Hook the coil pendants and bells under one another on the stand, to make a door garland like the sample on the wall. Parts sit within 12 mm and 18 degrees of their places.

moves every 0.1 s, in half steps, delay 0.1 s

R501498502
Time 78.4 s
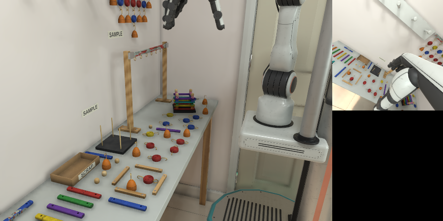C520 R520500449500600500407500538136t521485675i530648677m506649678r482650673l460647646e618472512

E502491
E506472
E511453
E512449
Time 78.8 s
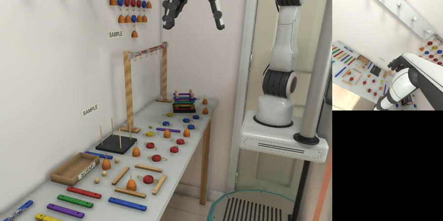C520 R520500449500600500407500538136t521485675i530648677m506649678r482650673l460647646e618472512

E508464
hold
hold
hold
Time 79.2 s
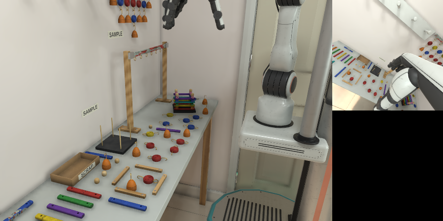C520 R520500449500600500407500538136t521485675i530648677m506649678r482650673l460647646e618472512

hold
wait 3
Ri498500500m500488500r500497501
Ri495500500m500457491r500465500l501486506
Ri493500499m501426462r501423476l505444506
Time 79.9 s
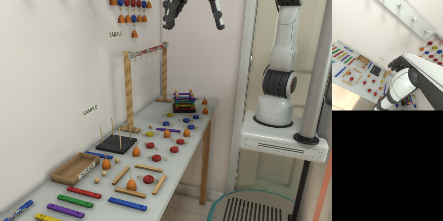C520 R520500449500600500408500538133t521485675i528648677m506630676r482638674l460643648e618472512

Ri494500499m503432441r503419439l510414476
Rm506463443r503451431l509431438
Rm503490470r502486454l505469440
Rm500497490r501498484l500497466
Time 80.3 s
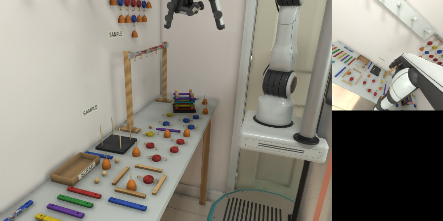C520 R520500449500600500408500538100t521484675i522648676m509562610r485557603l470553596e618472512

Rm499499495l501501493
Rr500500497l501500497
Rr500500497l501500498
Rr500500497
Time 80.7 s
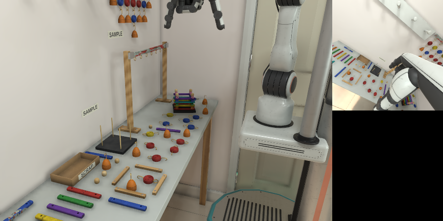C520 R520500449500600500408500538099t521484675i522648676m508561606r486556598l470554587e618472512

Rr500500497l500501498
hold
Rt500502501i500493502r500501498
Rt500507501i500486502
Rt500512501i500483501
Rt500514501i500487500
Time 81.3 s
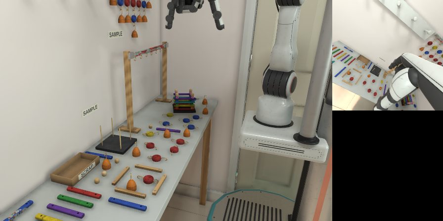C520 R520500449500600500407500538090t521488676i522637678m508561605r486557594l470555585e618472512

Ri500488500
Ri500487500
Rt500503498i500487500
Rt500508500i500488493
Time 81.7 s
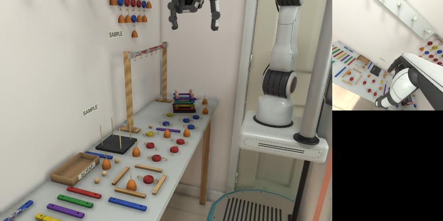C520 R520500449500600500407500538068t522501677i522619678m508561605r486557594l470555585e618472512

Rt500511500i500488485
Rt500511500i502488480
Rt500510500i501496491
Rt500509498i501497494
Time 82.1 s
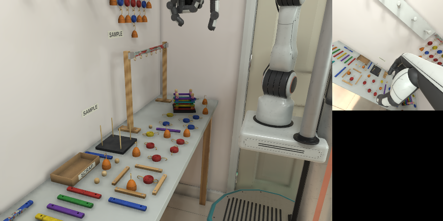C520 R520500449500600500407500538047t522513677i523601659m508561605r486557594l470555585e618472512

Rt500510492i500498498
Rt500512483
Rt501511480
Rt501510493i501496498r500500499l500500499
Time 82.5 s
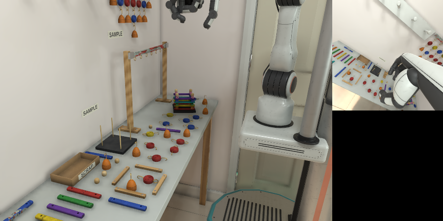C520 R520500449500600500407500538030t522529664i523600657m508561605r486557594l470555585e618472512

Rt499496504i500500499r500501500l500501500
Rt501501497i500501500l501500500
Rt500505497i501494499m501500498r500500498l500500499
Rt500499496i500500501m500501500r500499500l500499500
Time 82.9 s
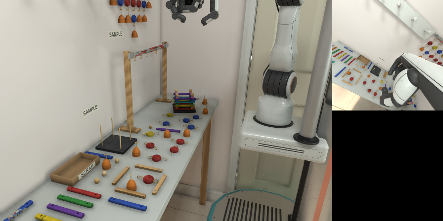C520 R520500449500600500407500538028t522531661i524599656m508561605r486557594l470556585e618472512

Rt500499499i500499500
Rt500499497i499504501m500500501r500500501l501500501
hold
hold
Rt501500500
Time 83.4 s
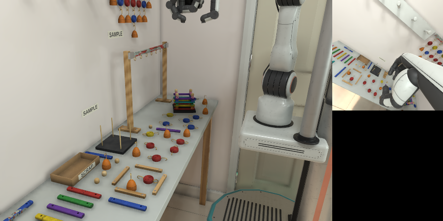C520 R520500449500600500407500538025t523534655i523599657m509562605r486557594l470555585e618472512

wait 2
R502518512506494506500
R500546525512488513500
R494570535518484517500
R485584538519480521500
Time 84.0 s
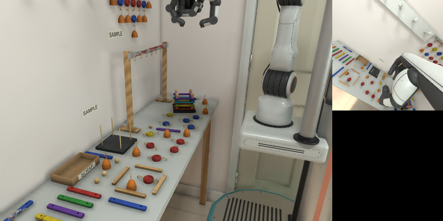C520 R519507453494600506406492532025t524534655i523599657m509562605r486557594l470555585e624472518

R477594539519478521500
R473596542517478520500
R473594542512478517500
R474596544509478516500
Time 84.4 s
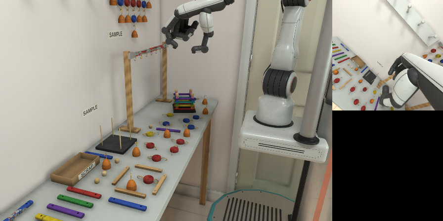C520 R512527461478596518404475514025t524534655i523599657m509562605r486557594l470555585e632474526

R475596546506478513500
R475596548503478510500
R476592550500480508500
R478594551499480504500
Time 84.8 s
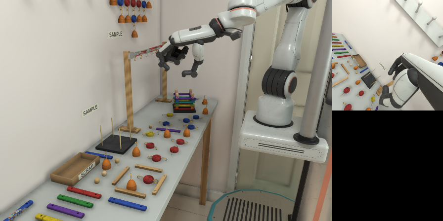C520 R505547471468593518405468497025t524534655i523599657m509562605r486557594l470555585e638475527

R483594552498480501500
R486594555497480497500
R491592559496480493500
R496586562495480491500
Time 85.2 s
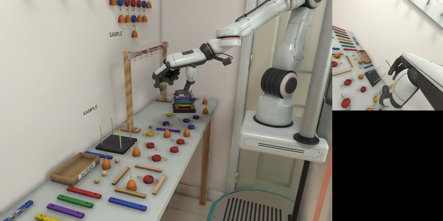C520 R501568481467594512406469483025t524534655i523599657m509562605r486557594l470555585e638474522

R500562548498486492500
R505532528499492496500
R505514515499496498500
R505514515499496498500
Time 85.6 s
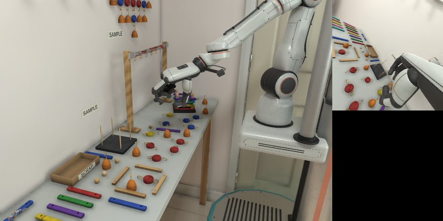C520 R501580489471595507407474474025t524534655i523599657m509562605r486557594l470555585e635474518

R502516514499496498500
R500514515499496498500
R500514515499496498500
R505516515499496496500
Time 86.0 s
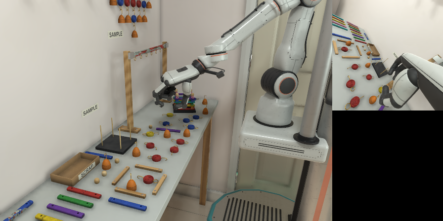C520 R501584492473596506408475471025t524534655i523599657m509562605r486557594l470555585e633473517

R507516515499496496500
R504514513501496496500
R510524524500490494500
R521548548498480488500
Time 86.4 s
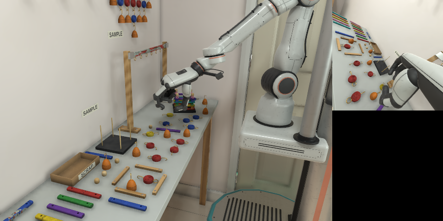C520 R502587495475597504408478467025t524534655i523599657m509562605r486557594l470555585e631473516

R535564566499472484500
R548564573499470484500
R558554570501468483500
R565546568502466485500
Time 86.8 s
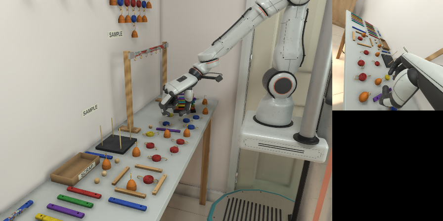C520 R511600509486599500415488449025t524534655i523599657m509562605r486557594l470555585e620472515

R564538564502466487500
R564532557502464487500
R554526546501466489500
R536520535501474489500
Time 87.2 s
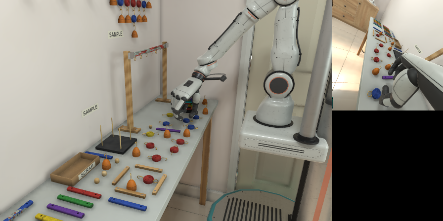C520 R525608522495600498431495428025t524534655i523599657m509562605r486557594l470555585e612473520

R519514521501484491500
R507506508
hold
hold
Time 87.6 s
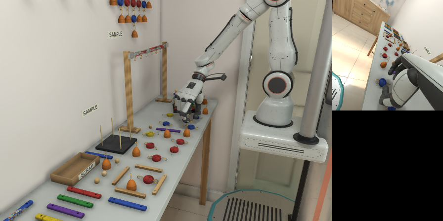C520 R529611526499600498438498421025t524534655i523599657m509562605r486557594l470555585e609473522

R499514498
R499528496
R499530496
R499524498
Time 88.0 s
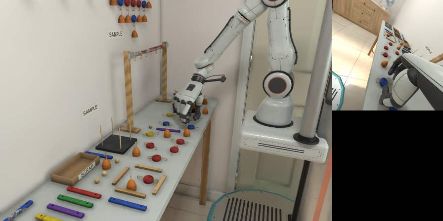C520 R528615525499600498438498421025t524534655i523599657m509562605r486557594l470555585e605474524

R502514499
R502504499
hold
hold
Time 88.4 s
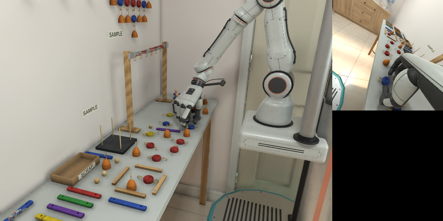C520 R528618525499600498438498421025t524534655i523599657m509562605r486557594l470555585e603475525

hold
hold
R500496500
hold
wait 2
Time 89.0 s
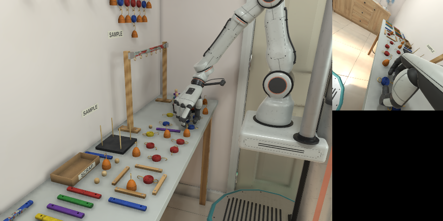C520 R528617525499600498438498421025t524534655i523599657m509562605r486557594l470555585e604475524

R503502501
R503506501501502502500
R503510501
R503510501
R500508500
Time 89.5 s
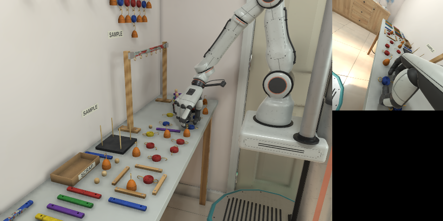C520 R528619525498600499438498422025t524534655i523599657m509562605r486557594l470555585e603475525

R500506500
R500508500
R502508499
R502508499
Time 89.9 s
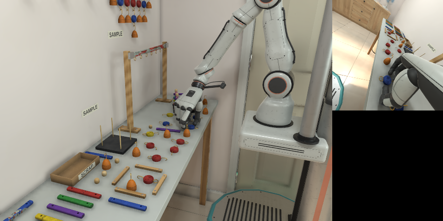C520 R528621525498600499438498422025t524534655i523599656m509562605r486557594l470555585e601475526

R502498499
hold
hold
R501500502
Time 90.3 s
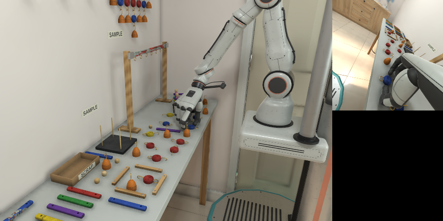C520 R528621525498600499438498422026t524534655i523599657m509562605r486557594l470555585e602475526

hold
hold
R502500499t500506500i500495500
hold
Ri501495500
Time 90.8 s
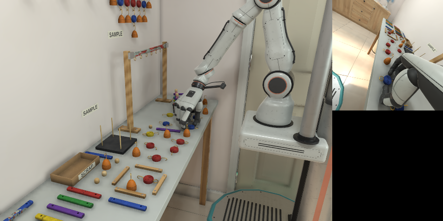C520 R528621525498600499438498422019t524538655i524596657m509562605r486557594l470555585e602475526

R500500500i501495500
Rt500501500i500495500
Rt500497500i500499500
Rt500502498i500497498m500500499r500501498l500500499
Rt500507497i501493497m500500496r500500496l500500496
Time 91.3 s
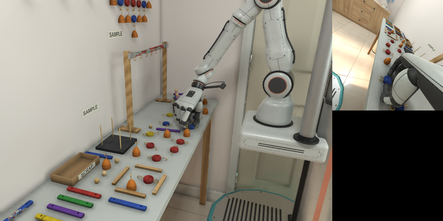C520 R528621525498600499438498422017t524538655i524592657m509561605r486557594l470555585e601475526

Rt501510497i502490496m500500495r500500496l501500496
Rm500500495r500500496l501501496
Rt502510497i502489496m500500495r500500496l501501496
Rt501511497m500500496r500500496
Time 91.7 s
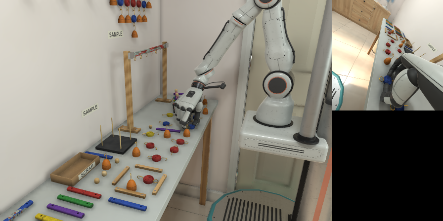C520 R528621525498600499438498422014t524540654i525590656m509562599r486557589l470556580e601475526

R502496499t501511497m500500496r499501496l500501497
R502482499m500500496r499501496l500501497
R501466504501500502500m500500496r500501496l500501497
R493452517505500511500m500501496r500501496l500501497
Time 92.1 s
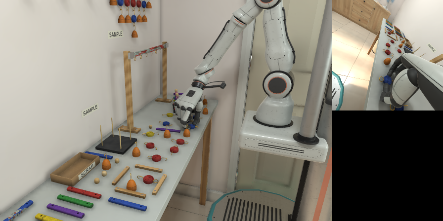C520 R528618525498600499438498422014t524540654i525590656m509562593r486557584l470557576e605474524

R482446531509500522500
R474440544511502530500m500502498r499502498l500501498
R471436555513502534500
R469434560513500534500
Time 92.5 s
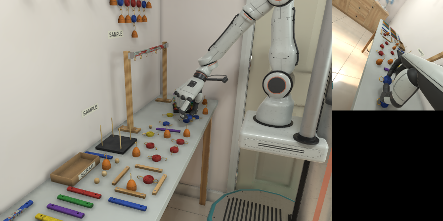C520 R524608531483598504438493422015t524540654i525590656m509563590r486559580l469559573e613473520

R467434563513500534500t502511496m500500499r500502499
R467434563513502534500
R470432564513502534500
R472434563513500534500
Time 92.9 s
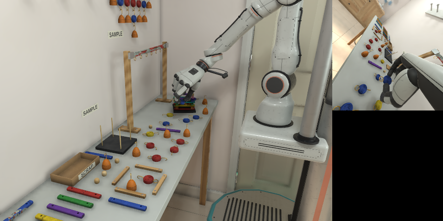C520 R514591546456589514441483421015t524540654i525590656m509564589r486561579l469559572e621472515

R474434565513500536500
R476438564513502534500
R479440561513502534500
R481442560513502536500
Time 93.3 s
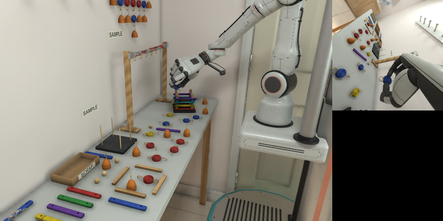C520 R508576560435573521446475420015t524541654i525590656m509564589r486561579l469559572e620472516

R483442560513502536500
R487444559513502534500
R488446556513502534500
R490448555515502535500
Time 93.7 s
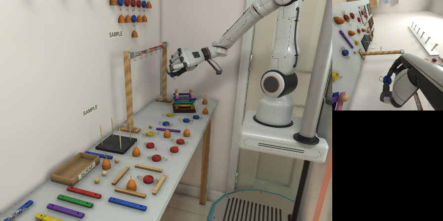C520 R504564572421555526452470418015t524541654i525590656m509564589r486561579l469559572e618472519

R493454552513502536500
R493456550513502536500
R492460549513502536500
R490464547513502536500
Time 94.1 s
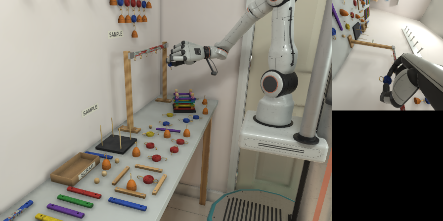C520 R501552583410530531459466415015t524541654i525590656m509564589r486561579l469559572e614473526

R488468543513500534500
R485476534511500530500
R482486524510502524500
R487494512504502513500
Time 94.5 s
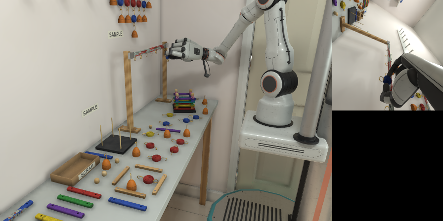C520 R497542593406503533468465412015t524541654i525590656m509564589r486561579l469559572e607477539

hold
R502498499501500502500
hold
R499502496
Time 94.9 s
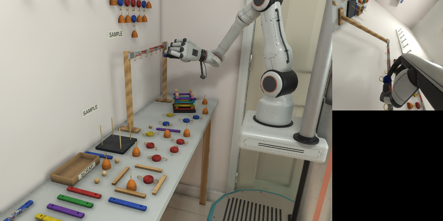C520 R496542594406499534469464412015t524541654i525590656m509564589r486561579l469559572e606477540

R485510478
R470518459
R463520455
R463518463
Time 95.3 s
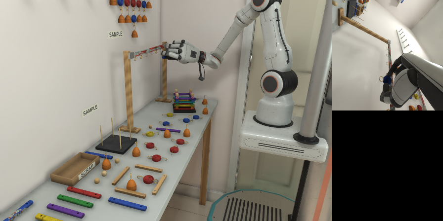C520 R493544590406499534469464412015t524541654i525590656m509564589r486561579l469559572e605477540

R468512479
R474506491
R481500500
R488498502
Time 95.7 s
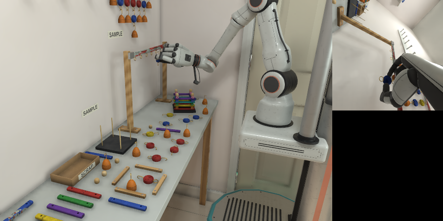C520 R485547584406499534469464412015t524541654i525590656m509564589r486561579l469559572e601478540

R496502501
R500506500
R502510499
R504512499
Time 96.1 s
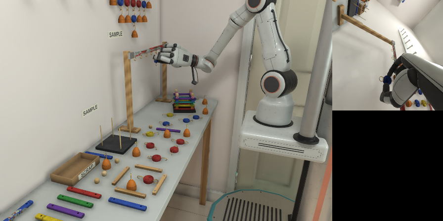C520 R484548585406499534469464412015t524541654i525590656m509564589r486561579l469559572e599479542

hold
R502502499
hold
hold
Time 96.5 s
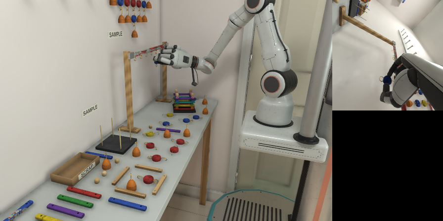C520 R484549585406499534469465412015t524541654i525590656m509564589r486561579l469559572e599479542

R504502499t501508497i501492497
Rt500503499i500497499
Rt500499500i500501500
R507500496t500499500
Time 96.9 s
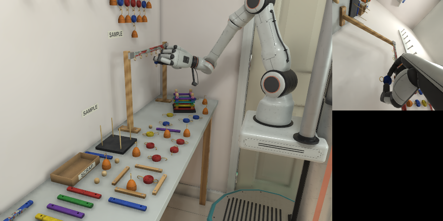C520 R484549585406499534469465412015t523540654i525591656m509564589r486561579l469559572e599479542

R518500492t500498500i500501500
R532500488t500498500i500502500
R534500483496508499500t500494500i499507500m500499503r500499502l500499502
R528504483491518497500t500495500m500499508
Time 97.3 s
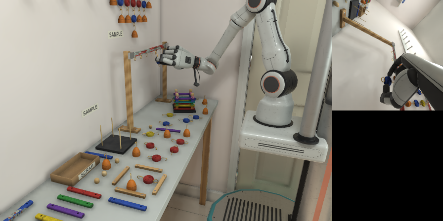C520 R489550583406499534468464412019t523538654i524593657m509564589r486561579l469559572e602478539

R508508485488526495500t500497500m500497510r500497508l501498507
R489512491486530494500m500499510r500498506l501499505
R479516494483532493500m500500508l502497505
R479520492483534493500r500500503l501498504
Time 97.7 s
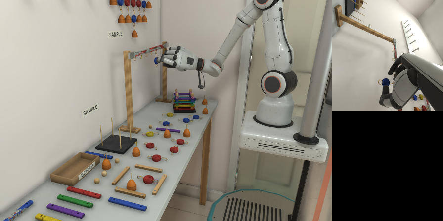C520 R489553582415507552450458424025t523533654i524599657m509561601r486558587l469557579e606475530

R479520492483534493500m500501503l501498504
R477520493483534493500r500500503
R479522492483534493500m500500501r500500503l500500502
R480522490484532495500r500500503l500501502
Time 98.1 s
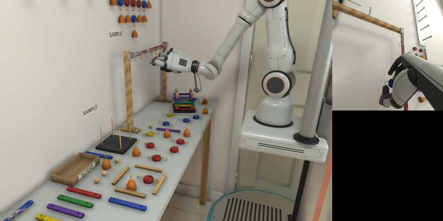C520 R485558581431520570431453446026t523533654i524599657m509562605r486558590l470554583e606474524

R482524489484532495500r500500503
R482524491485532492500r500499502
R484524488485534492500
R486526488483534493500
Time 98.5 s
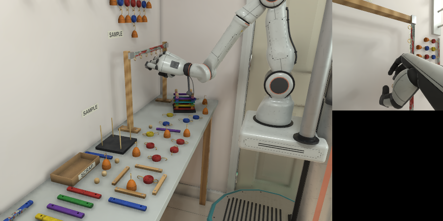C520 R482564580452532582418452470026t523533654i524599657m509562605r486557594l470555585e602475521

R488526487483532493500
R492526488483532493500
R494528487483534493500
R495528485483534493500
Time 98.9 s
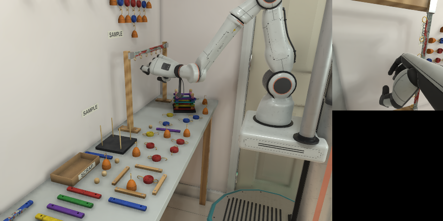C520 R481570577472543586412454494026t523533654i524599657m509562605r486557594l470555585e598476519

R499528484485534492500
R503528484486532494500
R506530486484532495500
R508532487483534493500
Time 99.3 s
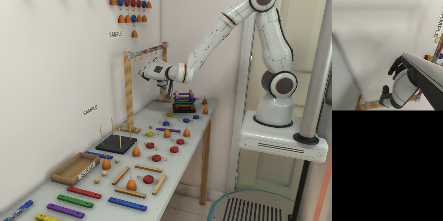C520 R482579573498556583412460525026t523533654i524599657m509562605r486557594l470555585e587479515

R510532486483534493500
R514534483483532493500
R518536484483534493500
R521536485485534492500
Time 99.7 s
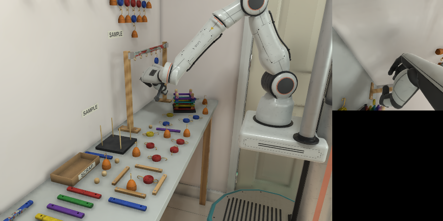C520 R486587570522565572420470551026t523533654i524599657m509562605r486557594l470555585e578483513

R525538486485532492500
R527540487483532493500
R530542489483534493500
R532546490483534493500
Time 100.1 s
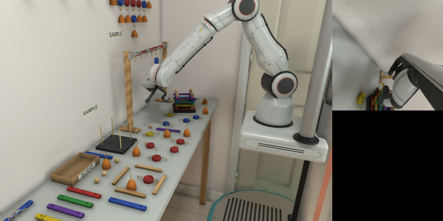C520 R492595566539571559431480570026t523533654i524599657m509562605r486557594l470555585e572487513

R536550493483534493500
R537552497483532493500
R532546502487526493500
R525538505490520495500
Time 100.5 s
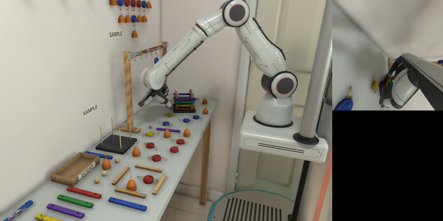C520 R500608563557574535453494588026t523533654i524599657m509562605r486557594l470555585e563494515

R514520504
hold
R502498499500502500500
hold
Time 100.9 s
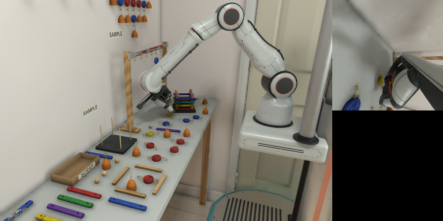C520 R503612563560574529459498591026t523533654i524599657m509562605r486557594l470555585e561495516

R503498501500500500500
R503500503
R508516504
R514530504
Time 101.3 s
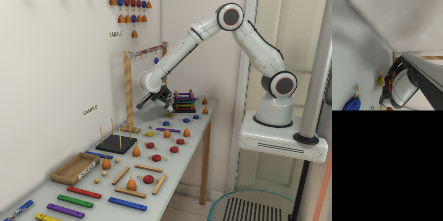C520 R503612564560574529459498591026t523533654i524599657m509562605r486557594l470555585e561496516

R516530505
R512522505
R508516504
R507510502
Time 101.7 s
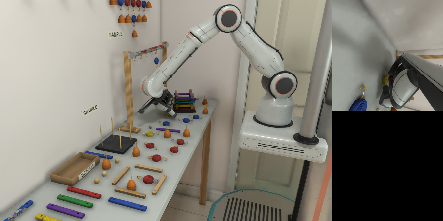C520 R505619564561574529459498591026t523533654i524599657m509562605r486557594l470555585e559497517

R505504503
Rt501500501
hold
Ri500501500
Rt502504501i501497500
R504500501t502506501i501495500
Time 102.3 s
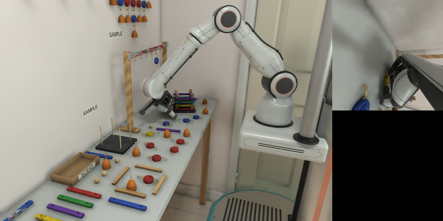C520 R506619565561574529459498591025t522534654i524599656m509562605r486557594l470555585e559497517

hold
Ri500495500
R503500501i500495500
Rt501502500i500495500
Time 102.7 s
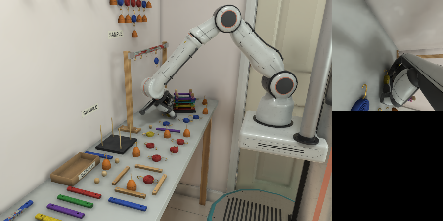C520 R506619565560574529459498591017t523539654i524593656m509562605r486557594l470555585e559497517

Rt501498500i500499500
Rt501502499i500497498m500500499r500500498l500501499
Rt501507498i501493497m500500495r500500496l501501496
Rt502510497i502490496r500500496
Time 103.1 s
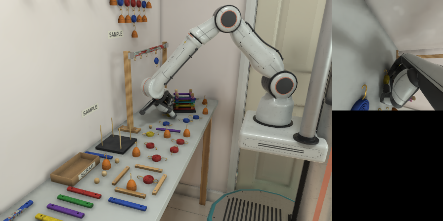C520 R506619565561574529459498591016t523539654i525590656m509562603r486557592l470556583e559497517

Rm500500495r500500496l501501496
Rt502511497i502490497m500500496r500500496l501501496
Rm500500496r500500496
R500498500t502511497m500500496r500501496l500501497
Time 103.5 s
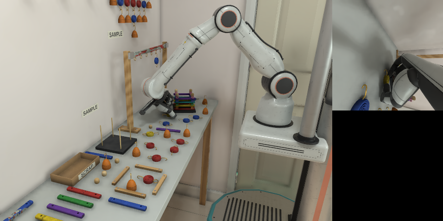C520 R506619565561574529459498591014t523540654i525589656m509562597r486557586l470557578e559497517

R495486497498500501500i501490496m500500496r500501496l500501497
R488470495499500503500m500500496r499501496l500501497
R488456495502502514500t501507498i501493497m500500496r499501496l500501497
R494454500506504525500t501504499i501496499m500501496l500501497
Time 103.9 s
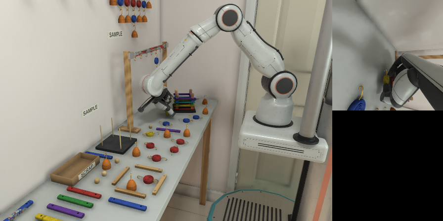C520 R504615564559576528459498591014t524540654i525590656m509562593r486558582l470558574e560496517

R497448503506506532500r500502498l500501498
R495444506504506534500i501495498m500502498
R494438506506508534500r500502499
R494436506506508534500
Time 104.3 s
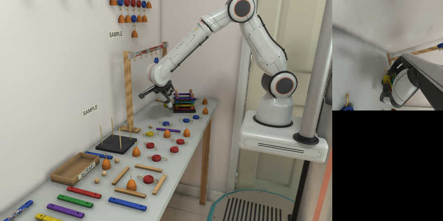C520 R501604564540587529465485593016t524540655i525590657m509564589r486559580l469559572e571488516

R494434506507506536500t500506498r499502499
R495436506507506536500t500505498
R494436506506506534500
R494438506506508534500
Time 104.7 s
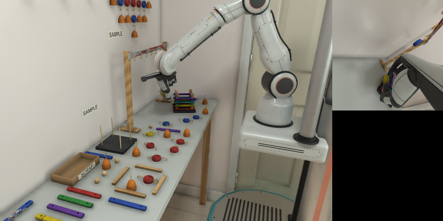C520 R498589566514594532477472593016t524540654i525590657m509564589r486561579l469560572e587479516

R494440506506508534500
R494442506506506534500
R494442506506506534500
R494442506507506536500
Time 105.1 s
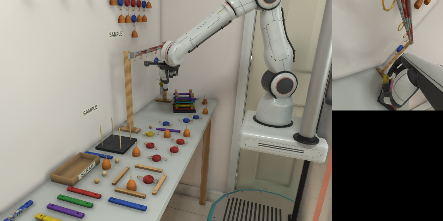C520 R494576567491593535491464593016t524540654i525590657m509564589r485561579l469560572e598476515

R493446504507506536500
R493448504507508536500t500507498i501493497
R493452504506508534500t500506499i501494498
R493454504506506534500
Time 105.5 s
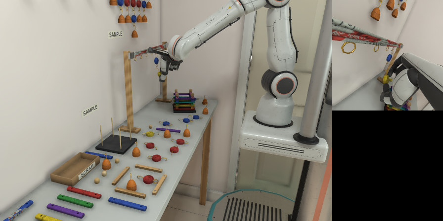C520 R491564568469586540506460591016t524540655i525590657m509564589r485561579l469560572e605474515

R493456504507506536500t500505498i501495498
R493460504507506536500
R495464504508506533500t500506498i501494498
R495468506508506533500t500505499i500495498
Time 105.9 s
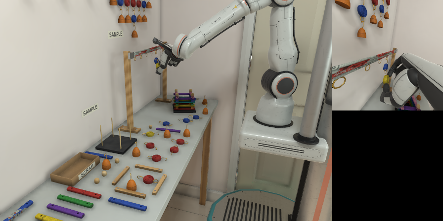C520 R488555569449573545521459589016t524540654i525590657m509564589r485561579l469560572e608473515

R497476503505506530500
R499484503503506524500i501495498
hold
R501498502501500504500
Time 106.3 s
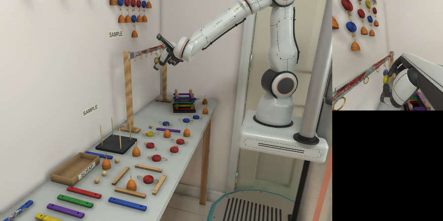C520 R487551569439563549531462587016t523540655i525590657m509564589r485561579l469560572e608473515

hold
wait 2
R502500499
R494498500
R482496502
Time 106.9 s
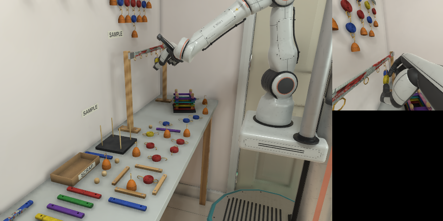C520 R487551569439562549530462587016t523540655i525590657m509564589r485561579l469560572e608473515

R476496503
R478498505
R485498507
R489498505
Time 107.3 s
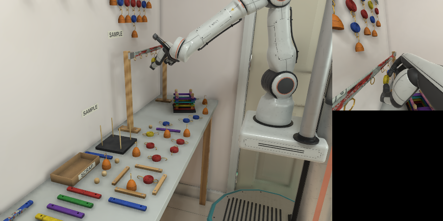C520 R482550570439563549531462587016t523540655i525590657m509564589r485561579l469560572e603474514

R493500504
R497504503
R501508502
R504512499
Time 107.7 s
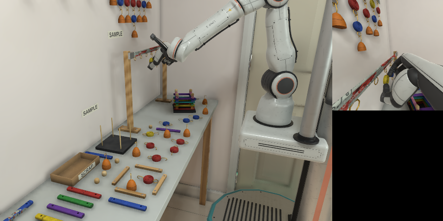C520 R480551571439562549530462587016t523540655i525590657m509564589r485561579l469560572e602475515

R504512499
hold
Rt500505498
Rt500507498i501493497
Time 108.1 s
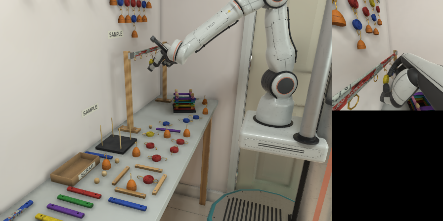C520 R480552570439562549531462587016t524540655i525590657m509564589r485561579l469560572e601475514

Ri501492497
Rt500504499i500496499
R504502501t500499500i500500501
Ri500501500
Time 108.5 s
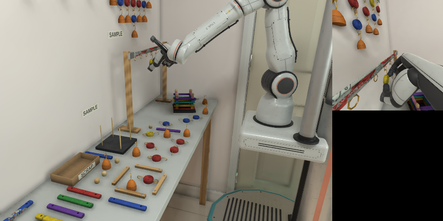C520 R480552570439562549530462587016t524540655i525590657m509564589r485561579l469560572e601475514

R504502501t500498500i500502500
R510494497t499496500i499506499m500499504r500499502l500499502
R520488490t500498500i499505500m500499508r501495505l501496504
R528492476499498498500m500499508r500497508l500498506
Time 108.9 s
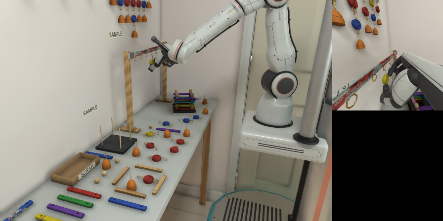C520 R482552569439562549530462587021t523537654i524595656m509563593r486559582l469558574e603474514

R532504461498496494500m500500509r500499505l501499504
R526524448494492487500m500499508r500500503l501499508
R510548438491486478500m500499507r500500503l501499506
R497562436489484472500l501499505
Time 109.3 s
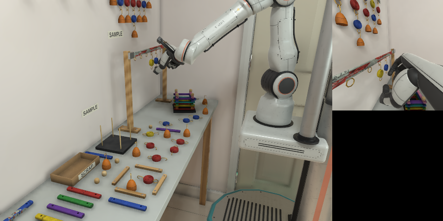C520 R487556560441568544524462589021t524537654i524596657m509562603r486557587l469556581e608473514

R492566433487482471500r500500503
R491568432487482471500r500500503
R491566432487480471500r500500503
R491566432487480473500r500500503
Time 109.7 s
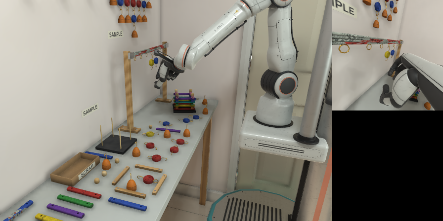C520 R486573542455584530501467594021t524537654i524596657m509562605r486557592l470555584e603474511

R491564430485482473500
R488564428485482471500
R486564429487480471500
R485566431487480473500
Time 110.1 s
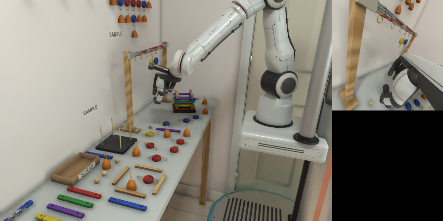C520 R485589526471594518482477596021t524537654i524596657m509562605r486557594l470555584e595477508

R485566431485482473500
R485568433485482471500
R487572437485480471500
R488566449488484476500
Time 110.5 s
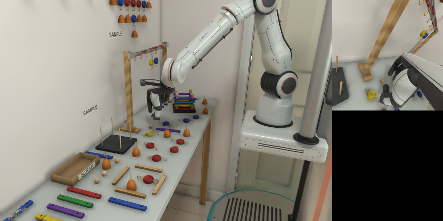C520 R483604510491599506465491593021t524537654i524596657m509562605r486557594l470555584e583482503

R492550469491488484500
R498530486493494492500
R501512497
hold
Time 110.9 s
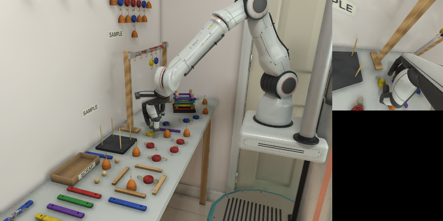C520 R482612505499600502460498592021t524537654i524596657m509562605r486557594l470555584e578485501

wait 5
R503498501
hold
hold
R501516497t500497500i500503500
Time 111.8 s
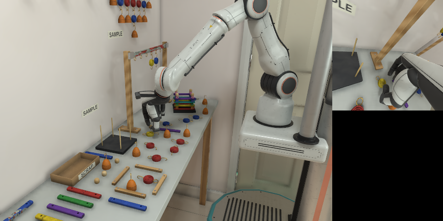C520 R482612505499600502460498592021t524537654i524596657m509562605r486557594l470555584e578485502

R500534494
R498536494
R499524498
R503514501
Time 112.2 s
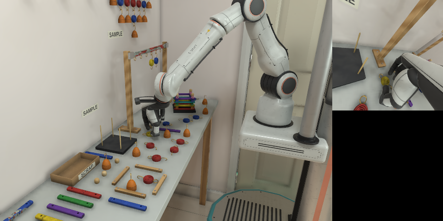C520 R482619504499600502460498592025t524534654i524599657m509562605r486557594l470555584e574487500

R503510501
hold
hold
R503502501t500505500i500497500
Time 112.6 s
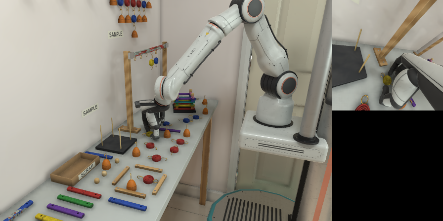C520 R482621504499600502460498592025t524534654i524599656m509562605r486557594l470555584e573488500

Rt500508500i500495500
hold
Rt501503500i501496500
Ri501496500
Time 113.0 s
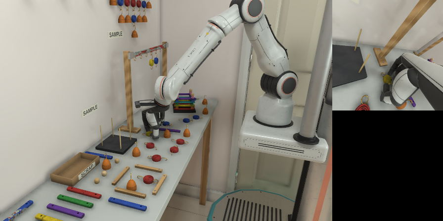C520 R482621504499600502460498592015t524541654i525593656m509562605r486557594l470555584e573488500

Rt500499499i500497499m500500499r500500499l500500499
Rt500504498i500494498m500500496r500500496l500501497
Rt500508497i501491497m500499495l501501496
Ri501492497m500500495r500500496l501501496
Rt501510497i501490497m500500495r500500496l501501496
Rt501507499i501494499m500500496r500500496
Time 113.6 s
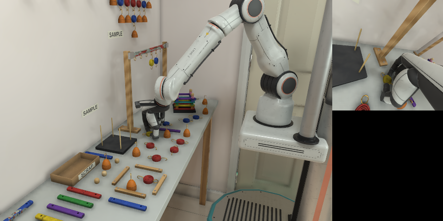C520 R482621504499600502460498592014t524541653i525591655m509561599r486557589l470556580e573488500

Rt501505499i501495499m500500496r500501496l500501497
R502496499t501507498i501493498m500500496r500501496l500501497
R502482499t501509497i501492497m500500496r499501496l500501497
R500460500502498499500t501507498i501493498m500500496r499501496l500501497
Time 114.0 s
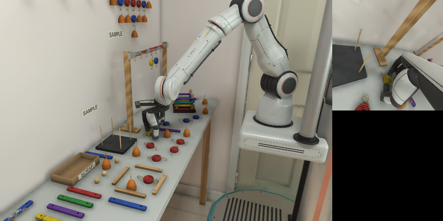C520 R482620504499600502460498592014t524541654i525591656m509562594r486558584l470558576e574487500

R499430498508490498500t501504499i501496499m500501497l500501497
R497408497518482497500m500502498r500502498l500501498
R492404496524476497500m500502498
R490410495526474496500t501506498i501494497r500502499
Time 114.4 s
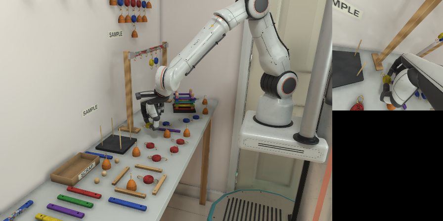C520 R481605504499599511451490587015t524541654i525591656m509563590r486559580l469559572e582483501

R489418497526474496500t501507498i501493497
R489424497528474495500t501508498i501492497
R489434497528474495500t501509497i501492497
R489438497527474498500t501510496i502491496
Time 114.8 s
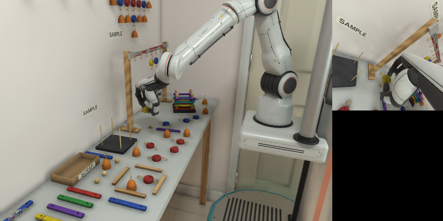C520 R478589504498596528437477574014t525542654i525591656m509564589r486560579l469559572e586481500

R489444499527474498500
R490448501527474498500t501511497i502489496
R490454503527474498500
R493456504526474496500
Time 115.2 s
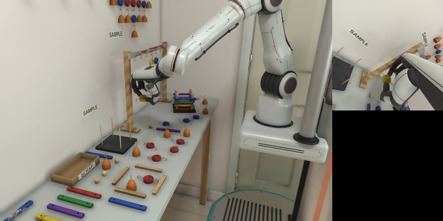C520 R475575505492587549422464551014t525542654i525591656m509564589r486561579l469559572e591479501

R495458504526474496500
R495460504527474498500
R497464505527474498500
R499466509527474498500
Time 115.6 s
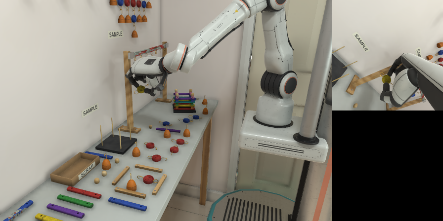C520 R473566506484577561414459530014t525542654i525591656m509564589r486561579l469559572e595477502

R500468508527474498500
R501472510527474498500
R501474510526474496500
R504476513524474497500
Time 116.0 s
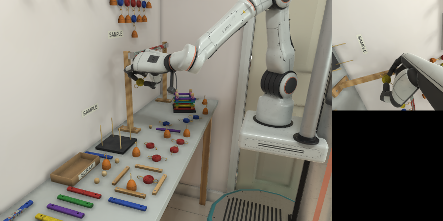C520 R472558508470562573410457500014t525542654i525591656m509564589r486561579l469559572e602475506

R504476513525472499500
R507478515525474499500
R507480515526474496500
R507482517526474496500
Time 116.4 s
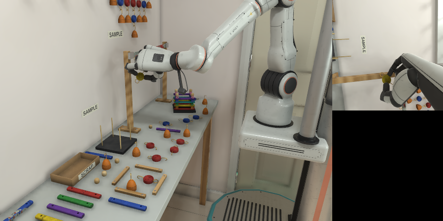C520 R472553511457548577411462474014t525542654i525591656m509564589r486561579l469559572e609473510

R508484518527474498500
R510486518525474499500
R510486520524474497500
R510484520524474497500
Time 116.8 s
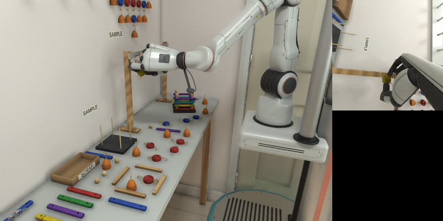C520 R472549514442533575419471450014t525542654i525591656m509564589r486561579l469559572e617472514

R511486522526472496500
R511490522526472496500
R513492521524474497500
R512492519522476497500
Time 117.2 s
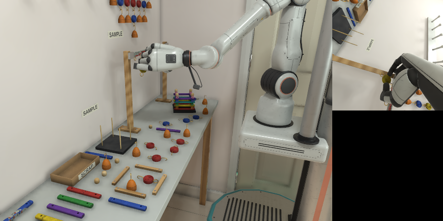C520 R474546518428520567430486430014t525542654i525591656m509564589r486561579l469559572e626473516

R510492520522478497500
R510492520520478498500
R510494518520480498500
R510494518520480498500
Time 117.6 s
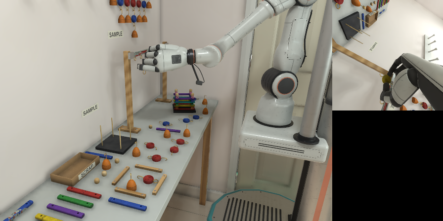C520 R476544522418511557443500418014t525542654i525591656m509564589r486561579l469559572e632473515

R508496518520480498500
R508496518522478497500
R508494518522478497500
R506494519522478497500
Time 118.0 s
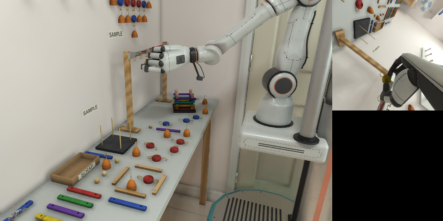C520 R477543525410503544457515411014t525542654i525591656m509564589r486561579l469559572e633473513

R501494516520480496500
R497494511516484497500
R497496505510490499500
Rt501509497i501491497
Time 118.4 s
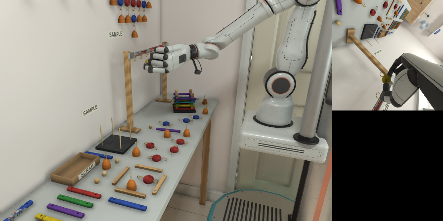C520 R477542527405500532469528409014t525542654i525591656m509564589r486561579l469559572e631473512

Rt500505498i500494498r499501499
Rt500504499i500495499
R502500506499502498500i501495498
R498508528499500496500
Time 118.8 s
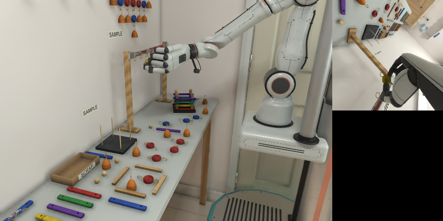C520 R477542527405500531470529409015t524542654i524591657m509564589r485561579l469559572e631473512

R492516549498500494500
R481518554500500492500i501494498
R475514548500500492500i501495498
R475508533t501506498
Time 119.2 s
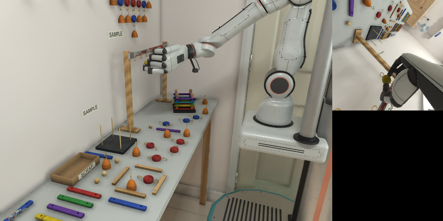C520 R473545537405505531472530409015t524541655i525591656m509564589r485561579l469559572e623472514

R478502517t501505498
R484498509500502500500t501506498
R489500505t500505498
R494502502
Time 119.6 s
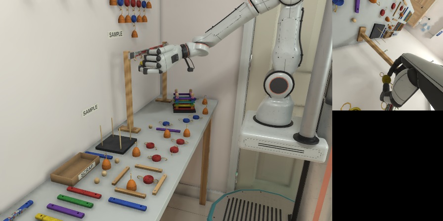C520 R469546541405506532472530409015t525541654i525591656m509564589r485561579l469559572e619472516

R500506500
R503510501
R504512501
hold
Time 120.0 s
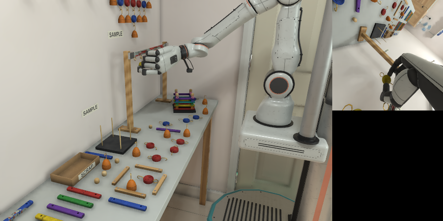C520 R468548541405506532471530409015t524541654i525591656m509564589r485561579l469559572e617472517

R502502499
Rt501506498i501494497
Rt502508498i501493497
Rt501506498i501494498
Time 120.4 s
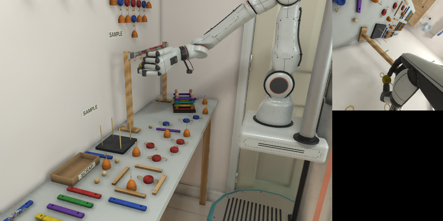C520 R468549541405506532471530409015t524541654i525591656m509564589r485561579l469559572e617472517

Rt500502500i500498500
R504500499t500499500i500501500
R506500498t500498500i500502500
R508500498i500502500
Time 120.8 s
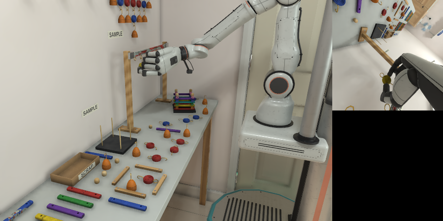C520 R468549541405506532471530409017t523540655i524592657m509564589r485561579l469559572e617472517

R517498495t500498500i500502500
R529498491t499494501i499506499m500499503r500499502l500499502
R539500486495506497500t500494500i499506500m500499508
R542504481486512496500t500497500m500497510r500497508l501497507
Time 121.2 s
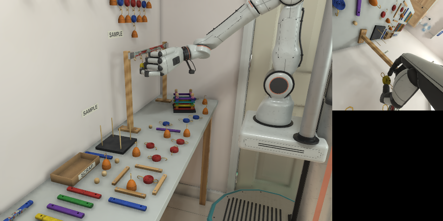C520 R473549539406507532471529409023t523535655i524597656m509563591r485560580l468559573e623472514

R527514479480516496500m500499510r500498506l501499504
R510526484477520493500m500500508r501496506l501498507
R500534485474522491500r500498505l501499506
R499538484472522492500m500500503
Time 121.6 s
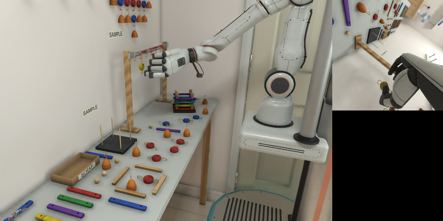C520 R478554536411517543460517410025t523534655i523599657m509562603r486556588l469556580e628473513

R496540480472522492500r500500503
R496540480474522491500r500501502l501500501
R497542478474522491500r500501502
R499540475475522493500r500501502
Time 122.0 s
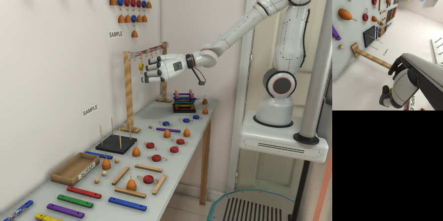C520 R478564532422533553445503416025t523534655i523599657m509561605r486556592l470556584e624472515

R500540475475522493500
R502540472474524491500
R503536470474524491500
R506536467474522491500
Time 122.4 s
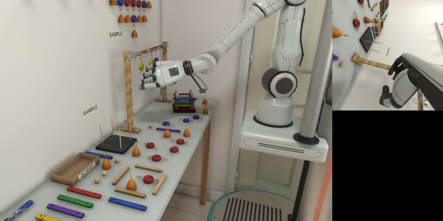C520 R478572527432546557433493426025t523534655i523599657m509561605r486557594l470556584e620472515

R508534466473522494500
R510534465473522494500
R511532463474522491500
R515532460474522491500
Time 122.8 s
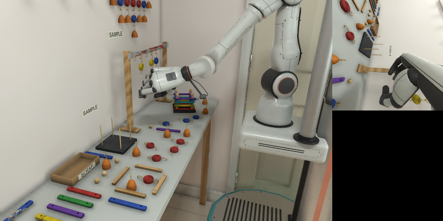C520 R481582518448564556419483444025t523534655i523599657m509561605r486557594l470556584e614473514

R516530457474522491500
R517528455472524492500
R521528454472524492500
R525528452474522491500
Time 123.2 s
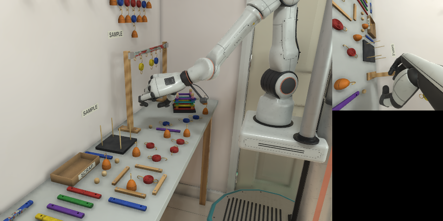C520 R485590508462578550409480463025t523534655i523599657m509561605r486557594l470556584e611473512

R526526450474522491500
R526526450472522492500
R530526449472522492500
R532524448474522491500
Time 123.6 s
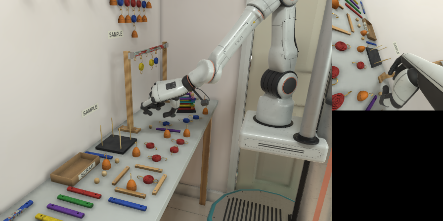C520 R491597496475589539403480483025t523534655i523599657m509561605r486557594l470556584e609473510

R533522446474524491500
R533522446474524491500
R533524446472522492500
R534526449472522490500
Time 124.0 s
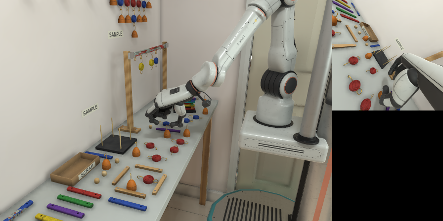C520 R499602483486596524401485504025t523534655i523599657m509561605r486557594l470556584e607474508

R533528452472522490500
R531530457474522491500
R522530470479518492500
R513528481484514495500
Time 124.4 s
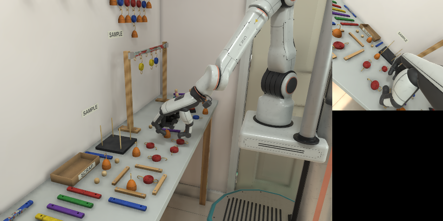C520 R507609472496600506403494523025t523534655i523599657m509561605r486557594l470556584e605474505

R506516494491508497500
hold
hold
R501498502
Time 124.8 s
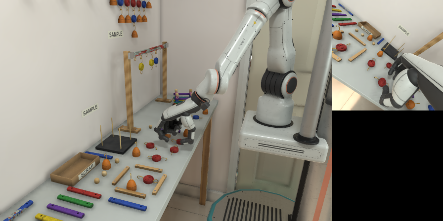C520 R508612470498600501404498528025t523534655i523599657m509561605r486557594l470556584e604475504

R500502500
R499518498
R499534496
R499536496
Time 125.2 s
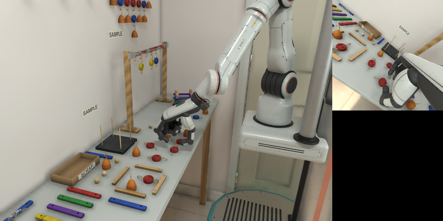C520 R508615469498600501404498528025t523534655i523599657m509561605r486557594l470556584e600476502

R500526500498500501500
R501518502
R501512502
hold
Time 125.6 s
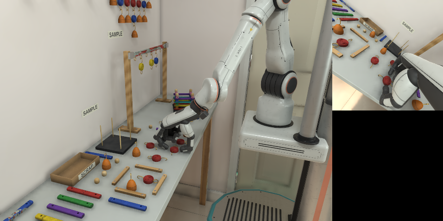C520 R507620469498600500404498528025t523534655i523599657m509561605r486557594l470556584e597477500

Rt501500500
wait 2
Rt501506500i500495500
R503500501
hold
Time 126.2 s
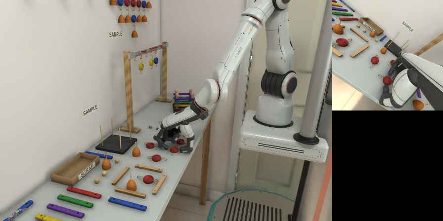C520 R507621469498600500404498528021t524537654i524597656m509561605r486557594l470556584e597477500

Ri500496500
Rt500501500i500496500
Rt500502500i500496500
Rt500500499i500499499r500500499
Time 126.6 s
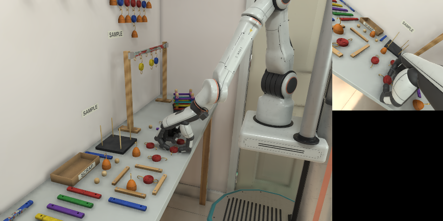C520 R507621469498600500404498528016t524540655i524592656m509561605r486557594l470556584e597477500

Rt500504498i501495498m500500496r500501496l500500497
Rt501508497i502491497m500499495r500500496l501500496
Rt501509497i502491497m500500495r500500496l501501496
Rt501511497i501490497m500500495r500500496l501501496
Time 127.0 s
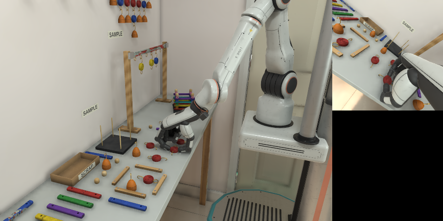C520 R508621469498600500404498528014t524540654i525590655m509561600r486557589l470556581e597477500

Rm500500495r500500496
R500496500t501511497m500500496r500501496l500501497
R501482502m500500496r500501496l500501497
R501464502m500500496r499501496l500501497
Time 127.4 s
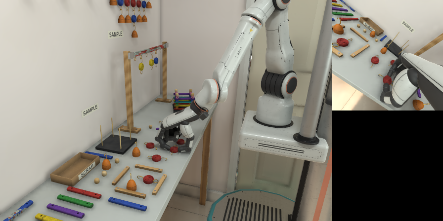C520 R508620469498600500404498528014t524541654i525590656m509561595r486558585l470557577e597477500

R501444510496510508500
R497430518494520514500i502490496m500501497r499501497l500501497
R495430525493526517500
R491438530493528517500
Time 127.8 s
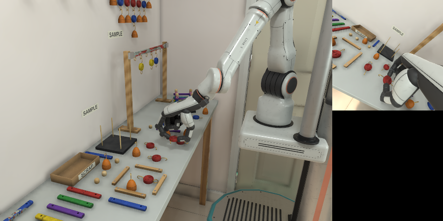C520 R506606472489599497409491540014t524541654i525590656m509562590r486559580l469559573e608474507

R488446535493530517500m500502499r500502499l500501499
R489450537493530519500
R489454539493530519500
R488458543493532519500
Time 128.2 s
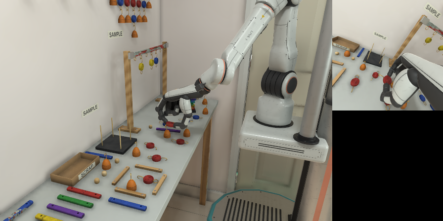C520 R502594479474597494422483560015t524541654i525590656m509564589r486560580l469560572e614473511

R488462548495532518500
R490464549495530518500
R490466549495530518500
R491468551496530520500
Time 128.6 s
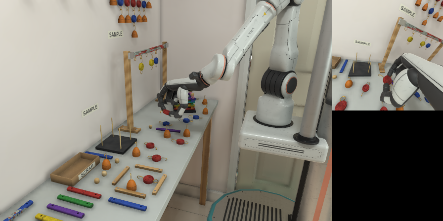C520 R499586490461592496440477577015t524541654i525590656m509564589r486560580l469560572e617473513

R491470553495530523500
R495472556495528523500
R497474558496528522500
R498476559497528524500
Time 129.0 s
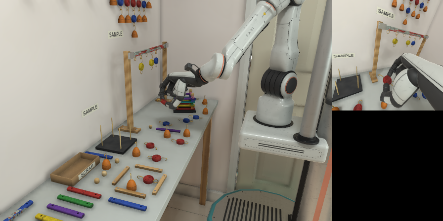C520 R496579502446584502462474589015t524541654i525590656m509564589r486560580l469560572e618472513

R498478559497526524500
R496480562498526526500
R498482561498524528500
R499484563498524528500
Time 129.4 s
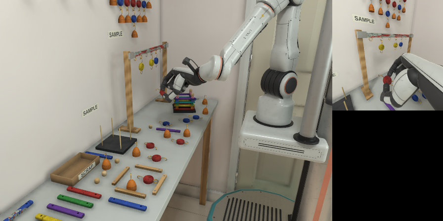C520 R495575513434574509482472594015t524541654i525590656m509564589r486560580l469560572e617472513

R499486565498524528500
R500488567499522530500
R503490568497520530500
R501490569498520532500
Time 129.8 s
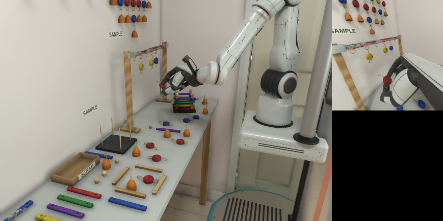C520 R493571530420557520506475597015t524541654i525590656m509564589r486560580l469560572e613473512

R501492571498520532500
R499494571498518532500
R499496571498516532500
R497498570496514533500
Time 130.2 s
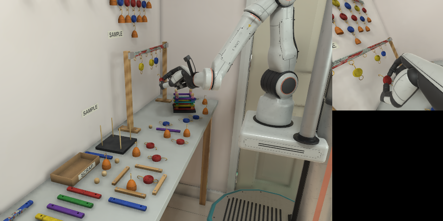C520 R492569544413540528522480596015t524541654i525590656m509564589r486560580l469560572e607474511

R495498571496512533500t502511497r500501499
R492498569494512535500
R487500565492510536500
R481502558494508533500
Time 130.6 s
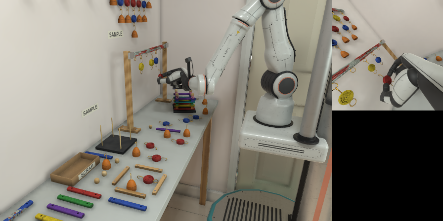C520 R489567561407516534534495594015t524541654i525591656m509564589r486561579l469560572e593477513

R479500546494504529500
R479500532495502523500
R488500516497502511500
R497500505
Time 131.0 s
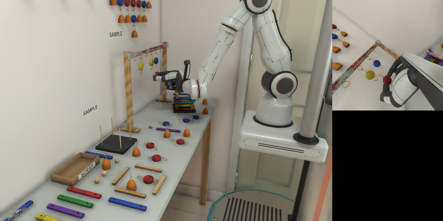C520 R484567568406502535535504593015t525541654i525591656m509564589r486561579l469560572e585480515

hold
hold
R487498500
R477498499
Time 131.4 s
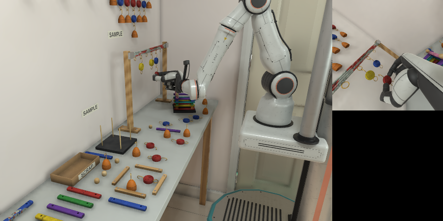C520 R483566568407502536536504593015t525541654i525591656m509564589r486561579l469560572e584480515

R477498501
R484498503
R489500505
R489500505
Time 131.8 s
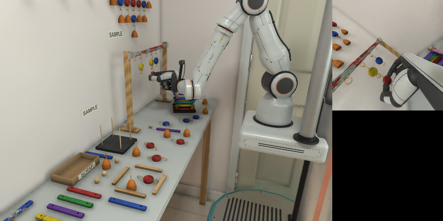C520 R479566569407502536536504593015t525541654i525591656m509564589r486561579l469560572e582482515

R495502504
R501504502
R504510501
R504512501
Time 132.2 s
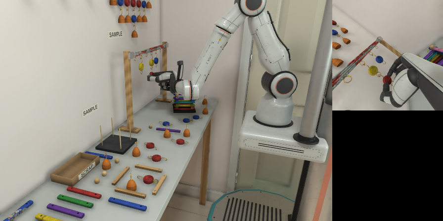C520 R478567569407502536536504593015t525541654i525591656m509564589r486561579l469560572e580482515

R502508499
hold
R503500501
hold
Rt501508497i501492497
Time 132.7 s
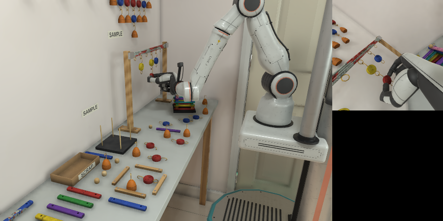C520 R478569569407502536536504593015t525541655i525591656m509564589r486561579l469560572e579483515

Rt500503499i500497499
R504500499t500499500i500501500
R506500498i500501500
R508500500t499498500i500502500
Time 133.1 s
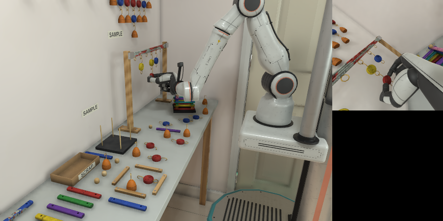C520 R478569569407502536536504593017t525540655i525592657m509564589r486561579l469560572e579483515

R519498494t499498500i500502500
R532498488500498500500t499494501i499506499m500499502r500499502l500499502
R538500482505492496500t499495500i499506500m500499508l501496504
R535506477512486492500m500497511r500499507l501497507
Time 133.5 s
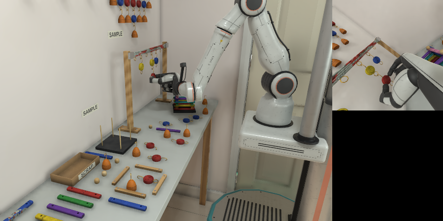C520 R482569567407502535535504593021t525537655i524595656m509564590r486560579l468560572e581482515

R516516470515480487500m500498510r500496507l501499504
R496528466518476484500m500500507r500498508l501499507
R483534466520474483500m499501504r500499507l501499506
R478536463521474481500m499501503
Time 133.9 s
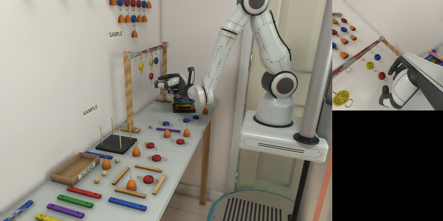C520 R485574559403509520519488597026t524533655i524599656m509562603r486557589l469556581e580482515

R477536461521474481500m500500502r500500503
R477536461519474481500l500500501
R478536463519472481500
R478534465519472481500
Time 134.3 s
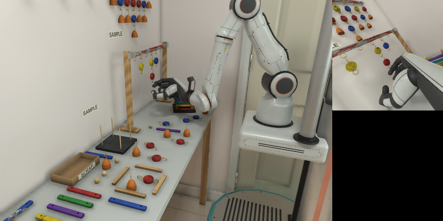C520 R480582551402519506500473596026t524533655i524599656m509562605r486557593l470555584e575485516

R479534467519474481500
R481532466519474481500
R484530469521472481500
R485528471521472481500
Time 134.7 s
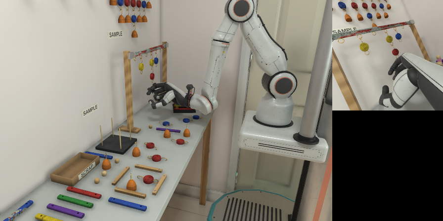C520 R475592541407534489474459587026t524533655i524599656m509562606r486557594l469555584e571488520

R488526474519474481500
R490524476519474481500
R493520479519474479500
R497518482521474479500
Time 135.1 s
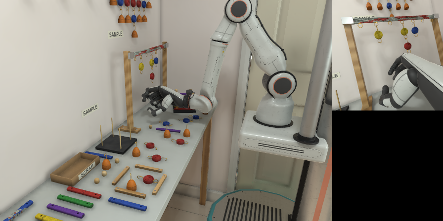C520 R473599534416549477452451573026t524533655i524599656m509562606r486557594l469555585e572487524

R501516483521474481500
R502516487519474481500
R505514488519472481500
R508510491521472481500
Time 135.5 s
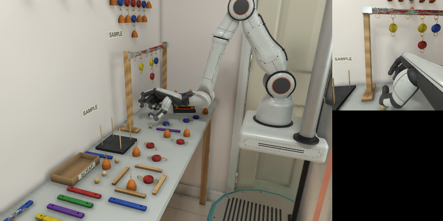C520 R473604530429564471432450554026t524533655i524599656m509562606r486557594l469555585e577485527

R510508493521474481500
R513508494521474481500
R518506497519474481500
R521502500519474481500
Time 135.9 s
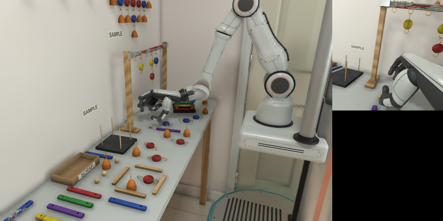C520 R477608528445578470417453530026t524533655i524599656m509562606r486557594l469555585e583482529

R523502501519474481500
R526500502521474481500
R528500502521474479500
R531500505519474479500
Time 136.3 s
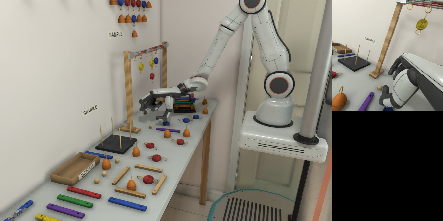C520 R483609529462589474408462506026t524533655i524599656m509562606r486557594l469555585e590479528

R532500507519474481500
R533498506519474481500
R534498508519474481500
R534500508519474481500
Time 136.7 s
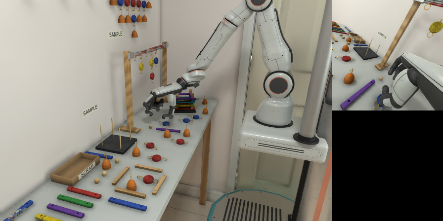C520 R490610531479596483404476483026t524533655i524599656m509562606r486557594l469555585e596477527

R534502508519474481500
R530504507519476481500
R522508504515478483500
R512508498513482488500
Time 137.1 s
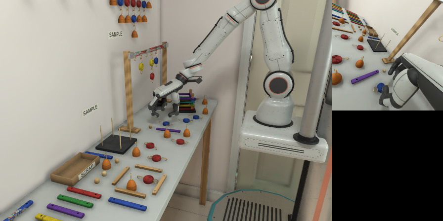C520 R497611534494600495407492464026t524533655i524599656m509562606r486557594l469555585e597476526

R508506498506490492500
hold
R502500499500500500500
hold
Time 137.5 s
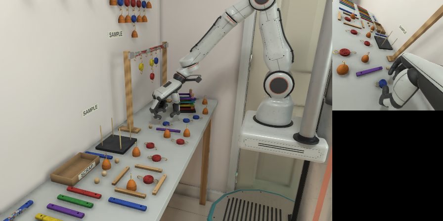C520 R498612534499600499409498458026t524533655i524599656m509562606r486557594l469555585e596477526

hold
R502498499
hold
hold
R503498497
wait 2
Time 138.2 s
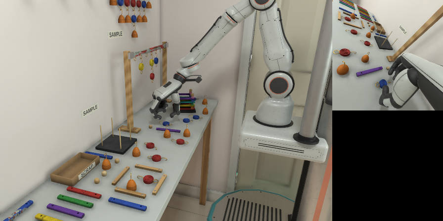C520 R499612534498600499409498458026t524533655i524599656m509562606r486557594l469555585e597476525

hold
R501520504
R502538506
R502538506
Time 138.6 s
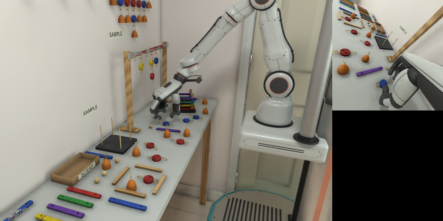C520 R499615534499600499409498458026t524533655i524599656m509562606r486557594l469555585e593478527

R501526504
R501518502
R503512501
R502506499
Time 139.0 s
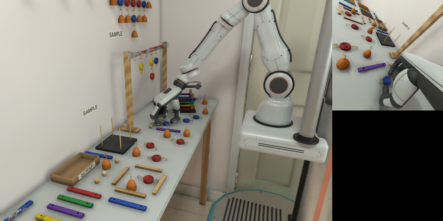C520 R499621535499600499409498458026t524533655i524599656m509562606r486557594l469555585e590479529

R502502499
hold
hold
R502500499t500506500i500495500
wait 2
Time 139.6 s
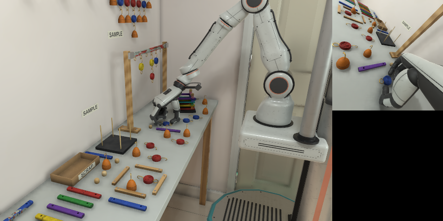C520 R499621534498600499409498458022t524536654i524597656m509562606r486557594l469555585e590479529

Rt500503500i500495500
hold
Ri500496500
Rt500499500i500499500
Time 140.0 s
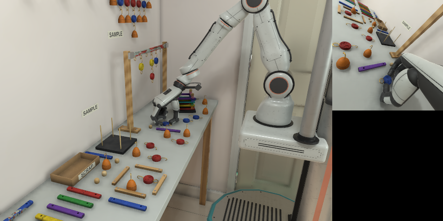C520 R499621534498600499409498458016t524539654i524592656m509562605r486557594l469555585e590479529

Rt501504498i501495498m500500496r500501497l501501497
Rt501508497i502491496m500499495r500500496l501501496
Rt501509497i502491496m500500495r500500496
Rt501511497i501490497m500500495r500500496l501501496
Rm500500495r499500496
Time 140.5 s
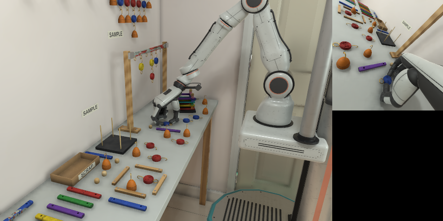C520 R499621534499600499409498458014t524541654i525590655m509562599r486557589l470557580e590479529

Rm500500496r499500496l501501497
Rm500500496r500501496l500501497
R501500502i502490496m500500496r500501496l500501497
Rm500500496r500501496l500501497
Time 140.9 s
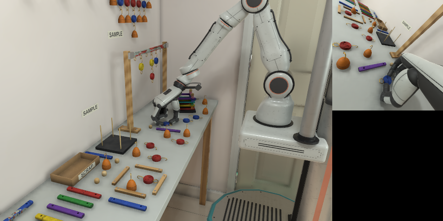C520 R499621534498600499409498458014t524541654i525590656m509562593r486558584l470558576e590479529

R501500502
Rm500502498r499502498l500501498
hold
hold
R503482501m500501499r500502498l500500499
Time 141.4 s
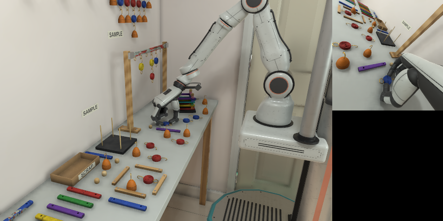C520 R499621535498600499409498458015t524541654i525590656m509563590r485560580l469559573e590479529

R503462501501500502500
R504436507506500513500
R504420513512500524500
R505414522513500529500
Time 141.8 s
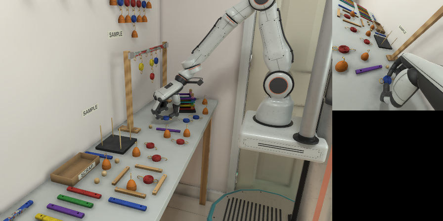C520 R498608537489599503410491458015t524541654i525590656m509564589r486561579l468559572e601475524

R505420528514500531500
R503422535516500533500
R499426538516500533500
R497428537516500533500
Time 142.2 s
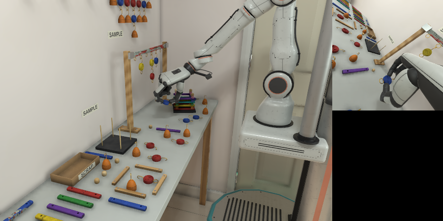C520 R497591544465593514414474456015t524541654i525590656m509564589r486561579l468559572e616473518

R495432537518502532500
R494434535518500532500
R491436532516498533500
R491438530515498533500
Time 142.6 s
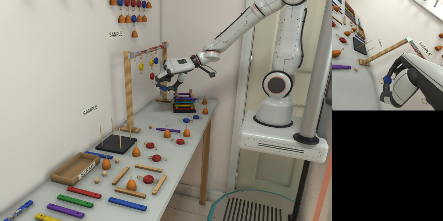C520 R495576552444579524422460451015t524541654i525590656m509564589r486561579l468559572e624472513

R491442530515498533500
R489446526515498533500
R488450521515498535500
R486454517515496535500
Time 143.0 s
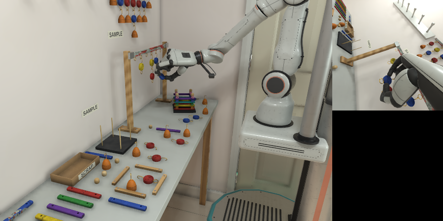C520 R491562557426560530435447445015t524541654i525590656m509564589r486561579l468559572e623472513

R486456517515496533500
R486458515515496533500
R485460513515496535500
R484464509517496534500
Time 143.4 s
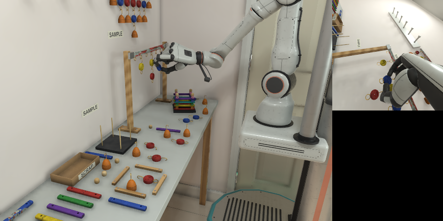C520 R488553560414540532449440438015t524541654i525590656m509564589r486561579l468559572e619472517

R485468507519496534500
R485470507519496534500
R485476507518498532500
R487482506517498526500
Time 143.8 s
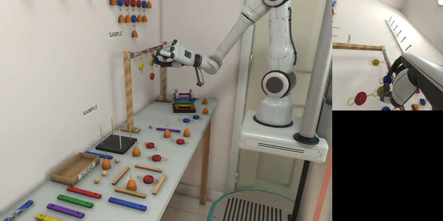C520 R484544561406510533468438428015t524541654i525590656m509564589r486561579l468559572e607474526

R492490502515498521500
R496494501508500512500
hold
hold
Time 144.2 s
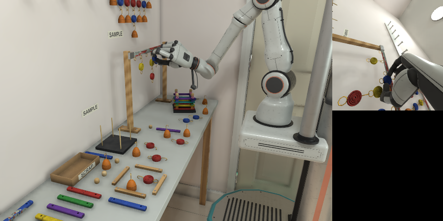C520 R482541562406499533474440424015t524541654i525590656m509564589r486561579l468559572e602476530

hold
R489512485
R478522469
R474524470
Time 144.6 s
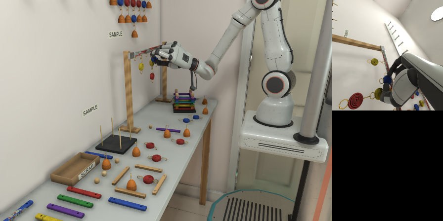C520 R480544558406499533474440424015t524541654i525590656m509564589r486561579l468559572e600476531

R476518478
R480512490
R484504497
R488500502
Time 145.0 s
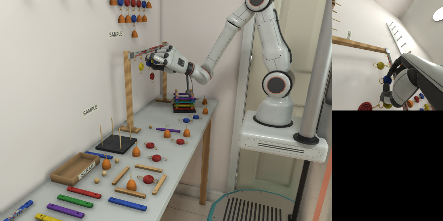C520 R475547555406499533474440424015t524541654i525590656m509564589r486561579l468559572e596478532

R490500503
R494502502
R500506500
R503510501
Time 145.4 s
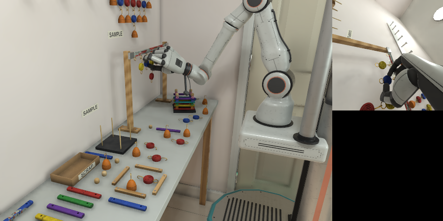C520 R473548556406499533474440424015t524541654i525590656m509564589r486561579l468559572e593479533

R504512501
hold
R502502499
hold
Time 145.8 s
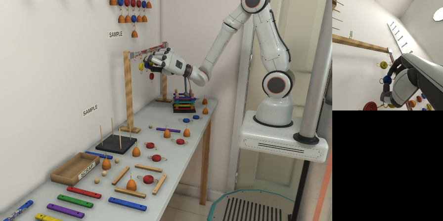C520 R473549556406499533474440424015t524541654i525591656m509564589r486561579l468559572e592479533

hold
Rt502508498i501492497
R504502499t501503499i500497499
R506502498t500499500i500501500
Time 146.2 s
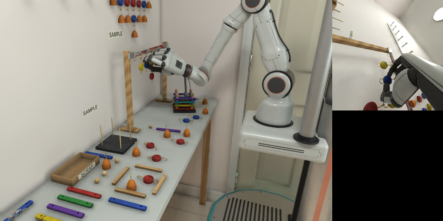C520 R473550556406499533474440424015t524541654i524591656m509564589r486561579l468559572e592479533

R508500498t500498500
R519500494t500498500i500501500
R530500489t500498500i500502500
R538506473500498494500t500498500
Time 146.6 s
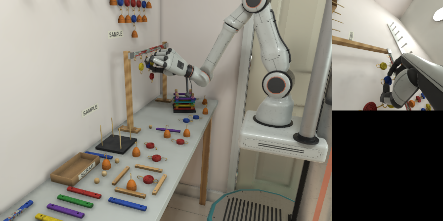C520 R477550554406499533474440424019t523539654i524593657m509564589r486561579l468559572e594478533

R536514460500494485500i500502500m500499505r500499502l500499502
R519520454499492475500m500498510r500497509l501497508
R500526452498490467500m500497511r500498506l501498505
R493528450497488463500m500500508r500496506l501498508
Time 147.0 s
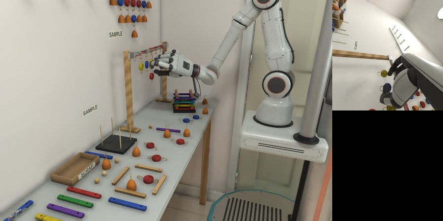C520 R481556545405515528468445423020t523537654i524595657m509562599r486559586l469557578e603475526

R491528446497486463500m500500506r500497505l501499506
R491526444497486463500
R488526443499486463500m500500503r500500503
R490526442499488463500r500501502l501500501
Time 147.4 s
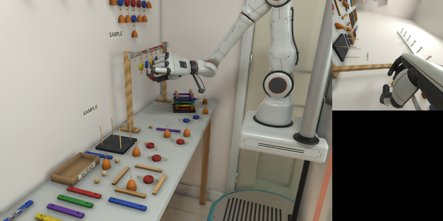C520 R479563532411540519462454420020t523537654i524595657m509562605r486556591l469556584e612473520

R492528440497488463500r500501502
R493526437497486463500r500501502
R493528437496486461500
R495526439497488463500
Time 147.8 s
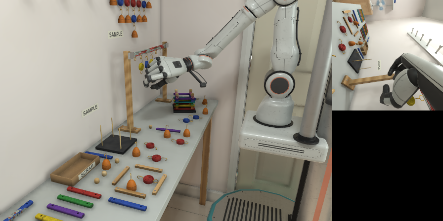C520 R478571518424564512458465417020t523537654i524595657m509562605r486557593l470556584e614473517

R497528438497488463500
R497530436497486463500
R497530438497488465500
R499534437497488465500
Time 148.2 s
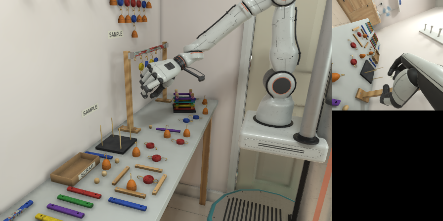C520 R479579505443582506457476413020t523537654i524595657m509562605r486557593l470556584e610473517

R501536437497488463500
R504540438495488464500
R506544439496488466500
R506552439497488465500
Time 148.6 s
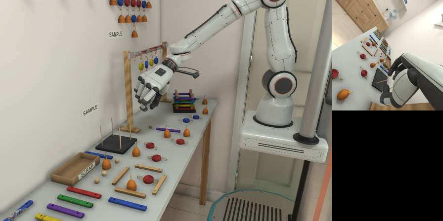C520 R480589490467594501459487410020t523537654i524595657m509562605r486557593l470556584e598476517

R505558444497488465500
R505572448496488466500
R503580455496490468500
R503568470497492476500
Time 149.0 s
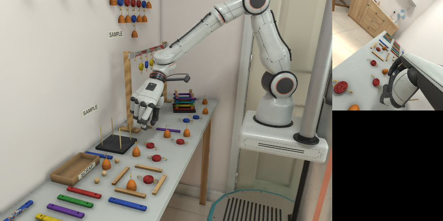C520 R482603480489599499464495407020t523537654i524595657m509562606r486557593l470556584e584480515

R502548485498496486500
R503522497
R502504499498500501500
hold
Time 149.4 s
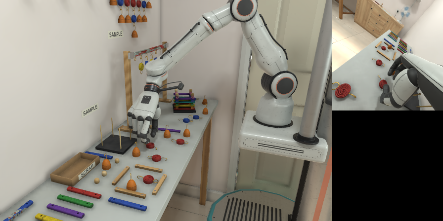C520 R483612476499600498467498406020t523537654i524595657m509562606r486557593l470556584e572487514

hold
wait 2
R503496501
hold
hold
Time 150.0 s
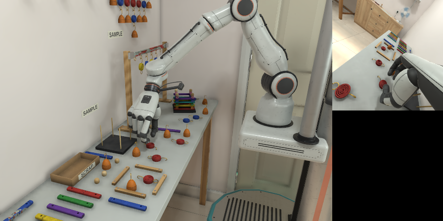C520 R483612476499600498467498406020t523537654i524595657m509562606r486557593l470556584e573487514

R503498501
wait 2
R501518504t500497501i499504500
R500536508
R500538508t500497500
R501528504
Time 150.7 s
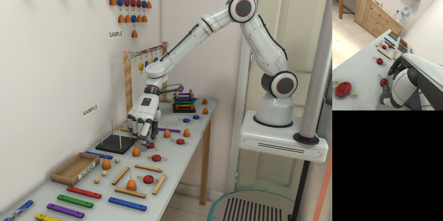C520 R483616477499600498467498406024t523535655i524598657m509562606r486557593l470556584e570488514

R501518502500500500500
R503512501
R502504499
R503502501
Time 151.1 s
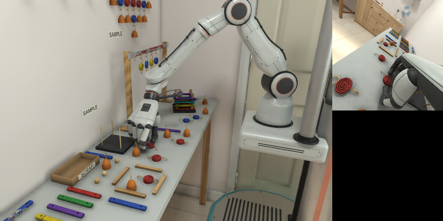C520 R482621478500600498467498406025t523534654i524599656m509562606r486557593l470556584e567490515

hold
Ri500501500
Rt501505500i500498500
Rt501507500i500495500
R503500501
Ri500496501
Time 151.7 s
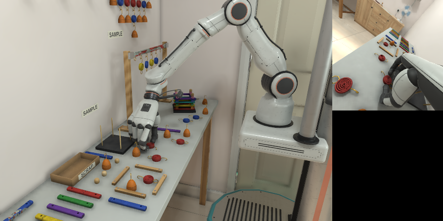C520 R482621478499600498467498406021t524537654i524597656m509562606r486557593l470556584e567490515

Ri500496501
Ri501496501
Rt500497500i500499500
Rt500502499i501497498m500500498r500500499l500500499
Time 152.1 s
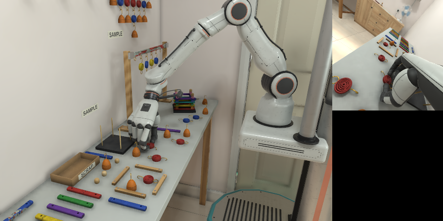C520 R482621478499600498467498406016t524540654i525593657m509562606r486557593l470556584e567490515

Rt501507498i501493497m500499495r500500496l500500496
Rt501510497i502490496l501500496
Ri501492497m500500495r500500496l501501496
Rt501510497i501490497m500500495r500500496l501501496
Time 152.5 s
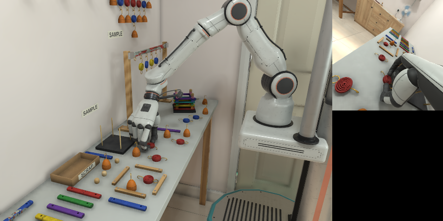C520 R482621478500600498467498406014t524541653i525590655m509561600r486557589l470556580e567490515

Rr500501496
R502494499t501510497m500500496r500501496l500501497
R502480499m500500496r500501496l500501497
R506462506
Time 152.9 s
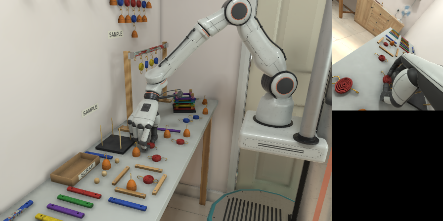C520 R482620478500600498467498406013t524541654i525590656m509561594r486558584l470558576e568490515

R516446533m500501496r499501497l500501497
R529442558
R539444578m500501497r499502498l500501498
R544452587m500502498
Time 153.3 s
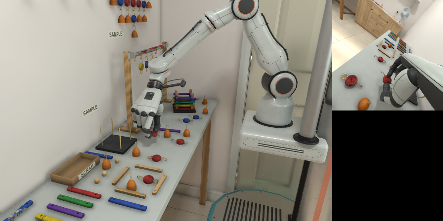C520 R487608488499600498466497406014t524541654i525590656m509563590r486559581l469559573e578484518

R544454593
R543456596499502498500r500502499
R542458594492510502500
R539460591486518509500
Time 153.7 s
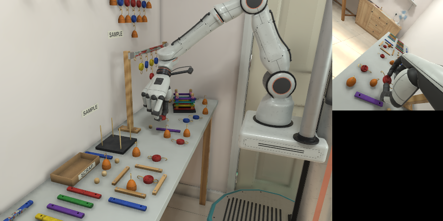C520 R495598508497600495463494407015t524541654i525590656m509564589r486561580l469559572e588479524

R535464585481524512500
R531466580479526513500
R530470575478526511500
R527472573478526511500
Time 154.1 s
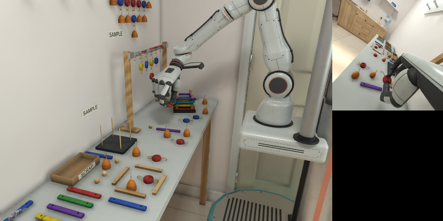C520 R501591525485597480448475418015t524541654i525590656m509564589r486561580l469559572e598476528

R523474568479526513500
R522474564479528513500
R522474564477528514500
R519476561477526514500
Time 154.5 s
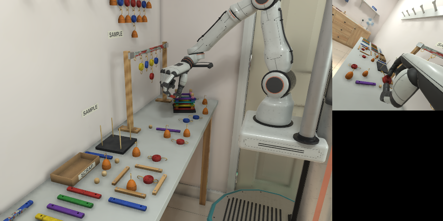C520 R505584539470590469437456436015t524541654i525590656m509564589r486561580l469559572e602476532

R519478559477528513500
R516478558477528514500
R516478558477526514500
R515478556477526514500
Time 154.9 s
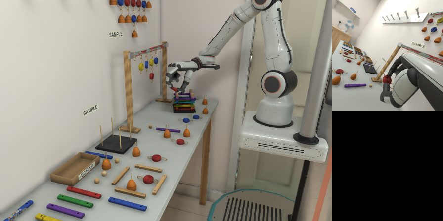C520 R508579551454580461431440459015t524541654i525590656m509564589r486561580l469559572e604477536

R514480552477528514500
R514480550478528515500
R512480551478528515500
R509480550477528514500
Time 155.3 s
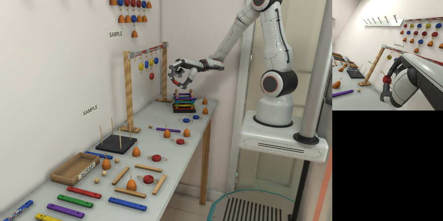C520 R509573562437567460433428484015t524541654i525590656m509564589r486561580l469559572e606477541

R509482548477526514500
R509482548478526515500
R508482546478528515500
R507482544478528515500
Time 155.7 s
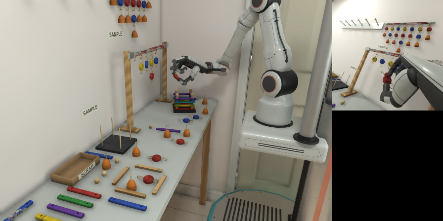C520 R510569572425555463439421507015t524541654i525590656m509564589r486561580l469559572e606478544

R505482542478526515500
R502482541477526514500
R502480539477528514500
R501480537478528515500
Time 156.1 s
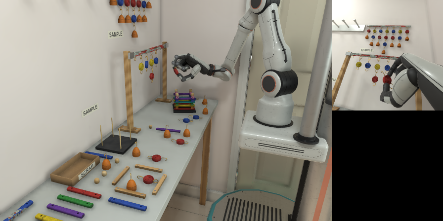C520 R510564583412539472453419536015t524541654i525590656m509564589r486561580l469559572e606479546

R501482537478528515500
R499484538478528515500
R497482537478528515500
R494482533478526515500
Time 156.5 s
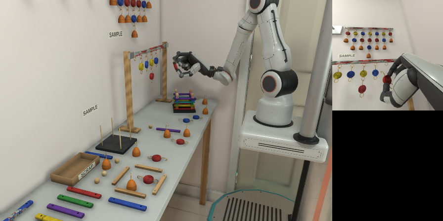C520 R509559592404525486471423558015t524541654i525590656m509564589r486561580l469559572e604480546

R494480533478528515500
R494482533478528515500
R491482532478528515500
R489482531478528515500
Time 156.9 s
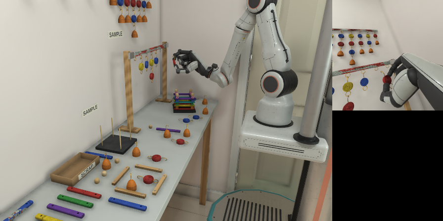C520 R507555600401513502493433574015t524541654i525590656m509564589r486561580l469559572e601479542

R486482529477528514500
R484482530477528514500
R482484529478528515500
R479486527479528515500
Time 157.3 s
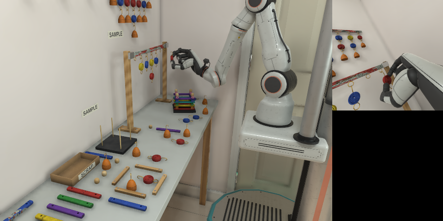C520 R504551608402505521515447584015t524541654i525590656m509564589r486561580l469559572e598478537

R479488521483524512500
R481490514486518509500
R490494507491510505500
hold
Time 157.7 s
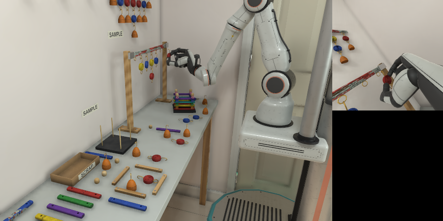C520 R500549612406501533529458586015t524541654i525590656m509564589r486561580l469559572e595478534

hold
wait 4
R501498497
hold
hold
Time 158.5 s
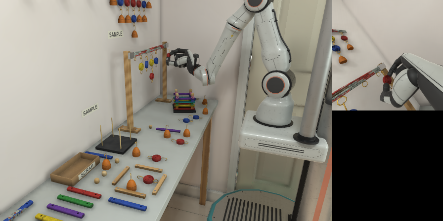C520 R500549612406502534530458586015t524541654i525590656m509564589r486561580l469559572e595478534

R500500500
hold
R494498502
R483498507
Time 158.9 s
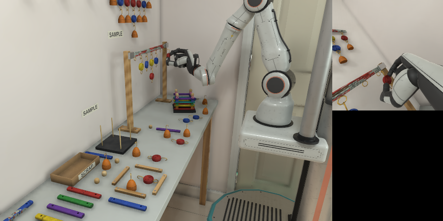C520 R499549612406502534530458586015t524541654i525590656m509564589r486561580l469559572e595478534

R476500510
R480500508
R487498506
R489498504
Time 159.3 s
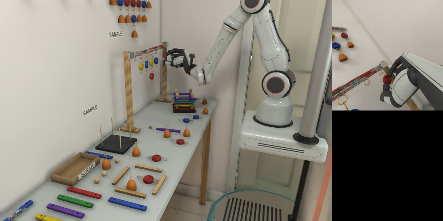C520 R495549614406501534530458586015t524541654i525590656m509564589r486561580l469559572e592480535

R492500502
R498504501
R502510499
R502512499
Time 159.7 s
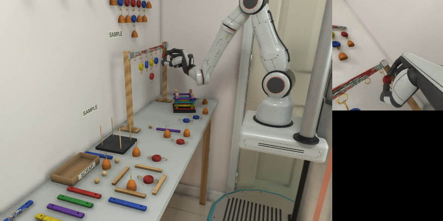C520 R493550614406502534530458586015t524541654i525590656m509564589r486561580l469559572e590480536

R503510501
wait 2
Rt500507498i502492497
R504502499t500502499i501497499
Rt500499500i500501500
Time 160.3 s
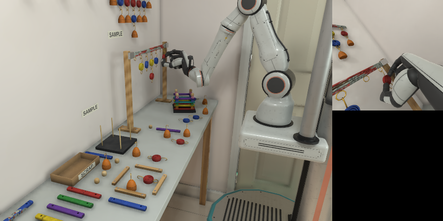C520 R494551614406501534530458586015t525541654i525591656m509564589r486561580l469559572e590481537

R508502498t500499500i499501500
R519502494t499498500i499502500
R532498488t500498500i500502500
R537496484506496494500t500497500
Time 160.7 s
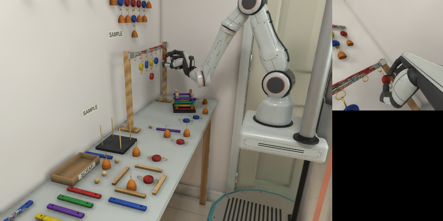C520 R496552614406502534530458586018t524539654i524593656m509564589r486561580l469559572e592480536

R534496483513492488500t500499500i500502500m500498507r500500504l500499502
R525498486519490481500m500499508r500499506l501497508
R512498486522488476500m500500508r500495507l501498505
R505500484524486476500m500500508r500497507
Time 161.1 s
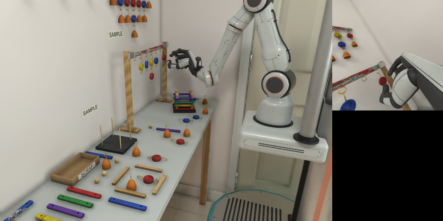C520 R502552610405509529520446582020t525537654i524595656m509563596r486560585l469557577e598478535

R504498480526486477500m500499507r500501505l501498504
R502500479526486477500m500499506r500501505
R502500479527486479500
R501500477527486479500l500500502
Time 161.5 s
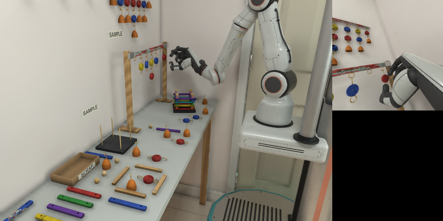C520 R503553606405521522501429570020t525538654i524595656m509562604r486558592l470554582e602477536

R501500477528484481500r500499501
R500500475528484481500l500501502
R500500475528484483500
R500500475528484483500
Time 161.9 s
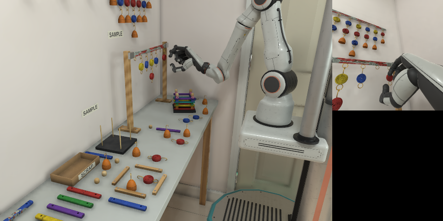C520 R503554600406530517483417552020t525538654i524595656m509562605r486557593l469555584e605476535

R501502477528484483500
R500502475529484485500
R499502475531484486500
R499500475531484486500
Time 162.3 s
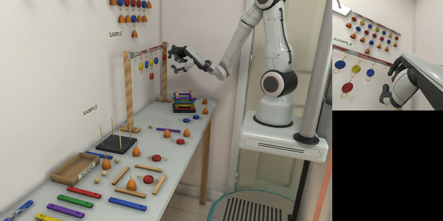C520 R503555594409538514467410529020t525538654i524595656m509562605r486557593l469555585e608476534

R500500475529482487500
R500502475529482487500
R501504477530482489500
R501502477530482489500
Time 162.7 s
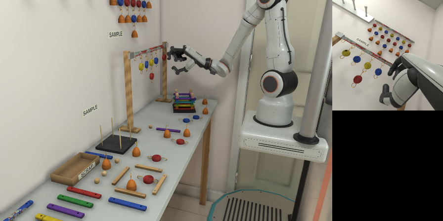C520 R503556589411544512456410502020t525538654i524595656m509562605r486557593l469555585e609475533

R501502477528482489500
R499502475531482490500
R499504477531480490500
R501504477529480491500
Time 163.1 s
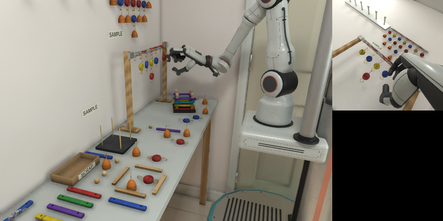C520 R503557584413547511451416475020t525538654i524595656m509562605r486557593l469555585e611475532

R502502479529480493500
R502502479531480492500
R502504479529480493500
R501504477529480493500
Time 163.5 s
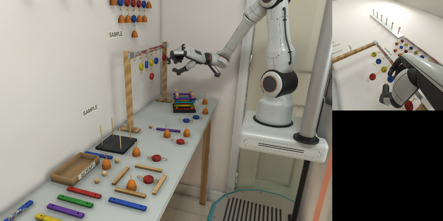C520 R503558579414550510453428449020t525538654i524595656m509562605r486557593l469555585e611474532

R502504479529478493500
R504504480529478493500
R503504482527480494500
R500500487516488497500
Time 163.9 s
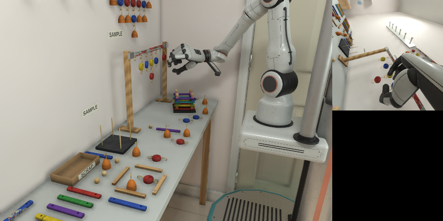C520 R504559574415551508460444428020t525538654i524595656m509562605r486557593l469555585e612474530

R501498496
hold
hold
R501500489511488496500
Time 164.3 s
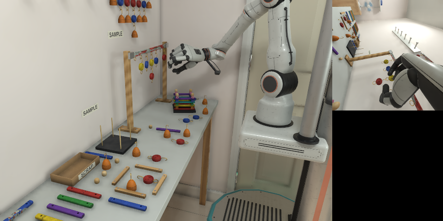C520 R504559573415552507462448424020t525538654i524595656m509562605r486557593l469555585e612474530

R500502481525478494500
R502502479530476495500
R504504480528478495500
R505504482528478495500
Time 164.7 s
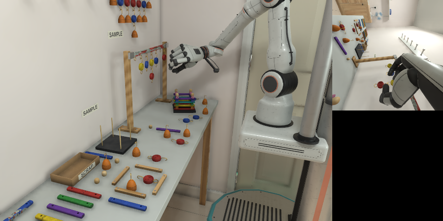C520 R504560570415553504471461412020t525538654i524595656m509562605r486557593l469555585e612474529

R503506482528476495500
R503504482525474494500
R505504482525474494500
R505506482526476496500
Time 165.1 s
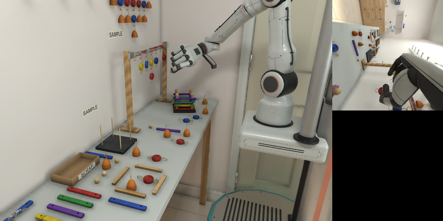C520 R505561566417555500490484402020t525538654i524595656m509562605r486557593l469555585e612474528

R505506482526476496500
R505506482525474494500
R507506481525472494500
R507506481525472494500
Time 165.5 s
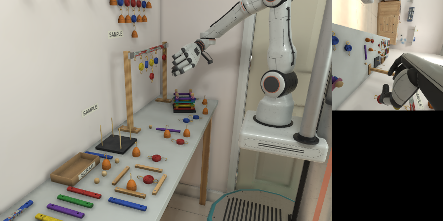C520 R506563562418557496506502400020t525538654i524595656m509562605r486557593l469555585e612474527

R507506483525474494500
R507506483525474494500
R507508483523472493500
R507508483523472493500
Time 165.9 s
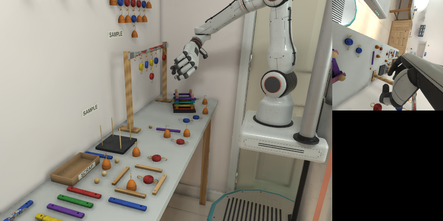C520 R508565557422562490530523407020t525538654i524595656m509562605r486557593l469555585e611473525

R509510482523472493500
R511510482522474491500
R511512482522472491500
R514514483522472489500
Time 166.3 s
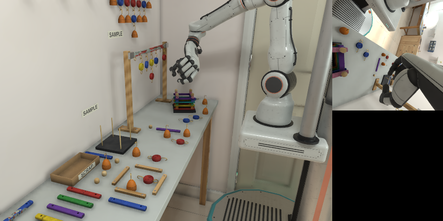C520 R510568553428568486550536421020t525538654i524595656m509562605r486557593l469555585e611473523

R517516482521474487500
R522518483522476485500
R526524483521478481500
R536534487519486475500
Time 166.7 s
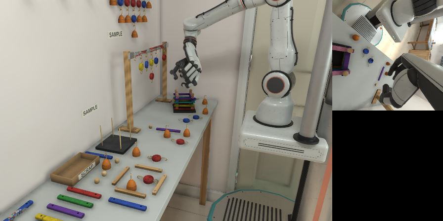C520 R514573550438577485568542440020t525538654i524595656m509562605r486557593l469555585e611473522

R543544491516498470500
R543546497509510468500
R541546504505520469500
R537544511502526472500
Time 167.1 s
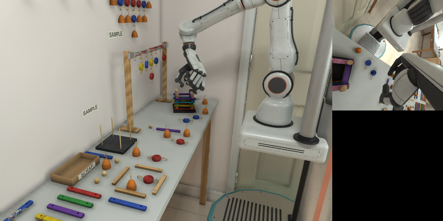C520 R524583549456590494575533443020t525538654i524595656m509562605r486557593l469555585e608474523

R533542513499528475500
R529542512495530477500
R524542511495530477500
R523544514495528477500
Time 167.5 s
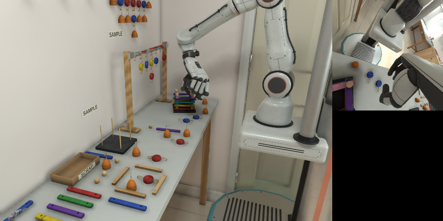C520 R531593552474596500566518427020t525538654i524595656m509562605r486557593l469555585e601476528

R521548512495528478500
R516552512495528478500
R513554508495526477500
R508550506493520479500
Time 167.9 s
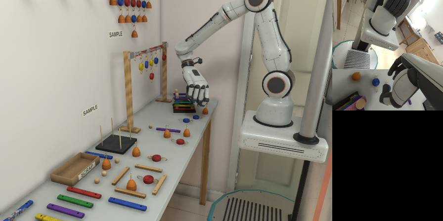C520 R536604555491600500550505414020t525538654i524595656m509562605r486557593l469555585e590480536

R504542501495514485500
R502524499498508492500
R502506499
hold
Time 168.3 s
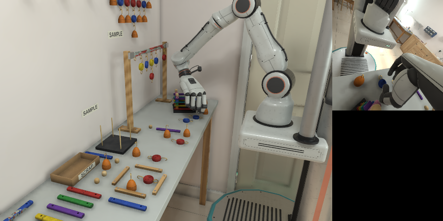C520 R538612555502600497542497409020t525538654i524595656m509562605r486557593l469555585e585484540

hold
R502518499t499497501i499503500
R502538499503500501500t499496501i499504500
R502540499
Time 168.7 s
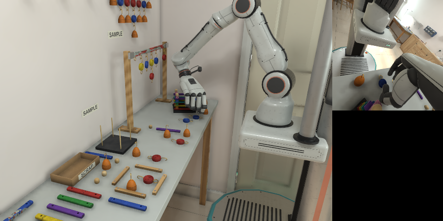C520 R538615555501600498542497409022t524536655i524597656m509562605r486557593l469555585e583485541

R502528499
R502518499
R502512499
hold
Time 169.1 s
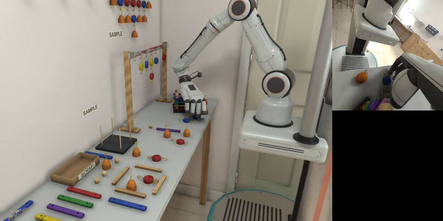C520 R538621555501600499542498409025t524534655i523599656m509562605r486557593l469555585e581487542

hold
Rt501508500i501495500
R502500499
hold
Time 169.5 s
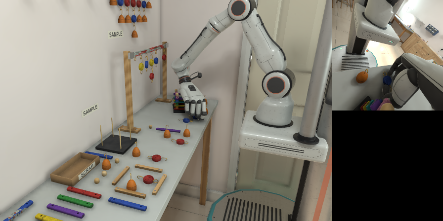C520 R538621555501600499542499409020t524538655i524597656m509562605r486557593l469555585e581487542

Rt500502500i500496500
Ri500496500
Rt499497500i500499500
Rt500502498i501496498m500500497r500500497l501501497
Rt500507497i501492497m500499495r500500496l501501496
Rt501509497i501492497r500500496
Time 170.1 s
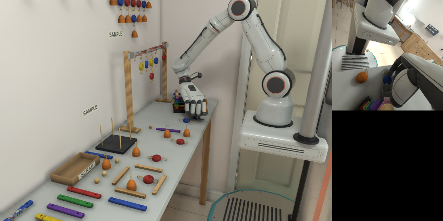C520 R538621555501600499543499410015t524540654i525592655m509562603r486557592l470556583e581487542

Rt501511497i501490497m500500495r500500496l501501496
Rm500500495r500500496
Rm500500496r500501496l501501497
R502496499m500500496r500501496l500501497
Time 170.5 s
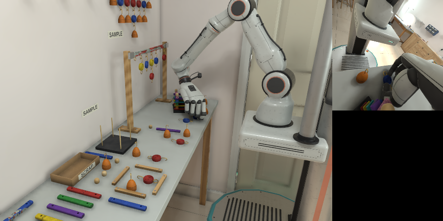C520 R538621555501600499543499410013t524542654i525591656m509561597r486557587l470557578e581487542

R502482499m500500496r499501496l500501497
R500468500501500502500i502490496m500500496r499501496l500501497
R498466501504500513500m500501497l500501497
R494474500509502522500
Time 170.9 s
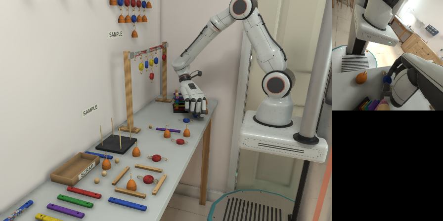C520 R537617555499600499543500410013t524542654i525591656m509561592r486558582l470559574e585484540

R489484499511502530500m500502498r500502498
R483490499511500534500
R479494500511498534500
R475494501513500534500
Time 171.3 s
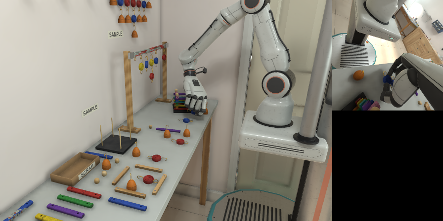C520 R533613556476597507540517410014t524542654i525591656m509564589r486560580l469559573e596478533

R471490501513500534500
R467488502513500534500
R465486503513500534500
R463482501513500536500
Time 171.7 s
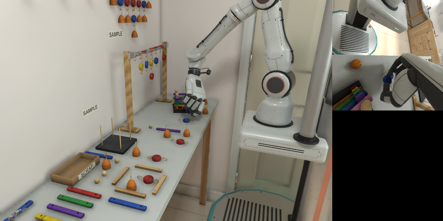C520 R524611556453587515534534412014t524542654i525591656m509564589r486560580l469559572e604475527

R461478502513500536500
R459474502513500534500
R456470501511500534500
R452468500511498536500
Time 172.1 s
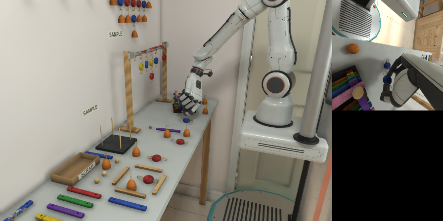C520 R514605557432570523523550416014t524542654i525591656m509564589r486560580l469559572e611473523

R450466501513498536500
R448460502513500536500
R446456502511500534500
R446454502511498536500
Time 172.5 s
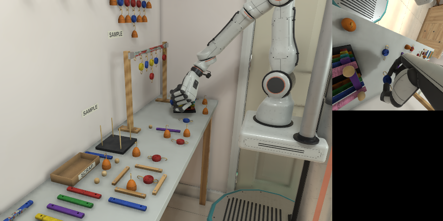C520 R502597558417548529509561422014t524542654i525591656m509564589r486560580l469559572e614473520

R444452503511498536500
R444450503511500536500t502510497r499501499
R444450503513498536500
R449454504513498536500
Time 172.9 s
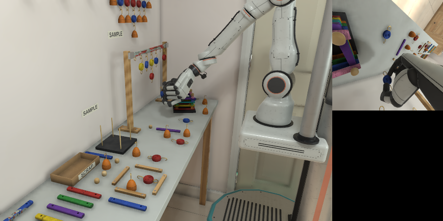C520 R489585558408523532492568427014t524542654i525591656m509564589r486560580l469559572e612473520

R461464504510500531500
R473476502507500523500
R485486500504498513500
hold
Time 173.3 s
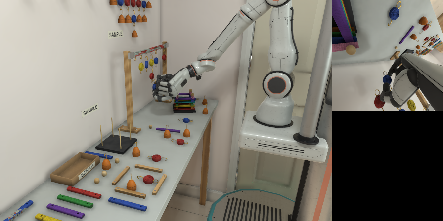C520 R481578558405504532480570431014t525542654i525591656m509564589r485561579l469559572e609473522

hold
R500498500501500502500
hold
R502500499
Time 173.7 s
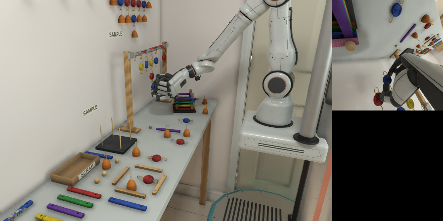C520 R481577558405502532479570432014t525542654i525591656m509564589r485561579l469559572e609473522

R503502503
R505510522
R504516541
R504518545
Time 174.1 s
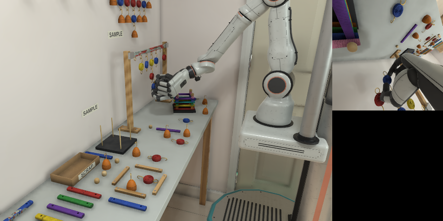C520 R481579562405502532479570432014t525542654i525591656m509564589r485561579l469559572e606474525

R499516538
R494510527
R491506518
R490502509
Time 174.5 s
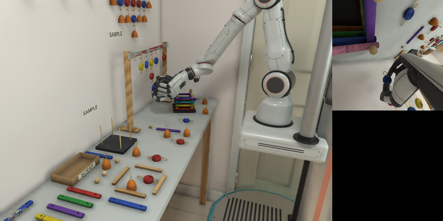C520 R480582569405502531479570431014t525542654i525591656m509564589r485561579l469559572e602476529

R491500505
R496502501
R500504500
R502508499
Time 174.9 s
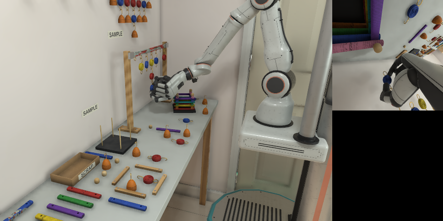C520 R479583570405502532479570432014t525542654i525591656m509564589r485561579l469559572e600476530

R502512499
R503508501
hold
hold
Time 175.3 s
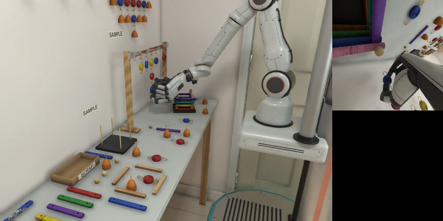C520 R479585570405502532479570432014t525542654i525591656m509564589r485561579l469559572e599477531

hold
R502502499t501505498i501495498
R504502499t500500499i500499500l500500501
Rt500499500i500501500l500500501
R508500498t500499500i500502500l501500500
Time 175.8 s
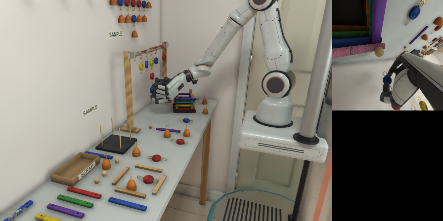C520 R479585570405502532479570432017t524540654i525592656m509564589r485561579l469559573e599477531

R519498494t500499500i500503500l501500500
R532498488t500498500i500503500
R540500475494498495500t499494500i499506500m500499506r500498505l501498503
R544504459486496488500m500498510l500498504
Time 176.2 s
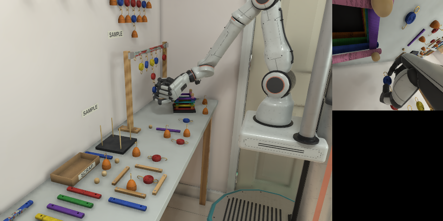C520 R485586567405504531481569430021t524537654i525596656m509563591r485560581l469559573e603475529

R534508447478496482500t500497500m500498511r501496506l501497508
R519512440474494479500m500500508r500499508
R508512432475492474500m499500506l501500504
R508512424474490470500r500501505l501500502
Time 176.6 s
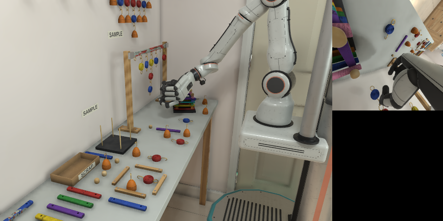C520 R490589554406524525494558419025t524534654i524599656m509562603r486557590l469556581e609474523

R505510417476490470500m500500502r500500503l501500503
R504510411480490469500
R502506405482490468500r500500502
R499504402482490468500
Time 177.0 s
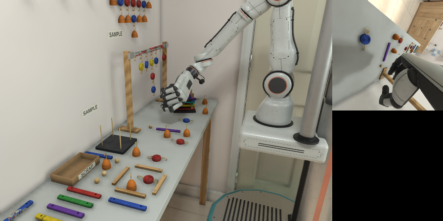C520 R492592537412545516509547412025t524534654i524599656m509562605r486557593l470556584e610473521

R497502398484488467500
R497500396484490467500
R496496394484490467500
R494496395485492467500
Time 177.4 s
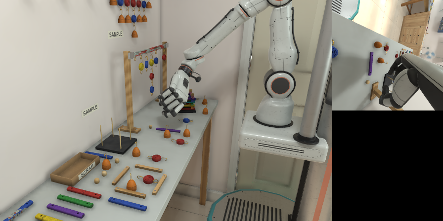C520 R492594511427569503525531408025t524534654i524599656m509562605r486557594l470556584e607473519

R492496395487492466500
R490496394487492464500
R490496396489494464500
R489498397491494463500
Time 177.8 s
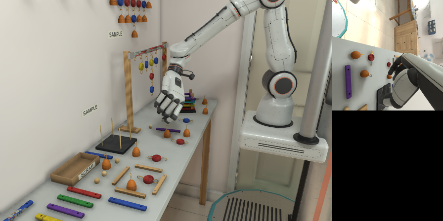C520 R492594488448585496535517408025t524534654i524599656m509562605r486557594l470556584e597476516

R489502397493496464500
R487508399495496464500
R488516407497496463500
R488528414499498463500
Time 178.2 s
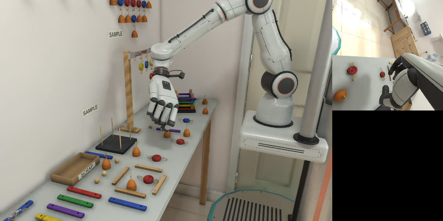C520 R491597467474596493540505409025t524534654i524599656m509562605r486557594l470556584e580483511

R489546424503500463500
R488560437504500467500
R494556460503502476500
R497544478502502485500
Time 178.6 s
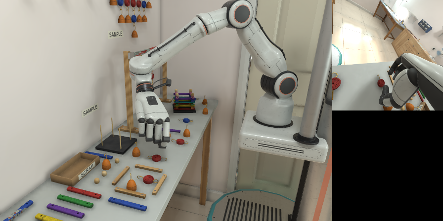C520 R490609453499600498540499408025t524534654i524599656m509562605r486557594l470556584e562496503

R501522491
R502506499500500500500
hold
hold
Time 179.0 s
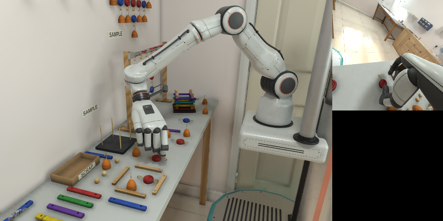C520 R490612452501600499540498408025t524534654i524599656m509562605r486557594l470556584e560498502

hold
R502498499
R502510499
R500528500498502501500
R501538502
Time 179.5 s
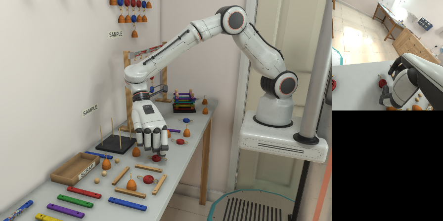C520 R490614452501600498540498408025t524534654i524599656m509562605r486557594l470556584e558499502

R501532502
R501522502
R503514501
R503508501
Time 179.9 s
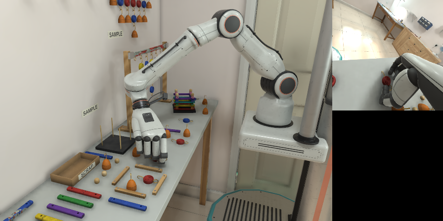C520 R490621452501600498539497408025t524534654i524599656m509562605r486557594l470556584e556502502

hold
Rt499500501
hold
Ri499500501
R502502499t500506501i500496501
R502500499
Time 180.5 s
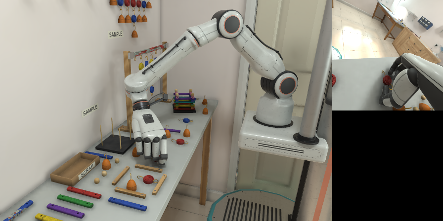C520 R490621452501600498539498408024t524535654i524599656m509562605r486557594l470556584e556502502

Ri501495500
Ri501495500
Ri500495500
Rt500502500i500495500
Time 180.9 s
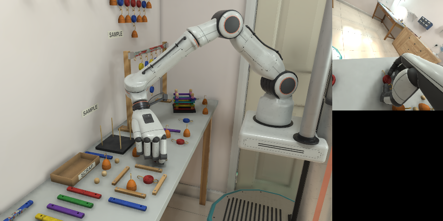C520 R489621452501600498539498408016t524540655i524592657m509562605r486557594l470556584e556502502

Rt500499499i500498499
Rt501504498i501495498m500500497r500500497l500500497
Rt501508497i502492496m500499495r500500496l501500496
Rt501510497i501491496r500500496
Rt501509498i501492497m500500495r500500496l501501496
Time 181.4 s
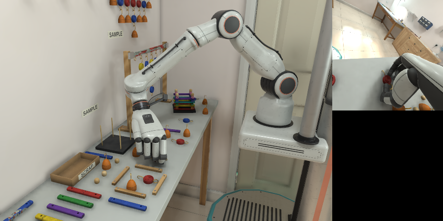C520 R490621452501600498539498408014t524540653i525590655m509561601r486557591l470556581e556502502

Rt501505499i501495499m500500495r500500496
Rm500500496r500501496l501501497
R503490501t501506498i501494498m500500496r500501496l500501497
R503472501t501508498i501492497m500500496r500501496l500501497
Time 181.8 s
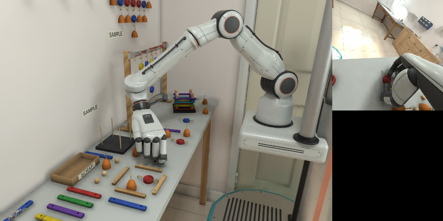C520 R490621452501600498539498408014t524541654i525591656m509561596r486558586l470557577e556502502

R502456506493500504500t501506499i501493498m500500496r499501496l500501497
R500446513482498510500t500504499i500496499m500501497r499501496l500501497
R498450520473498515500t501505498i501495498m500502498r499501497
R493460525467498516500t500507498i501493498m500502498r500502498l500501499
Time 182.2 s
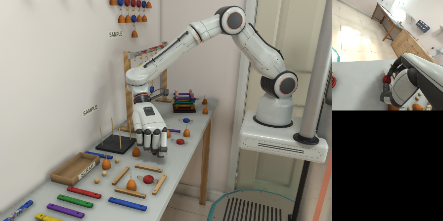C520 R489612453496599489540492409014t524540654i525590656m509562591r486559581l469559573e561496506

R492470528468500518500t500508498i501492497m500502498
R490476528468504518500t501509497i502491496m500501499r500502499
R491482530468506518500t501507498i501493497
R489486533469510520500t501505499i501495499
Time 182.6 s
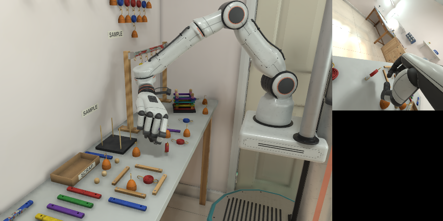C520 R486606457484594468541477412005t524547652i526583653m509564589r486560580l469559573e564493512

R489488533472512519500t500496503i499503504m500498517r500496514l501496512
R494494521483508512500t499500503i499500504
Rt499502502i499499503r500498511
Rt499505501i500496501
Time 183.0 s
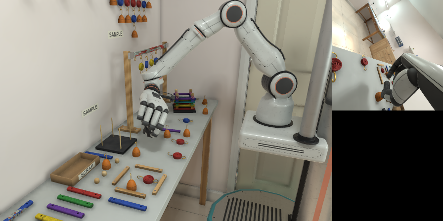C520 R483603462470583452539465415002t524549654i526582657m509562604r486557592l470555583e564493518

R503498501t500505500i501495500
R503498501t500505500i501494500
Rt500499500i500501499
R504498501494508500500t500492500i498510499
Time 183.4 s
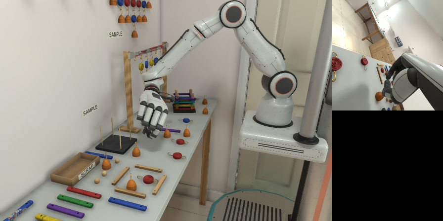C520 R483603462471583453539465415000t524555655i527576657m509562606r486557594l470555584e564493518

R507498502485518500500t500486501i498516500
R507500502481524500500t500483502i498517500
R506500500480530498500t499487500i498513500
R505500496481532500500
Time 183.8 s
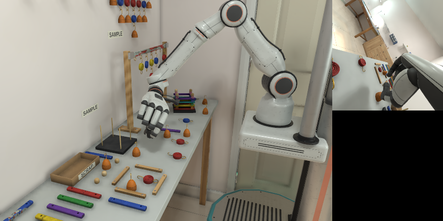C520 R484603462466579449529458414015t524541656i525592657m509562606r486557594l470555584e565492519

R507498496482534502500
R506500494484534503500
R505498494486534502500
R502498493489534504500
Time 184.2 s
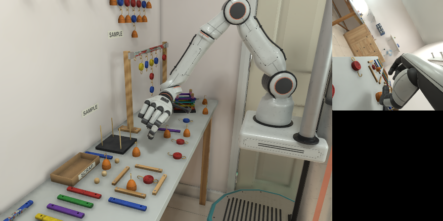C520 R484603461451572450505445417026t523534655i523599656m509562606r486557594l470555584e570489518

R501496491493536504500
R500496487495538506500
R500494487498538507500
R500494485502538506500
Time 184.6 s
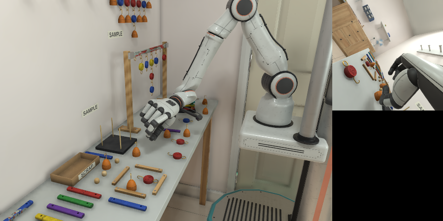C520 R483603459439568460486441421026t523534655i523599656m509562606r486557594l470555584e573486515

R498494486504536507500
R497494484506536506500
R497492484508536506500
R497492484508534504500
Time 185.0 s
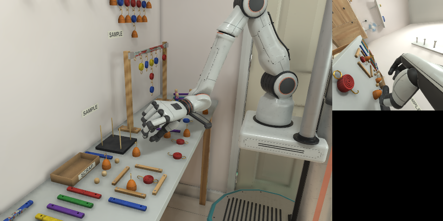C520 R481602457427566483464442427026t523534655i523600656m509562606r486557594l470555584e581483505

R497490482508534504500
R495490483507534502500
R495490485506534500500
R495490485503534497500
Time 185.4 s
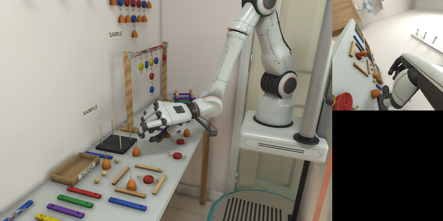C520 R480600454425566505447445435026t523534655i523600656m509562606r486557594l470555584e586482497

R495490485498534494500
R495488485496536493500
R496488487493536492500
R498490488491534490500
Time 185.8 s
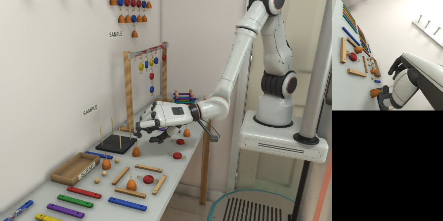C520 R479599452432570523429448452026t523534655i523600656m509562606r486557594l470555584e589482491

R499490490486532490500
R498490492484532488500
R498490494481532487500
R501492496479530488500
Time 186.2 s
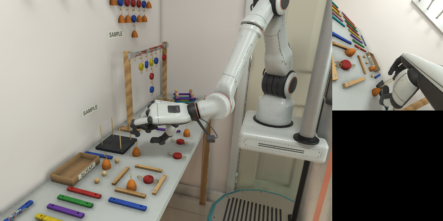C520 R480598451446579530416451477026t523534655i523600656m509562606r486557594l470555584e591482488

R503492497480528490500
R504492499479528488500
R503492501477526488500
R503494503476526489500
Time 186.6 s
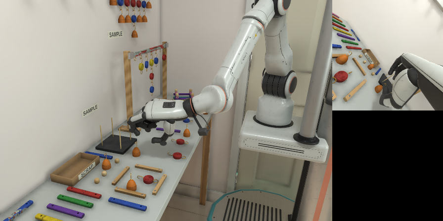C520 R481597450459587528410457500026t523534655i523600656m509562606r486557594l470555584e591482488

R507494502476526489500
R509494501476526489500
R509494503476526491500
R511496507476526491500
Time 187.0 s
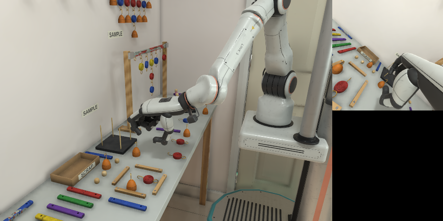C520 R483597449472595516409469529026t523534655i523600656m509562606r486557594l470555584e592481490

R513496507476526491500
R514498506476526491500
R517498507477528493500
R519498509477528495500
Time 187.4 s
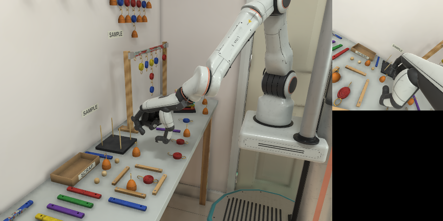C520 R486597450481598502416482551026t523534655i523600656m509562606r486557594l470555584e593480492

R523500507477528495500
R526502509477530495500
R529504512480530496500
R531506513483530499500
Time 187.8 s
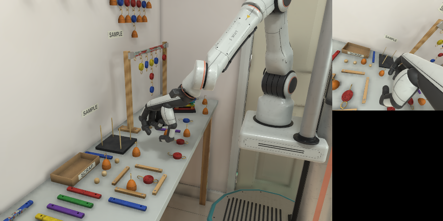C520 R491597451484598489429496571026t523534655i523600656m509562606r486557594l470555584e595479494

R536508514484532501500
R542510514486534502500
R547512515489534505500
R550518514494534508500
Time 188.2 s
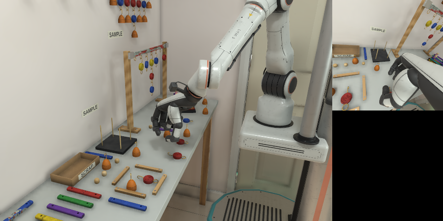C520 R499599453478596481449505586026t523534655i523600656m509562606r486557594l470555584e598478495

R553524517497534511500
R553532515500532515500
R551540515504530520500
R537542510508524518500
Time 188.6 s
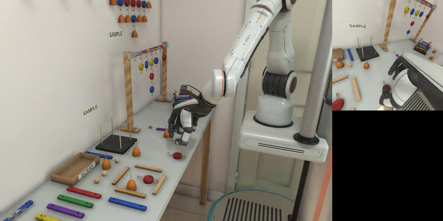C520 R509605457464592486472504596026t523534655i523600656m509562606r486557594l470555584e599479491

R520540504507518515500
R507526502505512509500
R501510502
hold
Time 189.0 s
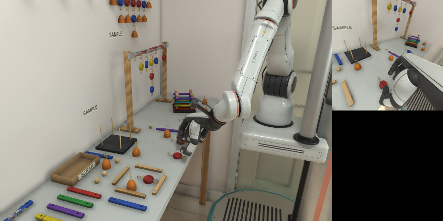C520 R512612458453588495485498599026t523534655i523600656m509562606r486557594l470555584e595482484

hold
hold
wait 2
R501500504
hold
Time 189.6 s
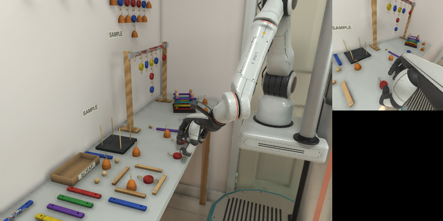C520 R512612458454588495484498599026t523534655i523600656m509562606r486557594l470555584e595482484

hold
R494518495498498501500
R489536491498496501500
R487536492
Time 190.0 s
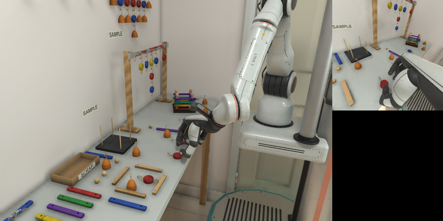C520 R511616457454588493483498599026t523534655i523600656m509562606r486557594l470555584e593484482

R491526497
R496516499
R498510501
hold
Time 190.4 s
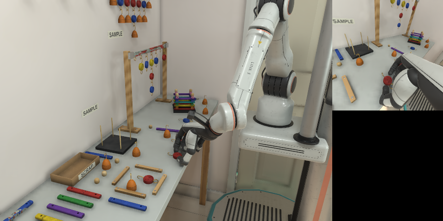C520 R510620456454588493482499598025t523534654i523600656m509562606r486557594l470555584e590486479

R501504502
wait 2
R501502502t501506501i501495500
hold
R499500503i501495500
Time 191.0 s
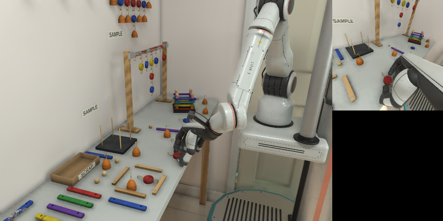C520 R510620456454588493482499598019t525538655i524596656m509562606r486557594l470555584e591486479

Ri500495500
Ri500495500
Rt499497500i500499500
Rt499502498i500497498m500500498r500500498l501500499
Rt500506497i501493496m500499495r500500496l501500496
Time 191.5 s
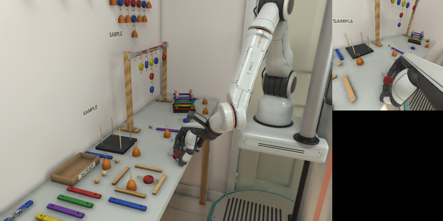C520 R509620456454588493483499598016t525539655i524592657m509562606r486557594l470555584e590486479

Rt501510497i502491496r500500496
Rt501505498i501495498m500500495r500500496l501501496
Rt500504500i500496500m500500495r500500496l501501496
Rr500501496
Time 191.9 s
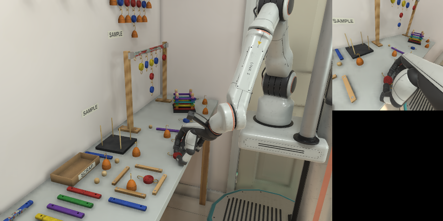C520 R509621456454588493483499598015t525540654i525591655m509562599r486557588l470556580e590486479

R503496501m500500496r500501496l500501497
R507484502t500504499m500500496r500501496l500501497
R511468503502498499500
R507470502511492496500m500500496r499501497l500501497
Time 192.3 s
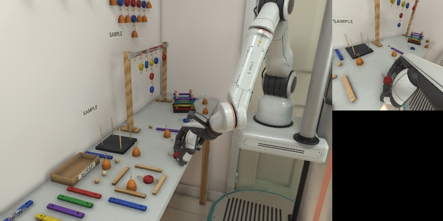C520 R510618456454588493482498598015t524540655i524591657m509562594r486558583l470558575e593484481

R500484500521484493500t501505498i501495498m500501497r499501497
R496492499526480490500t501506498i501494497m500501497r499502498l500501498
R496494499528478489500t501507498i501493497m500502498l500501499
R494498500529478491500t501508497i501492496r500502499
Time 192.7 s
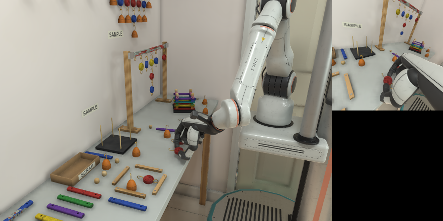C520 R511615457458591501472486595015t524540654i525591656m509562590r486559580l469559573e593485480

R492498500529478491500t501510497i502491497r500502499
R490498503527478492500t501511496i502490496
R490498503527478492500
R490498503529478491500t501511497i501489496
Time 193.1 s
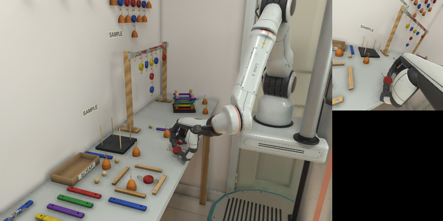C520 R509615458464592516453468582015t524541654i525590656m509564589r486561580l469559572e591488475

R492498502529478491500
R490498501527478492500
R490498503526478490500
R489498504528478489500
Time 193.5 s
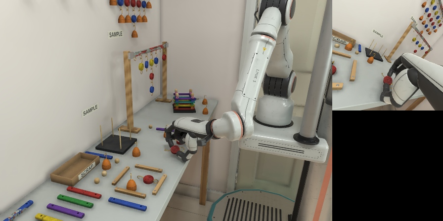C520 R507614458467590530438455564015t524541654i525590656m509564589r486561580l469559572e589490473

R489498505529478491500
R489498504527478492500
R489498505527478492500
R489498505527478492500
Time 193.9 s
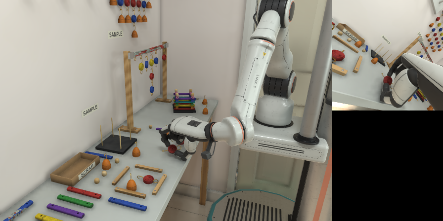C520 R504614460467584543425449542015t524541654i525590656m509564589r486561580l469559572e588492471

R490498507527478492500
R490498507526476490500
R488498508526478490500
R487496506527478492500
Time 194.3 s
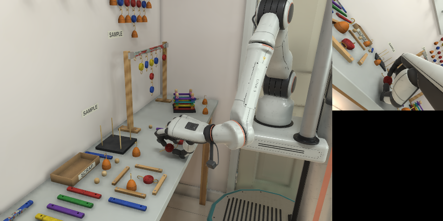C520 R501613462465576555416449517015t524541654i525590656m509564589r486561580l469559572e587493470

R487498506527478492500
R488498510529476491500
R488498510528476489500
R487496511526478490500
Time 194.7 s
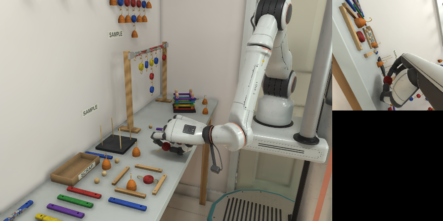C520 R498613463460567563412453494015t524541654i525590656m509564589r486561580l469559572e586493470

R487496511527478492500
R488496510527478492500
R488496510526478490500
R487496512526478490500
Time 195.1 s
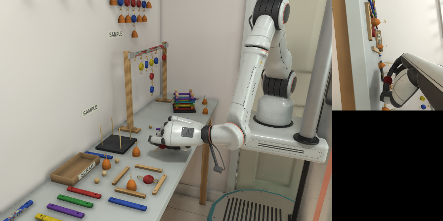C520 R494611465452554570412465467015t524541654i525590656m509564589r486561580l469559572e584492472

R485496513526478490500
R487496512526478490500
R487494512527476492500
R487494512527476492500
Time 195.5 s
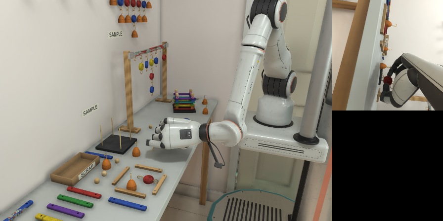C520 R491610468444542571418481447015t524541654i525590656m509564589r486561580l469559572e583491476

R486496515526478490500
R488496514526478490500
R488494514526478490500
R488494514526478490500
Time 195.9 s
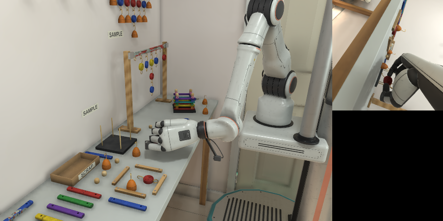C520 R487609470434531569428499431015t524541654i525590656m509564589r486561580l469559572e582489480

R488496514526478490500
R489496512526478490500
R493496511526478490500
R495498510522482491500
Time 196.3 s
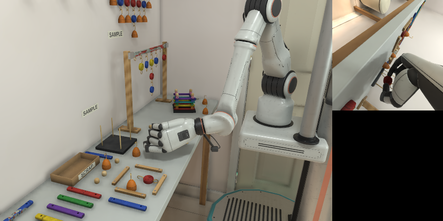C520 R484608472425522563441520422015t524541654i525590656m509564589r486561580l469559572e582487485

R496498508517486493500
R499498504509492495500
Rt502511496
Rt502510497i501491496
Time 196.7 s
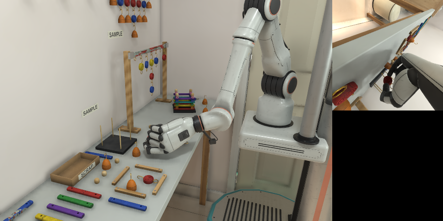C520 R483607473421518558449532420015t524541654i525590656m509564589r486561580l469559572e583486487

Rt502506498i501494498
R501500502t501505498i501495498
R501504504498500501500
R501510504t500505499
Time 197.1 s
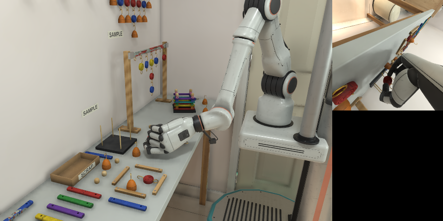C520 R483608473421519558449531420016t526540654i525590657m509564589r486561580l469559572e582486487

R501512502
R500508500
hold
hold
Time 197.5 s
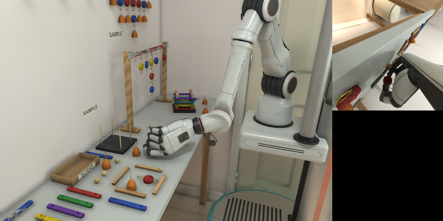C520 R483610473421519558449531420016t525540655i525590656m509564589r486561580l469559572e581487486

hold
R503498501501500502500t500503499i500497499
Rt501500500i500499500
Rt500499500i500501500
Rt500498500i500502500
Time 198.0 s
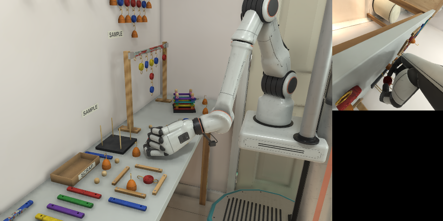C520 R483610473421518558448531420017t525539655i524591657m509564589r486561580l469559572e581488486

Rt499498500i500502500
R503498501t499497500i500503500
R506496498t499494500i499508500m500499506r500497504l501497503
R512492492t499495500m500499508r500496505l501496505
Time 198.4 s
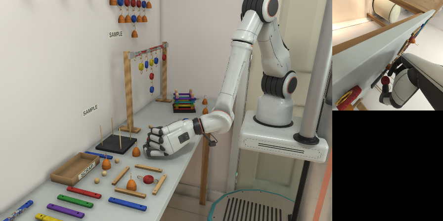C520 R483610473421518558448531420022t525536655i524594657m509564589r486561580l469559572e581487486

R521484485m500500508r500498509l501498507
R529474480t499500500m500500508r500499506l500499505
R538466473m500499507
R541464470m500499506r500500503l501500502
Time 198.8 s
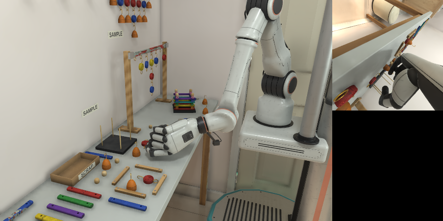C520 R488606470420518558449530420028t524532655i523600657m509563601r486557589l469556580e588484486

R535470477r500500503l501500502
R524478484r500500503l501500502
R512488492r500500503l500500503
hold
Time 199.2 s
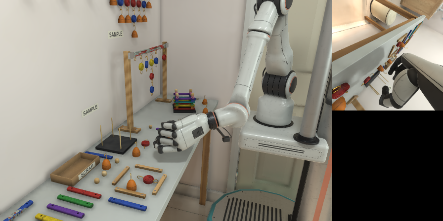C520 R495600465420518558449530420027t523533655i523601657m509562605r486557592l470555582e594481488

hold
hold
R496498508491506497500t500501499i500499499
R493498513481514493500
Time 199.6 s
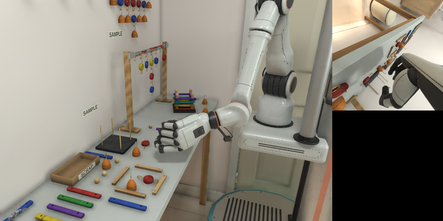C520 R495600465421519558448530420027t523533655i523600657m509562605r486557594l469556584e594481488

R493494517474518491500i500499500
R495492516472520490500
R494488514471520488500
R492490515471520488500
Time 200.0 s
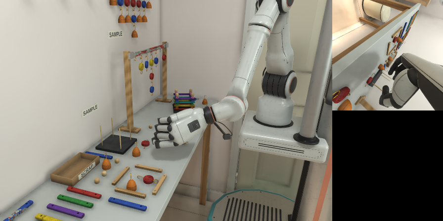C520 R493600468432536563439519423026t524533654i523599656m509562605r486557594l469556584e597478493

R490492516472520490500
R488494514474520489500
R484496516472520490500
R481498519472520490500
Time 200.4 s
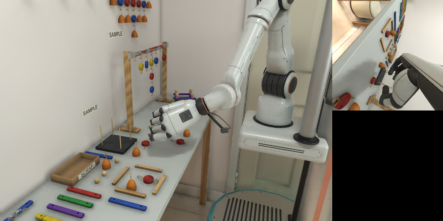C520 R491600471446555563429510430026t524533654i523599656m509562605r486557594l469556584e599477498

R479504519472520490500
R477506520472518490500
R475512520472518490500
R471516522472520492500
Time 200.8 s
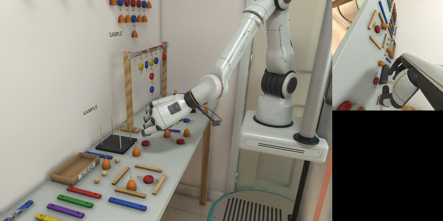C520 R487602474460572557420503440026t524533654i523599656m509562605r486557594l469556584e597477500

R468522525472520492500
R470526526474520489500
R476528522477516493500
R482526516482512495500
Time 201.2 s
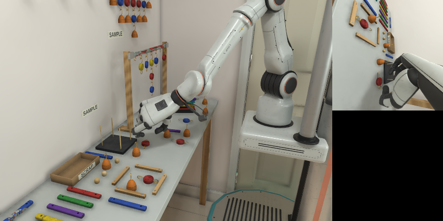C520 R481608479475585546412499453026t524533654i523599656m509562605r486557594l469556584e590479501

R493514511
R499502504
R503498501498500501500
hold
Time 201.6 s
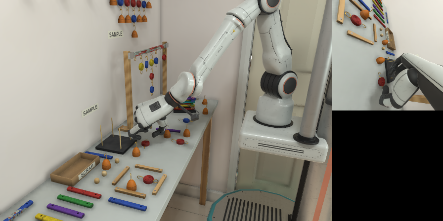C520 R479612480478588542410498457026t524533654i523599656m509562605r486557594l469556584e588480501

hold
R497516505503502501500
R495532510
R495534512
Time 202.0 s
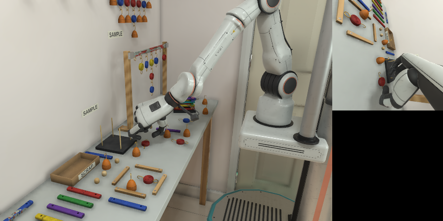C520 R479614481479588542409498458026t524533654i523599656m509562605r486557594l469556584e585481500

R499524509
R500516506
R499510504
hold
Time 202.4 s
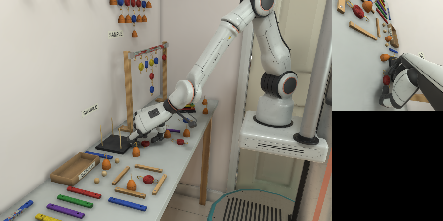C520 R478619482479588542409499458026t524533654i523599656m509562605r486557594l469556584e582483500

R503500501
Rt500500501
hold
Rt501504501i501497500
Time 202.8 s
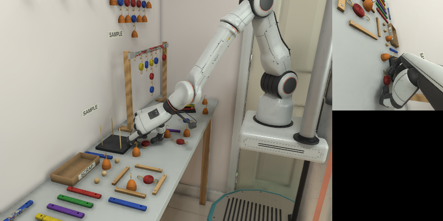C520 R478620482479588542409498458025t523534654i523599656m509562605r486557594l469556584e582483500

Rt501506500i501495500
R501502502i500495500
Ri500495500
Ri501495500
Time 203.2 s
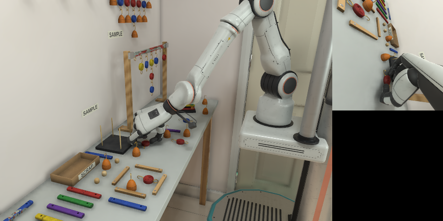C520 R477620482479588542409498458018t524539654i524594656m509562605r486557594l469556584e582483500

Rt501502500i501495500
Rt500498500i500499500
Rt500502499i500497498m500500499r500500498l501500499
Rt501507498i501493497m500499495r500500496l501501496
Rt501510497i501491496r500500496
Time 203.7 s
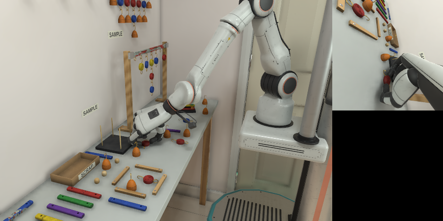C520 R477620482479588542409498458016t524539654i525591656m509562604r486557593l470556584e582483500

R503500501i501492497m500500495r500500496l501501496
Rt502510497i502490497m500500495r500500496l501501497
Rr500500496l501501497
Rt502510497m500500496r500501496l500501497
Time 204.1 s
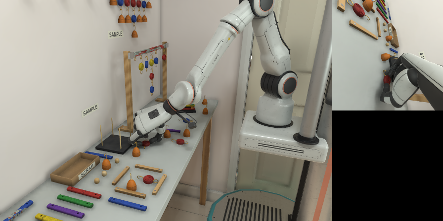C520 R478620482479588542409498458013t524541653i525590655m509561597r486557587l470557578e582483500

R503498501m500500496r500501496l500501497
R503496501500502500500
R508496498501508502500t501508498i501492497m500501496r499501496l500501497
R515496495501516502500t500505499i500495499l500501497
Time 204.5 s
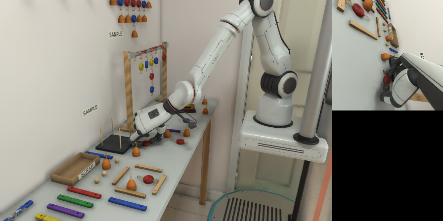C520 R478620482479588542409498459013t524541654i525590656m509561593r486558583l470558575e582483499

R522498491500524500500m500502498r499501497
R528498489500528500500t501506498i501494498m500502498r500502498l500500499
R529500487502530499500t501507498i501492497
R528500489502530499500t501508497i502491496r500502499
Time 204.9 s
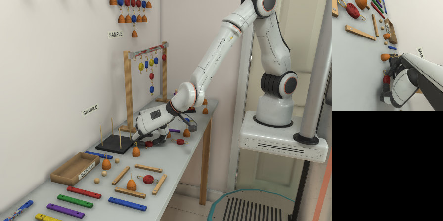C520 R482619481485588545404497474015t524541654i524591657m509564589r486559580l469559572e583483497

R522500491501524497500t501509497i502491496
R517498495501514497500t501511496i502490495
R510498497500506500500
Rt501512496i501489496
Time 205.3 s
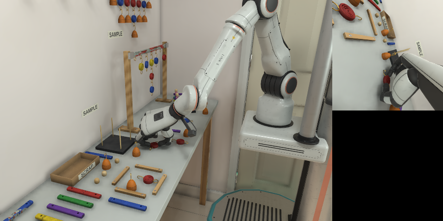C520 R487620479494588547400498491015t524541654i525590656m509564589r486561579l469559572e583484493

Rt501510497i501491497
Rt501507498i501494498
Rt500504499i500496499
Rt500501500i500498500
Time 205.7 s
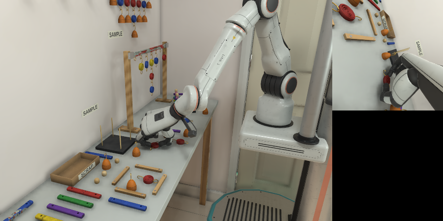C520 R487619479494588547400498491015t524541654i525590656m509564589r486561579l469559572e583484493

Rt500499500i500500499
R500496500i500501499
R502492499t500499499i500501499
R503482495t500498500i500502500
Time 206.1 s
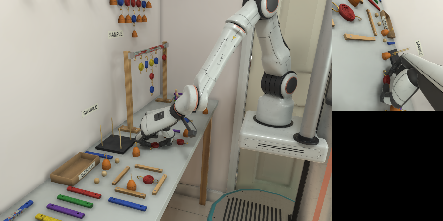C520 R487619478494588547400498491018t524539655i524592656m509564589r486561579l469559572e583484493

R504470492t499494500i499506500m500499503r500499502l500499502
R504468492494498508500t499494500i499507500m500499508
R507472496486496517500t499497500m500499508r500497509l501497507
R510484499481496519500m500500509r500498506l501498505
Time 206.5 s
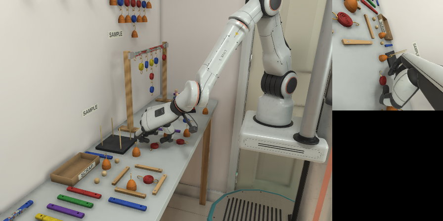C520 R488614477490589544401493490026t523533654i524598656m509563594r486560581l468558574e589481496

R511492503474496519500m499499508l502497505
R509496503472496517500m499499507r500498505l501498504
R510496505471496513500
R508498506469496510500m500500502r500500503
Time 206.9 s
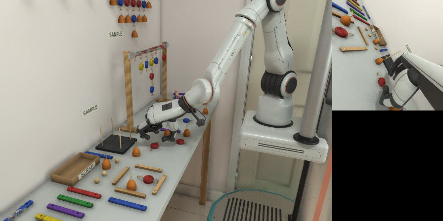C520 R489612476477594526403479490026t523534654i523599656m508562604r486556590l470554581e594478501

R506496506468498506500r500501502l500501502
R506496506468500504500r500501502
R504498505469500501500r500500502
R502498506470500499500l501501501
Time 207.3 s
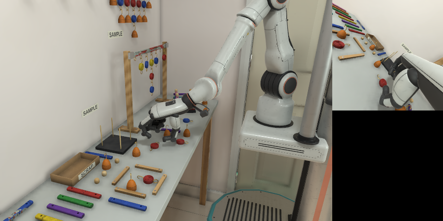C520 R490612476474596506404474494026t523534654i523600656m509562605r486557592l469555584e597476505

R500498506472502498500
R500496506474502498500
R500498506475502495500
R499498509475502493500
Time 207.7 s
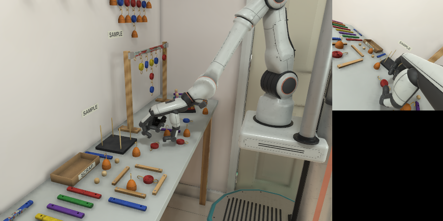C520 R490612476477596485403476501026t523534654i523600656m509562605r486557593l470556584e597476509

R499498509477500493500
R496498508479500492500
R494498508481502491500
R494498508481502491500
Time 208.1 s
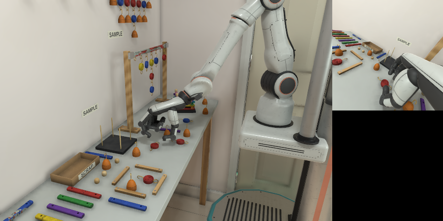C520 R490612477483594470402483505026t523534654i523600656m509562605r486557593l470556584e594477511

R494498508482500489500
R494500508484500488500
R494500508484500488500
R497500505488500489500
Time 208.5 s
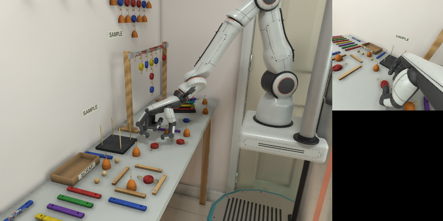C520 R488612478489591460401491507026t523534654i523600656m509562605r486557593l470556584e592477513

R497500505491500490500
hold
hold
hold
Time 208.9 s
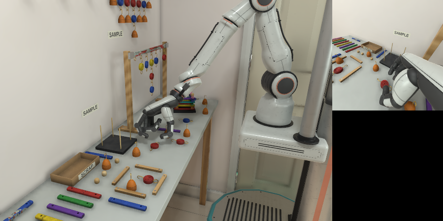C520 R487612479495588453400498508026t523534654i523600656m509562605r486557593l470556584e589478514

hold
hold
R505516494500502500500
R505534490500504500500
R503536491
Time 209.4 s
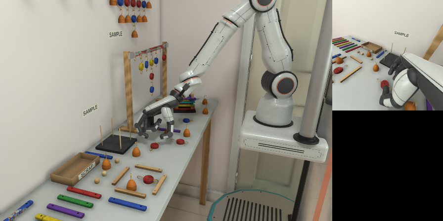C520 R488615478495588454400499509026t523534654i523600656m509562605r486557593l470556584e587479513

R502526493
R501516496
R501510497
hold
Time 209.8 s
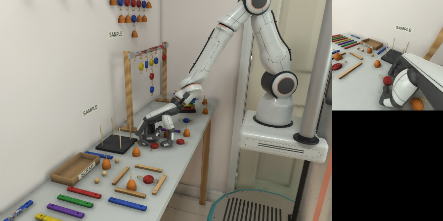C520 R488620476494588454400499509026t523534654i523600656m509562605r486557593l470556584e583481513

Rt500500501
hold
Rt500500501
Rt500503501i500497500
Rt501506500i501495500
R500500500499502498500
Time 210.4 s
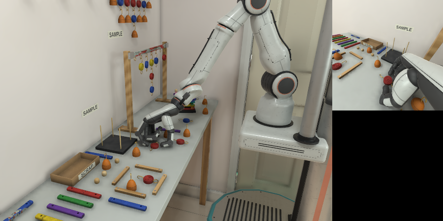C520 R488621476495588454400499509022t524536655i524597656m509562605r486557593l470556584e583481512

Ri500495500
Ri500495500
R504500501t500501500i500495500
Rt499499500i500499500
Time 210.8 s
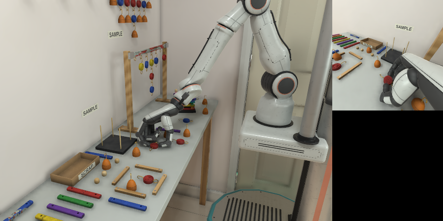C520 R488621476495588453401500510016t524540654i524592656m509562605r486557593l470556584e583481512

Rt500503499i501496498m500500497r499501497l500500498
Rt500508497i501492496m500500495r500500496l500500496
Rt501509497i502491496r500500496l501500496
Rt501511497i502490497m500500495r500500496l501501496
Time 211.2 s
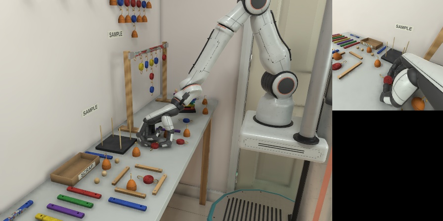C520 R488621476495588454401500510014t524541654i525591655m509562601r486557590l470556581e583481512

Rt500509498i501492498m500500496r500500496l501501496
Rt500505499i500495499m500500496r500501496
R501496502t501507498i501493498m500500496r500501496l500501497
R502482506t500508497i501492497m500500496r499501496l500501497
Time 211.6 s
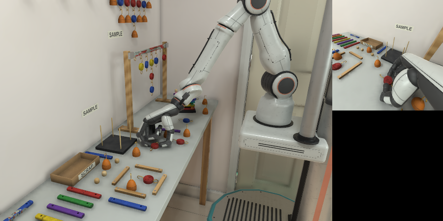C520 R488621476495588454401500510014t525541654i525591656m509562595r486557585l470557577e583481512

R504468511501498502500t500507498i501493498m501500496r499501496l500501497
R503470510511492507500t500504499i500496499m501501496l500501497
R503482501519486513500i501496498m500501497r500502498
R503490495524480516500t501505498i501494497m500502498
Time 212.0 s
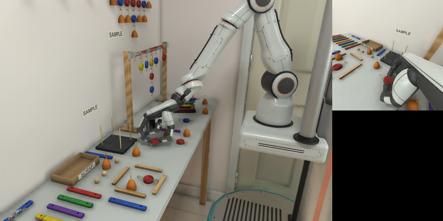C520 R488616478493591460400494504015t524541654i524591657m509563590r486558581l469559573e588479513

R502494493526480517500i501495498r500502499l500501499
R500498494526480517500t501504499r499502499
R500498494526480517500t500505498i501495498
R499496496526480517500
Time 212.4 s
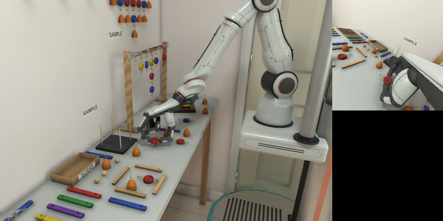C520 R488616477486596476402482487016t525540654i525591656m509564589r486561580l469560572e590478511

R501494496526480517500t500506498i501494498
R501496496528478514500t501507498i501493497
R499496496528478514500t501508498i501492497
R499496496526480517500t501505499i501495498r500501499
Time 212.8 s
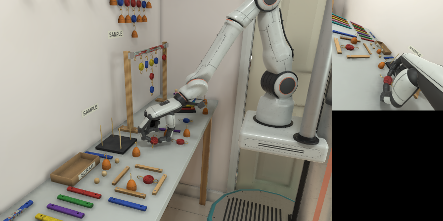C520 R487615477478597491408476469016t525541654i525591656m509564589r485561579l469560572e591478510

R499496496526480517500i501494498
R499496496526480515500t500507498i501493498
R499496498526480515500t500504499i500496499
R499496498526480517500t500505498i501495498
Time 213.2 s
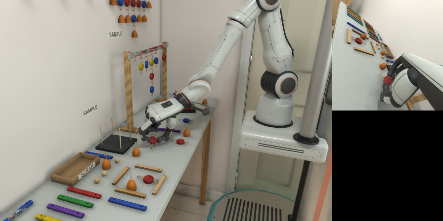C520 R486614476466594506417473451016t525541654i525591656m509564589r486561579l469560572e591478508

R499494498528480516500t501507497i501494497
R499496498528482516500t501506498i501495498
R497496499526482517500t500504499i500496499
R499496498528482514500t500505498i501495498
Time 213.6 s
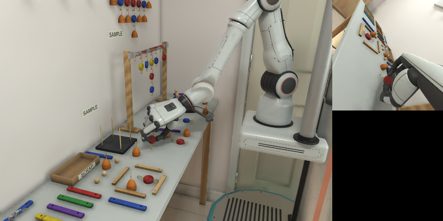C520 R484613476451585520431476432016t525541654i524591656m509564589r486561579l469560572e591478507

R498494501528482514500
R498496501528482516500t500504499i501496498
R498496501528482516500t501505499i501495498
R498496501528484516500t501507498i501493497
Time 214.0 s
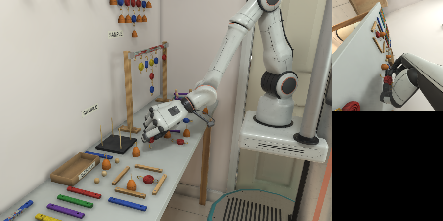C520 R483611476438573529444484419016t525540654i525591656m509564589r486561579l469560572e590479505

R498496501528484516500t501506498i501495498
R498498501530484516500t500507498i501494498
R496496501530486516500t500504499i501496499
R496496501530486516500t500505498i500495498
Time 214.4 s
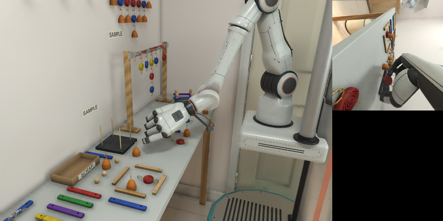C520 R481610476425557535456497410016t525541654i525591656m509564589r486561579l469560572e588480503

R497498503530486516500t500504498i500496498
R497498503530486516500t500505498i500495498
R497498503532486515500t500504499
R499498503532486515500i501496499
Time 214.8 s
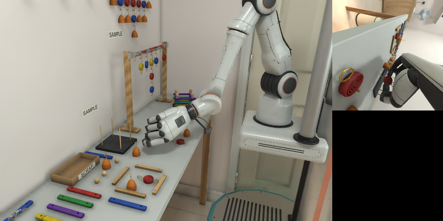C520 R479609477415538537465514407016t525540654i525591656m509564589r486561579l469560572e584482501

R499498503529488514500t501505499i501495499
R499500503526490511500i501496499
R499500503519494509500
R499500503510496505500t500504499
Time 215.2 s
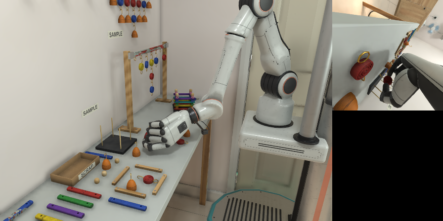C520 R478608477410523536470529409016t525541654i525591657m509564589r486561579l469560572e581484499

hold
hold
hold
R503502501
R504508501501500502500
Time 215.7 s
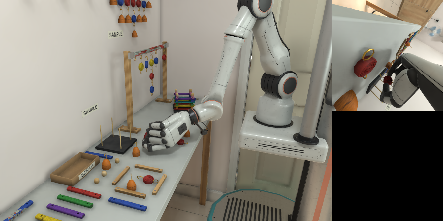C520 R478609477409522536471530409016t525540655i525591657m509564589r486561579l469560572e580484499

R503510501
R502508499
hold
R503500501
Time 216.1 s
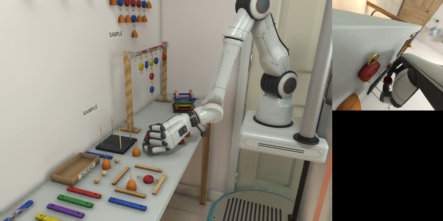C520 R479611477409521536471530409016t525540655i525591657m509564589r486561579l469560572e578485498

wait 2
Rt500503499i500497499
R501498502498500501500t500501500i500499500
Rt500499500i500501500
Rt500499500i500501500
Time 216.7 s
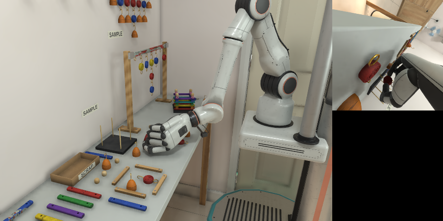C520 R478611477409521536471529409017t525540655i525592657m509564589r486561579l469560572e578485498

Rt500498500i500502500
Rt500497500i500502500
R506494498t499494500i499506500m500499502r500499502l500499502
R513492496i499507499m500499508l501496504
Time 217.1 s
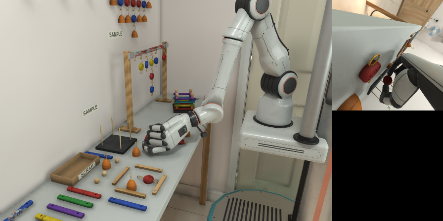C520 R479610477409521536471529409022t524536655i524595657m509564590r486561580l468560572e578485498

R525484492m500497511r500497508l502495506
R534476487m499498510r500498505l501499505
R543464482m499500507r500496506l501500504
R547462481m500501505r500497505l501500502
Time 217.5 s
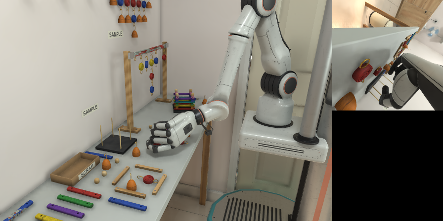C520 R486605474409521536471529409027t524533655i524601656m509561602r486557587l469556579e586481498

R538468486l500500502
R517484495r500500503l500500502
R504496499r500501502l500500502
Rr500501502l501500502
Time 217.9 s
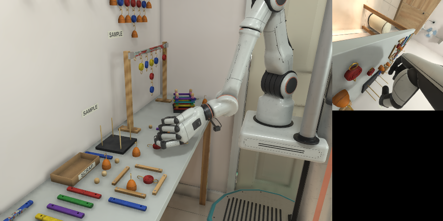C520 R491601472409521536471529409028t524533655i524601656m509562605r486556592l469556582e593478499

Rr500501502l501500503
Rr500501502
R501498502497502499500t500501500i500499500
R500500500492510500500
R500500500486518502500
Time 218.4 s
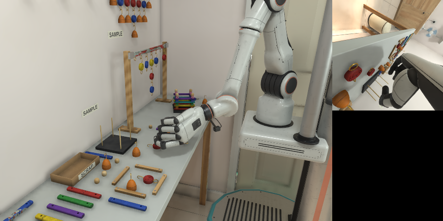C520 R490601472410522537469528409027t524533655i524600656m509562605r486557594l470556585e592479499

R500502500480524502500
R500500500478528503500
R499500498478528505500
R499500498478528505500
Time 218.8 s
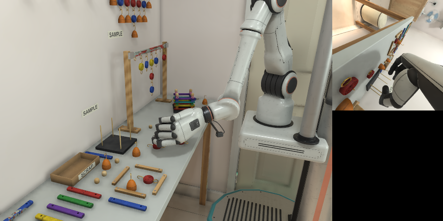C520 R490602472418528549452514413026t524533655i524600656m509562605r486557594l470556585e591481493

R497500499476528503500
R497498499478528503500
R498498501478528505500
R500498500478526505500
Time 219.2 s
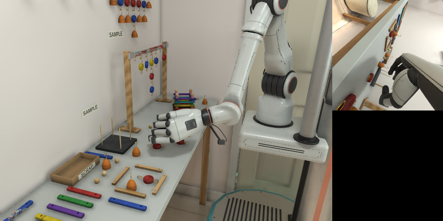C520 R490603472429536560435498424026t524533655i524600656m509562605r486557594l470556585e590482489

R498498501478526503500
R497498499478528503500
R498500501478528503500
R498500501478528505500
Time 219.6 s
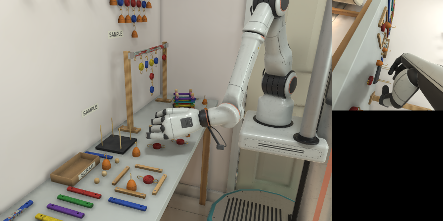C520 R490603473440545566422486439026t524533655i524600656m509562605r486557594l470556585e589483487

R499498503478528505500
R499498503478528503500
R497498503478526503500
R497500503478526503500
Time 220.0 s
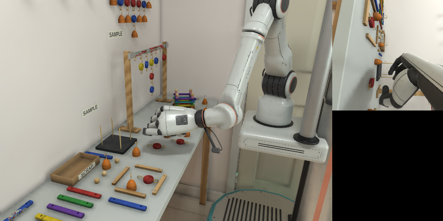C520 R490604473455557569411474463026t524533655i524600656m509562605r486557594l470556585e588485484

R499500504478528505500
R499500504477528505500
R499500504478528503500
R497500505478528503500
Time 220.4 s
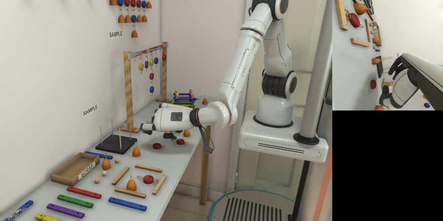C520 R490605473468569565406468488026t524533655i524600656m509562605r486557594l470556585e587486483

R497500505478528503500
R498500507478526503500
R500502506478526503500
R500502506478528503500
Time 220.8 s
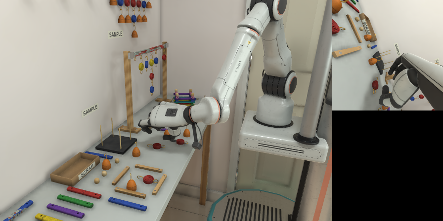C520 R490606474479579558407466513026t524533655i524600656m509562605r486557594l470556585e586486484

R500502506478528503500
R499502509478528503500
R499502509478528503500
R500504508478526503500
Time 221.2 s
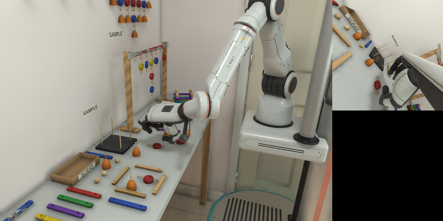C520 R490607475489588546413469538026t524533655i524600656m509562605r486557594l470556585e584486485

R502504508478528503500
R500502508478528503500
R500502508478526503500
R503504510476528503500
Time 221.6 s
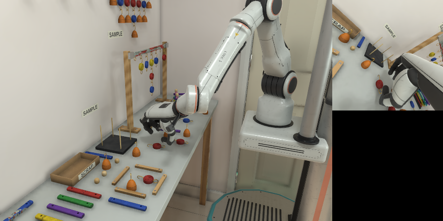C520 R490609475496595532424476560026t524533655i524600656m509562605r486557594l470556585e583486487

R502506508476528503500
R500504508478528503500
R501504510478528503500
R503504510478526503500
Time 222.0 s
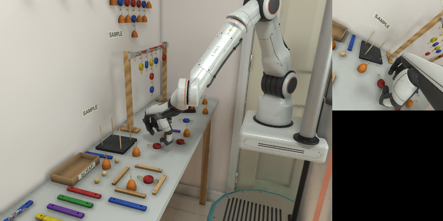C520 R491610476498599517437486576026t524533655i524600656m509562605r486557594l470556585e582486489

R502502508482522502500
R502502506485518500500
R503500503492510500500
R503498501
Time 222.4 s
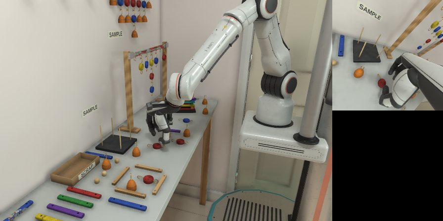C520 R491612477499600502453498588026t524533655i524600656m509562605r486557594l470556585e582485492

hold
hold
R500520500
R499540498
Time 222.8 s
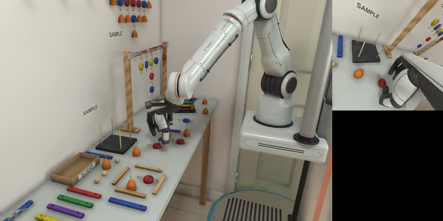C520 R491612477499600502453498588026t524533655i524600656m509562605r486557594l470556585e582485492

R500540500
R502528499
R503518501
R503514501
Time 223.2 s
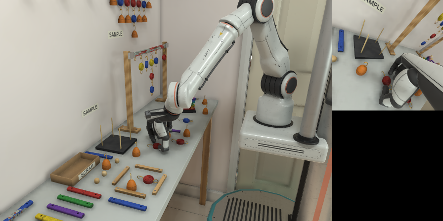C520 R491621476499600502453498588026t524533655i524600656m509562605r486557594l470556585e577488489

hold
hold
R501502502t500506501i500496501
R501500502
Rt501505500i501496500
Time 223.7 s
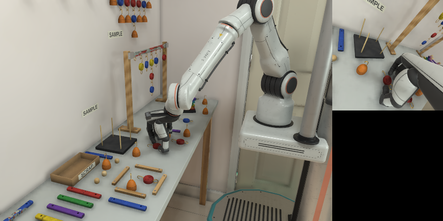C520 R490621476499600502453498588021t523538655i524597656m509562605r486557594l470556585e577488489

Rt501503500i501495500
hold
Ri500496500
Rt500499500i500499500
Rt500503498i500495498m500500497r500501497l500500498
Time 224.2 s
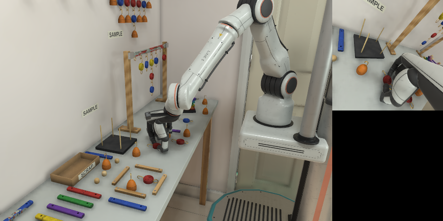C520 R490621476499600502453498588016t524540655i524593656m509562605r486557594l470556585e577488489

Rt500507497i501492497m500499495r500500496l501500496
Rt501509497i502491497r500500496
Rt501511497i501490497m500500495r500500496l501501496
Rm500500495r500500496l501501496
R503496501m500500496r500500496
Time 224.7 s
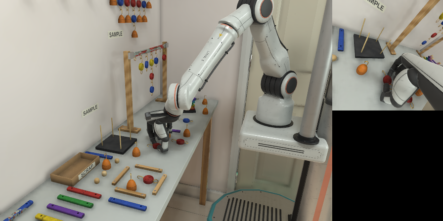C520 R490621476499600502453498588014t524541654i525591655m509562598r486557588l470556579e577488489

R503482501m500500496r500501496l500501497
R503466501501500502500i502490496m500500496r499501496l500501497
R502454506505500511500
R502450514513500521500m500501497r499501497l500501497
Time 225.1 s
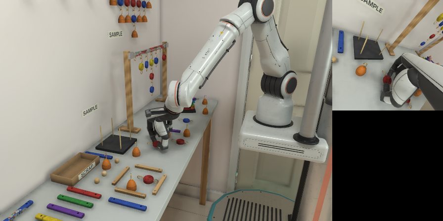C520 R490616477497600502453497588014t524541654i525591656m509561593r486558583l470558575e581486491

R501452523515502529500
R499456532515504533500m500502498r500502498l500501498
R497460539513504536500
R499460542513504534500m500501498r500502499
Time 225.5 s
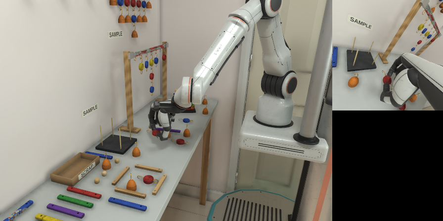C520 R489606482476596512457478588015t524541654i525591656m509563590r486559581l469559573e587482492

R498460547513504534500
R498462549511502536500
R498462553511502536500
R500462559509504535500
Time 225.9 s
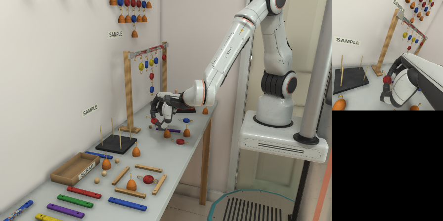C520 R487597493452585519467462586015t524541654i525591656m509564589r486560580l469559572e591480495

R498464561509504535500
R499464565508504537500
R500464567508504537500
R501464571507506536500
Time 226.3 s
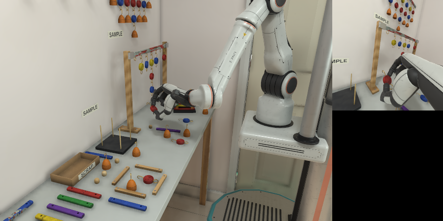C520 R485588506432569524481451585015t524541654i525591656m509564589r486560580l469559572e591480498

R502466575507506536500
R501466577508506537500
R502466581508508537500
R501466584507508536500
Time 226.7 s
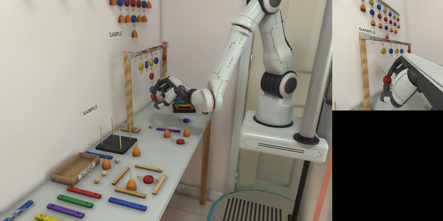C520 R484580521418550528495445584015t524541654i525591656m509564589r486560580l469559572e588480500

R501468584507506536500
R502468585508506537500
R498470587509506537500
R495474583509506535500
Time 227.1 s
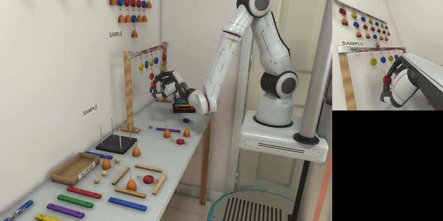C520 R483571541408523533515443581015t524541654i525591656m509564589r486560580l469559572e576485506

R492482568508504531500
R490488547507502523500
R493494525504502513500
hold
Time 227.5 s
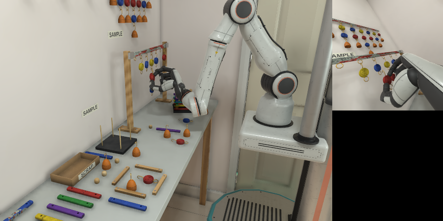C520 R480566554406503534527444578015t524541654i525591656m509564589r486560580l469559572e567490512

hold
hold
hold
hold
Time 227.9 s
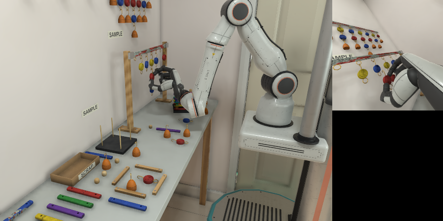C520 R480566554406502535528444578015t524541654i525591656m509564589r486560580l469559572e567491512

R490498507
R477500514
R477500514
R483498507
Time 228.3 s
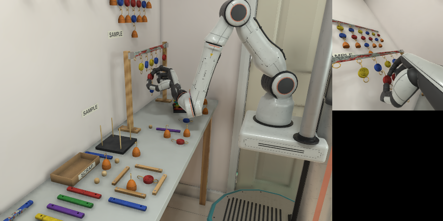C520 R476566556406502535528444578015t524541654i525591656m509564589r486560580l469559572e565492513

R489498504
R490500503
R494502502
R501506502
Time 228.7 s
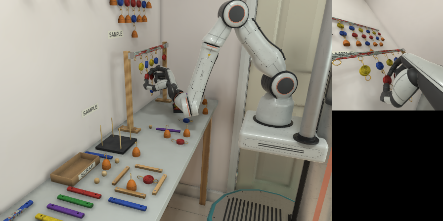C520 R473566556406502535528444578015t524541654i525591656m509564589r486560580l469559572e564493513

R504510501
R504512501
hold
hold
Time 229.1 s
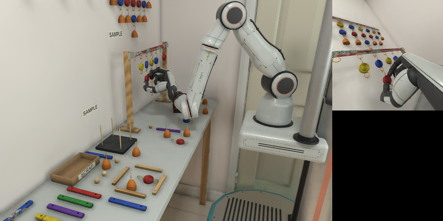C520 R473569556406502535528444578015t524541654i525591656m509564589r486560580l469559572e563494513

hold
R504500501t501505499i501495498
Rt499500500i500499500
R504502501t500499500i500501500
R508502500t500498500i500501500
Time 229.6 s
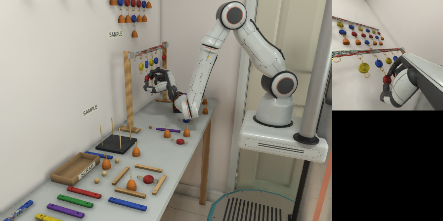C520 R473569556406502535528444578016t524540654i525592656m509564589r486560580l469559572e563494513

R520502496t500498500i500502500
R532504490500498500500t500498500i500502500
R539512471501494497500i499502500m500499502r500499501l500499501
R538516453504488492500i499502500m500499508r500499502l501498505
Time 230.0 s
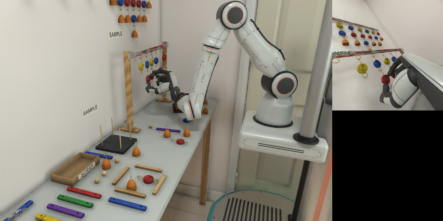C520 R478570554406503534527444578019t524538654i525594656m509564589r486560580l469559572e564493511

R519514448510482486500m500497510r500498509l500498504
R500510452515476481500m500498510r500500506l501498508
R491508457517474480500m499500508r500499504
R488506456519474481500m499501506r500500503l500500504
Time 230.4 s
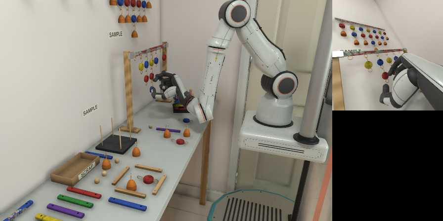C520 R481574543403511521509435576019t524537654i524596657m509561600r486559588l469556580e566492511

R488506454522472483500l500500503
R487508452522472485500r500500503
R488508454521472487500r500500503l501500502
R485508452521470487500l501500501
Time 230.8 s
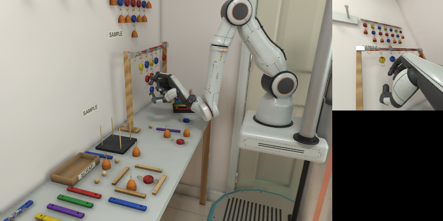C520 R478576531402521504487424563020t524537654i524596657m508562605r486558591l469556584e567490513

R488506454522470489500r500499502
R488506454522470491500
R490508455523468493500
R490508455523468495500
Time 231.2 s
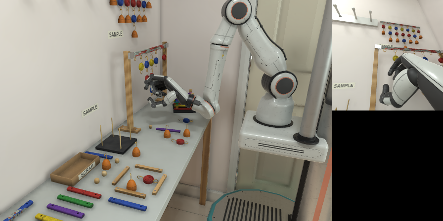C520 R475579521405528490471417548020t524538654i524596657m508562605r486557593l470556584e568490517

R493508456522468495500
R496506459520468498500
R497506463520468498500
R497508463519466500500
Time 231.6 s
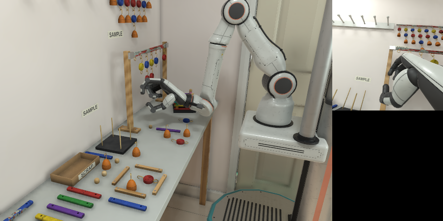C520 R474581509411534471459411522020t524538654i524596657m508562605r486557593l470556584e568490523

R499508465519464500500
R502508468519464500500
R503506470517466501500
R504506474517466501500
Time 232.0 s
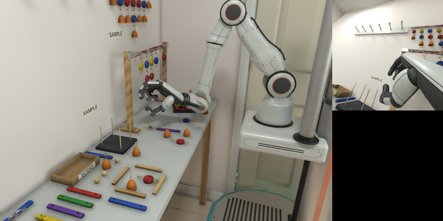C520 R474584500420539455457410498020t524538654i524596657m508562605r486557593l470556584e568491529

R507506475517466501500
R508504479519466500500
R508504479519466500500
R509504482518466498500
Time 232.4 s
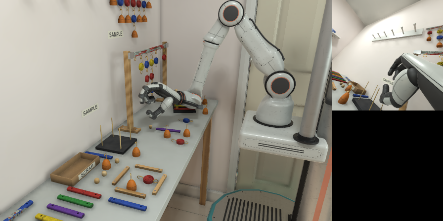C520 R476586494432545442461411476020t524538654i524596657m508562605r486557593l470556584e568492532

R512504484520466498500
R512502486521468500500
R514502485523470499500
R514502485523470499500
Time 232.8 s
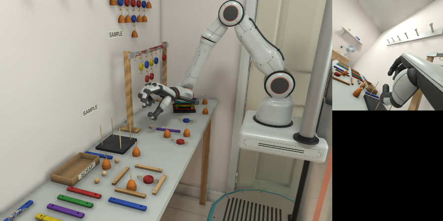C520 R479588489448555435470416454020t524538654i524596657m508562605r486557593l470556584e569491533

R517502486525470499500
R517502486526472496500
R517502486526474496500
R519502488527476498500
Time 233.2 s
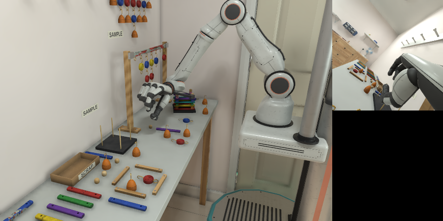C520 R483590486463568437481428434020t524538654i524596657m508562605r486557593l470556584e571490532

R520502492529476497500
R522502491530476497500
R524502490530476497500
R524504490529478497500
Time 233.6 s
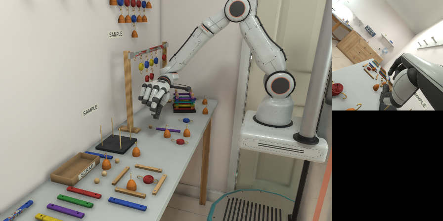C520 R487592485474581447494444417020t524538654i524596657m508562605r486557593l470556584e574487528

R524504490530478497500
R527506492530480497500
R529506493531480499500
R532508494533480498500
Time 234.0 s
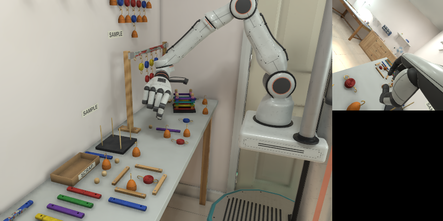C520 R493594484483592463508464407020t524538654i524596657m508562605r486557593l470556584e578484523

R534510494533480498500
R536512495533480498500
R539514496533482498500
R544520499530482497500
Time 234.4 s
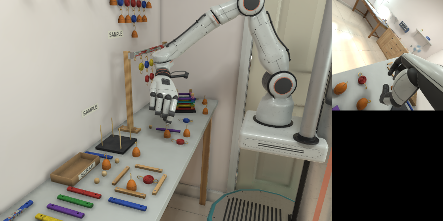C520 R500598484488598485522488403020t524538654i524596657m508562605r486557593l470556584e583481518

R555538502520488490500
R561554506510496484500
R546554507503498484500
R526544502500500487500
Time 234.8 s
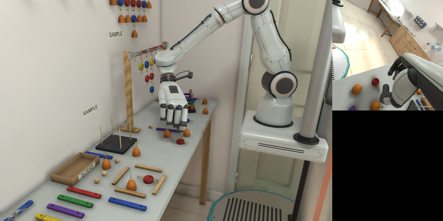C520 R512607486496600498529499404020t524538654i524596657m508562605r486557593l470556584e582481516

R510524499500500492500
hold
hold
hold
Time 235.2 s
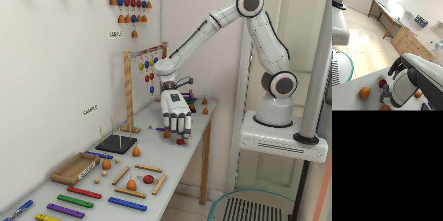C520 R514612485501600498529498404020t524538654i524596657m508562605r486557593l470556584e579483516

R499518503t499497500i499502500
R497538503501502502500t499496500i499503500
R499540503i500503500
R501528502
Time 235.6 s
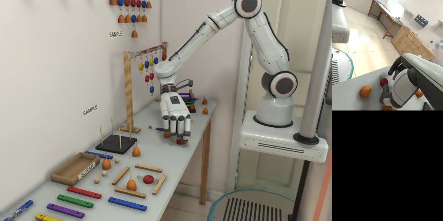C520 R513617486501600498528498404024t524535654i523599657m508562605r486557593l470556584e575485516

R501518502
R501510502
R503504501
hold
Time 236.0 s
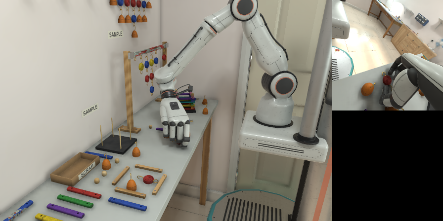C520 R513621486500600498528498404026t523534654i524600656m508562605r486557593l470556584e573486517

hold
Rt501508500i500495500
R503500501
Rt501506500
Ri500496500
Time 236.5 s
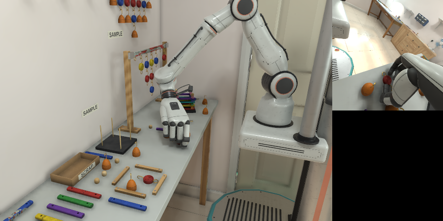C520 R513621486500600498528498404017t524540654i524596656m508562605r486557593l470556584e574486517

Ri500496500
Ri500496500
Rt500499500i500499500
Rt500503498i501495498m500500497r500500497l500500497
Rt501508497i502491497m501500495r500500496l501500496
Rt501509497i502491497r500500496l501501496
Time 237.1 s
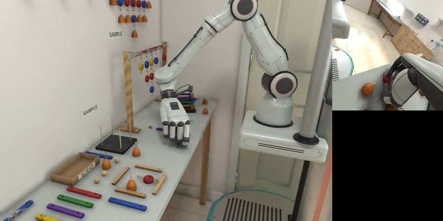C520 R513621486500600498528498404014t524541654i525592655m509562602r486557591l470556582e573486517

Rt501507498i501493498m500500495r500500496l501501496
Rt500504499i500497499m500500496r500500496
R503496501m500500496r500501496l500501497
R503482501m500500496r499501496l500501497
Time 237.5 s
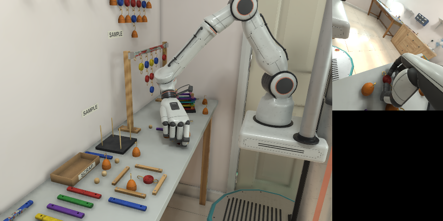C520 R513621486500600498528498404014t524542654i525592656m509562597r486557586l470557578e573486517

R501464504501500502500m500500496r499501496l500501497
R498448515504500511500m500500496r500501496l500501497
R497440530507500523500m500501497r500501497l500501497
R493438546511500530500i501495499m500501497r500502498
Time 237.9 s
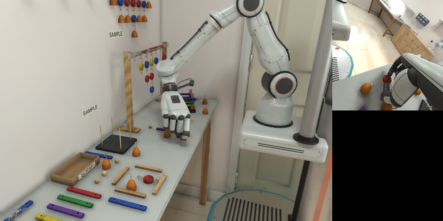C520 R512611489491600501528503404014t524542654i525592656m509562591r486558581l469559573e584481517

R489440558512500532500t501505498i501494498m500502498
R485442566513500534500t501507498i501493498r499502499
R483444572513500534500t501508498i501492497
R483448574515500533500t501509497i501491496
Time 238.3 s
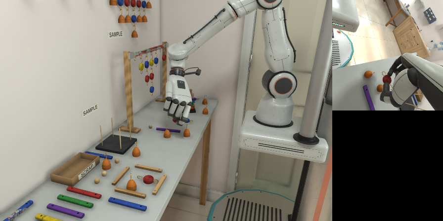C520 R508600501470595508526516405015t525542654i525592656m509564589r486560580l469559573e597476518

R482450577515500533500t501510497i502490496
R482452577515500533500
R484454576515500533500t501511497
R485456578515500533500i501490496
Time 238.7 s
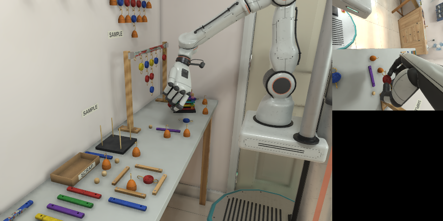C520 R501587520444581517519532407014t525542654i525591656m509564589r485560580l469559573e615473517

R485458578515502533500
R485460578513502534500
R485462578513500534500
R487464578515500533500
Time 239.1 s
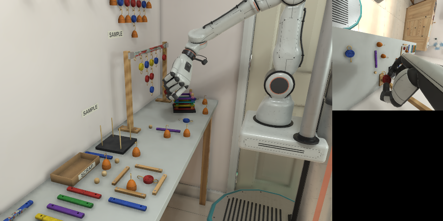C520 R497577538426563523509544410013t525543654i525591656m509564589r485560580l469559572e622472515

R488464575515502535500
R487466573515502535500
R489468573515502533500
R489470571513502534500
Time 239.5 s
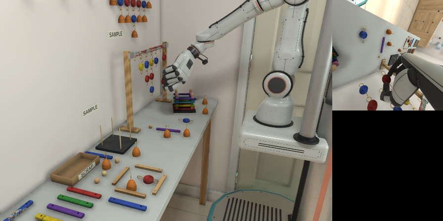C520 R493568554413540528497553415013t525543654i525591656m509564589r485560580l469559572e624472513

R490472568513502536500
R491474564515500535500
R491476559515500533500
R493482544511502530500
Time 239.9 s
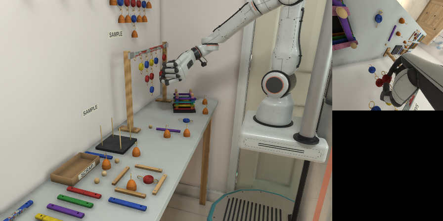C520 R490562567406517530485557419013t525543654i525591656m509564589r485560580l469559572e621472515

R494488529510502524500
R498494513506502513500
Rt501508497i502491497r500501499
Rt501505498i501494499m500500499
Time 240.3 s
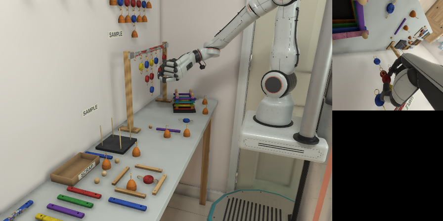C520 R489559573405502531476558422013t525543654i525591656m509564589r486561580l469559572e617473519

Rt500504498i500495499
hold
Ri501495498
Rm500500501
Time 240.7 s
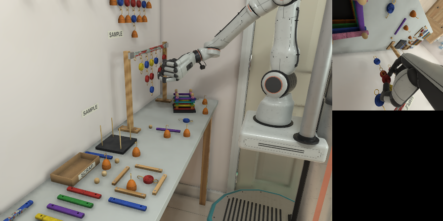C520 R489560572405502532476558423014t525542654i524591656m509564588r486561579l469559572e617473519

hold
R501500497
hold
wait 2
R500508525
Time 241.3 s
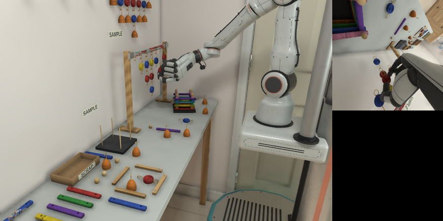C520 R489560572405502532476558423014t525542654i525591656m509564589r486561579l469559572e617473519

R498516547
R493520550
R488514542t501504499
R486508529t501505499i501494498
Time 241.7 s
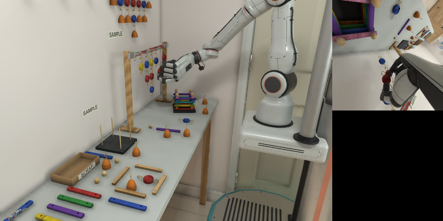C520 R487563581405503531476558422014t525542654i525591656m509564589r486561579l469559572e611474526

R486504517t501504499i501495498
R486500509
R489498504
R494502502
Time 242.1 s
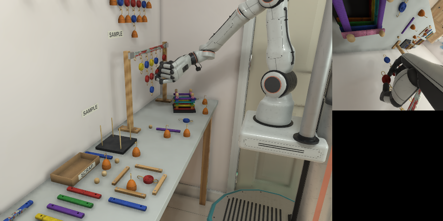C520 R484564584405502531476558422014t525542654i525591656m509564589r486561579l469559572e608474529

R500506500
R502510499
R504512499
R502508499
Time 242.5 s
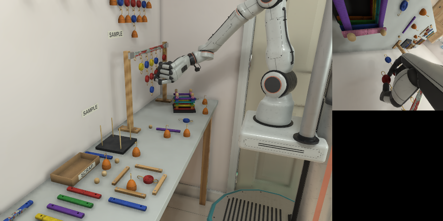C520 R483566584405503532476558422014t525542654i525591656m509564589r486561579l469559572e607475530

hold
Rt501506498i501495498
Rt501508498i501493498
Rt501506498i501495498
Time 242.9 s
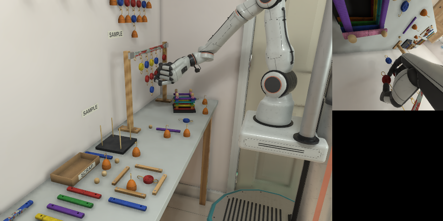C520 R483566584405502532476558423015t525541654i525591656m509564589r486561579l469559572e607475530

R504502499t500502499i500498499
Rt500499500i500501500
R504500499t500499500i500502500
R506500498t501498500i500502500
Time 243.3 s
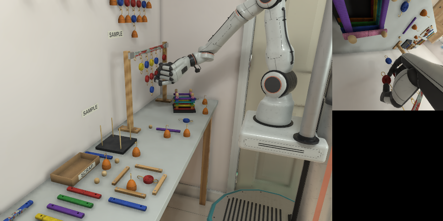C520 R484567584405503532476558422017t524540655i525592656m509564589r486561579l469559572e607475530

R519498494t501498500i500503500
R532498490t500494501i499506500m500499502r500499502l500499502
R544498488494506500500t499495500m500499508
R549502489485512500500i499504500m500497510r500497508l501497507
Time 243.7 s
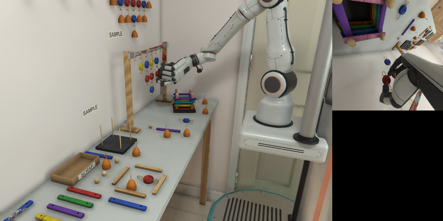C520 R489567583405503532475558422023t524536655i524597656m509563591r486560581l469559573e611474527

R542506499479520500500m500499510r500498505l501499504
R529510512477524499500m500500508r500496506l502497505
R522512518474524498500r500498505l501498504
R523514520472526498500m500500503
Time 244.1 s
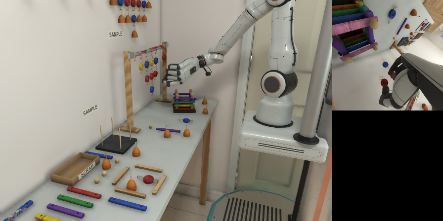C520 R496568584410508543465547419026t523533655i523599657m509562602r486557587l469556579e614473523

R522512524472526498500r500500503l500500502
R522512524474526498500r500501502l501501502
R522512524474526498500r500501502
R523512526472526498500r500501502l500501502
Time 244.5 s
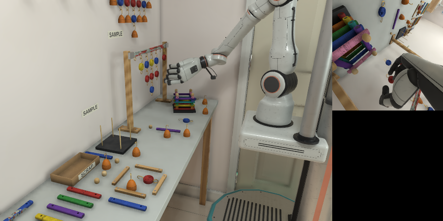C520 R502573591422523558448529420026t523533655i523599657m509561605r486556592l470555583e616473521

R523512526472524498500
R524512524474524498500
R524512524474526498500
R527512525475526500500
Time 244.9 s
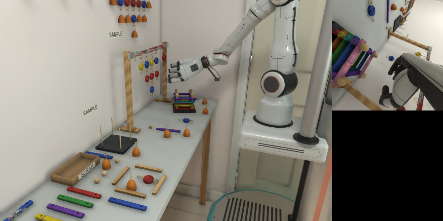C520 R508576597434537566434514426026t523533655i523599657m509561605r486557594l469556585e617473520

R529512525474526498500
R528512523474526498500
R527512521474526498500
R530512522472526498500
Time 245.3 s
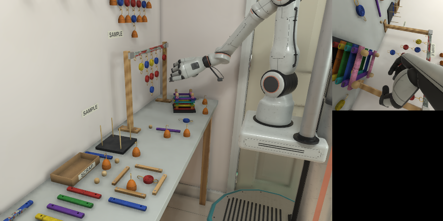C520 R514579602447550569422503437026t523533655i523599657m509561605r486557594l469556585e618473520

R532510521472526498500
R534512521474526498500
R533512519474526498500
R533512519474526498500
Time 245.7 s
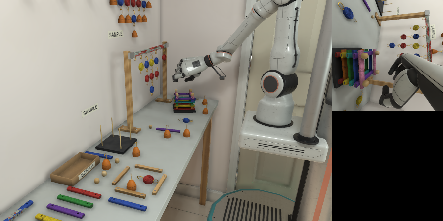C520 R521583606461565566411493454026t523533655i523600657m509561605r486557594l469556585e619472519

R534512516474524498500
R536512516474526498500
R538514515474526498500
R538514513474524498500
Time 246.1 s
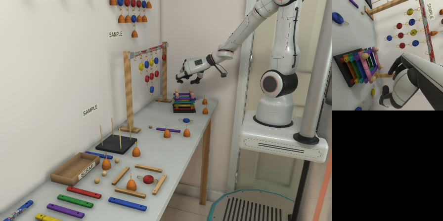C520 R530587611476579556404486477026t523533655i523600657m509561605r486557594l469556585e619472518

R540516513472526498500
R540518513472526496500
R542520512474526496500
R541520510474526498500
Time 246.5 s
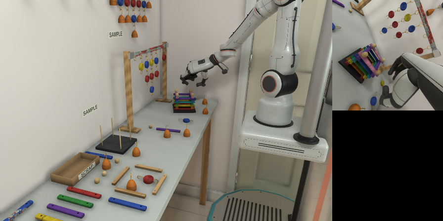C520 R540592613487590542401486499026t523533655i523600657m509561605r486557594l469556585e619473520

R540524508474526498500
R540526508472526496500
R540530506472526496500
R540534506474526498500
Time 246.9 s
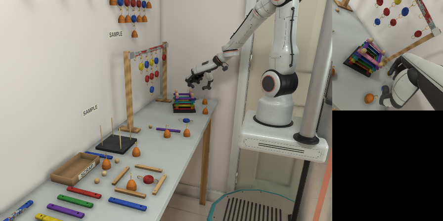C520 R548597614494596527402489518026t523533655i523600657m509561605r486557594l469556585e618473523

R537544505474524498500
R533548504474524498500
R525546505480520496500
R516540503486514496500
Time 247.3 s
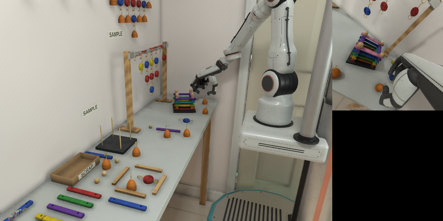C520 R557608615499600505408497540026t523533655i523600657m509561605r486557594l469556585e615474533

R506522500493508498500
R502506499
hold
hold
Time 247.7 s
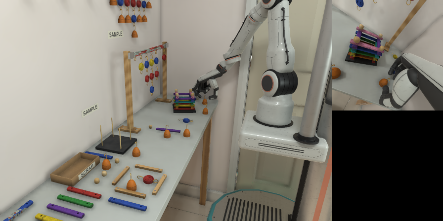C520 R558612615500600500411500545026t523533655i523600657m509561605r486557594l469556585e614475536

R500518500502496499500
R500536500502494499500
R502538499500496500500
R502526499
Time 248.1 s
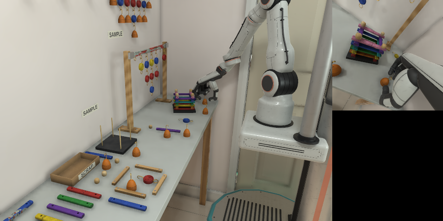C520 R558617615501600501409501542026t523533655i523600657m509561605r486557594l469556585e613476541

R502518499
R500512500
R500504500
hold
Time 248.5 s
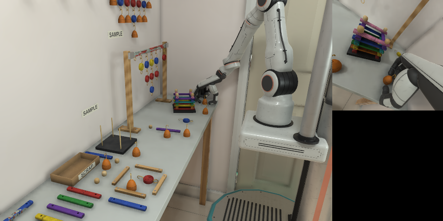C520 R558621615501600500409500542025t523533655i524599656m509561605r486557594l469556585e612477543

hold
Rt501506500i501496501
R501500497500500500500
Ri500496501
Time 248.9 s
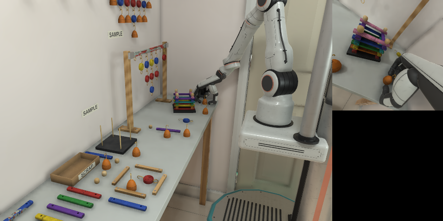C520 R558621615500600501409500542020t524538655i524596656m509561605r486557594l469556585e612477543

R501502497t500503500i500495500
Ri500495500
Rt500502500i501495500
Rt500502500i500496501
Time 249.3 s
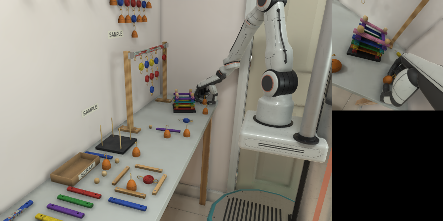C520 R558621615500600501409500542014t524541655i525591656m509561605r486557594l469556585e612477543

Rt500503500i500496501
Rt500498500i500499501
Rt500501499i500498499m500500499r500500499l501500499
Rt500505497i501495497m500500496r500500496l501500496
Rt501509497i502492497m500500495
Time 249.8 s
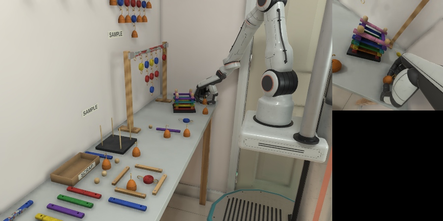C520 R559621615500600501409500542012t524542654i525588655m509561603r486557592l470556583e612477543

Rm500500495r500500496l501501496
Rt501508498i501492498m500500495r500500496l501501496
R500498500m500500496r500500496
R500482500t501509497m500500496r500501496l500501497
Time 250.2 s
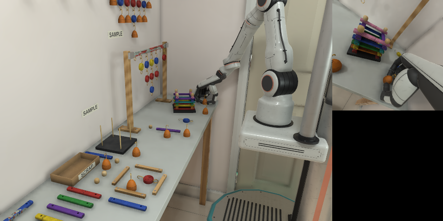C520 R559621615500600500409500542010t524543654i525587656m509562597r486557587l470557578e612477543

R499460498500498500500i501492497m500500496r500501496l500501497
R497430490500492500500m500500496r499501496l500501497
R493410479497484499500m500501496r499501496l500501497
R489404464497480497500
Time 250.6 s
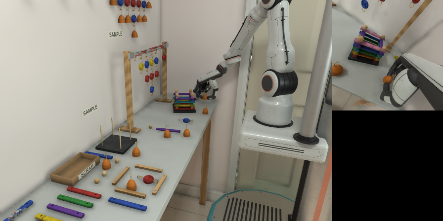C520 R558607613500600501407500536010t524543654i525587656m509562592r486558582l470558574e615474532

R487408452497478497500m500502498r500502498l500501498
R481414439497474497500
R476422430495474497500
R474430422495472497500m500500499r499502499
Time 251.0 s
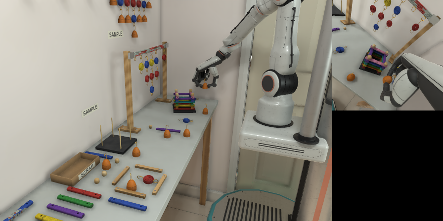C520 R554588601502600500402502520011t524543654i525587656m509564590r486560580l469559572e620472516

R472434419495470497500
R471442413493470498500
R469448409493468498500
R468456405493466498500
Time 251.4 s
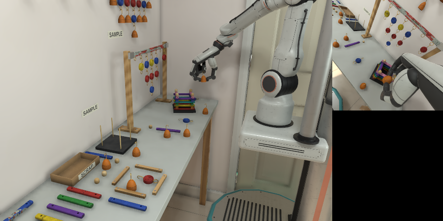C520 R548576582505600499400505497011t525543654i525587656m509564589r485561579l469559572e627473505

R466460404493464498500
R468470405493464498500
R469478409493462498500
R471484415491462499500
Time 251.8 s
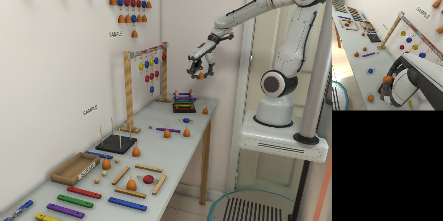C520 R543569564508600499404507474011t525543654i525587656m509564589r485561579l469559572e631474502

R473490420491462499500
R475500428491462499500
R480508435493462498500
R483514445493462498500
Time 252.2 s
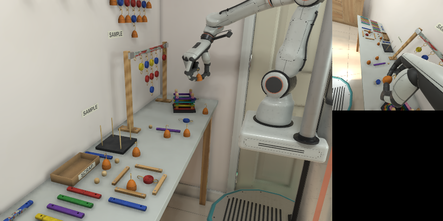C520 R538568547511599499415508448011t525543654i525587656m509564589r485561579l469559572e632474505

R484518450493462498500
R485524459493462498500
R490528468493464498500
R495534477493464498500
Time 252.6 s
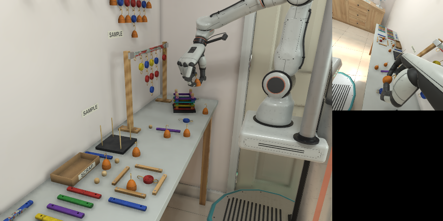C520 R534573536514599499436509423011t525543654i525587656m509564589r485561579l469559572e624472513

R497538482493464498500
R498542492493464498500
R502546499495462497500
R506552506495462497500
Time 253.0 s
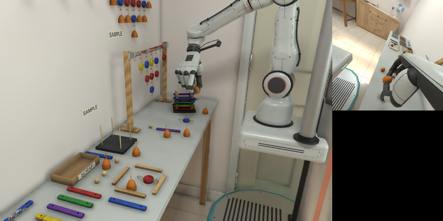C520 R534581534516599500457507410011t525543654i525587656m509564589r485561579l469559572e616473518

R509554514495464497500
R511556522495464497500
R513558529497464497500
R515562535497464499500
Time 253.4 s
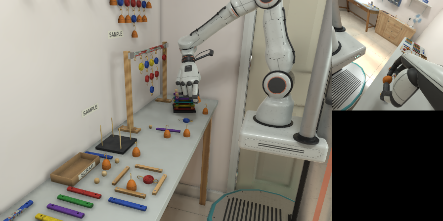C520 R536593538518598501484504401011t525543654i525587656m509564589r485561579l469559572e602475526

R517562541497464499500
R521562546497464497500
R521560548499464496500
R521558546499462498500
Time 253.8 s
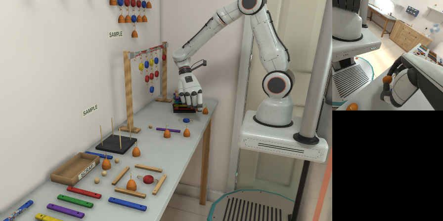C520 R540609549520598504516501401011t525543654i525587656m509564589r485561579l469559572e586482537

R517550541499464498500
R513534529499470498500
R507520515500476500500
R504506505502486499500
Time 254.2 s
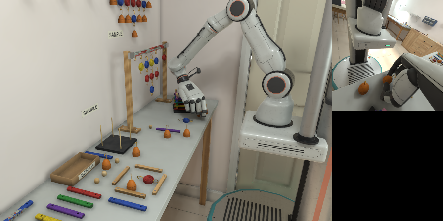C520 R543618556520598506538498408011t525543654i525587656m509564589r485561579l469559572e579488541

R502500499
hold
hold
R503500501
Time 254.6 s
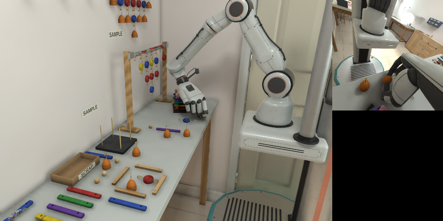C520 R543618556520598508540499408011t525543654i525587656m509564589r485561579l469559572e578488541

R504504501501502502500
R504506499
R502506499
hold
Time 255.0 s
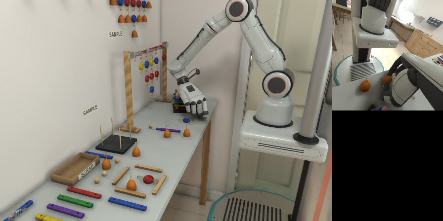C520 R543619556520598508539500408011t525543654i525587656m509564589r485561579l469559572e578488541

hold
hold
R502498499t500506498i501494497
R502496499t500502499i500498499
Rt500499500i500501500
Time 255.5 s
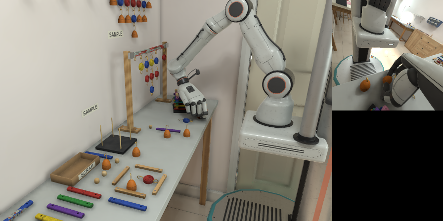C520 R543620556519598508539500408011t524543654i525587656m509564589r485561579l469559572e578488541

R500494500t500499500
R499482498t500498500i500502500
R497466499t500498500i500502500
R495440497508502506500t500494501i499507500m500499503r500499502l500499502
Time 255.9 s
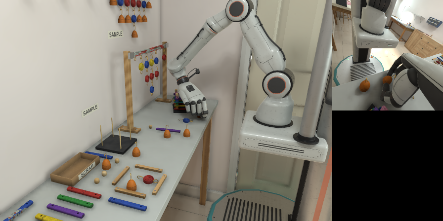C520 R543617556519598508539500408014t524541654i525589656m509564589r485561579l469559572e580486540

R492420494517506514500t499492501i498510500m500499508
R492414494522510518500t499494500i499508500m500497510r500497508l501497507
R491420499523512520500m500499510r500498506l501499504
R488426502524514522500m500500508l501498507
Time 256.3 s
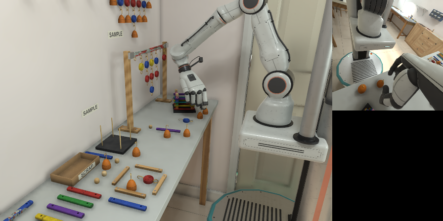C520 R540600556509598520534516407025t523534655i524599656m509561598r486558585l469557577e597477529

R486434502521514521500r500500503l501499506
R492460502512510513500t500501500r500500503
Rt500501500m500500501r500500503
Rr500500503l501500501
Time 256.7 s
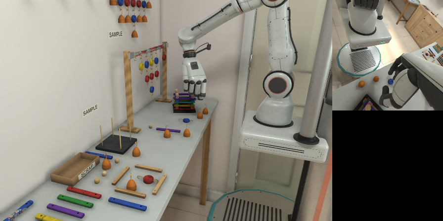C520 R537589556499595531523531408026t523533655i524599656m509562604r486558589l469555583e607474523

Rr500500503
hold
Rt518509504i499511504m499501508r500500503
Rt552534499i500543511m497515545r500497521l501497507
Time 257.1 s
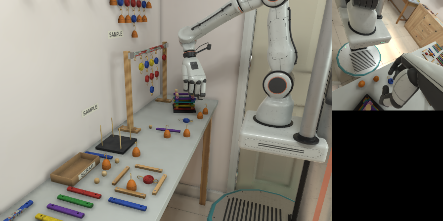C520 R537589557499595531523531408025t523534655i524599656m509562605r486558593l470555584e607474523

Rt567561483i505576500m496575572r496532566l495510540
Rt549579461i512582478m497637540r488604568l483559562
Rt507580450i512555472m500634489r490643518l467605534
Rt485554463i509524481m502576465r494608477l479602494
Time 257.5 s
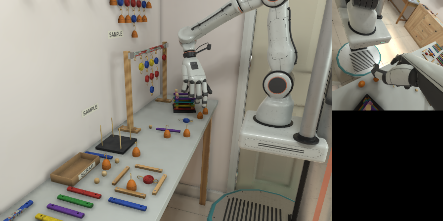C520 R537589557499595531523530408051t600608631i531689651m505672676r478627672l454588644e607474523

Rt486521486i504505496m501515488r501534483l493545485
Rt493500504i503494506m500489509r501501499l500513491
Rt495487517i503485514m500425531r503459523l501490507
Rt484479523i503469524m501363496r507390510l510444517
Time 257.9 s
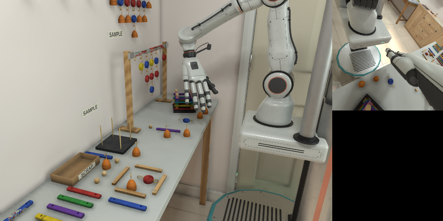C520 R537589557499595531523531408036t584643609i538697645m506702659r476692651l442664631e607474523

Rt471474521i502465524m502370436r509365452l523395487
Rt471481511i501475515m502429418r507410416l523408443
Rt480492502i500486507r503473434l522458433
Rt493497499m500499486l507494465
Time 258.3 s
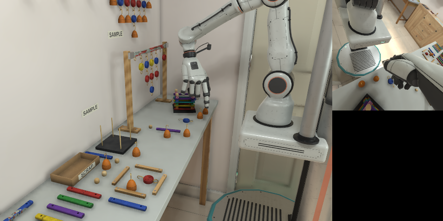C520 R537589557499595531523531408000t554617633i541662670m508557611r485552611l464558617e607474523

Rt499496501m500501492l502500489
R504498505r500502495l500501495
R515496533497504509500
R525496568492510521500r500501497
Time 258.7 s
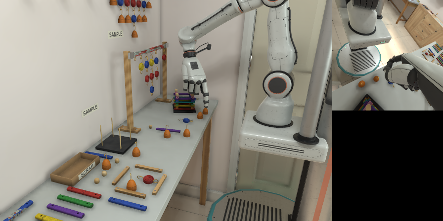C520 R537589558499595531522530407000t548612634i540656672m508557592r486553585l469553578e608474523

R536490589492516528500t499499500m500500499
R539484597495520531500
R539482597499522532500
R538482593505522530500
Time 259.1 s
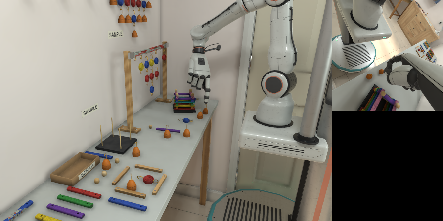C520 R543587574484595526507528404000t547611634i540656672m508557591r486553584l469554577e613473523

R535482585508522527500
R533482580510524526500
R529482573510526526500
R525484566510528526500
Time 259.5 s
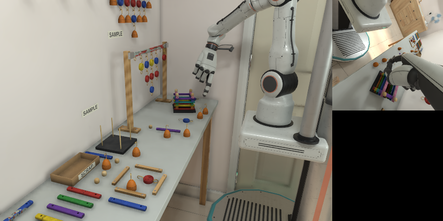C520 R550583596468588534481529406000t547611634i540656672m508557591r486553584l469554577e617473522

R522486558512530524500
R519488548510530520500
R516488543510530520500
R513490540508532518500
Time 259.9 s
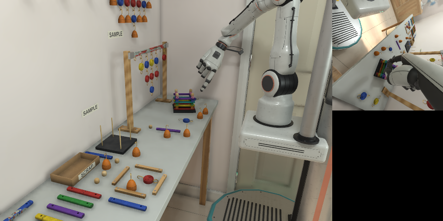C520 R554579609462579547456529415000t547611634i540656672m508557591r486553584l469554577e620472520

R510492532505532517500
R508492527505534517500
R505492523505534515500
R505494522503534516500
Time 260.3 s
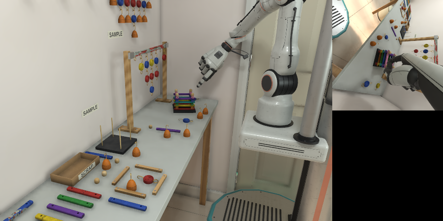C520 R556577617465573559433524430000t547611634i540656672m508557591r486553584l469554577e621472515

R503496518501534516500
R502498514498534515500
R500496513496534514500
R499498511496534514500
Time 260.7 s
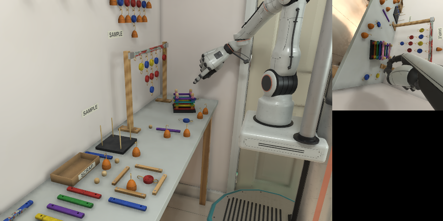C520 R558576622473570566415515450000t547611634i540656672m508557591r486553584l469554577e622472511

R498498507496534514500
R497500503494534514500
R497500503492532515500
R496502501492532515500
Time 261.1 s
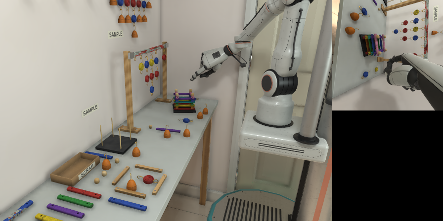C520 R558577624484571569404503474000t547611634i540656672m508557591r486553584l469554577e623473507

R494502500490532514500
R496502499490532514500
R495504497488532514500
R494506495487530512500
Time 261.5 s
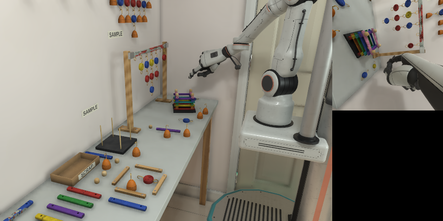C520 R557577624492575566400493496000t547611634i540656672m508557591r486553584l469554577e624473505

R493506498487530512500
R494506495485530513500
R494508494483530514500
R494508495483530514500
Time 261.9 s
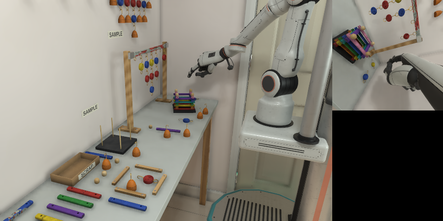C520 R557580623500582557404483524000t547611634i540656672m508557591r486553584l469554577e626473504

R494510495483530512500
R496510493483530512500
R495514491483530512500
R495516491482528510500
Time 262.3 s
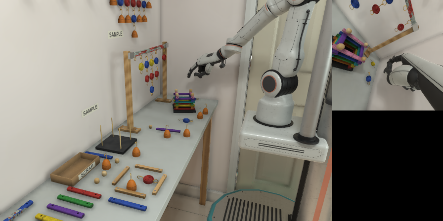C520 R556583621504590544415480548000t547611634i540656672m508557591r486553584l469554577e626473505

R496512495485522507500
R499506496491514505500
hold
R500498500
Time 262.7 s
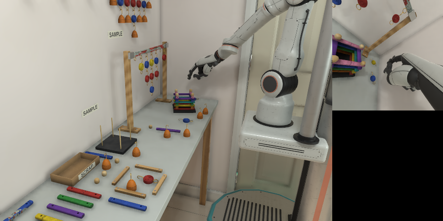C520 R555586619505594535424481562000t547611634i540656672m508557591r486553584l469554577e626473507

hold
hold
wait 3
R501498502
hold
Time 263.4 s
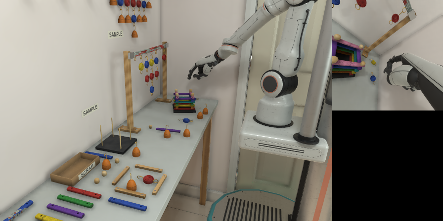C520 R555586619505593535424481562000t547611634i540656672m508557591r486553584l469554577e626473507

hold
hold
R499514496492510502500
R498526492484520503500
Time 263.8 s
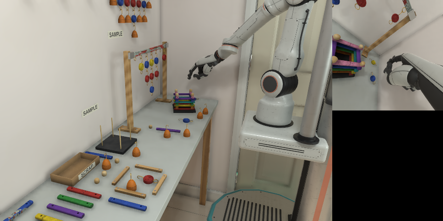C520 R555587619505594533426482564000t547611634i540656672m508557591r486553584l469554577e625473508

R496530493482526503500
R496528493480528504500
R496526493481530506500
R497522497481530506500
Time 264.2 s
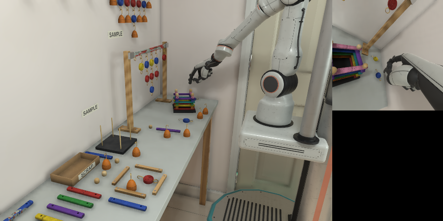C520 R554593616508598518442490581000t547611634i540656672m508557591r486553584l469554577e622472514

R499522498481530506500
R499524498479528507500
R499524498479528507500
R501524502480528504500
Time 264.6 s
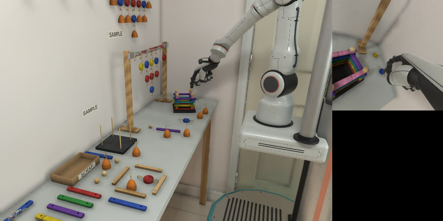C520 R554599615505600500461502592000t547611634i540656672m508557591r486553584l469554577e618473520

R503522501484524503500
R503518501488518502500
R502510499494510502500
R500502500498504501500
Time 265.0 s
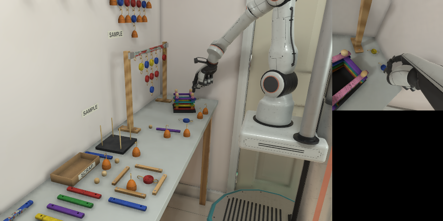C520 R554603615503599490474510596000t547611634i540656672m508557591r486553584l469554577e614473524

hold
hold
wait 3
R501500497
hold
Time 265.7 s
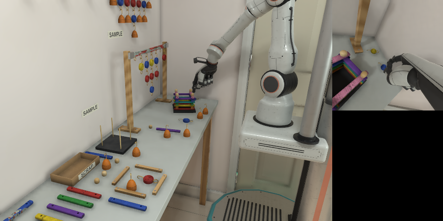C520 R554603615503599490475510596000t547611634i540656672m508557591r486553584l469554577e614473524

hold
hold
R501512497
R503526495
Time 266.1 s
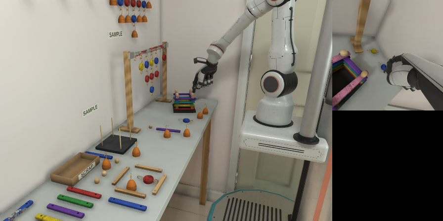C520 R554604614503599490475510596000t547611634i540656672m508557591r486553584l469554577e614473525

R502530493
R501522496
R501514496
hold
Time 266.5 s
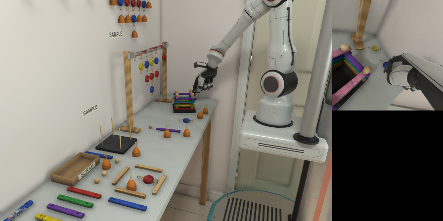C520 R554610613503599490475511596000t547611634i540656672m508557591r486553584l469554577e612474527

hold
hold
R500500500498502501500
R501504502
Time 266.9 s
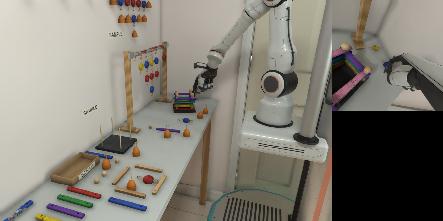C520 R554610613503599490475511596000t547611634i540656672m508557591r486553584l469554577e612474527

R503506501
R502508499
R501508497
R500508500
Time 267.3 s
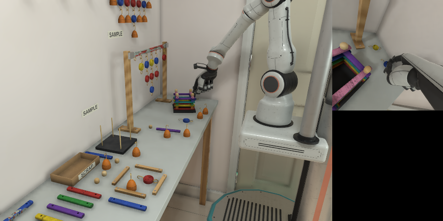C520 R554611613503599489475511596000t547611634i540656672m508557591r486553584l469554577e611474529

R500508500
R502498499
R501498497i501500500
hold
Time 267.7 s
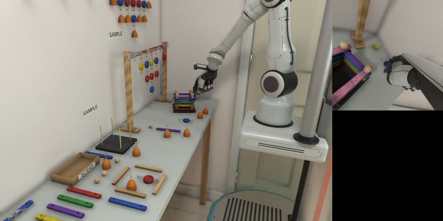C520 R554611613502599490475511596000t547611634i541656672m508557591r486553584l469554577e611474529

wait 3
Ri500499500
hold
hold
R503502495i499500500
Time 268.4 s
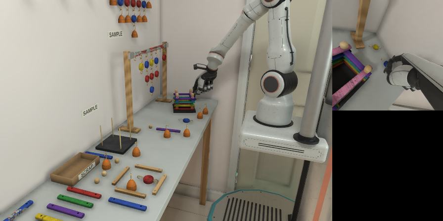C520 R554612613502599489476511596000t547611634i541656672m508557591r486553584l469554577e611474529

R505504490
R509502482
R510502478
R510502478i500498501
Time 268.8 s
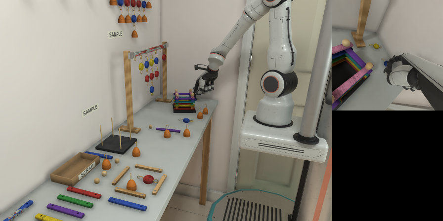C520 R555612610502599490476510596000t547611634i540657671m508557591r486553584l469554577e613474527

R510502478
R512502477i500498502
R511502476i500497502
R509502476
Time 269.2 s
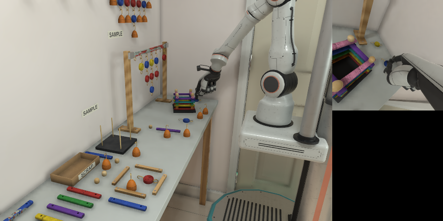C520 R558612606502599490475510596000t547611634i541658672m508557591r486553584l469554577e615473523

R510502478i500499500
R510504478
R510504478i500499500
R506502486i500497501
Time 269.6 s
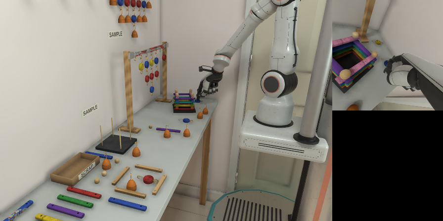C520 R560612602502599490476510596000t547611634i541658672m508557591r486553584l469554577e617473520

R503502495i500496501
Ri499496501
hold
hold
R500496500
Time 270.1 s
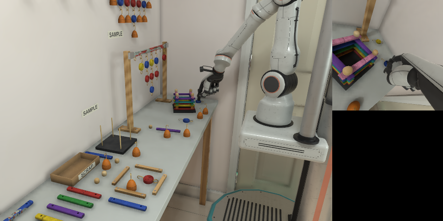C520 R560612601502599490475510596000t547611634i541656672m508557591r486553584l469554577e618472519

R500486500i500497501
R499470503i500498501
R499456504i500501500
R499450504i500502499
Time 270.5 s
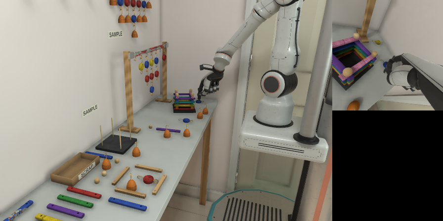C520 R560607601502599490476511596000t547611634i541653673m508557591r486553584l469554577e621472515

R499452503i500502499
R498468501
R500486500
hold
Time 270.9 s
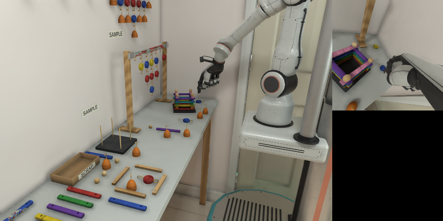C520 R560599601502599489476511596000t547611634i541655672m508557591r486553584l469554577e624473511

hold
hold
hold
R477494528501498489500
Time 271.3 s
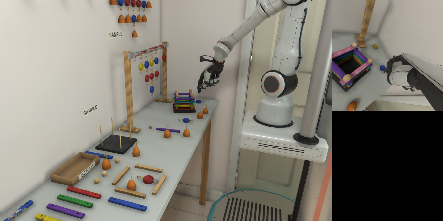C520 R560599601503599489476511596000t547611634i541655672m508557591r486553584l469554577e624473511

R452490553502494480500
R428492564504492478500
R419496563504494480500
R412502559503494484500
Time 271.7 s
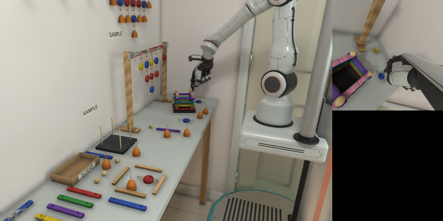C520 R547597614518598491473513595000t547610634i541656672m508557591r486553584l469554577e610474527

R408508554502494487500
R409516552503496489500
R414520546505496490500
R434522535504496492500
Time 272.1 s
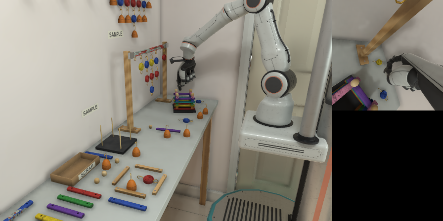C520 R528601625528596493472515595000t547610634i541656672m508557591r486553584l469554577e592481541

R457520524503496495500
R480512510
R494502502
hold
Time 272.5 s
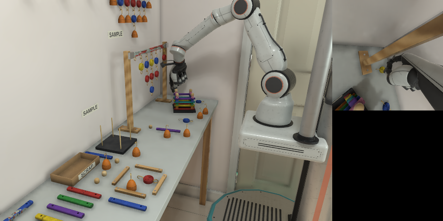C520 R522604628532595494471516594000t547610634i541656672m508557591r486553584l469554577e586485545

R502496499503500501500
hold
hold
R506516498
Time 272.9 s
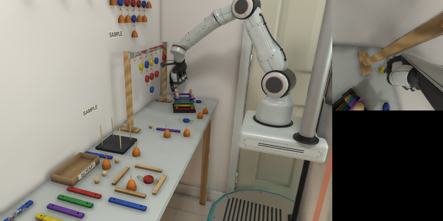C520 R522603628531595495471514595000t547610634i541656672m508557591r486553584l469554577e586485545

R508532498501502502500
R510534497
R506522498501500502500
R506514498
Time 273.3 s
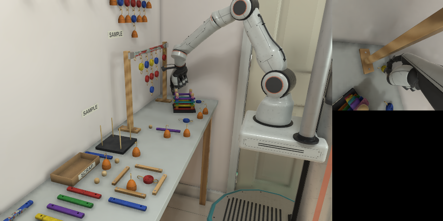C520 R523610628530595495471514595000t547610634i541656672m508557591r486553584l469554577e585486546

R504510499
hold
hold
hold
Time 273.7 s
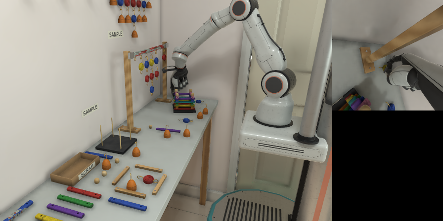C520 R523611628530595495471514595000t547610634i541656672m508557591r486553584l469554577e584486546

hold
hold
R503498497
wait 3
R505498494
R507498487
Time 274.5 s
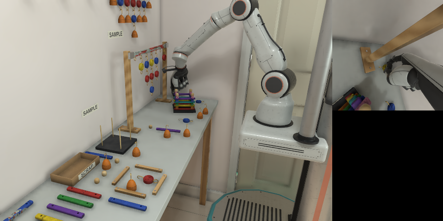C520 R523611628530595495471514595000t547610634i541656672m508557591r486553584l469554577e585486546

R507498483
R507498483
R509498482
R507498483
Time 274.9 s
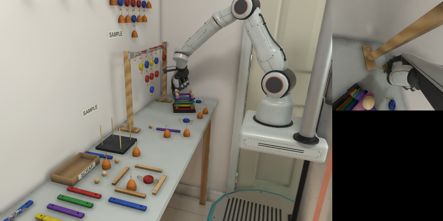C520 R524612625530595495471514595000t547610634i541656672m508557591r486553584l469554577e586485544

R509498482
R507496483
R503490489
R499482496
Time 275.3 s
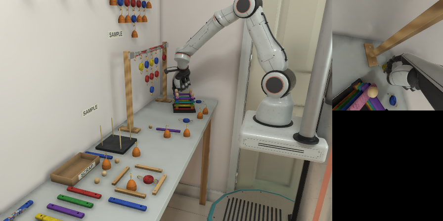C520 R526611621530595496471513595000t547610634i541656672m508557591r486553584l469554577e588483542

R494468502
R492454502
R492448500
R492452500
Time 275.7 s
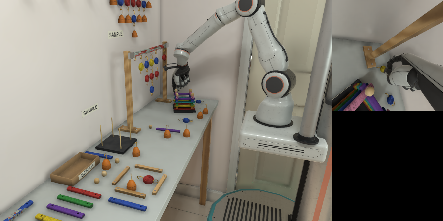C520 R524603621530595495471513595000t547610634i541656672m508557591r486553584l469554577e590482540

R496472499
hold
hold
hold
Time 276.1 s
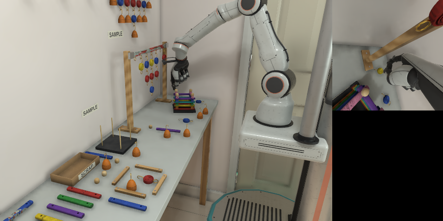C520 R523599621530595495471514595000t547610634i541656672m508557591r486553584l469554577e591481539

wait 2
R512470486503500501500
R523440472508500504500
R530420461512502505500
R530426461511502503500
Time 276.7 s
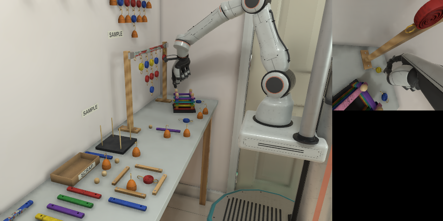C520 R526590617528596499471509595000t547610634i541656672m508557591r486553584l469554577e599477531

R518452476
R506484492502500499500
hold
hold
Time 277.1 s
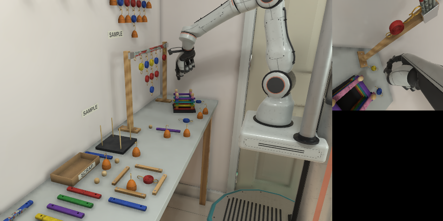C520 R529582613526596504471504596000t547610634i541656672m508557591r486553584l469554577e604475527

hold
hold
Rt500498503i499500500
Rt498479522i494499502m500501503
Rt491438543i488496504m500502507r500500502l500500502
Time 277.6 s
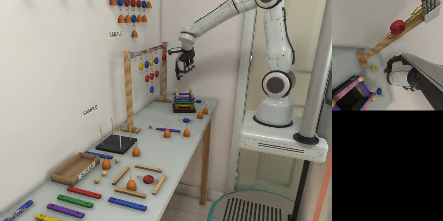C520 R529582614527596503471505596000t547609636i540656672m508557591r486553584l469554577e604475527

Rt482402539i488493504m501501508r500501504l501500502
Rt482409519i489493502m501503510r500503508l501502506
Rt483436499i492496501r500503507l501501505
Rt491468494m500503506
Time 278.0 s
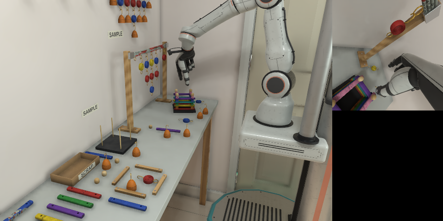C520 R529582614527596503471505596077t528506680i524648676m509560602r486555590l470555582e604475527

Rr500501502l501501502
Rr500501502
Rt499509501i500495502l500501501
R502498499t500511501i500489502
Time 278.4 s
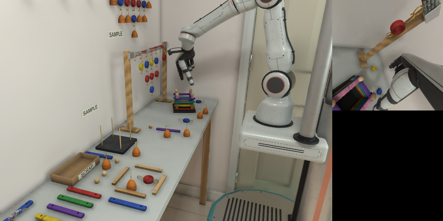C520 R529582614527596503471505596099t522485675i521648676m509562606r486557594l470555585e604475527

R502496499t500512501i500488502
Rt500511500i500491500
Rt500512500i500498498
Rt500511500
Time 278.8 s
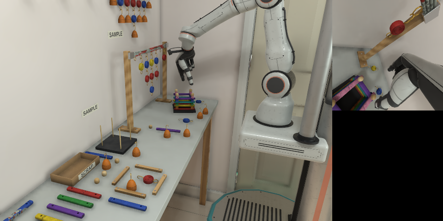C520 R529582614527596503471505596073t521502677i521631680m509562606r486557594l470556585e604475527

Rt500512500i500496499
Rt500511500i500491500
Rt500509499i500490499
Rt500508495i500490499
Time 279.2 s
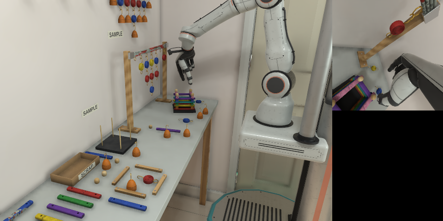C520 R529582614527596503471505596058t521515677i522626679m509562606r486557594l470556585e604475527

Rt500509488i500489497
Rt501509484i500487488
Rt500504491i501487482
Rt501505490i502490483
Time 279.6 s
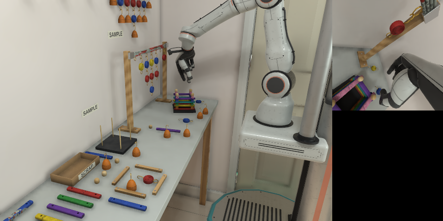C520 R529582614527596503471505596037t522528665i522609673m509562606r486557594l470556585e604475527

Rt500505493i501497493
Rt501504494i501498497
Rt501501499i500499499
Rt501500500
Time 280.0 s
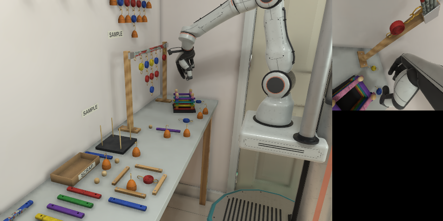C520 R529582614527596503471505596026t523534654i524600657m509562606r486557594l470556585e604475527

hold
hold
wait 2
R499510511
R495530531
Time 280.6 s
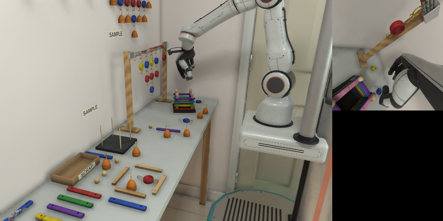C520 R529582614527596503471505596026t524533655i523599657m509562606r486557594l470556585e603475528

R486544548
R474546558503500501500
R464546558508502504500
R461552550509502503500
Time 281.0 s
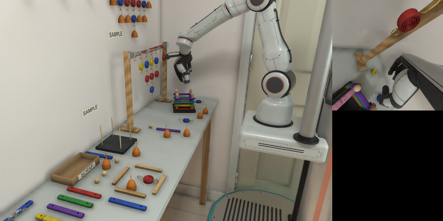C520 R526590623527596503472505596026t524533655i523599657m509562606r486557594l470556585e596478535

R466560540508500504500
R475568529508500504500
R487564519
R497554509
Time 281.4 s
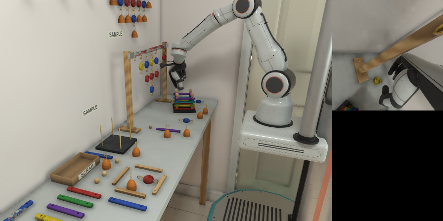C520 R518603632525596507473500596026t524533655i523599657m509562606r486557594l470556585e585485544

R501532504
R502512499
hold
hold
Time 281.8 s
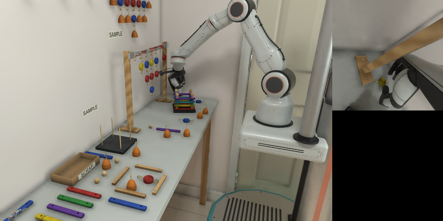C520 R518611634525597508473499596026t524533655i523599657m509562606r486557594l470556585e582488546

R504518501
R506534500
R506536500
R504524501503500501500
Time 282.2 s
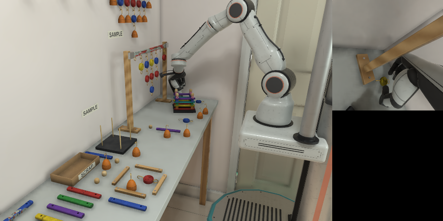C520 R518616634525597509473499596026t524533655i523599657m509562606r486557594l470556585e580490548

R506518500
R504510499
R502504499
hold
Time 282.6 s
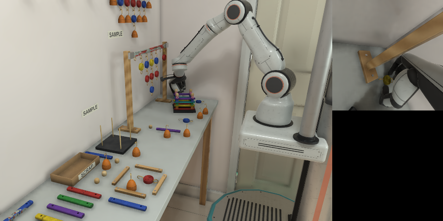C520 R519620634524597509473497596026t524534655i523599656m509562606r486557594l470556585e579490549

R502500499
hold
Rt500504500i500497500
Rt501506500i501495500
R502502499
Ri501495500
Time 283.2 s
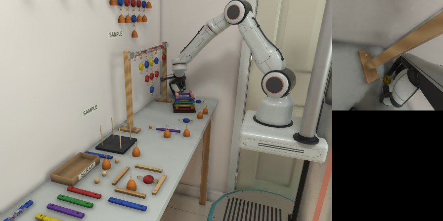C520 R519620634524597510473497596020t524538654i524596656m509562606r486557594l470556585e579490549

R501500497t500502500i500495500
hold
Rt500498500i499500500
Rt500502499i500497499m500500498r500500498l501500499
Rt500506498i501493497m500499495r500500496l501500496
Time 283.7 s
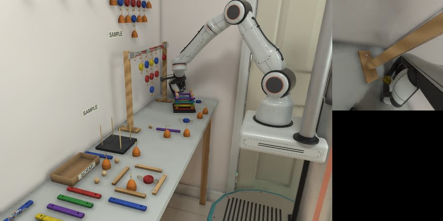C520 R518620634524597510473497596017t524539654i524593656m509562605r486557594l470556585e579490549

Rt501510497i502490496
Rm500500495r499500496l501501496
Ri501492498m500500495r499500496l501501496
Rt501505499i501495499r500500496
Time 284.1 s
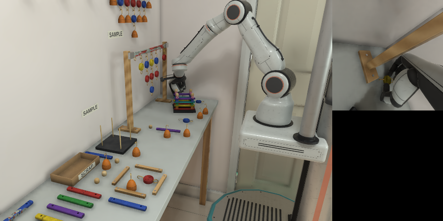C520 R518620634524597509473497596013t524541654i525590655m509561598r486557588l470557579e579490549

R502496499t500503499i500496499m500500496r500501496l500501497
R499482498t501505499i501495499m500500496r500501496l500501497
R497460497499500503500t500504499i500496499m500500496r500501496l500501497
R494428494495504512500i501495498m500501496r500501496l500501497
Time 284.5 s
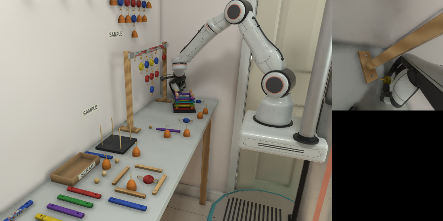C520 R518616634523597509472498596014t524540654i525591656m509561593r486558583l470558575e581489548

R494410487488506523500l500501497
R496406480484506530500t501505498m500502498r499502498l500501498
R499408477485508534500t501507498i501494498m500502498
R502416472484508534500t501508497i501493497r499502499
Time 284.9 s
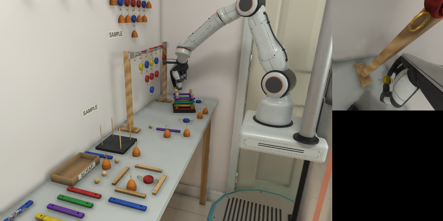C520 R516597629504600499477502597015t524540654i525591656m509563590r486560580l469559572e593480540

R503422470484506534500t501509497i501492497
R505430469486506536500t501510497i502490497
R505434469487506538500i502490496
R506440467489508537500t501511497i502489496
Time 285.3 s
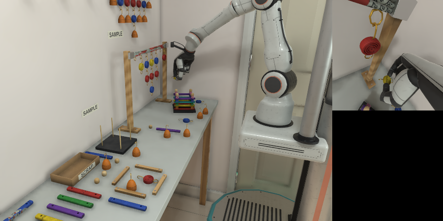C520 R515582622477597489481507598015t524541654i525590656m509564589r485561580l469559572e606475531

R506444467490508537500t501511496
R504450465490510537500
R502452466492512536500
R502458466494514535500
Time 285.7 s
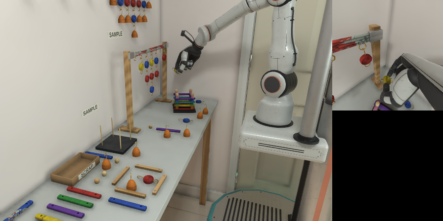C520 R514571614452586486486509599015t524541654i525590656m509564589r485561580l469559572e617473520

R501460464494516535500
R499464465494516533500
R496468466493518532500t501507498i501492497r500501499
R494472468493520532500t501506498i501493497
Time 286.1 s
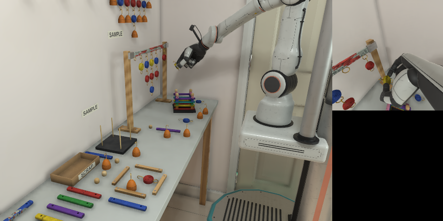C520 R513562607430571490496511599015t524541654i525590656m509564589r485561580l469559572e625473511

R492472469491520532500t501505499i501494498
R490476469490522528500
R487478473488524529500i501495498
R483482474485524526500t500506498
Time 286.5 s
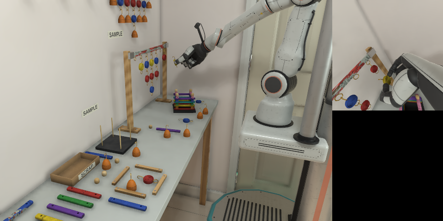C520 R510556601415553499510518598016t525540655i525590656m509564589r486561579l469559572e631473506

R480484477484524524500
R476486478481526521500t500507497i501493497
R473488481481526519500t500508497i501492497
R469490487479526519500t501509497i501491497
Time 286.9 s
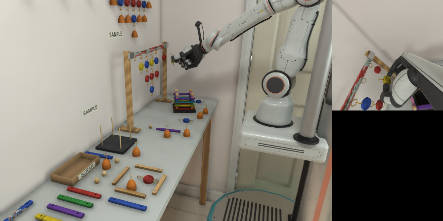C520 R504552597408539510524533591015t524541654i525590656m509564589r486561579l469559572e633474507

R466492492478524515500t501510497i502490496
R467492496481520512500t501512496i502489495
R472492498484516509500
R485496500491508505500
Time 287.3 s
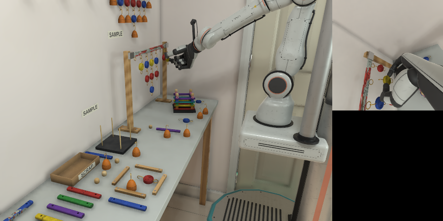C520 R498550596408533520534547581015t524541654i525590656m509564589r486561579l469559572e630473510

R496498501
hold
Rt501508497i501493497
Rt501505499i501495499
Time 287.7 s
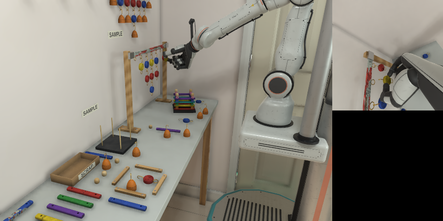C520 R497550596408532521535550579015t524541654i525590656m509564589r486561579l469559572e628473511

hold
Ri501495498
R501500502t500505498
hold
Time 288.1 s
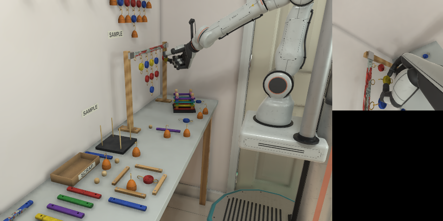C520 R497550596407532521535550579015t525540655i525590657m509564589r486561579l469559572e628473511

hold
hold
R485494500
R473490500
R473492502
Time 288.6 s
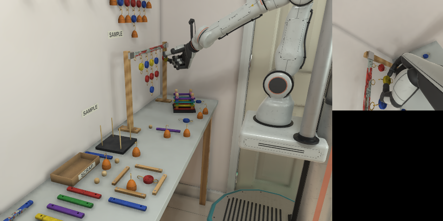C520 R495549597407532521535550579015t524540654i525590657m509564589r486561579l469559572e627473512

R481496506
R487498504
R489498504
R494502502
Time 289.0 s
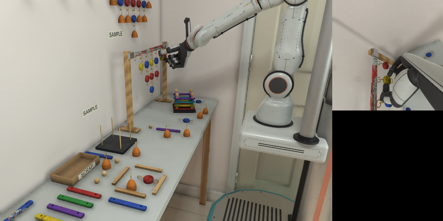C520 R490548597407532521535550579015t524540654i525590657m509564589r486561579l469559572e623472514

R500506500
R504510499
R504512499
R504508499
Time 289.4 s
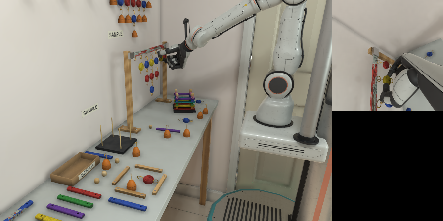C520 R490550597407532520535550580015t524540654i525590657m509564589r486561579l469559572e622472515

R502502499
hold
Rt500506498i501494497
Rt500505499i501495498
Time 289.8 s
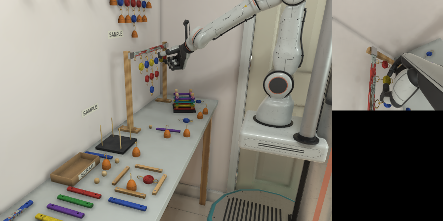C520 R490551597407532521535550579016t525540654i525590656m509564589r486561579l469559572e622472515

Rt500502500i500498500
R504500499t500499500i500501500
Ri500502500
R508498498t499498500i500502500
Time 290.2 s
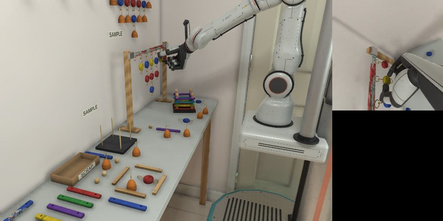C520 R490551597408532520535550579017t525539655i525591657m509564589r486561579l469559572e622472515

R517496495t499498500i499502500
R532496490t499497500i499503500
R550496484504496492500t500499500i500503500m500499505r500499502l500499502
R560496483508492485500i500502500m500498510r500497509l501497508
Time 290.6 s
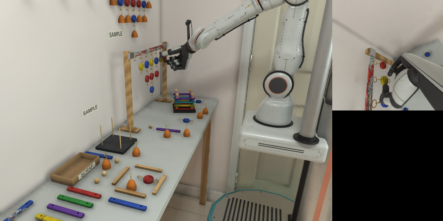C520 R495551596408532520535549580022t524536655i524594657m509564589r486561579l469559572e629473511

R558502490509488476500t500501500m500497511r500498506l501498505
R552508498511486469500m500500509r500496506l502497505
R543512503513482469500m500500506r500497505l501498504
R540514506511482469500m500501504
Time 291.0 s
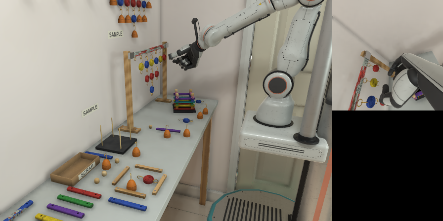C520 R507552594413547515535535587020t524537655i524596657m509562602r486557588l470555579e637474506

R539516511511482467500r500500503l500500503
R538518513511482467500r500501502
R536522514509482470500m500500501r500501502l500501502
R534524515509480470500r500501502
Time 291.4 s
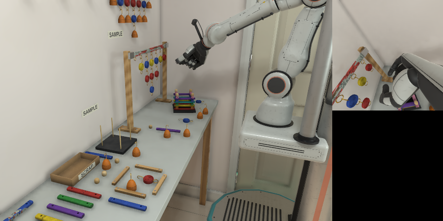C520 R516557596425565509528519594021t524537655i524596657m509562605r486556592l470555583e638475503

R533526517511480469500
R533526519511480469500
R531530520511480469500
R529532520509480470500
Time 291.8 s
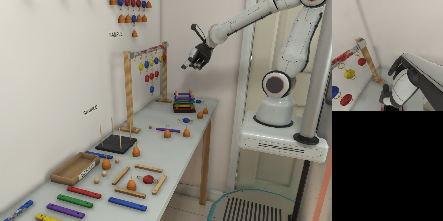C520 R524564600440580505516506598020t524537655i524596657m509562605r486557594l469555584e635474503

R529532520511480469500
R527532521512480471500
R527536521512480471500
R526538523512480471500
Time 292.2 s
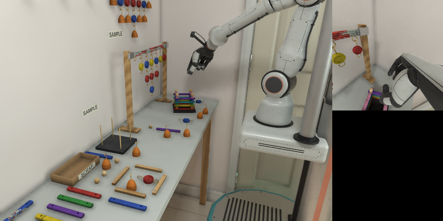C520 R531572605459591505501495600020t524537655i524596657m509562605r486557594l469555584e631473506

R526540523512480471500
R526540521510480472500
R523542520510480472500
R524546522510478472500
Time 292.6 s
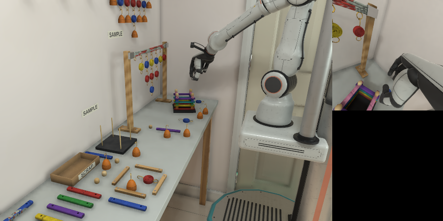C520 R537582610478597507483489598020t524537655i524596657m509562605r486557594l469555584e625473511

R524548524510478472500
R524550524508478472500
R522554523508478472500
R524558522506476473500
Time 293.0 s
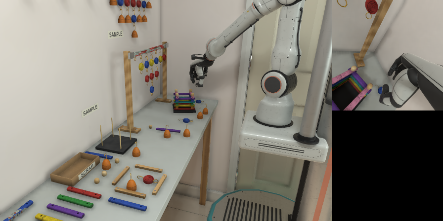C520 R543593615498599512463488592020t524537655i524596657m509562605r486557594l469555584e617473519

R521562521504476474500
R521564521503476476500
R517558515502480480500
R511542509500486485500
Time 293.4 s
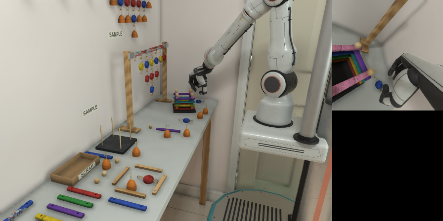C520 R549608620515597516445495583020t524537655i524596657m509562605r486557594l469555584e609474529

R506520505
hold
hold
hold
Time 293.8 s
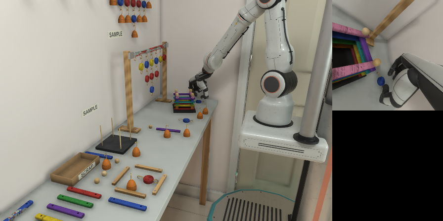C520 R550612621519597517441498581020t524537655i524596657m509562605r486557594l469555584e608475531

hold
hold
R497518499t499497500i499504500
R496536499499502498500
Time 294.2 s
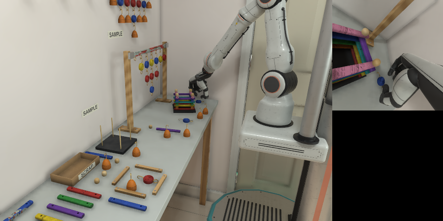C520 R550613621519597517441497581022t524537655i524597657m509562606r486557594l469555584e607475532

R498538501
R500526500502500499500
R502518499
R502512499
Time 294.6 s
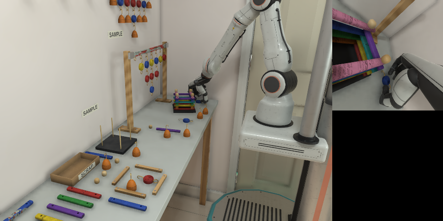C520 R550620621521596517442498581025t524534655i523600657m509562606r486557594l469555584e603477537

hold
hold
Rt501505500i501497500
Rt501507500i501495500
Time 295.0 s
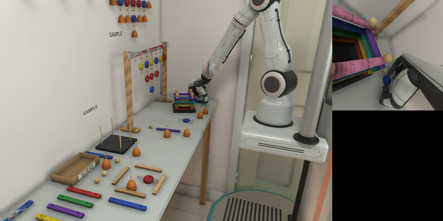C520 R550620621520596517442498581024t523535654i524599656m509562606r486557594l469555584e602477537

R502500499
Ri500495500
Ri500496500
Ri500496500
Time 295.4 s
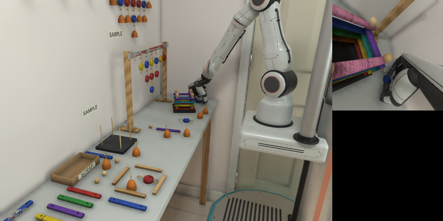C520 R550620621520596517442498581016t524541654i524594656m509562606r486557594l469555584e603477537

Rt499499499i500498499m500500499
Rt500503498i501495498m500500496r500501496l501501497
Rt501508497i502491497m500499495r500500496l501501496
Rt501509497i501492497m500500495r500500496
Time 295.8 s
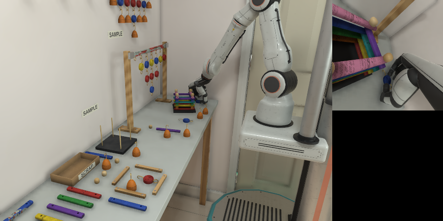C520 R550620621520596517442498581015t524541654i525592655m509562603r486557591l470556583e603477537

Rt501507498i501494498m500500495r500500496l501501496
Rt501504500i500497500m500500496r500500496
R500496500m500500496r500501496l500501497
R497482497m500500496r500501496l500501497
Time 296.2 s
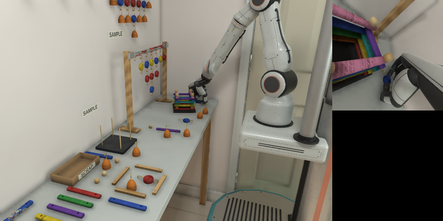C520 R550620621520596517442498582014t524541654i524592656m509562596r486557586l470557577e603477537

R496464495501502502500i501496498m500500496r500501496l500501497
R492438488506506505500t500505498i501494498m500500496r499501496l500501497
R489418478513512508500m500501497l500501497
R489404470517518514500t501507498i501494498m500502497r499502498
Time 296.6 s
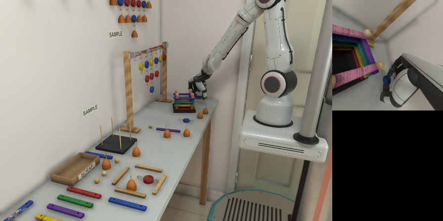C520 R548607619517596521446491584014t524541654i525591656m509562591r486559581l469559574e609474528

R491404463518520517500t501508498i501493498r500502498
R491408457516522518500t501509497i501492497
R489412451514526519500t501510497i502490497r500502499
R487416445513526521500t501511496i502489495
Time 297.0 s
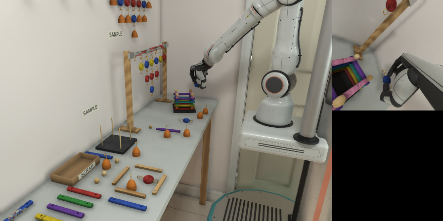C520 R545587611507595531464473589014t525542654i525591656m509564589r486561580l469559572e624472513

R486424442511526522500
R484432436507526523500
R478436431506524525500
R472442425506522525500
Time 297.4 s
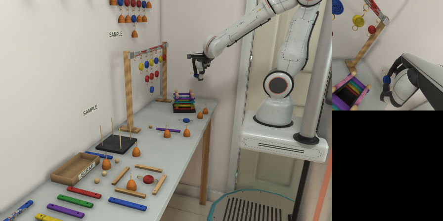C520 R541571597495592538488462592014t525542654i525591656m509564589r486561579l469559572e637474508

R466450418506520525500
R457460415508516525500
R452472414510510524500
R446482414514504525500
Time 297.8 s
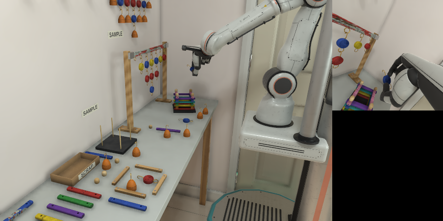C520 R532561578482587546507455589014t525542654i525591656m509564589r486561579l469559572e638474514

R440490416516500524500
R437500419519496526500
R435506426519490528500
R435512434519486528500
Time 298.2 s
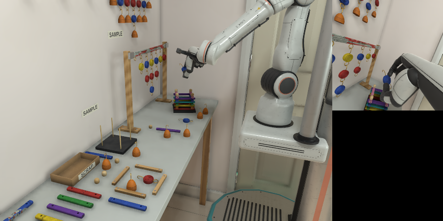C520 R519560561465574557515445582014t525542654i525591656m509564589r486561579l469559572e623472516

R438514442520486529500
R438516448516484531500
R437518453512482532500
R434518458510480532500
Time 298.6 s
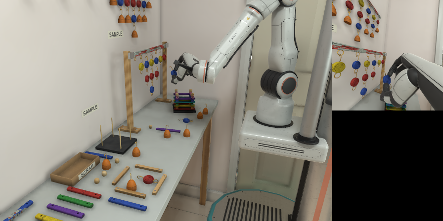C520 R504562549444557560520439577014t525542654i525591656m509564589r486561579l469559572e605474510

R434520462508480533500
R434520470504482534500
R436518476502484533500
R434516483500484534500
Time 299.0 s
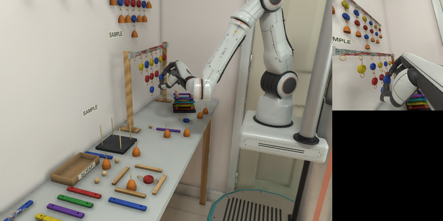C520 R489566541425538554526442577014t525542654i525591656m509564589r486561579l469559572e587480503

R436514489498484534500
R444508496497486530500
R459504502496490522500
R478500505497494511500
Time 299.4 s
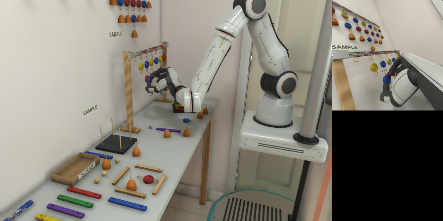C520 R476567540414522547531450581014t525542654i525591656m509564589r486561579l469559572e575486501

hold
Rt501509497i501491497
Rt501506498i501494498
Rt501505499i501496499
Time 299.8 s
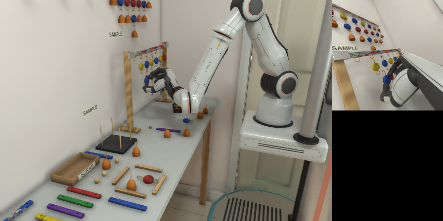C520 R475567540414521546531450581014t525542654i524591656m509564589r486561579l469559572e575487502

Ri501495498
R503498501
Rt500505498
hold
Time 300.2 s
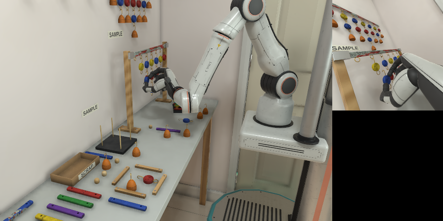C520 R475567540414521546531450581015t525541655i525591657m509564589r486561579l469559572e575486502

hold
R490496503
R479496507
R477498507
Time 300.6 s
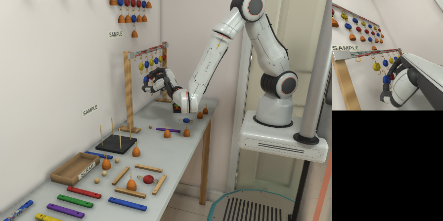C520 R473567540414521546531450581015t525541655i525591656m509564589r486561579l469559572e574487502

R485500507t501506498
R489498505
R491498505
R495502504
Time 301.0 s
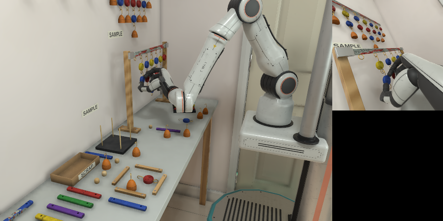C520 R469567541414521546531450581015t525541655i525591656m509564589r486561579l469559572e572488502

R501506502
R504510501
R504510501
R503506501
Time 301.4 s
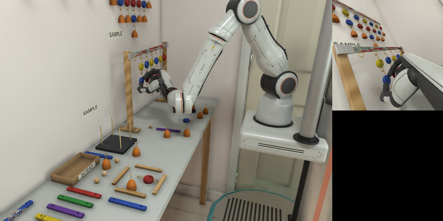C520 R469569541414521545531450581015t525541655i525591656m509564589r486561579l469559572e570489502

hold
hold
R504500501t500504499i500496499
Rt500501500i500499500
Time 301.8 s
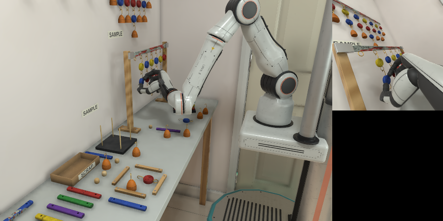C520 R469569541414521545531450581015t525541655i524591657m509564589r486561579l469559572e570489502

R504500501t500499500i500501500
R506500500t500499500
R520500496t499498500i500501500
R532498490t500497500i500502500
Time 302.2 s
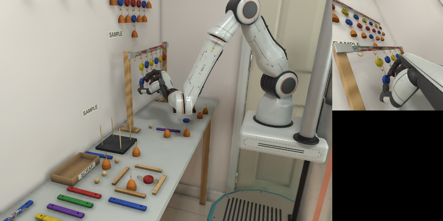C520 R471570540414522546530450581017t525540655i524593657m509564589r486561579l469559572e571489502

R540498479499492498500t499494500i499506500m500499502r500499502l500499502
R542500472500484494500m500499508r500500505
R527504464499476490500t499497500m500497510r500499506l501497507
R508508458500470487500m500499510r500495507l501499504
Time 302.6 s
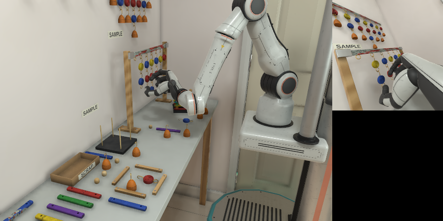C520 R478570534410525535519449584025t524534655i523599657m509562597r486561584l469558576e578484501

R495510451500468485500m500500508r500496506l502497505
R491510446499466484500r500499506l501498504
R490510440499466484500r500501505l501498504
R488510437502466485500m500500501r500500503
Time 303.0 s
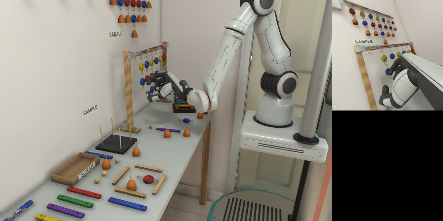C520 R476574520407536513493448585025t524534655i523599657m509562604r486557592l470555582e585481503

R487510431502464485500m500500501l500501502
R486510429499464484500
R488510428499466484500
R489510424499466484500l500500501
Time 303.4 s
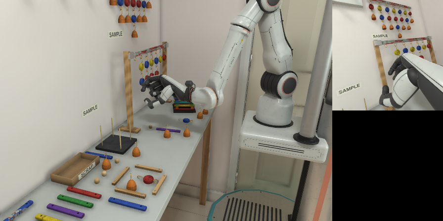C520 R473577503412546491466450580025t524534655i523599657m509562605r486557593l470555584e591478504

R490510421499464484500
R489508418499464484500
R491510417499466484500
R494508420500468485500
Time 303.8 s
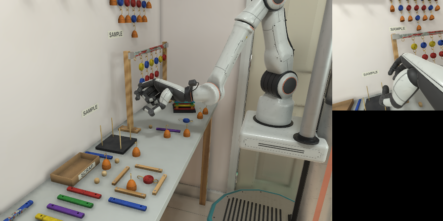C520 R472580484422556470442455568025t524534655i523599657m509562605r486557593l469555585e595477505

R498504448501478491500
hold
hold
hold
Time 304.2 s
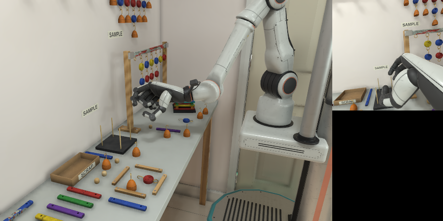C520 R472581477428559464434457562025t524534655i523599657m509562605r486557593l469555585e596476506

hold
hold
Rt500499501i500502502m500500501
Rt500492511i500512513m499501516
Rt500475521i503530521m498513545
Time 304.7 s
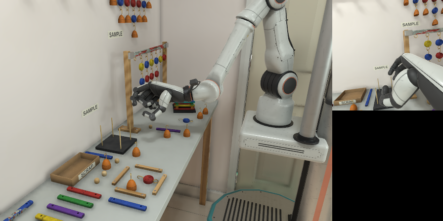C520 R472581477428559463434457562030t524531658i523604662m509561610r486557593l469555585e596476506

Rt500463519i504541515m498553564
Rt500463508i507533505m501582551
Rt498478500i508516499m502570523
Rt498490498i506505499m502532502
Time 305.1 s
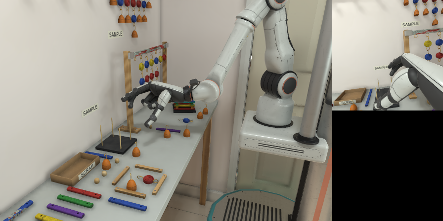C520 R472581477428559463434457562133t523488676i531647677m508639679r486557593l469555585e596476506

Rt498496499m501511499
hold
hold
Rt500506501i500490501m500491500
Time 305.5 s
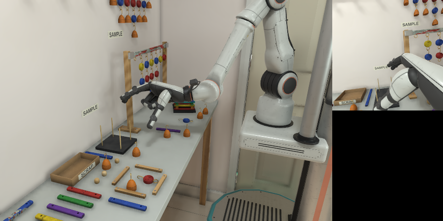C520 R472581477428559463434457562136t521484675i534649677m509649678r486557593l469555585e596476506

R501496502t500511501i500485501m500488500
Rt500514501i500486501m500488500
Ri500488500m500488500
R503498501i500488500m500488500
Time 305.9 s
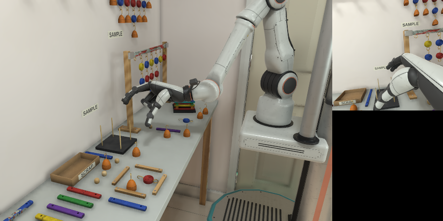C520 R472581477428559463434457562112t521499679i533631678m509634678r486557593l469555585e596476506

Rt500501498i500489500m500488500
Rt500502498i500488500m500488500
Rt500508500i500488500m500488500
Rt500512500i500488500m500488500
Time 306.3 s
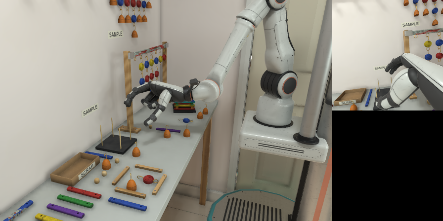C520 R472581477428559463434457562091t522504677i533614678m509618678r486557593l469555585e596476506

R501500496499498498500t500512500i500488500m500488500
R499512471499490496500t500511500i500488500m500488500
R497522444500482492500t500511500i500494500m500488500
R496530426501476489500t500511500i500495500m500495500
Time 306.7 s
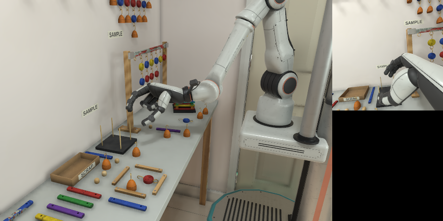C520 R472584470433561458428460557061t522519677i533600678m509602678r486557593l469555585e595477505

R495532418500470487500t500511500i500497500m500495500
R496532413498468486500t500511500
R497530411498468486500t500501500m500499500
R502528411500468485500t500504499i500497499m500497499r500501499l501500499
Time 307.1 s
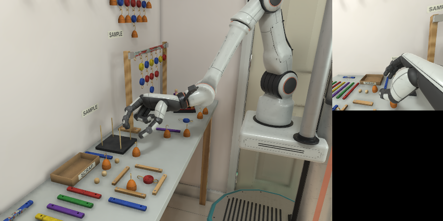C520 R472591453447566447416466542046t522531677i533597678m509597678r486557593l469555585e590479502

R502528411500470485500t500504500i500499500m500499500r500500501l501500500
R501530410500470487500t500505500m500500501r500500501
R503532409500470487500t499500500m500501500
R505534410498472488500t500504499i500498499m500498499r500500498l500500499
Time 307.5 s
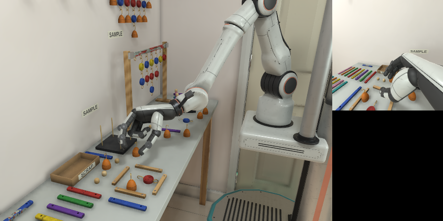C520 R473599430470572437405476519042t522534677i533596678m509597678r486557594l470555585e582483497

R505534415498474488500t500502500i500501500m500501500r499500500l500501500
R503528436499478490500m500501500
R500520460500484494500r500500501l500500501
R501510483
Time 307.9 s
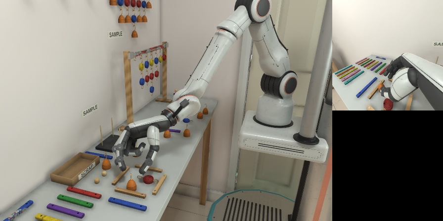C520 R475606416486573434401484503040t522536677i533597678m509597678r486557594l470556585e575489492

hold
R503496501498498501500
R501498502
R501500502500500500500
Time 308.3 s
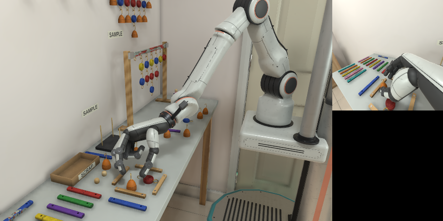C520 R475606415487573433401484502040t522536677i533597678m509597678r486557594l470555585e575489492

hold
hold
R503514491
R505530482
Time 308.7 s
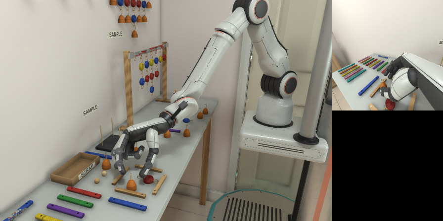C520 R475607415487573433401484502040t522536677i533597678m509597678r486557594l470555585e575489492

R505534482501502502500
R502524487
R502516493
R501510496
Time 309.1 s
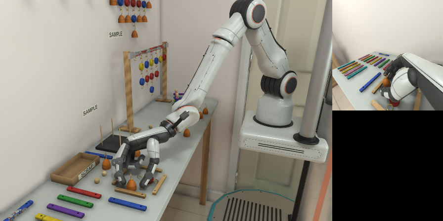C520 R475614411486573434401483503040t522536677i533597678m509597678r486557594l470555585e571493488

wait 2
Rt498499500
hold
Rt498502500i500497500m500498500
Rt499504500i500495500m500496500
Ri500495500m500496500
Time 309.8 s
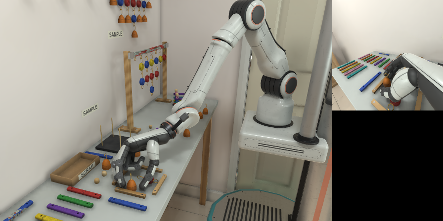C520 R475614411486573433401483503037t523537676i533596678m509596678r486557594l470555585e570494487

Rt499504500i500495500m500496500
Rt498503500i500495500m500496500
Rt498503500i500495500m500496500
Rt498503500i500495500m500496500
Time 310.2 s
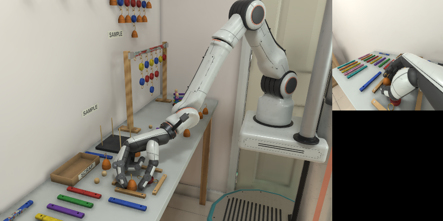C520 R475615410486573433401483503026t523542676i533589678m509591678r486557594l470555585e570494487

Rt499504500i500495500m500496500
Rt499504500i500495500m500495500
Rt499499500i500495500m500501500
Rt499503499i500499499m500499499
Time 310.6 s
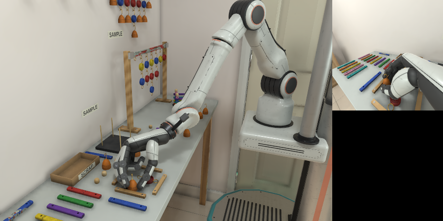C520 R475614410486573433401483503021t522544677i534584678m509588678r486557594l470555585e570494487

Rt500509497i499497498m500496498r500501497l501500497
Rt500514496i499495498m500494498r500500496l501501496
R501496504t500514496i499494498m499493498r500500496
R503482510r500500496l501501496
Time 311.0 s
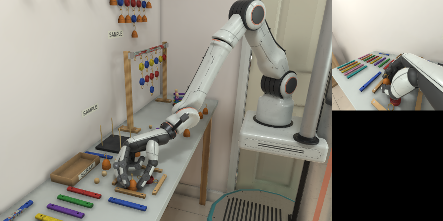C520 R475615411486573434401483503019t522546676i534583678m509588678r486557591l470556582e570494487

R507466521500502500500r500500496
R511454543500512500500t501511498r500500496l501501497
R515450562500526500500t501508498i499497499m500495498r500501496l500501497
R519454580500534500500t501509498i499496499r500501496l500501497
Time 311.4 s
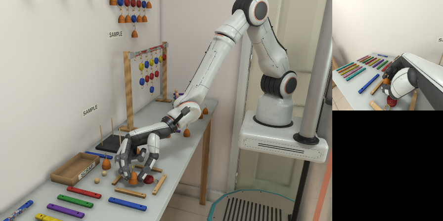C520 R476607417481573435402483509018t522546676i534582678m508588678r486557586l470557578e578487492

R522466590500536500500t501511497m500494498r499501496l500501497
R520476597500536500500t501512496i499495498m500494497r499501496l500501497
R520480598500538500500i499494498m500493497l500501497
R521482600502538499500t501512497r500502498
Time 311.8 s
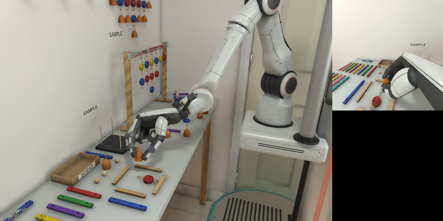C520 R479600437464573441408483535018t522546676i534583678m508588678r486558581l469559574e590480498

R521486600502538499500
R520488603500540500500
R519490601502540499500r499502499
R520490598502538499500
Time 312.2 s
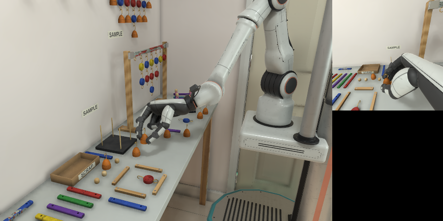C520 R482597460449572453421483560018t522546676i534582678m509588678r486560580l469559572e598476503

R520490598502538499500
R520490597502540499500
R517490595502540499500
R519490595500540500500
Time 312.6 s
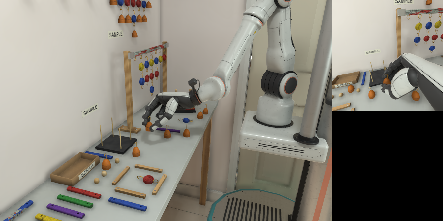C520 R485595481439573469441484579018t522546676i534582678m509588678r485561579l469559572e603475506

R518490591500540500500
R517490589502540499500
R514488586502540499500
R514488584502540499500
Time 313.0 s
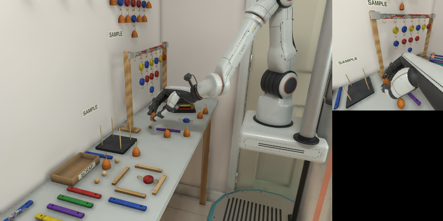C520 R488592502432573488466484593018t522546676i534582678m509588678r485561579l469559572e605474508

R515488581502538499500
R514488579502540499500
R514486577500540500500
R510488572500540500500
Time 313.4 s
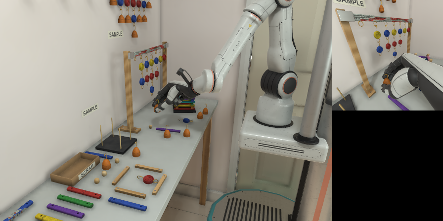C520 R490590520432573507493484599018t522546676i534582678m509588678r485561579l469559572e604474509

R509486570502540499500
R508486567502540499500
R507486563502538499500
R505486557502538499500
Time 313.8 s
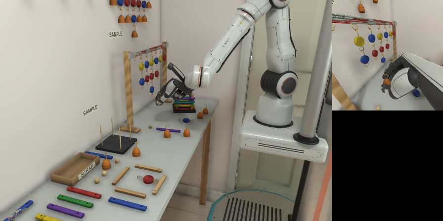C520 R492587536437573526521485597018t522546676i534582678m509588678r485561579l469559572e598476509

R504488551500538500500
R500490540500534500500
R497492530502526499500
R498496515502514499500
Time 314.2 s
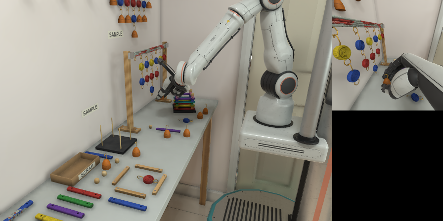C520 R493585547445573540545485588018t522546676i534582678m509588678r485561579l469559572e591478508

hold
Rt501508498i499497499m500495498
R501498502
hold
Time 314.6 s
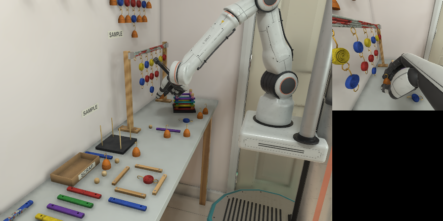C520 R492584548447573543548484586018t522546676i534582678m509588678r485561579l469559572e590478508

hold
R484490509
R463482516
R453484519
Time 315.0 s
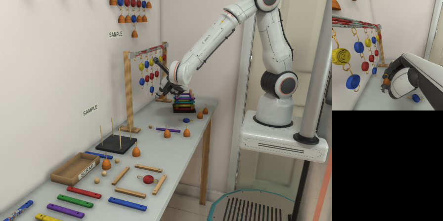C520 R489583549447573543548484586018t522546676i533583678m509588678r485561579l469559572e588479509

R455488518t501510498i499496499m500494498
R461492516t501511497i499495499
R466494513t501513496i499494498m500493497
R475496508501500502500
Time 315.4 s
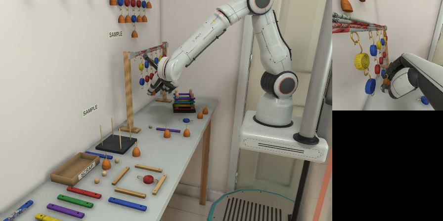C520 R481581552448573543548484586018t522546676i533583678m509588678r485561579l469559572e583481509

R483496507t501510497i499495498m500494497
R489498505t501508498i499497499m500495498
R489500505
R495502504
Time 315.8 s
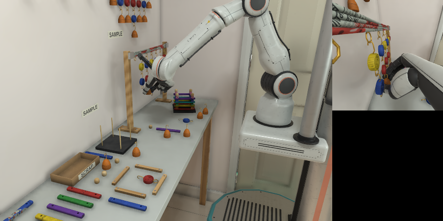C520 R475581554447573543548484586018t523546676i533583678m509587677r485561579l469559572e579483509

R500504500
R504508499
R503512501
R503508501
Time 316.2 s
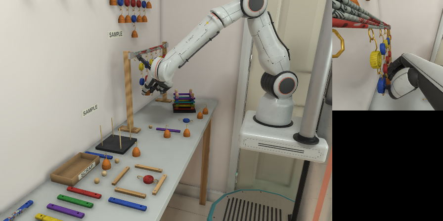C520 R475582554447573543548484586018t523545676i533583678m509587677r485561579l469559572e579483509

hold
Rt500509498i499496499
hold
Rt500507498i500497499m500496499
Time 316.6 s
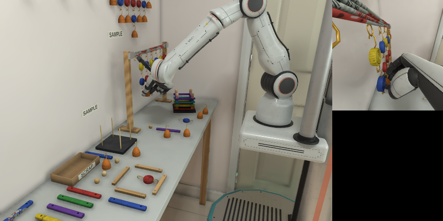C520 R475583554447573543548484586018t523546676i533583678m509587677r485561579l469559572e578484509

Rt500502500i500499500m500499500
R504500501t500499500i500501500m500501500
Rt500499500
R508500500t500498500i500502500m500502500
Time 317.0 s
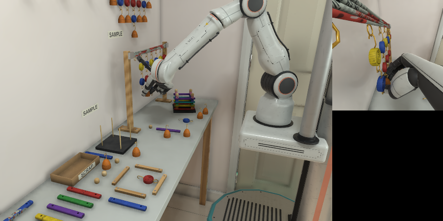C520 R475583554447573543548484586020t523545677i534584678m509588678r485561579l469559572e578483509

R518498497t500498500i500503500m500502500
R534494494t500495500i500507500m500505500r500499502l500499502
R559490494499500498500t499496500i500508500
R581488498t499498500m500502500r500497508l501497507
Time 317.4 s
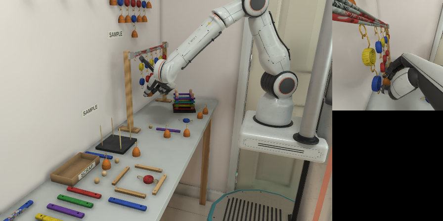C520 R480583553447573543548484586029t523540677i534589678m509593678r486560580l469559573e584481509

R592488513501502496500t499500500r500498506l501498504
R599488528501504496500l501498507
R599492534500506494500r500498505l501499506
R598500532501506491500
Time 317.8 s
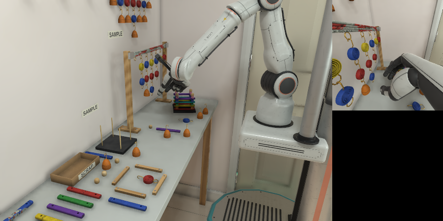C520 R500581557449574544548483586033t522539677i534594678m509593678r486558587l469556580e600475512

R598510524503504489500r500499504
R597520516503504489500r500500503l501500501
R589530503504510486500r500501502
R577538491505518482500r500501502
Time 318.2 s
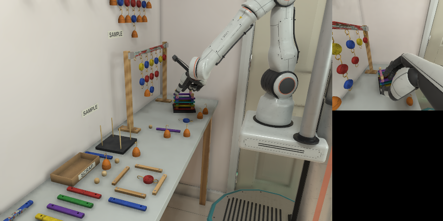C520 R519583561455577546549479585033t522539677i534594678m509593678r486556592l470555584e609473514

R561542481509524481500
R549544476512530484500
R547552470510532493500
R548558466507530502500
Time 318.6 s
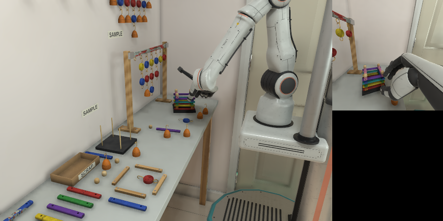C520 R534592558472577557559468574033t522539677i534594678m509593678r486557594l470555584e599475510

R543554470501524516500
R535546478494516527500
R527534487491510526500
R517520495491508519500
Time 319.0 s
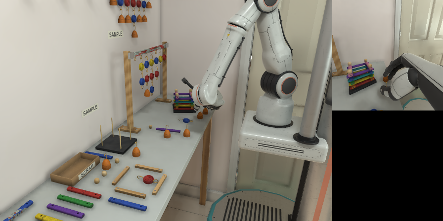C520 R544603553474574563574474562033t522539677i534594678m509593678r486557594l470555584e589479505

R506508498495504510500
R503502501
hold
hold
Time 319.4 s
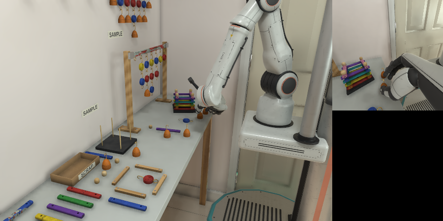C520 R545606552469573561578483560033t522539677i534594678m509593678r486557594l470555584e590478506

hold
hold
R500500500
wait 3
R494518506498508501500t500496500i500503500m500504500
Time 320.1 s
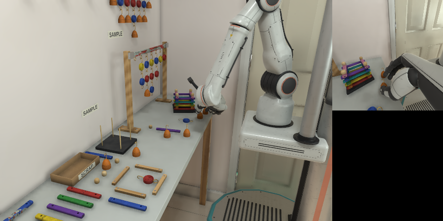C520 R545606552469573561578483560033t522539677i534594678m509593678r486557594l470555584e590478506

R487534511498514501500
R487534512500510500500
R495524510t500499500i500501500
R498516507
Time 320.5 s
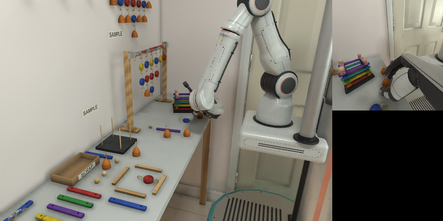C520 R543613554474573563582483554040t522536677i534597678m509597678r486557594l470555584e580483505

R499510504
hold
R501504504t498499500
hold
Rt497498500
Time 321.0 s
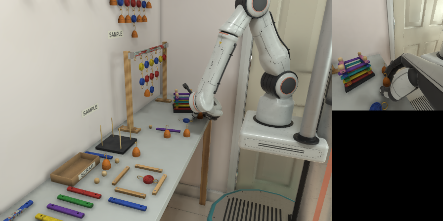C520 R542614554473573562582484555038t523537676i534597678m509597678r486557594l470555584e579483505

R503502503t497500500i500497500m500498500
R503500503t498503500i500495500m500495500
Ri500495500
Rt498503500i500494500m500495500
Rt498503500i500495500m500495500
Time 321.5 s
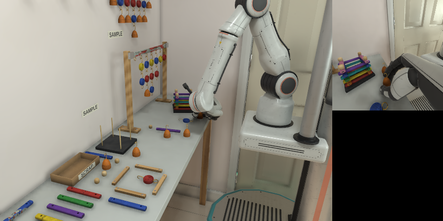C520 R543614554473574562582484555030t523540676i534591678m509592678r486557594l470555584e579483505

Rt498503500i500494500m500495500
Rt498503500i500494500m500495500
Rt499503500i500494500m500495500
Rt499499500i500494500m500495500
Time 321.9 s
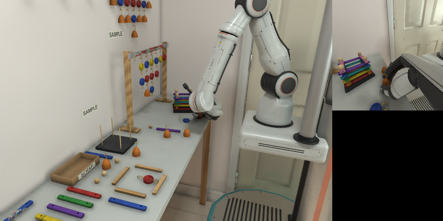C520 R543614554473573562582484555022t522542677i534584679m509587678r486557594l470555584e579483505

Rt499502499i499498499m499498499
Rt500508498i499497498m499497498r500500497l500501498
Rt500514497i499495498m499495497r500500496l501500496
R500500500t501514497i499494498m500494498r500500496l501501496
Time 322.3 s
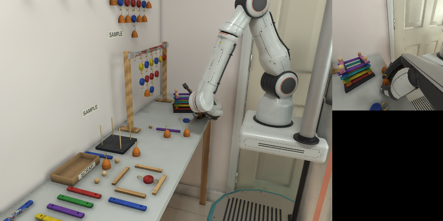C520 R543614554473573562582483555020t522544676i534583678m509586678r486557591l470556582e579483505

R502498499i499493498m500493498r500500496l501501496
R504484492t501512497i498492498r500500496l501501496
R505466488t501510497i499493498r500501496
R496440499499494503500t501509498i499495498m499495498r500501496l500501497
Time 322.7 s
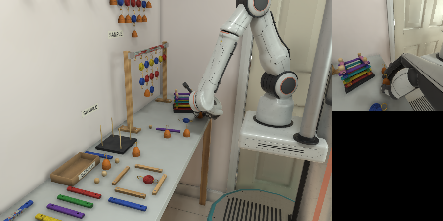C520 R543612553473574562582483555018t522544676i534582678m509586678r486557587l470557578e581483505

R481422521499488503500t501510498i499495498m499494498r500501496l500501497
R469416541499486503500t501512497i498495498r500501496l500501497
R459418555499486503500t501514496i498494498m500494497l500501497
R455424564499486503500r499502498
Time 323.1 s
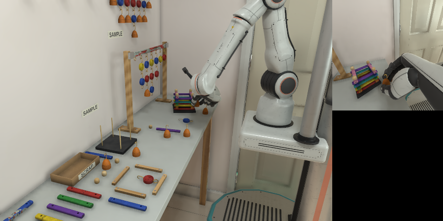C520 R536594560466574557576486563018t522544676i533582678m508586678r486558582l470558574e601475512

R455428571501486502500r499502498l500501499
R457432576501486502500
R457438578499484504500r500502499
R461442583499482504500
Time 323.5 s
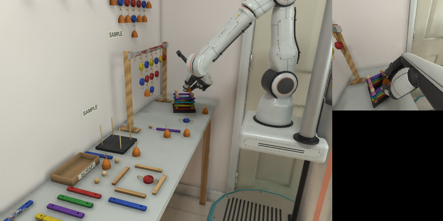C520 R525579575459575551569488572018t522544676i533582678m509586678r486560580l469559572e612473515

R465446589501482504500
R467454596499482504500
R471460601499480504500
R473472603500478506500
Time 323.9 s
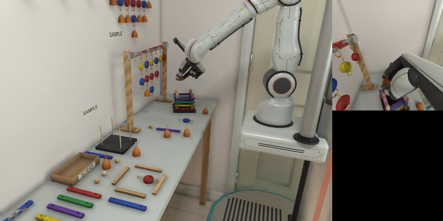C520 R517569595451576543558491581018t522544676i533582678m509586678r486561580l469559572e617472516

R475480602500478506500
R477488581499482504500
R480492550501486504500
R488496523
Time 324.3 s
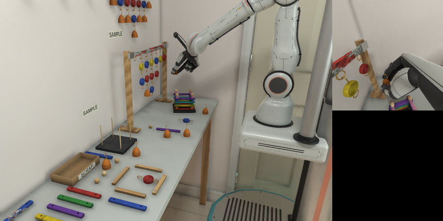C520 R511567611444575535546494588018t522544676i533582678m509586678r486561580l469559572e616473517

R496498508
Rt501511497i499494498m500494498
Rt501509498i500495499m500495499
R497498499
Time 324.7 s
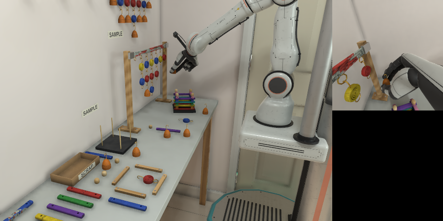C520 R510566612442574535545494589019t522544676i534582678m509586678r486561580l469559572e615473518

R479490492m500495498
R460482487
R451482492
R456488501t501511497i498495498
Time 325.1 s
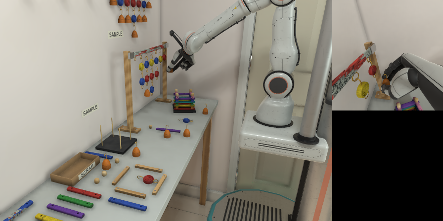C520 R503564610443574535545493589019t522544676i534582678m509586678r486561580l469559572e611473520

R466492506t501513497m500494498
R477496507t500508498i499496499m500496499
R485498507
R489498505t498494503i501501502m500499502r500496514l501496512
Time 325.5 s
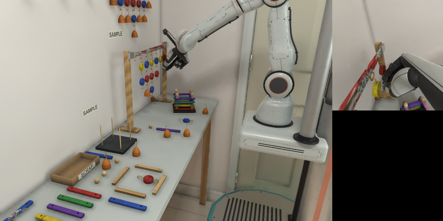C520 R496563612443574535545493589000t523558673i532575676m509579676r486561580l469559572e606474522

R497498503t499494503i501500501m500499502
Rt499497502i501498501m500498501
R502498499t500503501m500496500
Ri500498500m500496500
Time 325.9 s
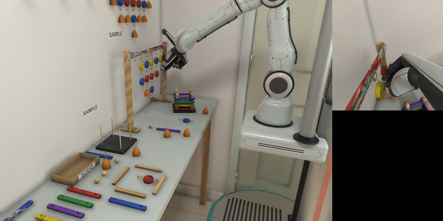C520 R496563612442574535545493589002t521552676i534575678m509577678r486557593l470555584e606474522

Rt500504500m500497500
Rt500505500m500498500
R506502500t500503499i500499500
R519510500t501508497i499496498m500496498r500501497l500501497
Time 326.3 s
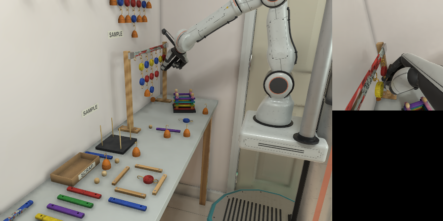C520 R496563612442574535545493589000t522558677i534574678m509574678r486557594l470555584e606474522

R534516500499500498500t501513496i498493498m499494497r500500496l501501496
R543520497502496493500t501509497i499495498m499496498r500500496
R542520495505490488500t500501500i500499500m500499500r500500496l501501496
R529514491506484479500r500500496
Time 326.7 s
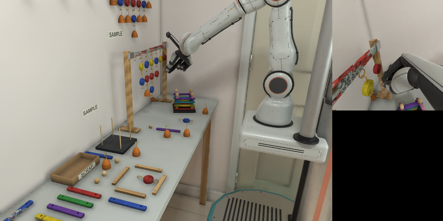C520 R503567612444576534543491590000t522559676i534572678m508572677r486557589l470556580e609473521

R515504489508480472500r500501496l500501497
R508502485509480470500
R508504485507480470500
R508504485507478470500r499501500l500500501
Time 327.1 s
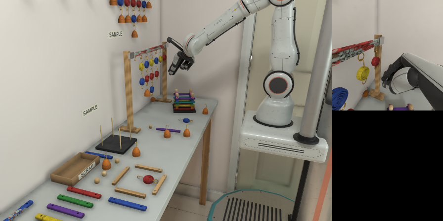C520 R507569609457585532523476594000t522558676i534573678m509572678r486558585l470558577e612473519

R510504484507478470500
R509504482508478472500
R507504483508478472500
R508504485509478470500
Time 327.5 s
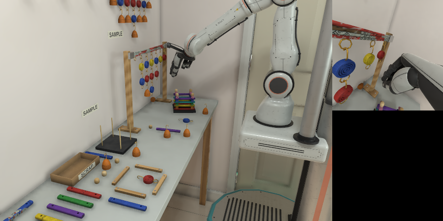C520 R509571606470590532504468595000t522558676i534573678m509572678r486559586l469558578e614473518

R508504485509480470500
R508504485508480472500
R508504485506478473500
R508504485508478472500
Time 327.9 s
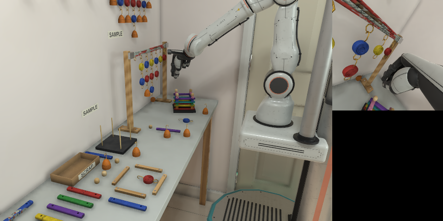C520 R512572602487592536477462590000t522558676i534573678m509572678r486559586l469558578e615473517

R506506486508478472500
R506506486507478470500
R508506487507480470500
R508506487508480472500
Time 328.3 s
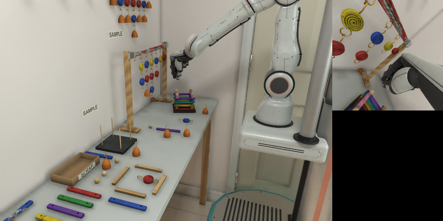C520 R514573599501591541455464581000t522558676i534573678m509572678r486559586l469558578e616473517

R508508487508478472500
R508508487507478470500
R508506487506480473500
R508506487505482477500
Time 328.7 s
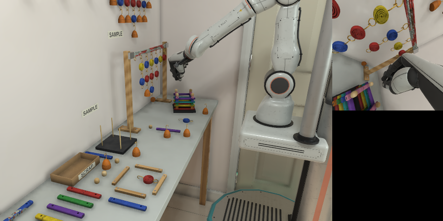C520 R517575597513586549435470570000t522558676i534573678m509572678r486559586l469558578e616473517

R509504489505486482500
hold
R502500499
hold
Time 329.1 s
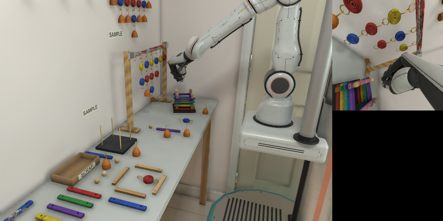C520 R518575596517584552429474565000t522558676i534573678m509572678r486559586l469558578e617472516

R502500499500500500500
Rt501503499i500501500
Rt520509498i504524505m501510504r500499502l501499500
Rt551529485i511566501m502551511r500496527l502495508
Rt563548466i507604477m501596500r496530574l497506545
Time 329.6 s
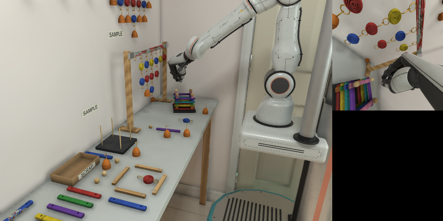C520 R518576595517584552429474565007t547569673i539603683m510591684r486555593l470555580e617472516

Rt545561448i504594461m497619469r490605574l484555568
Rt511559443i497559462m495582465r490647519l467610536
Rt495537463i495524479r494611475l478607494
Rt493516484i495507493m498508492l494553480
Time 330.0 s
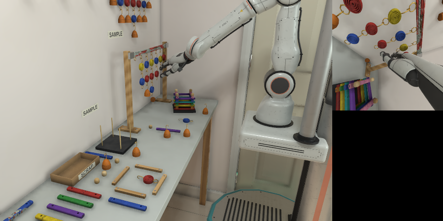C520 R518576596517584552429474565043t589640609i540700642m507709655r475695649l443658637e617472516

Rt493502502i498495506m500485511r500505495l500514487
Rt490490516i501479519m500422528r503455527l502489508
Rt480479523i504471523m501363492r508380517l512433520
Rt470472521i503467521m501376430r510360455l523389486
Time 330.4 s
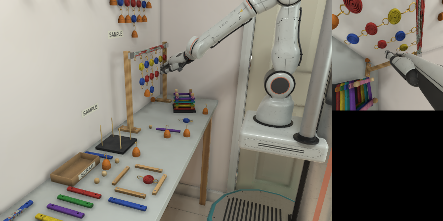C520 R518576595517584552429474565000t575633623i540681659m507621679r479643671l447645642e617472516

Rt472480512i502480511m501436414r507410416l522406441
Rt482489504i500487506r503474435l519460437
Rt494496499i499493503
Rt499497500m500500495r500500496
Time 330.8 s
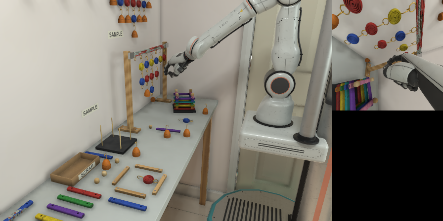C520 R518576595517584552429474565000t546613634i541658671m508557593r486552589l470552583e617472516

R497506505r500500497l501500497
R486528515t500498501r500500497l500500497
R474550523r500500497
R467560527r500501498l500501498
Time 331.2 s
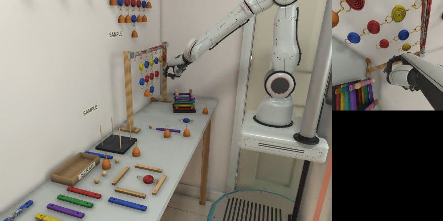C520 R515581598518584552429475565000t547611634i541656672m508557591r486552585l469552579e610473519

R467560529r500501498
R469560529l500501499
R469558527l500501499
R467558527
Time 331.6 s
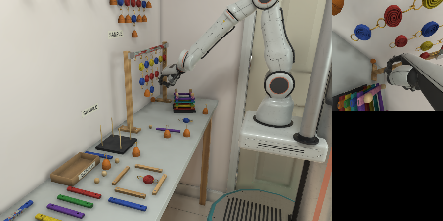C520 R507595604518584551429475566000t547611634i541656672m508557591r486553583l469553578e594477525

R469556527
R474546523
R480534517
R492518509
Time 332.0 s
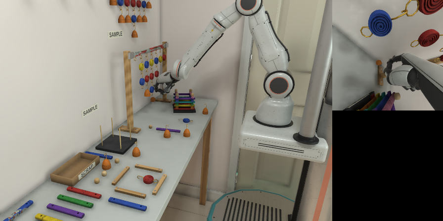C520 R501606609518584551429475566000t547610634i541656672m508557591r486553583l469553577e583482531

hold
R502496499
hold
hold
hold
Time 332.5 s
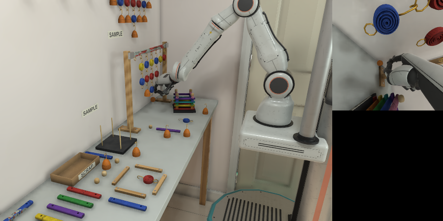C520 R501606609518584552429475565000t547610634i541656672m508557591r486553583l469553577e582483531

hold
R502496499
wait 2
R500500500
R494508502501500502500
R487518504
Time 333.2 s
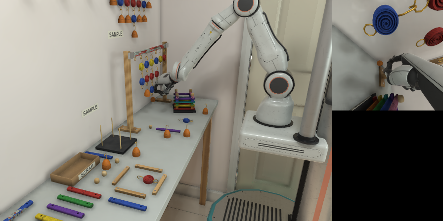C520 R500606609517584552429474565000t547610634i541656672m508557591r486553583l469553577e582483532

R485520505
R487516506
R495508504
hold
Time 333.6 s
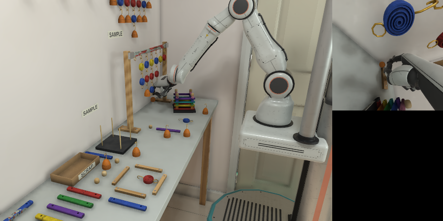C520 R497610610517584552429474565000t547610634i541656672m508557591r486553583l469553577e578486533

hold
hold
hold
R502502499
R502504499
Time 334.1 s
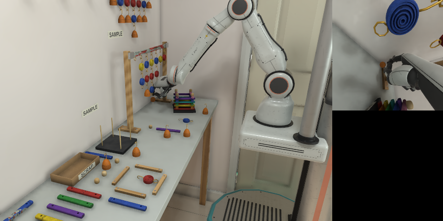C520 R497611610517584552429474565000t547610634i541656672m508557591r486553583l469553577e577486533

R500504500
R500504500
R502506499
R502506499
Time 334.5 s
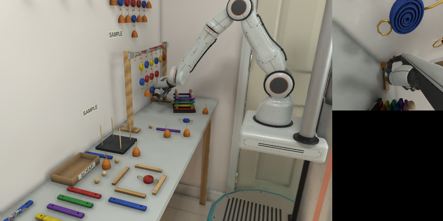C520 R497612610517584552429474565000t547610634i541656672m508557591r486553583l469553577e576487534

R502506499
R502504499
R502504499
R502506499
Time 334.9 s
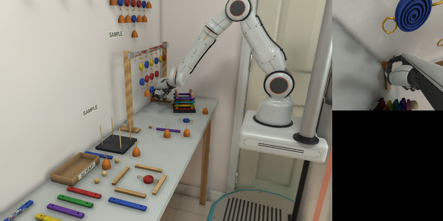C520 R497613610517584552429474565000t547610634i540656672m508557591r486553583l469553577e576487534

R502498499
Ri501499501
hold
Ri501498501
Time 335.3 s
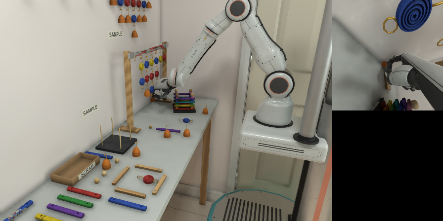C520 R497614610517584552429473565000t547610634i540657672m508557591r486553583l469553577e576487534

hold
hold
hold
R503500497499500498500i501498500
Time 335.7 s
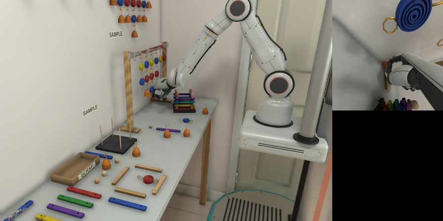C520 R497614610517584552429473565000t547610634i541656672m508557591r486553583l469553577e576487534

R502498493
R503498489
R503500489i501499501
R503500489499500498500i501499501
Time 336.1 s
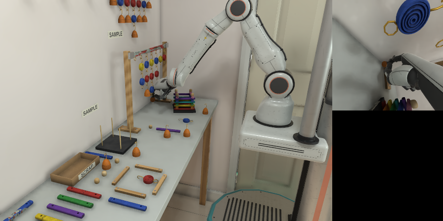C520 R497613609517584552429474565000t547610634i541655672m508557591r486553583l469553577e576487533

R502500487i501499501
R502500487
R502502487
R503502489
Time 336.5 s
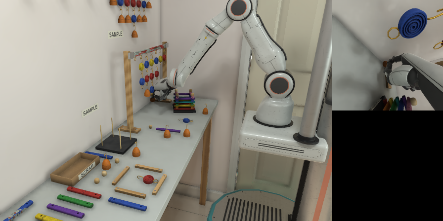C520 R497613606517583552429474565000t547610634i542655673m508557591r486553583l469553577e576486532

R503500491
R502500493
R501502491i499500499
Ri499501499
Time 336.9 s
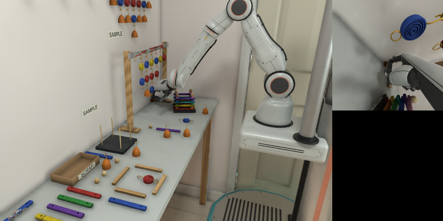C520 R497614604518584552429474565000t547610634i542655673m508557591r486553583l469553577e576486531

R501500497
hold
hold
R501498497
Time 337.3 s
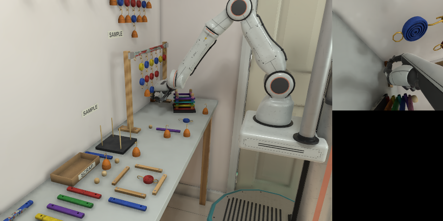C520 R497615603518584552429475565000t547610634i541656672m508557591r486553583l469553577e575487531

R503498495
R503496491
R502496487
R502496487
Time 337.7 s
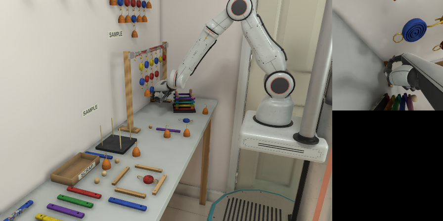C520 R497614602518584552429474565000t547610634i541656672m508557591r486553583l469553577e576486530

R502496487
R502494487
R502490487
R503486489
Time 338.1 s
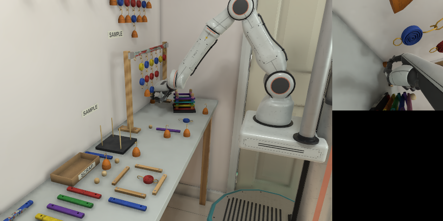C520 R497613599518584552429474565000t547610634i541656672m508557591r486553583l469553577e577485529

R510480497
R518474503
R523468507
R524466509
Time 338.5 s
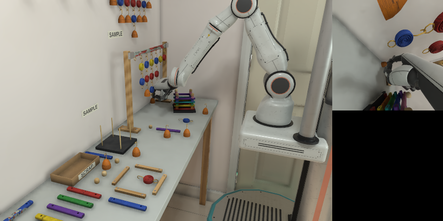C520 R500609598518584552429474565000t547610634i541656672m508557591r486553583l469553577e582482527

R516478505
hold
R502498499500500500500
hold
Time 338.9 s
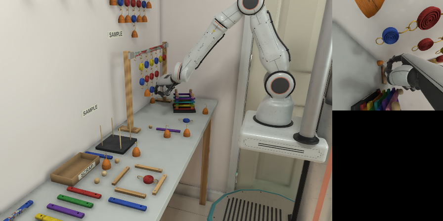C520 R502605599517584552429474565000t547610634i541656672m508557591r486553583l469553577e585481527

R504496501
R512484505
R521470508500498500500
R533452511506490498500
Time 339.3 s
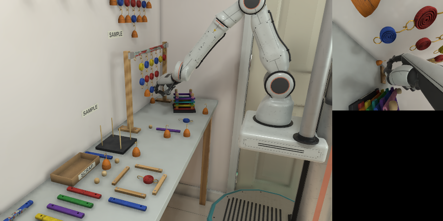C520 R504602600517584552428474565000t547610634i541656672m508557591r486553583l469553577e588479526

R538440513513480496500
R536442516517474493500
R531450518518472492500
R524456518520472490500
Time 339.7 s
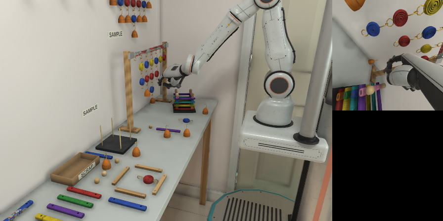C520 R511590604510576564417471547000t547610634i541656672m508557591r486553583l469553577e603475523

R520460517521472487500
R516466518521472487500
R512468517519472488500
R509472516519474486500
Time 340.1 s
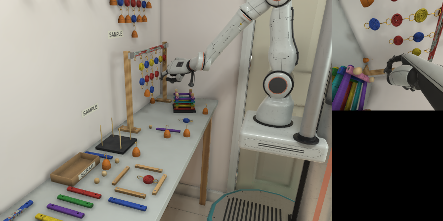C520 R514582608502566575407473526000t547610634i541656672m508557591r486553583l469553577e610473521

R507476515520474483500
R503480516520474483500
R502480514518474484500
R502482512517476482500
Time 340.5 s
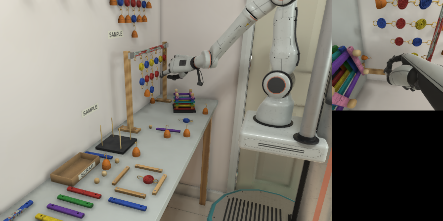C520 R514576612493552585401485501000t547610634i541656672m508557591r486553583l469553577e615473519

R500484513519476481500
R497488511519476479500
R497488509519476479500
R495488510519474479500
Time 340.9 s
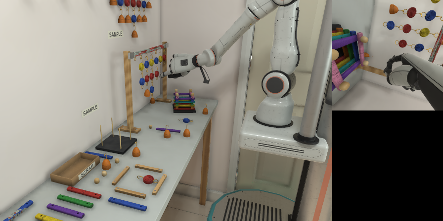C520 R513573615484541590402502481000t547610634i541656672m508557591r486553583l469553577e617473518

R495490510517476480500
R494492508517478480500
R492494507519476479500
R491496505519476479500
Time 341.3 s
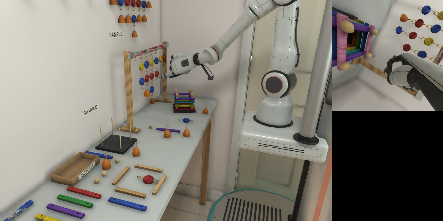C520 R511571617473531591408520466000t547610634i541656672m508557591r486553583l469553577e617473519

R491496505518478478500
R490496503518478478500
R490498503519478479500
R489500504517476480500
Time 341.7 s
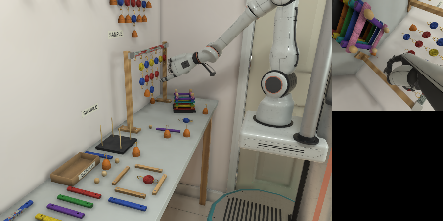C520 R508570618462522590420541456000t547610634i541656672m508557591r486553583l469553577e616473520

R486500502518476478500
R488500502518478478500
R487500500519478479500
R487504500519478479500
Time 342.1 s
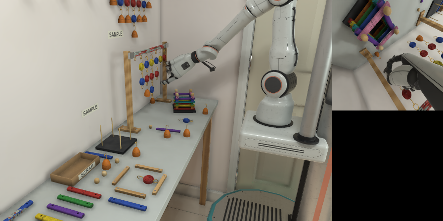C520 R505569618449517585437560450000t547610634i541656672m508557591r486553583l469553577e614473522

R485504498519478479500
R482504497519476479500
R482504497518476478500
R484506497518478478500
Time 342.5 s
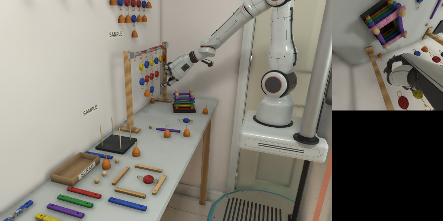C520 R500570618437514577457576451000t547610634i541656672m508557591r486553583l469553577e612473524

R482506495519478479500
R481508493519476479500
R481510493519476479500
R479510494517476482500
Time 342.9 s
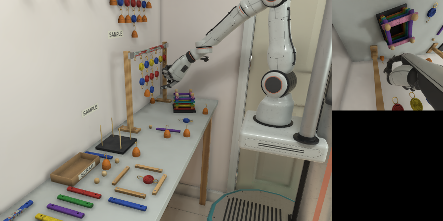C520 R495572616426513566478588458000t547610634i541656672m508557591r486553583l469553577e609474526

R479512492519476481500
R479514492519476479500
R476514491519476479500
R474514491519476479500
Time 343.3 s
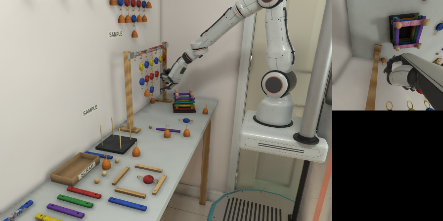C520 R489575614417516554498595470000t547610634i541656672m508557591r486553583l469553577e605475529

R476516491519476481500
R474516491519476481500
R474518491519478479500
R474520496519478479500
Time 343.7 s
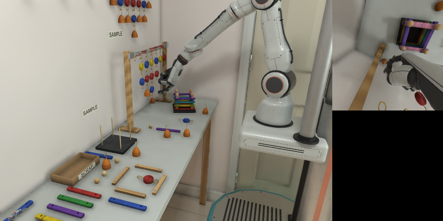C520 R484579611412520542514598484000t547610634i541656672m508557591r486553583l469553577e602476531

R473522500519478481500
R478520505516480484500
R483516507513486488500
R493508504506494494500
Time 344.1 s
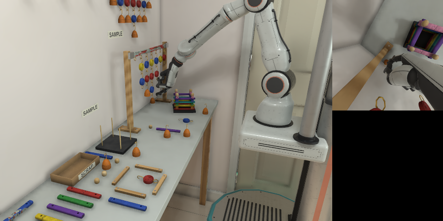C520 R477584611409527530529596502000t547610634i541656672m508557591r486553583l469553577e595479535

hold
R502496499500500500500
hold
R501500502
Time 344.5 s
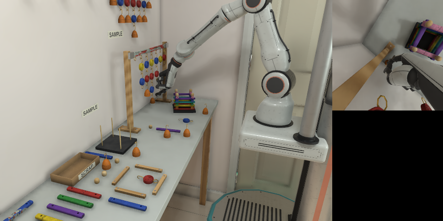C520 R477585611409528530530595503000t547610634i541656672m508557591r486553583l469553577e594479535

R496510514
R489520524
R485526526
R486524521
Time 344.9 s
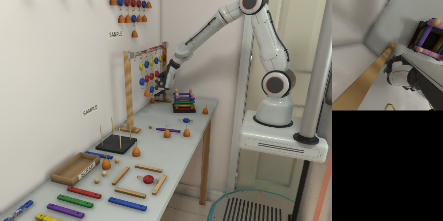C520 R474589615409528530530595503000t547610634i541656672m508557591r486553583l469553577e590481539

R488520516
R492518515
R493514513
R494510508
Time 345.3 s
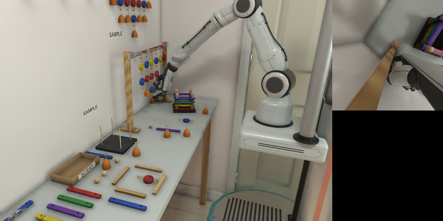C520 R472593619409528530530595503000t547610634i541656672m508557591r486553583l469553577e586484543

R497504503
R497504499
R498500492502496499500
R498500488500494500500
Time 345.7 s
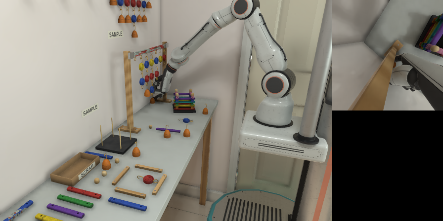C520 R470594619408528529530595504000t547610634i541656672m508557591r486553583l469553577e585485543

R498498486500490500500
R498498486499488498500
R497496484499486498500
R498498482497482499500
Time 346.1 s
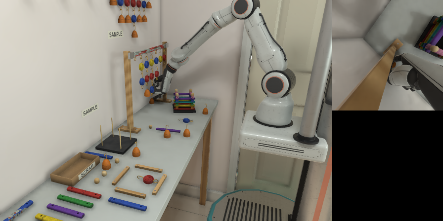C520 R470594616407529522531595505000t547610634i541656672m508557591r486553583l469553577e585485543

R498498482496478499500
R498496480495476497500
R500494479491478499500
R500494481488480502500
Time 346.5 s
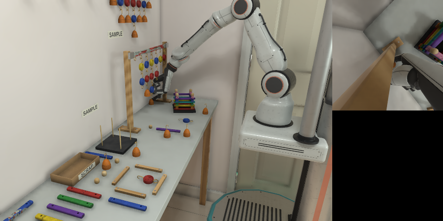C520 R469594611405531507532595507000t547610634i541656672m508557591r486553583l469553577e586485545

R501496483488482502500
R501494483488486502500
R504496480487490500500
R505496482487492500500
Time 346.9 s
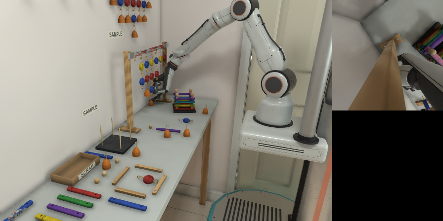C520 R469594605405531492531595500000t547610634i541656672m508557591r486553583l469553577e585486547

R503496482487496500500
R503498482487498500500
R505498482487500498500
R505496484487502498500
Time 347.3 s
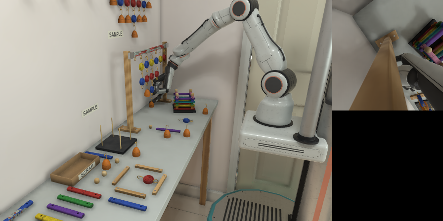C520 R470594601406531488533594491000t547610634i541656672m508557591r486553583l469553577e585487548

R503496482487502500500
R503498482489502499500
R505500482489502499500
R507498481490502501500
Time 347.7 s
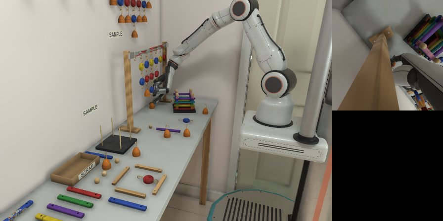C520 R470594598406531487533593482000t547610634i541656672m508557591r486553583l469553577e585487548

R507498481489502499500
R507498481489504499500
R504498480491502499500
R505500477493502498500
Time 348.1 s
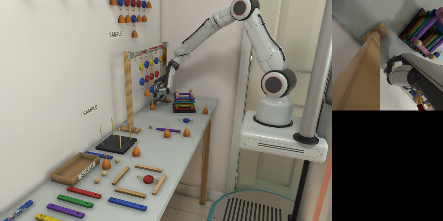C520 R472594594406531487534591475000t547610634i541656672m508557591r486553583l469553577e586486547

R504500480495502497500
R504498480495500497500
R505498482496500499500
R505498484497500499500
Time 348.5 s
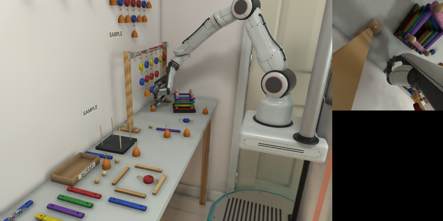C520 R472594589406532487535589471000t547610634i541656672m508557591r486553583l469553577e587485546

R503498484
R503498489
R502496499
R503490510
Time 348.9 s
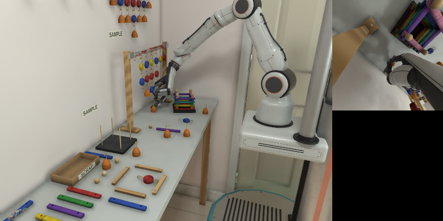C520 R472594588406533487535589471000t547610634i541656672m508557591r486553583l469553577e587485545

R512482513
R524474511
R535462512
R537460511
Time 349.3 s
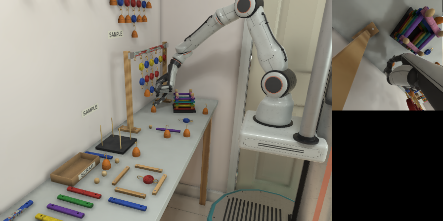C520 R477588590406533487535589471000t547610634i541656672m508557591r486553583l469553577e591483544

R525474507
hold
hold
R500498500
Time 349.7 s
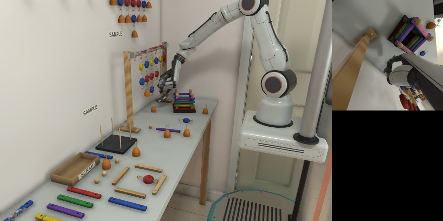C520 R480585591407533487536589471000t547610634i541656672m508557591r486553583l469553577e593481543

hold
R507490502
R518478505
R525474505495506497500
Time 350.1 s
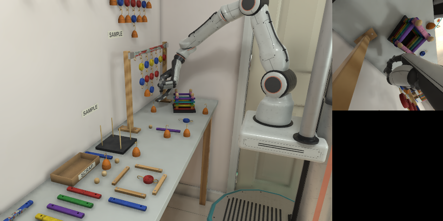C520 R481583592406533487535589471000t547610634i541656672m508557591r486553583l469553577e595481542

R521480500484516497500
R515482493476522497500
R513484488472524496500
R514482485472524496500
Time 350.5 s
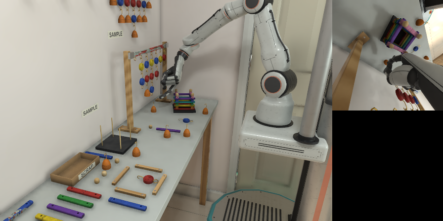C520 R485580592406534495533583455000t547610634i541656672m508557591r486553583l469553577e597480540

R514482485474522496500
R514480485473522494500
R514482485471522494500
R515484487473522494500
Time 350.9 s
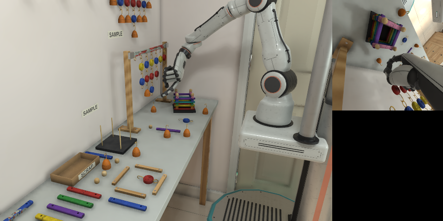C520 R488576589408539505525568431000t547610634i541656672m508557591r486553583l469553577e600478538

R517484486473522494500
R516484484473522494500
R516484484473522494500
R517486486472522492500
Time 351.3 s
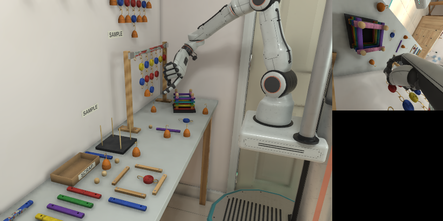C520 R492573587412547513514550415000t547610634i541656672m508557591r486553583l469553577e603477535

R517488488472520492500
R517488488472522492500
R517490488472522490500
R517492488474522489500
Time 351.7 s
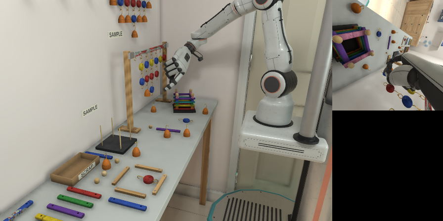C520 R496571584419556517501530405000t547610634i541656672m508557591r486553583l469553577e605476534

R518494490474522489500
R520494490474522489500
R518494492474520489500
R518494492474522489500
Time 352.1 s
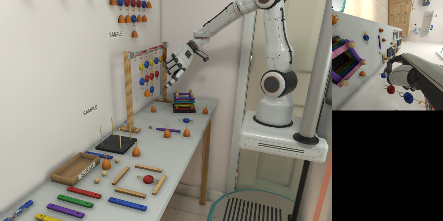C520 R500571582427565518488514402000t547610634i541656672m508557591r486553583l469553577e607475533

R518496492473522487500
R518498492473522487500
R517500495475522487500
R519500494475522487500
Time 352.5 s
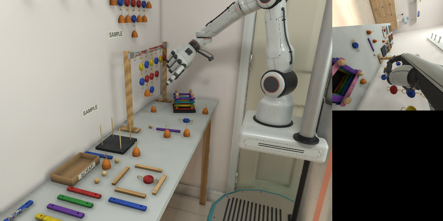C520 R505571581438577515470494405000t547610634i541656672m508557591r486553583l469553577e608475532

R519500494475522487500
R520502496475522487500
R518502497475522487500
R518504497475522487500
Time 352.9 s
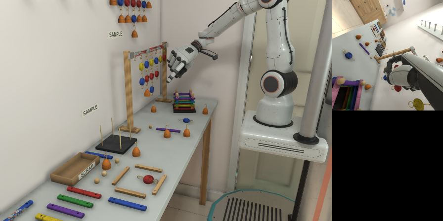C520 R509572580449585509453480414000t547610634i541656672m508557591r486553583l469553577e609475531

R520506496474522485500
R520506498474522485500
R518506498475522487500
R518506498477524486500
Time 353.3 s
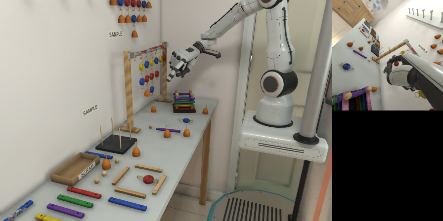C520 R514574579459591499436471429000t547610634i541656672m508557591r486553583l469553577e610475532

R518506498476524484500
R518506498474522485500
R519508500475522487500
R519510500477524486500
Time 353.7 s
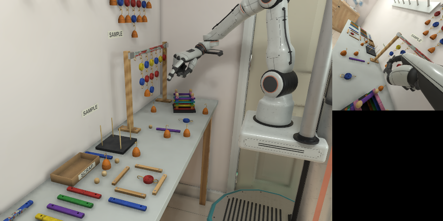C520 R518576578469594488421467447000t547610634i541656672m508557591r486553583l469553577e610475532

R521510500477524486500
R516506499482518489500
hold
hold
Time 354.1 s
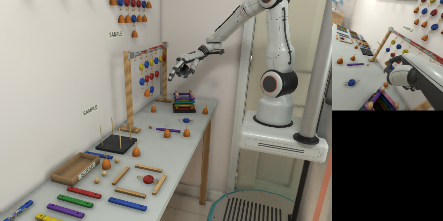C520 R521578578474594480413468463000t547610634i541656672m508557591r486553583l469553577e611475532

R500498500500500500500
hold
R502500499
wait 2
R501500497
hold
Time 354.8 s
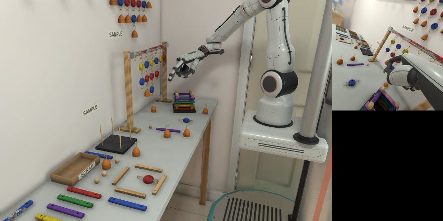C520 R521578578474594479413468463000t547610634i541656672m508557591r486553583l469553577e611475532

hold
hold
Rt500498503i499500501m500500501
Rt498480520i498498502m500498517r500500501
Rt491439542i495495503m499515557r500500502l500500501
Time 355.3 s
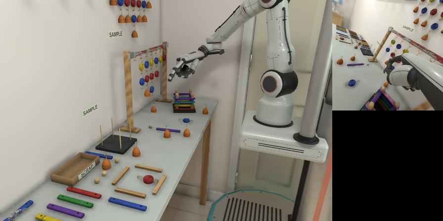C520 R521578577474594479413468463000t546605641i540656673m508555596r486553583l469553577e611475532

Rt484404540i494497503m500560580r500502507l501500502
Rt482411521i495494503m501589562l501502506
Rt484444502i497493503m502573526r500501504l501501505
Rt490469495i499497502r500501502l500501504
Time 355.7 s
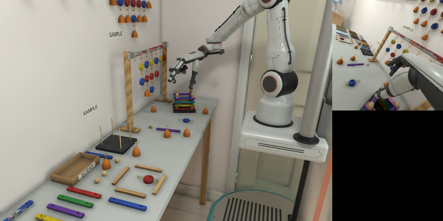C520 R521578577474594479413468463109t529508681i534650676m508627678r486555590l470554582e611475532

Rt495482495m500512499r500501502
Rl501501501
Rr500501502
Rt499507501i500495501m500494500r500501502
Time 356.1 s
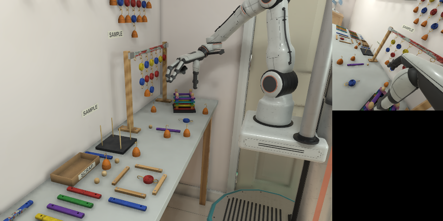C520 R521578577474594479413468463136t522485675i533648677m509649678r486556592l470555584e611475532

R500498500t500514501i500489500m500488500
Rt500516501i500490500m500488500
Rt500512500i501494498m500488500
R502498499t500512500i501493499m500488500
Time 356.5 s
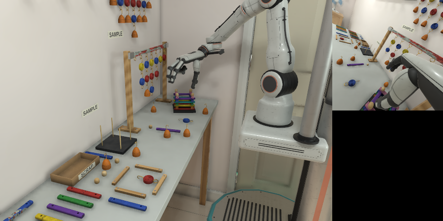C520 R521578577474594479413468463111t522502677i533635678m508635678r486557594l470555584e611475532

Rt500513500i500489500m500488500
Rt500513500i500487500m501488500
Rt500511500i500487500m501488500
Rt500509500i500488500m500488500
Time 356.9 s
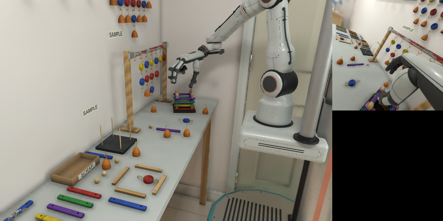C520 R521577578474594479413468463080t521518677i534619678m509619678r486557594l470555584e611475532

Rt500509500i500488500m500488500
Rt500508500i500488500m500488500
Rt500509500i500488500m500488500
Rt500509500i500489500m500495500
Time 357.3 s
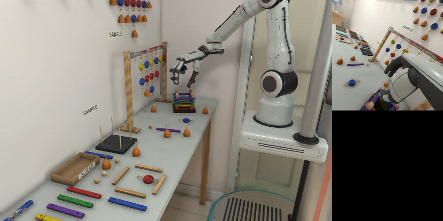C520 R521577578474594479413468463053t521529677i534604678m509603678r486557594l470555584e611475532

Rt500502500i500495500m500495500
R518498498500504500500t500503500i500497500m500497500
R551496496499512498500t500501500m500499500
R572490496500520500500t500506499i500496499m500498499r499501498l500500498
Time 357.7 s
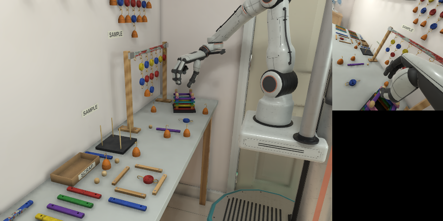C520 R526577578474595480411468466043t521533677i534597678m509598678r486557594l470555584e613474529

R571480501501526502500t500501500i500499500m500499500r499500500l500500501
R549480503499530498500t500505499i500498500m500497500r500500499l500500499
R516488505496534495500t500499500i500502500m500500501r500500501l500500501
R492498507492536494500r500500501
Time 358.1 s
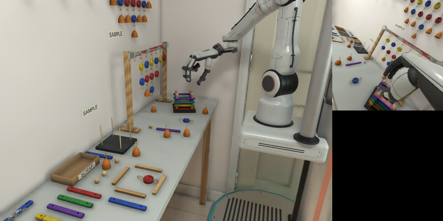C520 R537574579470594485407468484037t522537676i534595678m509596678r486557593l470555584e620472518

R480502508490534495500i500502500m500501500
R477502507489534497500
R477502507489536497500
R473504508489536497500
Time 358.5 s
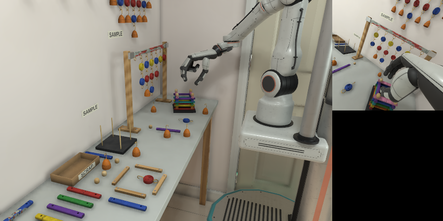C520 R532575580469594485405471512040t521535676i534597678m509597678r486557594l469555585e623472511

R465508509487534498500
R457512511485532498500
R449514512483532499500
R435522514483528499500
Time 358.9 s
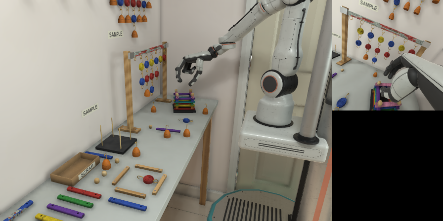C520 R522577583467593482412477542041t521535676i534597678m509597678r486557594l469555585e623472512

R417530517481518500500
R405540519479504498500
R403546518481490500500
R409550512486478502500
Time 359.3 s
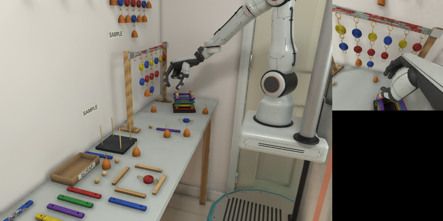C520 R503585585469590469413487548041t521535676i534597678m509597678r486557594l469555585e609474530

R420552506489470505500
R434554502492466509500
R444558496492466509500
R455558491492468507500
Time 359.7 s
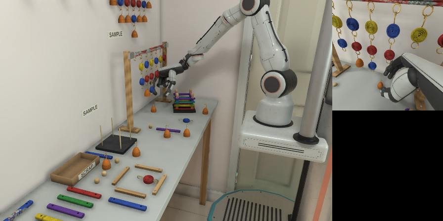C520 R488598585476586455404487526041t521535676i534597678m509597678r486557594l469555585e591485549

R467550489494474506500
R481534491495482506500
R492516496
R499502498
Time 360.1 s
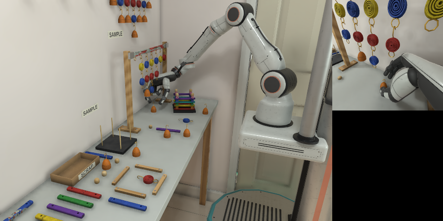C520 R484605583481584449402486513041t521535676i534597678m509597678r486557594l469555585e583493558

hold
hold
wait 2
R500496500
hold
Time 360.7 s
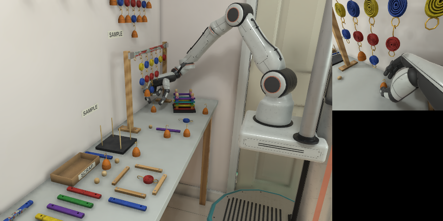C520 R484605583481584449402485513041t521535676i534597678m509597678r486557594l469555585e583493557

hold
hold
R500520494501496502500
R500538487501494502500
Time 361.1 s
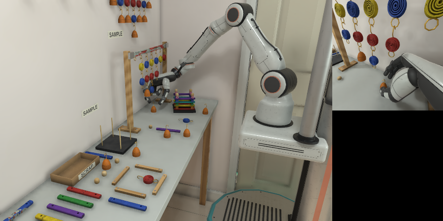C520 R483607583481584449402485512041t521535676i534597678m509597678r486557594l469555585e582494558

R500540487
R501526491
R500518494
R500512494
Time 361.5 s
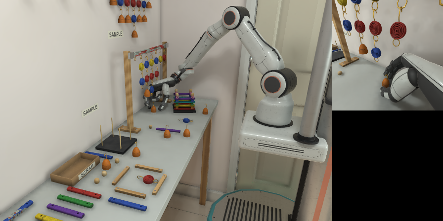C520 R483614580482584449402485510041t521535676i534597678m509597678r486557594l469555585e580497560

hold
R501502497
Rt499500501
hold
Rt499501500i500498500m500497500
Rt499505500i500496500m500495500
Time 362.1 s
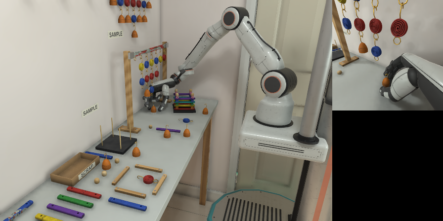C520 R483614580482584449402485510040t522536677i534597678m509597678r486557594l469555585e580497560

Rm500495500
R501500497i500496500m500495500
Rt498504500i500496500m500495500
Rt498504500i500496500m500495500
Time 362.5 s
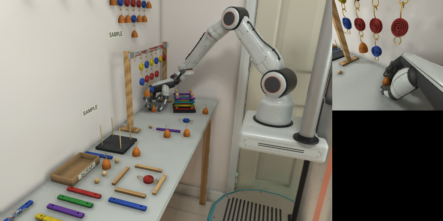C520 R483614580482584449402485510029t523541677i534592678m509590678r486557594l469555585e579497560

Rt499505500i500496500m500495500
Rt499505500i500496500m500495500
Rt499500500i500496501m500500499
Ri500496500
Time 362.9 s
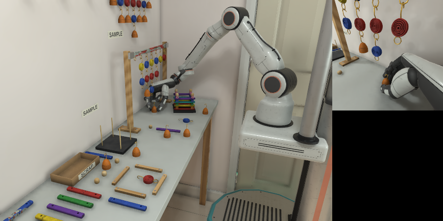C520 R483614580482584449402485510022t523544677i534587678m509586679r486557594l469555585e579497560

Ri500495500
Rt499503499i500498499
Rt499508498i499497499m500497499r500500499l501500499
R502496499t500513496i499495498m500495498r500500496l501501496
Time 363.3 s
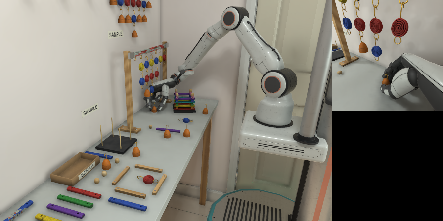C520 R483614580482584449402485510021t523544677i534585678m509587677r486557594l469555585e579497560

R504482505t500516496i499493498m499493498
R507466510500502500500t501512497i499494498m499494498r500500496l501501496
R511452515501514502500t501509498m500495499r500500496l501501496
R515448514501526502500i499495499m500495498r500501496
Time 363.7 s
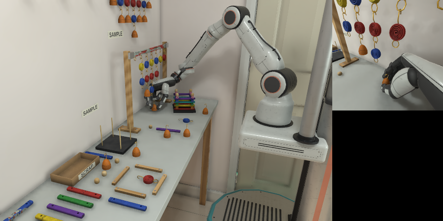C520 R484610582480584449402485513018t522546676i534584678m508587678r486557589l470557580e583493558

R520452510499532503500t501510498r500501496l500501497
R521462506499534503500t501511497i499494498m500494497r500501496l500501497
R520470502499534503500t501513497r500501496l500501497
R518474498499536504500t501514496i498494498m500494498r500501496l500501497
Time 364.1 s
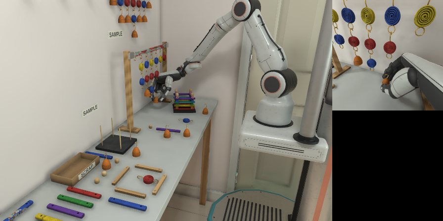C520 R487600585466583455408483536018t522546677i534584678m509587677r486558584l470558576e592484548

R519478494499536504500r499501497l500501497
R518480490499536503500r499502498
R515482487499536503500
R514484483501534502500
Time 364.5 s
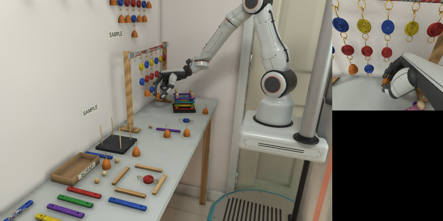C520 R490595584453581465423481561018t522546677i533584678m509587678r486559580l469559572e599478537

R513486481501532502500
R511488482499530503500
R509490481499526503500
R507492481501522502500
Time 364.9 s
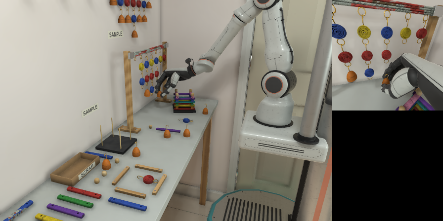C520 R492593582445580476438480576018t522546677i533584678m509587678r486560580l469559572e604475530

R507494483501520502500
R506494486498520501500
R504494486498520501500
R503494484501518502500m500493497r500502499
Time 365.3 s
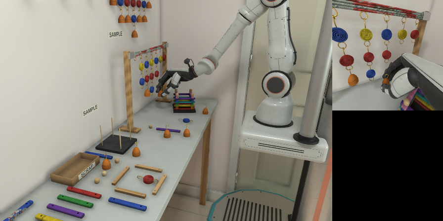C520 R493591578440579486453480586018t522546677i533584678m509587678r486560580l469559572e609474523

R505494484501516502500
R503494484499516503500
R503494482499516503500
R505498482500518500500
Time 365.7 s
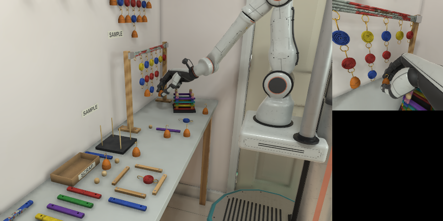C520 R494590575438578492463479591018t522546677i533584678m509587678r486561579l469559572e611473520

R505496482500518500500
R504496480498518501500
R504496478499520503500
R502496474499522503500
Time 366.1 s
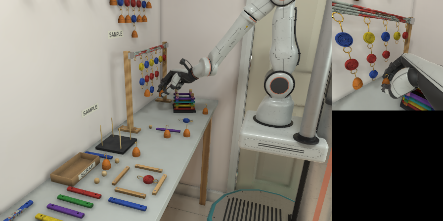C520 R495589571437578501476480595018t522546677i533584678m509587678r486561579l469559572e612473518

R501496470498524501500t502513497
R501494468498524501500
R499494465499526503500
R498494461499528503500
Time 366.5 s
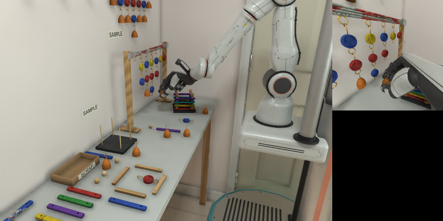C520 R495588565437577511493480598018t523546677i533584678m509587677r486561579l469559572e611473517

R498496454499532503500
R495494451499534503500
R494494447499534503500
R491494446497534503500
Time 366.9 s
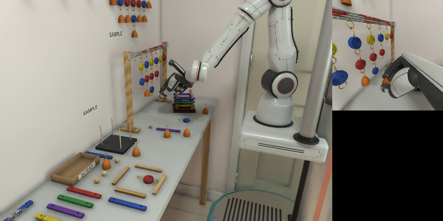C520 R495587555440575528520481596018t523546677i533584678m509587677r486561579l469559572e601475513

R491494446497536505500
R490494447499536504500
R488494449499536503500
R488494456497534503500
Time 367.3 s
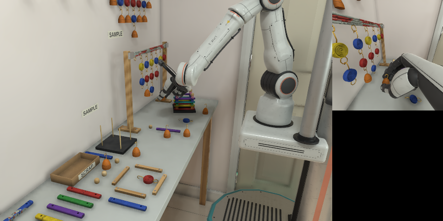C520 R494586543448574542546483587018t523546677i533584678m509587677r486561579l469559572e589479506

R490494468499530504500
R492494482499522504500
R494496494499512503500
hold
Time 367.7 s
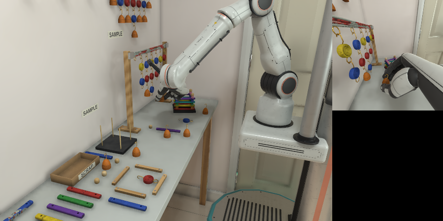C520 R493585537456574551563485576018t523546677i533584678m509587677r486561579l469559572e581483503

hold
Rt501509498i499495499m499495498
hold
hold
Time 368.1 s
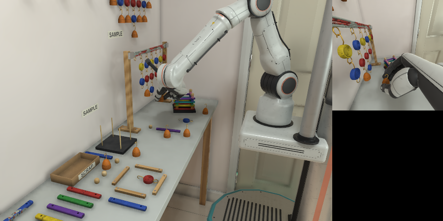C520 R493585537456574551563485576018t523546677i533584678m509586677r486561579l469559572e581483503

R503498503t501509497m500495498
R504498505
hold
hold
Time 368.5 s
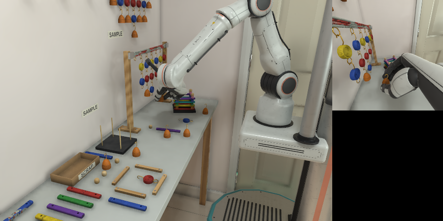C520 R493585538456574551563485576018t523546677i533584679m508586677r486561579l469559572e581483503

hold
R478490496500500494500
R452482494502498487500
R439482498503498482500t500509498
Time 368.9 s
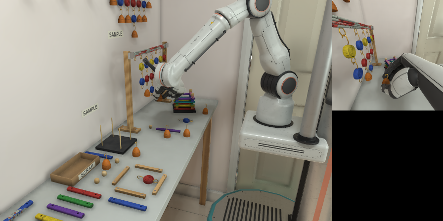C520 R488583537459575552562481576018t523546677i533584679m508586677r486561579l469559572e578485502

R440488504501496483500t500511497i499495498m500495498
R446492509501496489500t500512497i499494498m500494498
R454492512t501514496m500493497
R464496511502498499500i499494498
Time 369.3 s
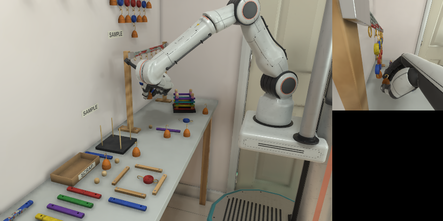C520 R476581538466578552559474577018t522546677i534584678m508586677r486561579l469559572e568491501

R475496508
R483498505
R489498505t500509497i499496498m500496498
R495502506t500509498
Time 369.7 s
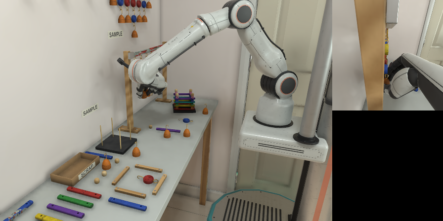C520 R471581539466578552558474577018t522546677i534584678m509586677r486561579l469559572e565493501

R501506502i499496499
R504510501499500503500
R504510501
R505506503
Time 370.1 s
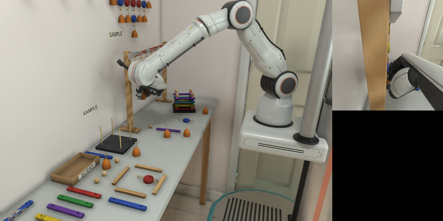C520 R471583539466578552558474577018t522545677i533584678m509586677r486561579l469559572e565494501

hold
Rt500510497i499495498m500494498
Rt500512497i499494498
Rt500509497i499495498m500495498
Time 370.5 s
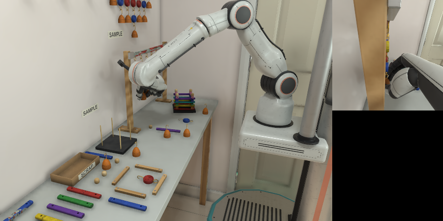C520 R471583539465578552558475577018t523546677i534584678m509586677r486561579l469559572e565494501

R502500499t500503499i500498499m500498499
Rt500499500i500501500m500501500
R504500499t500499500i500502500
R508498498t500498500i500502500m500502500
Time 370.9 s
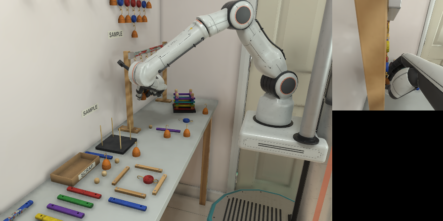C520 R471583539465578552558475577021t523544677i534586678m509588677r486561579l469559572e565494501

R515492489t500497500i500502500m500502500
R523484478500498500500t499494500i499507500m500506500r500499502l500499502
R528480464503492497500t499492500i500510500m500509500
R527480452505482494500t499494500m500506501r500497508l501497507
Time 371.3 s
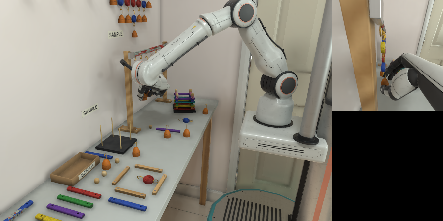C520 R475581534464578552556473579034t522538677i533593678m509594677r486560581l469559574e569491500

R514484443508474491500r500498505l501498504
R500488439507468489500i500501500r500498509l501498507
R488494437508466487500r500499507l501499506
R483496434509466489500r500499506
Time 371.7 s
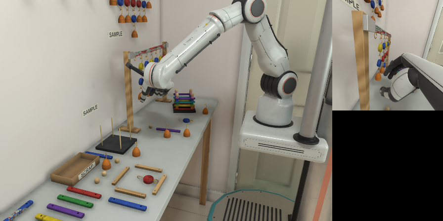C520 R476579522460578548538466586040t522535677i534597678m509597678r486558589l469556581e574488497

R481500433507466489500
R480500431507464489500l500500501
R480500431507464489500t500501500
R478504429508464491500m500501500
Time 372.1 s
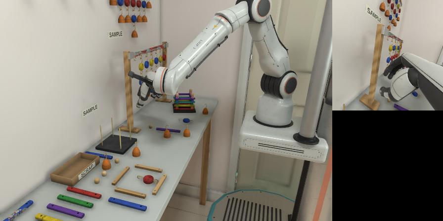C520 R471579505454579542507457590040t522535677i534597678m509597678r486557593l469555584e577488491

R478506429508464491500
R478508429507464489500
R478508431507464489500
R478510431505464490500
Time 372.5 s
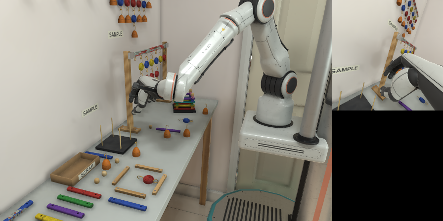C520 R466581488451580535480451585040t522536677i534597678m509598678r486557593l469555584e578488487

R478512431505464490500
R478512431507464489500
R478514431508462491500
R482516435506464492500
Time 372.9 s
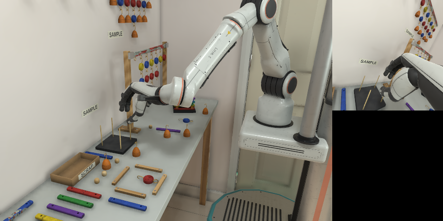C520 R462584474450582528457448574040t522536677i534597678m509598678r486557593l469555584e579489485

R482520436505464490500
R482520435505464490500
R483522438505464490500
R483524440505464490500
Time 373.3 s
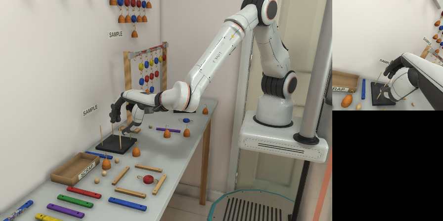C520 R457590457451585519433449554040t522536677i534597678m509598678r486557593l469555584e579490483

R484528442505464490500
R483530445505464490500
R484534450505464490500
R484534457505464490500
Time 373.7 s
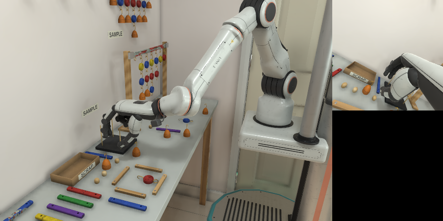C520 R454597444454588512417453531040t522536677i534597678m509598678r486557593l469555584e576492481

R486532469504468492500
R488528481503476495500
R495516491
R498502501497496499500
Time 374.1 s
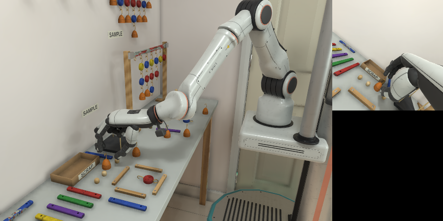C520 R452603438457590508411456514040t522536677i534597678m509598678r486557593l469555584e574494481

hold
R501498504
hold
hold
hold
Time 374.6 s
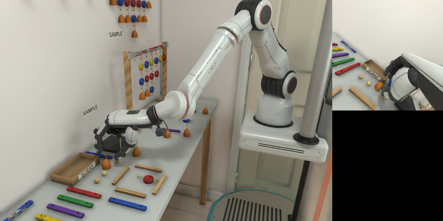C520 R452603438457590507411456514040t522536677i534597678m509598678r486557593l469555584e574494482

R500498500
hold
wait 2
R497514499501502502500
R493532498499504503500
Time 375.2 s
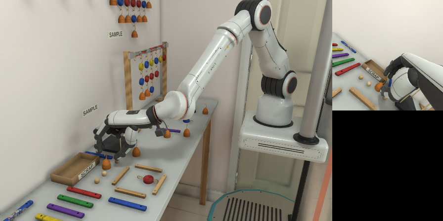C520 R452604438457590507411456514040t522536677i534597678m509598678r486557593l469555584e573495481

R494536500
R494524502
R499514503
R501508502
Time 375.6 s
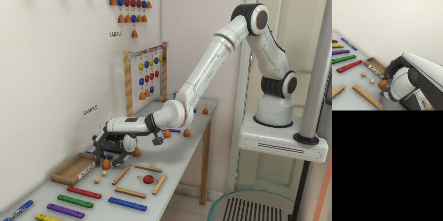C520 R450611438456590507412456516040t522536677i534597678m509598678r486557593l469555584e570498479

R501504502
hold
hold
Rt500502500i500497500m500497500
R502500499t500505500i500495500m500495500
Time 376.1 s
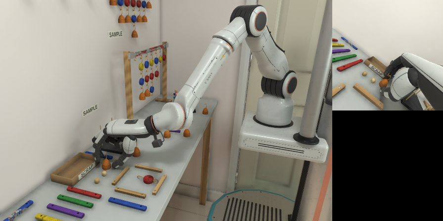C520 R450612438456590507412456515039t522537677i534597678m509598678r486557593l469555584e569499479

Ri500495500m500495500
Rt500504500i500495500m500495500
Rt499504500i500495500m500495500
Rt499504500i500495500m500495500
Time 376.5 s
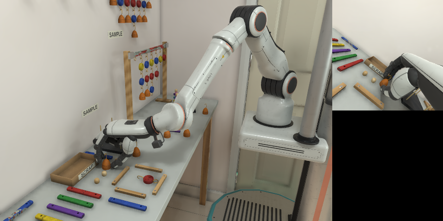C520 R450612437456590507412456515027t522542677i534590678m509591678r486557593l469555584e569499478

Rt500504500i500495500m500494500
Rt500504500i500495500m500494500
Rt500504500i500495500m500494500
Rt500499500i500495500m500500499
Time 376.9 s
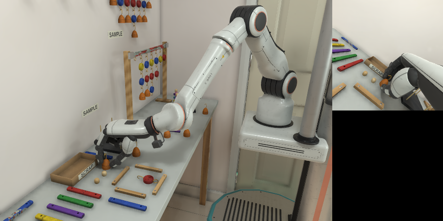C520 R450612437456590507412456515018t521546677i534585678m509585679r486557593l469555584e569499478

Ri500494500
Rt500504499i499499500m500496499
Rt501510498i499498499m500494499r500500498l501501498
Rt501512497i499498498m500494498r500500496l501501496
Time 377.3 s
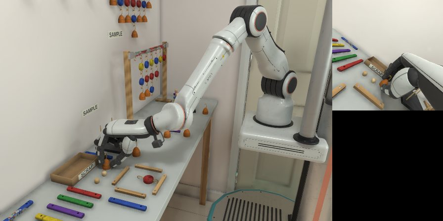C520 R450612437456590507412456515015t521546677i534581679m509584678r486557593l469555584e569499478

Rt501512497i499496498m500494498r500500496
R501498502t501511497i499495498m500493497r500500496l501501496
R503496501500506500500t501511497i499494498m499492497r500500496l501501497
R504498499500516500500t501512496m499491496r500501496l501501497
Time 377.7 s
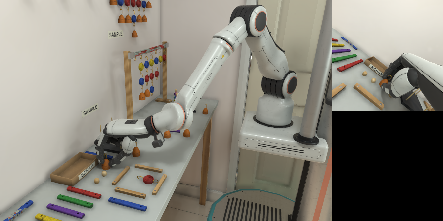C520 R450611438456590508412456516012t522549676i534581678m509584679r486557588l470557579e569499478

R503498497500526500500t500511497r500501496l500501497
R505500494500532500500t500508498r499501496l500501497
R506504494502534499500t499499501i500499500m500494498r499501496l500501497
R506506494502536499500t498497501i500501500r499502499l500500499
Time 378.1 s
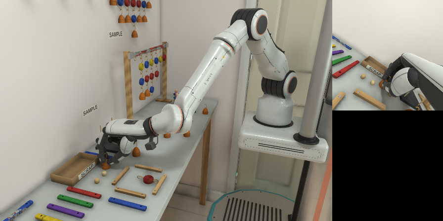C520 R450610437458590515417456533003t523556675i533578677m509582678r486558583l470558575e568504472

R505506496501536497500t498497501r500501501l500499502
R505506496501534497500m500494497r500500503
R505506494502534499500t500502499i500499500m500495498l501499503
R505506494500534500500
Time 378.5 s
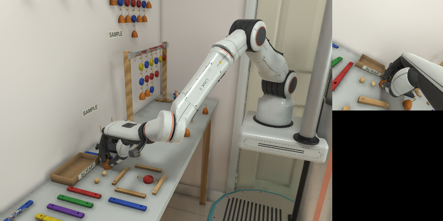C520 R451610436464590526428456553006t521553675i533579677m509583678r486559584l469557576e565514465

R505506494499532498500
R505506496501526497500
R504506499501516497500r500500501
Rt500501500m500495498
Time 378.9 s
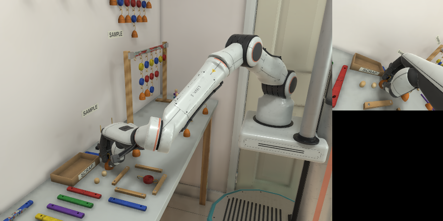C520 R452610436470590533440456566006t522554675i534579677m509583679r486559585l470557578e562522461

R503506503500502500500
hold
hold
R501504502m500498499
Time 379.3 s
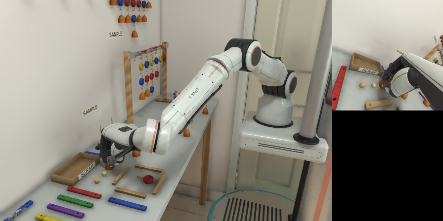C520 R452610436471589534442455568006t522553675i534579677m509583679r486559586l470557578e562524460

Rt500499500i500499500m500499500
R503502501i500501500m500501500
R503500501t500498500i500502500m500502500
R504488499t500497500i500503500m500502500
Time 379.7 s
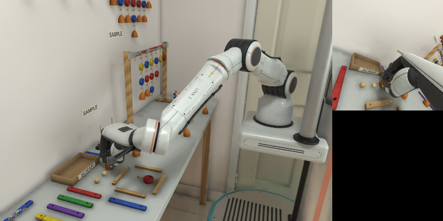C520 R452611435471590534442455568008t521553675i534579677m509584679r486559586l470557578e562524460

R506474498498500501500t500497500i500503500m500503500
R510460497492498502500t500490501i500511501m500509500r500500503l500499502
R511456501485496505500t500486501i500515500m500512499r500498504
R507468510478494509500t500489501i500512500r500498504l500500502
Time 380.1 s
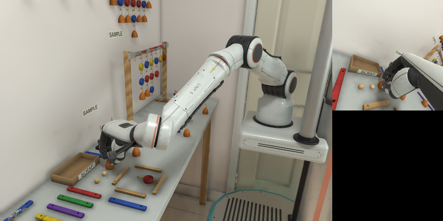C520 R453605434470590530442457569023t521545676i534588678m509591679r486558588l469556579e565517463

R504488520474492510500t500494501r500500503l501500502
R505502523472492511500i500502501m500501500r500500503l501500502
R505504522472492511500t500499500r500500503l500500502
R507506521470492511500l500500503
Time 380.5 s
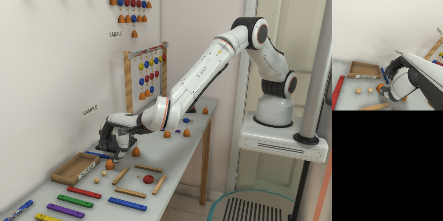C520 R453603437462592509440467573040t521536677i534597678m509598678r486557592l470556582e569504471

R508506518470492511500
R509506514470492511500
R509508510472492511500l501499501
R509508508476492510500
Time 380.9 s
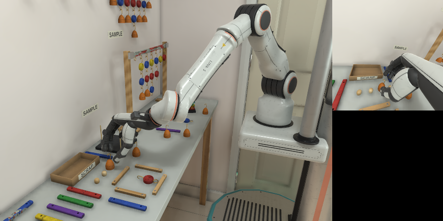C520 R454605439455588486437480575040t521536676i534597678m509598678r486557594l469556584e573496479

R504508505481494506500
R503504501
R503500501498500501500
hold
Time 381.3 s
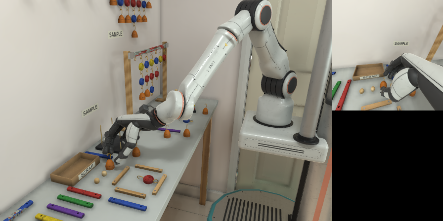C520 R455607439453584475435486575040t521536676i534597678m509598678r486557594l470555585e574494481

hold
R497514497501510502500
R492528494499520503500
R491532492501516502500
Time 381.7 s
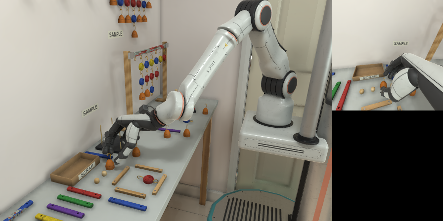C520 R454609438451584477439486578040t521536676i534597678m509598678r486557594l470555585e571497478

R494522495
R497514499
R498508501
hold
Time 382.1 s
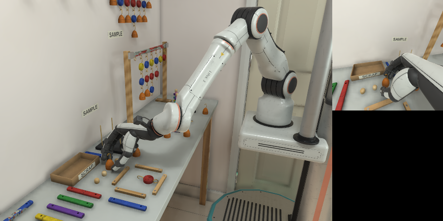C520 R452613437449584480443485581040t521536676i534597678m509598678r486557594l470555585e569501476

R501502502
hold
Rt500499501
Rt500501501i500496500m500497500
Rt500504500i500494500m500495500
R503500501t499505500i500494500m500495500
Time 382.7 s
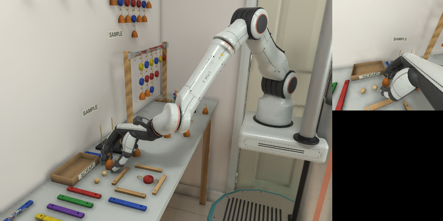C520 R452614437449584479443485581035t522538677i534593678m509595678r486557594l470555585e569501476

Rt499506500i500494500m500495500
R501500502i500494500m500495500
Rt499505500i500494500m500495500
Rt499505500i500494500m500495500
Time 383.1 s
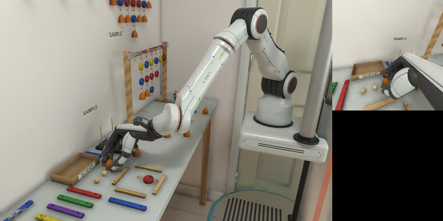C520 R452614437449584480443485581022t522544677i534586678m509589678r486557594l470555585e569501476

Rt499501500i500493500m500495500
Rt499504499i499497499m500498499l500500499
Rt500510497i499496498m499497498r500501497l500501497
Rt501516495i498495497m499495497r500500496l501500496
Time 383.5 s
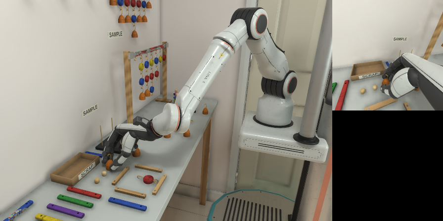C520 R452614438449584480443485581020t522544677i534584679m509587678r486557593l470555584e569501476

Rr500500496l501501496
Rt500513497i499493498r500500496l501501496
R503496501t500510498r500500496l501501496
R509482503i499494498r500500496l500501497
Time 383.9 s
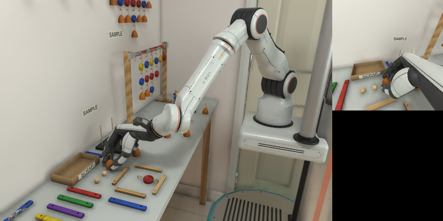C520 R452614438449584480443485581018t522546677i534584678m508587678r486557587l470557578e569501476

R517464507r499501496l500501497
R527440521500504500500t501512497r499501496l500501497
R539426536500508500500t501511497i499495499m500496499r500501496l500501497
R548430554500512500500m500495499r500501497l500501497
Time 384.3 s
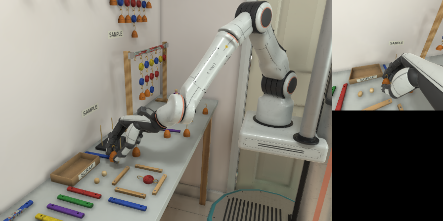C520 R458602442448583481445485582018t522546677i534584678m508587678r486558582l470558574e576493481

R553442569499516498500t501513496i499493498m500494498r500502498
R554454579499518498500t501514496l500501499
R552466586500518500500i498492497m500493497r499502499
R552476591502518499500r499502499
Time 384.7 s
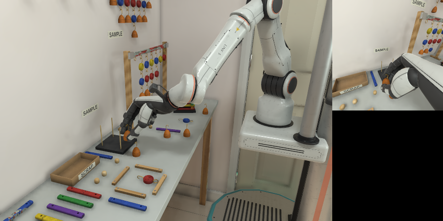C520 R468592459446583487455485588018t522546677i534583678m509587678r486560580l469559572e587483490

R551484595501520497500
R549490596501520497500
R549494596502518499500
R548498600502518499500
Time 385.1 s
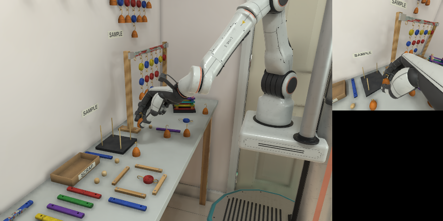C520 R478590480445584494467485593018t522546677i534583678m509587678r485561580l469560572e595478499

R544502601500518500500
R542504600500518500500
R542506600501518497500
R539508599501518497500
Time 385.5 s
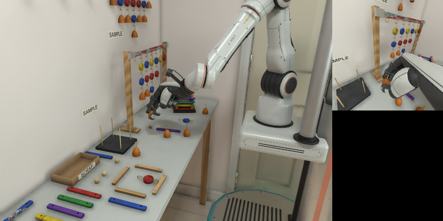C520 R487591502445584500479486597018t522546677i534583678m509587678r485561580l469560572e602475506

R537510599502518499500
R536512602502518499500
R532512603502518499500
R530514604502518499500
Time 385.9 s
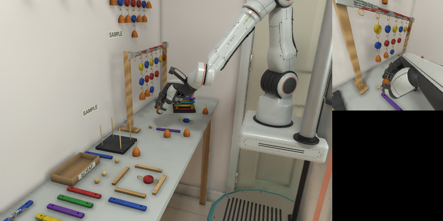C520 R494593524446584507491486599018t522546677i534583678m509587678r485561580l469560572e606474510

R526514603502518499500
R522514604502518499500
R514514605503518501500
R504514606503520501500
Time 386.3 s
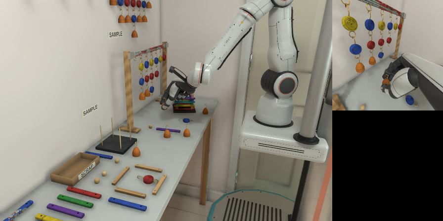C520 R498597547447584513502486599018t522546677i534583678m509587678r485561580l469560572e604474513

R492512601502520499500
R480506576502516499500
R478502549503510501500
R484500524503506501500
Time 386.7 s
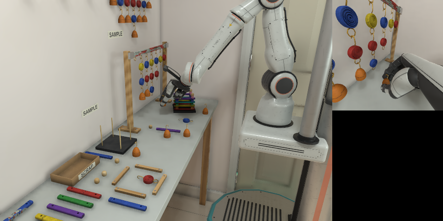C520 R494599564449584518513486598018t522546677i534583678m509587678r485561580l469560572e596476516

hold
Rt501512497i499494499m500494498r500501499
Rt501510497i499495498m500495498
R499498503
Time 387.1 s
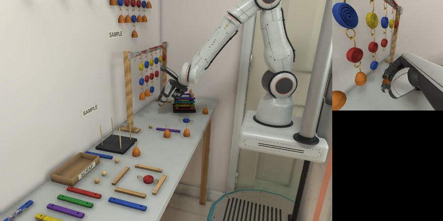C520 R493599565449584520514486598018t522546677i534583678m509587678r486561579l469560572e595476516

R479498507i499495498
R459496511
R456498512
R464498511
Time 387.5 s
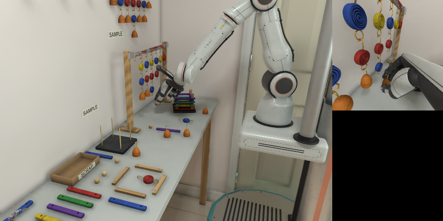C520 R486599566449584520514486598018t522546677i534584678m509587678r486561579l469560572e590478517

R476498510t501512497i499494498
R483496507t501511497
R487498506
R489498505i499495499
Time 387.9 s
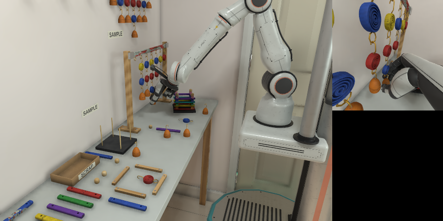C520 R481599568449584520514485598018t522546677i534583678m509587678r486561579l469560572e586479518

R494502502
R500506500
R504510499
R504512501
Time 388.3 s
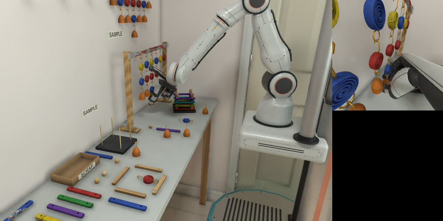C520 R480600568449584520514485598018t522546677i534583678m509587678r486561579l469560572e585480518

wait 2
R502500499t501512497i499494498
Rt501513497i498493498m500494498
Rt501510497i499495498m500495498
Rt500503499i500498499m500498499
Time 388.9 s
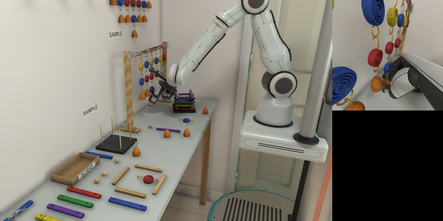C520 R480601568449584520514485598018t522546677i534584678m509587678r486561579l469560572e584480518

R504500501t500499500i500501500m500501500
Rt500499500i500502500m500502500
R506498500t500498500i500502500m500502500
R516492497t500498500i500502500m500502500
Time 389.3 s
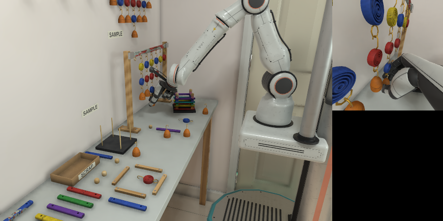C520 R481601568449584520514485598022t522544677i534585678m509588678r486561579l469560572e585480518

R527484494500498500500t500494500i500507500m500505500r500499502l500499502
R542476493500492500500t500492500i499512500m500509500r500500505l500500504
R549470495500482500500t499494500i499509500m500507500r500497508l500498505
R545470505500474500500r500499504l501497508
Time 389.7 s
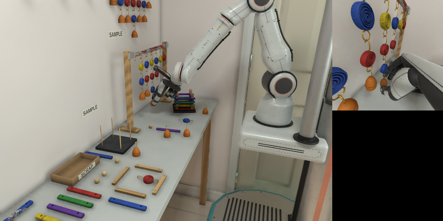C520 R486598567449584519511485598034t522538677i534593678m509594678r486561582l468559574e591478518

R538470513500468500500r500496506
R531472518498464501500r500497505l501500502
R529474518498466501500r500498505l501500502
R526478515500470500500l501500502
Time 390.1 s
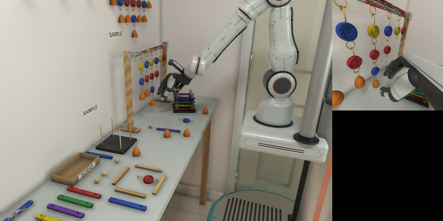C520 R495591569446584504485486598041t521535677i533597678m509598678r486556591l469557581e613473517

R520480510501474502500r500501502
R515482508501478502500l500499502
R513486507500482500500r500501501
R509490503500484500500
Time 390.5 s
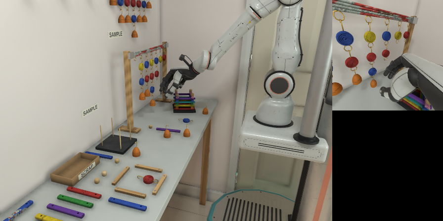C520 R499588570446584494466485593041t521535677i533597678m509598678r486557593l469556584e620472516

R509492503501486502500l501500500
R507492502501488502500
R506494500500490500500
R506494500500490500500
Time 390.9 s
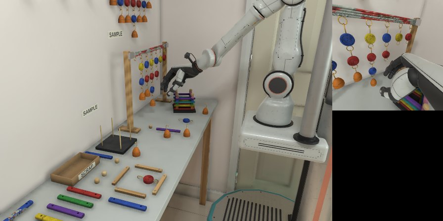C520 R501586571447584488457485589041t521535677i533597678m509598678r486557594l470555585e622472514

R506494500500490500500
R506494500500490500500
R504494499500490500500
R504494499500490500500
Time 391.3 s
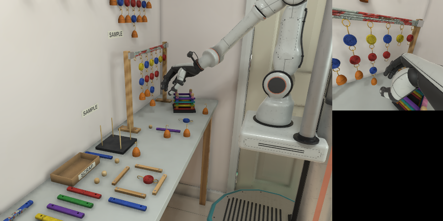C520 R502585571448584485451485586041t521535677i533597678m509598678r486557594l470555585e623472514

R506496498500490500500
R508496498501490502500
R507496496498488501500
R507494496498486501500
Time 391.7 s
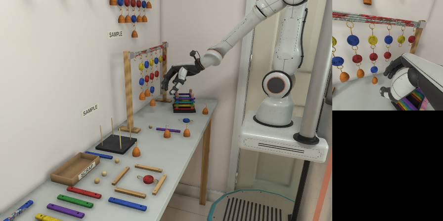C520 R503584570449584481445485582041t521535677i533597678m509598678r486557594l470555585e624472513

R509494495500484500500
R512494492500478500500
R515492487500472500500
R515494483500466500500
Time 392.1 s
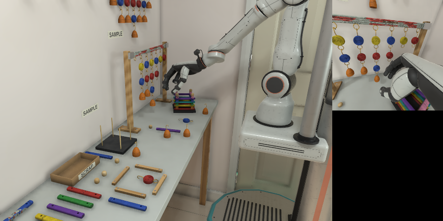C520 R505583569452584474434485573041t521535677i533597678m509598678r486557594l470555585e623472513

R516496478499464498500
R517500474497464499500
R517500467498462501500
R515502462500462500500
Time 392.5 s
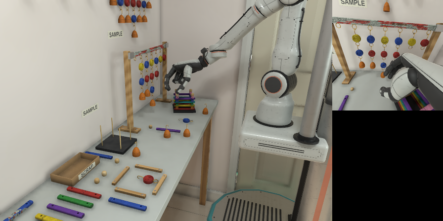C520 R510582563461584462417485553041t521535677i533597678m509598678r486557594l470555585e620472516

R512504458500462500500
R511506455498464501500
R512510450498464501500
R510512445499462503500
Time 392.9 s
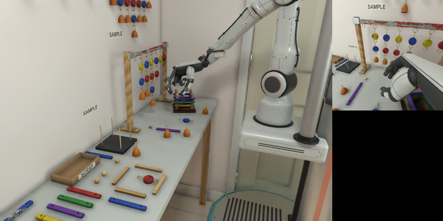C520 R513584553473584453405486528041t521535677i533597678m509598678r486557594l470555585e617473519

R509516441500462500500
R509520436500462500500
R508522432498464501500
R507524429499464503500
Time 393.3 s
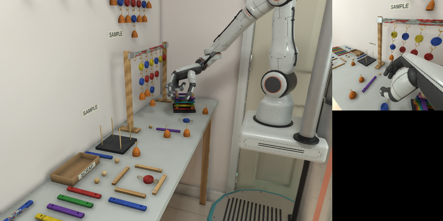C520 R516587541486584448401486504041t521535677i533597678m509598678r486557594l470555585e613473523

R508528424499464503500
R507534422498464501500
R507538422498464501500
R507542422498464501500
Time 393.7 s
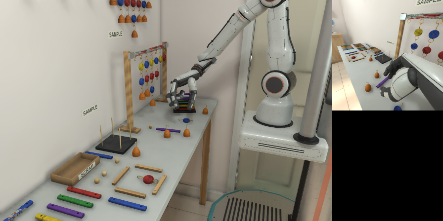C520 R519595523503584446405486473041t521535677i533597678m509598678r486557594l470555585e604475528

R506546427498466501500
R505542442499470503500
R503534463499478503500
R503518482
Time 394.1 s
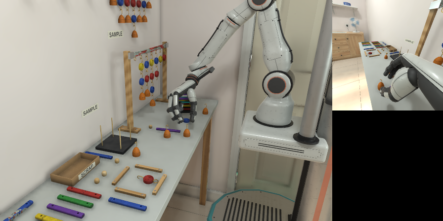C520 R522603510515584448413486452041t521535677i533597678m509598678r486557594l470555585e596477530

hold
hold
hold
R500518494500492500500
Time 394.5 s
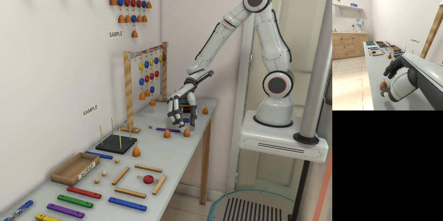C520 R522606508517584448415485449041t521535677i533597678m509598678r486557594l470555585e593478531

R500536487500484500500
R502538487500486500500
R503526491
R505516494
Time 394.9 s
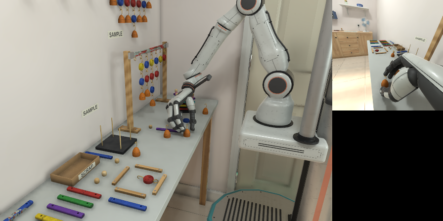C520 R522613505521584450420486442041t521535677i533597678m509598678r486557594l470555585e585482534

R503510497
hold
Rt499500500
R503504497
hold
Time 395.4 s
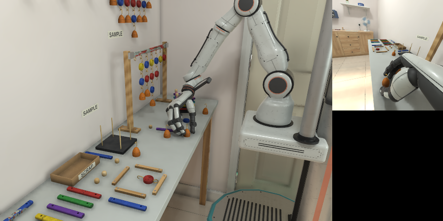C520 R523614505521584450420486442040t522536676i533597678m509598678r486557594l470555585e585482534

Rt499502500i500496500m500497500
R502500499t499504500i500494500m500495500
Ri500494500m500495500
R502498499t499504500i500494500m500495500
Rt499504500i500494500m500495500
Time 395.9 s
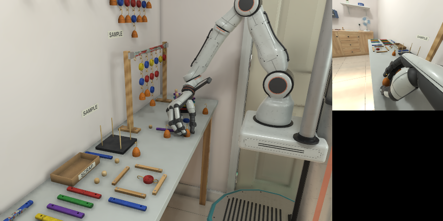C520 R523614505521584450420486442032t522539676i533592678m509593678r486557594l470555585e585482534

R500498500i500494500m500495500
Rt500504500i500494500m500495500
Rt500504500i500494500m500495500
Rt500501500i500498500m500499500
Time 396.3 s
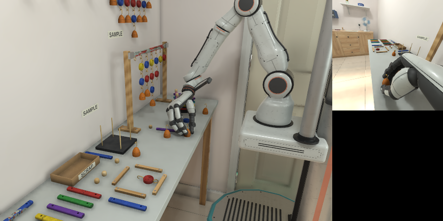C520 R523614505521584450420486442021t522543677i534584679m509587678r486557594l470555585e585482534

Rt500506498i499497498m500498498r500500498l500500499
Rt501511496i499495497m499496497r500500496l500500496
Rt501514496i499494497m499494497r500500496l501501496
Rr500500496l501501496
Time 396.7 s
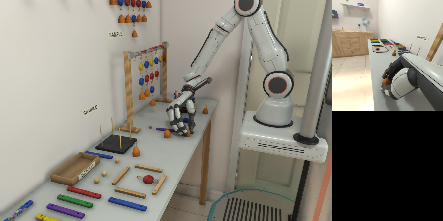C520 R523614505521584450420486442019t522545676i534583678m509586677r486557591l470556582e585482534

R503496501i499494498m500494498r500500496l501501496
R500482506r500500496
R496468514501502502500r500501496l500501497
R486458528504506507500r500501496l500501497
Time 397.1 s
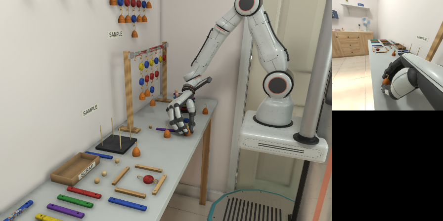C520 R522612506521584450420485442018t522545676i534582677m509586677r486557586l470557577e587481533

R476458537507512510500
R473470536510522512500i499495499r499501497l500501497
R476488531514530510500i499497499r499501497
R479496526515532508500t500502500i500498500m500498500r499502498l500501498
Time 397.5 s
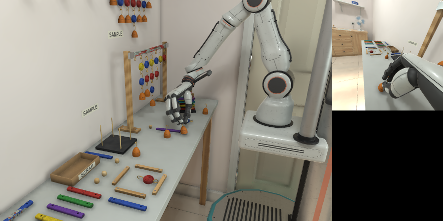C520 R516605513508588453414482452001t523556673i533577676m508581675r486558582l469558574e596477530

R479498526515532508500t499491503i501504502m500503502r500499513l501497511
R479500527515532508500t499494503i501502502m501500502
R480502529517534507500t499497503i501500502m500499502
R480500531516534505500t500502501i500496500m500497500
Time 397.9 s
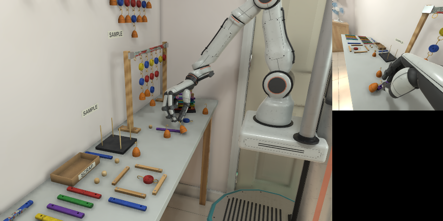C520 R511605519494592461407481469008t522551675i533579678m509582677r486557591l470556582e602475526

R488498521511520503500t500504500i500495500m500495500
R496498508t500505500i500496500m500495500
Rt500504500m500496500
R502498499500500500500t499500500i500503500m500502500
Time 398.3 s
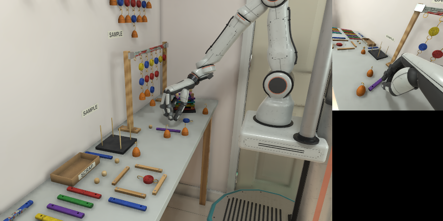C520 R507605523487595470403481483000t522555677i534574678m509576678r486557594l470556584e607474523

R505498496496494499500t500493500i500511500m500509500
R510500491491486497500t500487500i500517501m500514500
R513502488487480493500t500484500i500517500m500517500
R515500487487476492500t500486500i500513499m500513500
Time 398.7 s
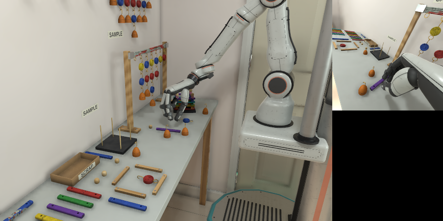C520 R509605522490594466404482478013t522549677i534584678m509584678r486557594l470556584e605474524

R520502483485476492500t500492500i500507499
R523502478485476492500
R528502475484476490500
R531502471482476491500
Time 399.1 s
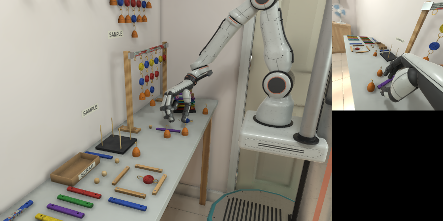C520 R514605517504589455409485461039t521536676i534597678m509597678r486557594l470556584e597477530

R529502472486478494500
R521500479488482495500
R513500488492490496500
hold
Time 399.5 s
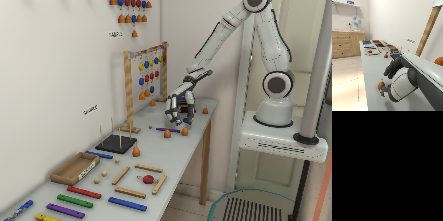C520 R520606511515584449415485450040t521536677i534597678m509597678r486557594l470556584e592479533

hold
R503518495500494500500
R505536488500488500500
R504538486
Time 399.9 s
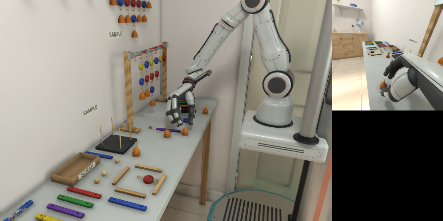C520 R520608510518584449417485447040t521536677i534597678m509597678r486557594l470556584e588481534

R505528490
R505518494
R503510495
R501504497500500500500
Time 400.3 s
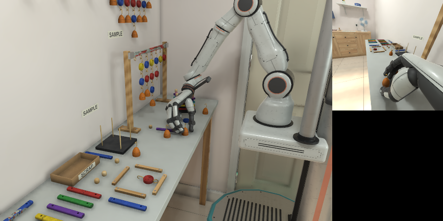C520 R521614508519584449418485445039t522536676i534597678m509597678r486557594l470556584e585483535

hold
Rt498499500
hold
Rt498502500i500499500m500498500
Rt499503500i500496500m500496500
Rm500496500
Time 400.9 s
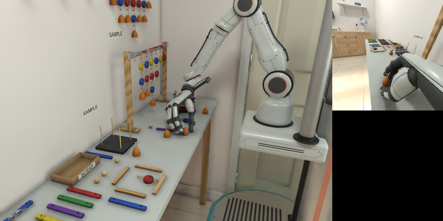C520 R521614508520584449418486444038t523537676i534596678m509596678r486557594l470556584e585483535

R502500499t499503500i500496500m500496500
Rt498503500i500496500m500496500
Rt498503500i500496500m500496500
Rt499503500i500496500m500496500
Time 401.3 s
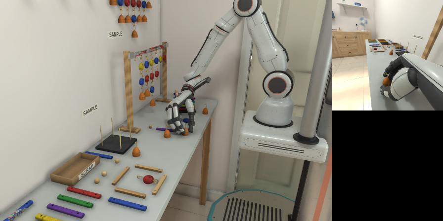C520 R521614508520584449418486445029t523540676i534590678m509590678r486557594l470556584e585483535

Rt499503500i500496500m500496500
Rt499504500i500496500m500496500
Rt499504500i500496500m500501500
Rt499499500i500496500m500501500
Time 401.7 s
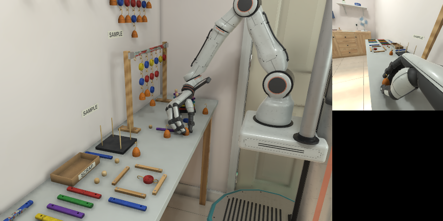C520 R521614508520584449418486445022t522543677i534585678m509587678r486557594l470556584e585483536

Rt499501500i500501500m500499500
Rt499506499i499498499m500496499r500500499l500500499
R502498499t500511497i499496498m500494498r500500496l500500496
R499484504t500515496i499494498m500493497l501501496
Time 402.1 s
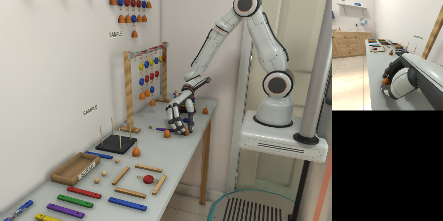C520 R521614508520584449418486445020t522544677i534585678m509587678r486557593l470556584e585483535

R496468514501502502500t500509498i499496499m500495498r500500496l501501496
R489466533506510505500r500500496l501501496
R485476547511518509500r500500496
R486484548514524512500t501509497r500501496l500501497
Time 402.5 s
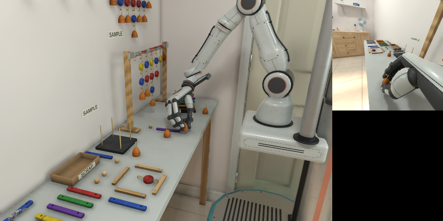C520 R519609513515586451415485449019t522545677i533584678m509587678r486557587l470557578e591480534

R485488547518528511500t501511497i499495499m499494498r500501496l500501497
R485492547523528512500t501512496i499495498m499493497r500501496l500501497
R483492547523528512500t501512497i499494498r500501496l500501497
R484490549522528510500
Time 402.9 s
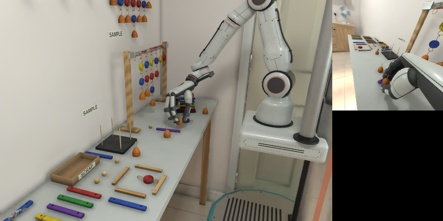C520 R514607524497592462408482465019t522545676i533584678m508586678r486558582l469558574e601476529

R484490549524528509500r499502498l500501498
R483490552522528510500
R481488554522530510500
R482486556519532509500r500502499
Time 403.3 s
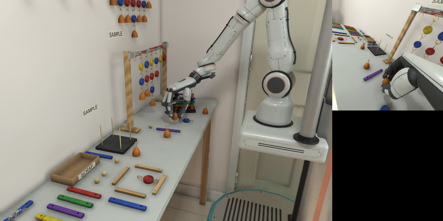C520 R509605536483596478404479482019t522545676i533584677m508586678r486560580l469559572e609474523

R483484553517534507500
R485482553513536507500
R487482552508536506500
R487482552504536507500
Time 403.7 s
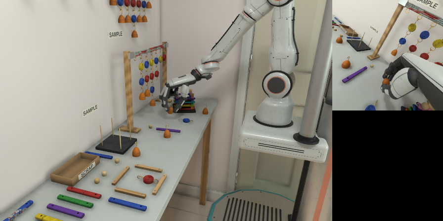C520 R505602549475597493403475505018t522545676i533584677m508586678r486561579l469559572e613473520

R488480550500536506500
R490478547498538507500
R490478543496536508500
R493480538492534509500
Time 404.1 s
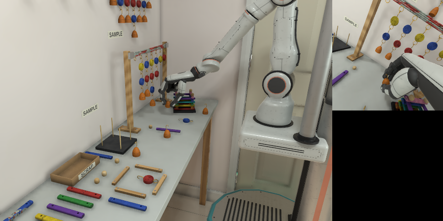C520 R502598560469595499410471532018t522545676i533584677m508586678r486561579l469559572e615473519

R493478538490536509500
R495480537488534510500
R496480535488534510500
R496480533488534510500
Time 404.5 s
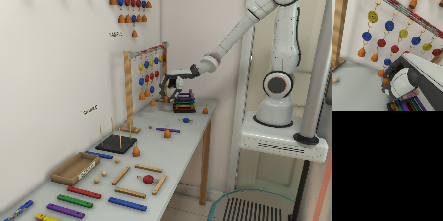C520 R500594568463593499423470556018t522545676i533584677m508586678r486561579l469559572e616473518

R494480529487532511500
R496482528487532511500
R496482528487532511500
R496482526485532511500
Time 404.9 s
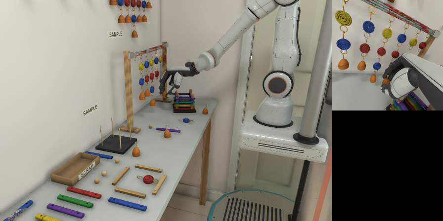C520 R498590573456590499442472576018t522545676i533584677m508586678r486561579l469559572e617473517

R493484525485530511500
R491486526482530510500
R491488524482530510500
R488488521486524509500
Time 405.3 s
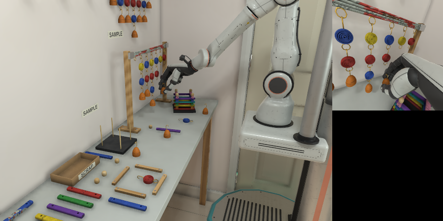C520 R496586578449586498460479589018t522545676i533584677m508586678r486561579l469559572e616473518

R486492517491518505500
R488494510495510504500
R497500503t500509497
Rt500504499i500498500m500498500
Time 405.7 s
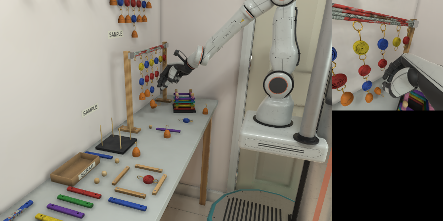C520 R493584581445583498474485595003t523555674i532579676m508580675r486561579l469559572e613473519

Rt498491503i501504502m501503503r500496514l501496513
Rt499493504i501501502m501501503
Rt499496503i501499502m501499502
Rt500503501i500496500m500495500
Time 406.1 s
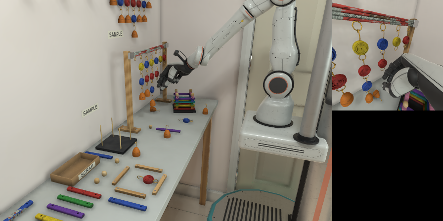C520 R493584582445583498474485595009t521551676i533581678m509581678r486557592l470555584e613473519

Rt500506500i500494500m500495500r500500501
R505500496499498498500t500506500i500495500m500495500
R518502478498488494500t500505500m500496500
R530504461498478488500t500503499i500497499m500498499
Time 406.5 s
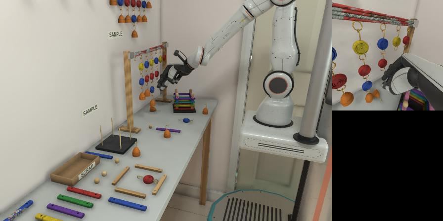C520 R493585581445584497473485595000t522556677i534575679m509576678r486557594l470555585e613473519

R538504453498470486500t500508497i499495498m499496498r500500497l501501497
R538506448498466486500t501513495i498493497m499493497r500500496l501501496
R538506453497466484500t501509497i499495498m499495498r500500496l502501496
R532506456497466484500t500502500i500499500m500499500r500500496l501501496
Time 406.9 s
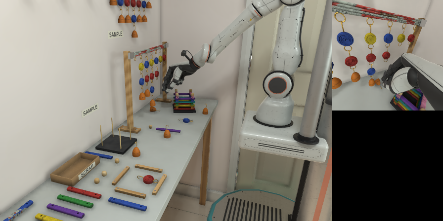C520 R502586570457589485450490586000t521560676i533572678m509572677r486557590l470556582e624472514

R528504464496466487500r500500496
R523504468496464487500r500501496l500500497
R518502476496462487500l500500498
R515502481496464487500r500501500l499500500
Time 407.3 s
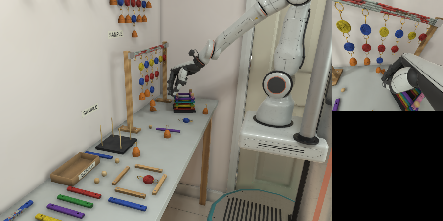C520 R508587562469592476432497573000t521559677i534573678m509573678r486558586l470557578e626473512

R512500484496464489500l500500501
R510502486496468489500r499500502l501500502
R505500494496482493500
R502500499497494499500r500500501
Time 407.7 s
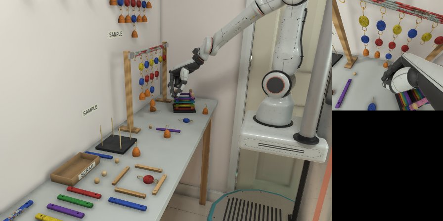C520 R512588557487594468414506551000t521559677i534573678m509573678r486558587l470557579e622472514

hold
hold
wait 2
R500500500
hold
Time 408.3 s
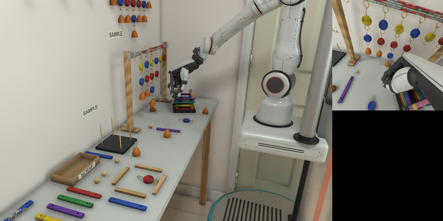C520 R512588557487593467414506550000t521559677i534573678m509573678r486558587l470557579e622472515

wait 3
Rt504504499i500503501m500501500
Rt534516494i506540505m501512505r500497509l501499502
Rt560536478i510585494m502567509r498507551l501498522
Rt560554458i510610466m499619486r492565581l491521558
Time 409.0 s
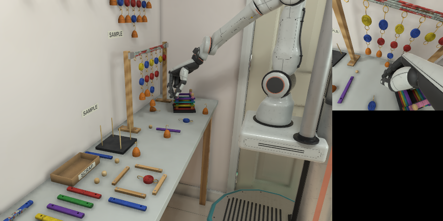C520 R512588557487593467414506550011t558575670i540618683m510597686r486554606l471554586e622472515

Rt530563444i502585456m496617463r490631551l477581560
Rt498553450i495543467m496570461r492628500l472614517
Rt489530471i493514486m498524480l482589481
Rt492509493i496501499m499503497l494537478
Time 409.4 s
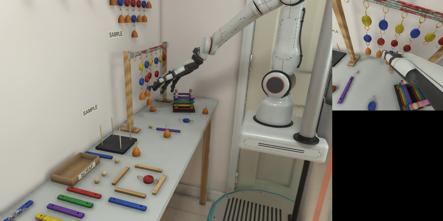C520 R512588557487594467414506550043t585644607i539702640m507714649r476694650l443664631e622472515

Rt498493509i500489511m499463524r501490507l499506494
Rt490483520i502476521m500385523r504424525l504468520
Rt478475523i503470523m501353465r509367487l517407514
Rt466475517i502468520m502395415r509381430l525389466
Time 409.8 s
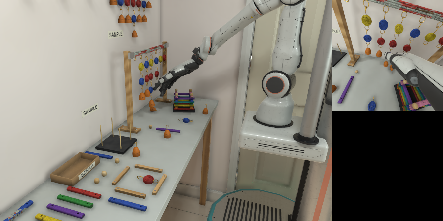C520 R512588557487593467414506550001t576633623i540684656m506626679r478643671l446648641e622472515

Rt475483508r507441421l518426432
Rt487494502i500487506l511480444
Rt499497500m500501492l503500482
Rt500498500r500502492l501501494
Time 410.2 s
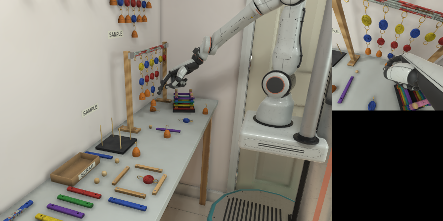C520 R512588557487594467414506550000t547613634i541656672m508556592r486551590l469552581e622472515

Rt500497500
Rt499499500r500502496l500501497
Rr500501499
hold
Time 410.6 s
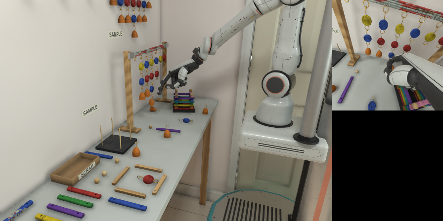C520 R512588557487593467414506550000t546611634i541656672m508557591r486553584l469553577e622472515

hold
hold
hold
hold
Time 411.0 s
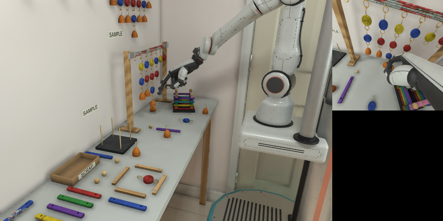C520 R512588557487593467414506550000t546611634i541656672m508557591r486554584l469553577e622472515

R499504530501492496500
R498510559499482490500
R497512576498476488500
R497512578499472490500
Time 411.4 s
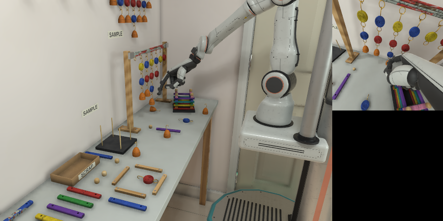C520 R512590568497594466409511540000t546611634i541656672m508557591r486554584l469553577e612473523

R496514573498470492500
R491518564495472491500
R483524552493472492500
R477528541493472492500
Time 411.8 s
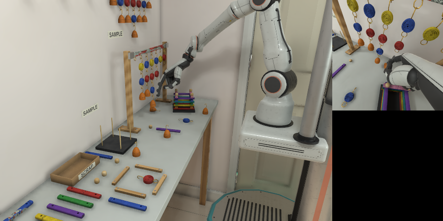C520 R510594582511592463403519518000t546611634i541656672m508557591r486554584l469553577e598479540

R479528527494478494500
R481522514496484495500
R491512505499492498500
R498502501500498500500
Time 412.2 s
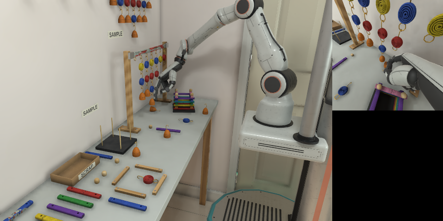C520 R506599586521590462403524504000t546611634i541656672m508557591r486554584l469553577e589485549

hold
hold
hold
hold
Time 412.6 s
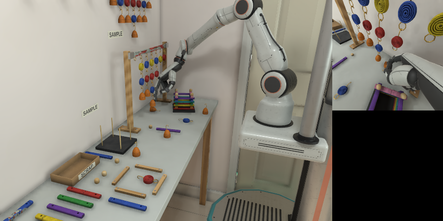C520 R506599586520590462403524504000t546611634i541656672m508557591r486554584l469553577e589485549

hold
hold
hold
R491512492501500502500
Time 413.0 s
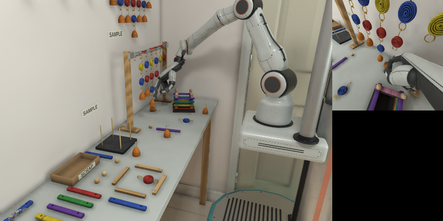C520 R506599586520590462403524505000t546611634i541656672m508557591r486554584l469553577e590485549

R483524486
R483526486
R487518492
R492510496
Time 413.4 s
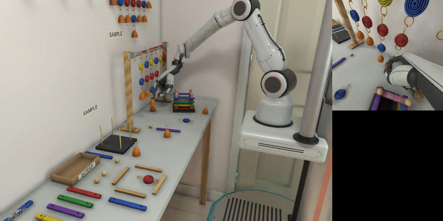C520 R503604583520590462403523504000t546611634i541656672m508557591r486554584l469553577e587487550

hold
hold
hold
hold
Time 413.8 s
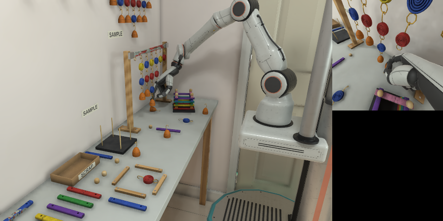C520 R502605583520590462403523505000t546611634i541656672m508557591r486554584l469553577e586487550

hold
R502500499
R502504499
R502506499
R502504499
R502498499
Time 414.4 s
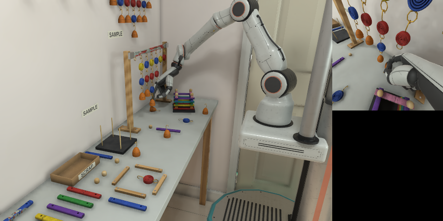C520 R502606583519590462403523504000t546611634i542656672m508557591r486554584l469553577e586487550

Ri499501500
hold
Ri499500500
hold
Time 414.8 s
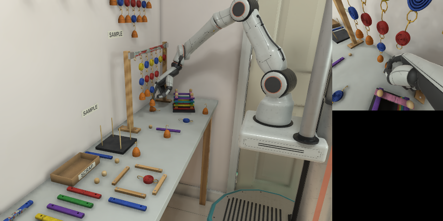C520 R502606583519590462403523505000t546611634i541657672m508557591r486554584l469553577e586487550

hold
hold
hold
R497500499498502501500
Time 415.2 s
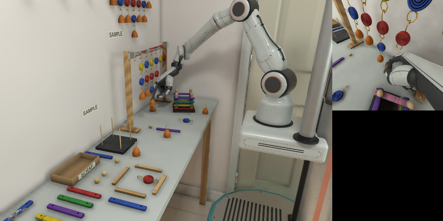C520 R502606583519590462403523504000t546611634i541656672m508557591r486554584l469553577e586487550

R496502499
R494502500499504503500
R492502500499504503500
R492502500499504503500
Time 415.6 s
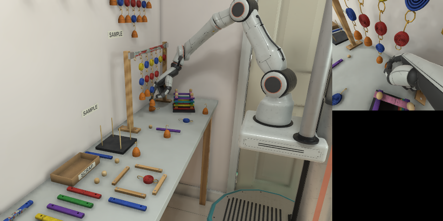C520 R501606583517590460402521506000t546611634i541656672m508557591r486554584l469553577e586488551

R489502499499504503500
R491502499499502504500
R492502500499502504500
R494502500
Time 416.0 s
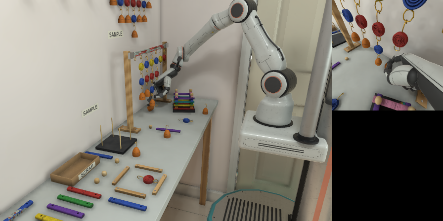C520 R498607584514590459402518508000t546611634i541656672m508557591r486554584l469553577e585489552

R494502500501504502500
R494504500499504503500
R496506499499502503500
hold
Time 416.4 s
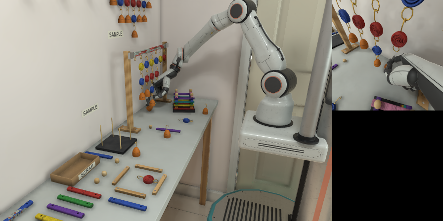C520 R496608584511590458402517510000t546611634i541657672m508557591r486554584l469553577e584489552

hold
Ri500499500
hold
hold
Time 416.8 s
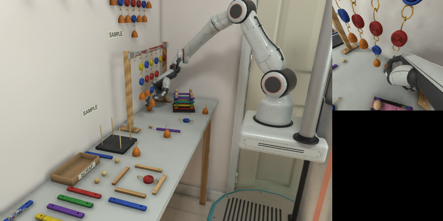C520 R496608584511590458402516510000t546611634i541657672m508557591r486554584l469553577e584489552

R497502499500502500500i500499501
R496504499501502502500
R494504500501502502500i499498501
R492502500499502503500
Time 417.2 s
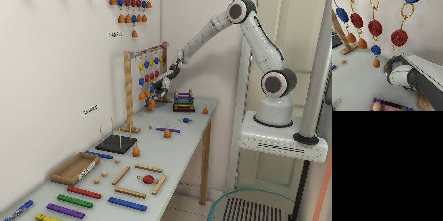C520 R494609584509590458402516511000t546611634i541656673m508557591r486554584l469553577e583490552

R489498499499502504500
R491494499499504504500i500501500
R491490499499504504500
R492490500499504504500
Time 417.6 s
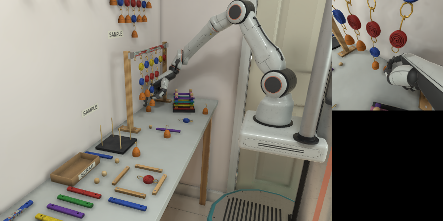C520 R492609584506590457402513514000t546611634i541656673m508557591r486554584l469553577e583490553

R496488501502506508500
R503482501506508513500
R509474501507508508500
R514468504505506503500
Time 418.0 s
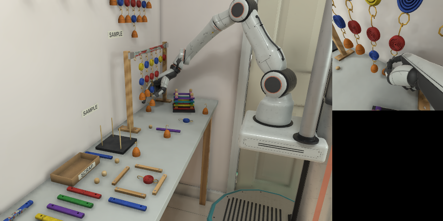C520 R491605584498591459402506519000t546611634i541656673m508557591r486554584l469553577e587487550

R521468502501504502500
R529474499499502503500
R520486498
R508494498
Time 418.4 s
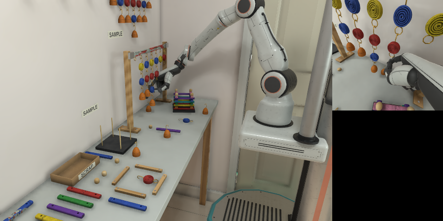C520 R495600585496591460402504521000t546611634i541656673m508557591r486554584l469553577e591484547

hold
hold
R515488495498500501500
R531474492499504503500
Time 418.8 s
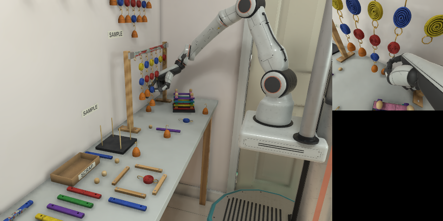C520 R496599584496591459402505521000t546611634i541656673m508557591r486554584l469553577e592483546

R551454503500516508500
R566442511499528511500
R569432506498532513500
R559436494498530513500
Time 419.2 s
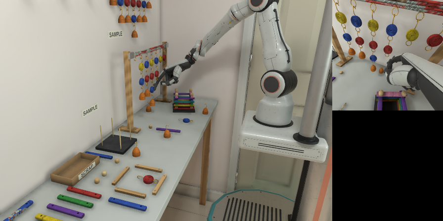C520 R508587586481590461408497538000t546611634i541656673m508557591r486554584l469553577e606476535

R536462493498518507500
R511488496498506501500
hold
hold
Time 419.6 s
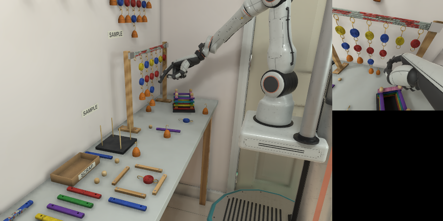C520 R512582585474589462411494546000t546611634i541656673m508557591r486554584l469553577e612474528

hold
Rt500491511i499499501m500499506
Rt496462533i497497502m500501535r500500502
Rt486410544i494492504m500536574r500501505l501500502
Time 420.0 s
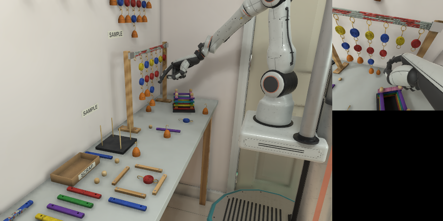C520 R512582585475589462411495546000t546606642i540656673m508556595r486554584l469553577e611474528

Rt483401530i494492504m501582575l501501504
Rt483426508i496493503m501577545r500503507l501501504
Rt488461496i499499501m501545511r500502505l501500502
Rt492480496m501522500r500502504l501500502
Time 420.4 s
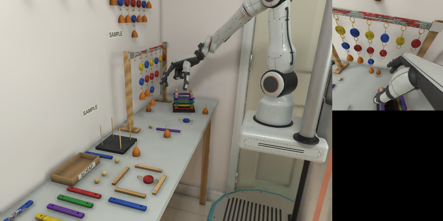C520 R512582585475589462411495546117t527501679i533647678m508632678r486556591l470554581e611474528

Rt496488497m501514499l501501502
Rt499493498
Rm500503500l500501501
Rt500504501i500497500m500496500l500501501
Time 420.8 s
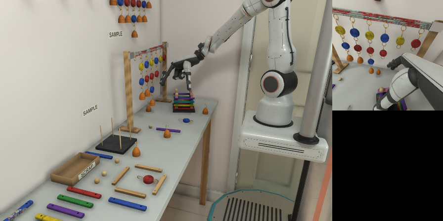C520 R512582585475589462411495546136t522485675i534647678m509649678r486557594l470555583e611474528

Rt500511501i500492500m500490500
Rt500511501i500490500m500488500
R500496500t500512500i500493499m500488500
Rt499512500i500492499m500488500
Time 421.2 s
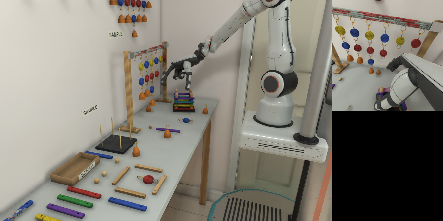C520 R512582585475589462411495546116t522498677i533635678m509636678r486557594l470555584e611474528

R502498499t499512500i500489500m500488500
Rt500512500i500489500m500488500
Rt500511500i500488500m500488500
R500500500500502500500t500510500i500489500m500488500
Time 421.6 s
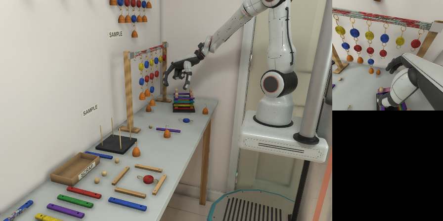C520 R512582585475589462411495546086t521513677i533621678m509620678r486557594l470555584e612474528

R492504500499508503500t500509500i500489500m500488500
R483508499495518506500t500509500i500488500m500488500
R479508500496526508500t500509500i500488500m500488500
R480502502497528509500t500509500i500488500m500489500
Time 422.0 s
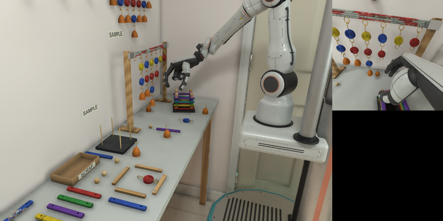C520 R508584585468587463417493556059t521525677i533606678m509604678r486557594l470555584e612474527

R473502502499526511500t500510500i500494500m500495500
R465508501501522510500t500503500i500499500m499500500
R453520498501516510500t500502499i500497499m500497499r500500499
R447528498503512510500t500501500i500497500m500498500r499500500
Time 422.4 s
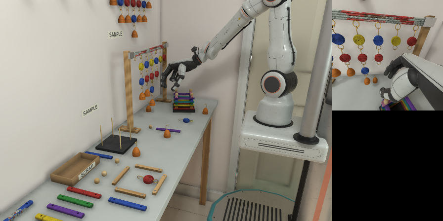C520 R500585586455584468428488569046t521532677i533599678m509599678r486557593l470555584e610474528

R440538496504508507500t500502500i500499500m501500500
R435548493t501507499i500498500m500499500r500500498l500500498
R436558491503502501500t500501500i501500500m500501500r500500501l500500501
R442564489504502499500t500504499i500497499m500497499r500500499l500500499
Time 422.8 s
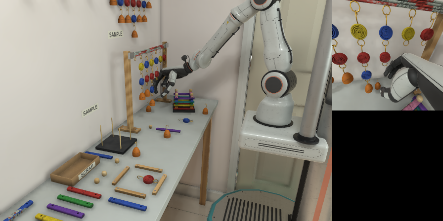C520 R487594585452583471431485571039t522536676i533597678m509597678r486557592l470556583e602476533

R457556488502500499500t499499500i500501500m500500501r500500501l500500501
R472542492501500497500i500501500
R486520496t500499501m500501501r500500501l501500501
Rt500499501
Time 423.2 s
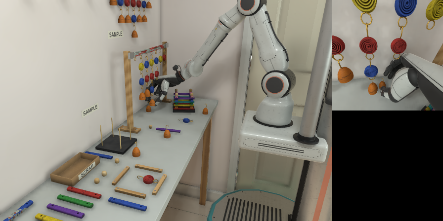C520 R479606583454584472431486571040t521536676i534597678m509597678r486557593l469555585e589482540

R502496499501500502500
hold
hold
R494516495
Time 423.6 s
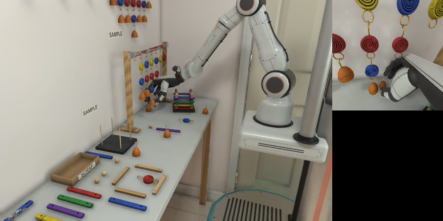C520 R479605583453584472431485571040t521535677i534597678m509597678r486557594l470555585e589482540

R486534490
R486536490
R489524493
R494514495
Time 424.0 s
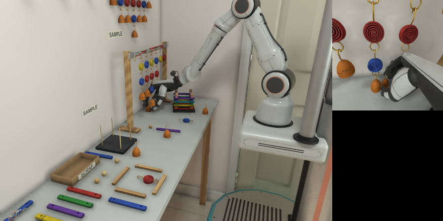C520 R476612581453584472431485571040t521535677i534597678m509597678r486557594l470555585e584485542

R499510496
R502504499
R502504499
hold
hold
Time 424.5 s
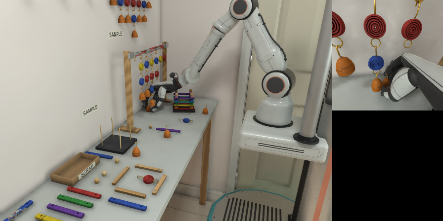C520 R475613581453584472431485571040t522536677i534597678m509597678r486557594l470555585e583486542

Rt499505500i500496500m500494499
R499500498
Rt499505500i500496500m500494500
R502500499t499505500i500496500m500495500
Rt499504500i500496500m500495500
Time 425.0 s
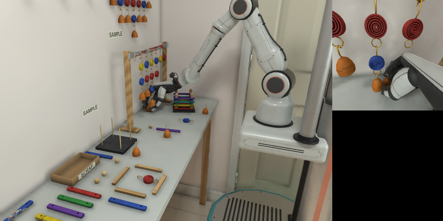C520 R475613580454584472431485571029t522541677i534593678m509590678r486557594l470555585e583486542

Rt499504500i500496500m500495500
Rt499501500i500496500m500499500
Rt499500500i500496501m500501500
Ri500496500
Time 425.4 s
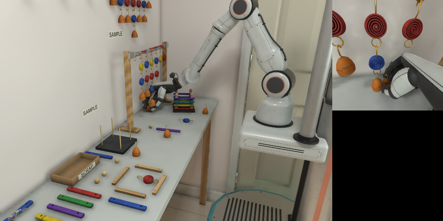C520 R475613580453584472431485571023t523543677i534587678m509587678r486557594l470555585e583486542

Ri500494500
Ri500494500
Rt499504499i500499499m500498499
Rt499509498i499498499m500496499r500500497l500500498
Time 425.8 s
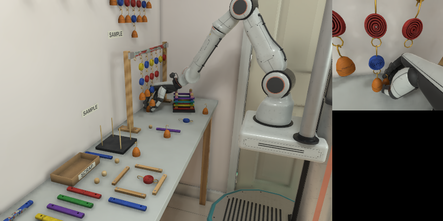C520 R475613581453584472431485571022t523543677i534583679m509588678r486557594l470555585e583486542

Rt500512497i499497498m500495498r500500496l501500496
Rt500509498r500500496
Rt500507498m499497498r500500496l501501496
Rm499497499r500500496l501501496
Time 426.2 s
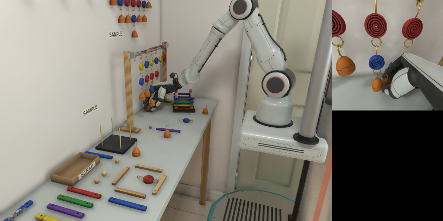C520 R475613580453584472431485571019t522545677i534584678m509587678r486557590l470556581e583486542

Rr500501496
R502494499r500501496l500501497
R504492501r500501496l500501497
R505486503
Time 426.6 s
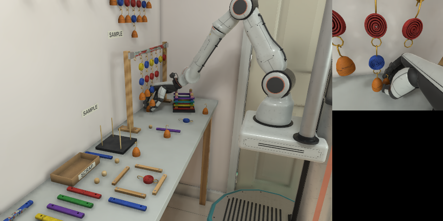C520 R475613580453584472431485571019t522545676i534584678m508587678r486557584l470557576e584485542

R508480504r499501497l500501497
R509476503
R510478505r499502498
R506484505
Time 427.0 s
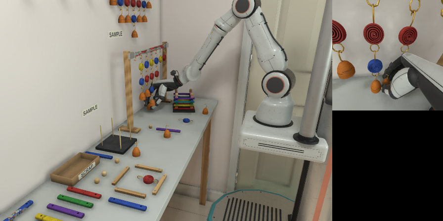C520 R477609581453584472431485571019t522545676i534584678m508587678r486558581l469558573e587483541

hold
R501498497
hold
hold
hold
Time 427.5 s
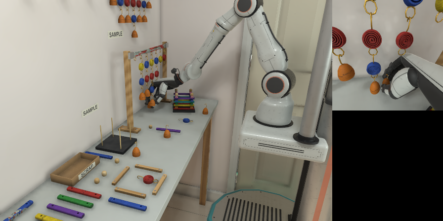C520 R477608582453584472431485571019t522545676i534584678m508587678r486559580l469559573e587483540

hold
R502496499
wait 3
R511484515498506494500
R522472531498512488500
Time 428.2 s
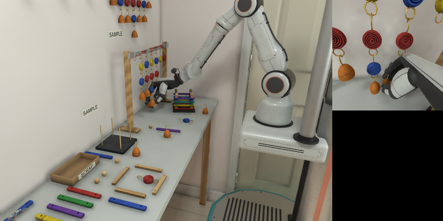C520 R477608582453584472431485571019t522545676i534584678m508587678r486559580l469559573e587483540

R528464529499518484500
R528466514498522482500t501508498i499496498m500496498r500502499l500501500
R528464502499524484500t501509498i499495498m500495498
R532464494502524487500
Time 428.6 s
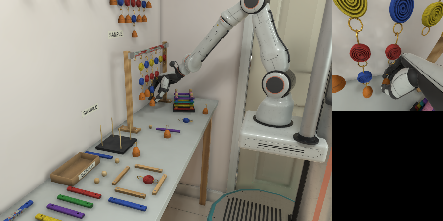C520 R483601587460589477441495580019t522545676i534584677m508587677r486560580l469559573e596478533

R528470489503520491500t501510498
R520476490503516497500
R515482489502514499500
R519482486504516501500
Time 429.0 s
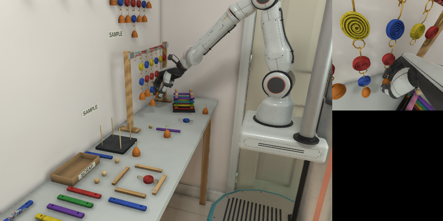C520 R488594586462591484453496588018t522546677i534584677m509587677r486561580l469560573e602475527

R521474481506518505500
R523468478507522508500
R521468479506522513500
R514472483507518515500
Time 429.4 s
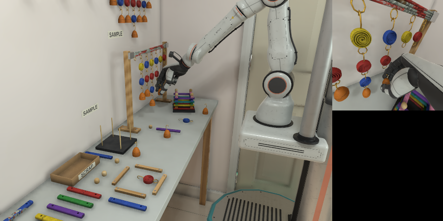C520 R492588583456589494467490594018t522546677i534584677m509587677r486561580l469560573e610473520

R503480491504514513500
R494488495501510510500
Rt501508498i499496499m500496499l501500499
Rt501506498i499497499m500497499
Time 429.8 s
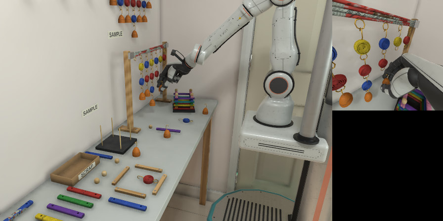C520 R492584581448585500477485596018t522546677i534584677m509587677r486561580l469560573e612473519

R503500501500500500500l501500500
hold
hold
hold
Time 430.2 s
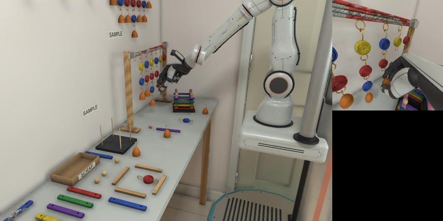C520 R492584581448585501477485596019t523545676i534584677m509587678r486561580l469560572e612473519

R490486503499506498500
R480478504501510496500
R478484503501508496500
R483494505t501508498i499496499m500496498
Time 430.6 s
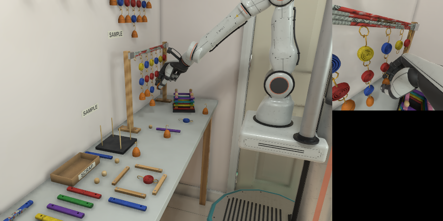C520 R489582582450586504482485597019t523545676i534584677m509587678r486561580l469560572e610473519

R487496506t501510498i499495499
R489498505t501508498i499496499
R494500502t500507498m500497499
R500506500
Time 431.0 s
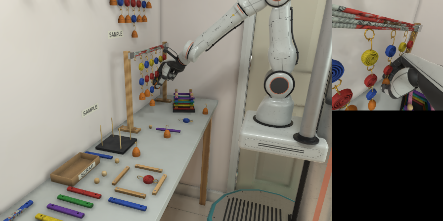C520 R486581583450586504482486597019t523545677i534584678m509587677r486561580l469560572e608473520

R502510499
R502512499
R502508499
hold
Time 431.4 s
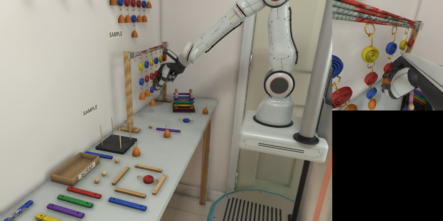C520 R486583583449586504482485597019t523545676i534584678m509587677r486561580l469560572e607474521

Rt500508498m500496499
Rt500509498i499495499
Rt500507498i499496499m500497499
Rt500502500i500499500m500499500
R504502501t500499500i500501500m500501500
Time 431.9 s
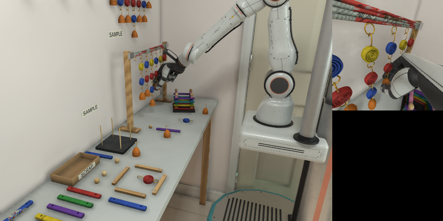C520 R486583583449586504482485597019t523546676i534584678m509587677r486561580l469560572e607474521

Rt500498500
R506500500t500498500i500502500m500502500
R515492502t500498500i500502500m500503500
R530484501t500495500i500507500m500506500r500499502l500499502
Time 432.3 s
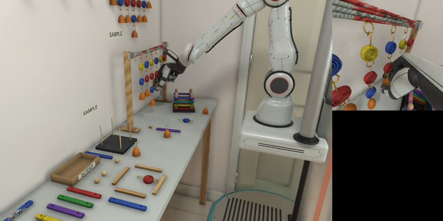C520 R487584583450586504482486597024t523543677i534586678m509589678r486561580l469560572e608473520

R553482496500502500500t499493500i500510500m500507500r500500505l500500504
R573484492501504497500r500499506l500499505
R571484486503512491500m500503500r500495506l501497508
R562484478507518481500t499499500r500496506
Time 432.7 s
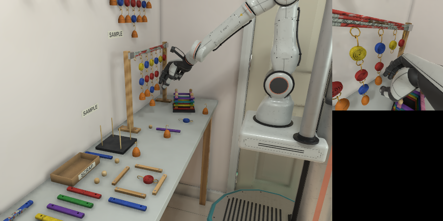C520 R500580583451587506485485598039t522536677i534596678m509596678r486560585l469558577e621472515

R559482473507522475500r500499506l501499503
R559478473504522472500r500501505l501500502
R567476473497520471500r500500503l501500502
R576476470493518471500r500500502
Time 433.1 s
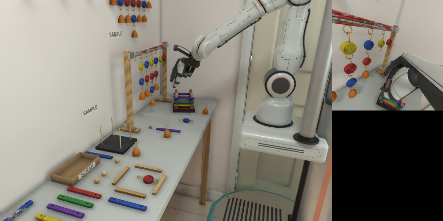C520 R514575578467593517498481598040t521535677i534597678m509597678r486557593l470556583e629473513

R585484469494512473500l500499501
R587498471494506475500
R585524476496502474500
R576548482498498473500
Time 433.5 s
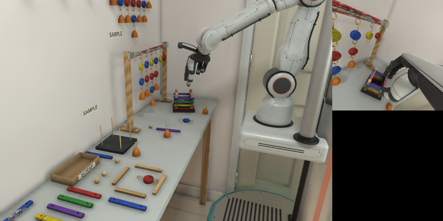C520 R533574573485597517503484599040t521535677i534597678m509597678r486557594l469555584e639474511

R562568489497498471500
R547582496497498470500
R536592501496498466500
R526590504494500466500
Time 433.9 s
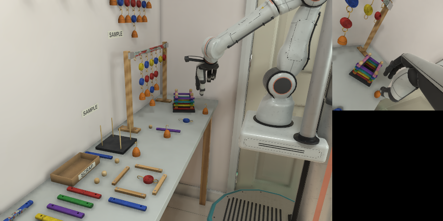C520 R547590571505599515498485599040t521535677i534597678m509597678r486557594l469555584e630473513

R520578504495502470500
R514558504495502478500
R507532502
R502510499499500498500
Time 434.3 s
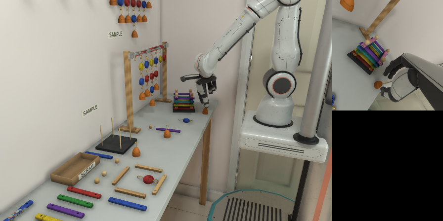C520 R552605572525596512497489599040t521535677i534597678m509597678r486557594l469555584e613473517

hold
hold
R501498502500500500500
hold
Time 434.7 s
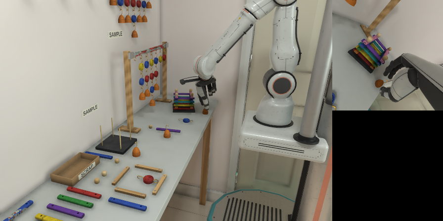C520 R552606572525596512496489599040t521535677i534597678m509597678r486557594l469555584e613473517

R500510500500504500500
R500528500500510500500
R500534500500510500500
R502530499500506500500
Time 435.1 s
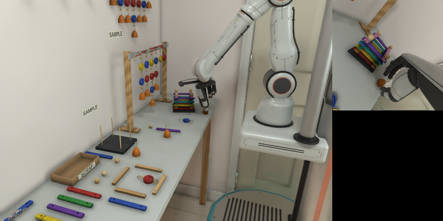C520 R551610571526596510502489599040t521535677i534597678m509597678r486557594l469555584e606474518

R504522501
R503514501
R503508501
hold
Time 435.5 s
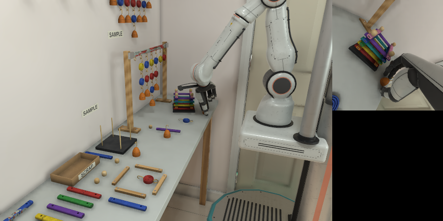C520 R552614572526596510503489599040t521536676i534597678m509597678r486557594l469555584e603474519

hold
R502500499t501505500i500494500m500496500
hold
Ri500494500m500496500
R503498501t500504500i500494500m500496500
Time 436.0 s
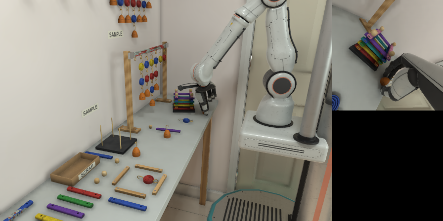C520 R552614571526596510503489599031t521540676i534591678m509593678r486557594l469555584e603474519

Rt500504500i500494500m500496500
Rt500504500i500494500m500495500
Rt500504500i500494500m500495500
Rt500499500i500499499m500495500
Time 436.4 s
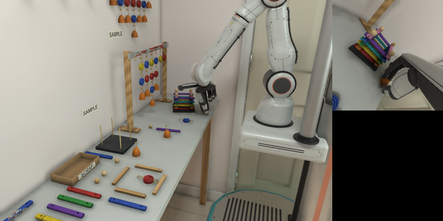C520 R552614572526596510503489599022t521543677i534585679m509588678r486557594l469555584e603474519

Rm500495500
Rm500495500
Rt501503500i499498500m500501500
Rt501508499i499497500m500500499r500500498l501500499
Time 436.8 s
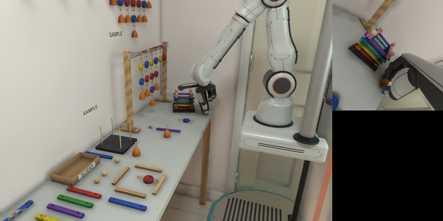C520 R552614572526596510503489599021t521541677i534585678m509584678r486557594l469555584e603474519

Rt501511497i499495499m500498498r500500496l501501496
Rt501508498i499496499r500500496
Rt501508498i499495498m500496498r500500496l501501496
R501502502m500496499r500500496l501501497
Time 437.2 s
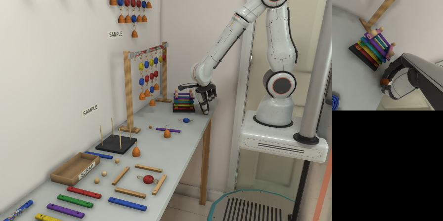C520 R552614572526596510503489599019t521544676i534584678m509584677r486557589l470556580e603474519

Rr500500496l501501497
Rr500501496l500501497
Rt501509498i499495499r500501496l500501497
Rt501510498r500501496l500501497
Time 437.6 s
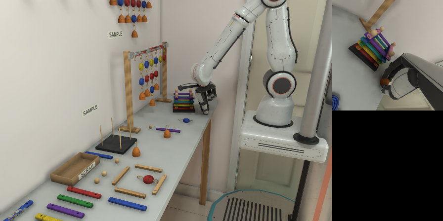C520 R552614572526596510503489599019t521544677i534584678m509584678r486558584l470558576e603474519

Rt501511497i499494498m500495498r499501496l500501497
R500498500i499494498r499501497
R500496500500504500500r499502498l500501498
R497494503500514500500t501508499i499496499m500497499
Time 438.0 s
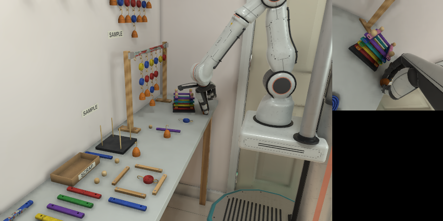C520 R552613572526596510504489599018t521544676i534584678m509584678r486559580l469559573e603474519

R495496504500522500500r500502499
R493498504500524500500
R494498506500526500500t502509497i499495498m500496498
R494498506500528500500t502510497i499494498
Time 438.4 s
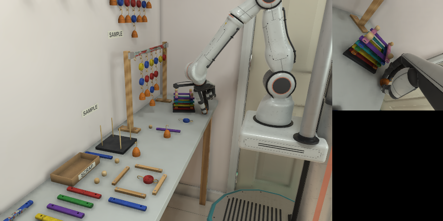C520 R550613572527596505522489597019t521544677i533584678m509584678r486560580l469559572e597476521

R494500506500524500500t502511497m499495498
R495504504499520498500
R497504503499514498500
Rm500496499
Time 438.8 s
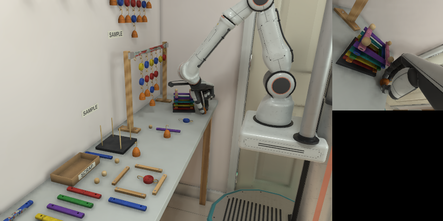C520 R549613573528596501536488592018t521544677i534584678m508583677r486560580l469559572e591478523

hold
Rt501508498i500496499m500498499
hold
Rt500504499i500498499m500499499
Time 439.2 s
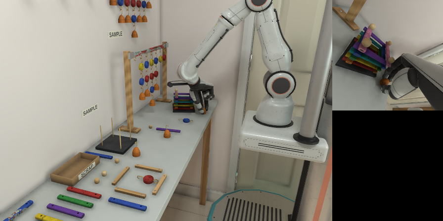C520 R549613573528596501537488592019t521544677i534584678m509584678r486560580l469559572e591478523

Rt500500501i499500500m500499500
R500496500t500499500i499501500m500501500
Rt500499500i499502500m500502500
R500490500t500498499i500502500m500503500
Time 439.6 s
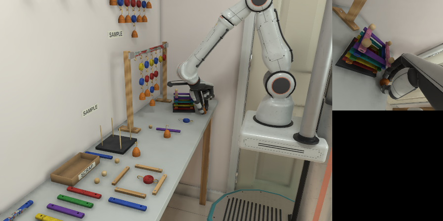C520 R549613573528596501537488592022t521542677i533586678m509585678r486560580l469559572e591478523

R497478499t500497500i500503500m500503500
R497468499503502503500t501493500i500509500m500510500r500500504l501498504
R499468498509506510500i500510500m500510500r500498505l500498504
R503474497516508516500t500497500r500496506l501497508
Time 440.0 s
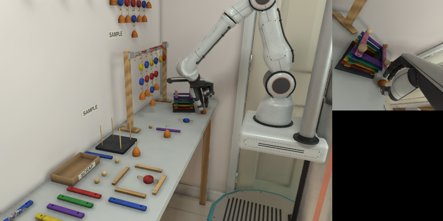C520 R548607573525597503539487591037t521536677i533594678m509594678r486560583l469558575e596476521

R507484496519512519500r500498507l500499505
R511492495521514521500r500499506
R513494496522514523500r500500506l500500502
R513496494522514523500r500500503l501500502
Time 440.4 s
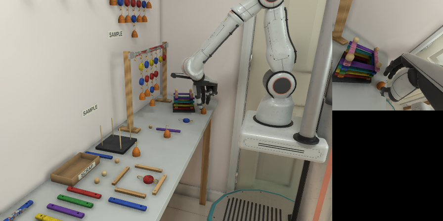C520 R549605573509598517550481584040t521535677i534597678m509597678r486557591l469556581e602475519

R512496492522514523500r500500503l501500502
R510498491522514523500l501500502
R510500491521514521500
R510502491521514521500l500499502
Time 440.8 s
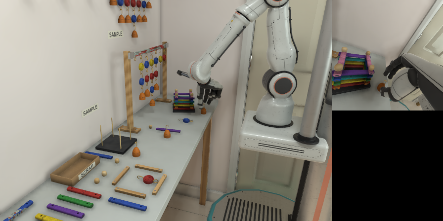C520 R550604571495594532563478575040t521535677i534597678m509597678r486557594l470556583e604474517

R508502491522512523500
R507504489522514523500
R507506489522514523500
R507508489521514521500l501500500
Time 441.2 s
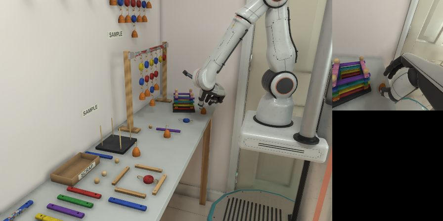C520 R551605570483586549574478564040t521535677i534597678m509597678r486557594l469555585e600475515

R505508490519514521500
R503508491519512521500
R502506493516510518500
R503504497510506512500
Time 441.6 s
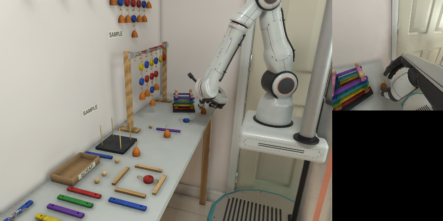C520 R551606568475574562582482554040t521535677i534597678m509597678r486557594l470555584e592477513

R502502499
hold
hold
R495514506497516499500
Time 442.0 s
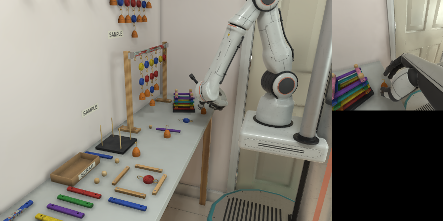C520 R551606568474573564583483553040t521535677i534597678m509597678r486557594l470555584e591478512

R488528510497530499500
R485534513498524501500
R491530511498514501500
R499522509
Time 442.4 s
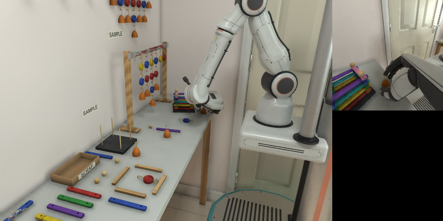C520 R550613571486574566591483538040t521535677i534597678m509597678r486557594l470555584e578483514

R500514506
hold
hold
hold
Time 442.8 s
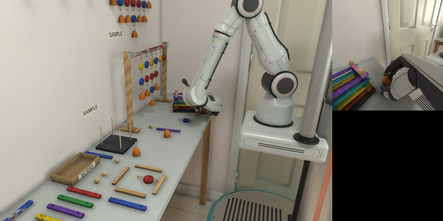C520 R549614571485574566591484538039t523537677i534597678m509597678r486557594l470555584e577484515

R501502504t498504500i500495500m500495500
R501500504
Rt498504500i500495500m500495500
Rt498504500i500495500m500495500
Rt498504500i500495500m500495500
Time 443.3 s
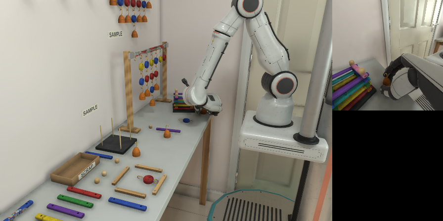C520 R549614572486574566591484538030t523541677i534592678m509592678r486557594l470555584e577484515

Rt498504500i500494500m500495500
Rt499505500i500494500m500495500
Rt499500500i500494500m500499500
Rt499502499i500499499m500498499
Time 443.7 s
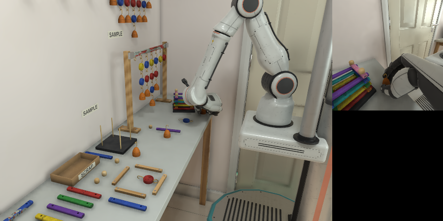C520 R549614572486574566591483538021t522544677i534585679m509588679r486557594l470555584e577484515

Rt500506498i499498499m500497498r500500498l500500499
Rt500510497i499497498m500495498r500500496l500500496
Rt500511497i499495498m500494498r500500496l501501496
Rr500500496l501501496
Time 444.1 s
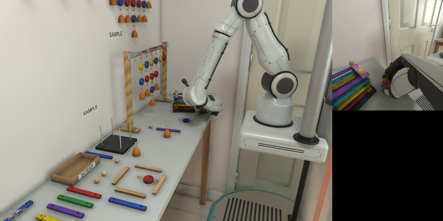C520 R549614572486574566591483538019t522545676i534585678m509588678r486557591l470556582e577484515

Rt500508498i499496499m500495498r500500496l501501496
Rt500507499r500500496
Rm499496499r500501496l500501497
Rr500501496l500501497
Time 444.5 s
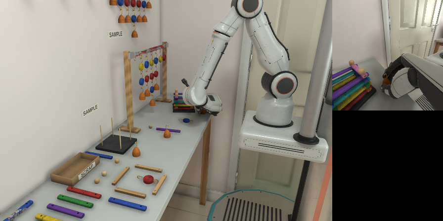C520 R549614572486574566591483538019t522545676i533585678m509587678r486557587l470557578e577484515

R500498500t500508498m500495498r499501496l500501497
R499496498t501509498r499501497l500501497
R494496494t501508498r499501497
R487498492t500507498m500496498r500502498l500501499
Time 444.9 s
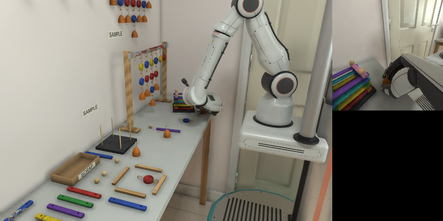C520 R549614571486574566591483538019t522545677i533585678m509587678r486558582l469558573e577484514

R481498487i500497499r500502499
R476498482500502500500r500502499
R475500481t501507498m499496499
R476502482500502500500
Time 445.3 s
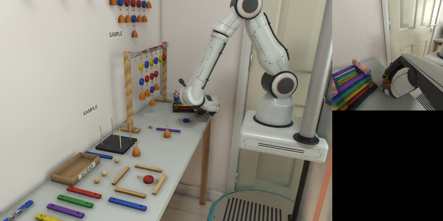C520 R544613567487574566591483537019t522545677i534584678m509587678r486560580l469559573e575485513

R481502487
R484502490
R492502494
R497502497
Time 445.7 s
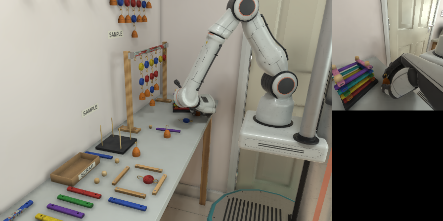C520 R540614564487574566592483536019t522545677i534585678m508587678r486560580l469559573e572487511

hold
hold
Rt501508498i499496499m500495498r499501500
Rt501509498i499495499m500494498
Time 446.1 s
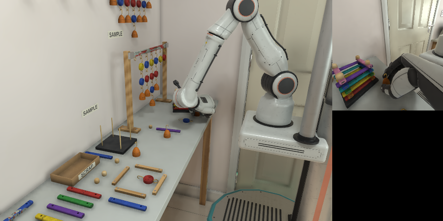C520 R540614564487574566591483537019t522546676i534585678m509588678r486560580l469559573e572487511

Rt500507498i499496499m500496498
R501500502t500502500i500499500m500499500r500500499
R501498502499500503500t500499500i500501500m500501500r501499500
Rt500499500i500502500m500502500
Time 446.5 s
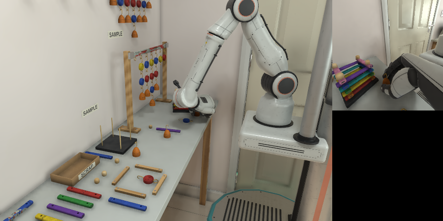C520 R540614564487574566592484537021t522545677i534585678m509588678r486560580l469559573e572487511

Rt500498500i500502500m500502500
R503500501500492500500t500498500i500503500m500503500
R504500501500484500500t500494500i500507500m500505500r500500502l500499502
R507498502500476500500t499492500i500508500m500506500r500498506l500500504
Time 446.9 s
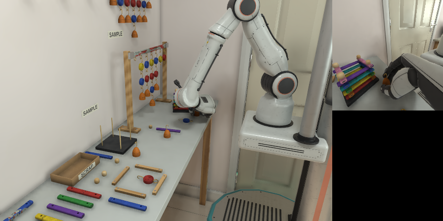C520 R540614564483574565589484542027t522542677i534590678m509592678r486560581l469559573e574486511

R509498501500470500500t499492500m500504500r499499505l500499505
R507498502500468500500t498494500r499498509l500499505
R507500502500468500500t498496500l501497505
R507500502500472500500t498497500r500499506l501498504
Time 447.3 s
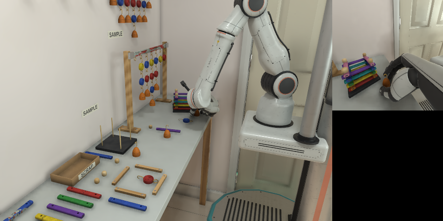C520 R540614564468574559577484562039t523536676i534595678m509596678r486557591l469557580e581482510

R507502502498476501500l501498504
R504502501498486501500t497498501l501500502
Rl501500502
Rt495498501
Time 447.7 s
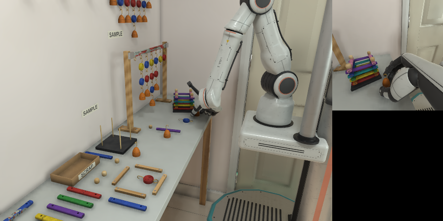C520 R540614564461574555569485570039t524536677i534595678m509596678r486557593l470556584e585480510

Rt495498500
Rt496502500i500496500m500496500
R501500502t497505500i500494500m500494500
Rt498506500i500494500m500494500
R503500503502500499500t498506500i500494500m500494500
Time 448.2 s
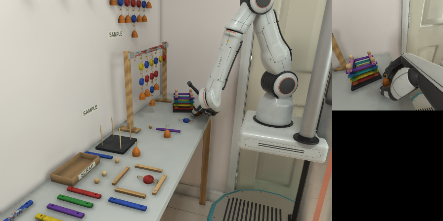C520 R540614564461574555569485570029t523540677i534590678m509590678r486557593l470556584e585480510

Rt499506500i500494500m500494500
Rt499506500i500494500m500494500
Rt499501499i500494499m500499499
Rt499504499i500498500m500497499
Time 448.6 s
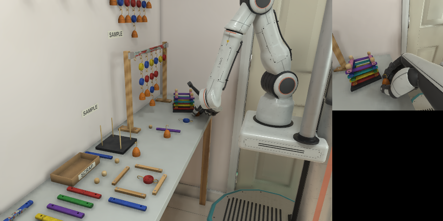C520 R541614564461574555569484570021t522543678i534584679m509587679r486557593l470556584e585480510

Rt500508498i499498499m500496498l500500499
Rt500512497i499496498m500494498r500501496l500500496
Rt500513497i499495498m499493498r500500496l501501496
Rt500511498m499494498r500500496l501501496
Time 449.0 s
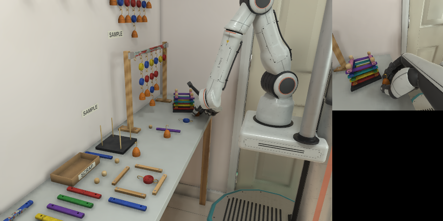C520 R540614564461574555569484570019t522544677i534584678m509586678r486557591l469556582e585480510

Rt500509498i499496499r500500496l501501496
Rt501510498r500501496
Rt501511497i499495499r500501496l500501497
Rt501512496m500493497r500501496l500501497
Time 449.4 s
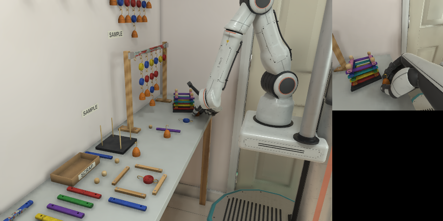C520 R540614564461574555569484570019t522545677i534583678m509586679r486558585l470557577e585480510

Rr500501496l500501497
Rt501512497r500501496l500501497
R500496500t501510498m500494498r500501497
R500488500t500509498i499496498m500495498r499502498l500501499
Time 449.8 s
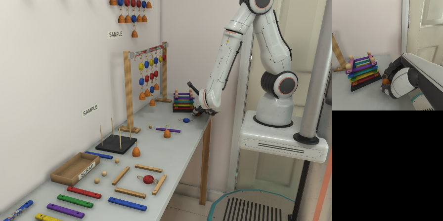C520 R540614564461574555569484570019t522545677i534583678m509586678r486559581l469559573e585480510

R501478502r499502499
R503468501i499497499
R503456501t501509498
R502450499
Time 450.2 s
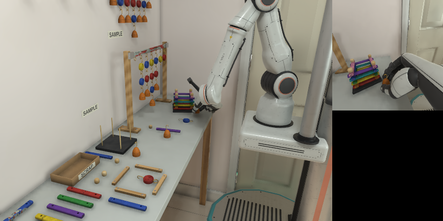C520 R540609564461574555569484570019t522545677i534583678m509586679r486560580l469559573e590478511

R501468502
R501490502t501511497i499495498m499494497
Rt501512497r500501499
R500500500500500500500t501509498i499496499m500495498
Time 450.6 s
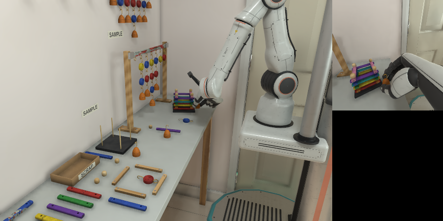C520 R540603564461574555569484570019t522545677i534583678m509586678r486560580l469559573e597476512

Rr500501500
hold
R501496502
R501484502
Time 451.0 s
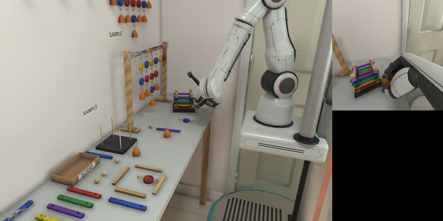C520 R540603564461574555569484570019t522544677i534583678m509586678r486561580l469559573e598476512

R501466502
R499444504
R494428514500498500500
R481430540500494500500t501511497
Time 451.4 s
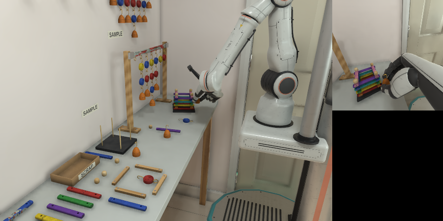C520 R540592565461574554569484571019t522544677i534583678m509586678r486561580l469559573e610473514

R469444562500492500500t501512497i499495498m499494498
R461456577502492499500r500500499
R461464583502492499500
R462466585502490499500
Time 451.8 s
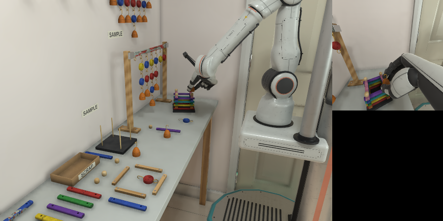C520 R531581581458575551564484575019t522545677i534583678m508586678r486561580l469559573e616473515

R466466584503490501500
R466462584503490501500
R466460584503492501500
R464458580503492501500
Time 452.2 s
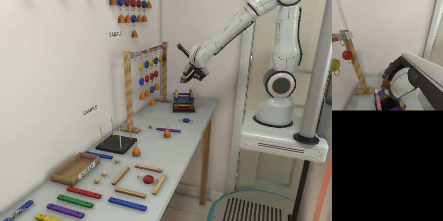C520 R523574599455575548558484580019t522545677i534583678m508586678r486561579l469559573e616473517

R465458576503490501500
R469468556503492501500
R475480535
R484492516503498501500
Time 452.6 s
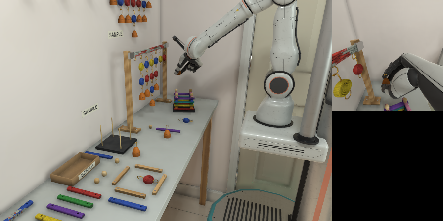C520 R515567611452575546553484583019t522545677i534583678m508586678r486561579l469559573e613473519

Rt500510497
Rt500509498i499496499m500495498
hold
R498498501
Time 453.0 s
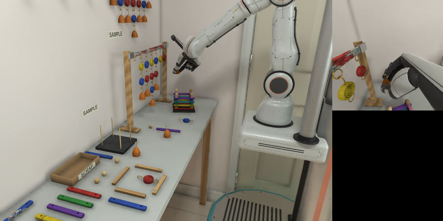C520 R514566611451574546553483583019t522544677i534583678m509586678r486561579l469559573e612473519

R480492496
R461486489
R449484491
R449488499
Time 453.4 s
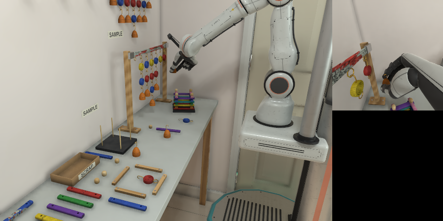C520 R507564610451574546553483583019t522544677i534583678m509586678r486561579l469559573e608473520

R455492504t500511497
R464494507t501512497i499495499m500494498
R475496508
R481496506500500500500i499495498
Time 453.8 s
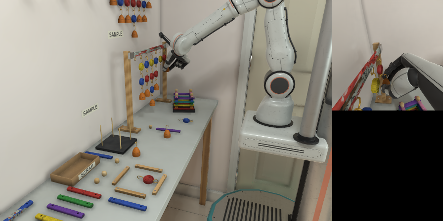C520 R499563611452574546553483583019t522545677i534583678m509586679r486561579l469559573e601475522

R485498505t500509498i499496499m500495498
R489498504
R497502503
R501504502
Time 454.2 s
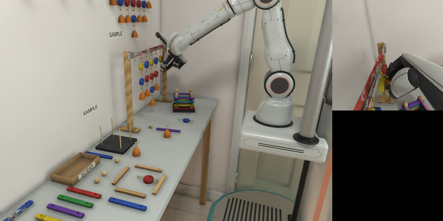C520 R496563612452575546553483583019t521544677i533583679m509586679r486561579l469559573e599476523

R502510499
R504512499
R504508499
hold
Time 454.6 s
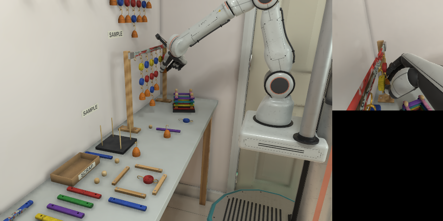C520 R496565612452574546553483583019t521545677i533583679m509586679r486561579l469559573e598476523

Rt501510497i500496498
Rt501511497i499495498m500494498
Rt501509498i499496499m500495498
Rt500503500i499499500m500498500
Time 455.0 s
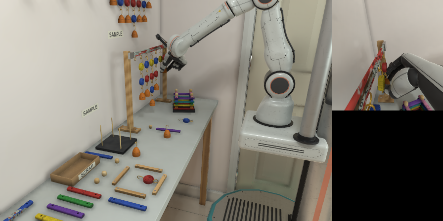C520 R496565612452574546553483583019t522545677i534584678m509586679r486561579l469559573e598476523

Rt499499500i500500501m500501500
R504500499t499498500i500501500
R507500496t499498500i500502500m500502500
R515496489t500498500m500503500
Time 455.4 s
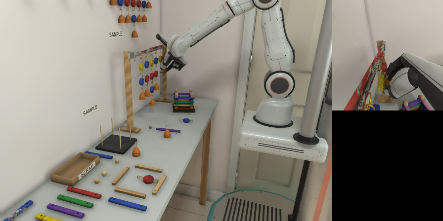C520 R496565611452574546553483583023t522542677i534585679m509588679r486561579l469559573e598476523

R525490480t500495500i500507500m500506500r500499502l500499502
R536488460496494495500i500508499m500505499l500500504
R540498439492488488500t500498499r500497508l501497507
R527514425490482482500r500498506l501499504
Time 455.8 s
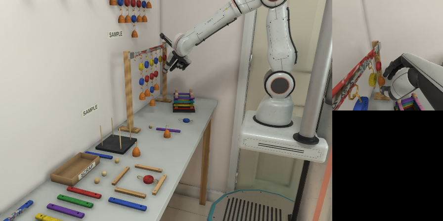C520 R502564605452576544550483585034t522538677i534593678m509593678r486560582l468559575e604474521

R511528421490480480500t500501500l501498506
R501522449491486486500r500500503l501498504
R501508483i500499500r500500503l501498504
Rr500500503l501500502
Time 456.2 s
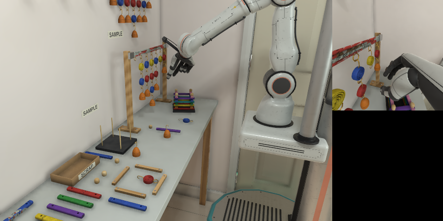C520 R505569591457584534538482591034t522539677i534594678m509594678r486558589l470555583e612473517

Rr500500503l501500502
Rr500500503
hold
Rr500500502
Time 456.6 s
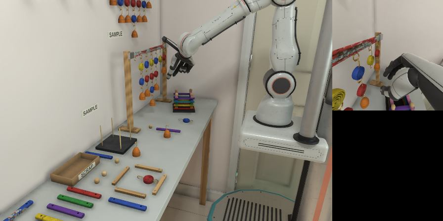C520 R505569591457584534538483591033t522539677i534593678m509594678r486558592l470555585e612473517

Rt500499500i500502501m500499500
Rt499489502i498515503m499491495
Rt499470502i496531503m498474470
Rt500458500i492543499m499470447
Rt501460496i493538495m501484444
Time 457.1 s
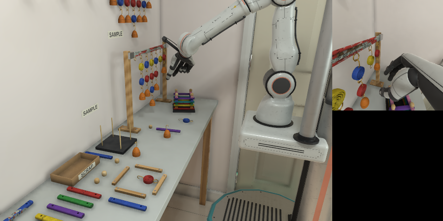C520 R505569591457584534538483591048t521526679i532610681m508580667r486558594l470555585e612473517

Rt500474496i492522495m502495462
Rt500488497m501500483
Rm500499493
hold
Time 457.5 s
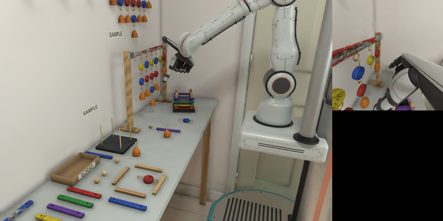C520 R505569591457584534538483591099t521485675i522648676m509562607r486558594l470555585e612473517

Rm500500499
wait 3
Rt500507502i500499501
Rt500513502i500493502
Rt500516501i500489501
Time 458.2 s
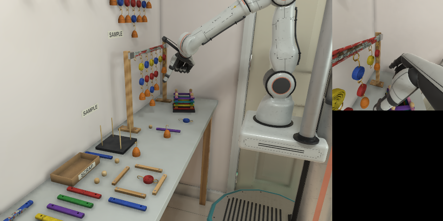C520 R505569591457584534538483591095t521488676i521647677m509562605r486558594l470555585e612473517

Rt500512500i500485501
Rt500510500i500488500
Rt500511500i500488500
Rt500513500i500488500
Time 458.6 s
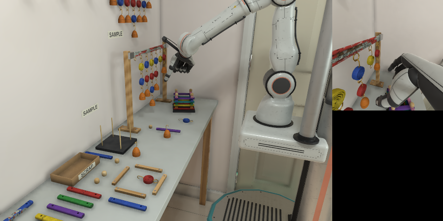C520 R505569591457584534538483591066t521508677i522628678m509562605r486558594l470555585e612473517

Rt500511500i500488500
Rt500509498i500488496
Rt500508493i500488489
Rt500509486i501488482
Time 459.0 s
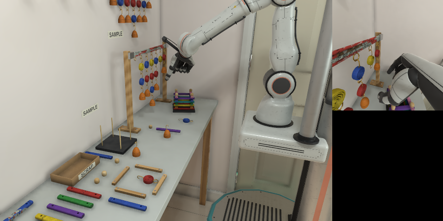C520 R505569591457584534538483591043t522522674i522609673m509562605r486558594l470555585e612473517

Rt500507487i502490484
Rt500503492i501497491
Rt502506491i501498497
Rt502505494i500499499
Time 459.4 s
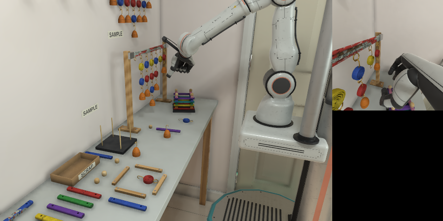C520 R505569591457584534538483591030t522530660i523601657m509562605r486558594l470555585e612473517

Rt502503496
Rt501501499
Rt500501499
hold
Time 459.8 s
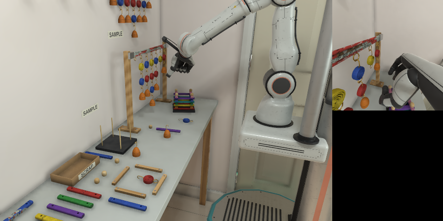C520 R505569591457584534538483591026t524534655i523600657m509562605r486558594l470555585e612473517

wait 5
R502498499
R509512481498494494500
R518528457496486489500
R523536440495480485500
R525538431494476481500
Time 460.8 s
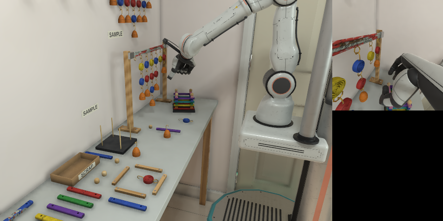C520 R508573585460587530531482593026t524534655i523600657m509562605r486558594l470555585e615473516

R525536431492476480500
R525534433492476480500
R524536436491474478500
R525540438491474478500
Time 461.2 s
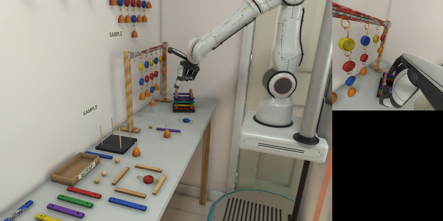C520 R514581569469593520511483598026t524534655i523600657m509562605r486558594l470555585e621472515

R523544440491474478500
R522548443492476480500
R521552447492476480500
R522560449489474478500
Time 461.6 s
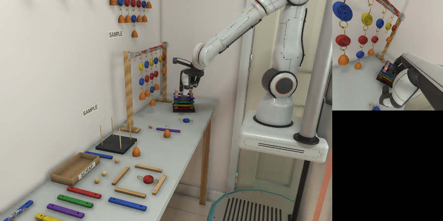C520 R520592556482598511490487599026t524534655i523600657m509562605r486558594l470555585e622472515

R519568454490474480500
R517572461492476482500
R513562473493482485500
R508548485495488489500
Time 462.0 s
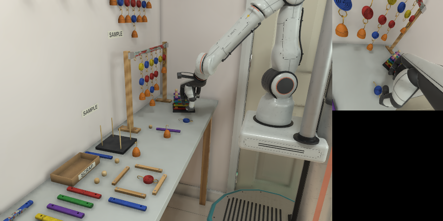C520 R524607546496600504470495595026t524534655i523600657m509562605r486558594l470555585e615473515

R505526494
hold
hold
hold
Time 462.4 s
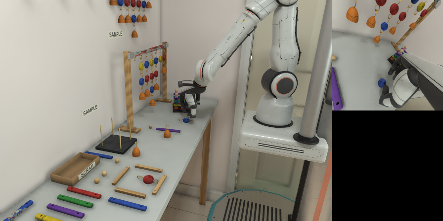C520 R525612545499600502467498594026t524534655i523600657m509562605r486558594l470555585e612473515

R499520498
R497538497
R497540497500502500500
R499526498
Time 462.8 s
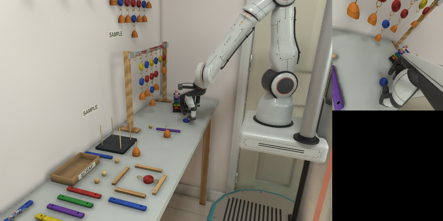C520 R525617544499600502467498594026t524534655i523600657m509562606r486558594l470555585e605474515

R502518499500500500500
R501512502
R501506502
hold
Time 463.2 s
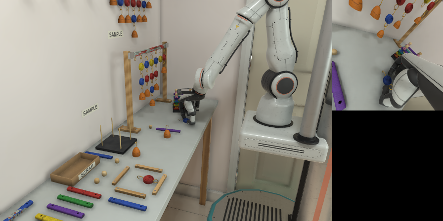C520 R525621544500600502467498595026t523534655i523599656m509562605r486558594l470555585e603474515

hold
Rt501506500i501495500
R501500502
hold
Ri500496500
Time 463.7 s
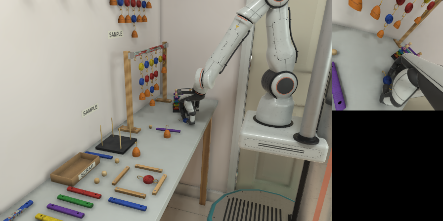C520 R525621544500600502467498595018t524539654i524595656m509562605r486558594l470555585e603474515

Rt500501500i500496500
R502500499t500502500i500496500
Rt500499500i500499500
Rt500504498i501495498m500500497r500500497l500501497
Rt500508497i501491497m500499495r500500496l501500496
Rt501510496i502491496r500500496l501501496
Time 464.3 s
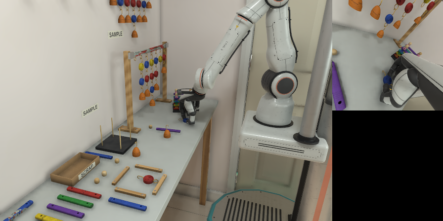C520 R525621544500600502467498595015t524540654i525591656m509562602r486558591l470556582e602474515

Rt501511497i501490497m500500495r499500496l501501496
Ri502490497m500500495r499500496l501501496
R501496502m500500496r500501496
R500482500i502490496m500500496r500501496l500501497
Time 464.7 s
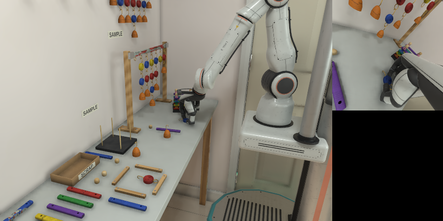C520 R525621544500600502467498595014t524541654i525590656m509561596r486558586l470557578e603474515

R500460500501500502500m500500496r500501496l500501497
R494434502500502508500m500500496r500501496l500501497
R483416507503504516500m500501496r500501497l500501497
R458422519509508516500
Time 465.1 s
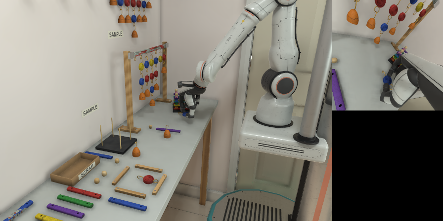C520 R522607545493600503469495595014t524541654i525590656m509562591r486559581l470558574e615473515

R436436530514512512500m500502498r499502498l500501498
R432452542520516510500
R438462551526516515500
R454470552531514518500
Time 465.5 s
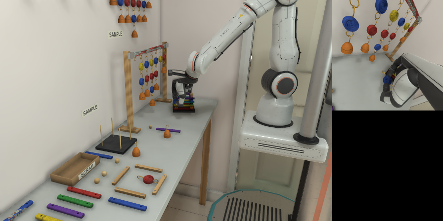C520 R508596554484597518480479596015t524541654i525590656m509564589r486560580l469559572e608473515

R469472549531512520500
R481474546531508524500
R487474546531506526500
R490474543531504526500
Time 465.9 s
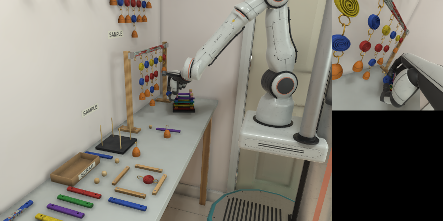C520 R502589565471587539492457590015t524541654i525590656m509564589r486560580l469559572e600475514

R494474542530500528500
R499474542526498530500
R501474544525496532500
R501474542521494533500
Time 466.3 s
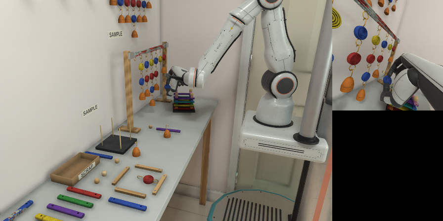C520 R500582575453570554503441580015t524541654i525590656m509564589r486560580l469559572e595476515

R502474541519492534500
R505472542515490533500
R505474542513488534500
R504474541509488537500
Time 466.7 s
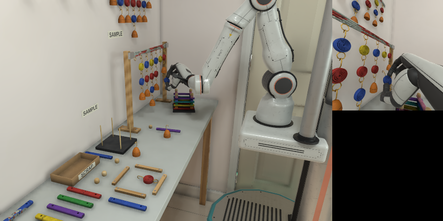C520 R499575584434550555513435575015t524541654i525590656m509564589r486560580l469559572e591478519

R504476541507486536500
R504474539504486534500t502511497r500501499
R504476539501484535500
R501480535498482534500
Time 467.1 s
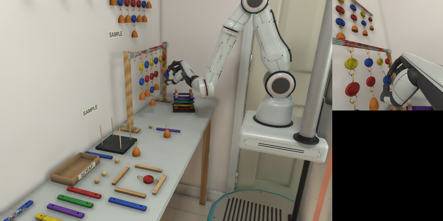C520 R498569592417530547521438576015t524541654i525590656m509564589r486561579l469559572e587480527

R498484532498482532500
R495488525498484526500
R495492516498488520500
R496496508497494511500
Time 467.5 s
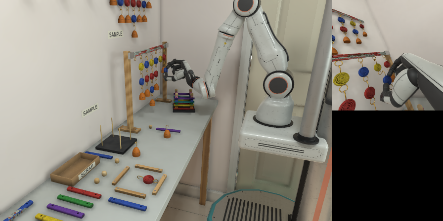C520 R496566597408514536523444580015t525541655i525590656m509564589r486561579l469559572e583483534

R501498502499498504500
hold
R502498499
hold
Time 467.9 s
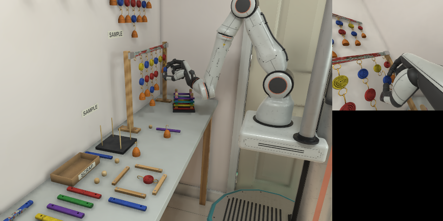C520 R496566597407512535523445580015t525541655i525590656m509564589r486561579l469559572e582484535

hold
hold
R502496499
hold
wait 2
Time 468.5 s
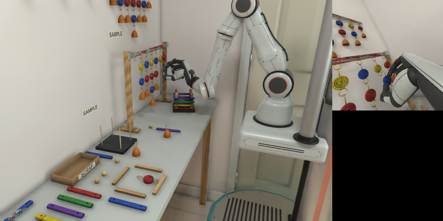C520 R496565597407512535523445580015t525541655i525590656m509564589r486561579l469559572e582484535

R489502505
R478506509
R478504509
R485502507
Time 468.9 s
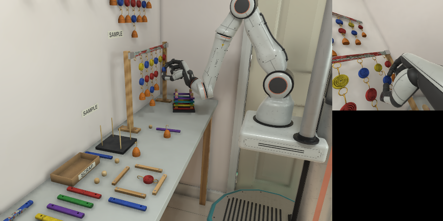C520 R492566598407512535523445580015t525541655i525590656m509564589r486561579l469559572e580485536

R489498504
R490498503
R494502502
R500506500
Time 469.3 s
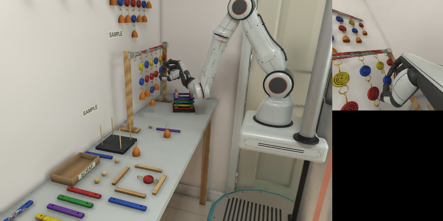C520 R490566599407512535523445580015t525541655i525590656m509564589r486561579l469559572e579486536

R504510499
R506512498
R504508499
hold
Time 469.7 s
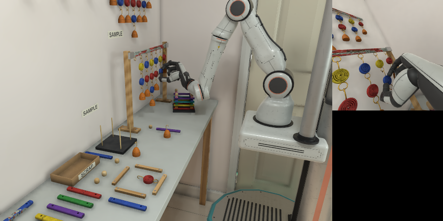C520 R490569599407512535523445580015t525541655i525591656m509564589r486561579l469559572e577487537

hold
Rt501505498i501495498
R504502501t499500500i500499500
Rt500499500i500501500
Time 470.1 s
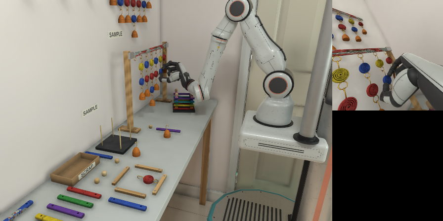C520 R490569599407512535523445580015t526541655i525591656m509564589r486561579l469559572e577487537

R508500498t500498500i500501500
R518496492t500498500i500502500
R530494489500498500500t499497500i499502500
R536494487502490499500
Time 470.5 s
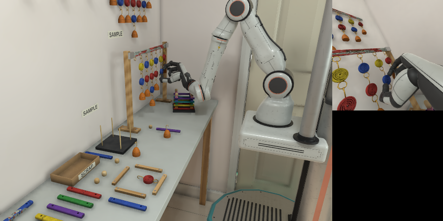C520 R492569598407512535523445580019t525538655i525594657m509564589r486561579l469559572e579486537

R534496489503482497500t499499500i499502500m500499505r500499502l500499502
R526502496503472497500m500499508r500497509l501497507
R515506502503466497500m500500508r500499507l501498505
R510510505503464497500m500500509r500499504l501498508
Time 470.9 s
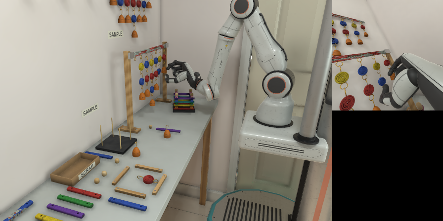C520 R498569596403514520509443582021t524537655i524596657m509562596r486558585l469557576e585485543

R509510503503464495500m500499508r500500503
R509512503505462494500l501499506
R509512501505462494500m500500503r500500503l501500503
R509514501504462492500r500500503
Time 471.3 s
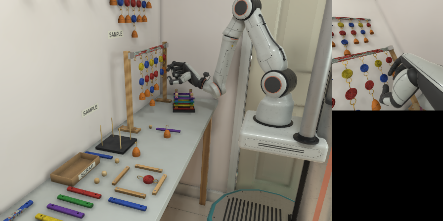C520 R499572595402517493485441579021t524537655i524596657m509562604r486559589l470555583e590487554

R508512500506464492500r500500503
R508512498508464491500r500499502
R506510494509464489500r500499502
R504510492510466486500
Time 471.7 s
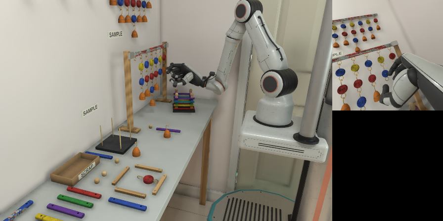C520 R501575593408523468460439569021t524537655i524596657m509562605r486558593l470556584e595490561

R503508491512468484500
R502508487513468481500
R501508483513470481500
R500508481514472479500
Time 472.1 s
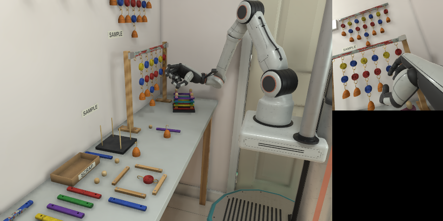C520 R502578590422537449438440551021t524537655i524596657m509562605r486557593l470556584e597490562

R499508477516474476500
R499508471517478474500
R497508465516482472500
R498508461518486469500
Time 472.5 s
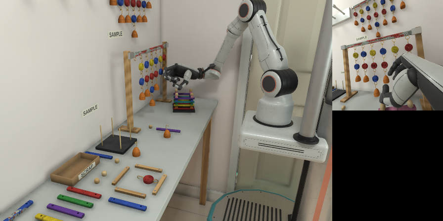C520 R503582584441555441420448531021t524537655i524596657m509562605r486557593l470556584e598486557

R496510455519488467500
R496510447519494467500
R495510443520498469500
R494512435521504468500
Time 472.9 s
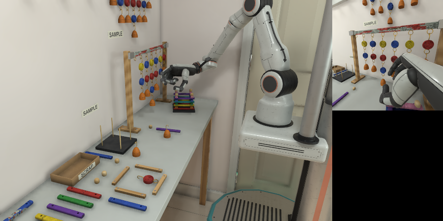C520 R503586574461575446408466519021t524537655i524596657m509562605r486557593l470556584e601479544

R494514428524510469500
R494514422525514473500
R496514426523514480500
R498508453515510489500
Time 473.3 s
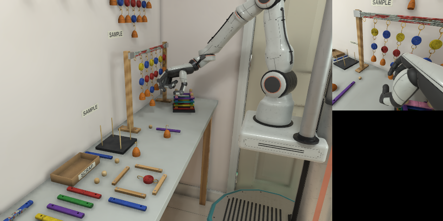C520 R503590559475589463404482522021t524537655i524596657m509562605r486557593l470556584e610474525

hold
hold
hold
hold
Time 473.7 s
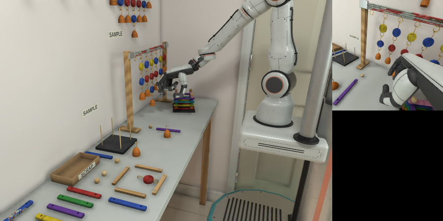C520 R503591556476592468404484524021t524537655i524596657m509562605r486557593l470556584e612473523

R502498499
R500502479505504496500
R495508445513510489500
R492512421519514488500
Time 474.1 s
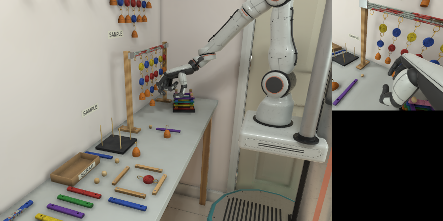C520 R502592553478593471405485526021t524537655i524596657m509562605r486557593l470556584e615473519

R493514416520516490500
R495514416518516492500
R493512416519516494500
R491512417517516493500
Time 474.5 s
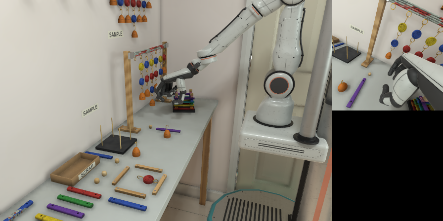C520 R501595535482598487407487535021t524537655i524596657m509562605r486557593l470556584e623472515

R491514417517516493500
R491516417516518491500
R488514416515520493500
R487516412515522493500
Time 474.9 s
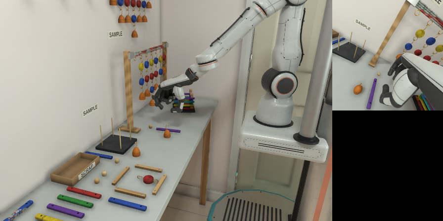C520 R499598518486599502412487546021t524537655i524596657m509562605r486557593l470556584e617472514

R486516410515524493500
R487514412515528493500
R488514414513532494500
R486514416509534495500
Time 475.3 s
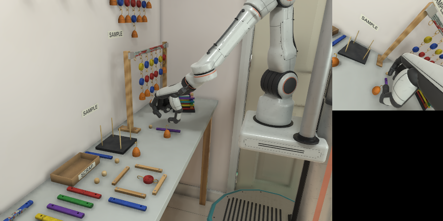C520 R498601501491598515421484559021t524537655i524596657m509562605r486557593l470556584e604474508

R486512423507536496500
R485510427506538498500
R485510433502538499500
R487508437500538500500
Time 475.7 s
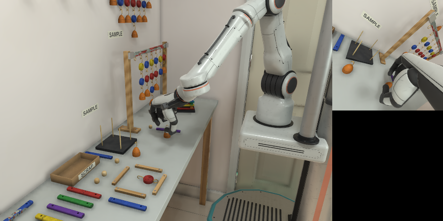C520 R495603481498597524443480580021t524537655i524596657m509562605r486557593l470556584e584485489

R488506441498536501500
R489508445494536500500
R488508447492536500500
R485506446492536500500
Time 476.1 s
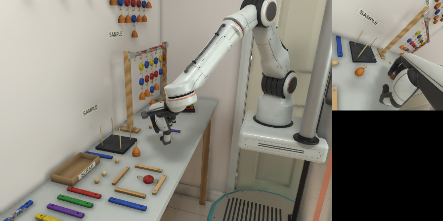C520 R494605467504598522468481593021t524537655i524596657m509562605r486557593l470556584e574495479

R485504446490536501500
R485506444487534500500
R485506440487530500500
R483508426489518504500
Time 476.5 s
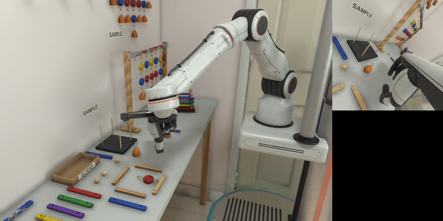C520 R492607453509599513493487599021t524537655i524596657m509562605r486557593l470556584e566506471

R483510411490500507500
R482510403488490510500
R482510401488488510500
R484510415490488509500
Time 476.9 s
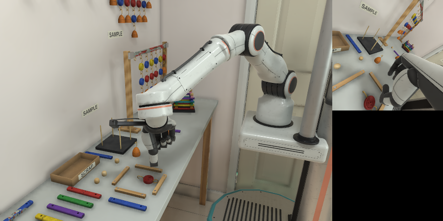C520 R489609435505600508495493600021t524537655i524596657m509562605r486557593l470556584e565514465

R489510438492490507500
R491506465493494504500
R493500490495498504500
hold
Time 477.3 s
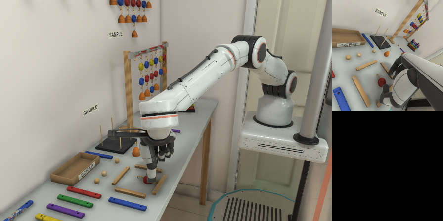C520 R487612420501600503489497599021t524537655i524596657m509562605r486557593l470556584e565522458

hold
hold
R501498502
R501502502t500498500i500502500
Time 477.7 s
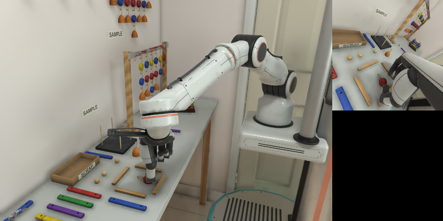C520 R487612420500600502489498599021t524537655i524596657m509562605r486557593l470556584e565521459

R499518504500502500500t499497500i499503500
R500534506500504500500
R501536504i500502500
R501524502
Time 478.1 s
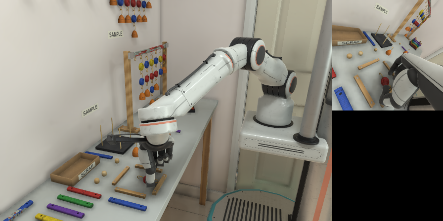C520 R487618421500600502491498600025t523534655i523599657m509562605r486557593l470556584e564524458

R501516502
R501510502
hold
R503504501
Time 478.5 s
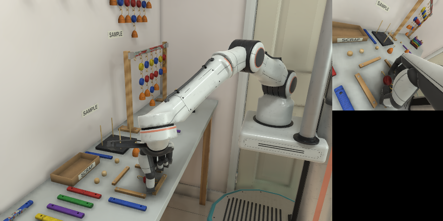C520 R487620421500600502491498600026t523534655i524600656m509562605r486557593l470556584e563525458

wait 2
R503502501t501507500i500495500
R503500501
hold
Ri500496501
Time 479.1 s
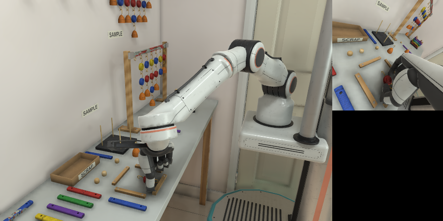C520 R487620421500600502491498600018t524540655i524596656m509562605r486557593l470556584e564525458

Ri500496501
Rt500501500i500495500
Rt500499499i500499499
Rt500504498i501495498m500500497r500500497l500500497
Rt501508497i502492497m500499495r500500496l501500496
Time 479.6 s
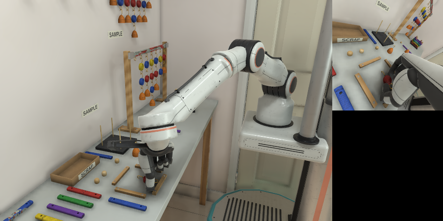C520 R487620421500600502491498600016t524540654i524593656m509562605r486557593l470556584e564525458

Rt501509497i502491497r500500496
Rt501511497i501490497m500500495r500500496l501501496
R501498502m500500495r500500496
Rm500500496r499501496l501501497
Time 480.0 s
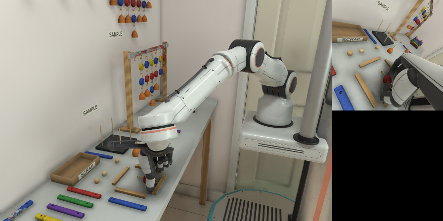C520 R487620421500600502491498600013t524542654i525591656m509562598r486557587l470556578e563525458

Rm500500496r499501496l500501497
Rm500500496r500501496l500501497
R501500504m500500496r500501496l500501497
Rm500501496l500501497
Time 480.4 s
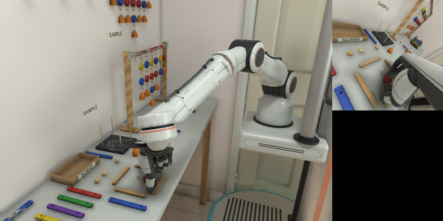C520 R487620421500600502491498600013t524542654i525591656m509562592r486558582l470558575e564525458

Rr499502498
hold
Rm500502499r499502499l500501499
R503490501
R503472501
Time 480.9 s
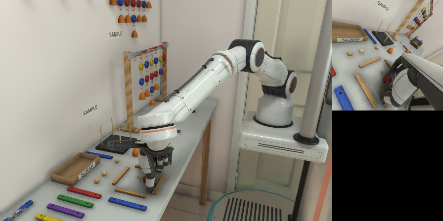C520 R487620421500600502491498600014t524542654i525591656m509564589r485560580l469560572e564524458

R500458506495496497500
R498454513486486494500
R496456522477480493500
R496460528472478492500
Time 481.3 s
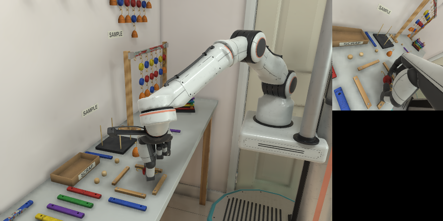C520 R486611423504600493482508598015t524542654i525591656m509564589r485561580l469560572e566513464

R492466536471478494500
R492468542470480497500
R492470547466484500500
R491474551465488503500
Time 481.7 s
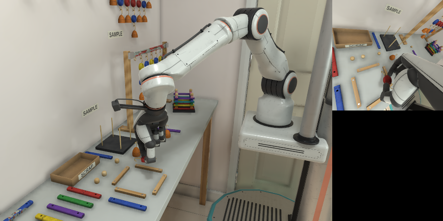C520 R484605430510595471468531590015t524542654i525591656m509564589r485561580l469560572e571497479

R493476557464492507500
R493478559466494513500
R492478561467498516500
R494480563469502520500
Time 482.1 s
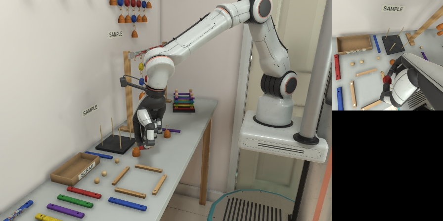C520 R482600441506585447460550577014t524542655i525590656m509564589r485561580l469560572e579486494

R494482563472504524500
R496482562474508525500
R496482562477510528500
R498482561480512529500
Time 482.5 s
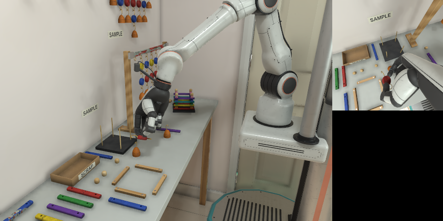C520 R479596453489572431454558567014t524542655i525590656m509564589r485561580l469560572e590479505

R498482561485514532500
R498484561489516533500
R499484557493516532500
R500484552496516528500
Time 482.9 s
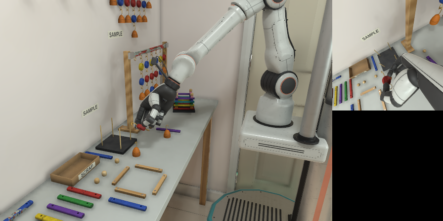C520 R477592465466559427447553567014t524542655i525590656m509564589r485561580l469560572e599475510

R500486546498516526500
R499488544501516525500
R499488544505516522500
R499486544507516521500
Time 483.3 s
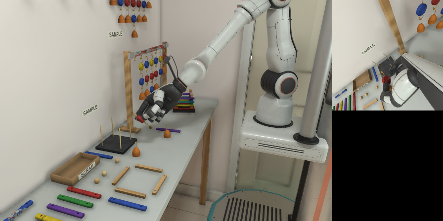C520 R475589473450552431446544572014t524542655i525590656m509564589r485561580l469560572e602474511

R498482547508518525500
R497480551511520528500
R500478552515522527500
R499476551517524526500
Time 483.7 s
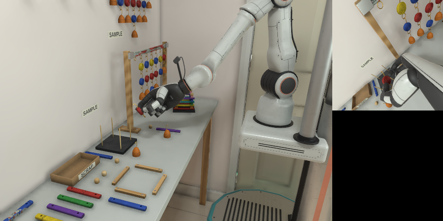C520 R473584486430544444450526583014t524542655i525590656m509564589r485561580l469560572e604474511

R499474549519524526500
R498474547520524523500
R497472545520524523500
R499470542519524521500
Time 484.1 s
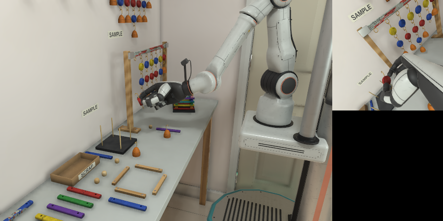C520 R472578496417538460460508591014t524542655i525590656m509564589r485561580l469560572e603474510

R499468542521526519500
R498466540522526518500
R497464537522526518500
R497462537521526519500
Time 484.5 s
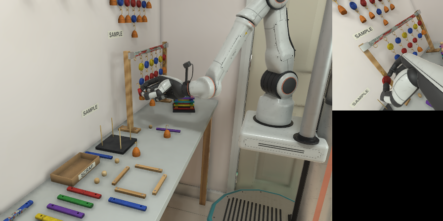C520 R471570508406530485480486597014t524542655i525590656m509564589r485561580l469560572e596476507

R498460534521528519500
R499458532521528519500t502510495r500501499
R499454530518528517500
R498452528518530517500
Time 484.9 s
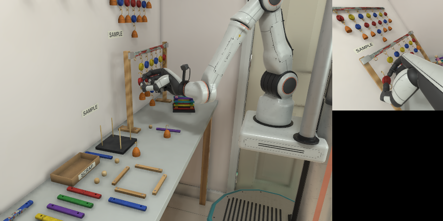C520 R471560517402518508503470595014t525542654i525590656m509564589r485561579l469560572e590479504

R498452526518530517500
R496456522518528517500
R495466518515524514500
R493478513511520509500
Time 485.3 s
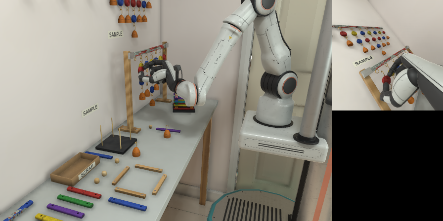C520 R471551523404507528523460589014t526542654i525590656m509564589r486561579l469560572e584482501

R495488506506512506500
hold
hold
R501498502500498500500
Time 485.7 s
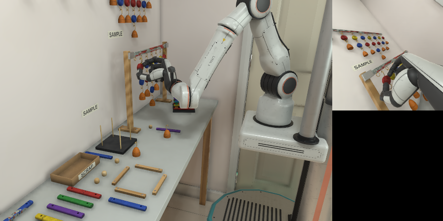C520 R470549525406502535531458585014t526542654i525590656m509564589r486561579l469560572e579484499

R493498504506490494500
R486496509512482490500
R484496509510484491500
R486498509505490494500
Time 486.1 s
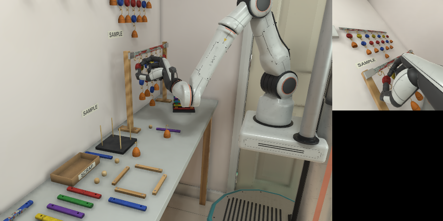C520 R467549525404505526520451585014t526542654i525590656m509564589r486561579l469560572e581483502

R487498506
R489498505499498498500
R495502504
R501506504
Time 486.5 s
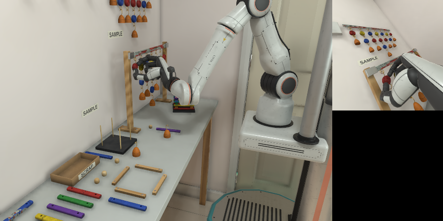C520 R464549526403507524518450585014t526542654i525590656m509564589r486561579l469560572e580483503

R504510501
R504512501
R503508501
hold
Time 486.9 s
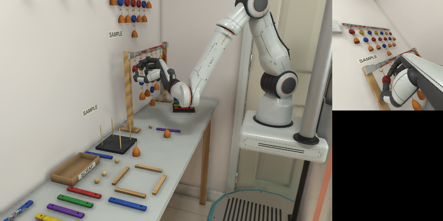C520 R464551526403507524518450585014t526542654i525590656m509564589r486561579l469560572e579484503

hold
Rt499507497i501493497
R505500503t500503499i501498499
Rt500499500i500501500
R508498500
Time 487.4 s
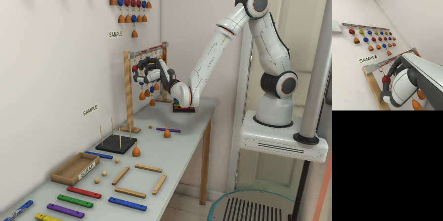C520 R464551526403507524517450585014t526542654i525591656m509564589r486561579l469560572e579484503

R520498496t500497500i499502500
R533496492t500497500i500503500
R540504479500494494500t499496500i499504500m500499504r500499502l500499502
R539514465500488485500m500499508r501495505l501496504
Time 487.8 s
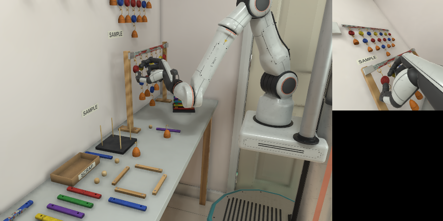C520 R469551524403508523517450585018t526539654i524594656m509564589r486561579l469560572e583482503

R532530448497482478500t499499500m500499508r500499507l501498506
R521542433496478474500t499500500m500500508r500499505l502497505
R518550425497476471500m500499507r500500503l501499507
R520552423497476470500m500499506r500500503
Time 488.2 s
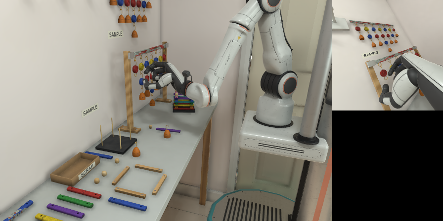C520 R475560511403524510496450587021t525537654i524596656m509563600r486558587l470556579e591479502

R521550426497476470500m500499504r500500503l500501504
R519546433497476471500r500500503l500500502
R512530458498482482500r500500503
R506508486500492492500r500500503l501500501
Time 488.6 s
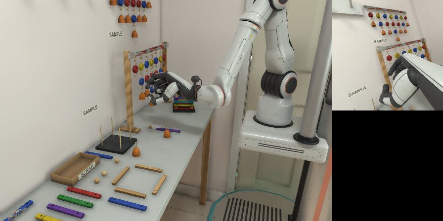C520 R479571496409542496475454585020t525537654i524596656m509562605r486558590l469556583e596477501

Rr500499502
Rr500499502
Ri500500501
Rt500496506i500504506m499500506
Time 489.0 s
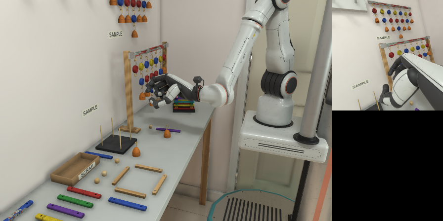C520 R480572494411545493470454584020t525537654i524596656m509562605r486557593l470556584e598476502

Rt499483517i499521518m498502527
Rt499466522i501538521m497531559
Rt500456513i508539512m499577562
Rt499467503i506525501m501573539
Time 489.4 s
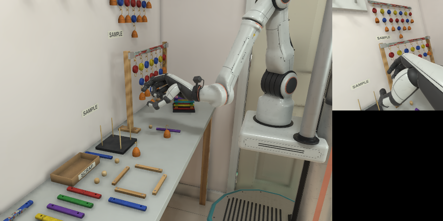C520 R480572494411545492470455584072t524511676i524630679m507578655r486557594l470556584e598476502

Rt498484499i508512498m503543510
Rt498494499i504506499m502521500
Rt499497499
hold
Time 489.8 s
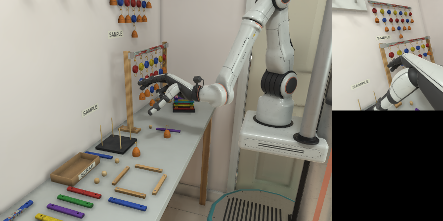C520 R480572494411545493470455584136t522486676i533649677m509644678r486557594l470556584e598476502

Rt500499500
hold
hold
Rt500503501i500495501m500497500
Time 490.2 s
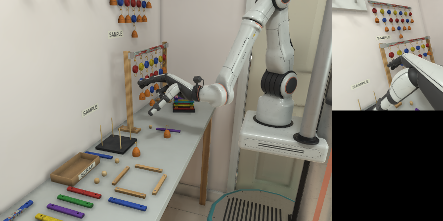C520 R480572494411545493470455584136t522484675i533649677m509649678r486557594l470556584e598476502

R501496502t500508502i500490501m500492500
Rt500513501i501487500m500488500
Rt500512501i501489500m500488500
Rt500510500i500489500m500488500
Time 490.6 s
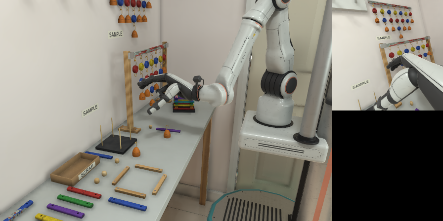C520 R480572494411545493470455584120t522496677i534635678m509638678r486557594l470556584e598476502

Rt499510500i500488500m500488500
Rt500510500i500489500m500488500
Rt500509500i500489500m500488500
Rt500509500i500488500m500488500
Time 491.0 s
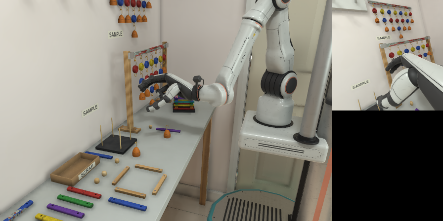C520 R480572494411545493470455584092t521508677i534621678m509623678r486557594l470556584e598476502

Rt500509500i500488500m500488500
Rt500509500i500488500m500488500
Rt500509500i500488500m500488500
Rt500509500i500494500m500488500
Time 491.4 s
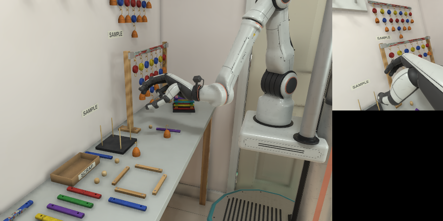C520 R480572494411545493470455584069t521518677i534607678m509609678r486557594l470556584e598476502

Rt500510500i500494500m500495500
Rt500511500m500496500
R502502499499498498500t500502499
R496520487500494492500t500505499i500496499m500496499r500500498l500500498
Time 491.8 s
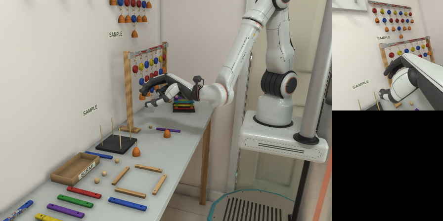C520 R480572494411545493470455584047t521530677i534598678m509599678r486557594l470556584e598476502

R491540471498488486500t500504500i500500499m501500500r499500500l500500501
R486550461498482480500t500505500i500499500m500499500r499500500l501500500
R487554458499480475500t500501500i500502500m500501500r500500501l500500501
R486554456499480475500t500501500i500501501
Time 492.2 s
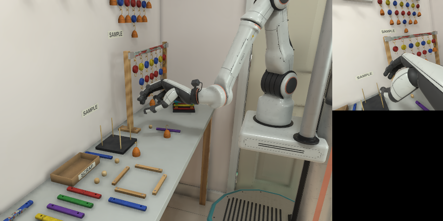C520 R478582486418555484457460581039t522536677i534596678m509596678r485557593l470556584e595477501

R488552454497480476500m500501500
R489552453496480474500
R491550450498478473500
R493550450499478475500
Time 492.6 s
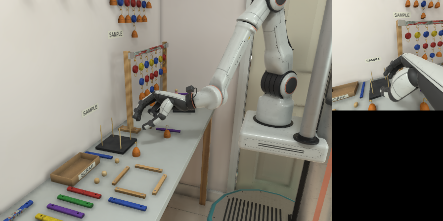C520 R476595475433569472439470573040t522536677i534597678m509597678r486557594l469556585e592479500

R493548450497480476500
R496536459498484480500
R498524473497486484500
R500512487
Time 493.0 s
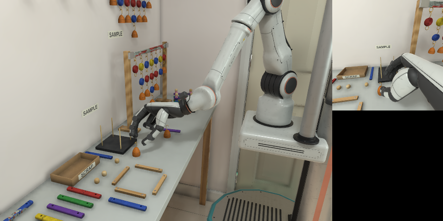C520 R475604465447577464427481565040t522536677i534597678m509597678r486557594l469556585e589480498

hold
hold
R501496502
R500500500
R496516493
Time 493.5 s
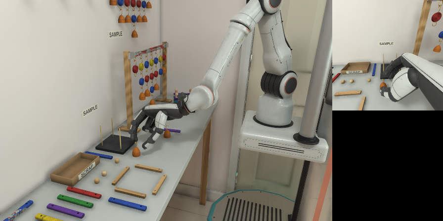C520 R475606463452579462424484563040t522536677i534597678m509597678r486557594l469556585e588480499

R494532487501502497500
R494534487
R495526491
R496516495
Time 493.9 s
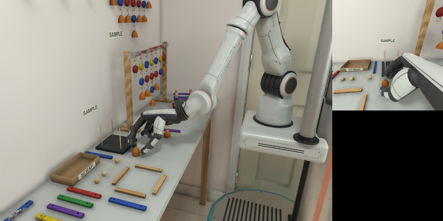C520 R474612460452580463424485564040t522536677i534597678m509597678r486557594l469556585e582484495

R497510499
R500504500
Rt499499500
hold
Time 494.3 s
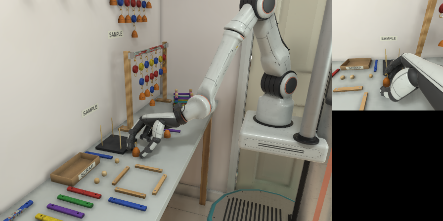C520 R473614460452579462424485564039t522537676i534597678m509597678r486557594l469556585e581485494

hold
Rt499504500i500493499m500495500
hold
Rt499504500i500494500m500495500
Rt499504500i500496500m500495500
Rt499504500i500496500m500495500
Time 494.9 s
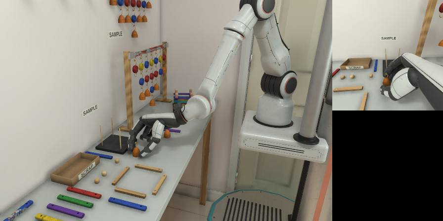C520 R473614460452579462424485564028t523541677i534589678m509591678r486557594l469556585e581485494

Rt499504500i500495500m500495500
Rt498504500i500496500m500495500
Rt499500500i500495500m500499500
Ri500495500m500501500
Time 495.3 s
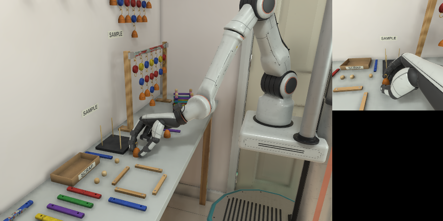C520 R473614460452579462424485564021t522543677i534584678m509587678r486557594l469556585e581485494

Rt499504499i499499500m500498499
Rt499509498i499499499m500495498r500501497l501500497
Rt500512497i499497498m500494498r500500496l501501496
Ri499495498r500500496
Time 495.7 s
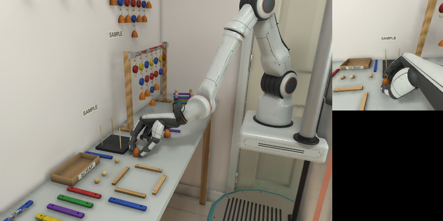C520 R473614460452579462424485564019t522545677i534584678m509587678r486557591l470556582e581485494

Rr500500496l501501496
Rr500500496
Rr500501496l501501497
R503496501r500501496l500501497
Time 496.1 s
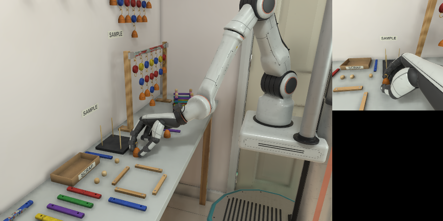C520 R473614460452579463424484564019t522545676i534584678m509587678r486557587l470557578e581485494

R508484506
R512470511499502503500r499501496l500501497
R513460527501512502500
R514458544502522499500t500508498i499496499r499501497l500501497
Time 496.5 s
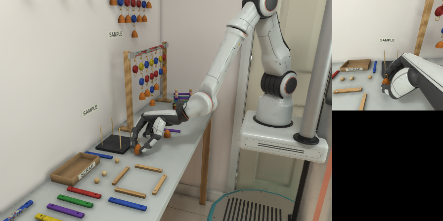C520 R475610462451579463426484565019t522545676i534584678m509587678r486558582l470558575e584483495

R513454561502530499500t500507498i499497499m499495498r500502498
R513450574503534501500t500508498i499496499
R512448578504536501500t500509498r500502499
R512446580504536499500t501510497m500495498
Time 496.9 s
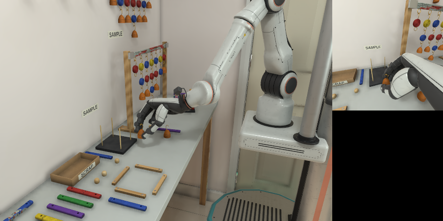C520 R477599478443579478445483581019t522545676i533584678m508587678r486560580l469559572e594478501

R514446577504536499500
R513448574504536501500m500494498
R511448570504536501500t500509498
R510448566504536499500
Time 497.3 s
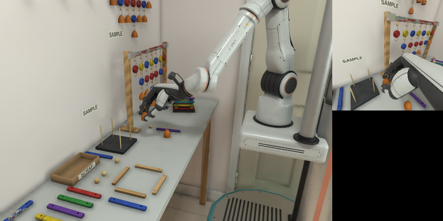C520 R479587495439579495467481593019t522545676i533584678m509587678r486561580l469559572e600476504

R511448562504536499500
R512448557504536501500
R511452549504536501500
R509454543504536501500
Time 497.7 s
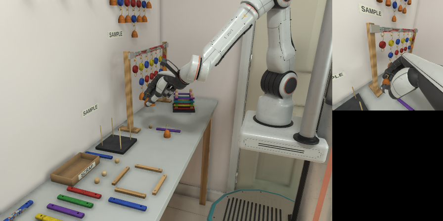C520 R481578507440579510489479597019t522545676i533584678m509587678r486561580l469559572e601475506

R508456539504536499500
R507458536504538499500
R505462528504536501500
R503466522504534501500
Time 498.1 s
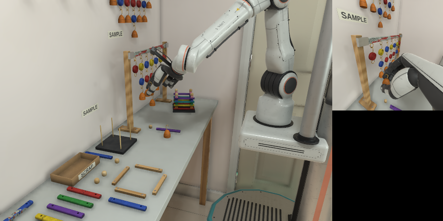C520 R482568516446579529518477596019t522545676i533584678m509587678r486561580l469559572e597476504

R502474518503530501500
R498482513502524499500
hold
R499496504
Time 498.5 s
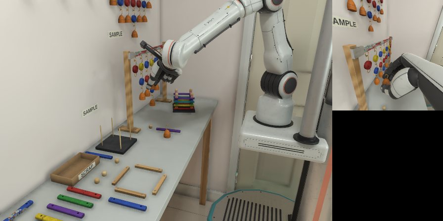C520 R482564519451578538534476591019t522545676i533584678m509587678r486561580l469559572e592478502

Rt500508498m500495498
R503498501501502502500t500506499i500497499m500496499
hold
R503500501500500500500m500496498
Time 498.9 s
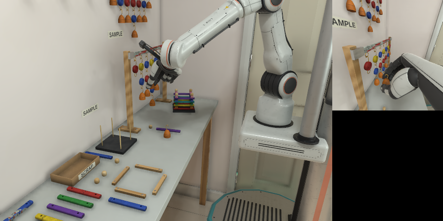C520 R482564519451578539535476591019t522545677i534583678m509587678r486561580l469559572e591479502

Rt500507498
R499498503
R481496506499500496500
R462496512496500493500
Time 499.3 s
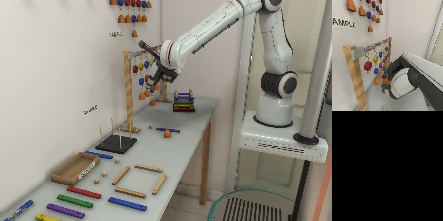C520 R481564520452579539534476591019t522545677i534583678m509587678r486561580l469559572e589479502

R453494517496502493500
R455496518496500493500t500508498
R461496516t500509498i499497499m500495498
R469496514t500510498i499496499
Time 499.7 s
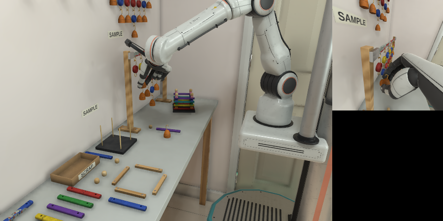C520 R472563523457582537534476591019t522545677i534583678m509587678r486561580l469559572e583482501

R478496511
R486496509501500502500t500508498i499497499
R490498507t500506498m500496499
R489498505
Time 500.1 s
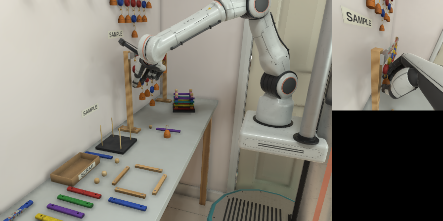C520 R466563525457582537534476591019t522545677i533583678m509587678r486561580l469559572e579484501

R495502504i500498499
R501506502t502506499
R503512503t503507499i500497499m500494498
R505514503t502508498m500494497
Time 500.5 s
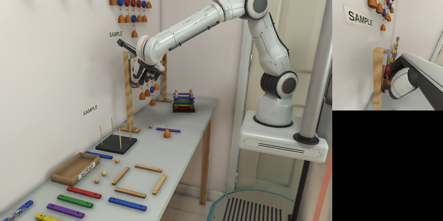C520 R465564525457582537533476591019t522545677i534584678m509587678r486561580l469559572e578485501

R503508501t502509498i499496499m499493497
Rt500506498i499497499m499495498
Rt500507498
Rt500508498i499496499
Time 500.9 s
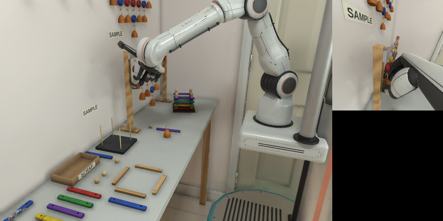C520 R466565525457582537534476591018t522546676i534584678m508587678r486561580l469559572e578485501

Rt500506499i499497499
Rt500502500i500499500m500498500
R504502501t500499500i500501500m500501500
Rt500498500i500501500m500501500
R508500498t500498500i500502500m500502500
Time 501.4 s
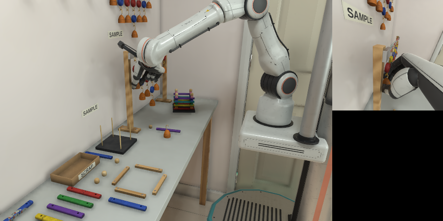C520 R466565525457582537534476591020t523545677i534585678m508588679r486561580l469559572e578485501

R518496492t500497500i500502500m500502500
R530492489502500499500t500495500i500507500m500506500r500499502l500499502
R539488484508496500500t499496500i500507500m500505500r500496505
R540488479516492499500t499498500m500503500r500497509l501497507
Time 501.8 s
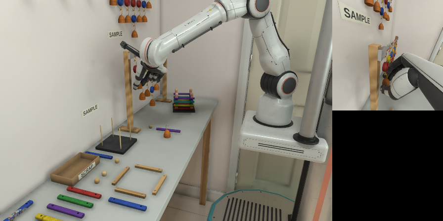C520 R470565523456582538533475591030t522540677i534590678m508593678r486560581l469559573e582483501

R529492480525490500500r500499506l501498504
R514494483532486501500r500500504l502497505
R506494486534484502500r500500503l501498504
R505492488533484504500
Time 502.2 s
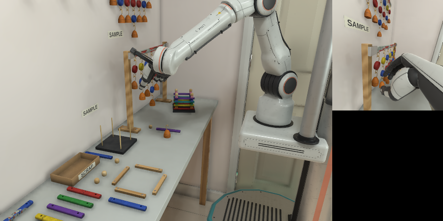C520 R475563520452572549525457587033t522539677i534593678m508594678r486557589l470555580e583483498

R505490488533484506500r500500503l500500502
R502490487533482506500r500500503l500501502
R500492487531480505500
R501492489529480506500l500501502
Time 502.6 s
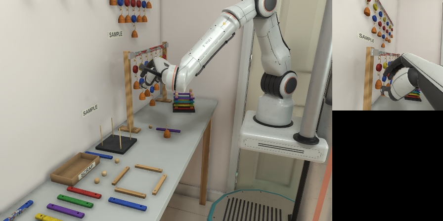C520 R475560517442556558516438576033t522539677i534594678m508594678r486557593l470555583e582484495

R501488489530478507500
R501488489530478507500
R501488491528476508500
R501488491526474509500
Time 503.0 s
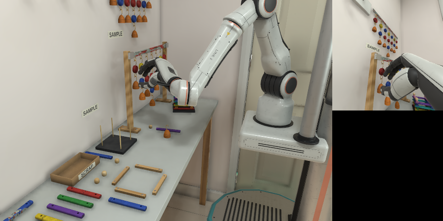C520 R474557514429540558508423563033t522539677i534594678m508594678r486557593l469556585e582484494

R502486493524474509500
R500486494524474509500
R500484494522472510500
R501484496520470510500
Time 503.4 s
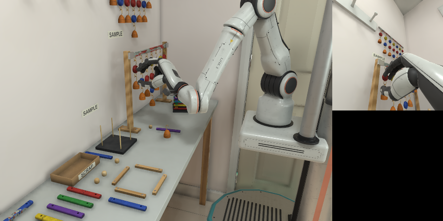C520 R473554512416525549502412548033t522539677i534594678m508594678r486557593l469556585e581484496

R503484495518468509500
R503484497515466508500
R503484497513466508500
R506484498511466509500
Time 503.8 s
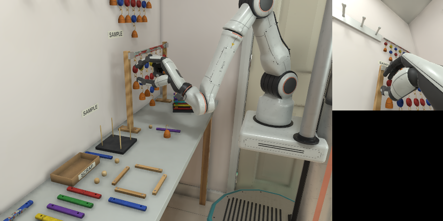C520 R473550509405514529498407537033t521539677i534594678m508594678r486557593l469556585e582483502

R506484498509464508500
R506484500506464506500
R509486501506464506500
R511486501504462505500
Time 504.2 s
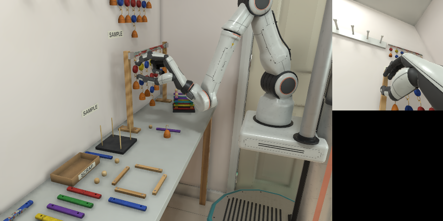C520 R473546507400507503494405529033t521539677i534594678m508594678r486557593l469556585e583481510

R511488501503462503500
R511490501504466501500
R507494502504478501500
R505496503
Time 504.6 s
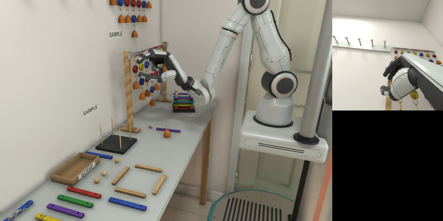C520 R475544506402506479489404524033t521539677i534594678m508594678r486557593l469556585e584480516

hold
hold
R505496503501486497500
R511494503505470496500
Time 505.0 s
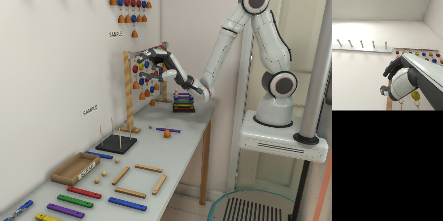C520 R475544505404506475488403523033t521539677i534594678m508594678r486557593l469556585e585480518

R516494505507464496500
R516498503511464495500
R516502503515466493500
R518504505517466493500
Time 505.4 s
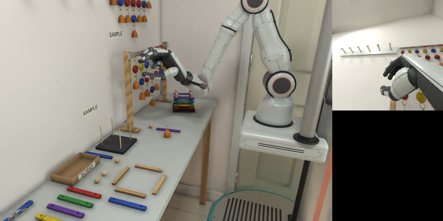C520 R478544505412511454481403514033t521539677i534594678m508594678r486557593l469556585e587480524

R518506505518468492500
R518508503520470492500
R517510501523472493500
R518512503527474492500
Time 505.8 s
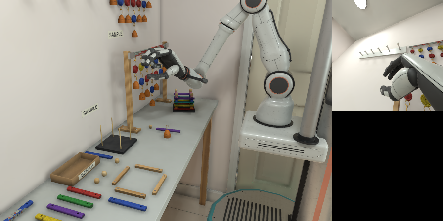C520 R483547504428525435474404492033t521539677i534594678m508594678r486557593l469556585e589479530

R518514503527476492500
R517514501529476491500
R516516499529476491500
R516518499529478493500
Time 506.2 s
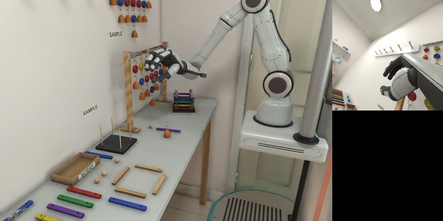C520 R487552504443543430473410467033t521539677i534594678m508594678r486557593l469556585e591479531

R514520498531480492500
R514522498531480492500
R516524497531480492500
R516526497531480492500
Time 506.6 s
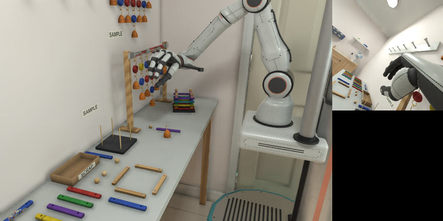C520 R490558504457561434476421443033t521539677i534594678m508594678r486557593l469556585e592479531

R513526496531480492500
R513530494531480492500
R513534494531480492500
R513538496531480492500
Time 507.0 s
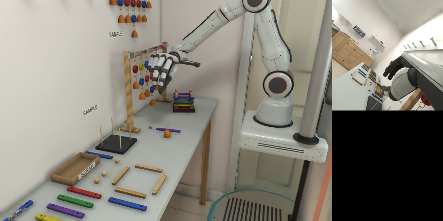C520 R494566504470578445482438423033t521539677i534594678m508594678r486557593l469556585e591479529

R513540496529480493500
R513544494529480493500
R512548492529480493500
R512552492529478493500
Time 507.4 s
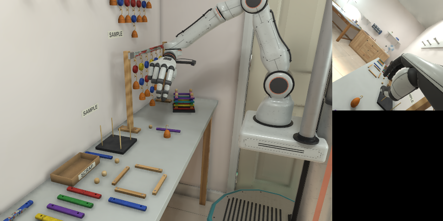C520 R497576503482590460493458409033t521539677i534594678m508594678r486557593l469556585e588480528

R510560493529476491500
R508566491529478491500
R508574491527476492500
R508574491524476490500
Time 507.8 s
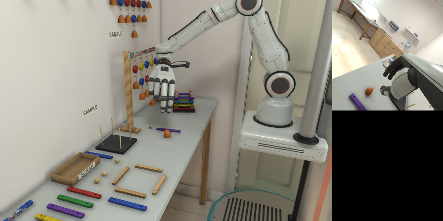C520 R499591503494597478508479403033t521539677i534594678m508594678r486557593l469556585e580483526

R506566492520480492500
R504550492515486495500
R503524497
R504504501502498499500
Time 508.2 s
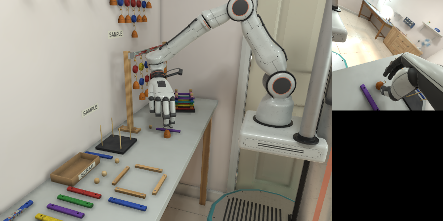C520 R500604502501600491520490402033t521539677i534594678m508594678r486557593l469556585e573487524

R503496501
R502498499
hold
hold
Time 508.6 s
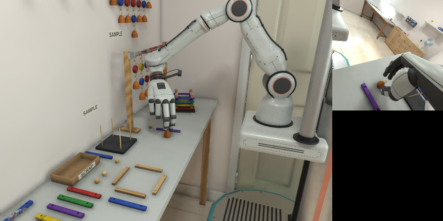C520 R500605502502600492521491403033t521539677i534594678m508594678r486557593l469556585e572487524

hold
R504498499
hold
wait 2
R501518502501502502500t500497500i500504500m501503500
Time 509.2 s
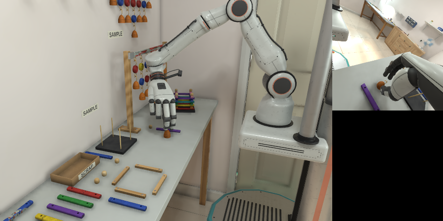C520 R500605501502600491521491403033t521539677i534594678m508594678r486557593l469556585e572487524

R501536504501504502500
R503538503500504500500
R503528501
R502518499
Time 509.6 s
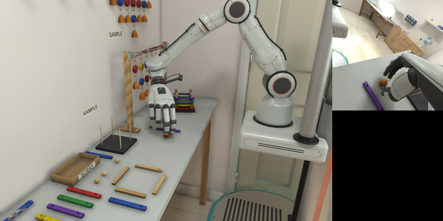C520 R500611502502600492518491402039t521536677i534597678m509597678r486557593l469556585e570489525

R502512499
hold
hold
R503500501t500504500i500497500m500496499
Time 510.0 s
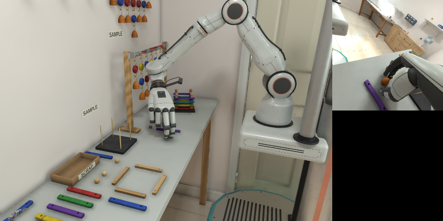C520 R500614502501600492518492402040t521536677i534597678m509597678r486557593l469556585e569490525

Rt500506500i500495500m500494499
Ri500495500m500494500
R502500499t500505500i500494500m500495500
Rt500504500i500494500m500495500
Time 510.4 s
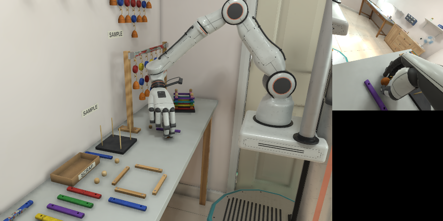C520 R500614502501600492518492402028t521542677i534591678m509590678r486557593l469556585e569490525

Rt500504500i500494500m500495500
Rt500505500i500494500m500495500
Rt500501500i500494500m500498500
R503500501498500501500t500504499i499498499
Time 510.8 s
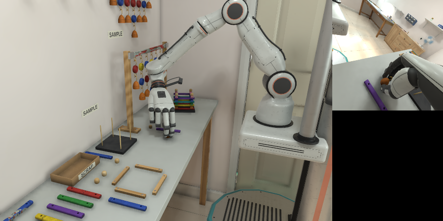C520 R500614502501600492518492402021t522544677i534585679m509586678r486557593l469556585e569490525

Rt500508497i499498498m499497498r500500497l501500498
Rt501512497i499496498m499496498r500500496l501501496
Rr500500496
Rr500500496l501501496
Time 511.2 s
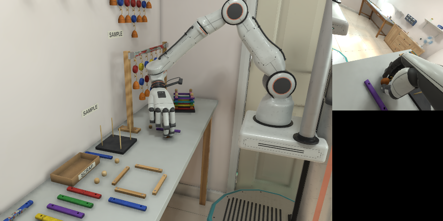C520 R500614502501600491518491402019t522546676i534586678m509586678r486557590l470556581e569490525

Rm500495498r500500496l501501497
Ri499494498r500501496l501501497
Rr500501496l500501497
hold
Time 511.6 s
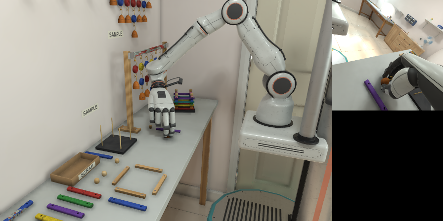C520 R500614502501600491518491402019t522546677i534586678m509585678r486558585l470558577e569490525

R502498499r499501496l500501497
R502496499500502500500
R504494499500512500500r499501497l500501497
R504494501500522500500
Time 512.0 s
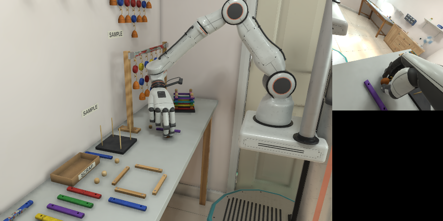C520 R500614501501600491515491401019t521546677i534585678m509585678r486559581l469559574e570489525

R504494501500530500500r500502498
R504496499500532500500
R506496498501534502500
R506498498501534502500
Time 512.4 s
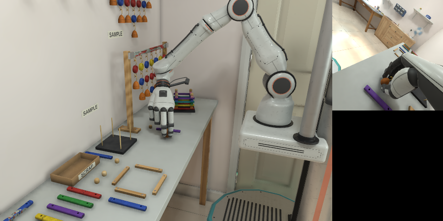C520 R500614501499600492491492401019t521546677i534585678m509585678r486560579l469559572e576485525

R506498498501534502500
R505498496500534500500
R505496496500534500500
R504496499501532502500
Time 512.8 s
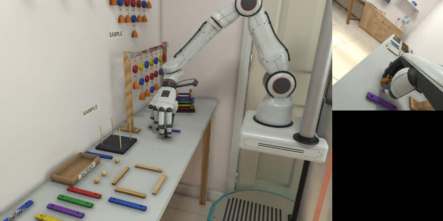C520 R501614501497600492465492407019t521546677i534585678m509585678r486560579l469559572e583481524

R504498499501532502500
R505498496501534502500
R505498496500534500500
R506498498500532500500
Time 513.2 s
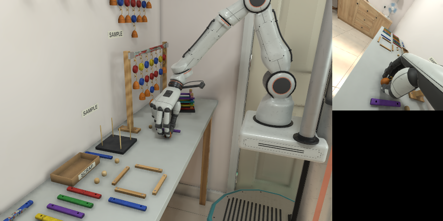C520 R501613500495600493442492419019t521546677i534585678m509585678r486560579l469559572e590478521

R504498499501532502500
R503498497501534502500
R503500497501534502500
R505500496500532500500
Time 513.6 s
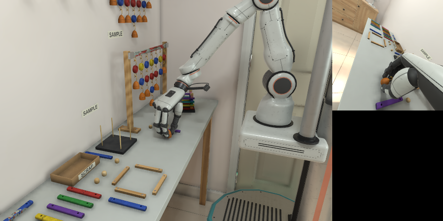C520 R502614500493600495424491436018t521546677i534585678m509585678r486560579l469559572e597476519

R506500498500528500500
R504500499501522502500
hold
R503500501500502500500
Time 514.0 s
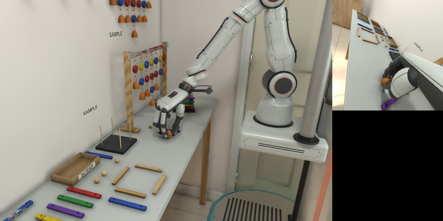C520 R503614499492600496415491449018t521546677i534585678m509585678r486560579l469559572e600475517

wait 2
R500498500
hold
R500498500
R498498501
hold
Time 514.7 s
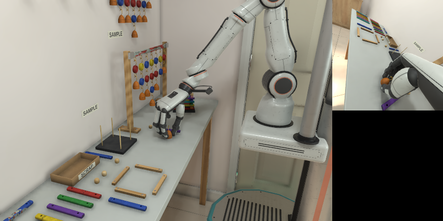C520 R502614499492600496414491449018t521546677i534585678m509585678r486560579l469559572e600475517

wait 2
Rt500505498i499497499m500498499
R502496499t500499500i500499500m500499500
Ri500501500m500501500
R503494501t500499500i500502500m500502500
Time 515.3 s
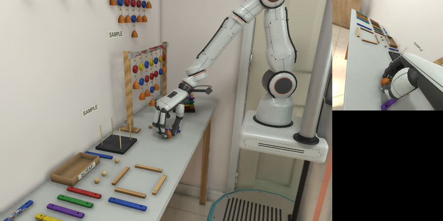C520 R502614499492600496414491449021t521543677i534586678m509586678r486560579l469559572e600475517

R503484503t500499500i500503500m500503500
R503474503t500498500i500503500m500503500
R501468504493500498500t500493500i500508500m500509500r500500504l500498504
R500472506486500494500t500493500i500508500m500509500r500498505
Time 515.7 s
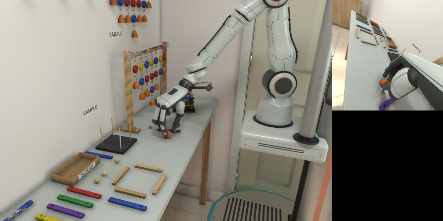C520 R502609499493600494414491449029t521541677i534591678m509591678r486560580l469559573e604474517

R499484509476500491500r500498510l501497508
R497494511471500488500i499502500r500498507l501499505
R496498514469500487500r500500505l500500504
R497498516469500489500r500500503l500500502
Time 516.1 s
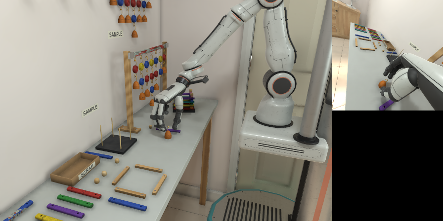C520 R502607500501597475413488451040t521536677i534597678m509597678r486558590l469556581e598476521

R498496515469502489500r500500503l501499503
R498496515469502489500l501500502
R498496515469500489500r500499502l501500502
R498498513469500489500
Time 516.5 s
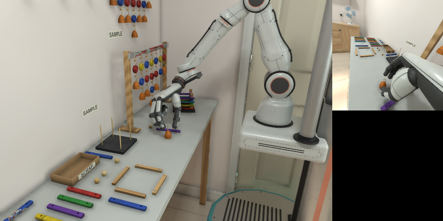C520 R502606502509588453412485455040t521536677i533597678m509597678r486557593l470556584e588480528

R499500511474500489500
R502504506481500491500
R501502502489500497500
hold
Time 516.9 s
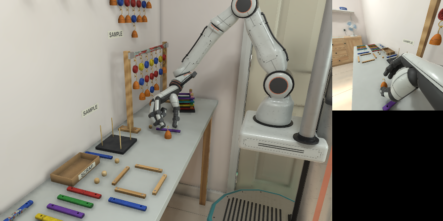C520 R501606503514579441411484457040t521536677i533597678m509597678r486557594l470556584e581484533

hold
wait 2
R504498501
hold
hold
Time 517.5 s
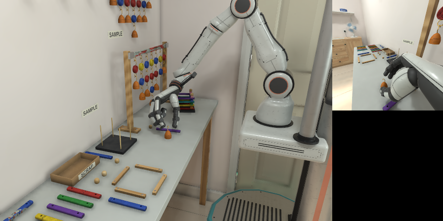C520 R502606503514579441411484457040t521536677i533597678m509597678r486557594l470556584e581484533

R502500499
hold
hold
R504516492499500498500
R505534488
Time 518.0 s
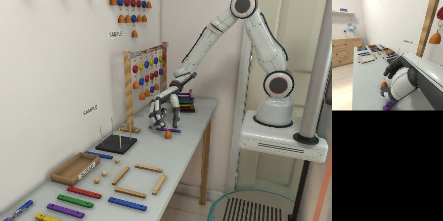C520 R502606503514579441411484457040t521536677i533597678m509597678r486557594l470556584e580485533

R505536488
R503526491
R504516492
R503510495
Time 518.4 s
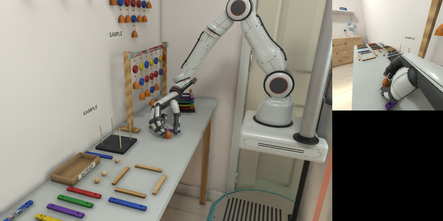C520 R502614500515579440411485457040t521536677i533597678m509597678r486557594l470556584e576487534

hold
R502502499
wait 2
Rt499505500i500495500m500495500
hold
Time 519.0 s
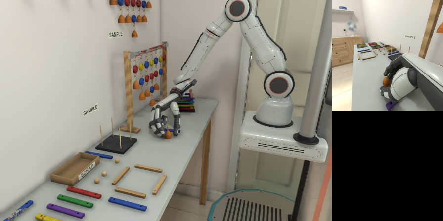C520 R502614500515579441411485457038t523537677i533595678m509596678r486557594l470556584e575487534

Rt499505500i500495500m500495500
R502498499t498504500i500495500m500495500
Rt498504500i500495500m500495500
Rt499504500i500495500m500495500
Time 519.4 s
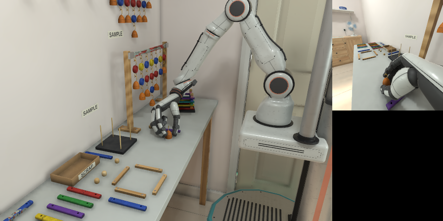C520 R502614500515579441411485457024t522543677i533588678m509589678r486557594l470556584e575487534

Rt499505500i500495500m500495500
Rt499500500i500495500m500500499
Ri500495500m500501500
Rt500505498i500499499m500497499
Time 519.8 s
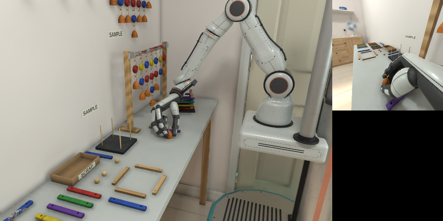C520 R502614500515579440411485457021t522543677i534584679m509588678r486557594l470556584e575487534

Rt500510498i499498499m500495499r500501497l500500497
Rt500509498i499499499m500496499r500500496l501500496
Ri499497499m500496499r500500496
Rt500508498r500500496l501501496
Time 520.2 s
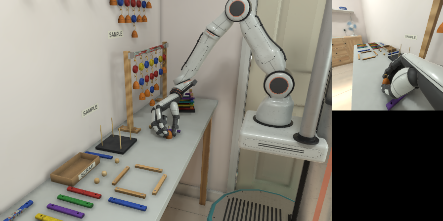C520 R502614500515579440411485457019t522545677i533584678m509587678r486557590l470556581e575487534

Rm500495498r500500496
Rr499500496l500501497
R503496501t500509498r499501496l500501497
R500484506r500501496l500501497
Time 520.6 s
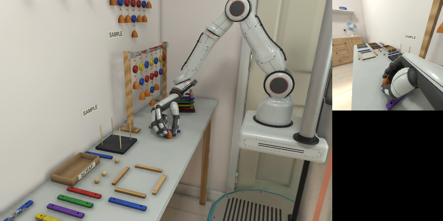C520 R502614500515579440411485457019t522545677i533584678m509587678r486557586l470557577e575487534

R499468517498502501500i500496499r500501496l500501497
R501456535498514501500r500501497l500501497
R504454551500526500500r499502498
R504454568500534500500t500510497m499495498l500501499
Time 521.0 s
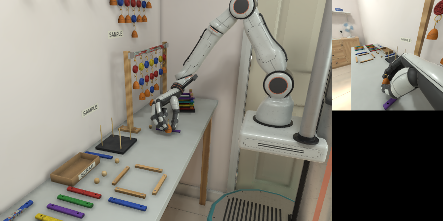C520 R502606507508579439407484467019t522545677i534584678m509587678r486559581l469559573e583483534

R507460577500536500500t501511497m499494498r499502499
R508466586500536500500r500502499
R510470585502534499500i499496498
R508472586501536497500
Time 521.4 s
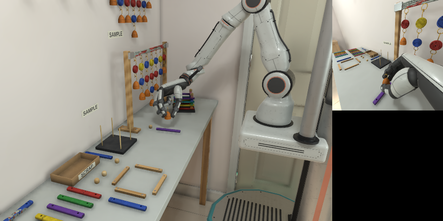C520 R502598525491578439402484493018t522546677i534584678m508587678r486561580l469560573e595478533

R510472585499536498500
R509474583500536500500
R509478581502536499500
R507480577502536499500
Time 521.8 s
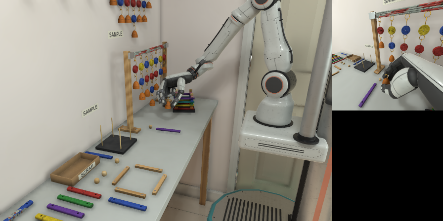C520 R502593541476578442403484518018t522546677i534584677m508587678r486561580l469560573e602476532

R508482573502536499500
R509482570502536499500
R508484567501536497500
R507486563501536497500
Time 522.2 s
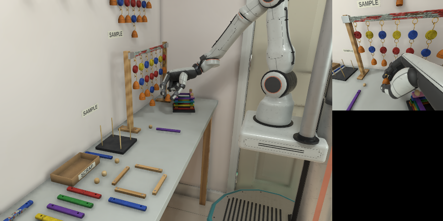C520 R503589560461578452413484546018t522546677i534584677m508587678r486561580l469560573e610474527

R506486559502538499500
R507488555502538499500
R507490550502536499500
R506490546502536499500
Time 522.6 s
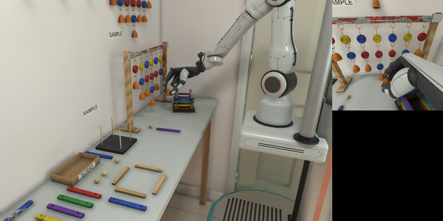C520 R503586573449578465429484568018t522546677i534584677m508587678r486561580l469560573e614473522

R507492542502538499500
R506492538502536499500
R504494532502534499500t499510497i499496499
R504496526500530500500
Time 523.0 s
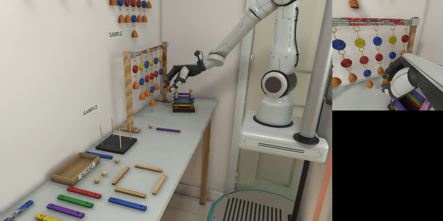C520 R504585582441578480449484585018t522546677i534584677m508587678r486561580l469560573e618472518

R503496518500524500500
R503496516502520499500
R502498512502518499500
R503500510502516499500
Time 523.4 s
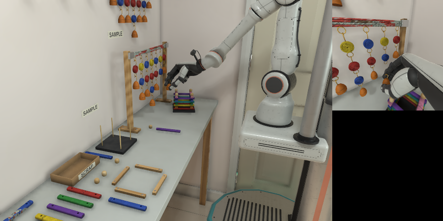C520 R504584586439578489464484592018t522546677i534584678m508587678r486561580l469560573e619472517

R503500510499516498500
R502498508500516500500
R502498508500514500500
R502500508500514500500
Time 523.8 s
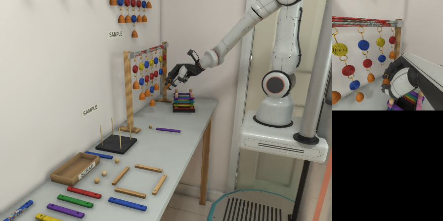C520 R505584588438578496474485595018t522546677i534584678m508587678r486561580l469560573e619472516

R500498508502516499500
R502498508502518499500
R504500507499518498500
R504502505499520498500
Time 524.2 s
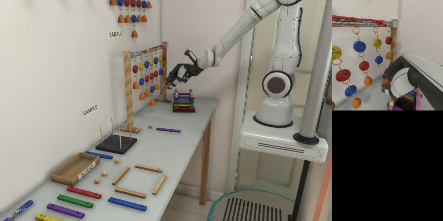C520 R505584590438579504486484598018t522546677i534584678m508587678r486561580l469560573e619472517

R502502506500522500500
R501502504500526500500
R499500504500528500500
R497500503500530500500m500493497
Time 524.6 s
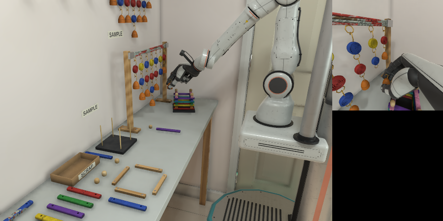C520 R505584591439578514502484599018t522546677i534584678m508587678r486561580l469560573e617473517

R497500503500532500500
R495498504500530500500
R495500506499524498500
R497500505499514498500
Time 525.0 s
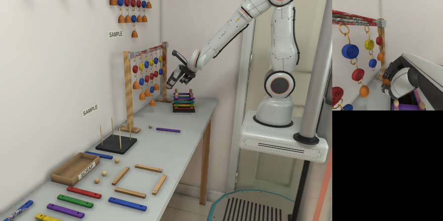C520 R504584593445579528525484595018t522545677i534584678m508587678r486561580l469560573e609473519

hold
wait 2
R500498500
hold
R498498501
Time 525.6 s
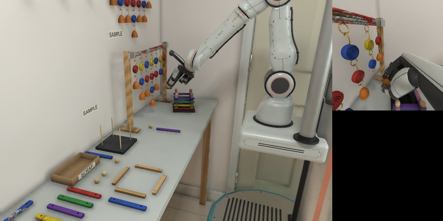C520 R504584593446579529527484595018t522545677i534584678m508587678r486561580l469560573e608473519

hold
hold
hold
R483490505499504498500
R464482511497508497500
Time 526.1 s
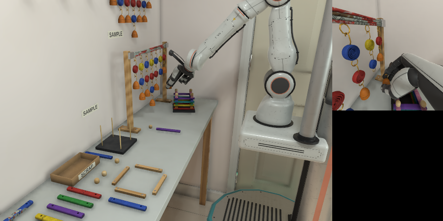C520 R503584593446579529527484595018t522545677i534584678m508587678r486561580l469560573e607474520

R459484511497508497500
R466490511
R476494510500502500500
R483496507
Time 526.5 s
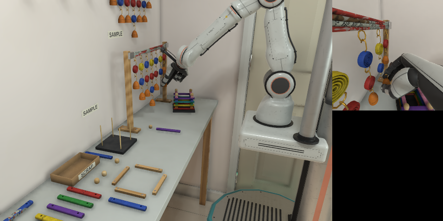C520 R495581596449581530531485594018t522545677i533584678m508587678r486561580l469560573e600475522

R487498506
R489500505
R495502504
R500506500
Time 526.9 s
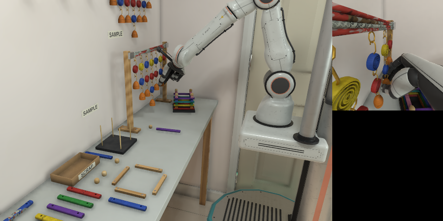C520 R492581597449580530532485594018t522545677i533584678m508587678r486561580l469560573e598476522

R504510499
R504512499
hold
R502502499
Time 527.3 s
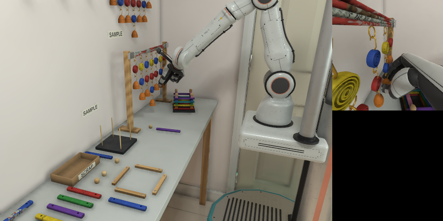C520 R492583597449580530532485594018t522545677i534584678m508587678r486561580l469560573e596476523

hold
hold
Rt500505499i500498500m500497499
Rt499500500i500499500m500499500
R504500499t500499500i500501500m500501500
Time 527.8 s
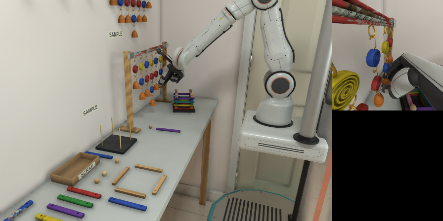C520 R492583597449580530532485594019t522545677i534584678m509587678r486561580l469560573e596476523

R506500498t500498500i500502500m500502500
R515496495t500498500i500503500m500502500
R526488490t500498500i500503500m500503500
R545480476t499496500i500507500m500505500r500499502l501497503
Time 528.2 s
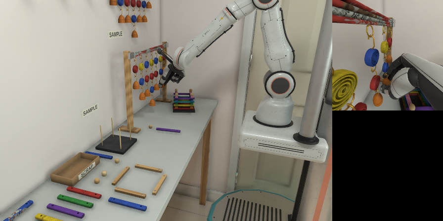C520 R493583596449580530532485594023t522543677i534586678m509589678r486561580l469560573e598476522

R561478460r500497509l500498504
R569482447r500499507l501497508
R569486439r500499504l501499505
R569488434r500500503
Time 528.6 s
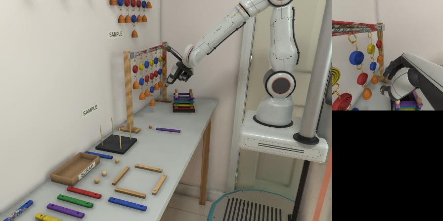C520 R507579587448580531532485594033t521539677i534593678m509594678r486559587l469556579e616473516

R566488435l501500502
R550490451r500500503l500500502
R533494466r500500503l500500502
R516498484r500500503l500500503
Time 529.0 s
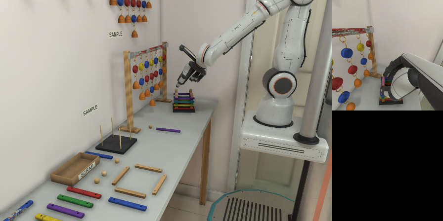C520 R519576575448580531532484594033t521539677i534593678m509594678r486558590l469556582e630473514

R505498496r500499502
Rr500499502
hold
hold
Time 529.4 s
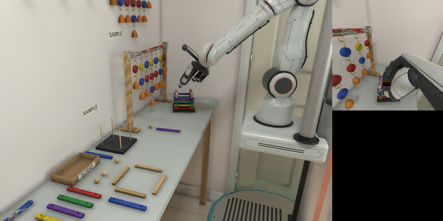C520 R521576574448580530532485594033t521539677i534593678m509594678r486558593l469556584e631473514

hold
hold
hold
hold
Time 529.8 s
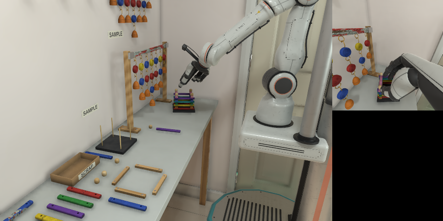C520 R521576574449580530532485594033t521539677i534593678m509594678r486557594l469556585e631473514

hold
hold
hold
hold
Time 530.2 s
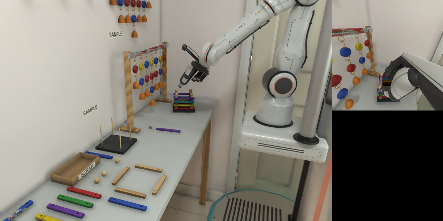C520 R521576574449580530532485594033t521539677i534593678m509594678r486557594l469556585e631473514

hold
hold
hold
hold
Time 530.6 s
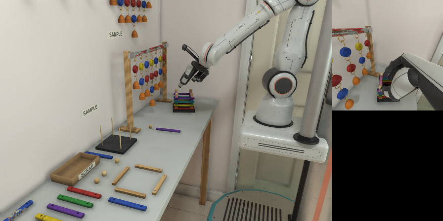C520 R521576574449580530532485594033t521539677i534593678m509594678r486557594l469556585e631473514

done
